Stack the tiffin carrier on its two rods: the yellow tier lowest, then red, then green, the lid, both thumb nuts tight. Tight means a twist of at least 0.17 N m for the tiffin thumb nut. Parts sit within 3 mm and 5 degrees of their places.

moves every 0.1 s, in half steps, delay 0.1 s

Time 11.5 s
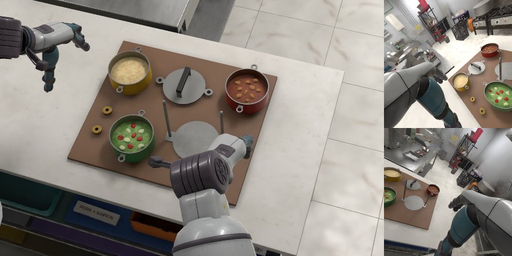C559 R498809401500600500552500585119t521486652i530630654m506630655e497785267 L404817483500600500447500415119t521514652i530370654m506370654e283796493

hold
B500499500
B501496501
B501492503
B502488504
B502483505
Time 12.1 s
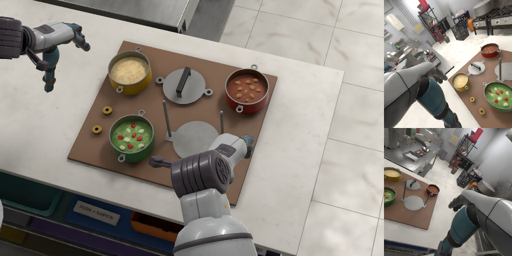C559 R499809401500600500552500585119t521486652i530630654m506630655e499785267 L404817483501600500447500415119t521514652i530370654m506370654e284796492

B503479506
B504476507
B504473508
B504470509
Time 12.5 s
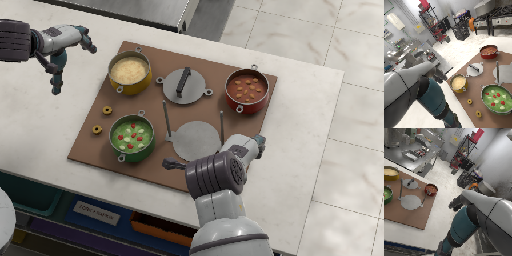C559 R506809400500600500551500586119t521486652i530630654m506630655e508785267 L410817480501600500448500414119t521514652i530370654m506370654e289796488

B505468510
B506466511
B506464512
B506462512
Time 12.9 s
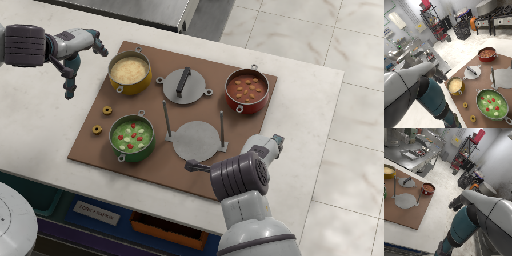C559 R516809399500600500548500588119t521486652i530630654m506630655e522785266 L418817477501600500451500413119t521514652i530370654m506370654e297796481

B506461512
B506460512
B506460512
B506460512
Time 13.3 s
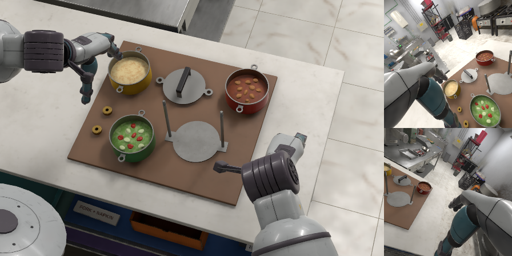C559 R529809399500600500545500589119t521486652i530630654m506630655e539785266 L428817473500600500454500411119t521514652i530370654m506370654e307796473

B506461512
B506462512
B506464511
B505466510
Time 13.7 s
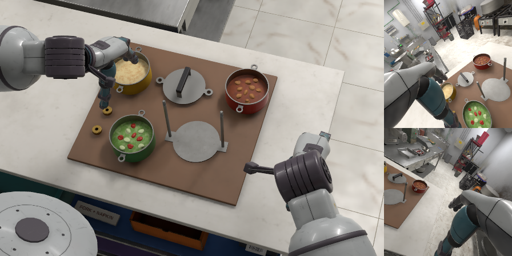C559 R542809399500600500542500591119t521486652i530630654m506630655e557785267 L438817470500600500457500410119t521514652i530370654m506370654e317796465

B504469510
B504471509
B504474508
B504477507
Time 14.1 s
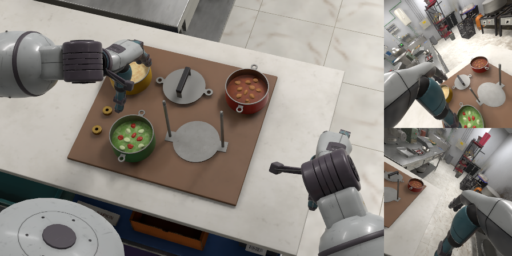C559 R552809400500600500539500592119t521486652i530630654m506630655e571785268 L447817467500600500460500408119t521514652i530370654m506370654e326796459

B503481506
B502485505
B501489503
B501493502
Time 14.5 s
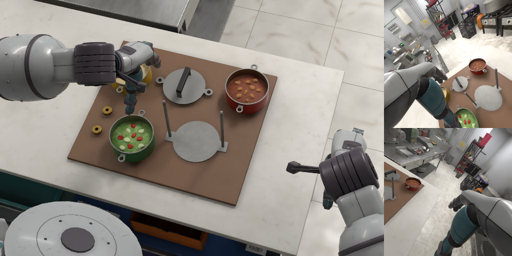C559 R559809400500600500537500593119t521486652i530630654m506630655e580785269 L452817466500600500461500408119t521514652i530370654m506370654e332796455

hold
hold
hold
hold
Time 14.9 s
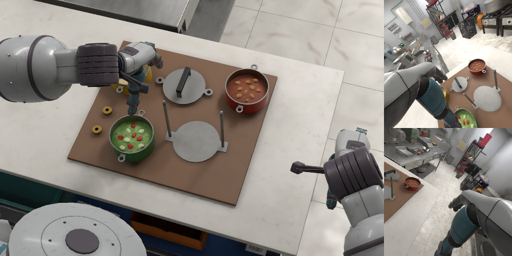C559 R560809400500600500537500593119t521486652i530630654m506630655e582785269 L453817466500600500462500408119t521514652i530370654m506370654e333796455

hold
hold
hold
hold
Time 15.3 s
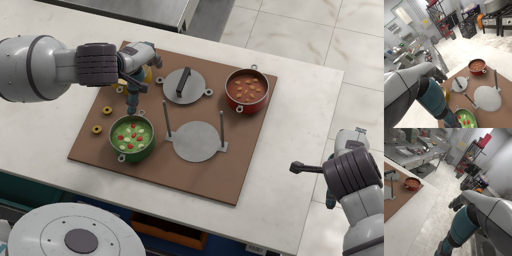C559 R560809400500600500537500593119t521486652i530630654m506630655e582785269 L453817466500600500462500408119t521514652i530370654m506370654e333796455

hold
Lt500501500i500498499
Lt500509496i500489495m500494497
Lt498518491i500480488m500486491
Lt504527482i500476482m500475483
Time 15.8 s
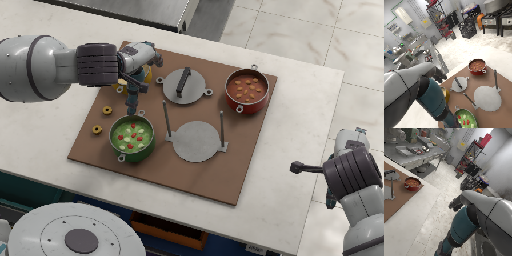C559 R560809400500600500537500593119t521486652i530630654m506630655e582785269 L453817466500600500462500408119t522518650i530364651m506367653e333796455

Lt501522483i500479483m500475481
Lt497513487i500491490m500485486
Lt497508492i500495494m500493493
Lt499502497i500498497
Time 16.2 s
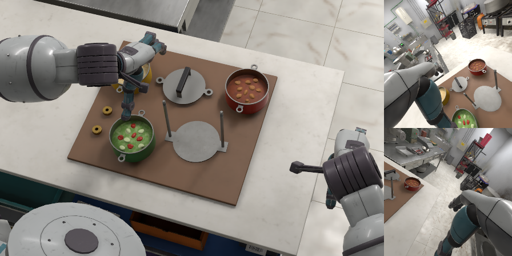C559 R560809400500600500537500593119t521486652i530630654m506630655e582785269 L453817466500600500462500408119t521543632i530343633m506341633e333796455

Lm500499499
hold
Rt500497499i500505498m500502499
Rt499487494i500516492m500510495
Rt498478488i500524484m500515490
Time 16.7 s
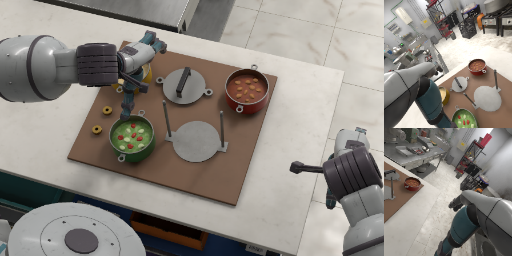C559 R560809400500600500537500593119t521485651i530631653m506631654e582785269 L453817466500600500462500408119t521545630i530340631m506340631e333796455

Rt501474482i500525481m500524482
Rt499482485i500513486m500517485
Rt501490489i500509489m500511489
Rm500507494
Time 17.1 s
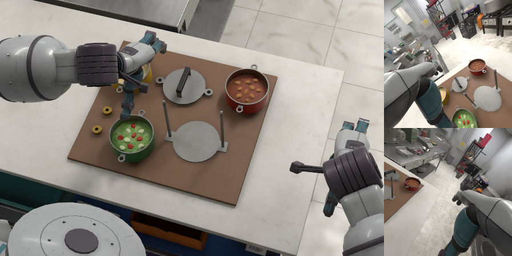C559 R560809400500600500537500593119t521458634i530656635m506655636e582785269 L453817466500600500462500408119t521545630i530340631m506340631e333796455

Rm500505496
hold
hold
R502498500
R506498498502502500500
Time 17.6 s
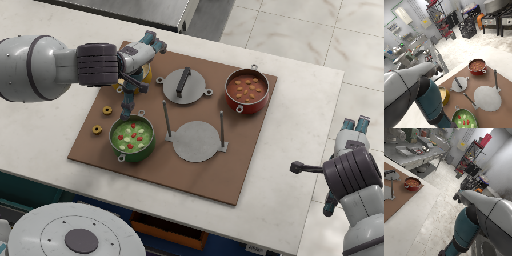C559 R560809400500600500537500593119t521456630i530660630m506660631e582785269 L453817466500600500462500408119t521545630i530340631m506340631e333796455

R510496499
R512496497504504502500
R514494497504504502500e500510492
R518492497504504502500e501510490
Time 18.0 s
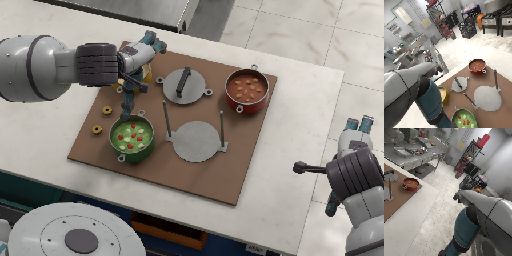C559 R562808400499600502539498592119t521456630i530660630m506660631e582787268 L453817466500600500462500408119t521545630i530340631m506340631e333796455

R522490495506506502500e501514490
R524490495506506502500e503518490
R526490496506506502500e505522490
R526490496508508502500e505524490
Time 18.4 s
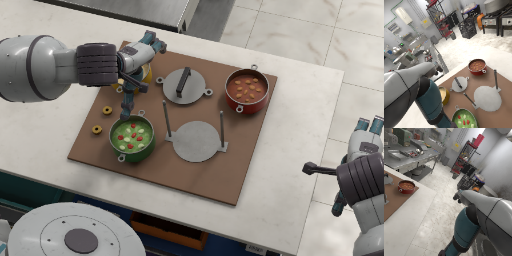C559 R566807399498600506542496591119t521456630i530660630m506660631e583790266 L453817466500600500462500408119t521545630i530340631m506340631e333796455

R530488494508508502500e505526490
R532488494508508504500e505528490
R534488494510508505500e506534492
R534490496510510505500e506534492
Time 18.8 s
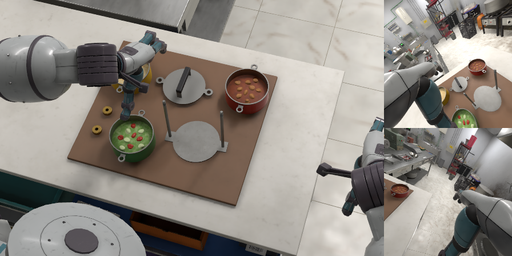C559 R572804399495599512547492588119t521456630i530660630m506660631e584796264 L453817466500600500462500408119t521545630i530340631m506340631e333797455

R536488496510510505500e506530496
R536490496510508505500e508536498
R536488496510508505500e508536500
R536490498510510507500e510538505
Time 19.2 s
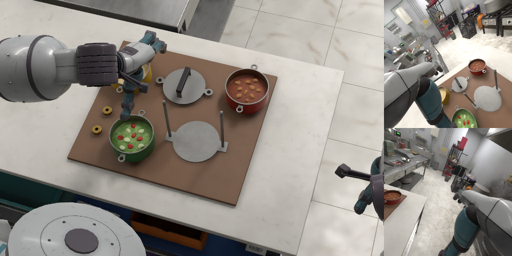C559 R580801398492598520553487584119t521456630i530660630m506660631e586804263 L453817466500600500462500408119t521545630i530340631m506340631e333796455

R536490502510510507500e510536507
R536492504512508507500e509538509
R534492506512508507500e509538511
R534488508512508507500e511538515
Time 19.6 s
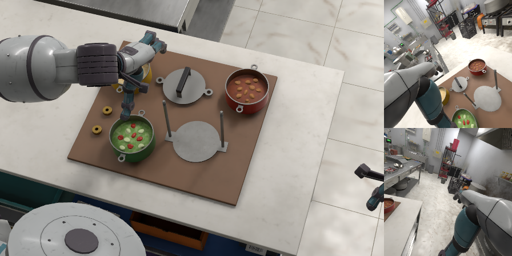C559 R587799399489595528559484579119t521456630i530660630m506660631e588812265 L453817466500600500462500408119t521545630i530340631m506340631e333796455

R531492512510506507500e513536523
R529490516510506507500e512536527
R529492518510506507500e514534531
R525488520510506505500e512534533
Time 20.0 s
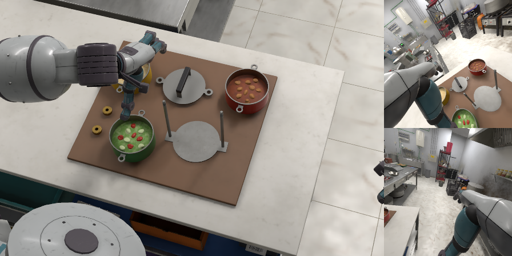C559 R594797401485592536564481575119t521456630i530660630m506660631e590820269 L453817466500600500462500408119t521545630i530340631m506340631e333796455

R523484523510506505500e514528537 Le500498498
R518484527510506505500e514524541
R518480533510504507500e515522545
R516480537510504507500e513516549
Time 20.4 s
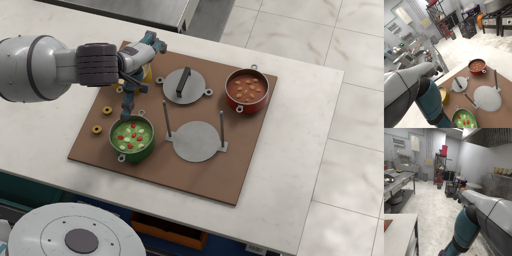C559 R598794406483589543568479571119t521456630i530660630m506660631e593826276 L453817465500600500462500408119t521545630i530340631m506340631e333796455

R512480537508504504500e511512545
R506478536506504502500e511508549
R498488536500508502500e511506555
R492504538492514504500e510504563
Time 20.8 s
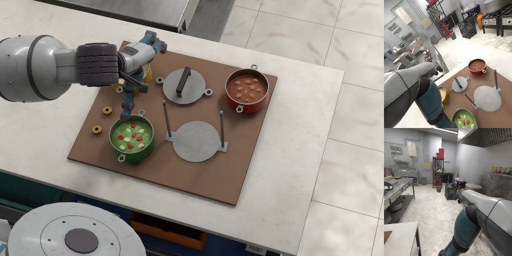C559 R601789414480586548570478568119t521456630i530660630m506660631e595829287 L453817466500600500462500408119t521545630i530340631m506340631e333796455

R481518547487516509500e509500575
R469532574487510515500e508504593
R458550600483504517500e506502605
R451560611481502515500e502492604
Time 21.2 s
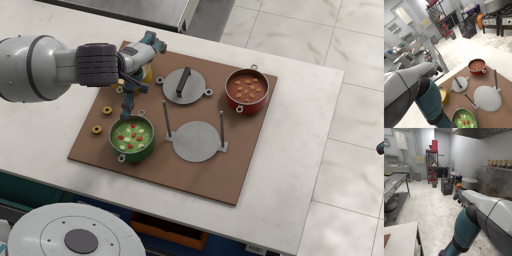C559 R597792424478587544577488562119t521456630i530660630m506660631e597830303 L453817465500600500462500408119t521545630i530340631m506340631e333796455

R443556609479502511500e496482600
R440550598480502507500e492480596
R438542590480504503500e486468595
R439542582480506499500e482468591
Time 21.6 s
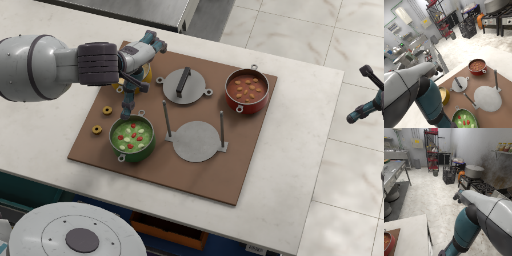C559 R585804446470590531578505562119t521456630i530660630m506660631e596827325 L453816466500600500462500408119t521545630i530340631m506340631e333796455

R437534578482506495500e481462581
R442534571482506493500e479462575
R444524563482506493500e475458575
R449516555485508491500e474454567
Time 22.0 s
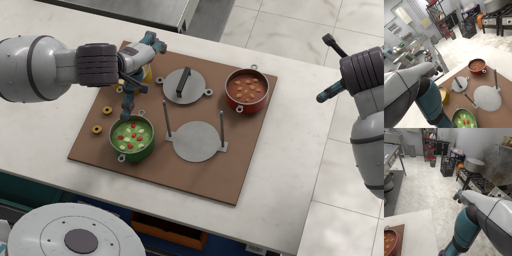C559 R573812462473595519581512557119t521456630i530660630m506660631e592820342 L453817466500600500462500408119t521545630i530340631m506340631e333796455

R453516547487508489500e472458560 Le498502500
R457514541489508487500e473460554 Le498502500
R462510538489508487500e471460552
R468506534491508487500e471458546
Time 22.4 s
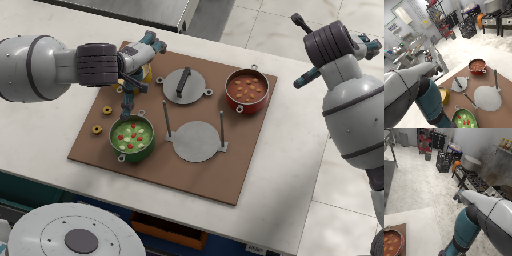C559 R563816472480598510585512551119t521456630i530660630m506660631e587811356 L453817466500600500462500408119t521545630i530340631m506340631e333796455

R472504528491508487500e474460536
R475502522493508488500e474462534
R477500521495506488500e476466529
R483500517495506488500e478472525
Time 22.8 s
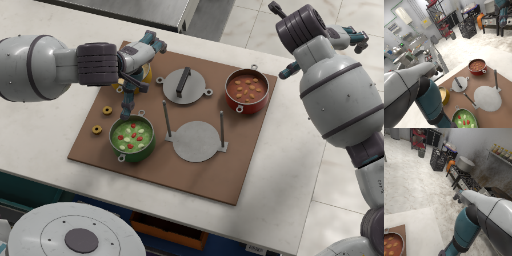C559 R557817478489599504589508545119t521456630i530660630m506660631e581802364 L453817466500600500462500408119t521545630i530340631m506340631e333796455

R487496513497506490500e481474521
R489498511496506492500e483478517
R491498509498504494500e485482517
R494498508498504494500e489486509
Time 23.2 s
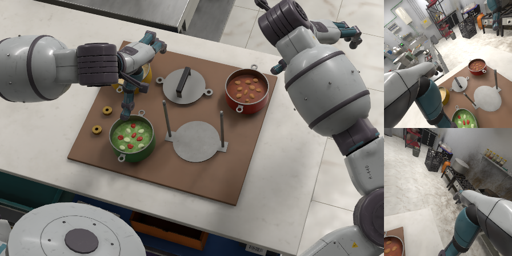C559 R554817481497600501591502541119t521456630i530660630m506660631e577797369 L453817466500600500462500408119t521545630i530340631m506340631e333796455

R496498504
hold
hold
hold
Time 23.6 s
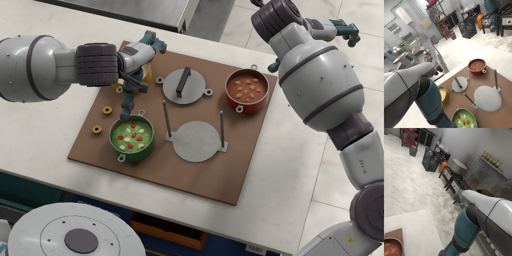C559 R553816482500600500592500540119t521456630i530660630m506660631e575795371 L453817466500600500462500408119t521545630i530340631m506340631e333796455

R500502500500506500500t500502501i500498502m500498502 L498506508500496500500t500498501i500502502m500502502
R498504500500512498500t500506505i500494506m500494506 L493512518500490500500t500494504i500506505m500505505
R498514500500520498500t500509509i500491509m500491509e489486509 L488524533500480500500t500491508i500509508m500509508
R500526502498524500500t500511510i500490510m500489510e485476509 L483534547502472500500t500489510i500511510m500510510
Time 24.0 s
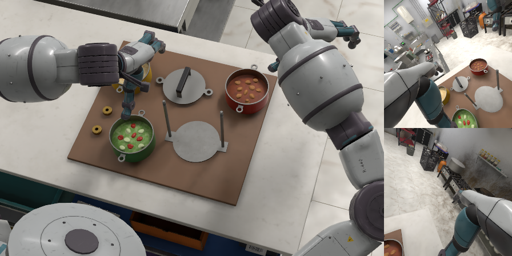C559 R553817482500600500593500536119t521458632i530658632m506658634e574795371 L453818467500600500465500406119t521543631i530343633m506342633e332797455

R500538500498522500500t500512509i500489509m500489509e489488509 L481544555502466500500t500489509i500511509m500511509
R500546500500516500500t500510506i500489508m500489508e498508508 L478546559502462500500t500490507i500511509m500511509
R500542500500508500500t500507504i500494504m500495504e502512504 L480546561502462500500t500493505i500505504m500506504
R502528500i500495503m500495503e502502498 L480544561502462500500t500495503i500505504m500505504
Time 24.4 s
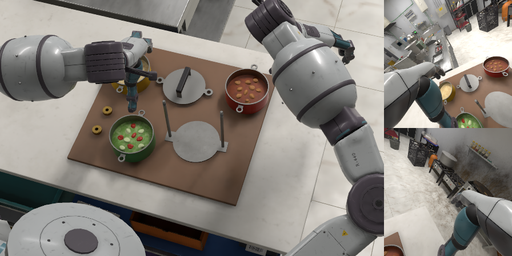C559 R553824482500600500598500521119t521471643i530644644m506645645e573793373 L448826478501600500488500401119t521530643i530356644m506355645e333800455

Rt500502501i500497502m500497502e500496498 L478546561502462502500m500503502
Rt500502501i500497502 L478546561502462502500t500498501i500503502m500503502
R500500500i500495502m500496501 L478546561502462502500i500506502m500504501e514496505
Rt500495497i500500501m500499500 L478546561502462502500t500504497i500501500m500501500e514488503
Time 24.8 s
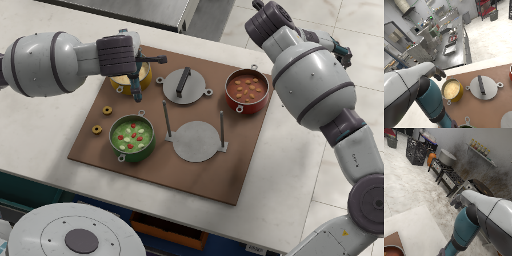C559 R553828482500600500598500520119t521476646i530639648m506640649e573793373 L444835491500600500515500401119t521524646i530361648m506360649e335803457

Rt500500501i500501500 L480544561504462500500t500499500e516494505
Rt500507502i500497501m500498501 L480546561504462500500e520492505
Rt500500499i501500500m500501500 L478546563502462502500t503498502m500499500e522488505
Rt500501500i500501500 L478546561502464502500t500499500e527500510
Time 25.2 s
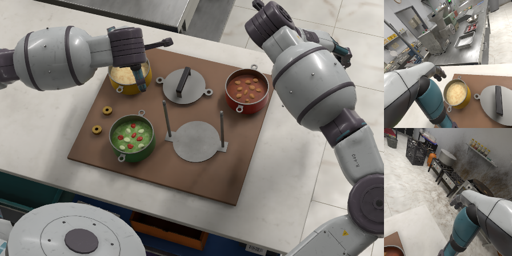C559 R553828482500600500598500520119t521477647i530638649m506638649e573793373 L440845504500600501542501409119t521523646i530362648m506361649e338801458

Rt500498500 L483548555502468500500e525502510
Rt502500501m500501500 L485552545502472500500t499500500e522492505
Rt500499500 L490544527502482500500e516492503
Rt499500500 L495532510502492502500
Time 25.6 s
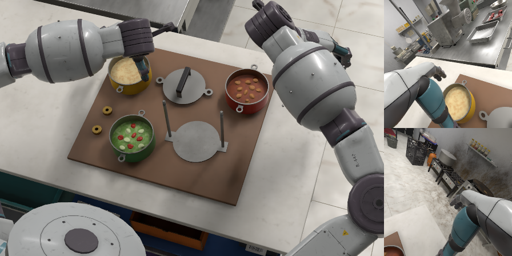C559 R553828482500600500598500520119t522477647i530639649m506639649e573793373 L436856515499600501562501422119t522522646i530362648m506361649e343800460

Rt499500500 L498516502
hold
hold
hold
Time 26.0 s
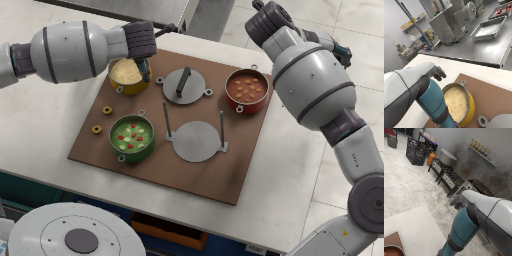C559 R553828482500600500598500520119t521477647i530639649m506640649e573793373 L435860517498600502565502424119t522523647i530362648m506361649e344801460

L502506500
L502514500
L502524500
L502530498500502498500
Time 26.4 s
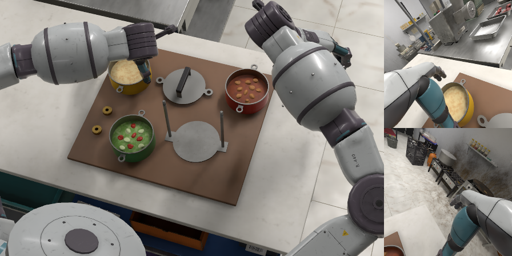C559 R553828482500600500598500520119t521477647i530639649m506640649e573793373 L435862517498600502565502424119t522523647i530362648m506361649e344802460

L500528498
L500518500
L500508500
hold
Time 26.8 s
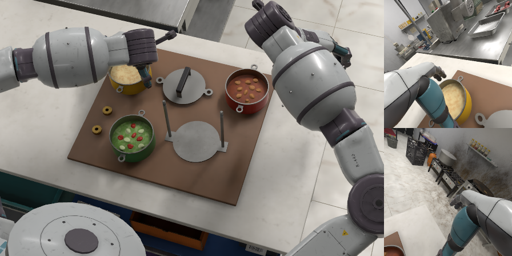C559 R553828482500600500598500520119t521477647i530639649m506640649e573793373 L436867517499600502564502423119t522523647i530362648m506361649e344804461

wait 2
Lt500496502i500502501m500503502
Lt500492504i500506503m500507504
Lt500490505i500509505m500510505
Lt500490504i500509505m500511503
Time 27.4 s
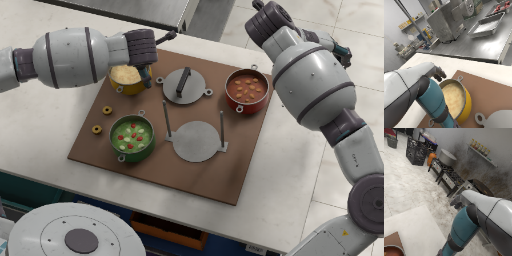C559 R553828482500600500598500520119t521477647i530639649m506640649e573793373 L436867517499600502564502423119t522520648i530364649m506363651e344805461

Lt500491503i500509504m500511502
Lt500504499i500510502m500510501
Lt500506498i500509501m500501501
L500502500t500490502i500508502m500504500
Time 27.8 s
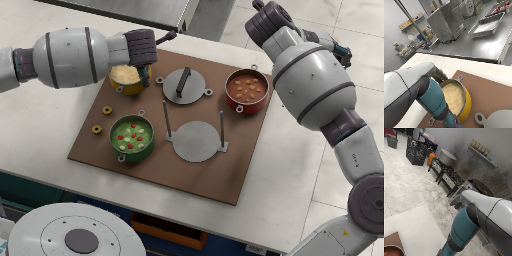C559 R553828482500600500598500520119t521477647i530639649m506640649e573793373 L436867516499600502564502424118t521513652i530374654m506375654e344805461

Lt500471505i500512503m500506500
Lt501458504i499520503m500513500
Lt501462503i499522503
Lt502458505i499529501m500519499
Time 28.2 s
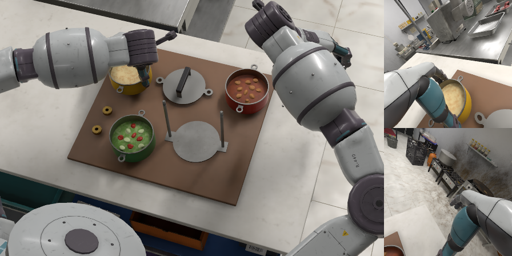C559 R553828482500600500598500520119t521477647i530639649m506640649e573793373 L436867516499600502564502423114t521511652i530377655m506377655e344805461

hold
Lt502459505i499527501
Lm501516500
hold
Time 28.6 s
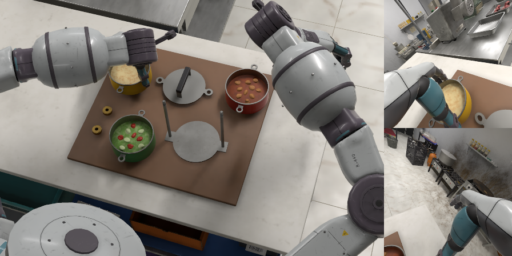C559 R553828482500600500598500520119t521477647i530639649m506640649e573793373 L436867516500600501564501424115t521513652i530379655m505378654e344805461

hold
L500490500
L500476500e506484498
L504448496502502502500e504470494
L509422491502506502500e504462492
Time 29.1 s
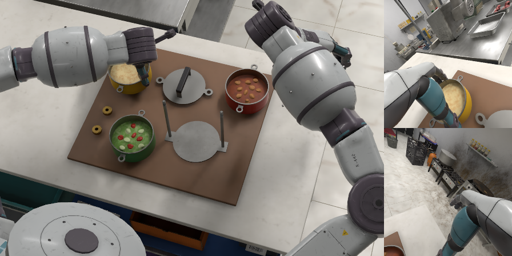C559 R553828482500600500598500520119t521477647i530639649m506640649e573793373 L435865517499600501564501424114t522513652i530379654m505378654e344804461

L517400481500514500500e497456488
L524396471500522500500e495454486
L531406460500528500500e495458486
L537422454500534500500e497466488
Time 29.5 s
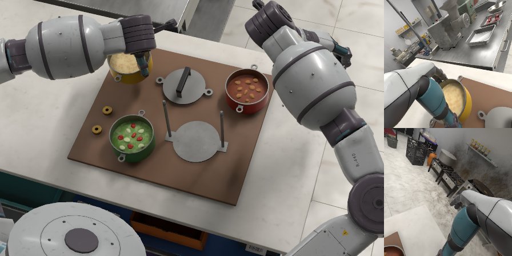C559 R553828482500600500598500520119t521477647i530639649m506640649e573793373 L439847513499600502557502418114t522513652i530379654m505378654e344795458

L539436452500536500500e495474490
L541446450498536500500e495480492
L541454450498538500500e495482492
L541458450498538498500e495484492
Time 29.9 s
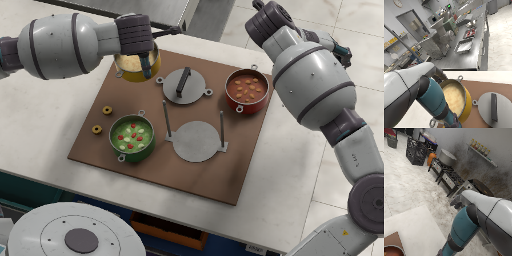C559 R553828482500600500598500520119t521477647i530639649m506640649e573793373 L447834503499600502534502406114t522513652i530379654m505378654e343789456

L539462450500538498500e496488494
L539460452500536498500t500458505m501517500e496486494
L539462452498536500500e500488496
L541462450498536500500e502488496
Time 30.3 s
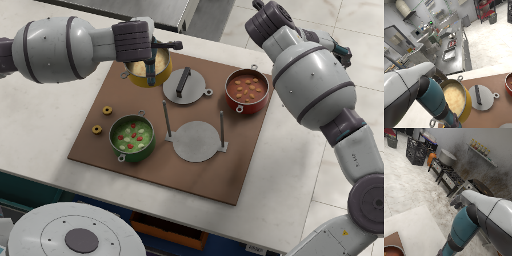C559 R553828482500600500598500520119t521477647i530639649m506640649e573793373 L455826493500600503507503400114t522513652i530379654m506378654e342786455

L541462450498538498500e506488496
L541460450498538498500e504492498
L541460452498538498500e512498503
L541462450498536500500e515518513
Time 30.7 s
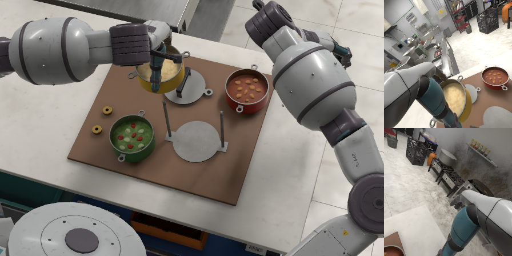C559 R553828482500600500598500520119t521477647i530639649m506640649e573793373 L464818483500600502480502402114t522513652i530379654m506378654e343784454

L541462450498536500500e519516513
L541468452498538500500
L541472452500538498500
L539484450498536498500
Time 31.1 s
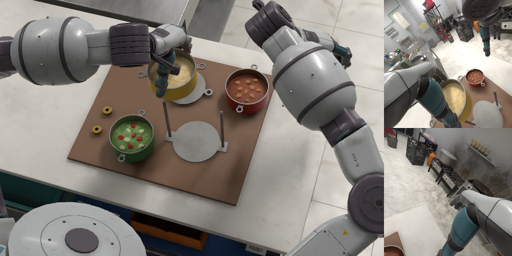C559 R553828482500600500598500520119t521477647i530639649m506640649e573793373 L472811472501600501455501411114t522513652i530379654m506378654e348786456

L539508452498536498500
L537536456498534500500e511520511
L526560470498524500500e503532512
L515570483498514500500e497536512
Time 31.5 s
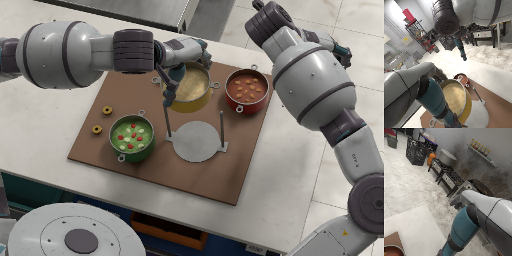C559 R553828482500600500598500520119t521477647i530639649m506640649e573793373 L480813462501600501433501426114t522513652i530379654m506378654e351789458

L506558494e493532510
L500536498t499458505i499525502e494520506
L498516498e494508502
hold
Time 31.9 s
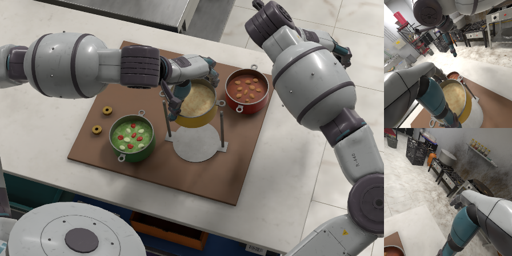C559 R553828482500600500598500520119t521477647i530639649m506640649e573793373 L482824460501600500428501430115t522513652i530379654m506378654e351795460

L500496500
hold
L500498500
L500506500
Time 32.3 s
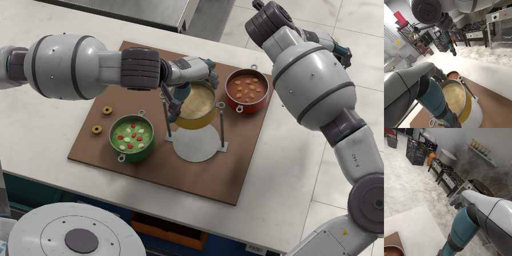C559 R553828482500600500598500520119t521477647i530639649m506640649e573793373 L482825460501600500429501430115t521513652i530379654m506378654e350795460

L500514500502500502500
L500524500
L500530500502500502500
L500528500
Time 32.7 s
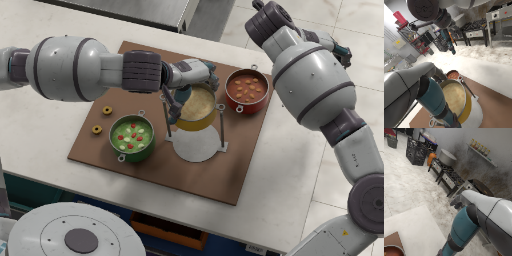C559 R553828482500600500598500520119t521477647i530639649m506640649e573793373 L482829460500600501429501430115t521513652i530379654m506378654e351796461

L500520500
hold
hold
hold
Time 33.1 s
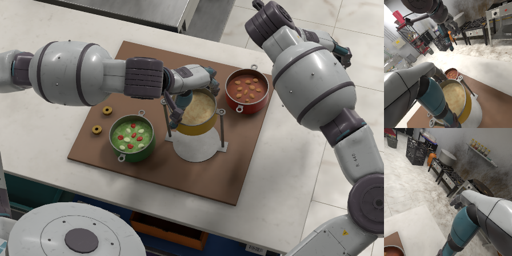C559 R553828482500600500598500520119t521477647i530639649m506640649e573793373 L482833460500600501429501430115t521513652i530379654m506378654e351799461

hold
L500510500
L500526500e498510502
L500554500e496520504
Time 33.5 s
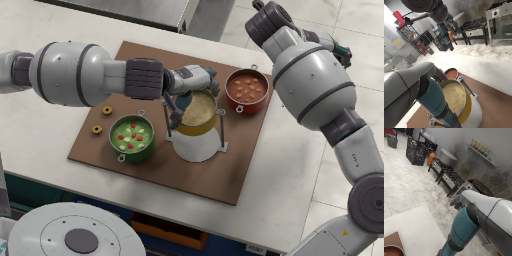C559 R553828482500600500598500520119t521477647i530639649m506640649e573793373 L482835460500600501429501430115t521513652i530379654m506378654e351799462

L500576498e496530506
Re500500500 L500596498e497544510
Re500500500 L500598500t502458505e497548510
L500586500e498546508
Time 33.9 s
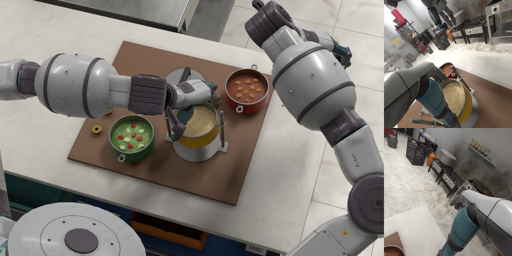C559 R553828482500600500598500520119t521477647i530639649m506640649e573793373 L483852460500600501429501430114t520513652i530379654m506378654e350805463

L500562500500500500500e500530504
L498540498
L500522498
L498516498
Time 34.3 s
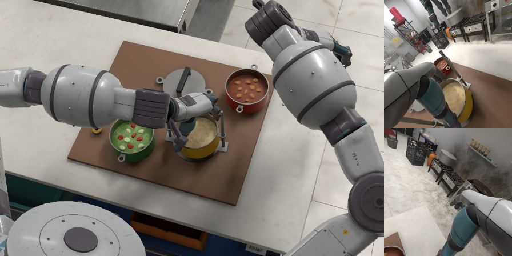C559 R553827482500600500598500520119t521477647i530639649m506640649e573792373 L482864460500600501429501430114t521513652i530379654m506378654e349812464

hold
hold
hold
L500504500t501469505i499518501m501513500
Lt500490503i499506501m500504501
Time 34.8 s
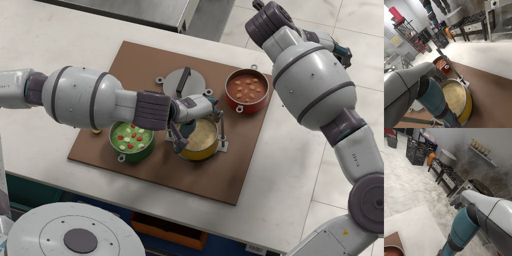C559 R553828482500600500598500520119t521477647i530639649m506640649e573792373 L483865460499600501429500430114t521513652i530379654m506378654e350813464

Lt500501500i500499500m500500501
Lm500499500
L498504500t500499500i500499500
Lt500499500m500499499
Lt500502499i500498501m500497500
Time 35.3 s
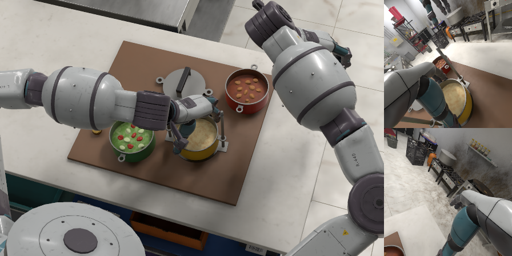C559 R553828482500600500598500520119t521477647i530639649m506640649e573792373 L482865460499600501429500430119t521515651i530376654m505376654e350814464

Lt500506496i500496500m500491500
Lt500509495i500488496m500488498
Lt500505496i499487494m501492497
Lt500501500i499485493
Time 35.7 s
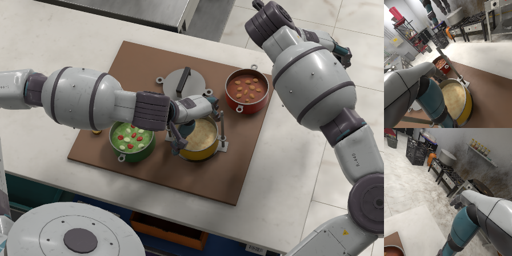C559 R553828482500600500598500520119t521477647i530639649m506640649e573792373 L482866460500600501429500430119t521522647i530370654m505366653e349814464

Lt501497501i500492496
Lt501497502i501497498
hold
Lt500499501
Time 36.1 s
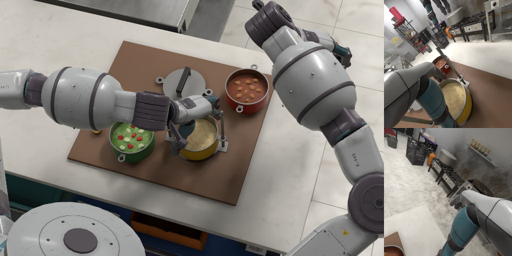C559 R553828482500600500598500520119t521477647i530639649m506640649e573792373 L482866460500600501429500430119t522520648i530366652m506365651e349814464

Li500496498
hold
L500498500t500501500i500493497m500499500
R492506504 L500488500t500504498i500491495m500496498
R484512507 L496476502500498500500i500491495
R465526514500500498500 L480460503500494500500t500503498i500494496
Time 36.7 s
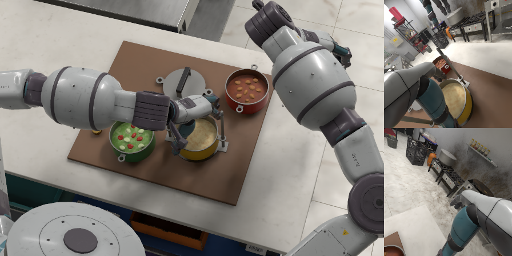C559 R553828482500600500598500520119t521477647i530639649m506640649e573792373 L482865460500600501429500430119t522520649i530364651m506364651e349814464

R451536521e476492531 L462446506500488500500
R434548528e468484536 L439438510500478500500
R426550532e463492544 L421438511500472500500
R422558533502500498500e463512552 L411444513500468500500e436470472
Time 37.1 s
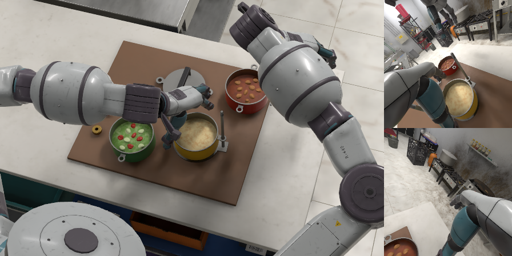C559 R544835486501600500598499520119t521477647i530639649m506640649e568791379 L475855461500600501435501424119t522523647i530363651m506361649e344809462

R422558535e463522552 L407452514498466502500e434472470
R424558533e455506551 L405456514498466502500e434478468
R428558532e449492549 L403456514500466502500e434484466
R438554526e457500541 L403456514500466502500e436482464
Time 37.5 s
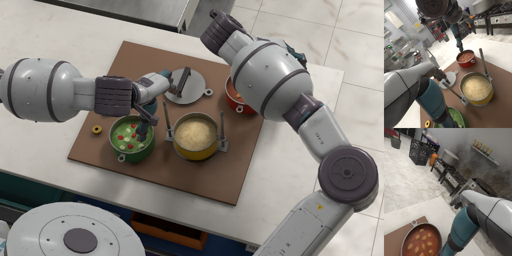C559 R527848493502600500598498520119t521477647i530639649m506639649e560794390 L456844464500600500455500411119t522523647i530363651m506361649e329804455

R453552519500500498500 L403456514500466502500
R475542511 L405458514500466502500
R490532505 L407460514500466502500
R500514502 L417464513498470502500e456494467
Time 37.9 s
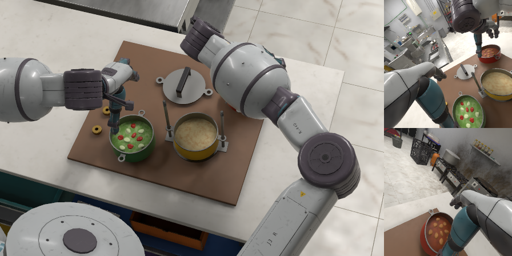C559 R517858498503600500598497520119t521477647i530639649m506639649e553796397 L436835467501600501478501402119t522523647i530363651m506361649e316802447

L431468510498474502500e464490472
L451478507500482502500
L470486504500488502500
R500502500
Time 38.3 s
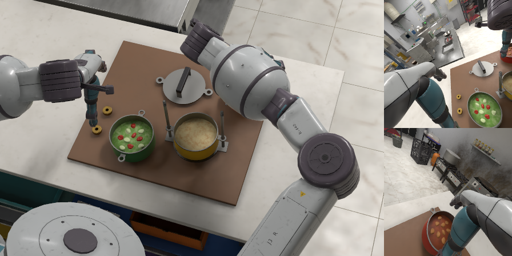C559 R517860498503600500598497520119t521477647i530639649m506639649e553797397 L421828469501600500497500400119t522523647i530363651m506361649e307801441

L496498502
hold
L500500500
hold
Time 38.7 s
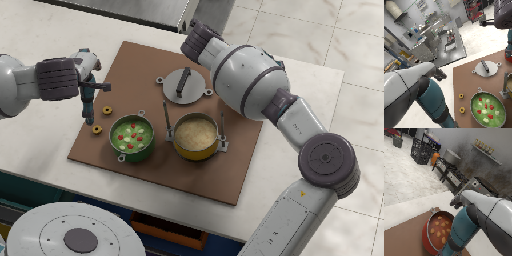C559 R517860498503600500598497520119t521477647i530639649m506639649e553797397 L419828469500600500499500400119t522523647i530363651m506361649e306801440

R500512500
R498524500
R498532500
R500528500502500500500e504512500
R500518500e504502496
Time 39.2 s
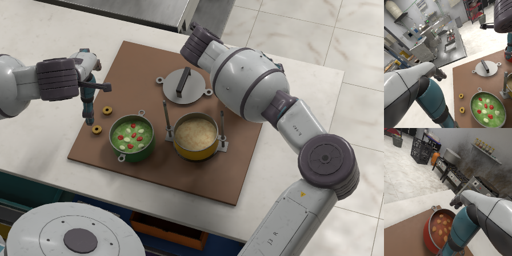C559 R516864498503600500598497520119t521477647i530639649m506639649e553799398 L419828469500600500499500400119t522523647i530363651m506361649e307801440

hold
hold
hold
Rt500502501i500497502m500498501
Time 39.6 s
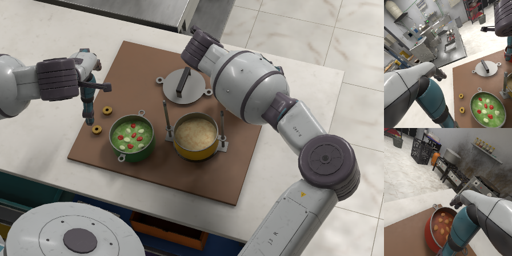C559 R516866498502600501598497520119t521477647i530639649m506639649e553799398 L419828469500600500499500400119t522523647i530363651m506361649e307800440

Rt500506503i500493504m500495503
Rt500509505i500490505m500492505
Rt500511505i500489504m500490504
Rt500510504i500489503m500489503
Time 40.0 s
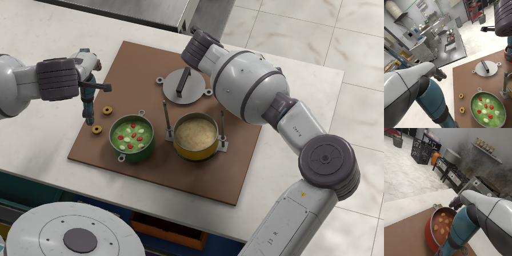C559 R517866498502600501598497520119t521483650i530631653m506633653e553799398 L419828469500600500499500400119t522523647i530363651m506361649e307800440

Rt501500500i500490501m500489501
Rt500499499i500499500m500489500
Rt500501501i500499501m500501500
Rt499517504i500493502m500499500
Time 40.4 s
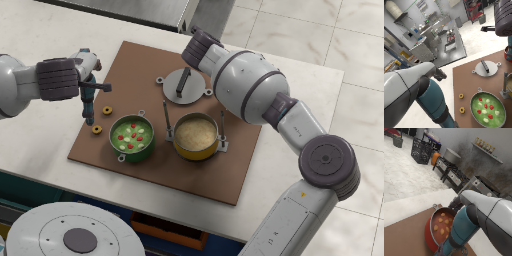C559 R517866498502600501598498520119t522484651i530624654m506622654e554799398 L420828469500600500499500400119t522523647i530363651m506361649e307800440

Rt500532506i500481503m500495501
Rt501542506i500474503m500488501
R502500500t501539505
Rt502542505i499471502m500484500
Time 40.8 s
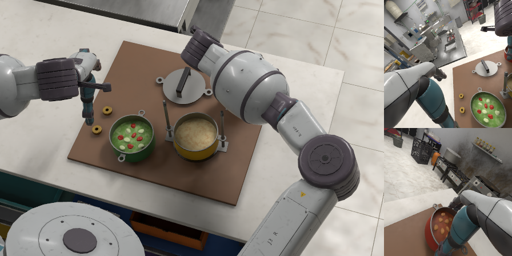C559 R516866498502600501598498520115t521488652i530623655m506624655e553799398 L419828469500600500499500400119t522523647i530363651m506361649e307800440

hold
Rm500485500
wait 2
R500490500
R500474500
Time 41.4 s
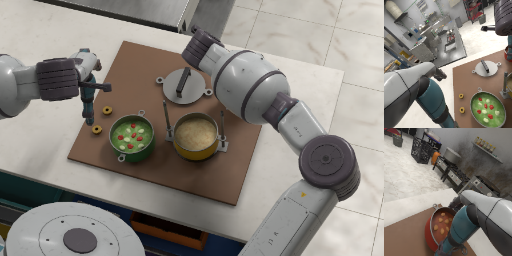C559 R517866498502600501598498520115t521487652i530622655m505623655e554799397 L419828469500600500499500400119t522523647i530363651m506361649e307800440

R498446500
R496420498500498500500e497460488
R492398494500492500500e497450484
R487392487500484500500e501448478
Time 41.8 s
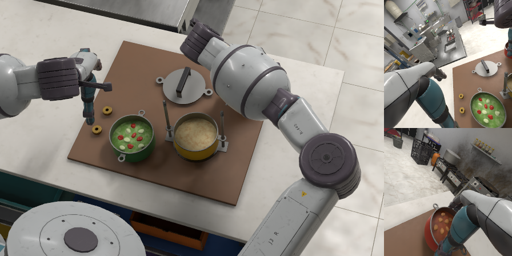C559 R516857498502600501598498520115t521487652i530622655m505623655e553795396 L420828470500600500499500400119t522523647i530363651m506361649e307800440

R479396481500476500500e508450470
R476410474498468500500e514456465
R472428472498464500500e518464463
R472442472500464500500e522474463
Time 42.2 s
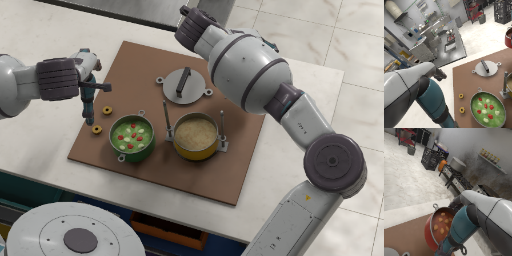C559 R513837494502600501593498536115t521487652i530622655m505623655e555785391 L419828469500600500499500400119t522523647i530363651m506361649e307801440

R470458470500464500500e524484465
R470466472500464502500e526492468
R472472472500464502500e526494468
R472476472500464502500e526496468
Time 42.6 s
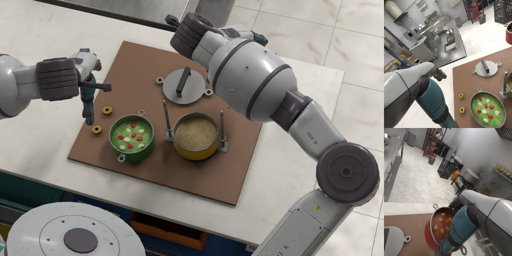C559 R506827488502600502580497560115t521487652i530622655m505623655e559781384 L419828470500600500499500400119t522523647i530363651m506361649e307801440

R472476470500462500500e524498469
R472476470498462500500e522498471
R470476472498464502500e522502473
R470476472500464502500e524506473
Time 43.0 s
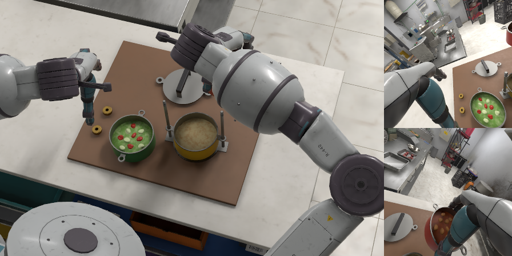C559 R500823482502600502561497579115t521487652i530622655m505623655e564781377 L420828470500600500499500400119t522523647i530363651m506361649e307801440

R472478472500464502500e522506475
R472476472500462502500e520504475
R472478472500462502500e519508477
R470478470500464502500e517508479
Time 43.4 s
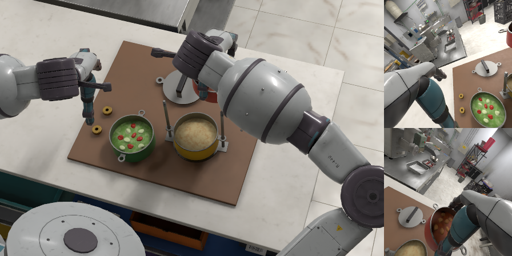C559 R494819476501600502538497593115t521487652i530622655m505623655e568781372 L420828470500600500499500400119t522523647i530363651m506361649e307801440

R472478472498464502500e515508483
R470480472498464502500e515510485
R472484472500464502500e515512485
R472490472500464502500e517518487
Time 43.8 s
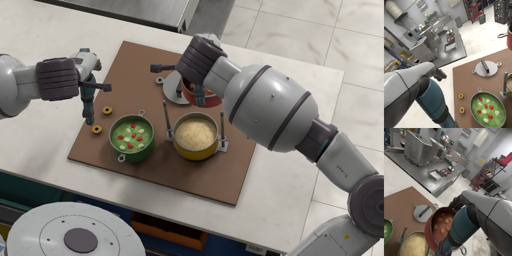C559 R488815470501600502511498599115t521487652i530622655m505623655e572783369 L419828470500600500499500400119t522523647i530363651m506361649e307801440

R472500472500462502500e512520493
R472512472498464502500e514524493
R477534477498470500500e516532495
R481548483500476500500e516536497
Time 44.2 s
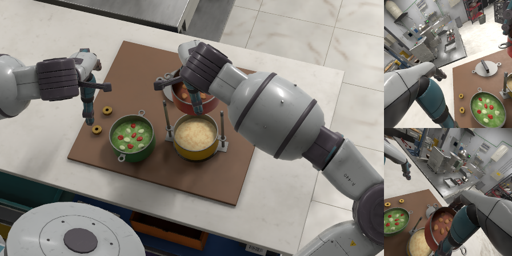C559 R482815464500600503485497599115t521487652i530622655m505623655e575787367 L419828469500600500499500400119t522523647i530363651m506361649e307801440

R489546489500486502500e512528497
R496532494
R500514498t500542505i499473501m502486500
hold
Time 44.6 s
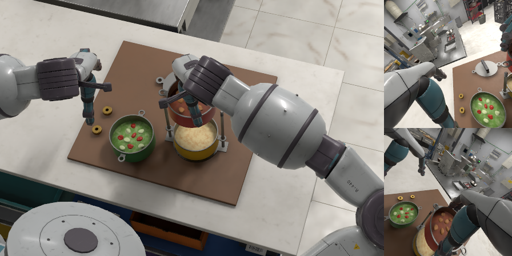C559 R479824462499600503473497596115t521487652i530622655m505623655e577793366 L420828470500600500499500400119t522523647i530363651m506361649e307801440

R500498500
hold
R500498500
R500506500498500498500
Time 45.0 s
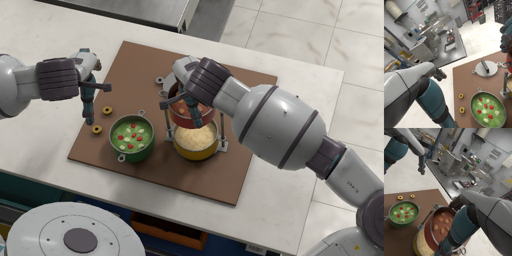C559 R479825462499600502474497596115t521487652i530622654m506623655e577793366 L419828470500600500499500400119t522523647i530363651m506361649e307801440

R498514498498500494500
R498526498
R498532500500498496500
R502528500
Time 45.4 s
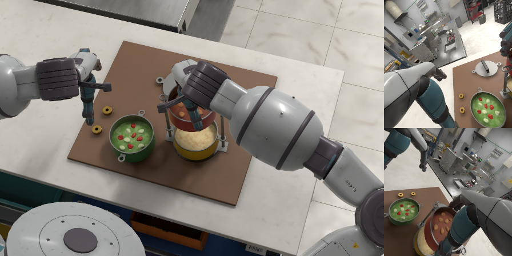C559 R479829461502600502473499596115t521487652i530622654m506623655e577794367 L419828470500600500499500400119t522523647i530363651m506361649e307801440

R502518500
R500508498
hold
hold
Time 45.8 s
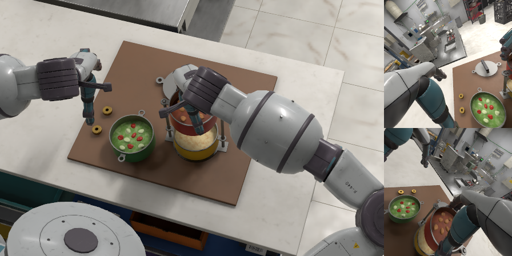C559 R480833462502600502473499596115t521487652i530622654m506623655e578797367 L420828470500600500499500400119t522523647i530363651m506361649e307801440

hold
R500508500e498496500
R500524500
R500548500t501541505i498472502m500486500
R500568498
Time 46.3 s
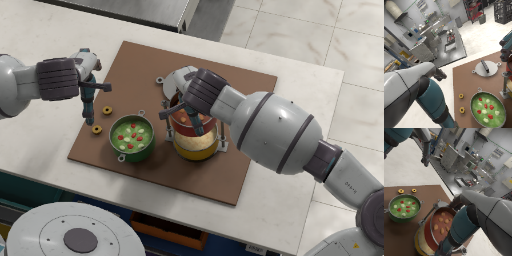C559 R479836462503600502473499596115t521487652i530622654m506623655e578797367 L419828469500600500499500400119t522523647i530363651m506361649e307801440

R500570500e506528502
R498556500
R498536498
R498524498
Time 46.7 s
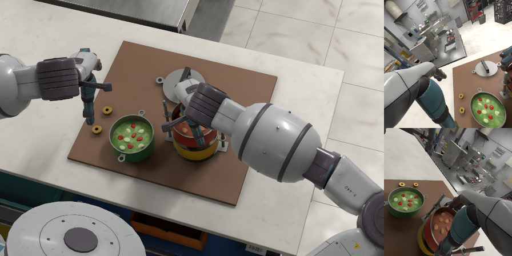C559 R479849462502600502473499596115t521487652i530622654m506623655e579803368 L420828470500600500499500400119t522523647i530363651m506361649e307800440

R500508500
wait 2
R500502498t501531505i499479502m501489500
Rt500510502i500493501m500496500
Rt500499500i500501500m500500501
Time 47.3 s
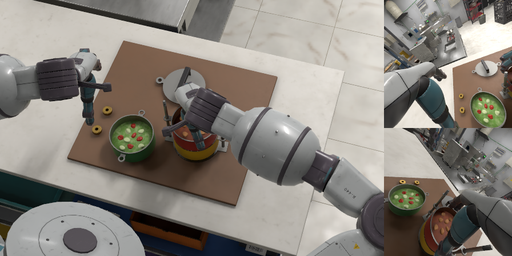C559 R479853462502600502473499596115t521487652i530622654m506623654e580805368 L419828469500600500499500400119t522523647i530363651m506361649e307800440

R500502500m500501500
Rt500499500
Ri500500501m500501500
Rt500498499i500502500m500503500
Rt500495496i500505499m500509498
Rt500491494i500512496m500510497
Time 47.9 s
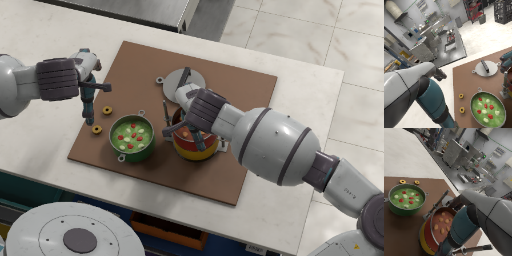C559 R479853461502600502473499596119t521484651i530626654m505626655e580805368 L419828469500600500499500400119t522523647i530363651m506361649e307800440

Rt500495496i500509496
Rt501499500i500504498
Rt502502502
Rt500503502
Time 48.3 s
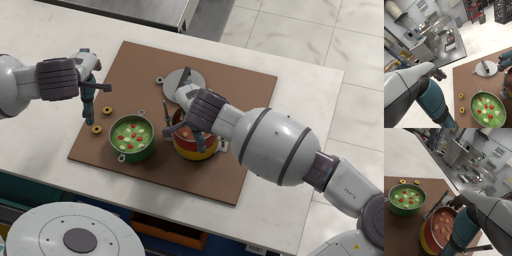C559 R479853461502600502473499596119t522478647i530635651m505636652e580805368 L419828469500600500499500400119t522523647i530363651m506361649e307800440

hold
hold
R500488500500502500500t499498498i500503498m500503498 L504506498500494500500
R502476500498504502500 L512516497502488500500
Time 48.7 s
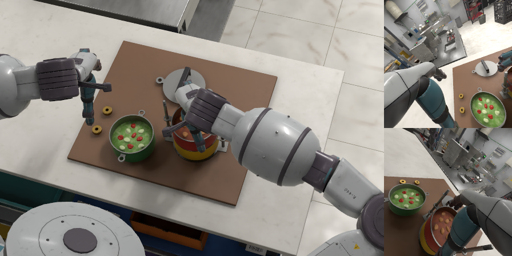C559 R479853461502600502473499596119t522481649i530635651m505636652e580805368 L419828469500600500499500400119t522523647i530363651m506361649e307800440

R510466499494508508500t500498499 L523530491502478500500
R520462497489516515500 L531542488502470500500
R530468498485520521500e507492480 L537548486500464500500
R530478498485522523500 L539550486500462502500e574486541
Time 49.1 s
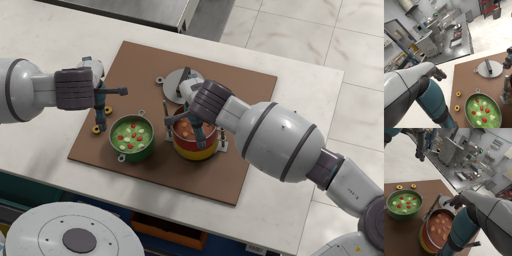C559 R481846461495600496481503598119t521479647i530638649m505639650e580804367 L424835468501600501517501401119t522523647i530363651m506361649e313800445

R530488496485522523500 L539550486502462502500e576466533
R528490494486522525500 L539548486502462502500e577448525
R530494494488522525500 L537548484502462502500e579452523
R528498494488520525500 L537550486502464502500e581454519
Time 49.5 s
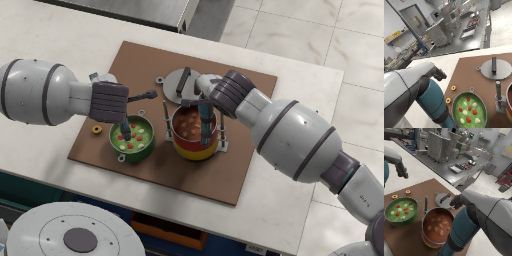C559 R487843460476596488495511599119t522479647i530638649m505639650e583805361 L432845465500600501544501410119t522523647i530363651m506361649e329794452

R528502496490520525500 L535556488502466500500e577464517
R528500496490518527500 L529556490500470500500e565484518
R530502494492518528500 L518548493500482500500e545496513
R529502492494518528500 L508534496500492502500e522496507
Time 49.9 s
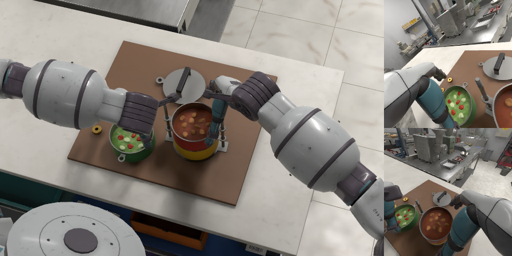C559 R492843458457589486506519598119t522479647i530638649m505639650e587810354 L439857462499600502563502423119t522523647i530363651m506361649e344787456

R527502490496518526500 L500516498e508492500
R529500492498518526500 L500504500500500500500e502498500
R529502492498518528500 L500500500e498500500
R529504492500516528500
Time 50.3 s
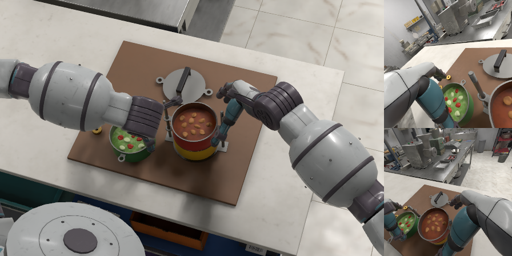C559 R497842457439579490515523596119t522479647i530638649m505639650e591815344 L439860462499600502565502424119t522523647i530363651m506361649e347786457

R529504492502516528500
R527504490502516528500
R527504490504514526500
R527504490506514526500
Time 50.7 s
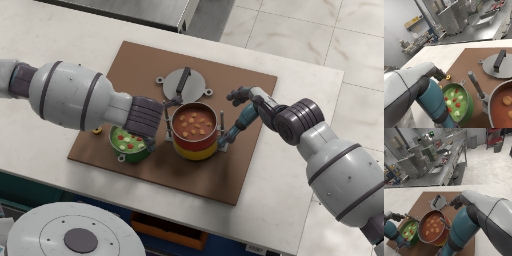C559 R502842455424565499521526594119t522479647i530638649m505639650e595822333 L439860462499600502565502424119t522523647i530363651m506361649e347786457

R527506492508514527500
R527506490508514527500
R527508490511514525500
R527510490511514525500
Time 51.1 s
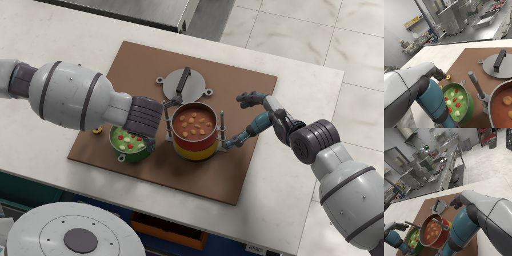C559 R508843454414549510525525593119t522479647i530638649m505639650e597827322 L439860462499600502565502424119t522523647i530363651m506361649e347786457

R525516489513514523500
R523518491513512521500
R516522493511508515500
R508522496507506510500
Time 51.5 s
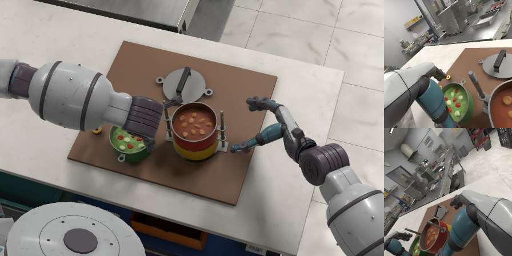C559 R512845453409534522530521593119t522479647i530638649m505639650e597832310 L439860462499600502565502424119t522523647i530363651m506361649e347786457

R502514498e498500494
hold
hold
hold
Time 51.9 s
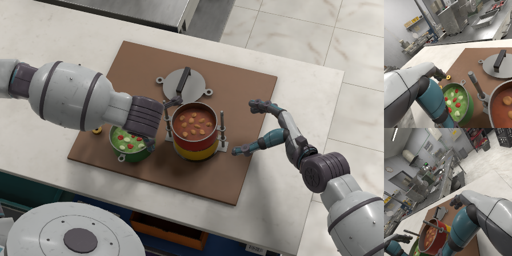C559 R513847452408531524531520593119t522479647i530638649m505639650e597833308 L439860462499600502565502424119t522523647i530363651m506361649e347786457

L500506500
L500514500
L500524500
L500530500
L500528500
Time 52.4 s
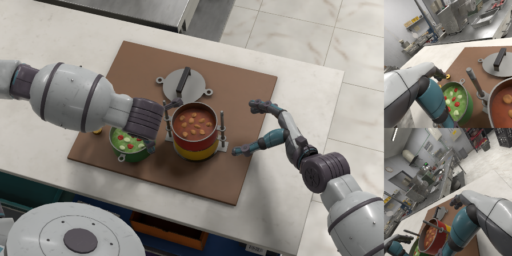C559 R513847452408531524531520593119t522479647i530638649m505639650e597833308 L439863462499600502565502424119t522523647i530363651m506361649e348788457

L500520500
hold
R500500500
hold
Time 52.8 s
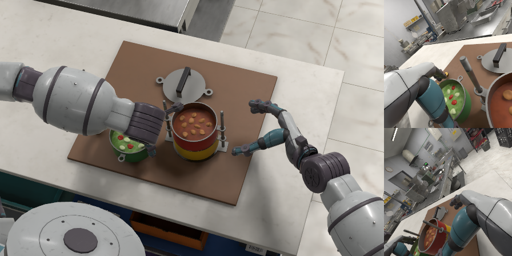C559 R513847452408531524531520593119t522479647i530638649m505639650e597833308 L439867462499600502565502424119t522523647i530363651m506361649e348790458

hold
Lt500496502i500510504m500504502
Lt500493504i500514504m500507504
Lt500490505i500515503m500510504
Lt500489505i500510501m500511503
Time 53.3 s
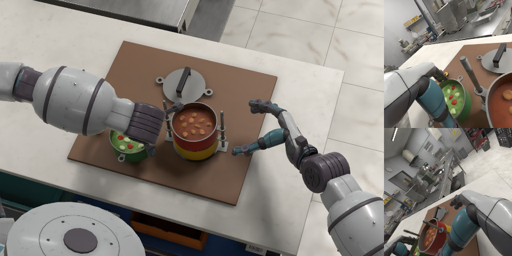C559 R513847452408531524531520593119t522479647i530638649m505639650e597833308 L439867462499600502565502424119t521519649i529375655m506366652e348790458

Lt500490503i500498500m500511502
Lt500502499m500510501
Lm500509500
L500502500t500489503i500513502m500504500
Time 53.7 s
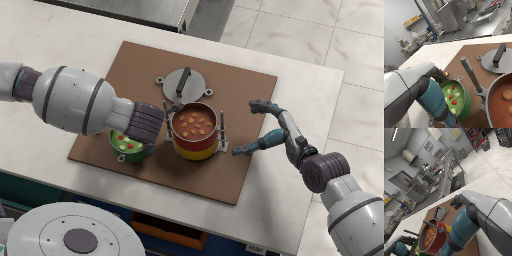C559 R513847452408531524531520593119t522479647i530638649m505639650e597833308 L439867462499600502565502424119t521515651i530374654m506376654e348790458

Lt500470506i500521503m500505501
Lt501456506i500526502m500509501
Lt501458505
Lt501456505i499528500m500515499
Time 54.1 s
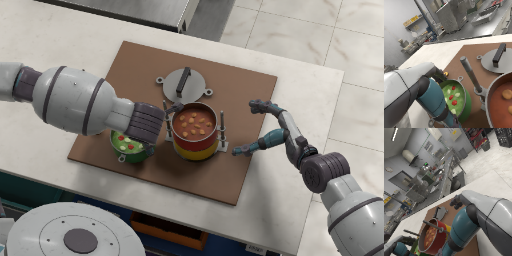C559 R513847452408531524531520593119t522479647i530638649m505639650e597833308 L439867462499600501565502424115t521513652i530379655m506378655e348790458

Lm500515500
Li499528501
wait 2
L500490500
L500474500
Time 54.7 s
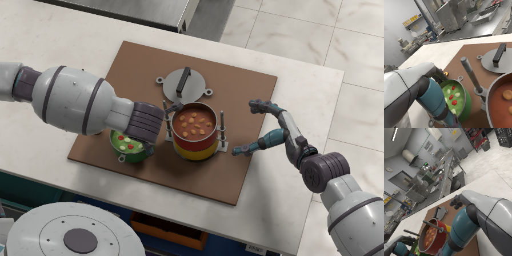C559 R513847452408531524531520593119t522479647i530638649m505639650e597833308 L439867462499600501565501424115t521514652i530380654m506378654e348790458

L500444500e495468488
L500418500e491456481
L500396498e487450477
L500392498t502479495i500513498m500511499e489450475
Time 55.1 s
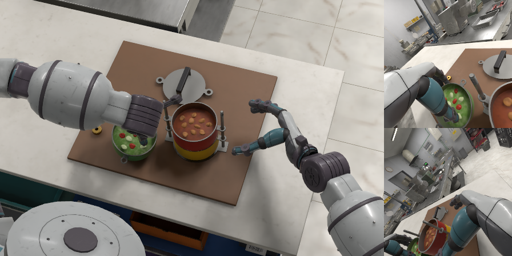C559 R513847452408531524531520593119t522479647i530638649m505639650e597833308 L439857462499600502565502424067t521481657i529400656m506390655e347785456

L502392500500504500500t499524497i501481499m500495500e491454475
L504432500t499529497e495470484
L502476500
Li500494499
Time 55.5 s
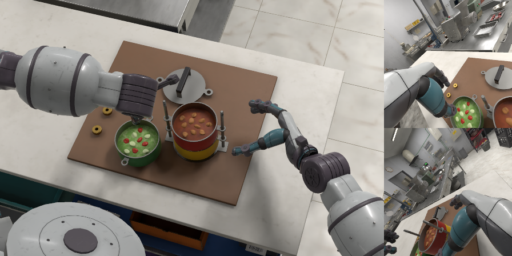C559 R513847452408531524531520593119t522479647i530638649m505639650e597833308 L440836462499600502563502423075t521486655i530393656m506390655e345776451

hold
L502504498500502500500t500504500i500497500m500496500
L504510494500504500500t500507500i500493500m500493500
L509528491500506500500t500510500i500490500m500490500
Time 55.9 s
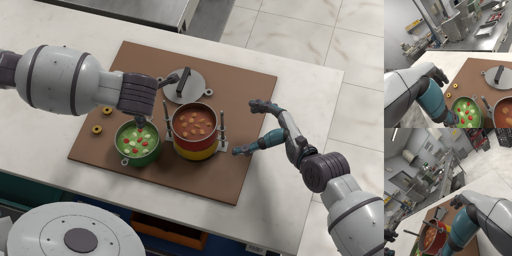C559 R513847452408531524531520593119t522479647i530638649m505639650e597833308 L440837462499600502563502422091t521498653i530386655m506386655e345776451

L513546489500508500500t500511500i500490500m500489500
L515562489500510500500t500510498i500493499m500489499
L513568491500508500500t500510497i500491497m500489498e515524515
L506568492t500513495i500489495m500489496e513524515
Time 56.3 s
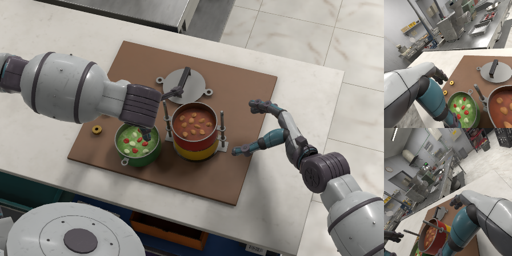C559 R513847452408531524531520593119t522479647i530638649m505639650e597833308 L442845460499600502559502419117t521510653i530374655m506373655e347780454

L502562494500502500500t500511495i500489495m500491496e507526514
L500550498i500493496m500494496e505520510
R500502500 L500534500t500502498e506514506
L502516500t501500499m500499499
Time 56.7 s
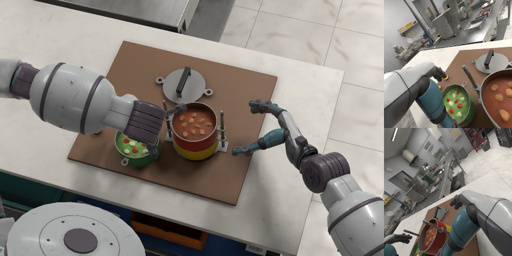C559 R513847452408531524531520593119t522479647i530638649m505639650e597833308 L443858458499600502557502418119t521523647i530362649m506362650e350784457

hold
hold
L498504500
L498512500t499500500
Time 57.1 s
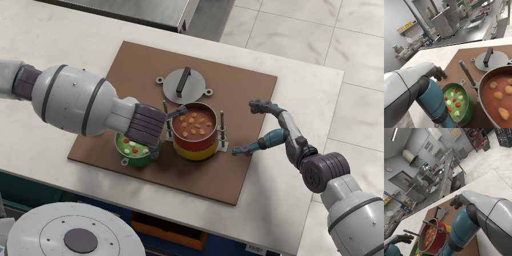C559 R513847452408531524531520593119t522479647i530638649m505639650e597833308 L443860458499600502557502418119t522523646i530361648m506361649e350785457

L498524500
L500530500498502500500
L500528500
L500518500500500500500
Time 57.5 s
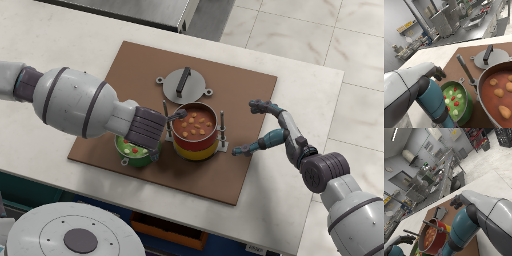C559 R513848452408531524531520593119t522479647i530638649m505639650e597833308 L443864458499600501556502417119t521523646i530361648m506361649e350788458

L500508500
L500502498
hold
hold
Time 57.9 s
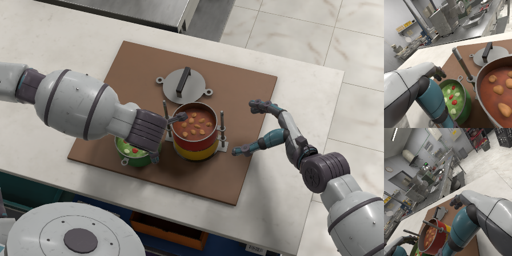C559 R513847452408531524531520593119t522479647i530638649m505639650e597833308 L443867458499600501556502417119t521523646i530361648m506361649e351789459

Lt500499501i500502501m500501501
Lt500496503i500506503m500505503
Lt500492505i500509505m500508505
Lt500490505i500510505m500511504
Lt500488504i500511504m500511503
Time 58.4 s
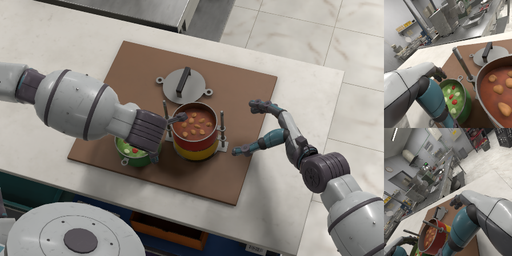C559 R513848452408531524531520593119t522479647i530638649m505639650e597833308 L443867458499600501556502417119t521520649i530366651m506365652e351789459

Lt500488502i500510502m500511501
Lt501500500m500510500
Lt500497501i499505501m500501500
Lt500481504i499512503m500505501
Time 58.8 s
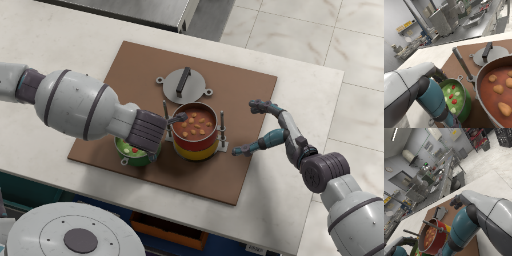C559 R513848452408531524531520593119t522479647i530638649m505639650e597833308 L443867458499600501556502417117t521512652i530376654m506376654e351789459

Lt500463505i499520503m500508501
Lt501460505i499524504m500511501
Lt501458505i499528502m500516500
Li500529502
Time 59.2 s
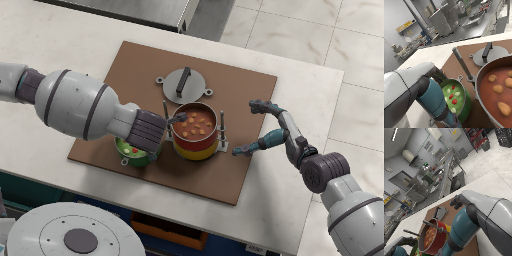C559 R513847452408531524531520593119t522479647i530638649m505639650e597833307 L443867458499600501556502417115t521511653i530376655m505376655e351789459

hold
hold
hold
L500490500
L500472500
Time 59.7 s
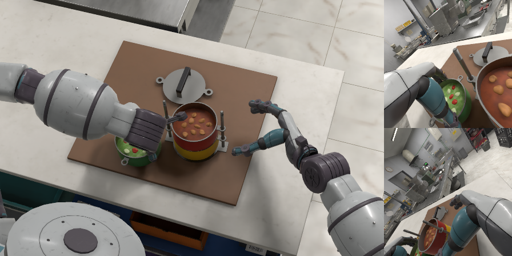C559 R513848452408531524531520593119t522479647i530638649m505639650e597833308 L443867458499600501556501417115t521512652i530377655m506377654e350789459

L500442500e493464486
L500414500
L500394498
L500386500e488452475
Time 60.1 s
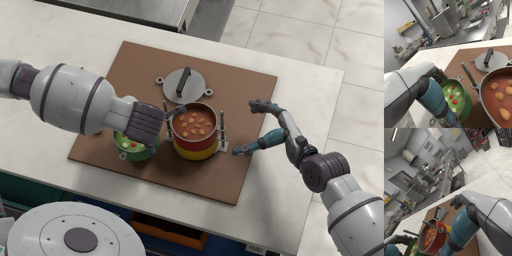C559 R513848452408531524531520593119t522479647i530638649m505639650e597833308 L443856458499600501556502417115t521512652i530377655m506377654e349784456

L500384500e490446471
L502384500e492448471
L502386498500502500500e494454474
L506390500500506500500e494448470
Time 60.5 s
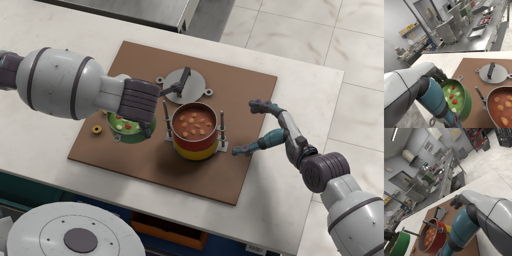C559 R513848452408531524531520593119t522479647i530638649m505639650e597833308 L443833458499600502556502417115t521512652i530377655m506377654e346773451

L518416501500518500500e497458476
L530448500500530500500e501480488
L536478502500536500500e502500500
L538494504500538500500e500508504
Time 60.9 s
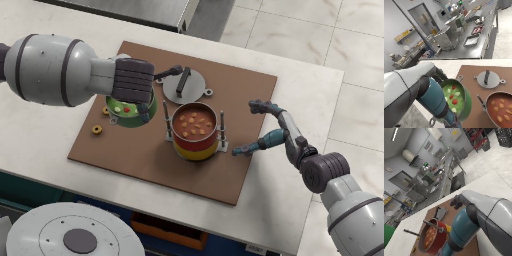C559 R513847452408531524531520593119t522479647i530638649m505639650e597833308 L446815458499600501546502411115t521512652i530377654m506377655e346766446

L538498502500540500500e500510506
L538500500500540498500e498514508
L538500500500540498500e496516508
L538502502500538498500e496516508
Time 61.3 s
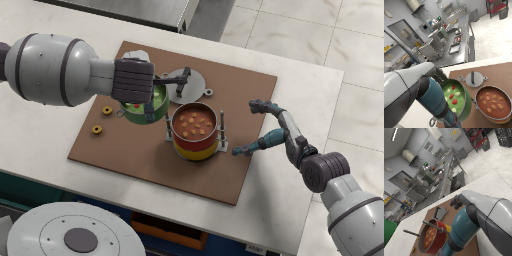C559 R513847452408531524531520593119t522479647i530638649m505639650e597833308 L455814459499600501519502402115t521512652i530377655m506377654e346768447

L538500502500538498500e497528516
L538500502500538498500e502546526
L538502502500540498500e502548526
L538502504500540498500
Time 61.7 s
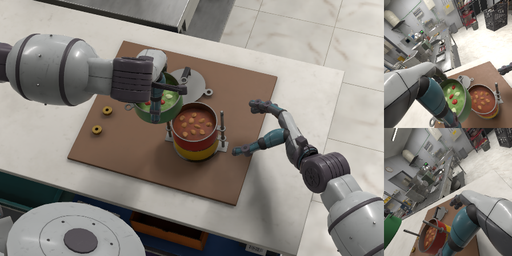C559 R513847452408531524531520593119t522479647i530638649m505639650e597833308 L463814459499600502491502400115t521512652i530377654m506377654e347773451

L538498502500538498500
L538500500498538498500e505538518
L538500500498540498500e509552525
L538504502498540498500e509550523
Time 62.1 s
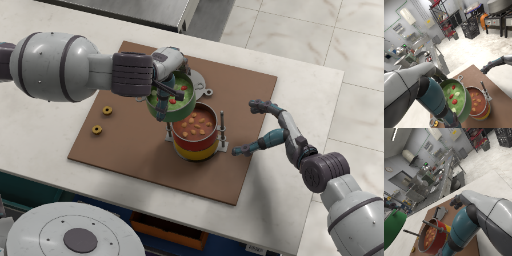C559 R513847452408531524531520593119t522479647i530638649m505639650e597833308 L471815459500600502463502407115t521512652i530377655m506377654e348780454

L538504504500538498500e509532515
L538508500500538498500
L534526500500534498500
L526546502498526498500
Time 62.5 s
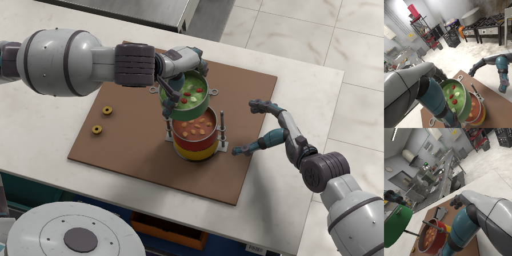C559 R513847452408531524531520593119t522479647i530638649m505639650e597833308 L479816460501600502438502421115t521512652i530377654m506377655e350788458

L514548501498516498500
L504536500
L500516498
L500504498
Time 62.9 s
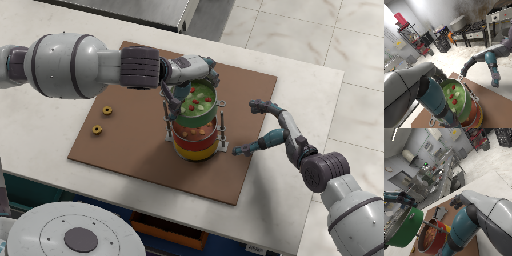C559 R513848453408531524531520593119t522479647i530638649m505639650e597833308 L482825460501600501428502430115t521512652i530377654m506377654e351795461

hold
hold
L498508500500500502500
L498518500e500496498
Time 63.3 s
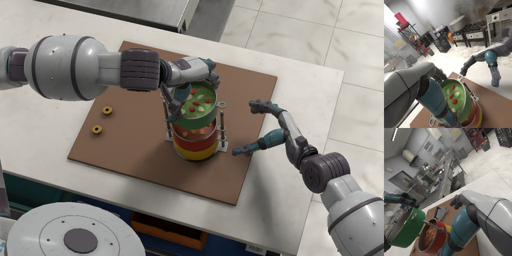C559 R513848452408531524531520593119t522479647i530638649m505639650e597833308 L483825460502600501429502430115t521512652i530377654m506377654e351796461

L498528500502500502500e502504500
L498530500502500502500e502510502
L500528500e500514504
L500518500t501458505i498527502m501515500e500508502
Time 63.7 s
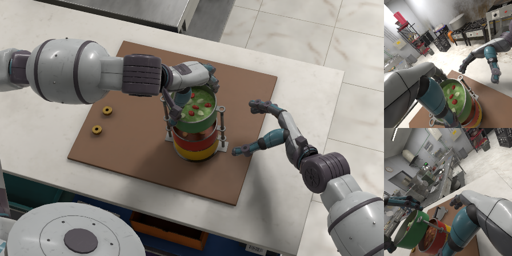C559 R513848452408531524531520593119t522479647i530638649m505639650e597833308 L482831460500600502428501430115t521512652i530377654m506377655e350797461

L500508500e502502500
L500502498
hold
hold
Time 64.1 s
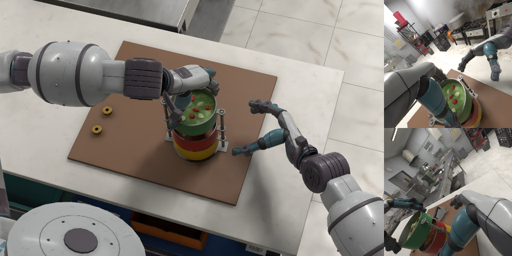C559 R513848452408531524531520593119t522479647i530638649m505639650e597833308 L482834460500600502429501430115t521512652i530377654m506377654e350798461

L500506500
L500516500
L500524500500500502500
L500528500
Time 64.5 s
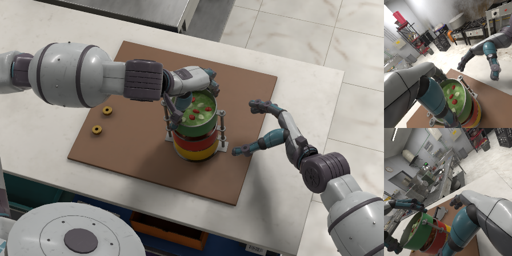C559 R513848452408531524531520593119t522479647i530638649m505639650e597833308 L482835460500600502428501430115t521512652i530377654m506377654e350799461

L500524498
L500518498
hold
hold
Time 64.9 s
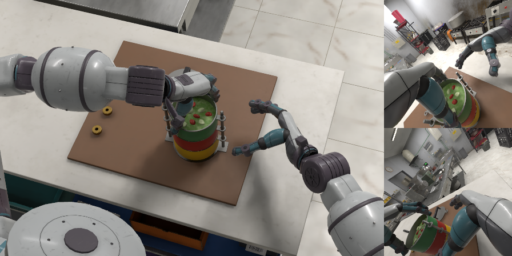C559 R513848452408531524531520593119t522479647i530638649m505639650e597833308 L482840460499600501428501430115t521512652i530377654m506377654e350802462

hold
L500502500t500469505i499520502m501511500
Lt500490502i500507501m500504500
Lt500501500i500499500m500499500
hold
Li500499500m500499500
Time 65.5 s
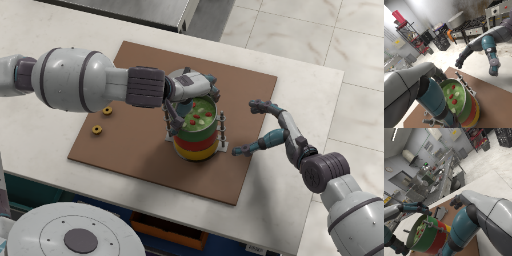C559 R513848452408531524531520593119t522479647i530638649m505639650e597833308 L482841460500600502429501430119t521515651i530375654m506375654e350802462

Lt500499500m500499500
Lt500501499i500499500m500497500
Lt500506497i500493499m500491499
Lt500509495i500489497m500490498
Lt500505497i500492497m500493498
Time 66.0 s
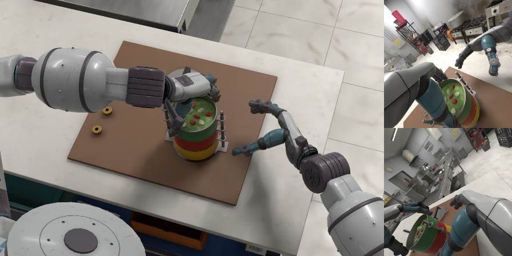C559 R513848452408531524531520593119t522479647i530638649m505639650e597833308 L482841460499600502428501430119t521516651i530372654m505371654e350802462

Lt500500499i500498498
Lt501497502i500499499
Li500495498
Lt501499501
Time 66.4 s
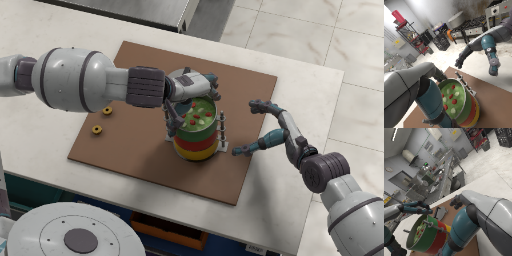C559 R513848452408531524531520593119t522479647i530638649m505639650e597833308 L482841460499600502428501430119t521520648i530369653m505364652e350802462

Lt499500500i500495497
Lt499500500i500499499
hold
Li500498499
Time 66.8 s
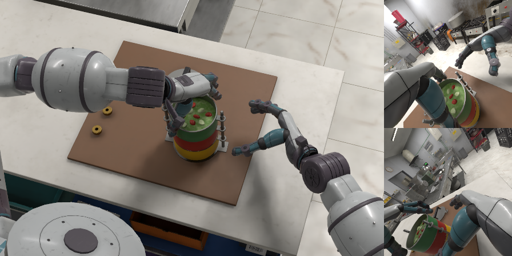C559 R513848452408531524531520593119t522479647i530638649m505639650e597833308 L482841460499600502428501430119t521519649i530367652m505364652e350802462

hold
Li500496498
L500492500
L500482500
L500466500e498480496
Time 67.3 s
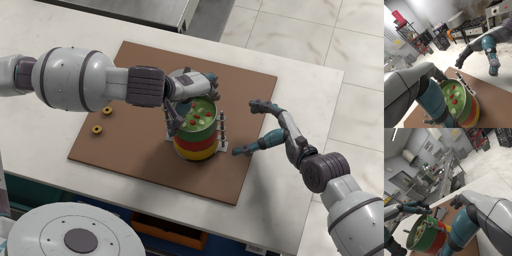C559 R513848452408531524531520593119t522479647i530638649m505639650e597833308 L482840460499600502428501430119t521519649i530370653m505364652e350802462

L500452500e500472494
L500442500e502472494
L500446500e504474494
L500460500
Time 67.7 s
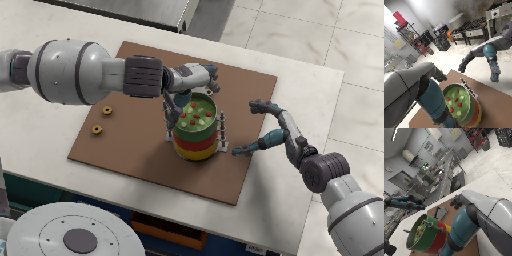C559 R513848452408531524531520593119t522479647i530638649m505639650e597833308 L482830460499600502428501430119t521519649i529370653m505364652e351797461

L500474500
L500488500
hold
hold
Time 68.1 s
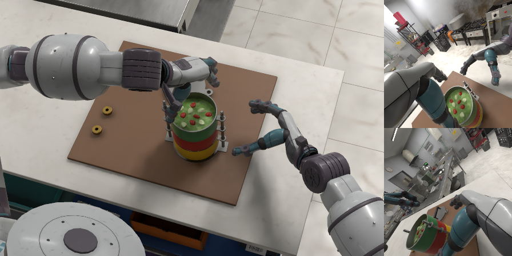C559 R513848452408531524531520593119t522479647i530638649m505639650e597833308 L482825460499600502428501430119t521519649i529370653m505364652e351794460

hold
hold
Lt500499500i502496498m501501500
Lt500497502i503498500m502503501
Lt500496502i504499500m503504502
Lt500496502i503500500m503504502
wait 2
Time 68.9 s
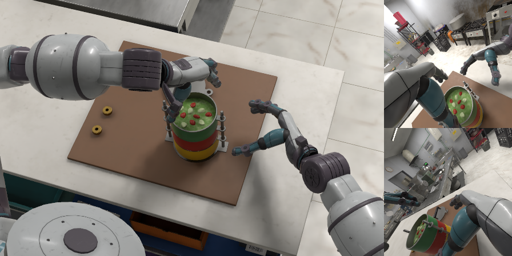C559 R513848452408531524531520593119t522479647i530638649m505639650e597833308 L482825460499600502428501430119t521515651i533370653m508368654e351794460

Lm500501500
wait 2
L498494504500504500500t500497501i500506501m500504500
L497488512500508500500t500493501i500510501m500507500
L494494528500518500500t500490501i500511500m500510500
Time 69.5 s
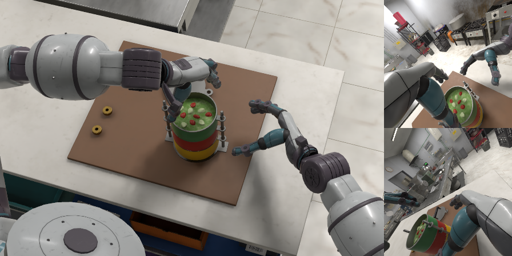C559 R513848452408531524531520593119t522479647i530638649m505639650e597833308 L482825460499600502428501431119t521513652i534372654m509371654e351794460

L491504542498528500500t500489501i500510500m500510501
L489516549498534500500t500490500i500510500m500511500
L491520552498536498500t500490500i500511500m500511500e474540502
L491524552500536498500t500489500i500511500m500511500e480540503
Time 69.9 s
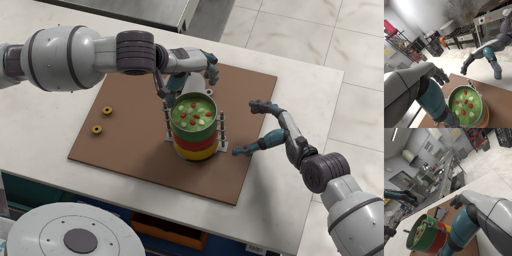C559 R513848452408531525531520593119t522479647i530638649m505639650e597833307 L481825468499600501417500445096t521501653i534387655m509383655e347799461

L489524549500536500500t500489500i500511500m500511500e486536503
L489528549498536500500t500489500i500511500m500511500
L491528552498536498500t500490500i500511500m500511500
L491530552498536500500t500490500i500506500m500511500
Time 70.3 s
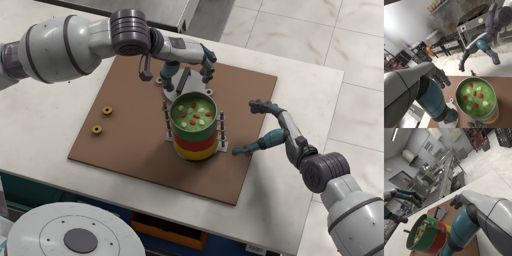C559 R513847452408531525531520593119t522479647i530638649m505639650e597833307 L479830478500600501405500469068t521487653i534401655m509397655e344807462

L491528550500536500500t500491500i500505500m500506500
L491528550500536500500t500492500i500504500m500505500
L489532549500536500500t500497500m500504500e516526507
L491538550500536500500t500497500
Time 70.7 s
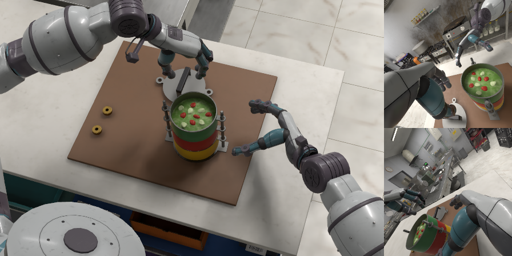C559 R513848452408531524531520593119t522479647i530638649m505639650e597833308 L477836489501600501400501495048t521476653i534409655m509407655e346816463

L491544550500536500500t500495499i500504499m500503499
L491556548498534502500t500499500i500501500m500501500
L491564544500532502500
L496570532500524502500t500501500i500498500
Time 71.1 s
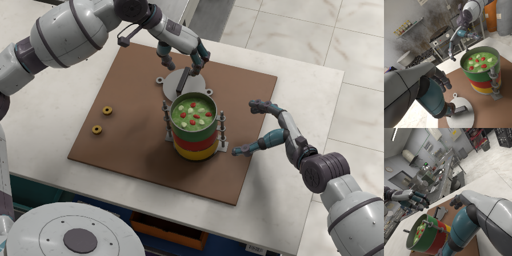C559 R513848452408531524531520593119t522479647i530638649m505639650e597833308 L475845499501600500402501521040t521472653i534413654m509411654e351823465

L497566520500514500500i500499500e510532503
L497550510500506500500e500520500
L498534504e498510500
L500514500
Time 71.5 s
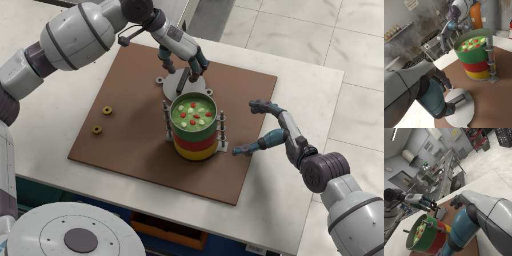C559 R513848452408531524531520593119t522479647i530638649m505639650e597833308 L474858504501600499406501533042t521473653i534411654m509411654e354830466

hold
L500500500
hold
L500502500
L500506500
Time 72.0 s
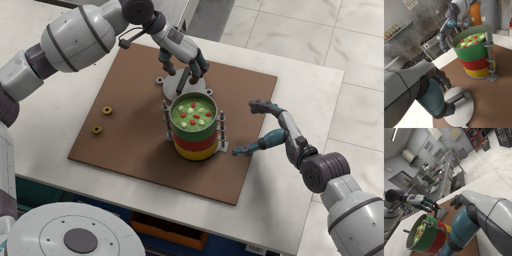C559 R513848452408531524531520593119t522479647i530638649m505639650e597833308 L474860504501600500406501533042t521473653i534411654m509411654e354830466

L500514500
L500526500
L500534500
L500530500
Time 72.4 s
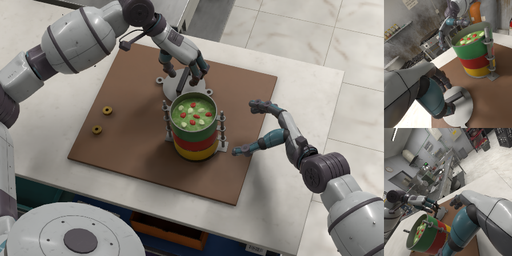C559 R513847452408531524531520593119t522479647i530638649m505639650e597833308 L474863504501600500405501533042t521473653i534411654m509411654e354832466

L500518500
L500508500
hold
hold
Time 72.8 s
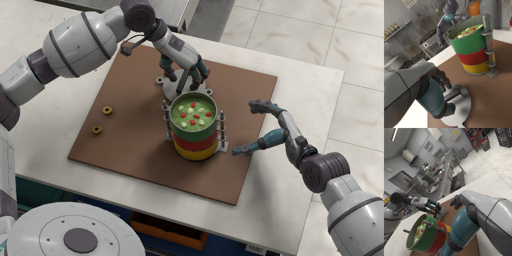C559 R513848452408531524531520593119t522479647i530638649m505639650e597833308 L474867504501600500405501533042t521473653i534411654m509411654e353834465

Lt500499500i500501500m500502500
Lt500496500i500505500m500505500
Lm500505500
Lt500496500i500505500m500505500
Lt500497500i500505500m500505500
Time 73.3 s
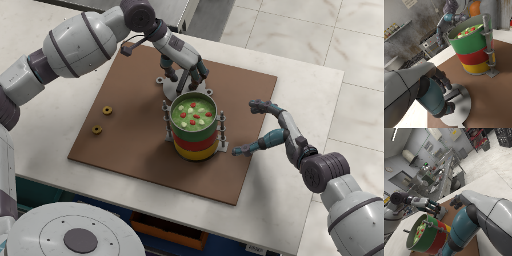C559 R513848452408531524531520593119t522479647i530638649m505639650e597833308 L474867504501600500405501533034t522470653i534415654m509416654e353834465

Lt500497500i500505500m500505500
Lt500497500i500505500m500505500
Lt500496500i500505500m500505500
Lt500496500i500505500m500505500
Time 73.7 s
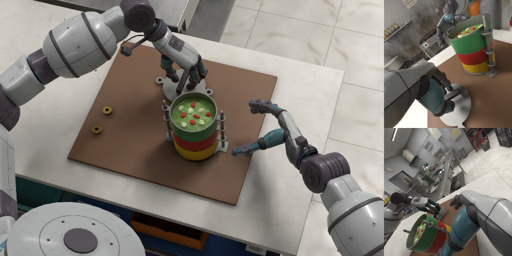C559 R513848452408531524531520593119t522479647i530638649m505639650e597833308 L474867504501600500405501533025t522466653i534421655m509422655e353834465

Lt500496500i500505500m500505500
Lt500496500i500505500m500505500
Lt500496500i500505500m500505500
Lt500501500i500505500m500505500
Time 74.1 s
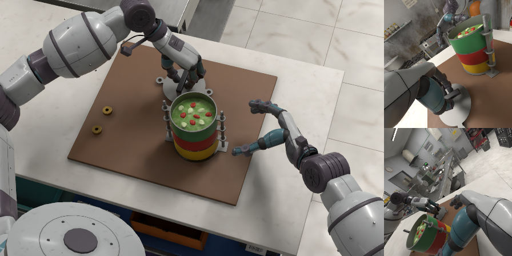C559 R513848452408531524531520593119t522479647i530638649m505639650e597833308 L474867504501600500405501533015t522462653i534427655m509427655e353834465

Lt500499500i500501500m500501500
Lt501486496i498506498m499506497
Lt503471490i497511495m499511493
Lt504463485i497516493m499516491
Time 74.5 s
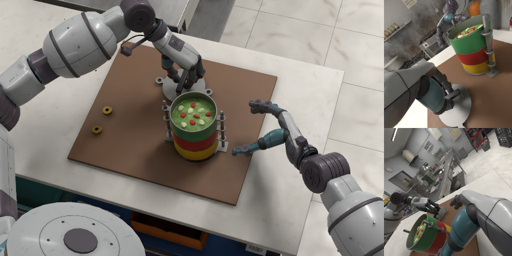C559 R513848452408531524531520593119t522479647i530638649m505639650e597833308 L474867504501600500405501533012t522461653i533429655m509429655e353834465

L500500500t504465486
L500500500i497517493m498516492
hold
hold
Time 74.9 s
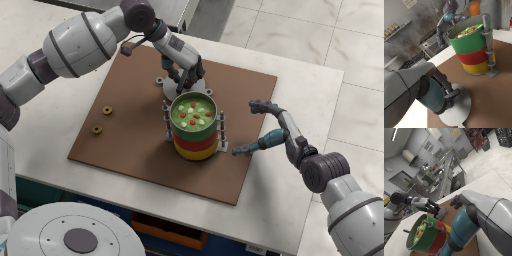C559 R513847452408531524531520593119t522479647i530638649m505639650e597833308 L474867504501600500405501533010t522460653i533430654m509430654e353834465

L500488500
L500472500
L500444500e504468502
L500418498
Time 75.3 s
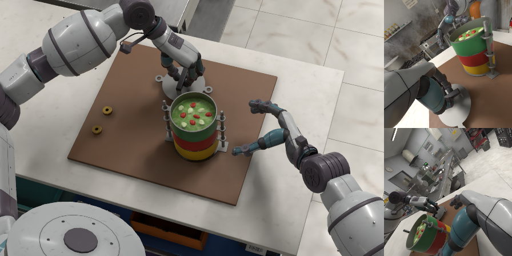C559 R513848452408531524531520593119t522479647i530638649m505639650e597833308 L474864504501600499405501533010t522460653i533430654m508430654e353833466

L502396496
L502392492e518450503
L505392480e514444501
L506394466e508442498
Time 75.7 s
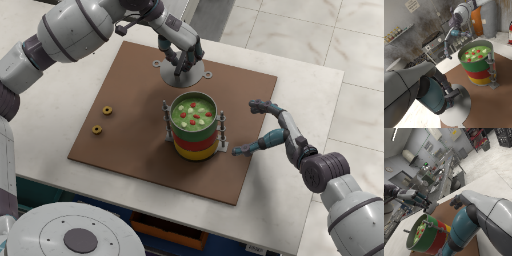C559 R513847452408531524531520593119t522479647i530638649m505639650e597833308 L474843503501600500406501533010t522460653i533430654m508430654e356824466

L509402448500498500500
L512410435500496500500
L515426419500496500500
L516438409500496500500e492462494
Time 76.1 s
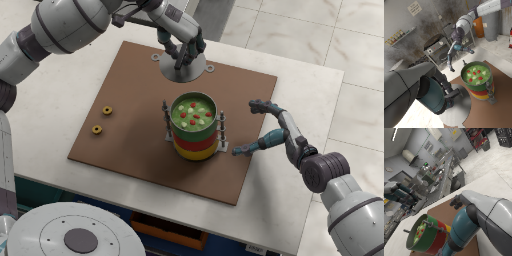C559 R513847452408531524531520593119t522479647i530638649m505639650e597833308 L476824492501600500405501531010t522460653i533430654m508430654e357814466

L518452403500496500500
L518458401498494500500
L518468405
L515472417498496500500e498472494
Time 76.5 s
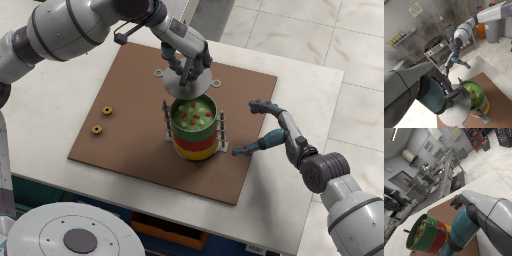C559 R513848452408531524531520593119t522479647i530638649m505639650e597833308 L480814471500600500404500528010t522460653i533430654m508430654e355807464

L512480441e498480496
L506486462t503466486e500490498
L503492482
hold
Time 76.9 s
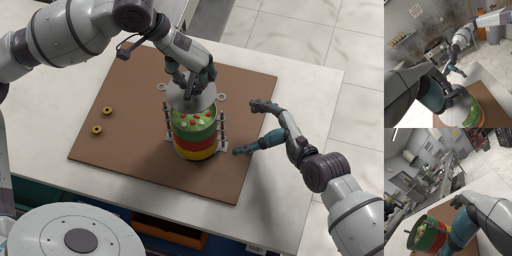C559 R513847452408531524531520593119t522479647i530638649m505639650e597833307 L482810459500600500404500526010t521460653i533430654m508430654e356803464

hold
L500498502
hold
hold
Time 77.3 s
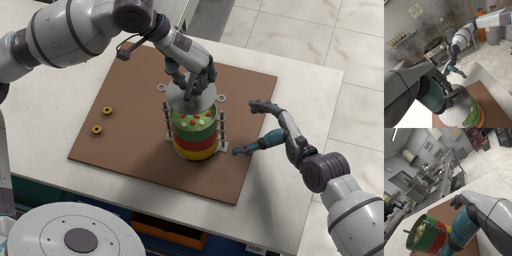C559 R513848452408531524531520593119t522479647i530638649m505639650e597833308 L482810460500600499404501526010t521460653i533430654m508430654e356803464

L500510500
L500524500
L500540500498500500500
L500550500498502498500
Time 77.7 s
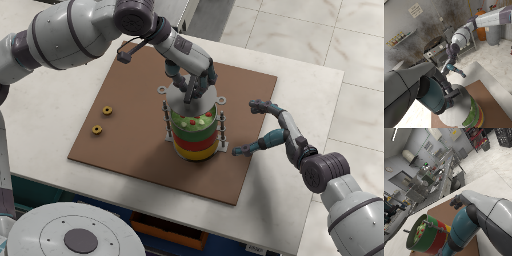C559 R513848452408531524531520593119t522479647i530638649m505639650e597833308 L482813459500600499404501526010t521460653i533430654m508430654e355804464

L500552502e486524501
L500544500e488516499
Re500500500 L500530498
L500522498e498514502
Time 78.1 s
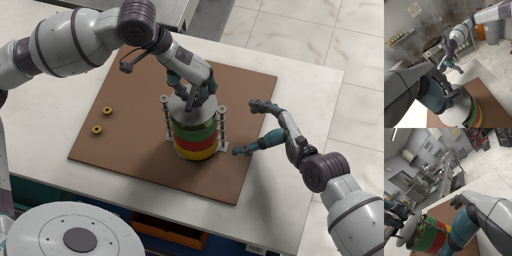C559 R513847452408531525531520593119t522479647i530638649m505639650e597832308 L482823460501600498404502527010t521460653i533430654m508430654e353810464

L500516500e496504500
Le496492498
hold
hold
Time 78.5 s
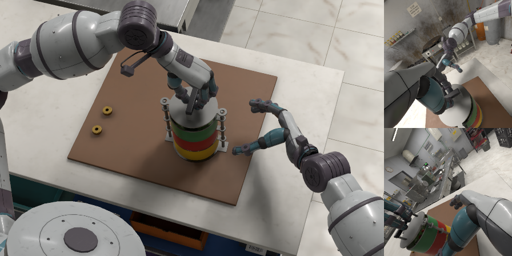C559 R513847452408531524531520593119t522479647i530638649m505639650e597833308 L482826459501600498404502527010t521460653i533430654m508430654e352811464

L500508502
L500518502
L498522500
L498518500
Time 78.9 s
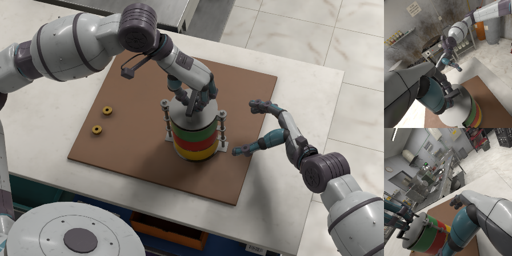C559 R513848452408531524531520593119t522479647i530638649m505639650e597833307 L482828460501600498404502527010t521460653i533430654m508430654e352812464

L500510500
hold
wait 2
L500504500t501482495i499509497m500508497
Lt499500500i500501500m500501500
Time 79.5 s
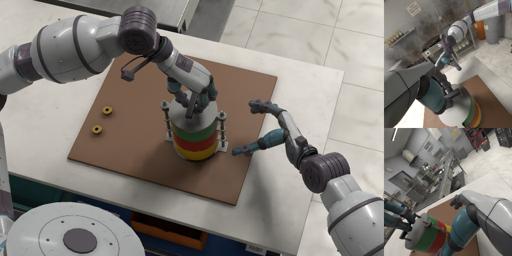C559 R513847452408531524531520593119t522479647i530638649m505639650e597833308 L482830460502600498404502527010t521460653i533429654m508430654e351813464

Lt500501500i500499500m500499500
hold
Lt500500499i500499500m500499500
Li500499500m500499500
Lt500504500i500495500m500495500
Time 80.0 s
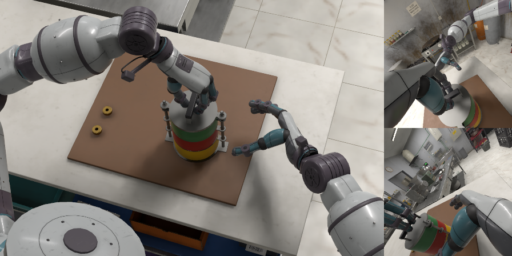C559 R513848452408531524531520593119t522479647i530638649m505639650e597833307 L482830460501600498404502527014t521462653i533428655m508428655e351814464

Lt500508500i500488499m500488499
Lt501509501i500489500m500488500
Lt500504500m501493500
Lt500500501
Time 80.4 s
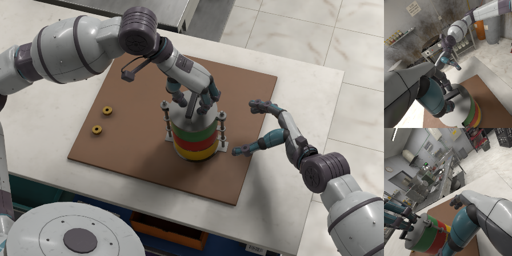C559 R513848452408531524531520593119t522479647i530638649m505639650e597833308 L482830460501600498404502527031t521469653i533418654m508418654e351814464

Lt500498500
hold
hold
L500488500t500503500i501497500m500496500
L496472502500498500500t500505500i501495500m500495500
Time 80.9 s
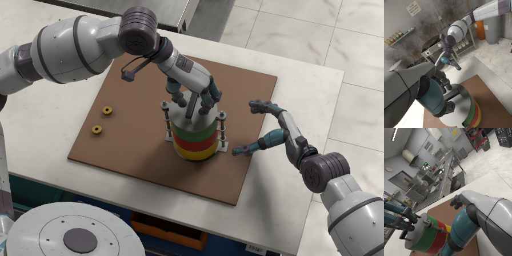C559 R513848452408531524531520593119t522479647i530638649m505639650e597833308 L482830460501600498404502527033t521469653i533416655m509416654e351814464

L482454507500490500500
L463448516500482500500i500498500
L440464524500472500500e439480480
L424492531500466500500e416488473
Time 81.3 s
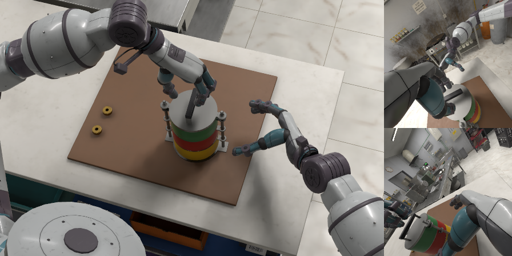C559 R513848452408531524531520593119t522479647i530638649m505639650e597833308 L477821462501600499402502519042t521473653i534411655m509411654e348810463

L416516537500462500500e404502468
L416528537500462500500e406510464
L418536535502462500500
L418540535502462502500
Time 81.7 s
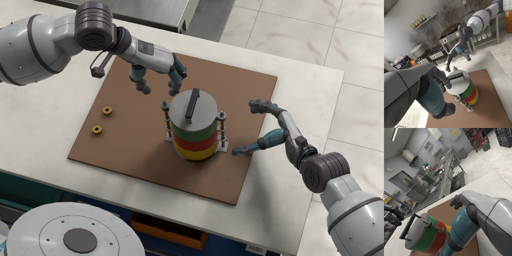C559 R513847452408531524531520593119t522479647i530638649m505639650e597833308 L459825469502600499400502491042t521473653i534411655m509411654e330810456

L418540535500460502500
L418540535500460502500e423514455
L416542535500462502500e427512451
L416544535502462502500e433518452
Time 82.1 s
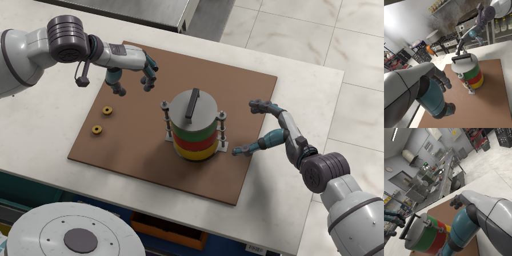C559 R513848452408531524531520593119t522479647i530638649m505639650e597833307 L442833477501600499407501463042t521473653i534411655m509411654e313814448

L420554535502462502500e435522452
L424568533500464502500e439526452
L434584528500470502500e449530457
L447594523502476502500e460530463
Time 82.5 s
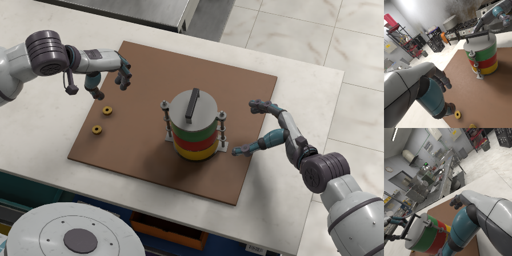C559 R513848452408531524531520593119t522479647i530638649m505639650e597833308 L426846484501600499420500440042t521473653i534411655m509411654e299818437

L465596516502484502500e470526472
L481588509500490500500e479522481
L492566504500496500500
L498542500
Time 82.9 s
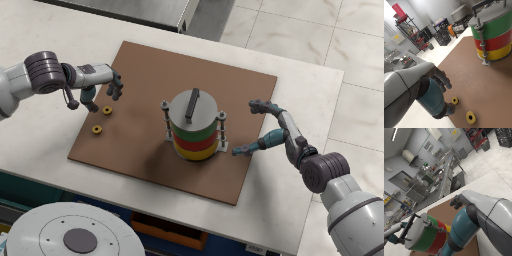C559 R513848452408531524531520593119t522479647i530638649m505639650e597833308 L419865487500600499427500432042t521473653i534411655m509411654e292824431

L500518500
hold
hold
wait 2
L500506500
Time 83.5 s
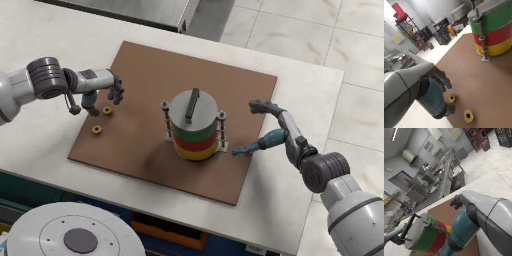C559 R513848452408531524531520593119t522479647i530638649m505639650e597833308 L419868487500600500427500432042t521473653i534411655m509411654e292825431

L500514500
L500524500
L500528500
L498526500
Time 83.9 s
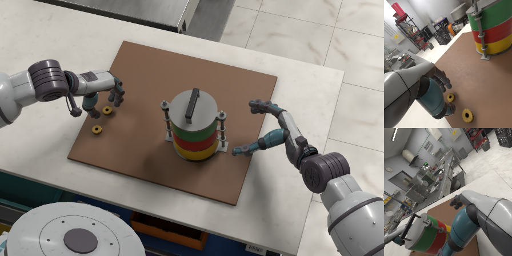C559 R513848452408531524531520593119t522479647i530638649m505639650e597833308 L419872487500600500427500432042t521473653i534411655m509411654e292826430

L498520500
L500510500
hold
hold
L500500500t500498500i500501500m500502500
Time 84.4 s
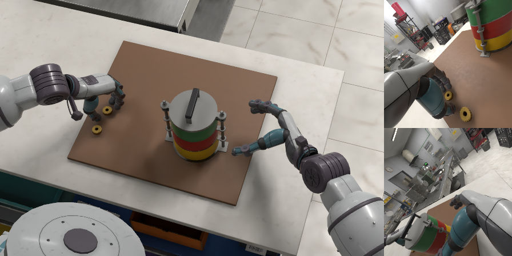C559 R513847452408531524531520593119t522479647i530638649m505639650e597833308 L419875487500600500427500432042t521473653i534411655m509411654e291827430

Lt500494500i500505500m500505500
Lt500491500i500508500m500508500
Lt500489500i500511500m500510500
Lt500493500
L500500500t501489497i499506498m500506498
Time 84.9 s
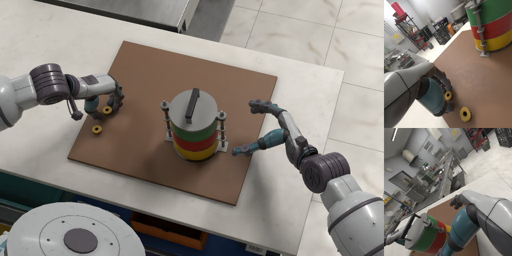C559 R513848452408531524531520593119t522479647i530638649m505639650e597833308 L419875487500600500427500432026t521465653i534419655m509419654e291827430

Lt502476492i498512496m499512495
Lt504467487i497516494m499516493
R498500500 L500496500
R492502502 L500488500i498516494
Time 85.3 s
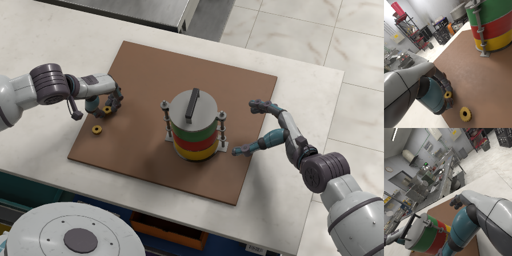C559 R513848452408531524531520593119t522479647i530638649m505639650e597833308 L419875487500600500427500432014t521458652i533424654m509424653e291827430

R482506505 L502474500
R463514510 L504452498500496500500m499515493
R447520515 L508430496500492500500t505473489i497515495m499513494
R429526520 L519414491500484500500t505475490m499512495e519466519
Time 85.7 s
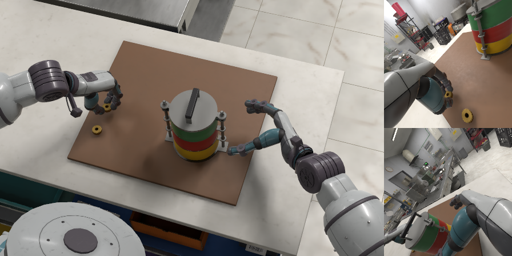C559 R509849453408531524531520593119t522479647i530638649m505639650e597833310 L419869486500600500428500431012t520457651i535424654m509425653e292826431

R420528523 L529408488500476500500t505476491i497514495m500511496
R423528521 L537416482500470502500t504477492m500510496
R433522518e492512558 L541432481500466502500t504478492
R443518515e493512548 L543448479500464500500t504479493i497513496
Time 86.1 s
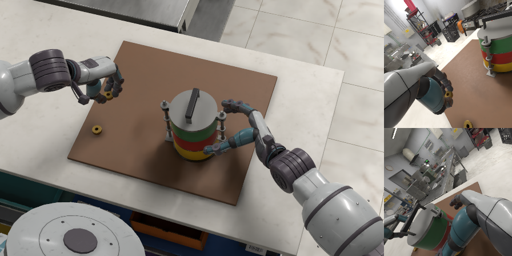C559 R494854458408531524531520593119t522479647i530638649m505639650e596835322 L424851484500600500439500420012t521457651i535424654m509425653e298819436

R455514511 L543458479502464500500t504480493m500509496
R467510508 L541464479502464502500t504481493
R478508507t500501501i500499501m500498501 L543470479500464502500i497512496
R490504503t500505503i500495503m500495503 L543474479500464502500t504482494m499508497
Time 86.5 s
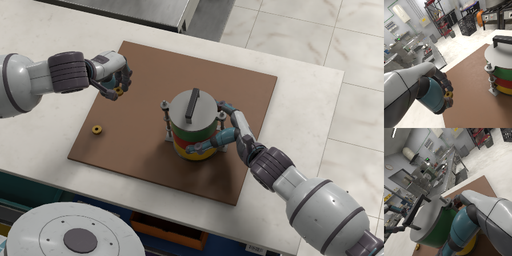C559 R484857460408531524531520593119t522479647i530638649m505639650e595838331 L433842480501600500462500407012t521457652i535424654m509425653e309813445

Rt500508505i500492505m500491505 L543474479500464502500e578460539
R500500500t500511505i500490505m500490504 L543474479502464502500e576456535
Rt500506502i500489503m500489502 L543472479502464502500e580458533
Rt500507502i500496501m500498500 L543474479500464502500e581446525
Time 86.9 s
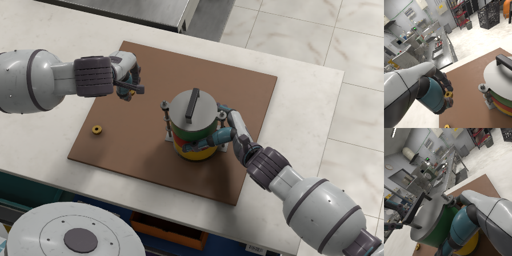C559 R482858461408531524531520593119t521483651i530632653m505632654e594840332 L442836475501600500488500401012t521457652i535424654m508426653e325805453

Rt501523506i499489503m500494501 L543474481500464500500e577432515
Rt502538506i499483504m501489501 L543476479500464500500e576420505
Rt502541505i499477504m501486501 L543472479500464502500e578424503
Rt502536504i499476505m501485501 L541474481500464502500e578434501
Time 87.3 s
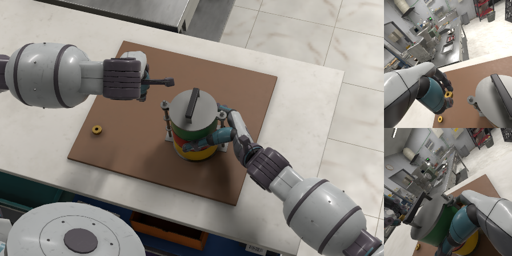C559 R482858460408531524531519593119t521488652i530630653m505631654e594840332 L451831471501600500514500401012t521457652i535424654m508426653e340792457

Ri499476505m501484501 L543476481500464502500e578436497
L541474481500464500500e575436491
L539474482500468500500e573448490
L529482488500476500500e553462491
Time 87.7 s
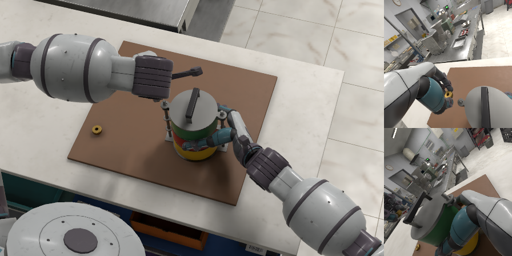C559 R482858460408531525532519593119t521490653i530629653m505631654e594840332 L459826467500600500540500408012t521457652i535424654m508426653e357779456

L518490493500484502500e535472492
L508494496e520482493
L502498498500498500500
L500500500
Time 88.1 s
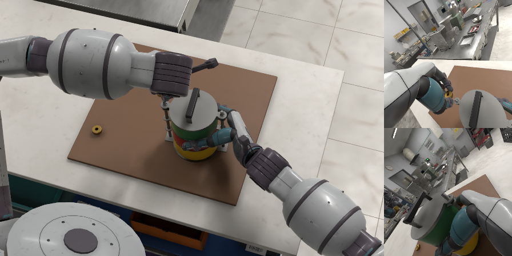C559 R482858460408531525532519593119t521490653i530629653m505631654e594840332 L464823465500600500552500414012t521457652i535424654m508426653e365772454

hold
L500502500
L502512500
L502522500
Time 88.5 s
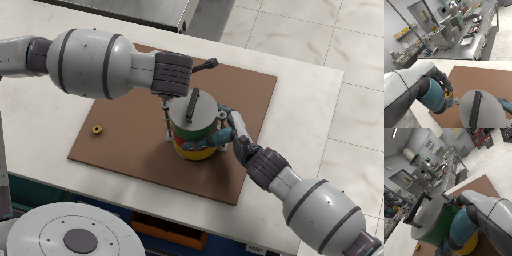C559 R482858460408531525532519593119t521490653i530629653m505631654e594840332 L464823465500600500552500414012t521457652i535424654m508426653e365772454

L502532500i497513495m501507497
L500534500
L500526500
L500516500
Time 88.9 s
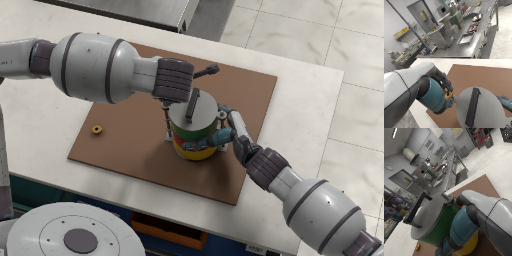C559 R482858460408531525532519593119t521490653i530629653m505630654e594840332 L464829464500600500552500414013t521458652i534424654m509426653e365775456

L500508500
hold
hold
L500504502t504480493
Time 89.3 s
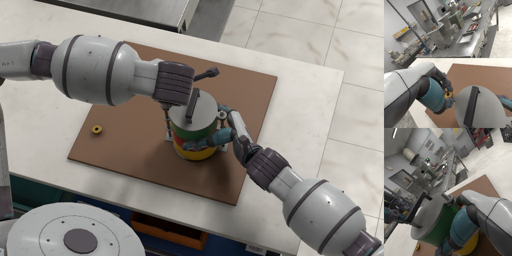C559 R482858460408531525532519593119t521490653i530629653m505631654e594840332 L464830464500600500552500414013t521458652i534424654m509426653e365776456

hold
hold
L498502500
hold
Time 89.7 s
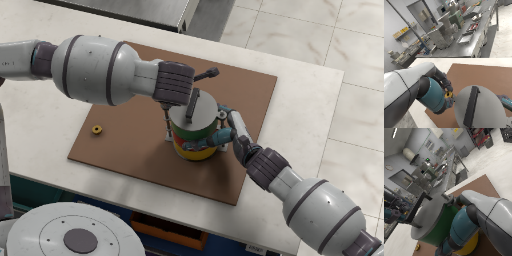C559 R482858460408531525532519593119t521490653i530629653m505631654e594840332 L464831465500600500552500414013t521458652i534424654m509426653e365777456

L498500498
L502500498
hold
hold
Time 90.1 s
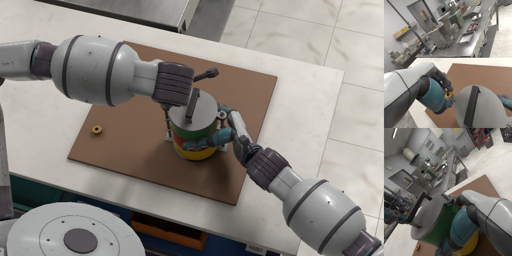C559 R482858460408531525532519593119t521490652i530629653m505630654e594840332 L464831464500600500552500414013t521458652i534424654m509426653e365777456

L502500500t504480493i497514495
hold
hold
L500500500
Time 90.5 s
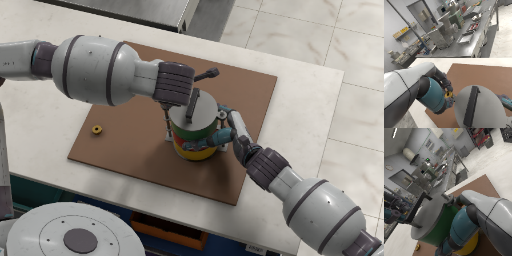C559 R482858460408531525532519593119t521490652i530629653m505630654e594840332 L464831464500600500552500414013t521458652i534424654m509426653e365777456

hold
Rt502532504m501484502
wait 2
L500506500
L500510500
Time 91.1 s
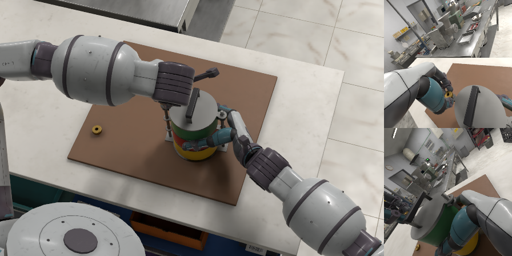C559 R482858460408531525532519593119t521490652i530629653m505630654e594840332 L464831464500600500552500414013t521458652i534424654m509426653e365777456

L502514500
L502512500500504500500e498500500
L500508500500522500500e480500497
L498502498500546500500e454508497
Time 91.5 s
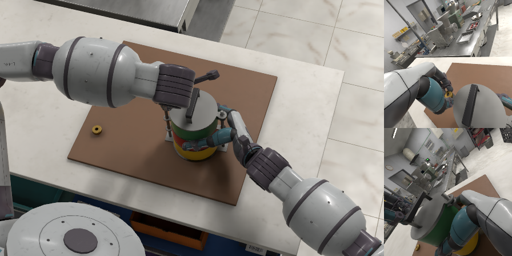C559 R482858460408531525532519593119t521490652i530629654m505630654e594840332 L464833464500600500551500414013t521458652i534424654m509425653e365777457

L498500498498576498500
L496500500498600498500e394544493
L496500502498610498500
L496500502500608498500e387564487
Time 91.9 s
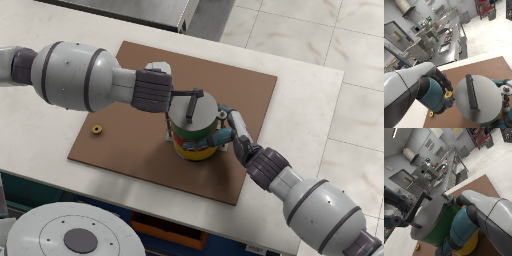C559 R482858460408531525531519593119t521490652i530629654m505630654e594840332 L463834464499600500504500400013t521457652i534424654m509425653e351782456

L496500502498602498500
L498500502498598498500e417562487
L498500504498594498500
L498500504498588496500e456552493
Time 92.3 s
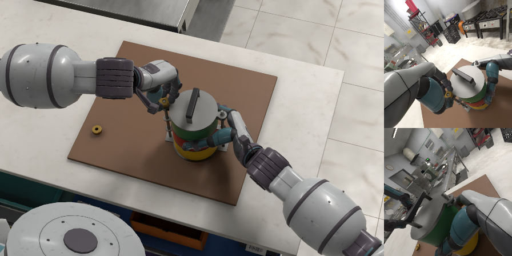C559 R482858460408531525531519593119t521490652i530629654m505630654e594840332 L463834464498600500435499424013t521458652i534424654m509425653e332794454

L498500504496584498500
L500500504496584498500e496544508
L500502504496586500500
L500500504496588500500e529538520
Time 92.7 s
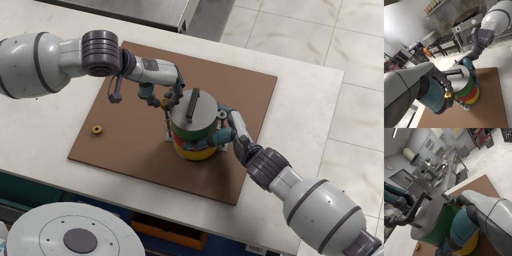C559 R482858460408531524531519593119t521490652i530629654m505630654e594839332 L463833465499600501403500477013t521458652i534424654m509425653e326804454

L502500504498592500500
L502500504498594500500t504484495i497512496m500506498
L502500504498582502500t501494498i499504499m500502499e570524530
L502502504498564502500t499500500i500499500m500499500
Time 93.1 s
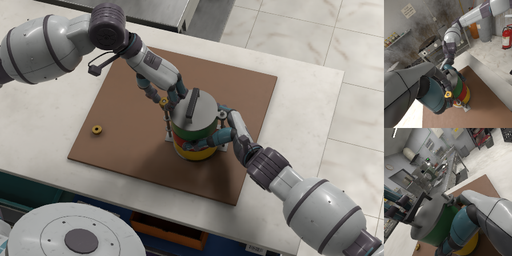C559 R482858460408531524531519593119t521490652i530629654m506630654e595840332 L463833466501600501409501541013t522458652i534424654m509426653e335812459

L502500502500538502500t499500500
Lt499500500m500499500
Lt500501500i500500499m500498500
Lt500502500i500498500m500497500
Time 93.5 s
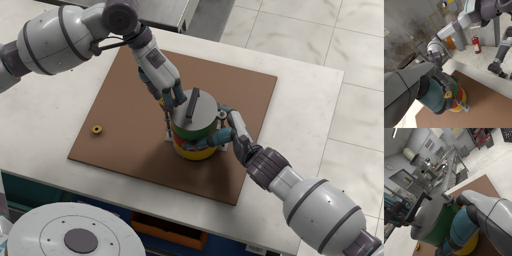C559 R482858461408531525531519593119t521490652i530629654m505630654e594840332 L463833466501600500426501567016t522460653i535422654m509425653e343815462

Lt500507500i499494500m500492501
Lt499508500i499493500m500491501
Lm500494501
L500502500500496500500i500499500m500498500
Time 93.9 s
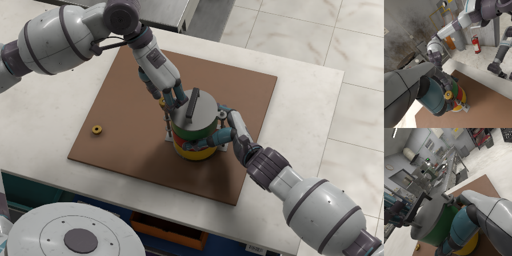C559 R482858461408531525531519593119t521490652i530629654m505630654e594840332 L463833466500600500425500567028t522465653i534417654m509417654e344815463

L500502500500476500500t500501501i500501501e475488490
L498502498500452500500
L496500496500428500500
L496502496500412500500e430472468
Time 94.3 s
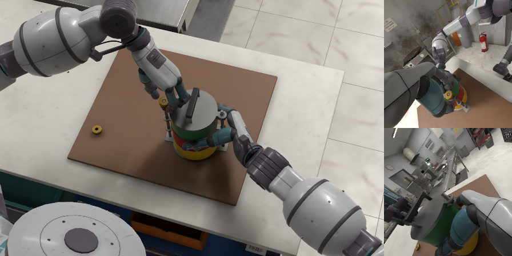C559 R482858461408531525531519593119t521490652i530629654m506630654e594840332 L463834466500600500415500553033t521469653i534415655m509415654e339813461

L498500498500408498500
L498498496502412498500
Rt503532504i498476505 L498500496502414498500e469458476
L500500496502416498500
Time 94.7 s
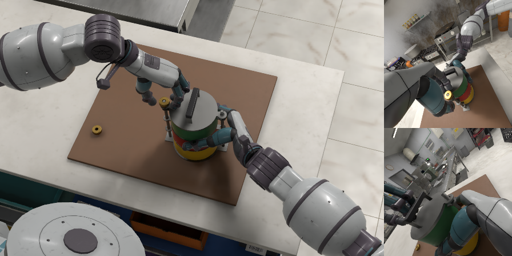C559 R482858461408531525531519593119t521490652i530629654m506630654e594840332 L463834465499600499400499493033t521468653i534416655m509415654e328806455

L500500498502416498500
L500500498504414498500
L502500498504408500500
L502500496502404500500
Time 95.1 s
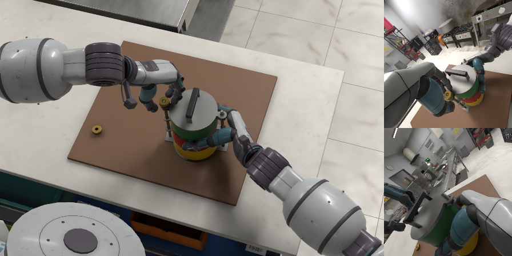C559 R482858461408531525531519593119t521490652i530629653m505630655e594840332 L463834465500600499422499437033t521468653i534416655m509415654e328798453

L504500496502400500500e585438513
L504500498504396502500
L504498498504394504500e617438513
L504500498502392504500t500496500i500504500m500502501
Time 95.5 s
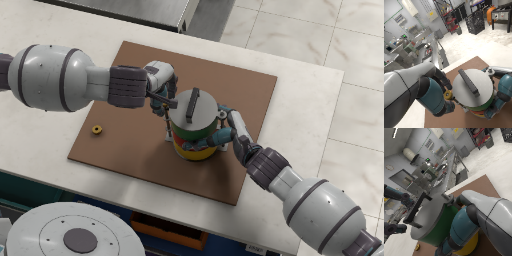C559 R482858461408531525531519593119t521490652i530629654m505630655e594840332 L463834464501600499483499402033t521468653i534416655m509415654e343787456

L506500500502390504500t500494500i500506500m500505501e618436497
L504500500502398504500i500506500m500509500e605432486
L502496500502420504500t500495500i500506500m500506500e581448485
L500498500502454504500t500499499i499502499m500501499e549470489
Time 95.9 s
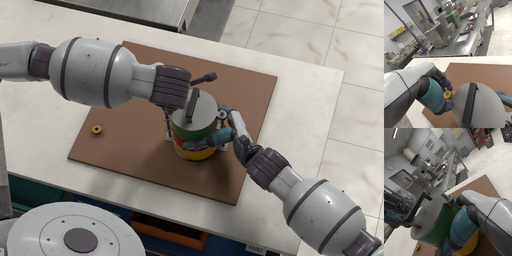C559 R482858461408531525531519593119t521490652i530629654m505630655e594840332 L464834464502600499556498417023t521463653i534420655m509420655e365775456

L500500500502502504500t501490497i499506498m500505497
L498500500500548502500t502481493i498510496m500510495e462500496
L496498500500584500500t503472490i498515495m499514494
L494498500500606500500t504470488i497517494m499516493e392528495
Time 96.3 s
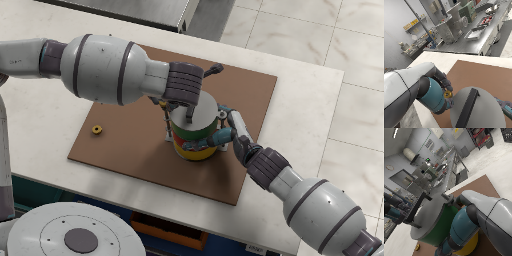C559 R482858461408531525531519593119t522490652i530629654m505630655e594840332 L464835465500600500559500419016t522458652i534423654m509422654e367772454

L494498500500614500500m499516493
L494498500498614498500e376560492
L494498502498608498500t503473489i498515495m499514494
L496498502498602496500t503475490i498514495e397566488
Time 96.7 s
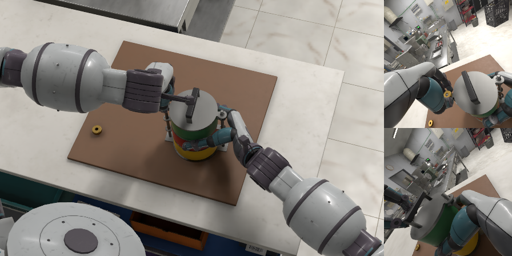C559 R482858461408531525531519593119t522490652i530629654m505630655e594840332 L464835464498600500485499401013t522457652i534424654m509423654e345780454

L496498504498596496500t502477491i498513496m500512495
L498498504498592496500t503479492i497512496m500510496e432558490
L498498506498588498500t502481493i497511496m500509496
L500498506498584498500t502482494i498510497m500509497
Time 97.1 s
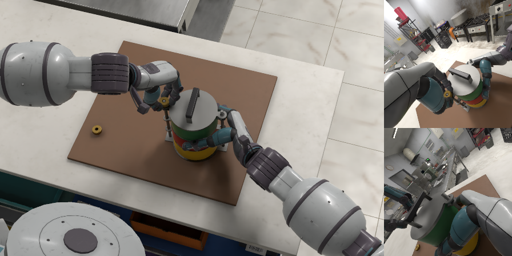C559 R482858461408531525531519593119t522490652i530629654m505630655e594840332 L463834464499600500424499434013t521457652i534425654m508424654e328793452

Rt502531504m501484501 L500498504498584498500m500508497e491548509
L500498504496584498500t502482494
L502498504496584500500t502483495i498509497
Re500500502 L502498504498586500500t502484495m500507497e542538527
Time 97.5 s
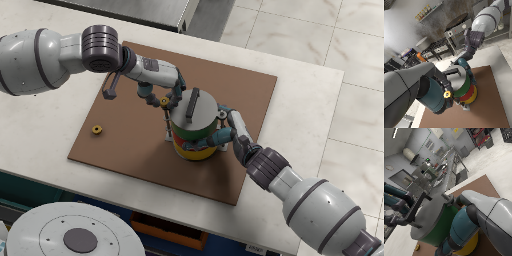C559 R482858461408531525532519593119t521490652i530629654m505630655e594840332 L463834465500600501401500489014t521458652i534424654m508424654e326802453

L502498504498592500500i498508497
L504498504498600500500t502485495e580530537
L506498504496608502500
L506498502498612504500e618514537
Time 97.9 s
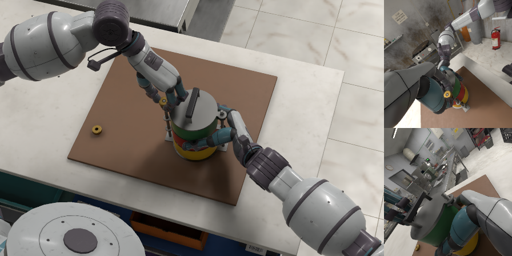C559 R482858461408531525532519593119t521489652i530629654m505630655e594840332 L463834466501600501415500553014t521458652i534424654m508424654e337810460

L506498500498614504500
L508498498500616504500e627502524
L506498498500600504500t500493498i499504499m500503499e607492515
L506496498500576504500t500501500i500499500m500499500e576472505
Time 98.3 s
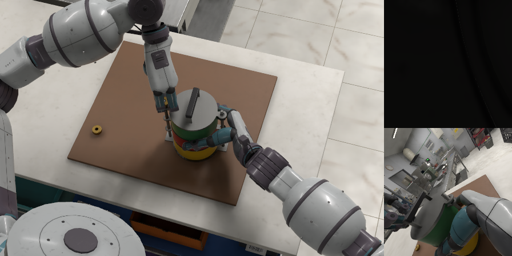C559 R482858461408531525532519593119t521489652i530629654m505630655e594840332 L463834467501600500480500598014t522458652i534424654m508424654e361813466

L504498498500530504500e528466498
L502498500500480502500m500499500
L498498500500434502500t499500500i500500499m500499500e440494492
L494502500500404500500t499501500i500499500m500498500
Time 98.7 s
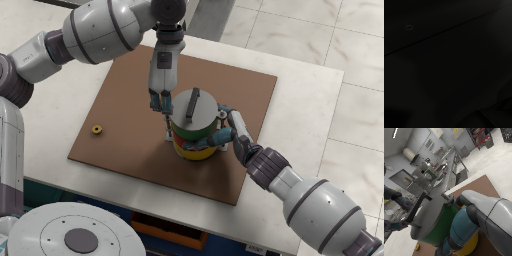C559 R482858461408531525532519593119t521489652i530629654m505630655e594840332 L464834466500600500504500600018t523460653i534422655m508423654e367809466

L494500500500390498500t500506500i500494500m500494500
L494500500500386498500t500509500i499493500
L496498498500388498500i499495500m501496500e384484463
L496498498500392496500t500503500i499499500
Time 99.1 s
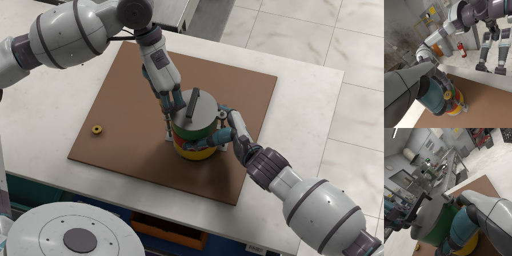C559 R482858461408531525532519593119t521489652i530629654m505630655e594840332 L463834466498600500435499576028t522465653i534417654m508418654e347809463

L496498496502398496500e408468458
L496498496502406496500
L498498496502412496500e444460464
L498502496502416496500
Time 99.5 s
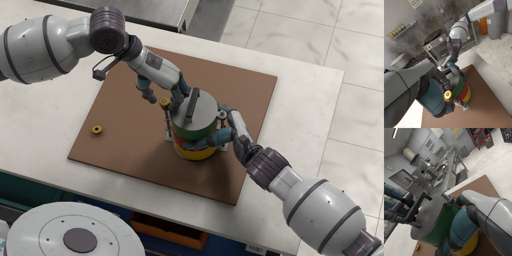C559 R482858461408531525532519593119t521489652i530629654m505630655e594840332 L463834466498600500401498513032t522468653i533416654m509416654e330802455

L500500496502418496500e480452475
L500498498502418498500e495464488
L500500496502416498500e519498509
L500502498502414500500e537504520
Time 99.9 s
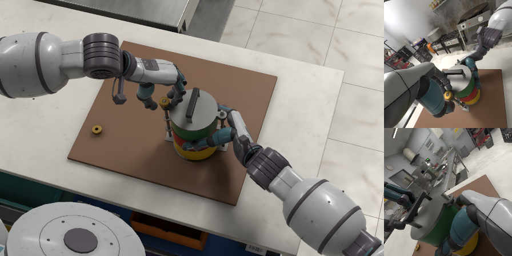C559 R482858461408531525532519593119t521490652i530629654m505630655e594840332 L463834465499600499411499455032t522468653i533416654m509416654e325793450

L502502498502412500500
L504498496504408502500e573448515
L504498496504402502500e589432512
L504498498502394502500
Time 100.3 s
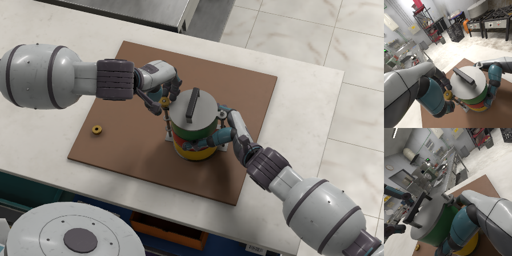C559 R482858461408531525532519593119t521489652i530629654m505630655e594840332 L463835464501600498455499411032t522468653i533416654m509416654e335790454

L504500500502388502500m500501500e626438510
L504502500502384504500t500496500i500504500m500504500
L504498500502388506500t500493500i500507500e625442496
L504500500502408506500t500491500i500509500m500504500e599438484
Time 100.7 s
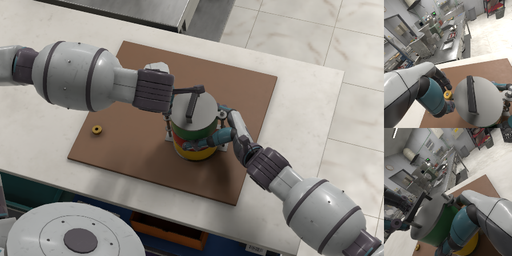C559 R482858461408531525531519593119t521489652i530629654m505630655e594840332 L464835464503600499532498405030t522467653i533416654m509417654e357779456

L502496500502432506500t500498500i500504500m500504500
L500498498502462504500t500498500i500499500m500499500
Li500502500m500501500
Lt501489497i499507498m499506498
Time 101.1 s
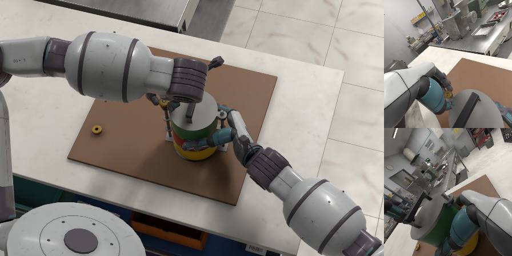C559 R482858461408531525531519593119t521489652i530629654m505629655e594840332 L464835465501600500574499433020t522461653i534422655m509420655e372771454

Lt502477492i498514496m499512495
Lt503470487i497518493m499516493
L498498500500510500500t502476491i498515495m500511495
L498498500498532500500t501483494i498512496m500508497e472498496
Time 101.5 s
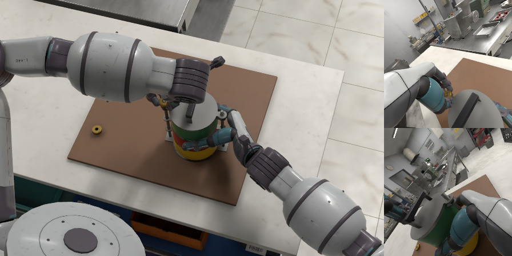C559 R482858461408531525531519593119t521489652i530629654m505629655e594840332 L464835465500600500574500433013t522456651i534423654m508424653e373771454

L496498500498560500500t502484495
L496498500500588500500t502484495i498511497m500507498
L496498500500606498500t502482494m500508497e390532497
L494500500500614498500t502481493i498512496
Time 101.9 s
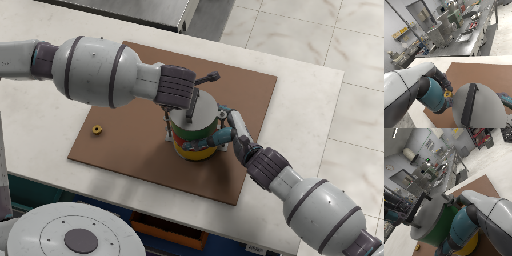C559 R482858461408531525531519593119t521489652i530629654m505630655e594840332 L464835464499600500543500410013t522457652i534424654m509423653e362773454

L494500500498614498500t503480493m499509496e376558490
L496500502498608498500t502482494m499508497
L496498504498600498500i498511496e398568490
L496498504498594496500t502483494m500507497
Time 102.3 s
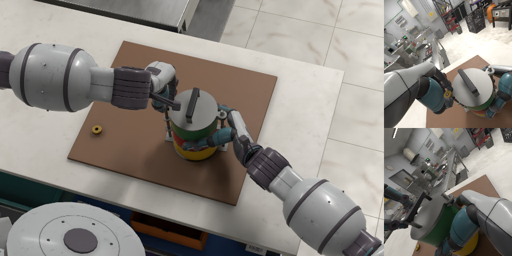C559 R482858461408531525531519593119t521489652i530629654m505630655e594840332 L463835464498600500464499407013t521457652i534425654m508424653e339783453

L498498504498588496500e436560492
L498500504498584498500t502483495i498510497
L500498504496584498500e476548503
L500498504496584498500
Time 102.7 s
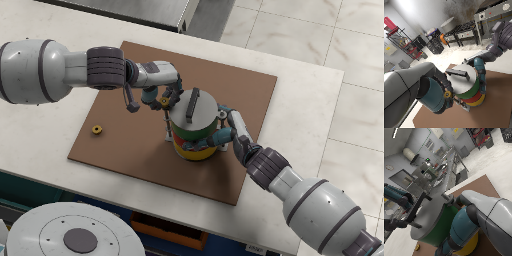C559 R482858461408531525532519593119t521489652i530629654m505630655e594840332 L463834465499600501415499447013t522457652i535425654m508424654e327795451

L500500504496582498500
L502500504496584500500t502485495i497509497m500505498e525538522
L502500504496586500500t502487495
L504500504498592500500t502487496i498508497m500504498
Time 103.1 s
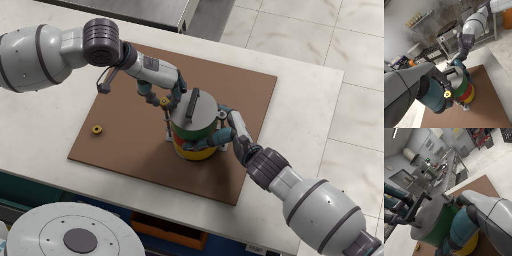C559 R482858461408531525532519593119t521489652i530629654m505630655e594840332 L463834465500600501400500505013t522457652i534424654m508424654e328804454

L504500504498600500500e584534539
L504500504498606502500t502485495i498510497m500505498
L506498502498612504500t501483495i498511497m500506498e618514537
L506500500498616504500t501483494
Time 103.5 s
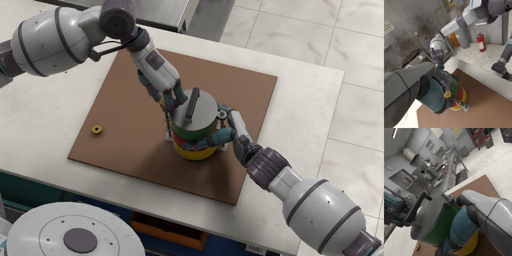C559 R482858461408531525532519593119t521489652i530629654m505630655e594840332 L463834466501600501427500568014t522457652i534424654m509424653e342811462

L508498500498616504500t501485495i498511497m500506498e625502524
L506498500498598504500t501493498i499504499m500502499e605494515
L506498498500574504500t500501500i500499500m500500499e574474505
L502500498500530504500m500499500e526468498
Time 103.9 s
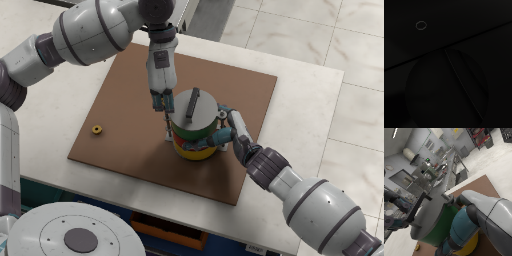C559 R482858461408531525532519593119t521489652i530629654m505629655e594840332 L464834467502600500496500600014t523457652i534423655m509424654e365813467

L500500498502480504500t499501500m500499500
L498500500502434502500i499500499m500498500e442490492
L496500500500404500500t499501500i499498500m500498500
L494498500500390498500t500506500i499494500m500494500
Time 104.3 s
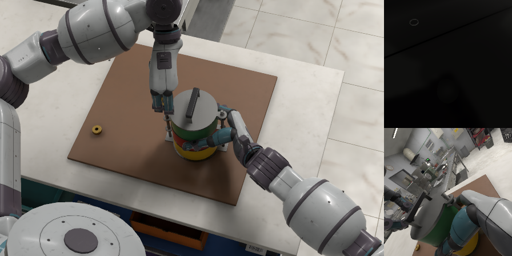C559 R482858461408531525532519593119t521489652i530629654m505629655e594840332 L464834466499600501490499599018t523460653i534421655m509422654e364808466

L494498500500386498500t499509500i500493499
L496498500500388496500i500495499e386490465
L496500498500392496500i500499500m500498501e394478459
L496498496500398496500t500501501
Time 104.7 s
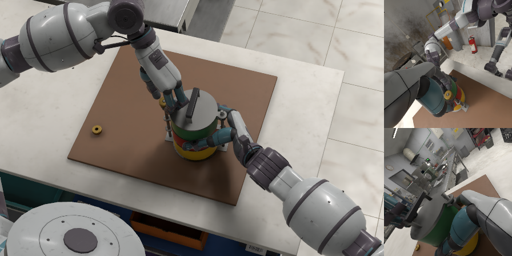C559 R482858461408531525532519593119t521489652i530629654m505630655e594840332 L463834466498600501422498562032t522467653i533415654m509417654e342807461

L498498496500406496500e426466461
L498500498502412496500
L498500496502416496500e460452467
L498500496502418496500
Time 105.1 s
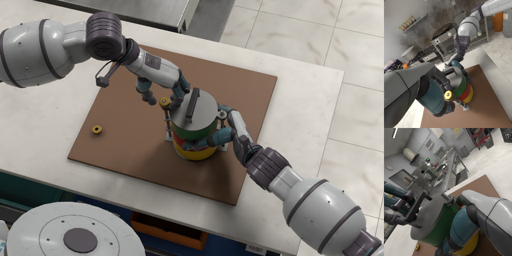C559 R482858461408531525532519593119t521489652i530629654m505630655e594840332 L463834466498600500400498498033t521469654i533415655m509415655e327800453

L500500496502418498500e497466488
L500502496502416500500e519496509
L502502496502414500500e540518527
L502500498502410500500e560504530
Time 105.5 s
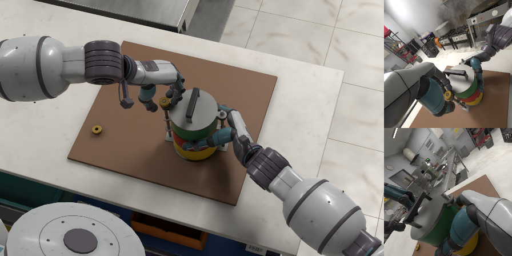C559 R482858461408531525532519593119t521489652i530629654m505630655e594840332 L463834465500600499418499442033t521468654i533416655m509415655e326794451

L504500498502404500500
L504500498504398502500
L504500498502390504500e617440517
L504500498502386504500t500497500i500502500m500502500e626438512
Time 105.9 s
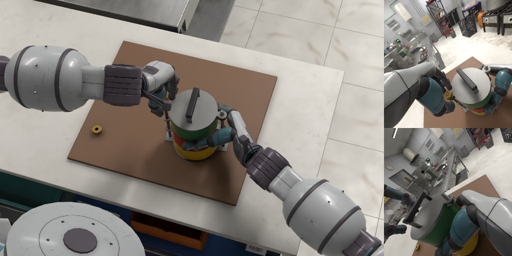C559 R482858461408531525532519593119t521489652i530629654m505630655e594840332 L463835464502600499473499404033t521468654i533416655m509415655e341791456

L506500498502386504500t500494500i500505500m500505500e626426498
L504498500502390506500m500505500e618408479
L504496500502410506500t501494500i500505500m500505500e594418474
L504496502504440504500t505494500i500500499m500505500
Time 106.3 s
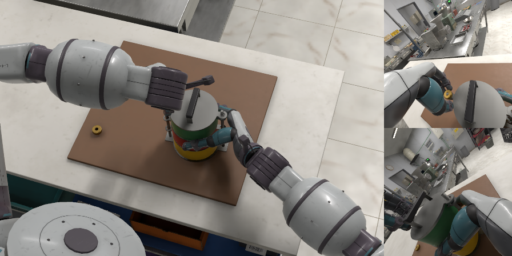C559 R482858461408531525531519593119t521489652i530629654m505630655e594840332 L464835464502600499551498414025t516464653i533419655m509420655e364776456

Rt502530504i497476504m502483501 L500500502502490502500t503495499i500503499m500502499
L498500500500538502500t502487496i499507498m500506497e472502498
L496500498500578502500t503479492i499512497m500510495
L496498498500602500500t501483494i499509498m500508497
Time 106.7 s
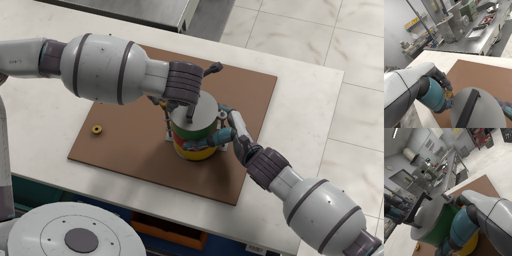C559 R482858461408531525531519593119t521489652i530627654m506629655e594840332 L464835465500600500561499421017t522459653i533422654m509422654e368771454

L494498502500612500500t501481493i499510497m500510496
L494498502500614498500t502479492i498511496m499511495
L496498502498610498500t503476491i498512496m499512495e380566491
L496498504498604498500i498512496m499513495
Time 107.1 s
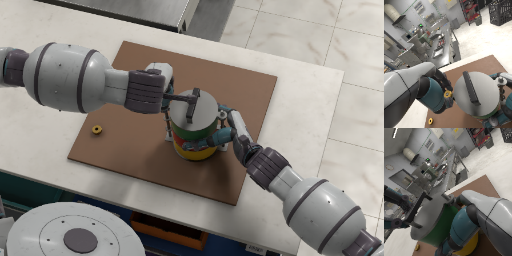C559 R482858461408531525532519593119t521489652i530627654m506629655e594840332 L463835464499600500489500401014t521457652i534423654m509423654e346781454

L496498504498596498500
L498498504498592496500e431562490
L498498504496588496500t503478492i498511497m500509496
L500498504496586498500t503479492i498510497
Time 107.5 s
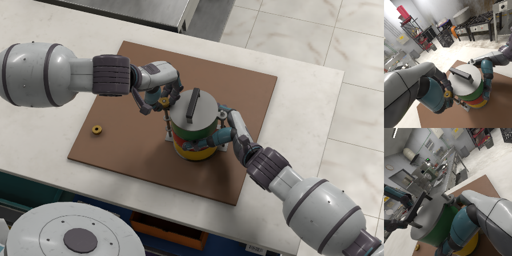C559 R482858461408531525532519593119t521489652i529627654m506629655e594840332 L463835465499600501427499432013t521457652i534424654m508424654e329793452

L500498504498586498500t502481493e490548507
L500498504498586498500t502482494i498509497m500508497
L502498504496586500500m500507497
L502498504496586500500t502483494e540538527
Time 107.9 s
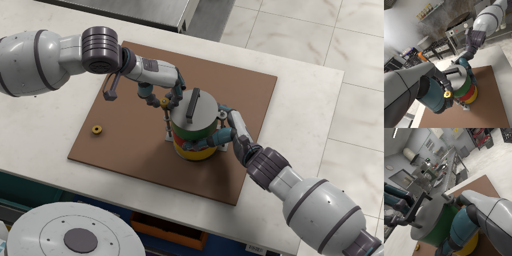C559 R482858461408531525532519593119t521489652i529627654m506629655e594840332 L463834465500600501401500487013t521457652i534424654m508424654e326803453

L504498504498592500500
L504498502498600502500i498508498e582526537
L504498502498606502500
L506498502498612502500e616514537
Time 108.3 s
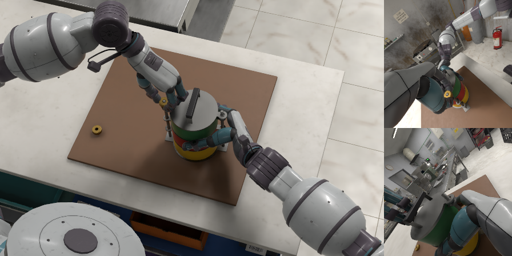C559 R482858461408531525532519593119t521489652i529627654m506629655e594840332 L463834466501600501414500551014t521457652i534424654m508424654e337811460

L506498500498614504500e620494529
L508498500498616504500t502484495m500506498
L506498498500602504500t501492498i499504499m500503499e609488515
L506498498500580504500t499500500i500501500m500500499e578472505
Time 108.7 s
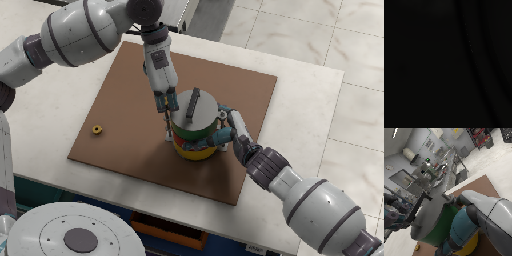C559 R482858461408531525532519593119t521489652i529627654m505629655e594840332 L463834467502600500478500597014t521457652i534423654m508424654e360812466

L504496498502548504500t499500500i500499500m500499500e544464499
L502498498500522504500t499500500m500499500
Lt499500499i500499499m500499500
Lt499501499i500499500m500498500
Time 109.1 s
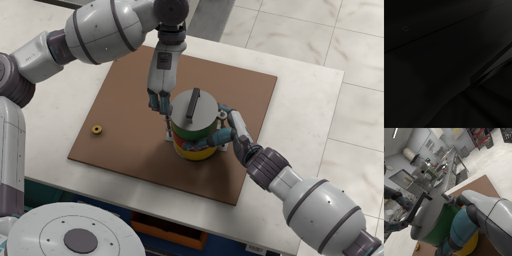C559 R482858461408531525532519593119t521489652i529627654m506629655e594840332 L464834466501600500517500599018t522460653i534421655m508423654e370808467

Lt499506500i500495500m500494500
L500500500500496500500t500508500i499493500m500493500
L498500500500476500500i499496500m501496501
L496500500502452500500t501504500e454492495
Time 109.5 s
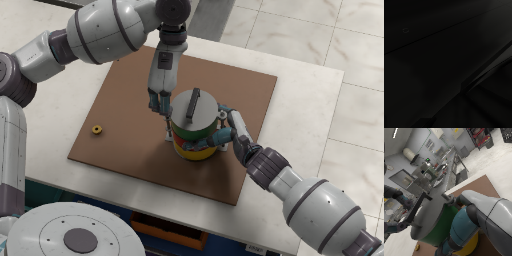C559 R482858461408531525532519593119t521489652i530627654m506629655e594840332 L464834466500600500516500599027t521465653i534417655m508418654e371808467

L494500500502422500500i500501500m501500500
L494498500500398500500t500500501e395490484
L494498502500386498500m500499500
L494498500500386496500e376484464
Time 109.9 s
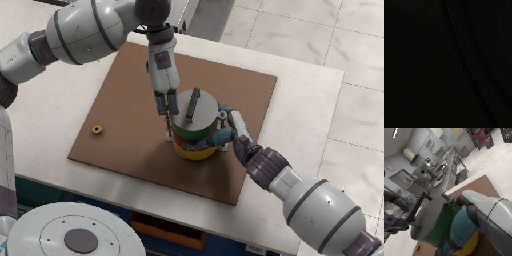C559 R482858461408531525532519593119t521489652i529627654m506629655e594840332 L464834466498600501466499594032t521468653i533416655m509416654e357807465

L496500498500390496500
L496498498500396496500e400472458
L498498496500404494500
Ri498478504m501484502 L498498496502412494500e432462460
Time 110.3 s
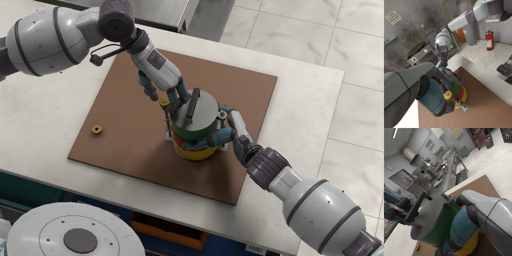C559 R482858461408531525532519593119t521489652i529627654m506629655e594840332 L463834466498600500409498542032t521468653i533416654m509416654e335802457

L498500496502416496500
L498500496502418498500
L500500496502420498500
L500500496502420498500e496478492
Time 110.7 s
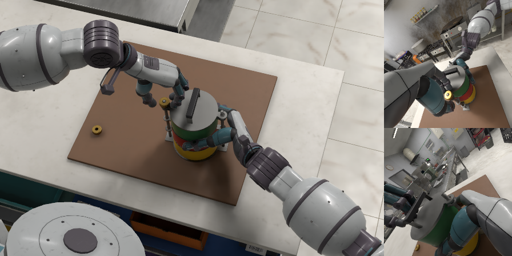C559 R482858461408531525532519593119t521489652i530627654m505629655e594840332 L463834465499600499402499481032t521468653i533416654m509416655e325794450

L500500496502418498500e521504511
L500502498502416500500e542524529
L502500498502412500500
L504500498502406500500
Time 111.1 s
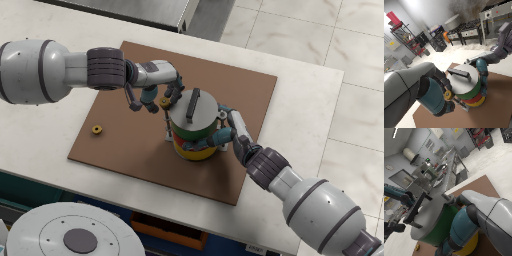C559 R482858461408531525532519593119t521489652i529627654m505629655e594840332 L463834465500600499429499430032t521468653i533416654m509416655e328793452

L504498496504402502500
L506498496504394502500e613438515
L506500498502388504500t500498500i500501500m500502500
L506500498502386504500t500494500i500505500m500505500e630448508
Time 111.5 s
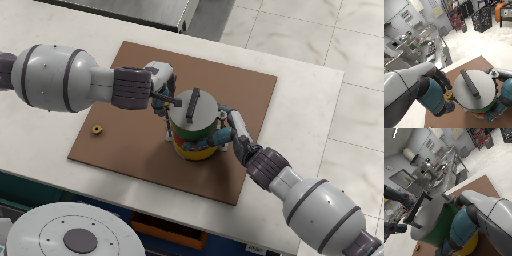C559 R482858461408531525532519593119t521489652i529627654m505629655e594840332 L463835464502600499491499400032t521468653i533416654m509416655e345785456

L504500500502388504500i500504500m500505500e621434491
L502498500502408504500t500495500i500504500m500505500e595438484
L502498500502436506500t501495500i500505500m500505500e565458486
L500500500502486504500m500501500
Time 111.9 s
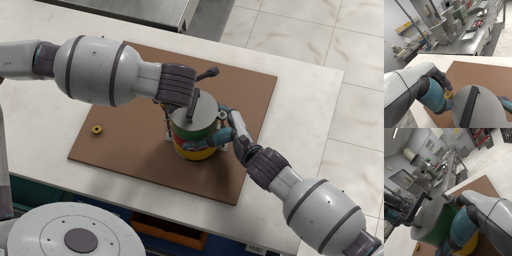C559 R482858461408531525532519593119t521489652i530627654m505629655e594840332 L464835464502600499562498422022t521462653i534420654m509420655e367773455

L498500500502534502500t500497499i500501500m500502499
L496500498500576502500t501491496i499504498m499505497e434510498
L496500500500600500500t501488496i499505498m499507497
L496498500500612500500t501485495i499507497m500508497e380538495
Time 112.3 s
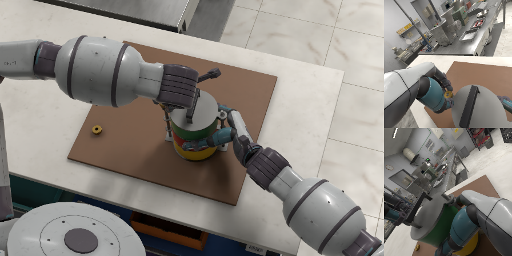C559 R482858461408531525532519593119t521489652i530627654m505629655e594840332 L464835464500600500549500413016t522458653i534422655m509422654e364773454

L494498502500614498500t502478492i498511496m500511495
L496498502498610498500t502474490i498513496m500512495e378564491
L496498502498604498500m499513495
L498498502498598496500t502474490i498513496e411560486
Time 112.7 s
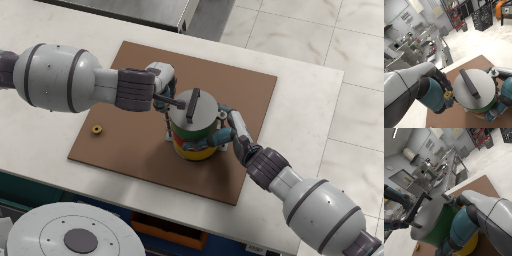C559 R482858461408531525532519593119t521489652i530627654m505629655e594840332 L463835464498600500472499404013t522457652i533423654m509424653e341783453

L498498504498592496500t502475490i498512496m499512495
L498498504498588498500t502477491i498511496m500511495
L498498504498586498500t502478492i498510497m500510496
L500498506496584498500t502480493m500509496e486544505
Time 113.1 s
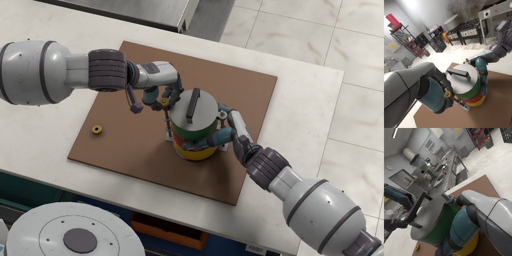C559 R482858461408531525532519593119t521489652i529627654m505629655e594840332 L463835465499600501418499443013t522457652i533424654m508424654e327794452

L500498506496584498500t502481493i499509497
L502498504496584498500t501482494m500508497
L502498504496584500500i499509497
L504498504498590500500t500483494e558532532
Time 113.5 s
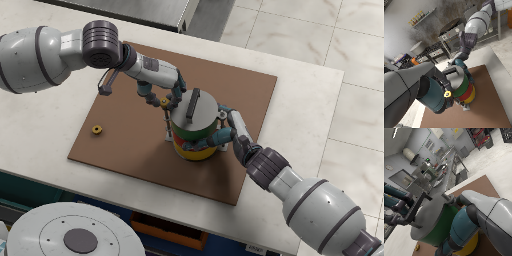C559 R482858461408531525532519593119t521489652i529627654m505629655e594840332 L463834465500600501400500500013t522457652i534423654m508424654e327804454

L504498502498598502500i498508498
L504498502498604502500t500484495m500507497
L506498502498610502500e614522539
L506498500498614502500e622510534
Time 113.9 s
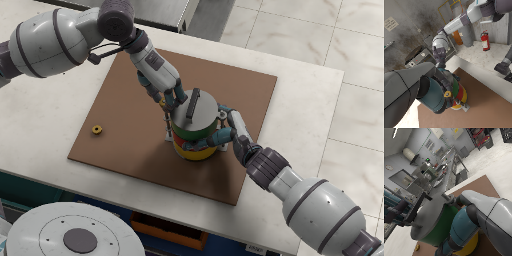C559 R482858461408531525532519593119t521489652i529627654m505629655e594840332 L463834466501600501423500563014t522457652i534423654m509424654e341811461

L506498500498616504500t500485495i499508497
L506498498498606504500t500491498i499504499m500504499e619498519
L506498498500584504500t500499500i500501500m500501500e586474507
L504496498502546504500t500501500i500499500m500499500e542460499
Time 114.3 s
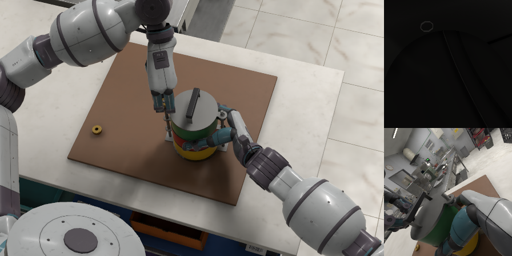C559 R482858461408531525532519593119t521489652i529627654m505629655e594840332 L464834467502600499492501600014t522458653i534423654m509424654e364814467

L502498498502494504500
L498498500500448504500t499500499i500499499m500499499e454488493
L496500502500412502500t499500500i499499500m500498500
L494498500500392500500t500504499i499496500m500495500
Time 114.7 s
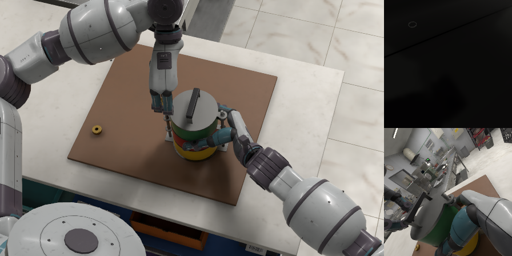C559 R482858461408531525532519593119t521489652i530627654m505629655e594840332 L464834466500600500495500600018t522460653i534421654m509422654e365809466

L494498498500386498500t500509500i499493500m500494500
L496498500500386496500t500510500i500494500e378492464
L496498498500390496500t500506500i500498500
L496498496500396496500t500501500e404470458
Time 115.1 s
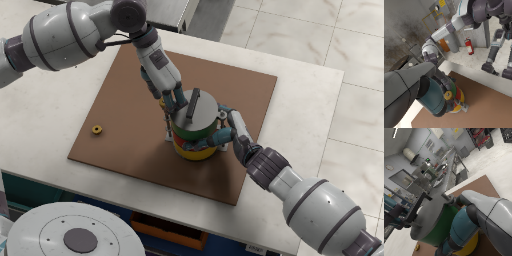C559 R482858461408531525532519593119t521489652i530627654m505629655e594840332 L463834466498600500425498566031t522467653i533415654m509417654e343808461

L496500496502404496500i500502500
L498498496502412496500t500499501
L498500496502416496500e460460469
L500500496502416496500
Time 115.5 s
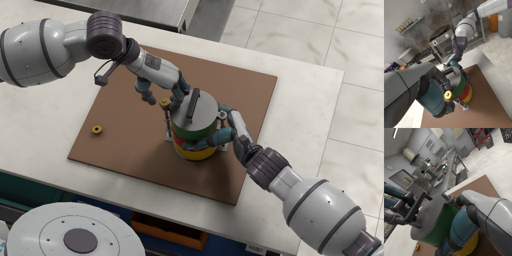C559 R482858461408531525532519593119t521489652i530627654m505629655e594840332 L463834465498600500400498502033t522468653i533416654m509416654e328801454

L500500496502416498500
L500500496502416498500e512482501
L502500498502416498500e533500516
L502500498502414500500
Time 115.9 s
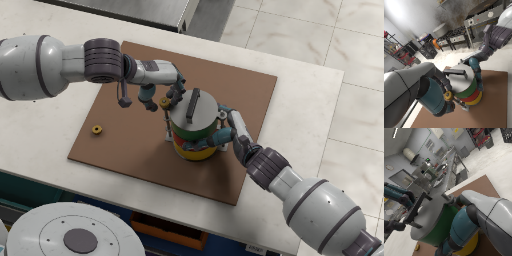C559 R482858461408531525532519593119t521489652i530627654m505629655e594840332 L463834465500600499416499445032t522468653i533416654m509416654e326793451

L502500498502408502500
L502498496502402502500e585440513
L504500498504396502500
L504500498504390504500t500499500e622436511
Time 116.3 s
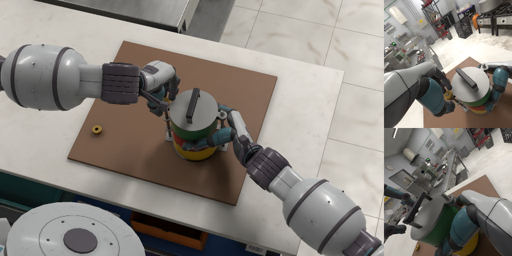C559 R482858461408531525532519593119t521489652i530627654m505629655e594840332 L463834464501600498467499406032t522468653i533416654m509416654e338788454

L506500498502386504500t500496500i500503501m500503501e630442508
Rt501530504i499478504m501483501 L506498500502386504500t500495500i500507501m500507501e624444500
L504498500502400504500t500495500i500505500m500505500e605440486
L502498500502424506500t500495500i500506500m500506500e579452485
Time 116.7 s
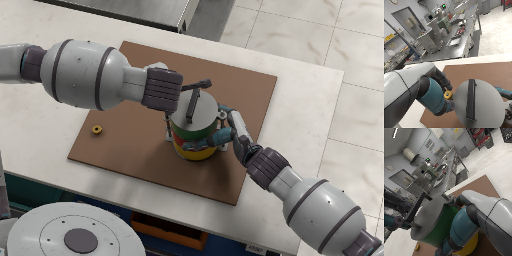C559 R482858461408531525532519593119t521489652i530627654m505629655e594840332 L464835464502600499545498411026t522465653i533419655m509419655e362776456

L500498500502454504500t500495500i500502499m500501499
L500500500500480504500t500496499i500504499m500504499
Lt501488496i499508497m500507496
Lt501485494i499510497m499510496
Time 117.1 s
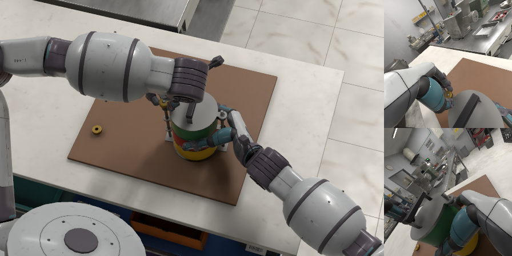C559 R482858461408531525532519593119t521489652i530627654m505629655e594840332 L464835465501600500574499433018t522460653i534423655m509421655e372771454

Lt501484494i498511497
L498498498500516500500t502482493i498512496m499510496
L498498498500538500500t502480493i498512496m500510496
L496498498500566500500t502481493e440508498
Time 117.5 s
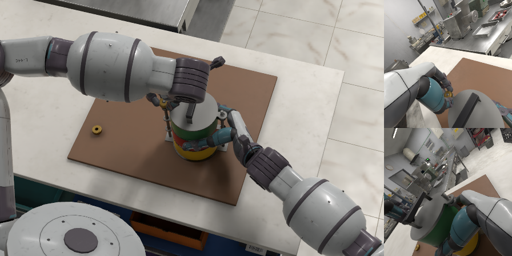C559 R482858461408531525532519593119t521489652i530627654m505629655e594840332 L464835465500600500572500430013t522457652i534424655m508424654e372771454

L496498500500590498500t501480493i497513496m500511496
L496498500500604498500t501481493m499510496e390530495
L494498500498610498500
L496498500498608498500t501483494i498511496m500508496e378558493
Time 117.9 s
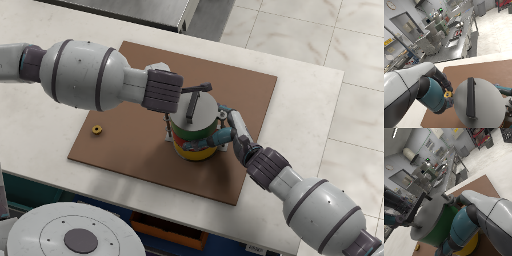C559 R482858461408531525532519593119t521489652i530627654m505629655e594840332 L464835464499600500521500402013t522457652i534425654m509424654e356775454

L496498502498606498500t501484495m500508497
L496498502500602498500t501485495i499510496m500507497e401566488
L498498502498598496500t498484495i500512497m500506498
L500498500496592496500t494483494i500513496m500502499e436562492
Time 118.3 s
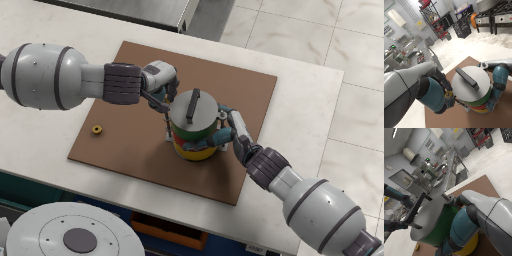C559 R482858461408531525532519593119t521489652i530627654m505629655e594840332 L463835465498600501449499414013t527458652i532422655m508428653e334787452

L500500504496588498500i498513496m500504499
L500500504498586498500t499484495i498510497e474548502
Rt503530504m500484501 L500498504496584498500t500486496m500504499
L500500504496584498500
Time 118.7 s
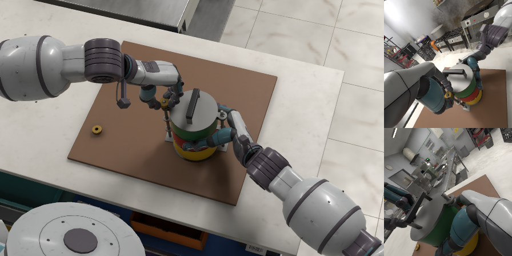C559 R482858461408531525532519593119t521489652i530627654m505629655e594840332 L463834465499600501407499463013t522458652i534425654m508426653e326798452

L500500504496584500500t500487496i498509497e529542524
L500500506498588500500t500489496i498508497m501503499
L502500504498592502500t499491498i499507498m501502500
L502500504496582502500t500496499i499503499m500501500e568526532
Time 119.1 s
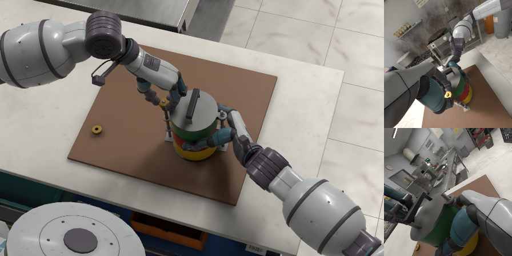C559 R482858461408531525532519593118t521489652i530627654m505629655e594840332 L463834465500600501403500523013t522459652i534425655m508426654e330806456

L504500504496566502500t499500500i500501500m499500500
L502498502498542502500t499500500i500499500
Lt499501500m500499500
L500500500500504504500i500500499m500498500
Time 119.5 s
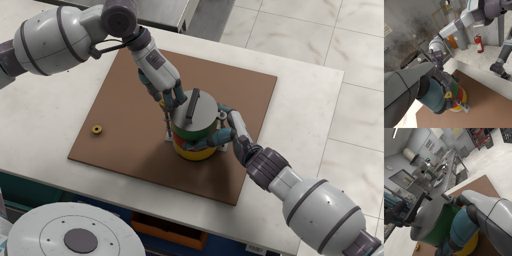C559 R482858461408531525532519593118t521489652i530627654m505629655e594840332 L463834466502600500424501565016t522460653i534423655m508426654e342811461

Lt500502500i499499500m500497500
Lt499506500i499494500m500493500
Lt499508500i499492500m501492501
Lt500506500
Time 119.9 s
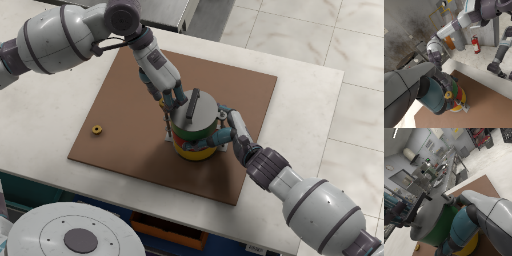C559 R482858461408531525532519593118t521489652i530627654m505629655e594840332 L463834466500600500426500567021t522463653i534420655m508422654e343811462

Li500498499
Li500501500
L500498500500486500500
L500496500500468500500e469488488
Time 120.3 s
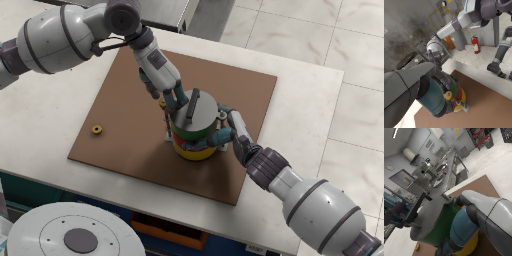C559 R482858461408531525532519593118t521489652i530627654m505629655e594840332 L463834466500600500426500567033t522468653i534415654m509416655e343811462

L498496500500446500500
L498496500500430500500e438474472
L498494500500432498500
L498492500502446498500t500501500i500499500m500499500
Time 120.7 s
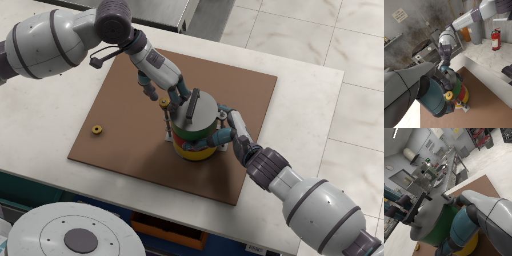C559 R482858461408531525532519593118t521489652i530627654m505629655e594840332 L463834466499600499407499537033t522469653i534416655m509416655e335807458

L498488500502468498500t500504500i500495500m500495500
L498480500502484498500t500505500
L482470501500486498500
L464468504500478498500e459480475
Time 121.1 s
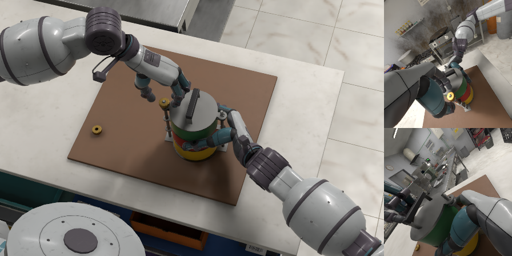C559 R482858461408531525532519593118t521489652i530627654m505629655e594840332 L463831466500600500401500511040t521472653i534412655m509412655e330804455

L450476505500468500500
L444488505500464500500
L441502506500464500500
L441508506500464500500
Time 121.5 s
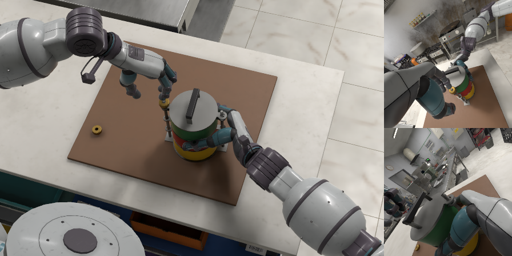C559 R482858461408531525532519593118t521489652i530627654m505629655e594840332 L454826467500600500400500490042t521473653i534411655m509411655e320801449

L442512504500462500500
L442512504500462500500e446502461
L441514506500462502500e446502461
L441514506502464502500
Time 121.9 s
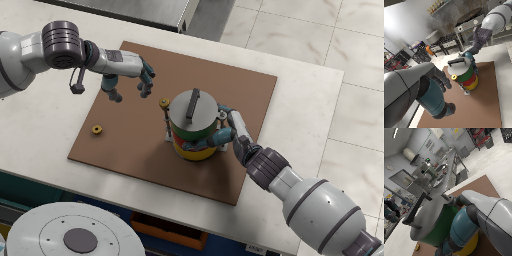C559 R482858461408531525532519593118t521489652i530627654m505629655e594840332 L442828468501600500407500464042t521473653i534411655m509411655e308802441

L441516506502464500500
L442518504500464500500
L442526504500462502500e464530474
L444536505500462502500
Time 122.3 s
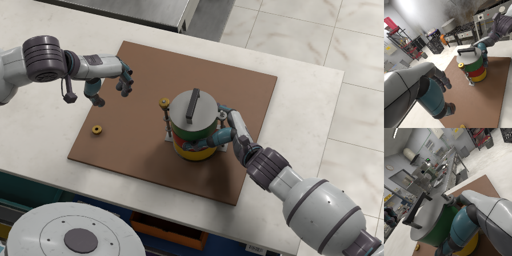C559 R482858461408531525532519593118t521489652i530627654m505629655e594840332 L429832469501600500420500440042t521473653i534411655m509411655e298805434

L443554507500464502500
L445570507500466500500
L456590503500472500500
L468600502502480502500
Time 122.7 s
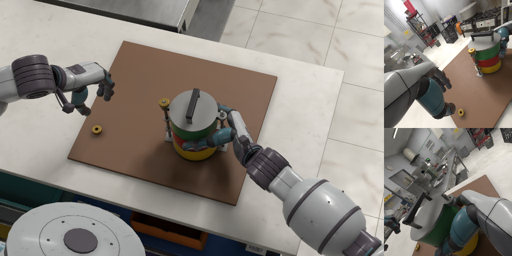C559 R482858461408531525532519593118t521489652i530627654m505629655e594840332 L417842471501600500438500421042t521473653i534411655m509411655e290812427

L482598501502488502500
L492590500e489522487
Rt501530504i498479504m502484501 L496568500500498500500e494514496
L498542500e498508498
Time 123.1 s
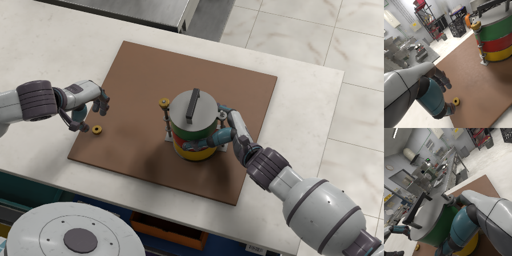C559 R482858461408531525532519593118t521489652i530627654m505629655e594840332 L413862471500600500447500415042t521473653i534411655m509411655e286819423

L500522500
hold
hold
hold
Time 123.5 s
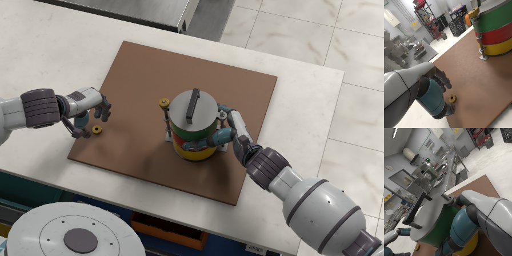C559 R482858461408531525532519593118t521489652i530627654m505629655e594840332 L413868471500600500447500415042t521473653i534411655m509411655e285820423

L500506500
L500514500
L500524500
L500528500
L500526500
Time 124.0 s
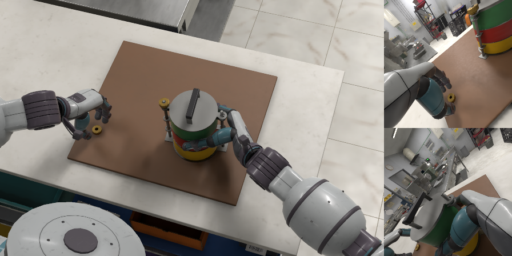C559 R482858461408531525532519593118t521489652i530627654m505629655e594840332 L413871471500600500447500415042t521473653i534411655m509411655e285821423

L500518500
L500510500
hold
hold
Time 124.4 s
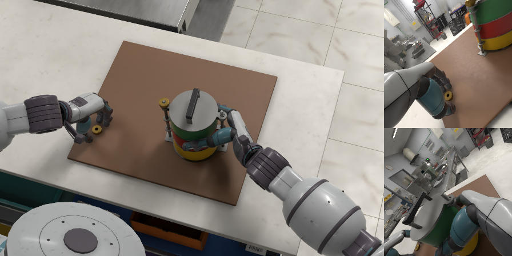C559 R482858461408531525532519593118t521489652i530627654m505629655e594840332 L413875471501600500447500415042t521473653i534411655m509411655e285822423

L498500500500500502500t500496500i500504500m500504500
Lt500492500i500508500m500507500
L500500500t500489500i500511500m500510500
Lt500489500i500511500m500511500
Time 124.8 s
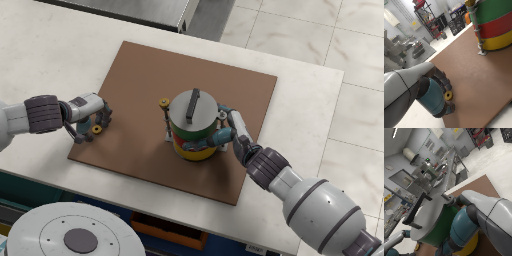C559 R482858461408531525532519593118t521489652i530627654m505629655e594840332 L413875471500600500447500415032t521468653i534416655m509416655e285822423

Rt503530504m501484501 Lt500492500i500506500m500506500
Lt500498500i500505499m500505499
Lt500497499
Lt501488496i499508498m499507497
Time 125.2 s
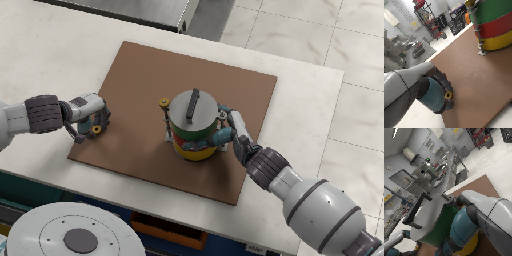C559 R482858461408531525532519593118t521489652i530627654m505629655e594840332 L413875471500600500447500415018t521462653i534424655m509424655e285822423

L500498500t502479493i498511497m499510496
L500488500t502479493m499510496
L500472500t503479493i498512496m500510496
L502444498t503481494
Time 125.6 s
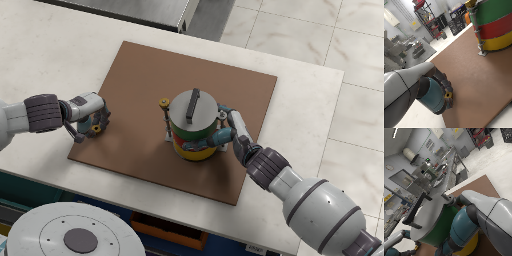C559 R482858461408531525532519593118t521489652i530627654m505629655e594840332 L413873471500600500447500415013t521459652i534425655m508426654e285822423

L506418498500498500500e510474507
L516402497500492500500t503482494i498511496m499509496e521464521
L526394496500488500500t503484495i498510497m499508497e536454534
L543398493498482500500i498509497m500507497e553448549
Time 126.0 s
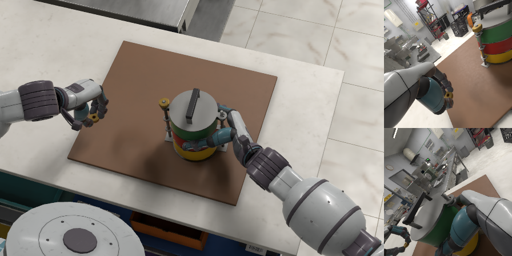C559 R482858461408531525532519593118t521489652i530627654m505629655e594840332 L415856471500600500450500413013t521459652i534426655m509426654e287817425

L559404492500474500500t503485496e572436563
L575420487500468502500t503486496e596428574
L585432485500464502500m499506498e612422575
L589448483500460502500t503487496i498508497
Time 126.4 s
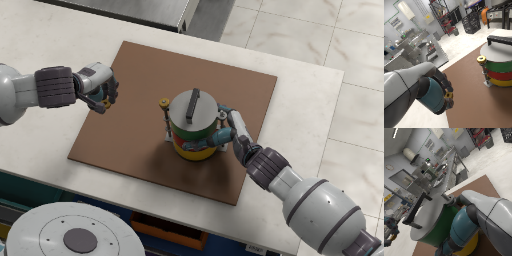C559 R482858461408531525531519593118t521489652i530627654m505629655e594840332 L427837468501600500468500405014t521460653i534426655m509426654e301805437

L589460483502460502500
L589464483502462500500m500505498e629430550
L589466485500462500500
L587464483500460502500
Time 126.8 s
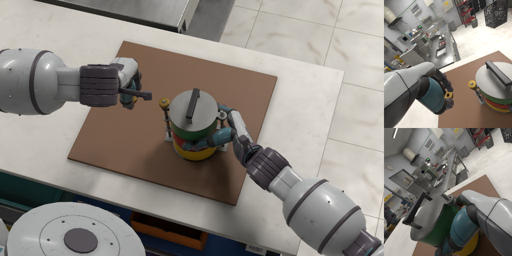C559 R482858461408531525531519593118t521489652i530627654m505629655e594840332 L445829465501600500496500400014t521460652i534425654m508426654e326790450

L587466483502460502500
L589464483502462500500e632442512
L587464483502462500500e630444502
L587464483500462502500e627446494
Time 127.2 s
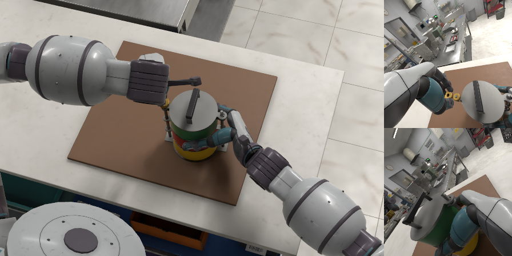C559 R482858461408531525531519593118t521489652i530627654m505629655e594840332 L464821462501600500524500403014t522460652i534425654m509426654e354778455

L587466483500462502500e622432475
L587466485502462500500e616430465
L585470483502462500500e615436459
L585484483502462500500t502486496i498509497e613448457
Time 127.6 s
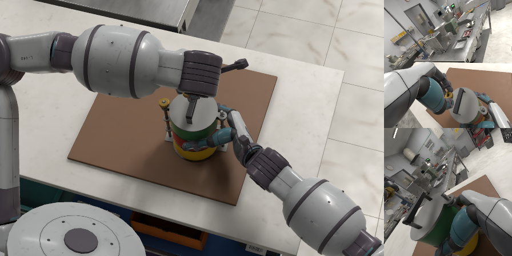C559 R482858461408531525532519593118t521489652i530627654m505629655e594840332 L482814458500600500551500414014t522460652i534425654m509426654e380765451

L583500485502464498500e609458455
L569526488502470498500e590484471
L549548493500480500500e565510492
L524550497500490500500
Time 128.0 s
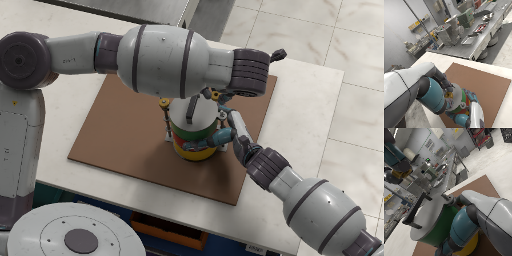C559 R482858461408531525531519593118t521489652i530627654m505629655e594840332 L498817455500600500570500429014t521460652i534425654m509426654e402757443

L506536500
L500516498
hold
L500500500
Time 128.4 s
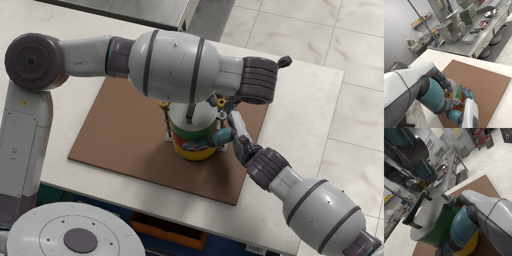C559 R482858461408531525532519593118t521489652i530627654m505629655e594840332 L500823455500600500572500430014t521460652i534425654m509426654e407760444

hold
L500502500
L498512500
L498522502500498500500
L498530502
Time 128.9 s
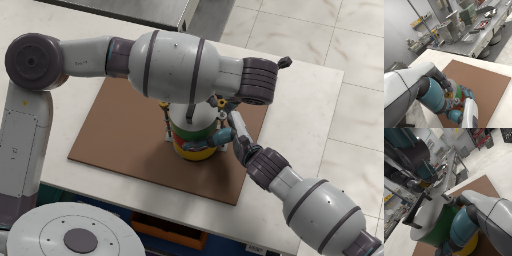C559 R482858461408531525532519593118t521489652i530627654m505629655e594840332 L500824455500600500572500430014t521460652i534425654m509426654e407761445

L500532502
L500526500
L500518500
hold
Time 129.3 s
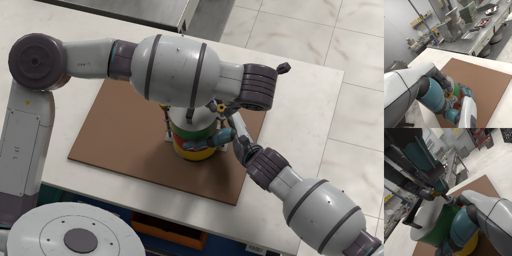C559 R482858461408531525532519593118t521489652i530627654m505629655e594840332 L499830456500600500572500431014t521460652i534425654m509426654e407764446

hold
Rt501531504
hold
L500500500
L500506500
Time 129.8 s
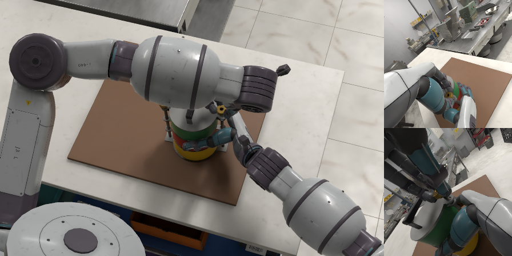C559 R482858461408531525532519593118t521489652i530627654m505629655e594840332 L499831455500600500572500431014t521460652i534425654m509426654e407764447

L500510500e500500500
L500514500
L500512500500504500500
L500508500500524500500
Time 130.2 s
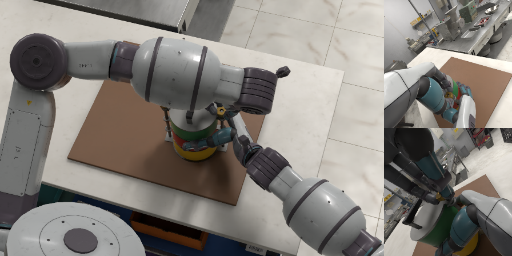C559 R482858461408531525532519593118t521489652i530627654m505629655e594840332 L499833455500600500572500431014t521460652i534425654m509426654e408764447

L500502498500548500500
L498500498500576500500e435498514
L498502500498600500500
L498500500498612500500e388522529
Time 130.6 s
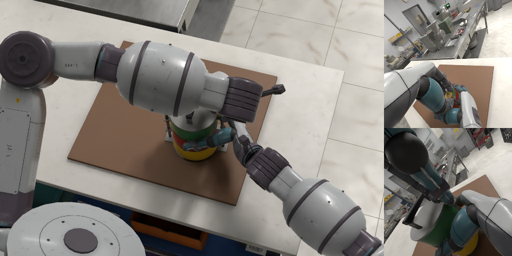C559 R482858461408531525532519593118t521489652i530627654m505629655e594840332 L499834455499600500538501408014t521459652i534425655m509426654e401765449

L498502500498614498500
L498502500498610498500e378550533
L498502502498608498500
L498500502498602498500e400566526
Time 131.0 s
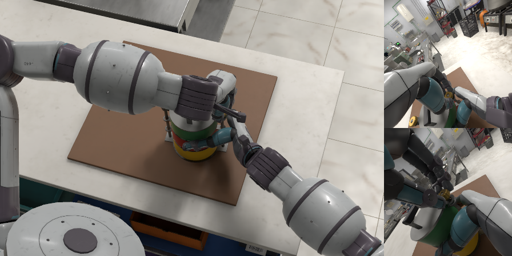C559 R482858461408531525532519593118t521489652i530627654m505629655e594840332 L499834455498600500460500408014t521459652i534425655m509426654e378772455

L498500502496596498500
L498502502496590498500
L500502502496586498500e459568519
Rt503531504 L500500502496582498500
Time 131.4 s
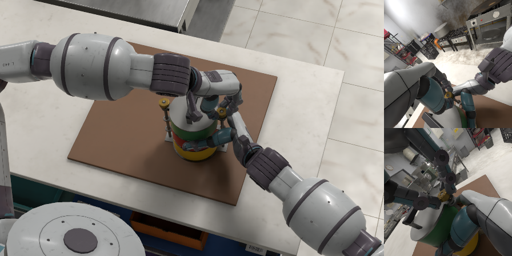C559 R482858461408531525532519593118t521489652i530627654m505629655e594840332 L499833456499600501411499454014t521459652i534425654m509426654e363785460

L500500502496582498500
L500502502498582500500
L502502502498582500500e533562520
L502502502498584500500
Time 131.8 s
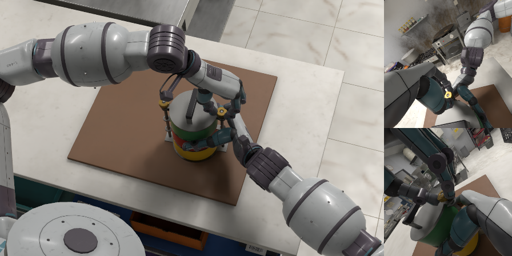C559 R482858461408531525532519593118t521489652i530627654m505629655e594840332 L499833456500600501401500511014t521459652i534425654m509426654e361799464

L502502502496590502500
L502502502498586502500t501492498i499506499m500503499e579542513
L504502502498574502500t500499500i500501500m500501500
L502500500498552502500t500501500i500499500m500499500
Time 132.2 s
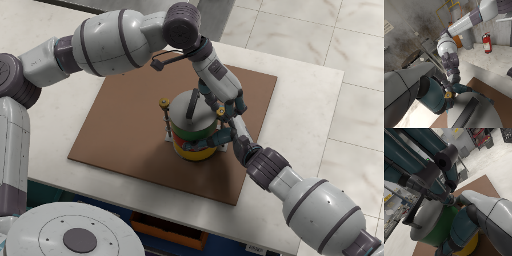C559 R482858461408531525532519593118t521489652i530627654m505629655e594840332 L499833457502600501425501566014t522460653i534425655m509426654e373810467

L502502500500526504500m500499500
L500502500t499500500i500499500m500498500
Lt499501500i500499500m500498500
Lt499504500i500495500m500494500
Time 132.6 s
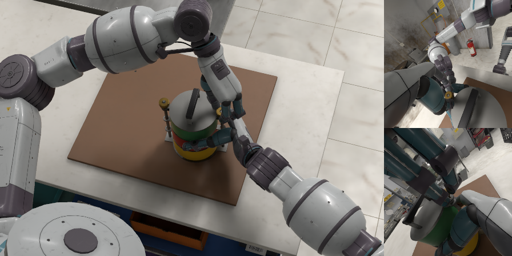C559 R482858461408531525532519593118t521489652i530627654m505629655e594840332 L499833456500600500438500578018t522462653i534423655m508425654e381812468

Lt499508500i499491499m500490500
Lt500507500i499493500
Lt500503500i500497500m500496500
hold
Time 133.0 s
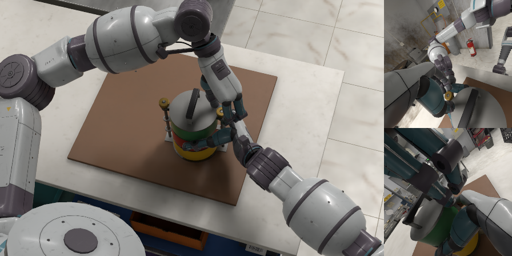C559 R482858461408531525532519593118t521489652i530627654m505629655e594840332 L499833456500600500438500578034t521469653i533415655m509415654e381812468

L500502500500484500500e480492499
L498502500500460500500
L496502500500436500500e430472494
L496502500500416498500
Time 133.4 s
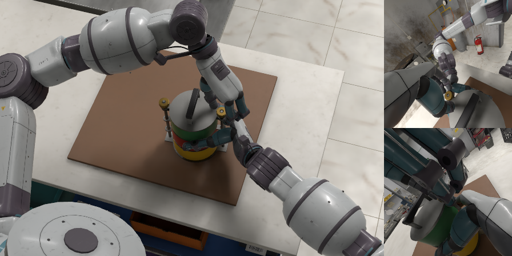C559 R482858461408531525532519593118t521489652i530627654m505629655e594840332 L499834456499600500424499565033t521469653i534416655m509415654e377811467

L496498498500408498500
L498500498500412498500e437440480
L500498498502416496500
L500498498502418496500
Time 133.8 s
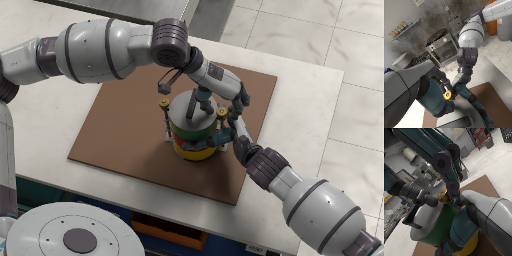C559 R482858461408531525532519593118t521489652i530627654m505629655e594840332 L499834456499600499400499508033t521469653i534416655m509415654e363801464

L498496496502418496500
L498502496502418498500e509458489
L500502496502414500500e532482500
L502500498502408500500
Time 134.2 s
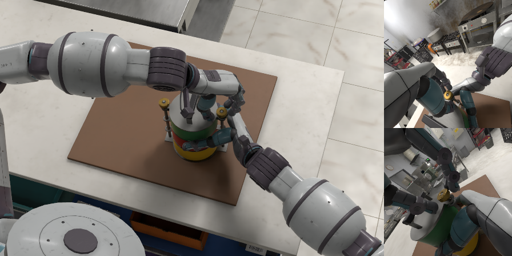C559 R482858461408531525532519593118t521489652i530627654m505629655e594840332 L498834455500600499413499451033t521469653i534416655m509415654e360789461

L502502498502402500500
L502498496504398500500e585432479
L504500496504392502500
L504500498504388502500e618442471
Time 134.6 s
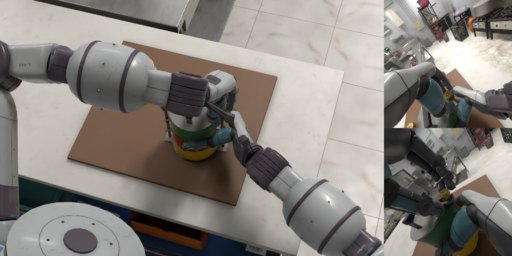C559 R482858461408531525532519593118t521489652i530627654m505629655e594840332 L499834455501600499466499406033t521469653i534416655m509415654e373781459

L504500500504386502500t500497500i500503500m501502500e620454469
L504498500502386502500t500494500i500505500m501505500
L504498498502392504500i500505500m500508500e608476469
L502500500502412504500t500496500i500505500m500505500e585462461
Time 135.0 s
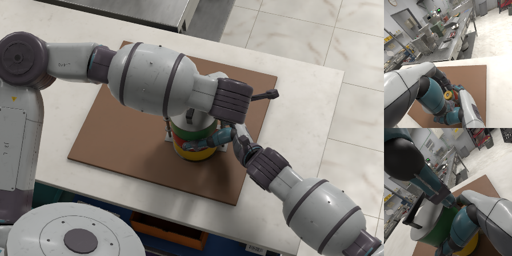C559 R482858461408531525532519593118t521489652i530627654m505629655e594840332 L499835455502600499545498411026t521465653i534419655m509419654e396773454

L502498500502446504500t500496500i500505500m500505500e552464467
L498498500502496504500m500499500
L498500500500542502500t500501500i500501500m500501500
L498500500500578500500t501494498i499504498m499504498e435500514
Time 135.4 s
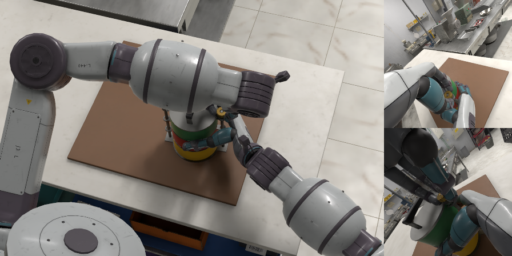C559 R482858461408531525531519593118t521489652i530627654m505629655e594840332 L499835455500600500565500424018t522461653i534423655m509422655e406767449

L496500500500600500500t501485495i498508497m499509496e408520528
L496500498500610500500t502477492i498512496m499511495
L496500500498612498500t502475491i498514495m500512495
L496498502498612498500t502474490i498515495m500512495e382554531
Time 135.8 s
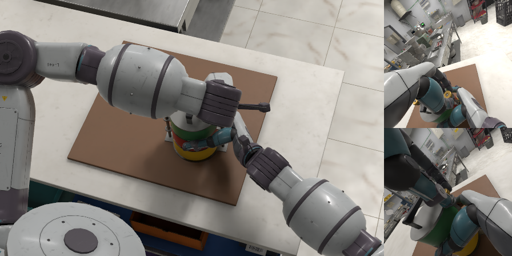C559 R482858461408531525532519593118t521489652i530627654m505629655e594840332 L499835455499600500500500400015t522459652i534424654m508424653e390771454

L496498502498610498500m500513495
L498498502498604498500m499512495e402564522
L498498504498598498500t501476491i497513495
L498498502498590498500t501477492i497512496m499511496
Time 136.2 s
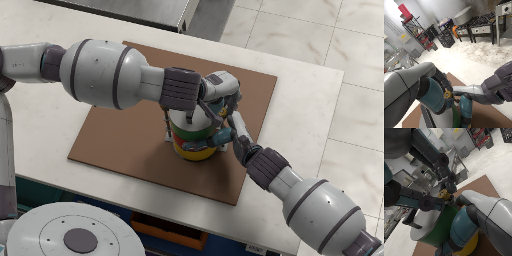C559 R482858461408531525532519593118t521489652i530627654m505629655e594840332 L499834455498600501430499428014t523459652i534425654m509424654e369782459

L498498504496586498500t500479493m500510496e459564516
L500498504496584498500t500480493i498511496
L500498504496582498500t500481494m500509497
L500498504496582498500t500482494i498511497m499508497
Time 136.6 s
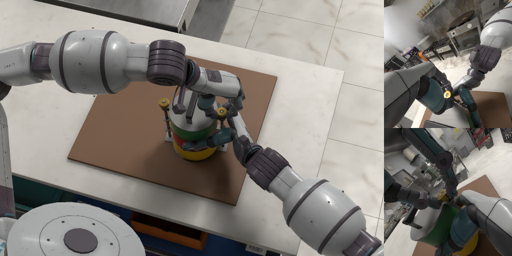C559 R482858461408531525532519593118t521489652i530627654m505629655e594840332 L499834456499600501402499482015t522459652i534425654m509424654e361795463

L502498504496584500500i498510497e531556518
L502498504498590500500t500483494
L502498502498594502500t499484495m500507497
L504498502498600502500i498510497e597544512
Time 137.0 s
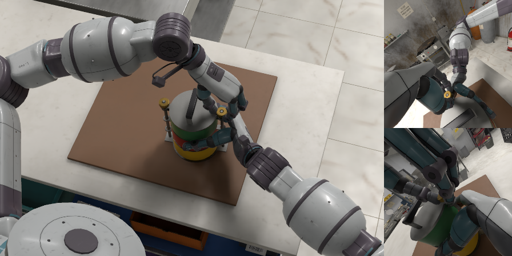C559 R482858461408531525531519593118t521489652i530627654m505629655e595840332 L499834456501600501410500543015t523459652i534424655m508424654e366808466

L504498502498608502500e614528505
L504498502498612502500e619504495
L506498500498608504500t499488497i499507498m500505498e619486487
L504498498500590504500t500496499i500503499m500502499
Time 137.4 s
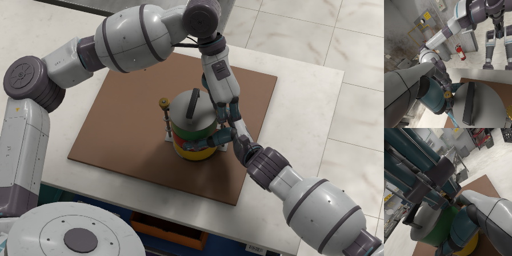C559 R482858461408531524531519593118t521489652i530627654m505629655e594840332 L499834457502600500465501594015t522460653i534424655m509424654e387815468

L504498498500562504500t500500499i500499500m500499500
L502498500500514504500t500500499
L500498500502468502500t499500500m500499500e468492504
L496498500502426502500t499500500i500499500m500498500
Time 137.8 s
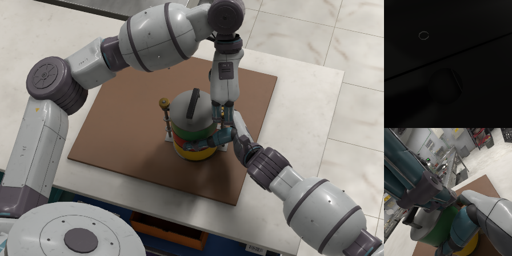C559 R482858461408531524531519593118t521489652i530627654m505629655e594839332 L500834457500600499494501600019t523462652i534422655m509423654e401814466

L496498500502400500500t500502500i500497500m500497500e393492511
Re500498500 L496500500500390498500t500506500i500493500m500494500e377484508
L496498498500390496500m500494500
L496496498500396496500e390458491
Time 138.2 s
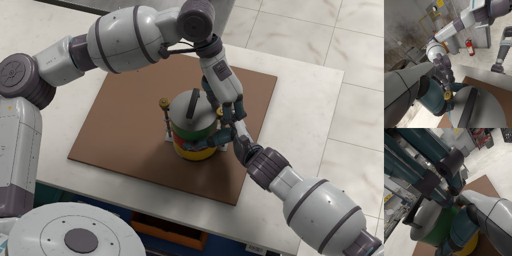C559 R482858461408531525531519593118t521489652i530627654m505629655e595840332 L499834457498600501431498572027t522466653i534418655m509419654e382811467

Re500498502 L496502498500402496500i500499500
L498500498500408496500
L498496496500414494500
L498504496500416496500
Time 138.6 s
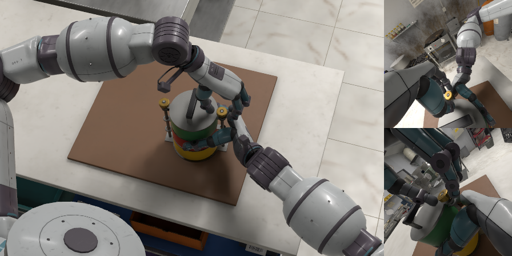C559 R482858461408531525531519593118t521489652i529627654m505629655e594839332 L499834456498600500401498512032t522468653i534416655m509416654e364799464

L500498498502416496500
L500500496502418498500e505456486
L500500496502416498500e528482498
L502502498502412498500
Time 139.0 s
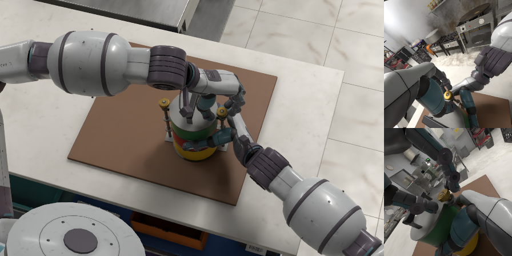C559 R482858461408531525531519593118t521489652i530627654m505629655e594840332 L498834455499600499411499454033t522468653i534416655m509416654e360788460

L502498498502408500500
L502500496502402500500
L504500496504394502500e604434476
L504500498504388502500
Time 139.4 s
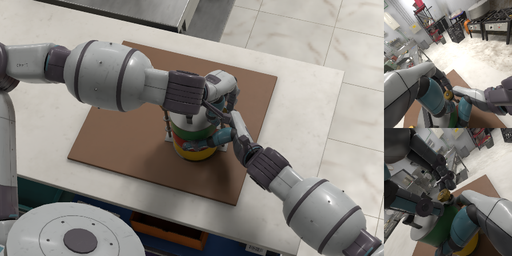C559 R482858461408531525531519593118t521489652i530627654m505629655e594839332 L499835455501600498460499408033t522468653i534416655m509416654e372782459

L504498498504386504500i500502500e622450469
L502500498502388504500t500497501i500506500m500504501e620462467
L502500500502390504500t500493501m500507501
L502500498502406504500t500491500i500506500m500505500e590472465
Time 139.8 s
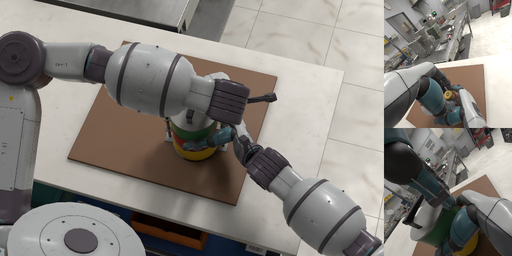C559 R482858461408531525531519593118t521489652i530627654m505629655e594840332 L499835455502600499539498408029t522467653i534419655m509418655e394772454

L502500500502428504500t499495500i500505500m500506500e566466464
L502498498502458502500t500499499i500502499m500501499
Lt501492497i499505498m500505498
L500500500500498502500t502484495i498509497m499508496
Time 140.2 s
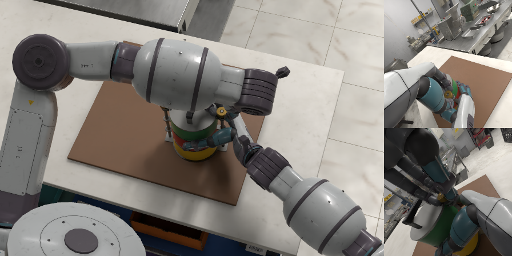C559 R482858461408531525531519593118t521489652i530627654m505629655e594840332 L500835455501600500575499433019t521461653i534422655m509422655e408767448

Lt502478492i498512496m499511495
Lt502481494m499509496
L498498498500518500500t502483495i498511497m500508497
L498498498500542500500e468492504
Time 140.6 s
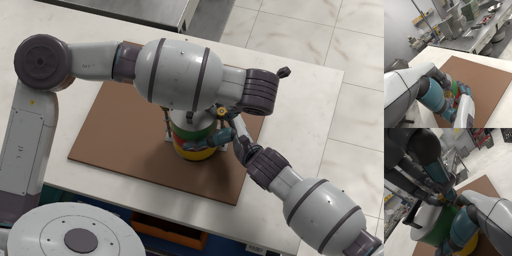C559 R482858461408531525531519593118t521489652i530627654m505629655e594840332 L500835455500600500574500432014t522458652i534423654m508424654e409767448

L496498500500570500500m500508497
L496498500500594500500t500482494i498512496m500508497e415504521
L496498500498608500500e394516528
L496498502498612498500t499482494
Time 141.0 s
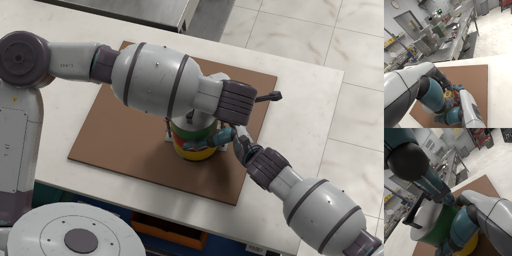C559 R482858461408531525531519593118t521489652i530627654m505629655e594840332 L499835455499600500527500404013t523458652i534423655m508425654e398767451

L498498502498612498500t499484495i498511497m500507497e380544531
L498498502498610498500t499485495i498510497
L498498502498606498500i498509497m500506497e394564526
L498498502498598496500t498487495
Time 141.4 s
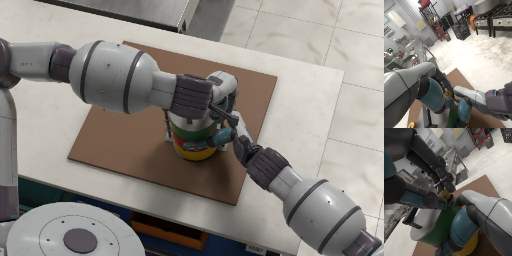C559 R482858461408531525531519593118t521489652i530627654m505629655e594840332 L499835455498600500450499413014t523458652i534424655m509425654e375775456

L500498502498592496500t498487496i498508497m500505498
L500498502496588498500t498488496e451568519
L500498502496584498500t499485495i498509497m500507497
L500498502496582498500
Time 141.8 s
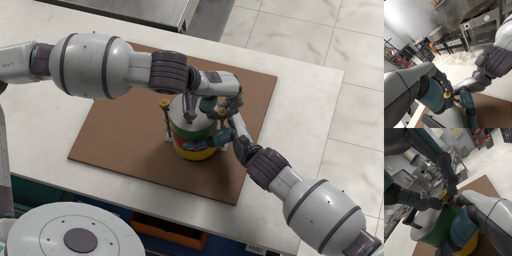C559 R482858461408531525532519593118t521489652i530627654m505629655e595840332 L499834456499600501407499462014t522458652i534424654m509425654e361789461

L502498504496582500500e509562519
L502498502496584500500t500484495
L502498502498588500500
L502498502498590500500e567558518
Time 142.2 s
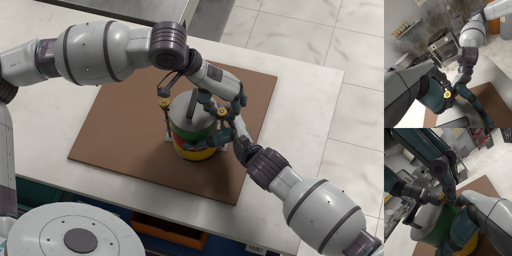C559 R482858461408531525532519593118t521489652i530627654m505629655e594840332 L499834456500600501402500521014t522458652i534424654m509425654e362802465

L504498500498596502500
L504498500498604502500e606534509
L504498500498610504500
L504498498498612504500t499485495e631510494
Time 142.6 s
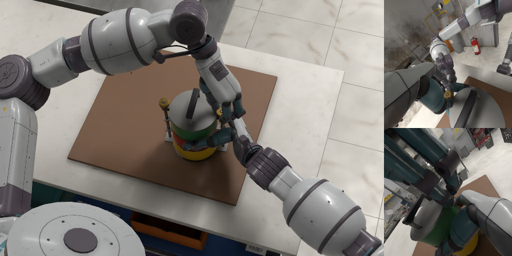C559 R482858461408531525532519593118t521489652i530627654m505629655e594840332 L499834457501600501440500580014t522458652i534424654m509425654e378813468

L504498498498598504500t499493498i499504499m500503499
L504496498500576504500t500501500i500499500m500499500e585482485
L502496498502534504500e533462488
L500498498502486504500e482462497
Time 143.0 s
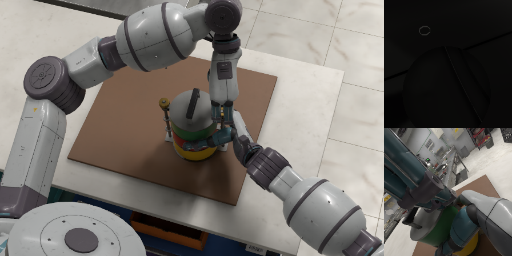C559 R482858461408531525531519593118t521489652i530627654m505629655e595840332 L500834457502600499499501600016t522460653i534422655m509424654e399814466

L496500500502440502500t499500500i500500499m500499500
L496500500500408502500t500501500i500499500m500498500
L496498500500392500500t501505500i500494500m500494500
L494500500500388498500t501507500i500493500m500493500
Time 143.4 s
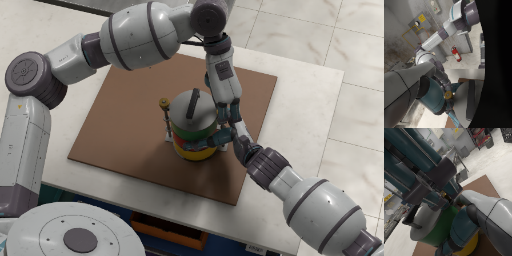C559 R482858461408531525531519593118t521489652i530627654m505629655e594839332 L499834457499600500454499589020t521462653i534421654m509423654e389809467

L496498498500392496500i500496500e386468493
L496498498500402496500
L498498498500408496500e421446481
L498498498500414496500
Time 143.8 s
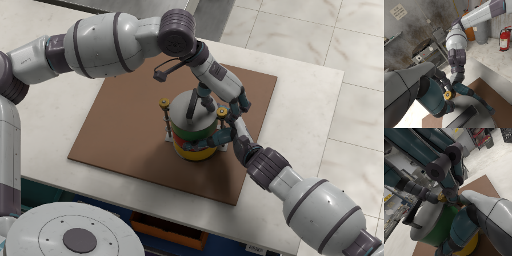C559 R482858461408531525531519593118t521489652i530627654m505629655e594839332 L499834456498600500406498534032t522468653i534416654m509416654e368803466

L498498496500418496500e455432475
L498498496502420496500
L498498496502420496500
L500500498502420498500e513464489
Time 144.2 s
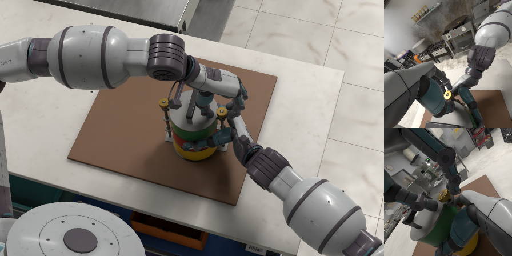C559 R482858461408531525531519593118t521489652i530627654m505629655e594839332 L498834456499600500403499476032t522468653i534416654m509416654e359790461

L502500498502416500500e536496504
L502502498502408500500
L502500498502402498500
L502498496504394500500e589434479
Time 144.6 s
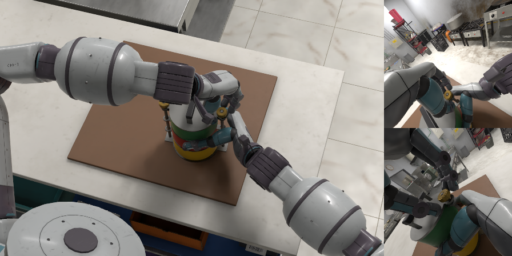C559 R482858461408531525531519593118t521489652i530627654m505629655e595840332 L499835456500600499435499424032t522468653i534416654m509416654e365785460

L504498496504390502500e612432473
L506500498504388502500e620440469
L504500500502388502500t500498500i499502500m500501500
L502498500502386502500t500495500i499504500m500505500e618472469
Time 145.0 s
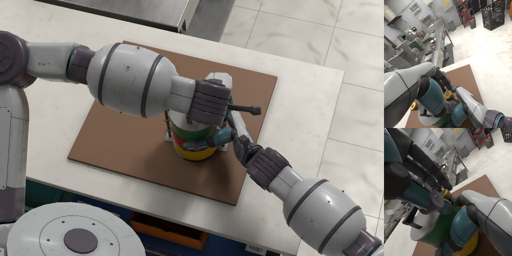C559 R482858461408531525531519593118t521489652i530627654m505629655e594839332 L499835455502600499507499400032t522468653i534416654m509416654e385773455

L502500500502394504500t500491500i500504500m500504500
L504498500502414504500t500496500i500504500m500504500e584478469
L502500500502446504500t500497500i500504500m500504500e552466467
L498496500502496504500t500498500i500499500
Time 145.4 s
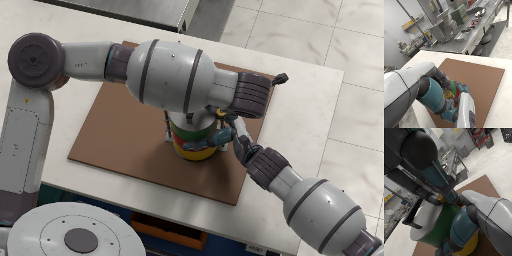C559 R482858461408531525531519593118t521489652i530627654m505629655e594839332 L500835456501600499568498427021t522462653i534421654m509421654e405769450

L496498500502542502500m500504500e470486498
L496500500500580500500t500498499i500503499m500501499
L496500500500600500500t501487496i499509498m500505497e408524532
L496500502500610500500t502475491i498515496m500511495
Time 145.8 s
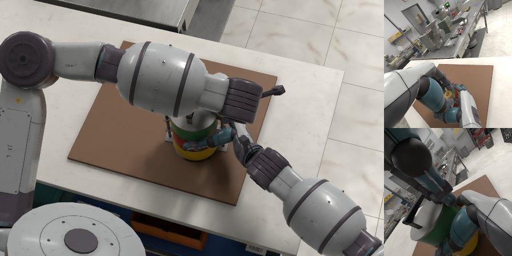C559 R482858461408531525531519593118t521489652i530627654m505629655e594840332 L499835455499600500538500408017t522460653i534421654m509424654e400765449

L498498502500612498500t503469488i497517495m499514494e382544535
L498498502498612498500t504471488
L498498502498610498500e388564529
L498498504498602498500t504474490i498514495m500512495
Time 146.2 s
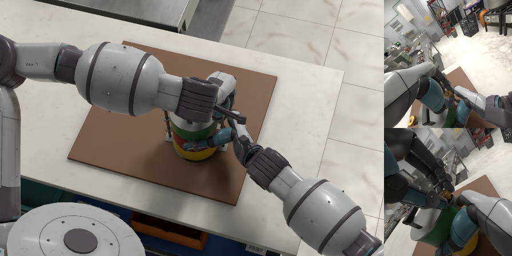C559 R482858461408531525531519593118t521489652i530627654m505629655e595840332 L499835455498600500460500408012t521457652i533424654m508426653e379774456

L498498502498596496500t503478492i498513496m500510496e419570521
L500498502496590498500t502480493i498512496m500509496
L500498502496586498500t502483494i498510497m500508497e461562516
L502498502496584498500t502485495i499509497m501507497
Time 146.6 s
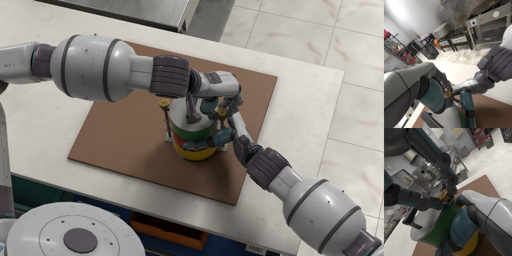C559 R482858461408531525532519593118t521489652i530627654m505629655e595840332 L498835455499600501411499454013t521457652i533424654m508426653e363787460

L502498502496582498500t502486496i499508498m501506498
L502498502496582500500t502487496
L502498502498584500500i499507498m500505498e535562520
L502500500498588500500t501488496
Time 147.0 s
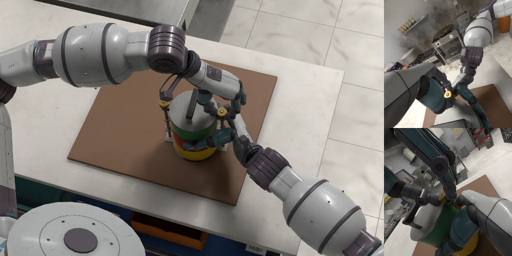C559 R482858461408531525532519593118t521489652i530627654m505629655e595840332 L499834456500600501401500512014t522459653i534424655m509425654e361801464

L502498500498592502500i499506498e571546514
L504498500498600504500t501489497m500504498
L504498500500608502500t501488497e612528505
L504498498498612502500t501487496m500505498e620512497
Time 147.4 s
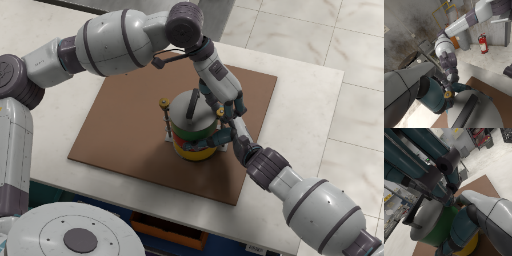C559 R482858461408531525532519593118t521489652i530627654m505629655e594840332 L499834457501600500431500573014t522459653i534424654m509425654e375812467

L504498498500608504500t501490497i499505498m500504498e619490489
L502498498500590506500t500497499i500502499m500501499
L502498498502566504500t500501500i500499500m500499500
L500498498502536504500
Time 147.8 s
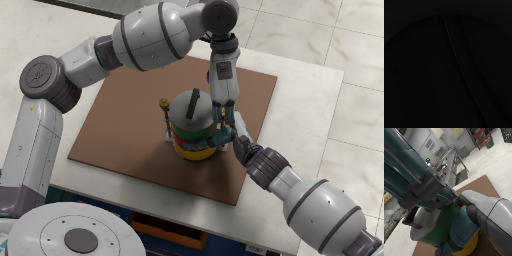C559 R482858461408531525531519593118t521489652i530627654m505629655e594840332 L500834457502600499494501600015t522460653i535423654m509425654e397813466

Lt499501500m500499500
Li500499500m500499500
Lt499502500i500497500m500496500
Lt499507500i500494500m500492500
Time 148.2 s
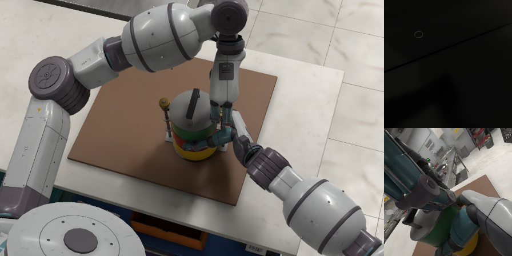C559 R482858461408531525531519593118t521489652i530627654m505629655e594840332 L500834457500600500504500600019t522462653i534422654m509424654e402813465

L500500500500490500500t499508500m500491500e486490501
L500500500500470500500t500505500i499496500m500495501
L496498502500442500500
L494500502502414500500e405498512
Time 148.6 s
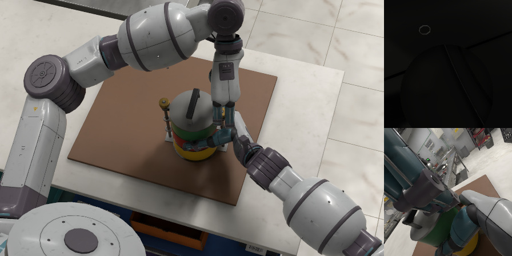C559 R482858461408531525531519593118t521489652i530627654m505629655e594840332 L500834456500600500490500599033t521469653i534416654m509415654e400812466

L494500502502394498500m500501500
Ri497480504m502484501 L496498500500388496500e374480502
L496498500498392496500
L496498498500400496500e399452486
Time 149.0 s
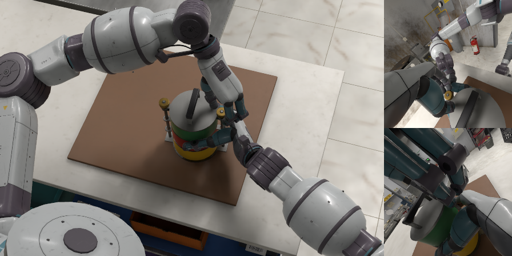C559 R482858461408531525532519593118t521489652i529627654m505629655e594840332 L499834457498600501425498567033t522469653i533416654m509416655e379810467

L496498498500408496500
L498498498500414494500
L498498498502418496500e451434477
L498500498502420496500
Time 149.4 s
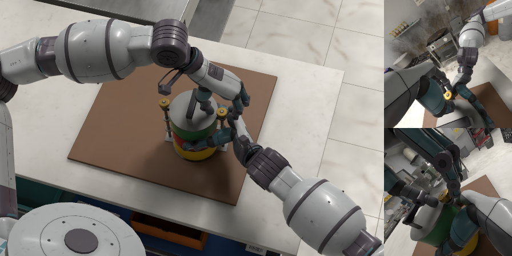C559 R482858461408531525531519593119t521489652i529628654m505629655e595840332 L499834456499600499400499508033t522469653i533416654m509416655e363799464

L498498496502420496500
L498502496502420498500e509458487
L500500498502418500500e534498504
L502500498502410500500e556506509
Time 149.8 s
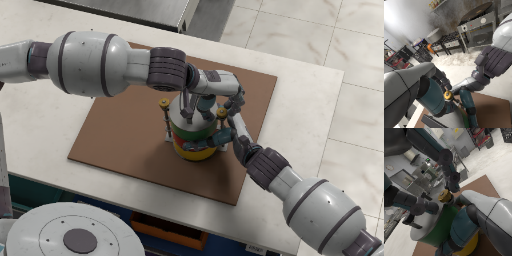C559 R482858461408531525531519593118t521489652i529628654m505629655e594839332 L498834455499600499412499452033t522469653i533416654m509416655e360787460

L502502498502404500500
L504498496504398500500
L504498496504392500500e606434476
L504498498504388502500
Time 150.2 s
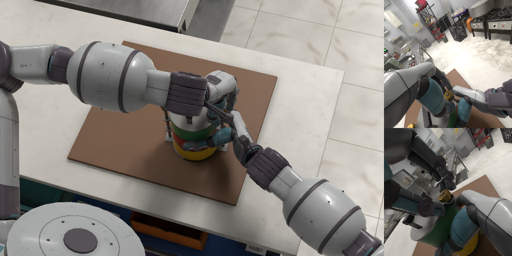C559 R482858461408531525531519593118t521489652i529628654m505629655e594840332 L499835455501600498464499407033t522469653i533416654m509416655e373784460

L502498500504386504500t500499500i500501500e620454471
L500502500502386504500t500496500i500505500e617450461
L496502498502390504500t500492500i500508500m498504499e603446454
L492500496502408506500t500496500i500505500
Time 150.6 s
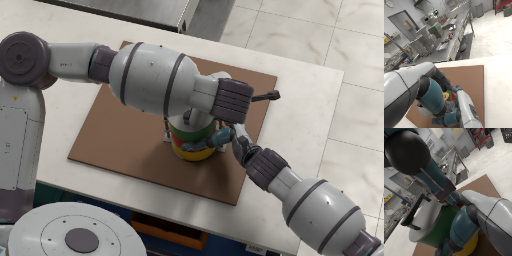C559 R482858460408531525532518593118t521488652i529626654m505628655e594840332 L501835456503600499541498409032t522466653i533418655m513411656e396773455

L490500497502436504500t500497500i500505500
L498500502500484504500t500497500i500501500m499500500
L500502500500532504500i500501500e480492501
L498500500500572502500t499497500i500499500
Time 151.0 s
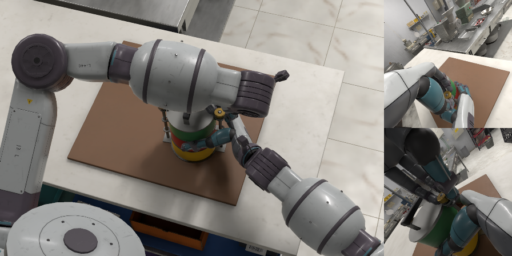C559 R482858460408531525531519593118t521488652i529626654m505628655e594840332 L499835455500600500567500426023t522461653i534423655m509415655e406770450

L496500500500598500500t500495499i499505499m500504499e411504521
L496500502500610500500t501484495i498511497m500510497
L496500502500612498500t503471488i498517494m499516494e380532529
L496500502498612498500t502471488i498515495m499514495
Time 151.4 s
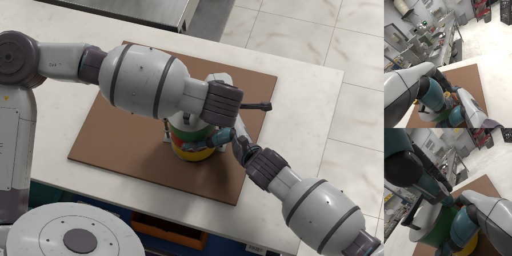C559 R482858460408531525531519593118t521488652i529626654m505628655e594840332 L499835455499600500503500400014t523458652i533427654m509419654e392771454

L496498504498610498500e382558527
L496498506498604498500i498511496
L496498506498598498500t498477491i498509497e417570521
L498498508498592498500t497479492i498507497m501509496
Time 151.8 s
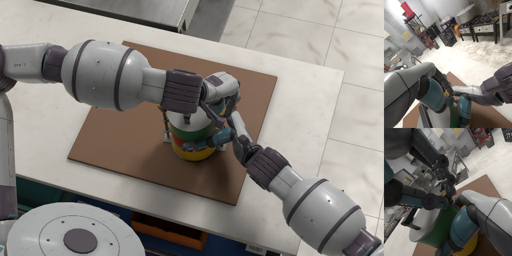C559 R482858461408531524531519593118t521488652i529627654m505628655e594839332 L499835455498600500433499426009t526455652i533431653m508421653e370782459

L500498508496586496500t496482493i499506498m501508497e453564515
L500498508496584498500t496486495i499505498m501506498e473560514
L502498508498584498500t495487496i499503499m500505499e489560515
L504498508498582498500t495488496i499503499m500505498
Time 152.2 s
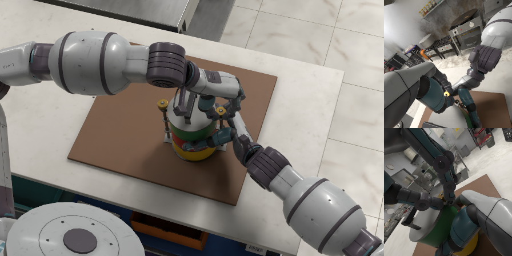C559 R482858461408531524530519593119t521488652i529627654m505628655e594839332 L498834455499600501402499479010t525456652i533430653m509421653e361794462

L504498508496584500500t494489496i499502499m500504498
L504498506496588500500t494490497i500501500m500503499
L506498506498592500500e571556516
Rt503533505i498481504 L508498504498598500500t494488496i500502499e589542512
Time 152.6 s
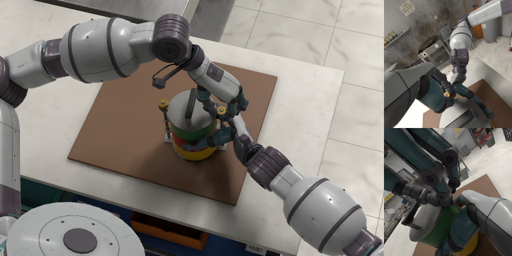C559 R482858461408531523530519593119t521488652i529627654m505628655e594839332 L498834456500600500408500540011t525457653i533430653m509421653e366808466

L508500502498606502500t494489496e612532507
L510500503498612502500t498490497i499502499e620508497
L510498501498612502500t498492498m500502499e623490490
L512498499500594502500t499497499i500501500m500501500
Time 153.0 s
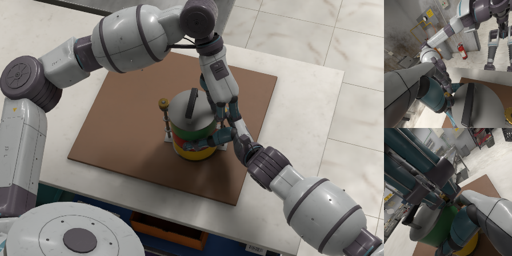C559 R482858461408531524531519593119t521489652i529628654m505629655e595839332 L498834457501600500461500592011t526457653i533430653m509422654e385814468

L510498497500570502500t498500500i500501500m500499500
L508498496500524502500t497501500i500500499
L506500496502476502500i500499500m500498500e486494503
L502500498502434502500t496500499m500498500
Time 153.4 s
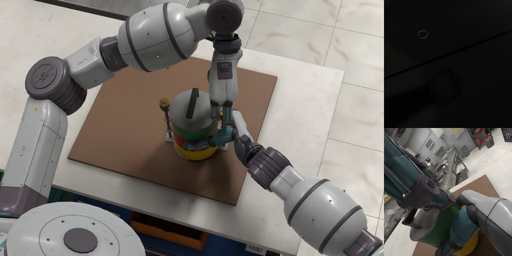C559 R483858461408531524531519593119t521489652i530628654m505629655e594839332 L499834457501600499495501600015t528459653i534429653m509421654e400814466

L500498498500406500500t496501499i500498500m500497500e399488510
L500498500500392498500t496506499i500492500m500494500
L496498500500388498500t495508500i500488500m500494501e378470498
L496500498500394496500t496508500i499488501
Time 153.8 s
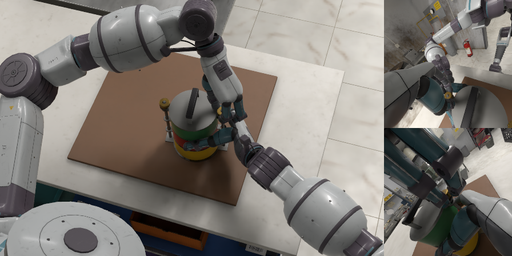C559 R483858461408531524531519593119t521489652i530628654m505629655e595839332 L499834457498600501434498575024t524464653i534423654m509416654e383811467

L496498498500400494500t498504501i500495501m500499501e403456486
L496500498500408494500t500500501m500501500
L496498498500414496500t500499500m500502500e441438478
Rt504531504m501484501 L498498498502416496500i500501500
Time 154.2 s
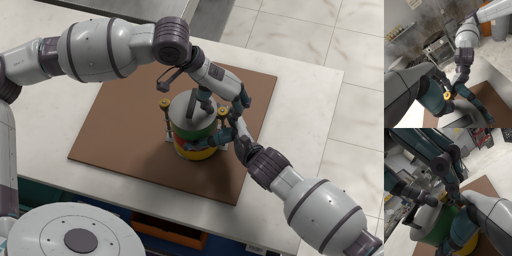C559 R483858461408531524531519593119t521489652i530628654m505629655e595839332 L499834456499600500401499515034t521469654i534415655m509414655e364802465

L498498498502418498500
L498500496502420498500
L500502496502420498500e518474495
L500500498502414498500e540484500
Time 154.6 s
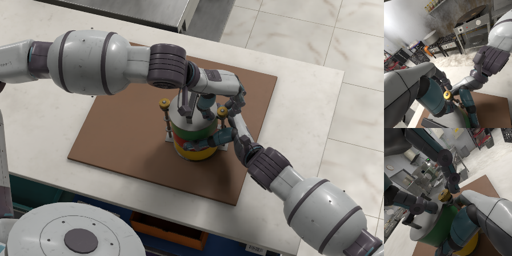C559 R483858461408531524531519593119t521490652i530629654m505629655e595839332 L499834455499600499410499457033t521469653i534416655m509415654e360788460

L500500500502410500500
L502498498504404500500e577438483
L502498496504396502500
L502500498504390502500e612436473
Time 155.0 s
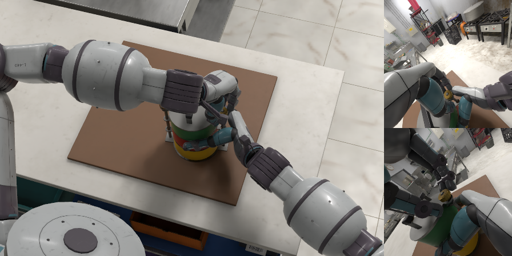C559 R483858461408531525531519593119t521490652i529629654m505629655e595839332 L499835455501600499455499411033t521469653i534416655m509415654e370782459

L502502500502388502500e620446469
L502500500502388504500t500497500i500504500m500503500
L502500500502388504500t500494500i500505500m500505500e618478471
L502500500502400504500t500491500i500505500e600474466
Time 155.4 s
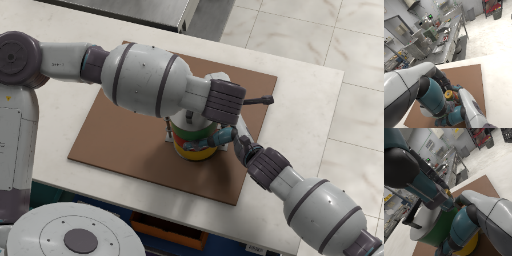C559 R483858461408531525531519593119t521490652i529629654m505629655e594839332 L499835455502600499533498406030t521467653i534418655m509417654e392772454

L502498500502422504500t500496500m500505500e575462461
L500498498502450504500t500497500i499500500m500505500
L498498498502476502500t500498500
L498500500500494502500t501493498i499506498m500502498
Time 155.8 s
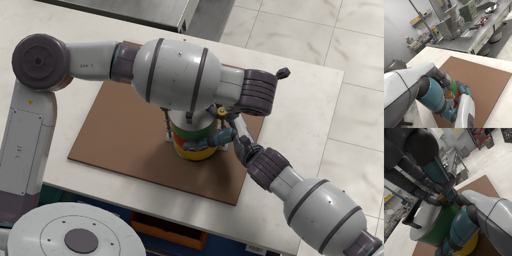C559 R483858461408531525531519593119t521489652i529629654m505629655e595839332 L500835455501600500574500433020t521461653i534419655m509423655e408767448

Lt502483495i499512497m500506497
Lt503477491i498515495m500509495
L500500500500512500500t503475490i498516495m500510496
L498500500500534500500t503476491e476492503
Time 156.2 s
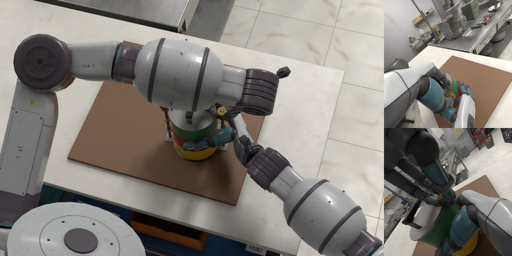C559 R483858461408531525531519593119t521489652i529629654m505629655e595839332 L500835455500600500574500433013t521457652i534421655m509426653e409767448

L498498500500562500500t503482494i498514496m499507498
L498498500500588500500t503486495i498512496m499505498e423500517
L498498502498604498500t504484495i497513497m500506498
L498498500498610498500t504482494i497515496m500507497e386526529
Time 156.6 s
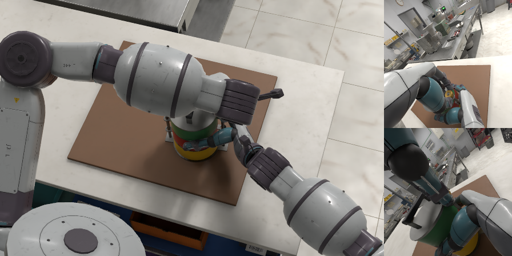C559 R483858461408531525531519593119t521489652i529629654m505629655e595839332 L499835455499600500533500405013t520456652i534421655m508426653e399766450

L498500500498610498500t505480494m500508497
L498500500498612498500t505481494e384556531
L500500500498608498500t505483495i498514496m500507498
L500500500498600498500t505485495i498512496m500506498e408564522
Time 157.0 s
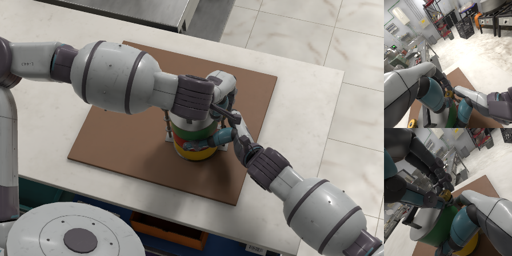C559 R483858461408531525531519593119t521489652i529628654m505629655e595839332 L499835456499600500454500411013t520457652i534421655m508426653e376774456

L500500498498594498500t505487496i498511497m500504498
L500500498496588500500t505489497i499510497m500503499
L500500500496584500500t504490497m500502499e469566518
L502500500496582500500t504491497i499509497
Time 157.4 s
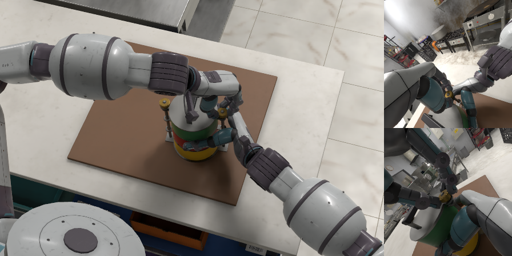C559 R483858461408531525532519593119t521489652i529628654m505629655e595840332 L499834456499600501409500458014t520457653i534422655m508426654e362788460

L502500498496582500500
L500500498496582500500e525562520
L500500498496586502500t505489497
L500500498498590502500t505486496i498511497m500504499
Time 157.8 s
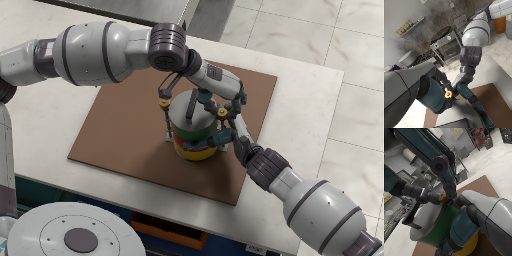C559 R483858461408531525532519593119t521489652i529628654m505629655e595840331 L499834457500600501401500516014t520458652i534422655m508426653e362801464

L502500498498596502500t505485496e577550515
L502500498498602504500
Rt502531504 L502500498498610504500t504486496e616526503
L500500498498612504500t504488496i498510497m500502499
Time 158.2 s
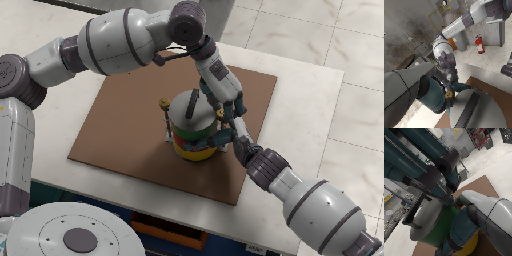C559 R483858460408531525532519593119t521489652i529628654m505629655e594839332 L499834457502600501435500576014t521458653i534422655m508427654e376811467

L500500498500604504500t502492498i499506498m500501499
L500500498500584506500t500499500i500501500m500501500e595490486
L498498498502548506500t500501500i500499500m500499500e551466489
L496498500502498506500e494460496
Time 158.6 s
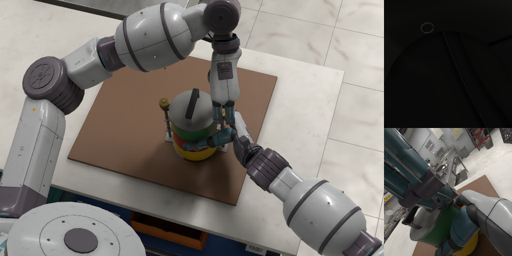C559 R483858460408531525532519593119t521489652i529628654m505629655e594840332 L500834457502600499497501600015t521459653i534421655m508427654e398814466

L494500502502454504500i500499500m500498500e452480505
L494498502502418502500t500500499i500499500m500498500
L494504502500396502500t501503500i500496500m500496500
L494498502500388498500t501508500i500494500m500491500
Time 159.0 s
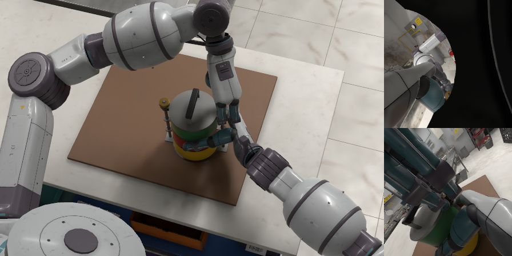C559 R483858461408531525532519593119t521489652i529628654m505629655e595840332 L500834457499600501459499591019t521461653i534420655m508424654e391810467

L494498500500390496500i500496500e384470495
L494498498500398496500m501495501
L496500498500406496500t500501500e415444481
L498500498500412496500
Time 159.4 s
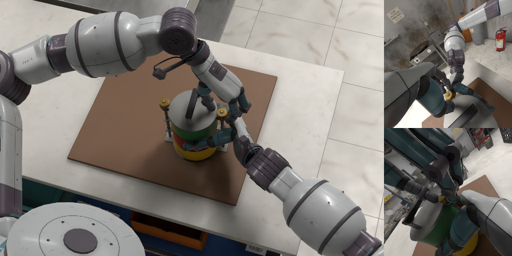C559 R483858460408531525532519593119t521489652i529628654m505629655e595840332 L499834456499600500408499539033t521469653i534415655m509416654e369804466

L498498498500418496500
L498500498500420498500e472430474
L498500498500418498500
L500500496502418498500e507452484
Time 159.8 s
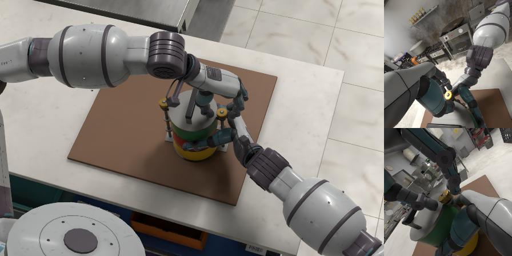C559 R483858461408531525532519593119t521489652i529628654m505629655e595840332 L499834456499600499402499481033t521468653i534415655m509416655e360791461

L500502496502418498500e530498504
L500502500502412500500e555522515
L502502500502404500500
L504500498504396500500
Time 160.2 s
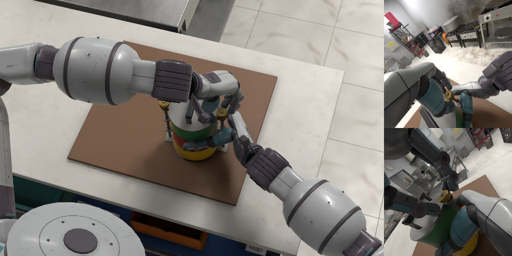C559 R483858461408531525532519593119t521489652i529628654m505629655e595840332 L498835455500600498431499428033t521468653i534415655m509416655e364787461

L504498496504390502500
L502500498504388502500e616444475
L502500502504386502500i500503500m500502500
L502500500504386504500t500496500i500507499m500505500e616450463
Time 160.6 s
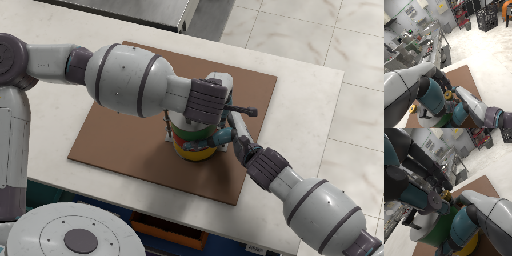C559 R483858461408531525532519593119t521489652i529628654m505629655e594840332 L499835455501600499501499400033t521468653i534415655m509416654e384779458

L504500500502390504500t500492500m500505500e609446455
L504498500502408504500t500496500i500506499m500505500
L500498502502432504500t500497500i500502500m500505500e559486478
L498500504502480502500t500497500i499500500m500501500
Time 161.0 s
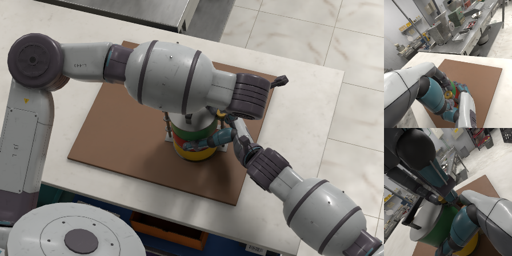C559 R483858461408531525532519593119t521489652i529628654m505629655e594840332 L500835455501600499566499425021t522463653i534421654m509421655e404771451

L498500500502528502500m500499500
L496500500502570500500t500499500i500501500m500502499e445496511
L496500500500596500500t501491497i499506498m499507497
L496498502500608500500t502481494i499512497m499512496e394512524
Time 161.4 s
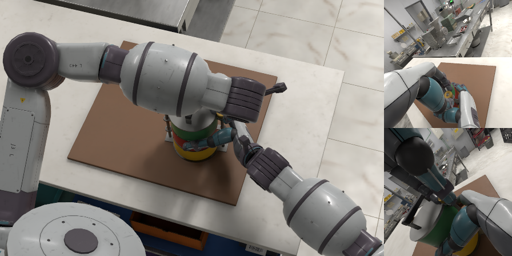C559 R483858461408531525532519593119t521489652i529628654m505629655e594840332 L499835455500600500544500410018t522460653i534421655m509423654e402770451

L496498502500610498500t503474490i498515495m499515494
L496498502500612498500e380544529
L498498502498612498500t502475491
L498498502498604498500t502477492i498512496m500512495e396564524
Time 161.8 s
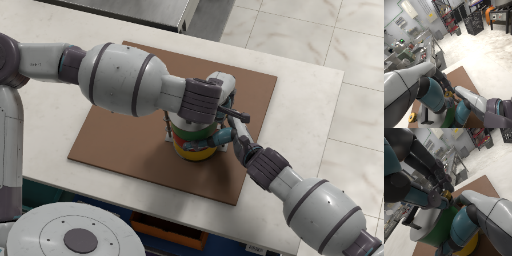C559 R482858461408531525532519593119t521489652i529628654m505629655e595840332 L499835455498600500465500406013t522458652i534424654m509426654e380775457

L498498504496596496500t501479493i498511497m500511496
L500498502496592498500t501481493i498510497m499510496e431566518
L500498502496588498500t501483494i498509497m499509496
L500498502496584498500t501487496i498507498m499508497
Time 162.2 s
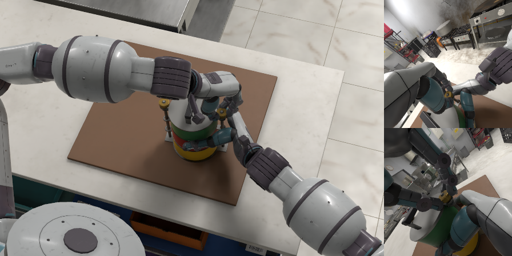C559 R482858461408531525532519593119t521489652i529628654m505629655e595840332 L499835455499600501413499450013t522458652i534424654m509425654e363788461

L500498504496582498500t501488496i499506498m500507497
Re500494504 L502498504496582498500e509560517
L502498502498582500500t500489496m500506497
L502498502498586500500t500488496
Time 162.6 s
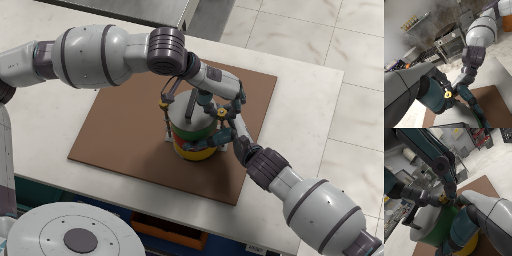C559 R482858461408531525532519593119t521489652i529628654m505629655e595839332 L499834456500600501400500508014t522459652i534424654m508426654e361801464

L502498502498592502500t500486496i499507498m500507497e569556516
L502498502498598502500t501483495i498508498m500508497
L504498500498606502500t501482495e608530507
L504498500498610504500i498509498m500509497e620512499
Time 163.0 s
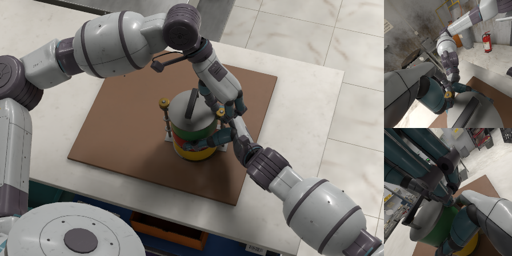C559 R482858461408531525532519593119t521489652i529628654m505629655e595839332 L499834457501600501427500568014t522459652i534424654m509426654e374813468

L504498498498610504500t500486496i499508498m500508497e625494492
L504498498500596504500t500494498i500504499m500504499e609488487
L504498498500574504500t500500499i500499500m500500499
L502498498502544504500m500499500
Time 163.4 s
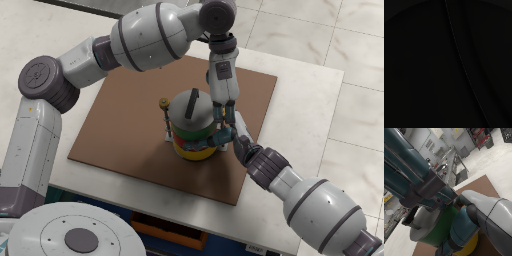C559 R482858461408531525532519593119t521489652i529628654m505629655e595839332 L499834457502600500491501600015t523460653i534424655m509426655e396814467

L500498500502518504500t499500500i499499500m500499500
Lt499500500i500499500m500498500
Lt499501500i500498500m500497500
Lt499505499i500494499m500492499
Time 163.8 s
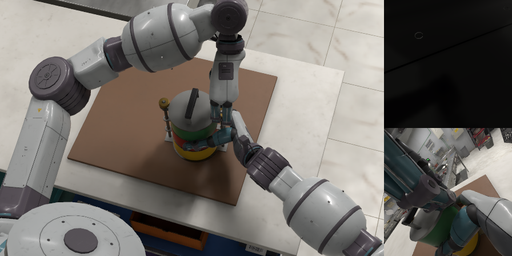C559 R482858461408531525532519593119t521489652i529628654m505629655e595839332 L500834457501600500504500600019t523461653i534422655m509424655e403814465

Lt499508500i500494499m500491499
L500500500500496500500t499506501m500494500
L500502500500478500500e480498505
L498502500500454500500m500500501
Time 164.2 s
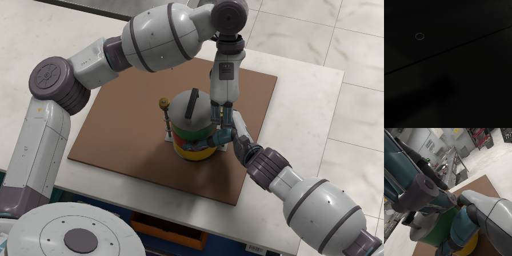C559 R482858461408531525532519593119t521489652i529628654m505629655e595839332 L500834457500600500502500600033t522468653i534416654m509415654e403814465

L496500500500424500500m500501500e413492511
L494498502500402498500
L494496502500390498500e374480504
Re500504502 L494500500500388498500
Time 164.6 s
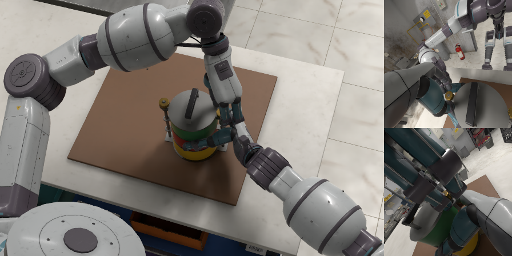C559 R482858461408531525532519593119t521489652i529628654m505629655e594839332 L499834457499600501447499585033t521469654i534415654m509416654e388812467

L496498498500396496500
L496500498500402494500e411458486
L498498498500408494500
L498498496500414496500e445432477
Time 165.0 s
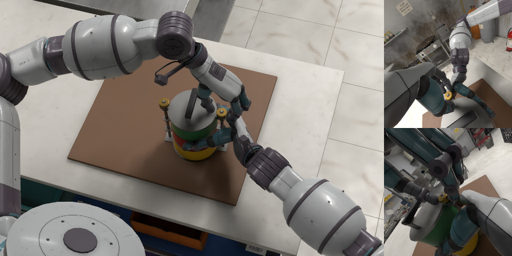C559 R482858461408531525532519593119t521489652i529628654m505629655e594839332 L499834457498600500404498527033t521469654i534415654m509416654e367804466

L498502496502418496500
L500498498502418496500
L500498498502418498500e503452486
L498500498502418498500e524480497
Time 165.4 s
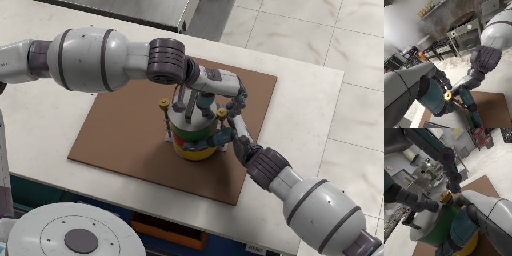C559 R482858461408531525531519593119t521489652i529628654m505629655e595840332 L499834456499600499405499468033t521468654i534415654m509416654e360791461

L500502496502414498500
L502502498502410500500
L504498496504402502500
L504500496504394502500e604434476
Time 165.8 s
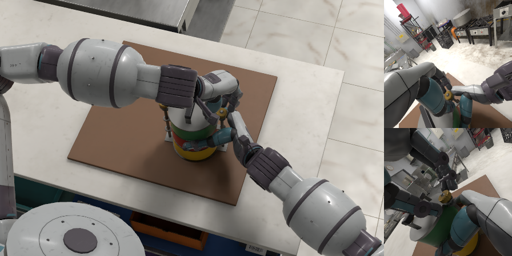C559 R482858461408531525532519593119t521489652i529628654m505629655e594840332 L499835455500600498442499418033t521468654i534415654m509416654e367784460

L502500498504390502500
L502498500504388502500t500498499i500499500e618450469
L500500500502388504500t500495500i500503501m499505500
L496500500502388504500t500495500i500507501m498510500e612478471
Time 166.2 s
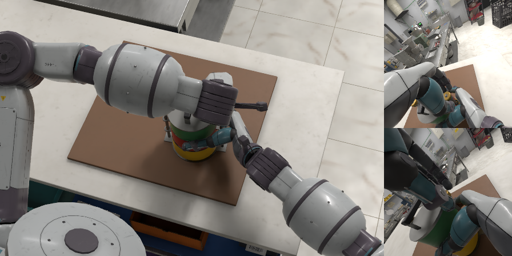C559 R482858460408531525531519593119t521489652i530628654m505629655e594840332 L500835455502600499517499401034t521467653i534415654m511412655e388773455

L494502498502402504500i500510500m498513499e590470465
L492502498502424506500t500496500i500506500m498504499e566462462
L498502498502470504500t500496500i500504500e532474476
L502502498500518502500t500498500i500501500m499503499
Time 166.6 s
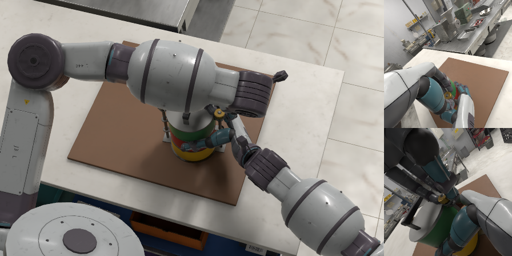C559 R481858460408531525532519593119t521488652i529627654m505628655e594840332 L499835456501600500571499429021t522462653i534424655m510419655e406767449

L500500500500562502500t500494498i499505498m499508498
L498500500500592500500t501485495i498510496m499512496
L498500500500606500500t502481493i498511496m499513495
L498498500498610500500t501484494i498508497m500511495
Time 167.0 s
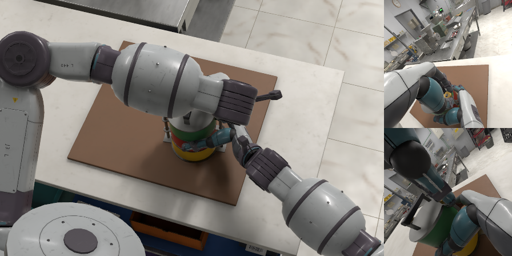C559 R482858460408531525531519593119t521488652i529627654m505628655e594840332 L499835455500600500529500404014t522458652i534427654m509422655e398767451

L498498502498612500500t501482494i498508498m500511496e382546533
L496498502498612498500
L496498504498606496500t501480493i499508497m499512495e390568527
L498498506498598496500i499509497
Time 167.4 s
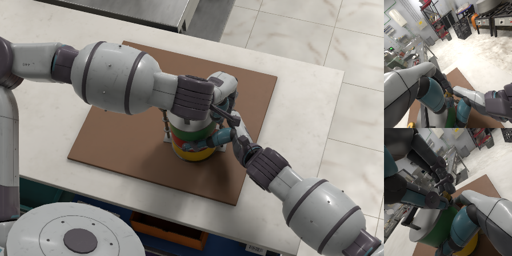C559 R482858460408531524531519593119t521489652i529627654m505628655e594840332 L499835455498600500452499413013t523458652i533428654m509423654e376776457

L498498506498592498500t499483495i499507498m500510496e429566518
L500498506498588498500t498485495i499506498
L500498506496584498500t498486496i499505499m500509497
L500498506496582498500t498487496i499504499m500508497e489566517
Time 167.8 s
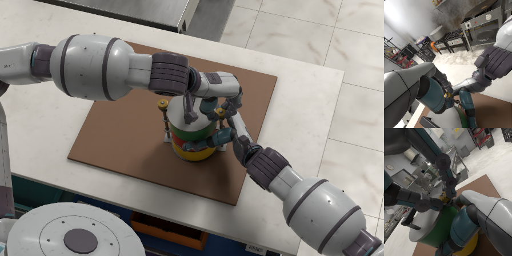C559 R482858460408531524531519593119t521489652i529627654m505628655e594840332 L499835455499600501408499460013t523459653i534429654m509424654e362790461

L502498506496582498500t498488496i499503499m500507497
L504498506498582500500t497491497i499502499m500505498e521560517
L504498506498586500500t497492498i499501500
L504498504498590500500t496492498m500504499e561552516
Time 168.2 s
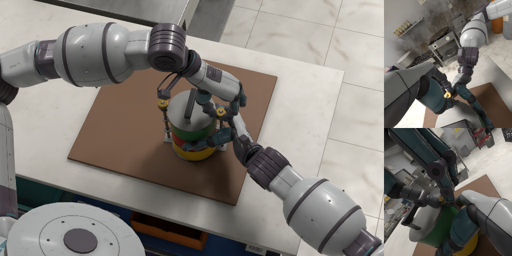C559 R482858461408531524531519593119t520489652i529628654m505628655e595839332 L498834456500600501402500518014t524460653i534428654m509424654e362803465

L504500504496586500500t497496499i500501500m500502500
L506498502498572502500t499500500m500499500
L506500500498548502500i500501499
L504500500498524502500t500500499i500501499m500497500
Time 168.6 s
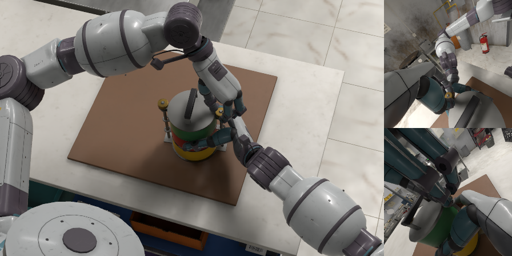C559 R482858461408531524531519593119t520489652i530627654m505628655e594839332 L499834456501600501426500568017t525462654i534426655m509425654e374813467

Lt499499499i500500499
Lt498500499i500499499m500498500
Lt498504500i500495500m500495500
Lt497507500i500489500m500493500
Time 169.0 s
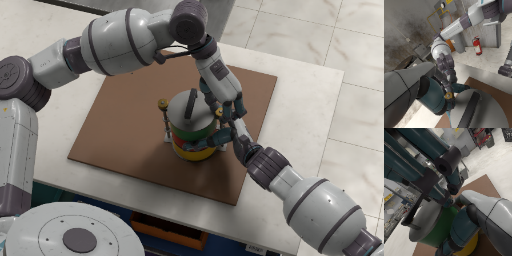C559 R482858461408531524531519593119t520489652i530627654m505628655e594839332 L499834457501600500430501572020t525464653i534425654m509422654e378814468

Rt504532504 Lt496507500i500491500
Lt498503500i500495500
L498500500500498500500t499499500
L498500500500482500500e478486499
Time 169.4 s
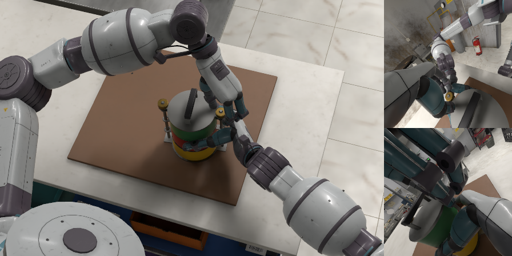C559 R482858461408531524531519593118t521489652i530628654m505628655e594839332 L499834457500600500430500572034t522470653i534415654m509416654e378814468

L496500502500460500500
L496500502502436500500
L496500500502418500500e427456487
L496500498500410498500
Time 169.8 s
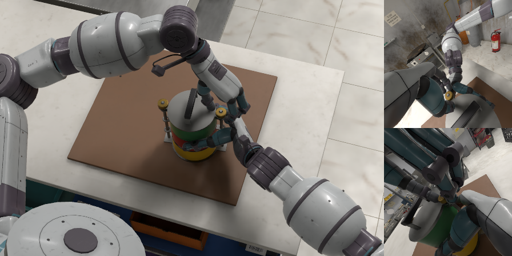C559 R482858461408531524531519593119t521489652i530627654m505628655e594839332 L499834457499600500410499544033t521468653i534415654m509415654e371810467

L496498496500412496500
L498500498502416496500e461438480
L500498498502418498500
L500500496502418498500
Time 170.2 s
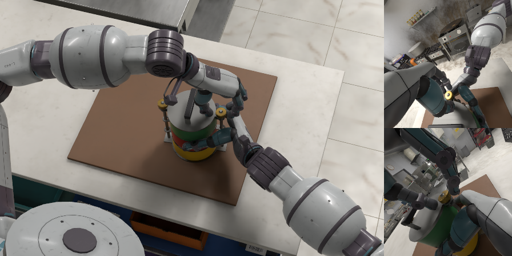C559 R482858461408531524531519593119t521489652i530628654m505628655e594839332 L498834457499600500401499484033t521468653i534415654m509415654e360798463

L502500496502418498500
L502500496502414498500
L502500496502410500500
L502500496502402500500
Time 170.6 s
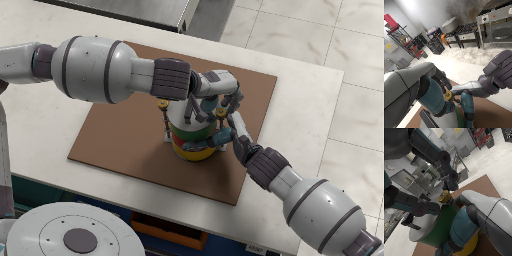C559 R482858461408531524531519593119t521489652i530628654m505628655e594840332 L498835456500600499428499430033t521468653i534415654m509415654e363786460

L502500496504394502500e598434478
L504498498504390502500e614434471
L506498498504388502500i500499500
L502500498502388504500t500497500i500503500m500506499e622464469
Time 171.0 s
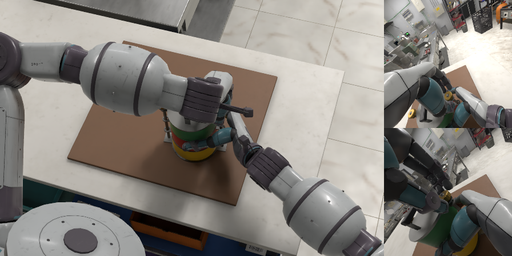C559 R482858460408531524531519593119t521489652i530627654m505628655e594840332 L499835456502600499495499400034t521468653i534415654m510412655e381774456

L496502498502388504500t500493500i500506500m499511499
L492502496502400506500t500490500i500510500m497516498e594486474
L492504496500422506500t500490500i500510500m496517498e570470466
L498500498500462504500t500498499i499500500m498502499e536464470
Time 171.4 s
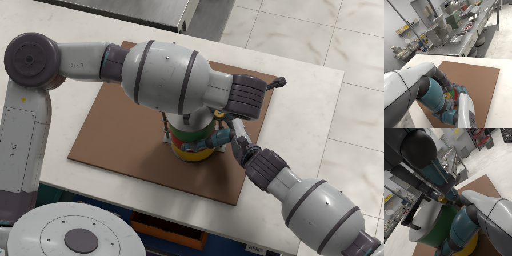C559 R481858460408531525532518593119t521488652i529627654m505627655e594841332 L499835456501600500563499423019t521461653i534423654m510421655e402770451

L502500498500510502500t501488495i498503498m499504496
L500502500500552502500t503475490i498508496m499511493
L496500500500582502500t503471488i498514495m499515493
L494498500500598500500t502473489
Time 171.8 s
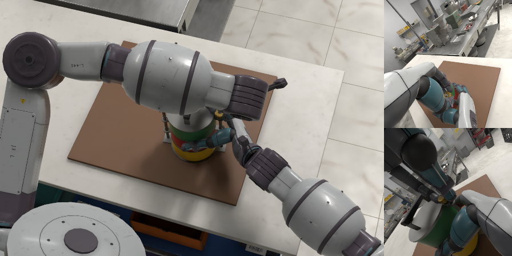C559 R482858460408531525531519593119t521488652i529627654m505628655e594840332 L499835456500600500552500414013t524457651i533426653m509422653e403766449

Rt503534505m502486501 L494498502500602500500t499472489i498513496m499515494
L496498504500602500500t497473489
L496498504498602498500t495473488e388550529
L496498504498604498500
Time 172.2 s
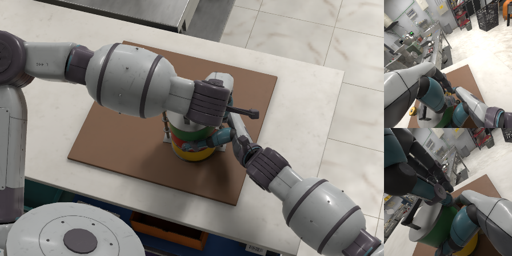C559 R482858460408531524531519593119t521488652i530627654m505628655e594840332 L499835455499600500482500402010t528456652i533427653m507424653e385771455

L496498506498604498500e398566524
L498498508498598498500t493473488i498512495
L498498508498592498500
L500498506498588498500e453566517
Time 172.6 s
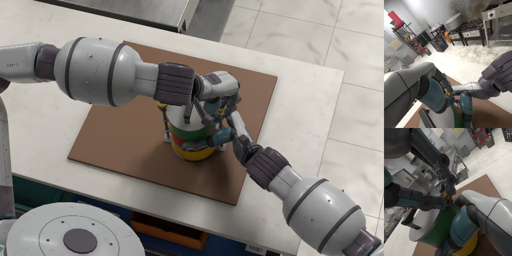C559 R482858461408531524531519593119t521489652i530628654m505628656e594839332 L498835455499600500422499438010t528455651i533427653m507424653e366783459

L500498508498584498500t491473488m501513494
L502498508498584498500
L502498506498584498500e509566519
L504498506496586498500t489473488
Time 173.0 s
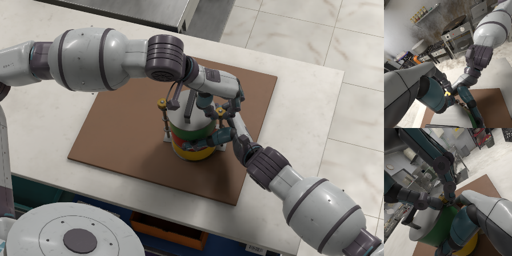C559 R482858461408531524531519593119t521489652i530628654m505629655e594839332 L498835456499600501400499493010t529456651i533427653m508424653e360797463

L504498504498582500500
L506498504498570500500t486473488m500511495e549542513
L506498502498552500500t495484494i498509497m500506497
L504498498498528500500t500497499i499504499m500499500
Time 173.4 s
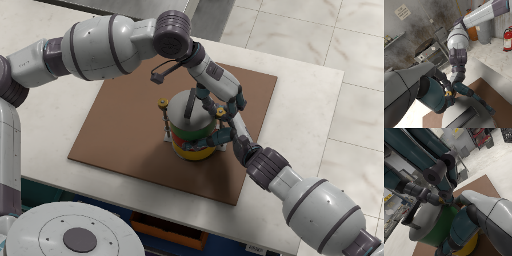C559 R482858461408531525532519593119t521489652i529628654m505629655e594839332 L498834457500600500410500543011t528456652i534423654m508427653e367808466

L502498498t501500500i500502500m500498501
L500498498500504500500t500501500m500497501
Li500501499m500497500
Lt499500499
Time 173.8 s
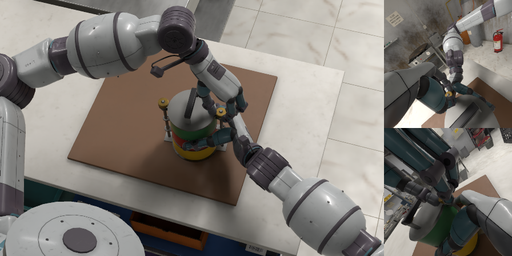C559 R482858461408531525532519593119t521489652i529628654m505629655e594839332 L498834457501600500413501550015t531459652i534423654m508425653e370810467

Lt499503499i500497499m500495499
Lt495508500i500494500m501493501
Lt491510501i499492500
Lt493507502i500495501
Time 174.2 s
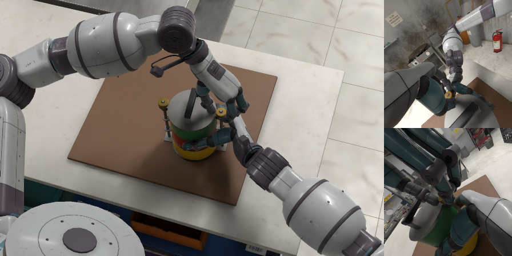C559 R482858461408531525532519593119t521489652i529628654m505629655e594839332 L498834457500600500413501550025t528464652i534418654m508418653e370810467

Lt496503501i500499501
Lt498500501
hold
Lm500499501
hold
L500500500500494500500
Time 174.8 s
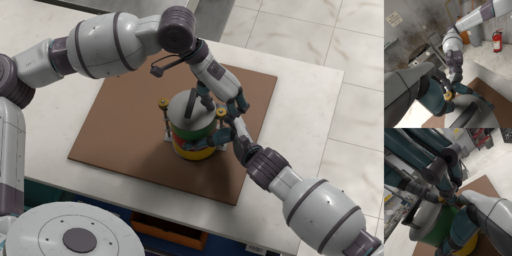C559 R482858461408531525532519593119t521489652i529628654m505629655e594839332 L498834457500600500413500550032t522468654i534416655m509416654e370810467

Rt502532504 L500500500500476500500
L500500500500454500500
L500500498502434500500e457454487
L498500498502420500500
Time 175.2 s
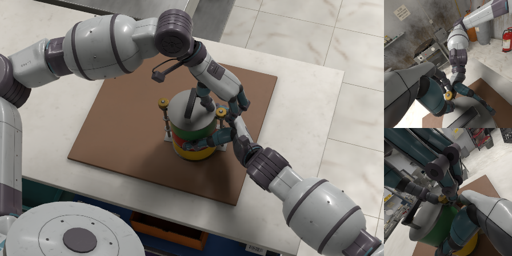C559 R482858461408531525532519593119t521489652i529628654m505629655e594839332 L498834457500600500406500535032t521468654i534416655m509416655e366807466

L498500496502418498500e461432480
L498500498502418496500
L500500498502418498500
L502500496502418498500e518466493
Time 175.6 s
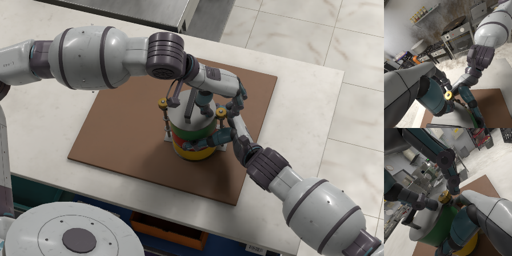C559 R482858461408531525532519593119t521490652i530628654m505629655e594839332 L498834456499600500402499478032t521468653i534416655m509416655e360794462

L502500496502422498500
L502502498502434498500
L502500500502452500500
L500500498502476500500
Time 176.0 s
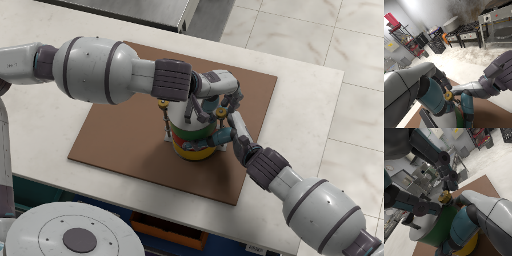C559 R482858461408531525532519593119t521490652i530628654m505629655e594839332 L498835456500600499428500431032t521468654i534416655m509416655e365787461

L500500500502492500500
hold
Lt500496500i500503500m500504500
Lt500493500i500507500m500507500
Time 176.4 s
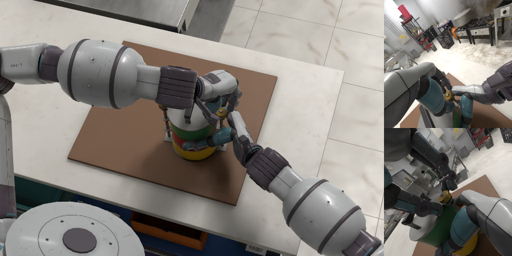C559 R482858461408531525532519593119t521490652i530628654m505629655e594839332 L498835456500600500436500423032t521468654i534416655m509416655e367785461

Lt500490500i500509500m500510500
Lt500495500i500506500m500506500
Lt500495500i500506500m500506500
Lt501490497i499505498m500505498
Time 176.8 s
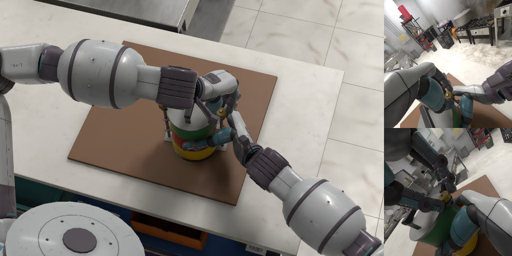C559 R482858461408531525532519593119t521490652i530628654m505629655e594839332 L498835456500600500436500424017t521461654i534423655m509424655e367785461

Lt502476492i498511496m500510495
Lt504467486i497515494m499514492
L500498500500504500500t503473490i498512496m499512494
L500498500500516500500t503476491m499511495
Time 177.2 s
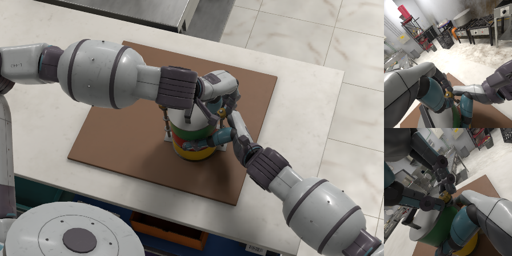C559 R482858461408531525532519593119t521490652i530628654m505629655e594839332 L498835456500600500435500424013t521458653i534425654m509426654e367785461

L500498502500532500500t504472489i497514495m500513494
L500498502500548500500t504470487i497515494m500514493
L500498502500560500500
L502498502498564500500t500471488m499512494e473540508
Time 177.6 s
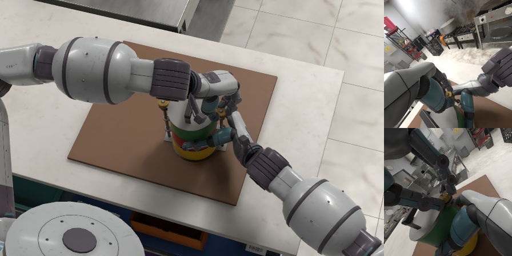C559 R482858461408531525532519593119t521490652i529628654m505629655e594839332 L498835456500600500418500443012t525458653i534424654m509427654e363790462

L502498500498566500500t498470487i497517493m499512494
L502498498498566500500t495469486i497519493
L502498500498566500500t493469487
L504498498498566498500t491470487i497521493m500508496e515546513
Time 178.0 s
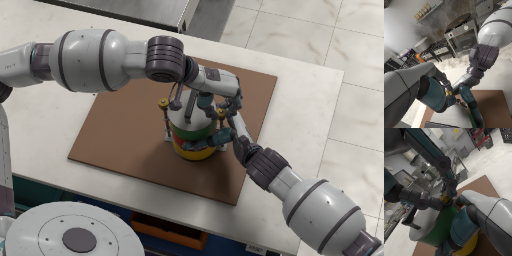C559 R482858461408531525532519593119t521489652i529628654m505629655e594839332 L498835457499600500401499485009t532456652i534422655m508431652e360799464

L502498498498568498500t489470487
L502498498500568500500t486471487m501505497
L504496498500562500500t483474489m501503498
L504496496500550500500t481477490i496521492m501502498e540518506
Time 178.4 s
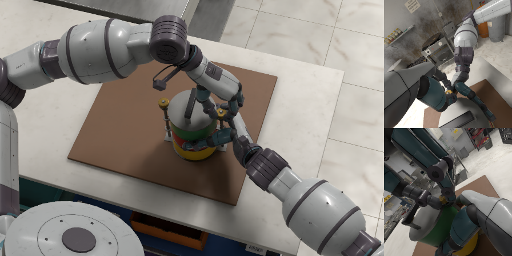C559 R482858461409531526533519593119t521489652i529628654m505629655e594839331 L498835457500600500405500531005t536453651i535421655m507434651e364808466

L502496496498536500500t479478490i496521492m501500499
L502496494500520502500t484479491i497517494m501498500
Lt494488496i498511497m501499500
Lt499498500i500503500m500499500
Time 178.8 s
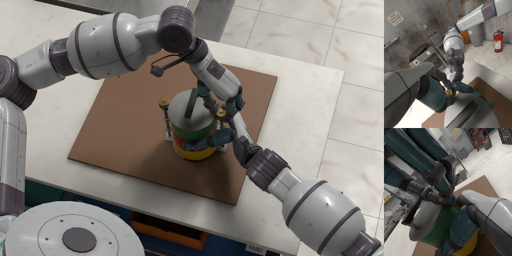C559 R483858461409531526533519592119t521489652i529628654m505629655e594840331 L498835458500600500413500549008t529455652i535419656m508435651e370812467

Lt501500500i500501500
Lt499500500i500500499
Lt499500499i500500499m500498500
Lt498500499i500499500
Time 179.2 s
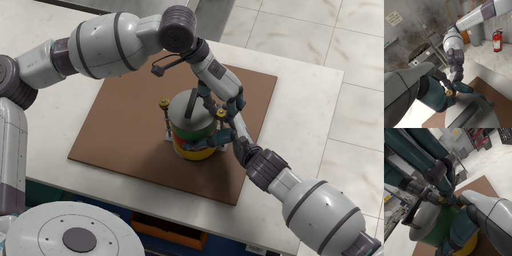C559 R483858461409531527533519592119t521489652i529628654m505629655e594840331 L499834458500600500413500550011t531457653i535418655m507435651e371811467

Lt498503499i500496500m500494500
Lt494508500i499494500m501484502
Lt491511500i499496499m501480502
Lt492509501i499500499m502481502
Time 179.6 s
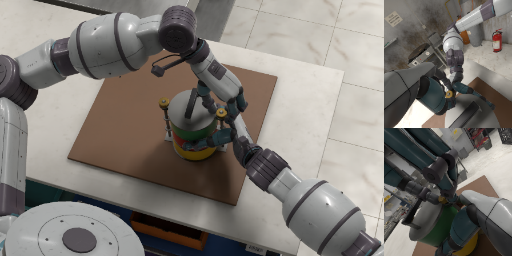C559 R483858461409531526533519592119t521489652i529628654m505629655e594840331 L499834457500600500414500550024t527463652i534414655m508424652e371811467

Lt496504501i500502500m501493502
Li500502500m501501501
Lm500504501
Lm500503500
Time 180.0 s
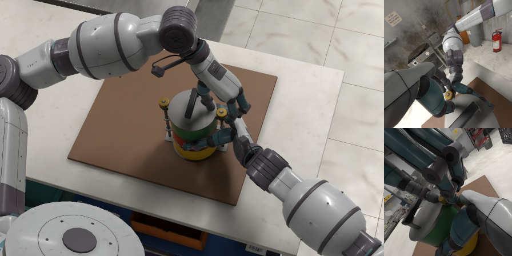C559 R483858461409531526533519593119t521489652i529628654m505629655e594839332 L499834457500600500414500550035t522469653i534415655m509414654e371811467

hold
hold
L500490500t500503500i500498500m500498500
L498476500500498500500
L492454502500492500500t500502500m500498500
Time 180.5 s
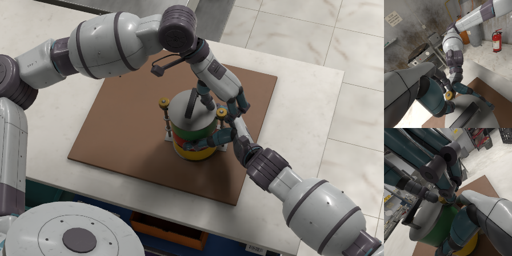C559 R483858461409531526532519593119t521489652i529628654m505629655e594839332 L499833457500600500414500550036t522470653i534414655m509414655e371811467

L484440503500484500500
L474442504500474498500e464460492
L468456506500466498500e447458487
L463470508500464500500e443468486
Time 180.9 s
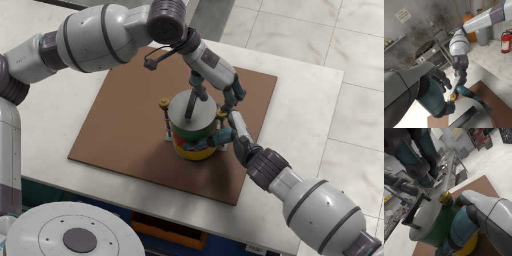C559 R483858461409531526532519593119t521489652i529628654m505629655e594839332 L495822458500600500407500537038t521471653i534413655m509413655e367805466

L465480508500464500500e447476487
L465486508500464500500e449482487
L466492506500464500500e449480485
L464494506500464500500e447478483
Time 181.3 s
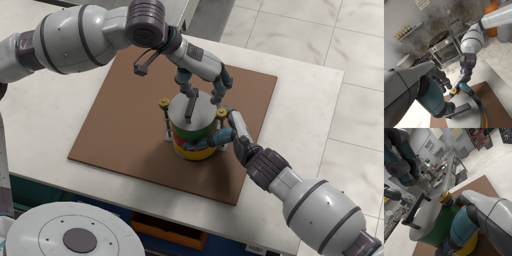C559 R483858461409531526532519593119t521489652i529628654m505629655e594839332 L487818459500600500401500512038t521471653i534413655m509413655e356799463

L463498508500464500500
L463498508500464498500
L466500506500464500500
L466498506502464500500
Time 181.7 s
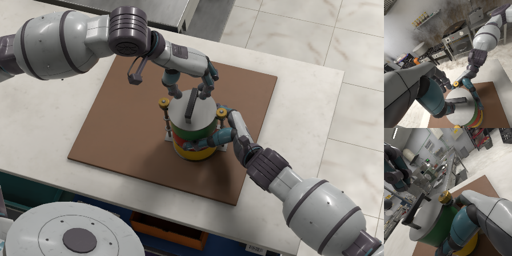C559 R483858461408531526532519593119t521489652i529628654m505629655e594839332 L480818461500600499401500485038t521471653i534413655m509413655e346796459

L466500506502464500500
L463502508500464500500e465478480
L463504508500464500500
L465510508500464500500
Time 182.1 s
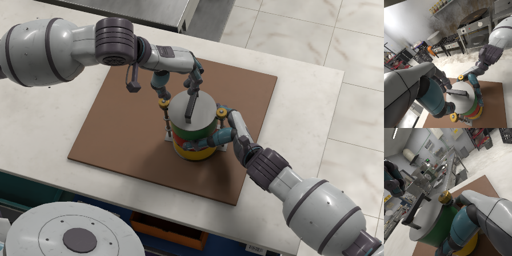C559 R483858461408531526532519593119t521489652i529628654m505629655e594839332 L473818462500600499409500460038t521471653i534413655m509413655e338792456

L466518506500464500500
L466530506502464502500
L468540506502466502500
L476548505500476500500e480506493
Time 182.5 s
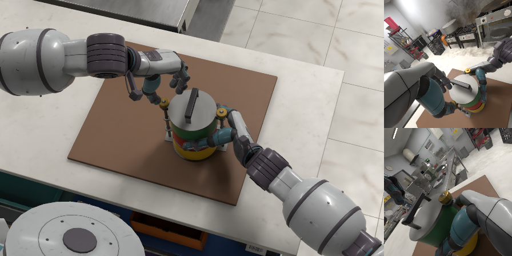C559 R483858461408531526532519593119t521490652i529628654m505629655e594839332 L465823463500600500422500437038t521471653i534413655m509413655e332791453

L484550503500484500500
L492542502
L498532500
L500516500
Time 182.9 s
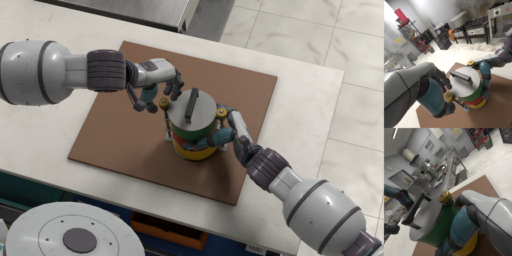C559 R483858461408531526532519593119t521489652i529628654m505629655e594839332 L463832464500600500429500429038t521471653i534413655m509413655e329793452

hold
hold
L500502504
Ri499478504 L502506506500496500500t500498500i500502500m500502500
L502504504500476500500t500496500
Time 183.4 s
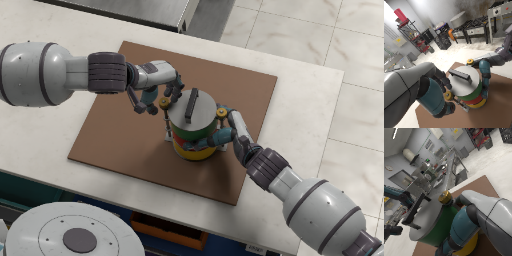C559 R483858461408531526532519593119t521490652i529628654m505629655e594839332 L463834464500600500429500430038t521471653i534413655m509413655e328794452

L502502500500454500500t501490498i499505499m500505499
L502500498500426502500t500499500i500501500m500501500
L502500498500404502500
L504498498502392502500
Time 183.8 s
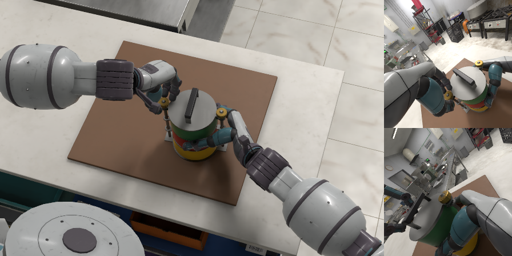C559 R483858461408531525532519593118t521490652i530628654m505629655e594839332 L463834465501600499454499411028t522465652i533417654m509417654e335791454

L504498498504388502500t500501500i500501500m500501500e621442513
L504500498502386504500t500496500i500505500m500505500e626444508
L504498500502390504500t500494500e617430491
L502498500502408504500t500496500i500505500m500505500e594420476
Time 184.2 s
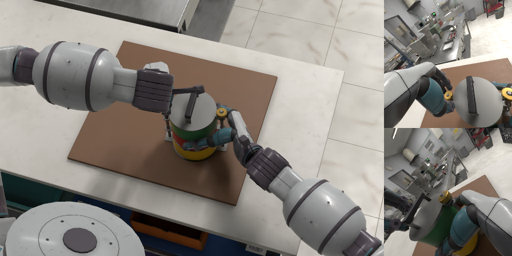C559 R483858461408531525532519593118t521490652i530628654m505629655e594839332 L463835465502600499531498405030t522467653i534418655m509417654e357780457

L500496500502432504500t500496500i500505500m500505500e566430472
L498496500502478504500t500497500m500501500
L498498500500524502500t500496500i500501500
L498500500500564502500t500499500i499502499m500503499
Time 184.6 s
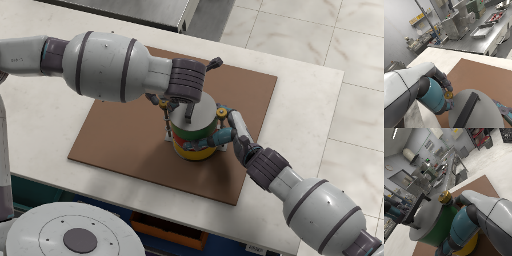C559 R483858461408531525532519593118t521490652i530627654m505629655e594839332 L464834465500600500571500429020t522462653i534423655m509421655e370768453

L496500500500590500500t500491497i499507498m499507497
L496500500500600500500t501483494i498511497m499511496
L496500500500602498500t501479493i498512496m499510496
L496498500498604498500
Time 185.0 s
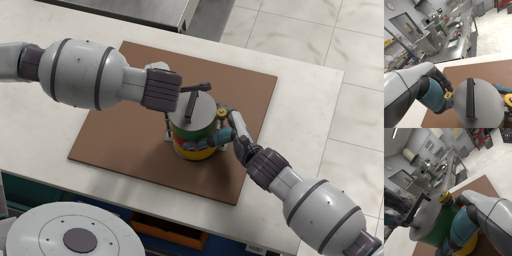C559 R483858461408531525532519593118t521490652i530627654m505629655e594839332 L463835465499600500521500402014t523459652i534425654m508425654e356774454

L496498502498604498500i498511496m500508497e388562489
L496498502498600498500
L498498502498596496500t499483494i499510497m500507497
L498498504498592496500t498485495i499509497m500506498e436558490
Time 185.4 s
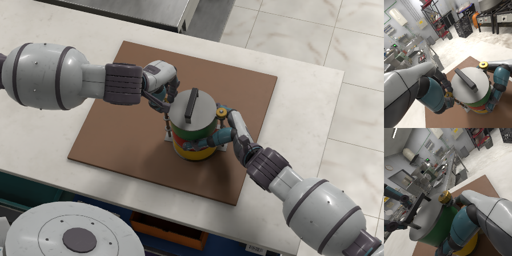C559 R483858461408531525532519593118t521490652i530627654m505629655e594839332 L463834465498600500450499413013t524458652i534425654m508426654e335786452

L498498504498588496500t498486495
L500498504498586498500m500505498
L500498504496584498500t497487496i498508498
L500498504496582498500t497489496i498506498m500504498e509542515
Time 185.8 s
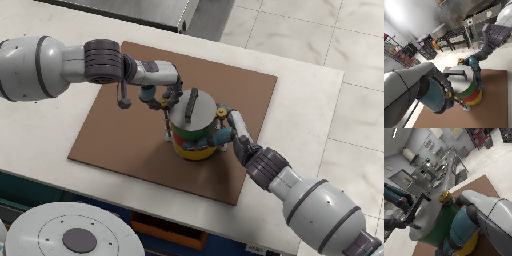C559 R482858461408531525532519593118t521490652i530628654m505629655e594839332 L463834465499600501408499460013t524459652i534426654m508426654e326797452

L500498504496572498500t499495499i499503500m500502500
L502498502498560500500t500501500i501500500m500499500
L502498502498538500500
Li500500499m500498500
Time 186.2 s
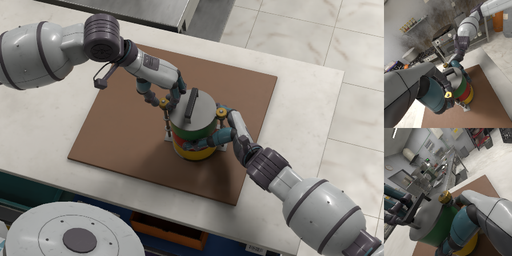C559 R482858461408531525532519593118t521490652i530627654m505629655e594839332 L463834466500600501401500511015t524460653i534424655m508426654e328805455

Lt499500499i500499499m500498500
Lt499501499i499498499m500497500
Lt498506500i500493500m500492500
Lt497508500i499493500m501492500
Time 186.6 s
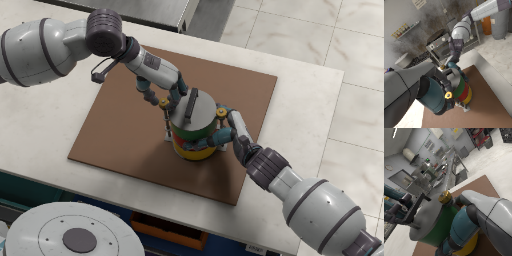C559 R482858461408531525532519593118t521490652i530628654m505629655e594839332 L463834466500600500402500517019t524462652i535423654m508424654e330806456

Lt497507501
L500500500500492500500t499502501e494490496
L498502500500474500500i500499501m500500501e483484489
L496500498500452500500t500499500
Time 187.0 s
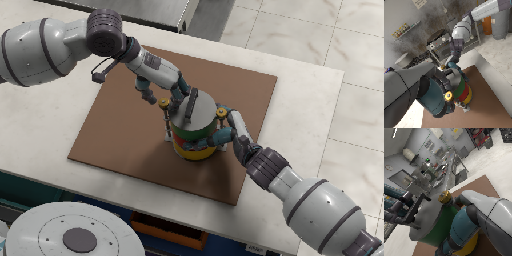C559 R482858461408531525532519593118t521490652i530627654m505629655e594839332 L463834466500600500401500515033t522469653i534416654m509416654e330805456

L498500496500434500500
L500500498502424500500e481458481
L500500496502418498500
Rt503531504i497479504 L500500496502418498500e512470497
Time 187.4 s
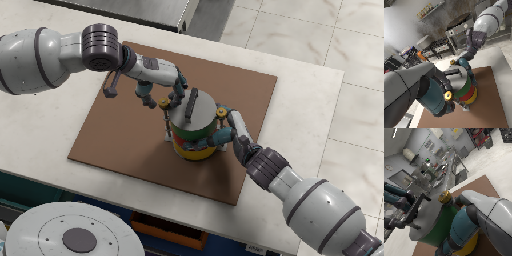C559 R482858461408531525532519593118t521490652i530627654m505629655e594839332 L463834465499600499404499473032t522468653i534416655m509416655e325799452

L500500496502416500500e531492514
L502500498502412500500
L502500498502408502500
L502500498504404502500e587442515
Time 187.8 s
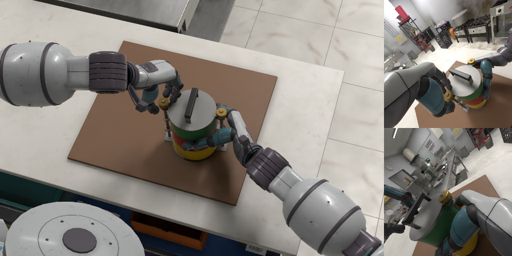C559 R482858461408531525532519593118t521490652i529628654m505629655e594839332 L463834465501600498437499422032t522468653i534416655m509416655e330795453

L504500498504400502500
L504500498502398502500e611442513
L502500498502396504500t500498500i500503500m500503500
L502498498502398504500t500495500i500507500m500506500e612436497
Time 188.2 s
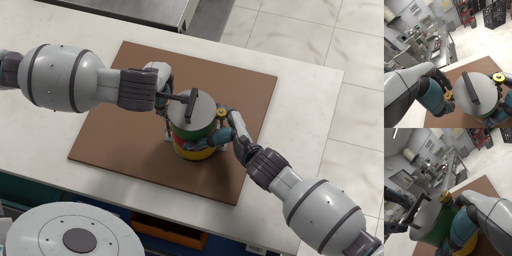C559 R482858461408531525532519593118t521490652i529628654m505629655e594839332 L463835465502600499503499400032t522468653i534416655m509416655e349784457

L504500498502402504500t500492500i500510500m500509500e603426484
L504498500502420504500t500489500i500507499m500506499e582422473
L502498500500448504500t500496500i500506499m500501499
L500498500500494504500t500496500i500501499e513480491
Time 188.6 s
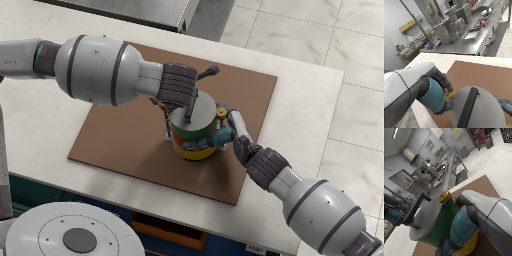C559 R482858461408531525532519593118t521490652i529628654m505629655e594839332 L464835465502600500565499424018t521461653i534424655m509422655e368771454

L498500500500540502500t501494498i499505499m500506498e472496494
L496500498500580502500t502480493i498511496m500513495
L496500498500602500500t504469487i497518494m499518493e401548508
L496500500500612500500t502467486i497519493m499517492
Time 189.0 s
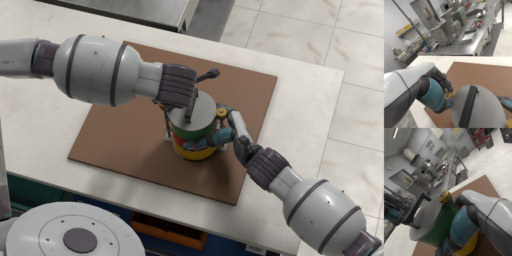C559 R482858461408531525532519593118t521490652i529628654m505629655e594839332 L463835465500600500548500412015t523459653i534425655m509424654e363770453

L496500502498614498500i496519493m499517492e374560494
L496500502498610498500m499516493
L496498502498604498500t500469487i496517494
L498500502498596498500t500470488i497517494m499515494e413564489
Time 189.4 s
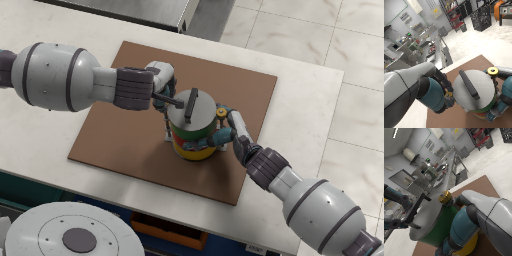C559 R482858461408531525532519593118t521490652i529628654m505629655e594839332 L463835465498600500470500405013t524458653i534426655m508425654e340782453

L498500504498592496500t499472488i497517494m500514494
L498500502496588496500t499474490i497515495m501512495
L498500504496586498500t498475490i497514495m501511495e468552500
L500500504496584498500t498476491
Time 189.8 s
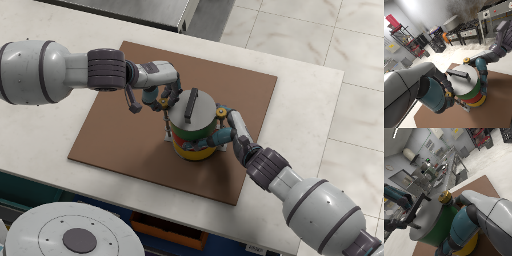C559 R482858461408531525532519593118t521490652i529628654m505629655e594839332 L463834465499600501418500443013t524458653i535426655m508425654e327794451

L500500504496584500500t496477491i497514495m500510495
L500500504498584500500m500510496e525542522
L502500504498586500500t494477491
L502500502496578500500t493476491e546530527
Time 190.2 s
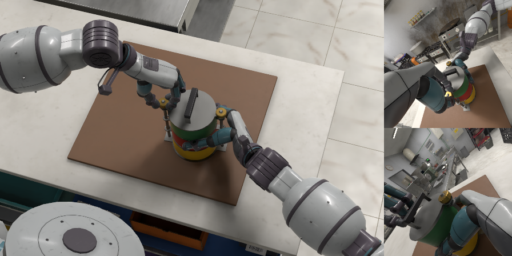C559 R482858461408531525532519593118t521490652i529628654m505629655e594839332 L463834465500600501400500500013t527458653i535426655m509426654e327803454

L502500502496566500500t496478492i497513496
L502498500498544500500t496490497i499506498m500504498
L502498500498522502500t498500500i501500500m500499500
Lt497501500i500499500m500497501
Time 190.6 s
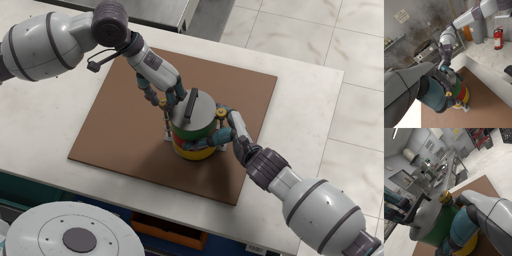C559 R482858461408531525532519593118t521490652i529628654m505629655e594839332 L463834466501600501410501544012t531458653i534425655m509428654e334809458

Lt497501500m500497501
L500500498i499500499m500497500
Lt498501500i500499500m500497500
Lt498505500i500494500m500493500
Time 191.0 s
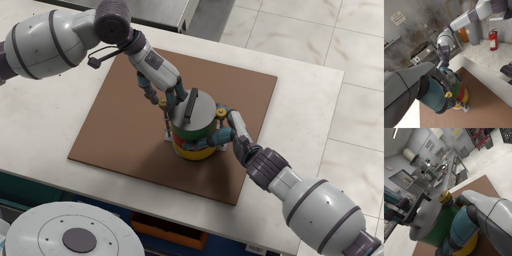C559 R482858461408531525532519593118t521490652i529628654m505629655e594839332 L463834466500600500412500547017t528461653i534424655m509425654e336809459

Lt495509500i500491500m500490500
Lt495508500i499493500m500493500
Lt496504500i499497500m500497500
Lt498500500
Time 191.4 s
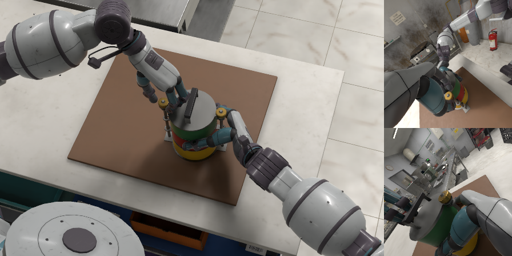C559 R482858461408531525532519593118t521490652i529628654m505629655e594839332 L463834466500600500412500547033t524468653i534416655m509415654e336809459

hold
Lt499499500
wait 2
L500500500500480500500
L498500500500458500500e463480482
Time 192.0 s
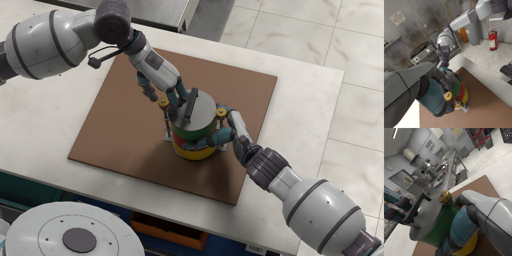C559 R482858461408531525532519593118t521490652i529628654m505629655e594839332 L463834466500600500411500546033t522468653i534415655m509415654e336809459

L496500498500436500500
Rt502531504i499478504 L496500498502420500500
L498500498502414498500e460462471
L500500498502416498500
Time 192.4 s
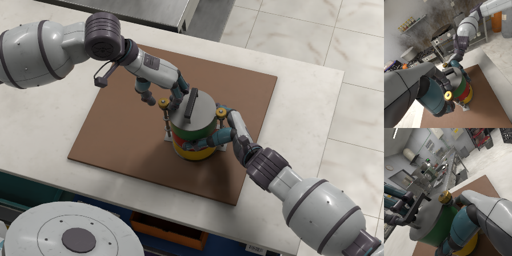C559 R482858461408531525532519593118t521490652i530627654m505629655e594839332 L462834465499600500400499499033t522468653i534416655m509415654e328803455

L500500498502416498500e487454481
L500500498502416498500
L500500496502420498500e522476503
L500500498502432500500
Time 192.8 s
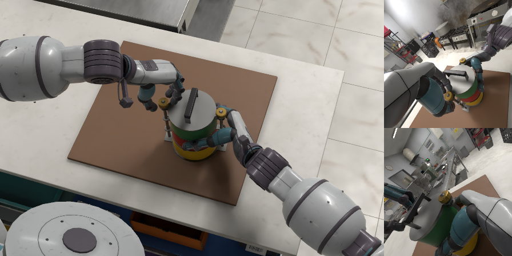C559 R482858461408531525532519593118t521490652i530627654m505629655e594839332 L462834465500600499418499443033t522468653i533416655m509415654e325794451

L502502500502450500500
L502500498504474500500
hold
L498500500
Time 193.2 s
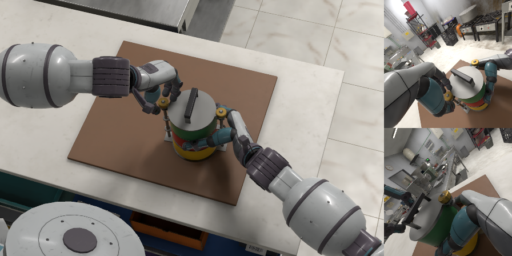C559 R482858461408531525532519593118t521490652i530627654m505629655e594839332 L463834465501600500439501421033t522468653i533416655m509415654e330792452

L498500502500500502500t500498500i500504500m500502500
L500500500t500494500i500507500m500506500
Lt500491500i500510500m500509500
Lt500489500i500507500m500510500
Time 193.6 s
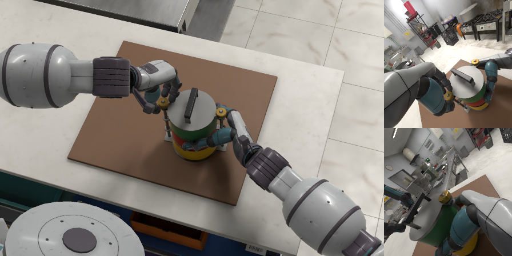C559 R482858461408531525532519593118t521490652i530627654m505629655e594839332 L463834465500600500439500421025t522465653i534421655m509419654e331791452

Lt500496500i500507499m500505500
Lt500498499i500504499m500501499
Lt501485494i498510496m500506496
Lt503472489i497515494m499512494
L498500500500504500500t504467486i497518493m499515493
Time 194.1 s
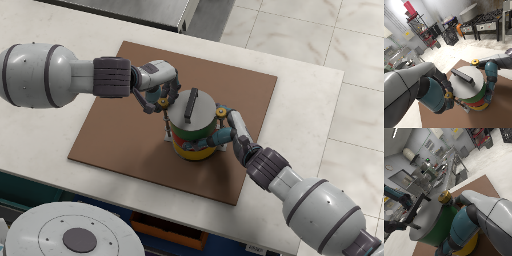C559 R482858461408531525532519593118t521490652i530627654m505629655e594839332 L463834465500600500439500421016t522461653i534425655m509424654e331791453

L498500500500516500500t503469488i497517494m499514494
L500498502500530500500t503468487i497518493m500514494
L500500502498546500500
L498500502498558500500t501467486
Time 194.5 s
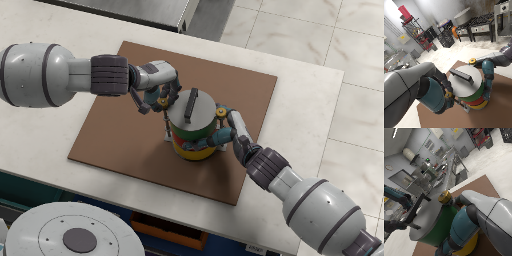C559 R482858461408531525532519593118t521490652i530627654m505629655e594839332 L463834465500600500431500428014t524459653i534425655m508426653e329793452

L500500500498564500500m499512494e478532499
L500500502500566500500
L502498502498566500500
L502500502498566500500t497469487i496519493
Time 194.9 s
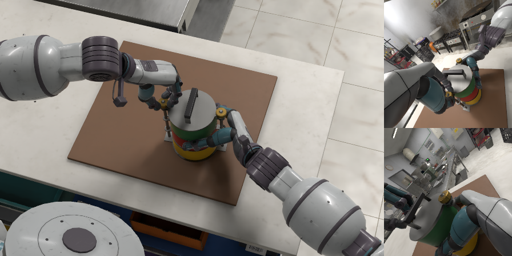C559 R482858461408531525532519593118t521490652i530627654m505629655e594839332 L462834465500600501407500464011t527458652i534425655m508428653e325800452

L502500500498566500500t494470488m501508496e521526515
L502500498498566500500
L502500498500566502500t489471488i497520493m501505497
L502500498500562502500t485474488i498520493m500502497
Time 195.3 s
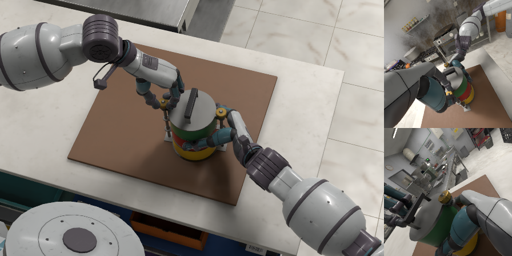C559 R482858461408531525532519593118t521490652i530627654m505629655e594839332 L462834466501600500400501509008t534456652i533423655m508433652e328807455

L502500496500552502500t482476489i498520493m500499499e545514521
L500500496500538504500t480477490i497522492m501494503
L502500496500522504500t479478490
Lt489486495i497514495m501495503
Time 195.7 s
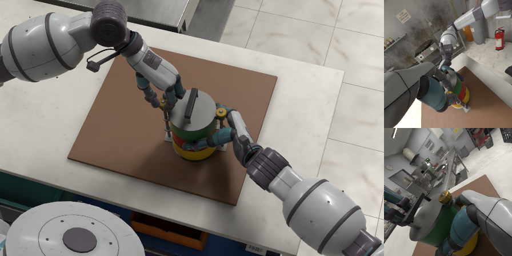C559 R482858461408531525532519593118t521490652i530627654m505629655e594839332 L462834466502600500410501543003t536453651i535423655m507438647e335811459

Lt496497499i500503499m500498501
Lt499501500i501500500m500499500
Li500499500m500498500
Lt498501500m500497501
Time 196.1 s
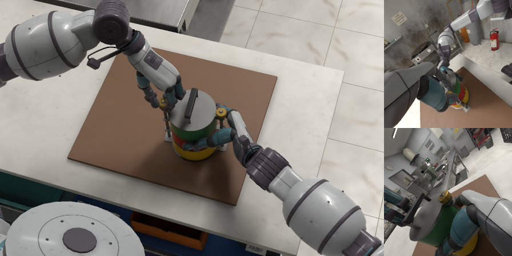C559 R482858461408531525532519593118t521490652i530627654m505629655e594839332 L463834466501600500411501546003t538454651i535423655m507439647e336811459

Rt504531504i498478504 Lt498501500i500498500m500496501
Lt497504500i500496500m500493502
Lt491511501i499492499m501483505
Lt488514502i499492499m501476508
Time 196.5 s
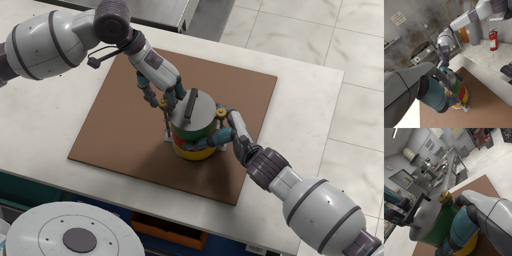C559 R482858461408531525532519593118t521489652i530627654m505629655e594839332 L463834466501600500412500547009t537457651i535420655m507437646e336811459

Lt486512502i499496500m502472509
Lt491504501i499500500m502486504
Lm501499501
Lm500504500
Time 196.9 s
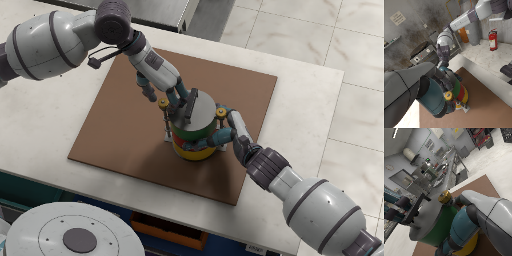C559 R482858461408531525531519593118t521490652i530627654m505629655e594839332 L463834466500600500412500547037t522470653i534415655m509411655e336811459

Li500501500
hold
Lm500501500
hold
Rt502520504i498486503m501490501 L498496500t499503500i500497500m500497500
Rt500505501i500497501m500498500 L498486502500498500500t499506500i500494500m500494500
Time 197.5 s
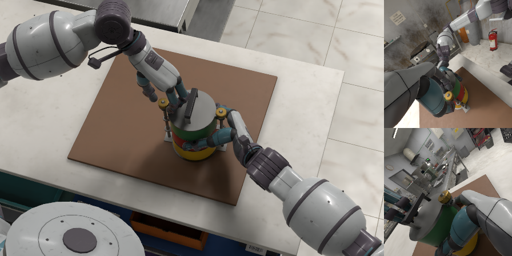C559 R482858461408531525531519593118t521490652i530627654m505629655e594839332 L463834466500600500412500547033t522469653i534416654m509416654e336811459

Rt500499500i500501500m500501500 L492476504500494500500
L478466507500484500500t500503500e473482488
Rm500501499 L461464512500474500500e455476477
Rt501501501i500499501m500501499 L451466515500466500500
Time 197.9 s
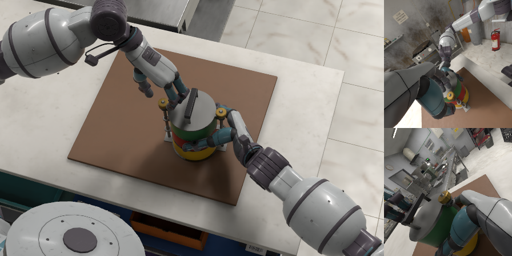C559 R482858461408531525531519593119t520486651i530630653m505631655e594839332 L461830466500600500409500542044t521474653i534410654m509410655e334809458

Rt501499500i500502500m500504498 L449474517500464500500
Rt502494498i499504498m501508495 L449476517500464500500
Rt502492496i499510495m501511493 L447478519500462500500
Rt502490495i499508495m501508495 L447476517500462500500e444486464
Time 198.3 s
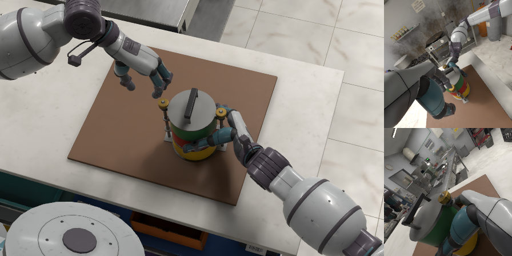C559 R482858460408531524531520593119t520482650i530633652m505635653e594839332 L451824470500600500402500518044t521474653i534410654m509410655e323806452

R502498498t500494496i500503498m500503498 L447476517502464500500e448486465
R514496495t501500499i500498500m500499500 L451478515502466500500e452492467
R533490492t501503501m500498501 L455480513500468500500e462494472
R557482485t499503501m500497502 L467484510500476500500e471494478
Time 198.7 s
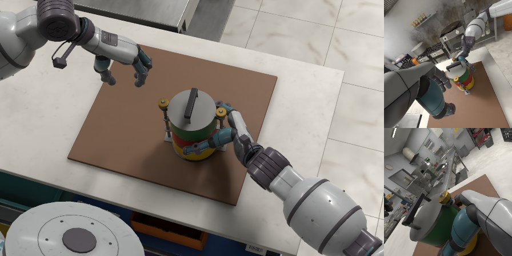C559 R483858460408531524531520593119t522475646i529639648m506642648e595838331 L440819473500600500400500491044t521474653i534410654m509410655e312804445

R577474479 L480490507500486500500
R594466474m500498501
R600468472 L498500500500498500500
R596468476
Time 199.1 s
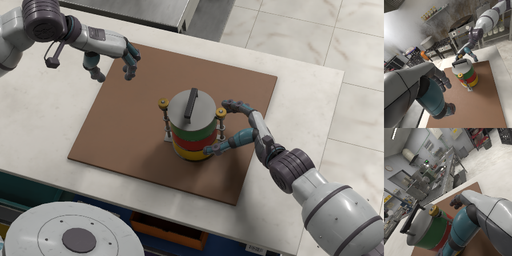C559 R498853456408531525532520593119t521478647i529638649m506639650e597832319 L435817475500600500402500479044t521474653i534410654m509410655e308803442

R579474479 L500500502
R555480485
R533488492
R514496497
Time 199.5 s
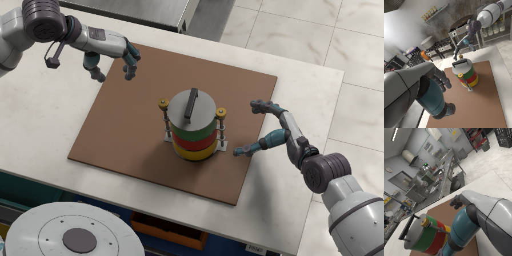C559 R515847452408531525532520593119t521478647i529638649m506638650e597832306 L435817475501600500402500479044t521474653i534410654m509410655e307803442

hold
hold
hold
hold
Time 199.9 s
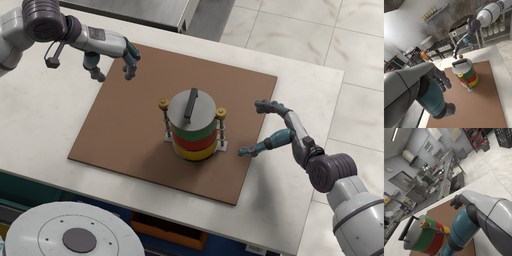C559 R517846451408531524531520593119t521478647i529638649m506638650e597832305 L435817475500600500402500479044t521474653i534410654m509410655e307803442

hold
hold
hold
hold
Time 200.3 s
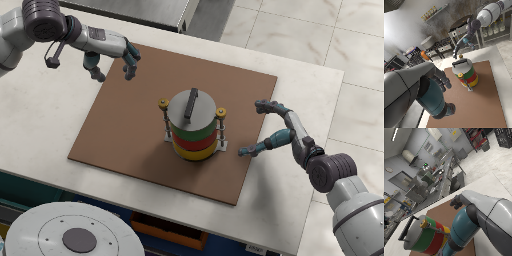C559 R517846451408531524531520593119t521478647i529638649m506638650e597832305 L435817475500600500402500479044t521474653i534410654m509410655e307803442

hold
hold
hold
hold
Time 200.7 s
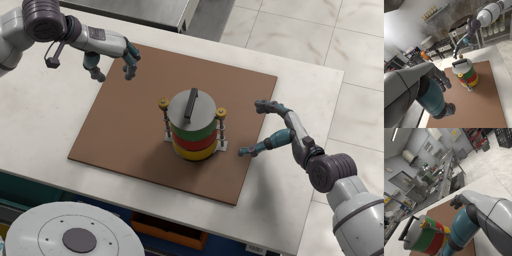C559 R517846451408531524531520593119t521478647i529638649m506638650e597832305 L435817475500600500402500479044t521474653i534410654m509410655e307803442

done
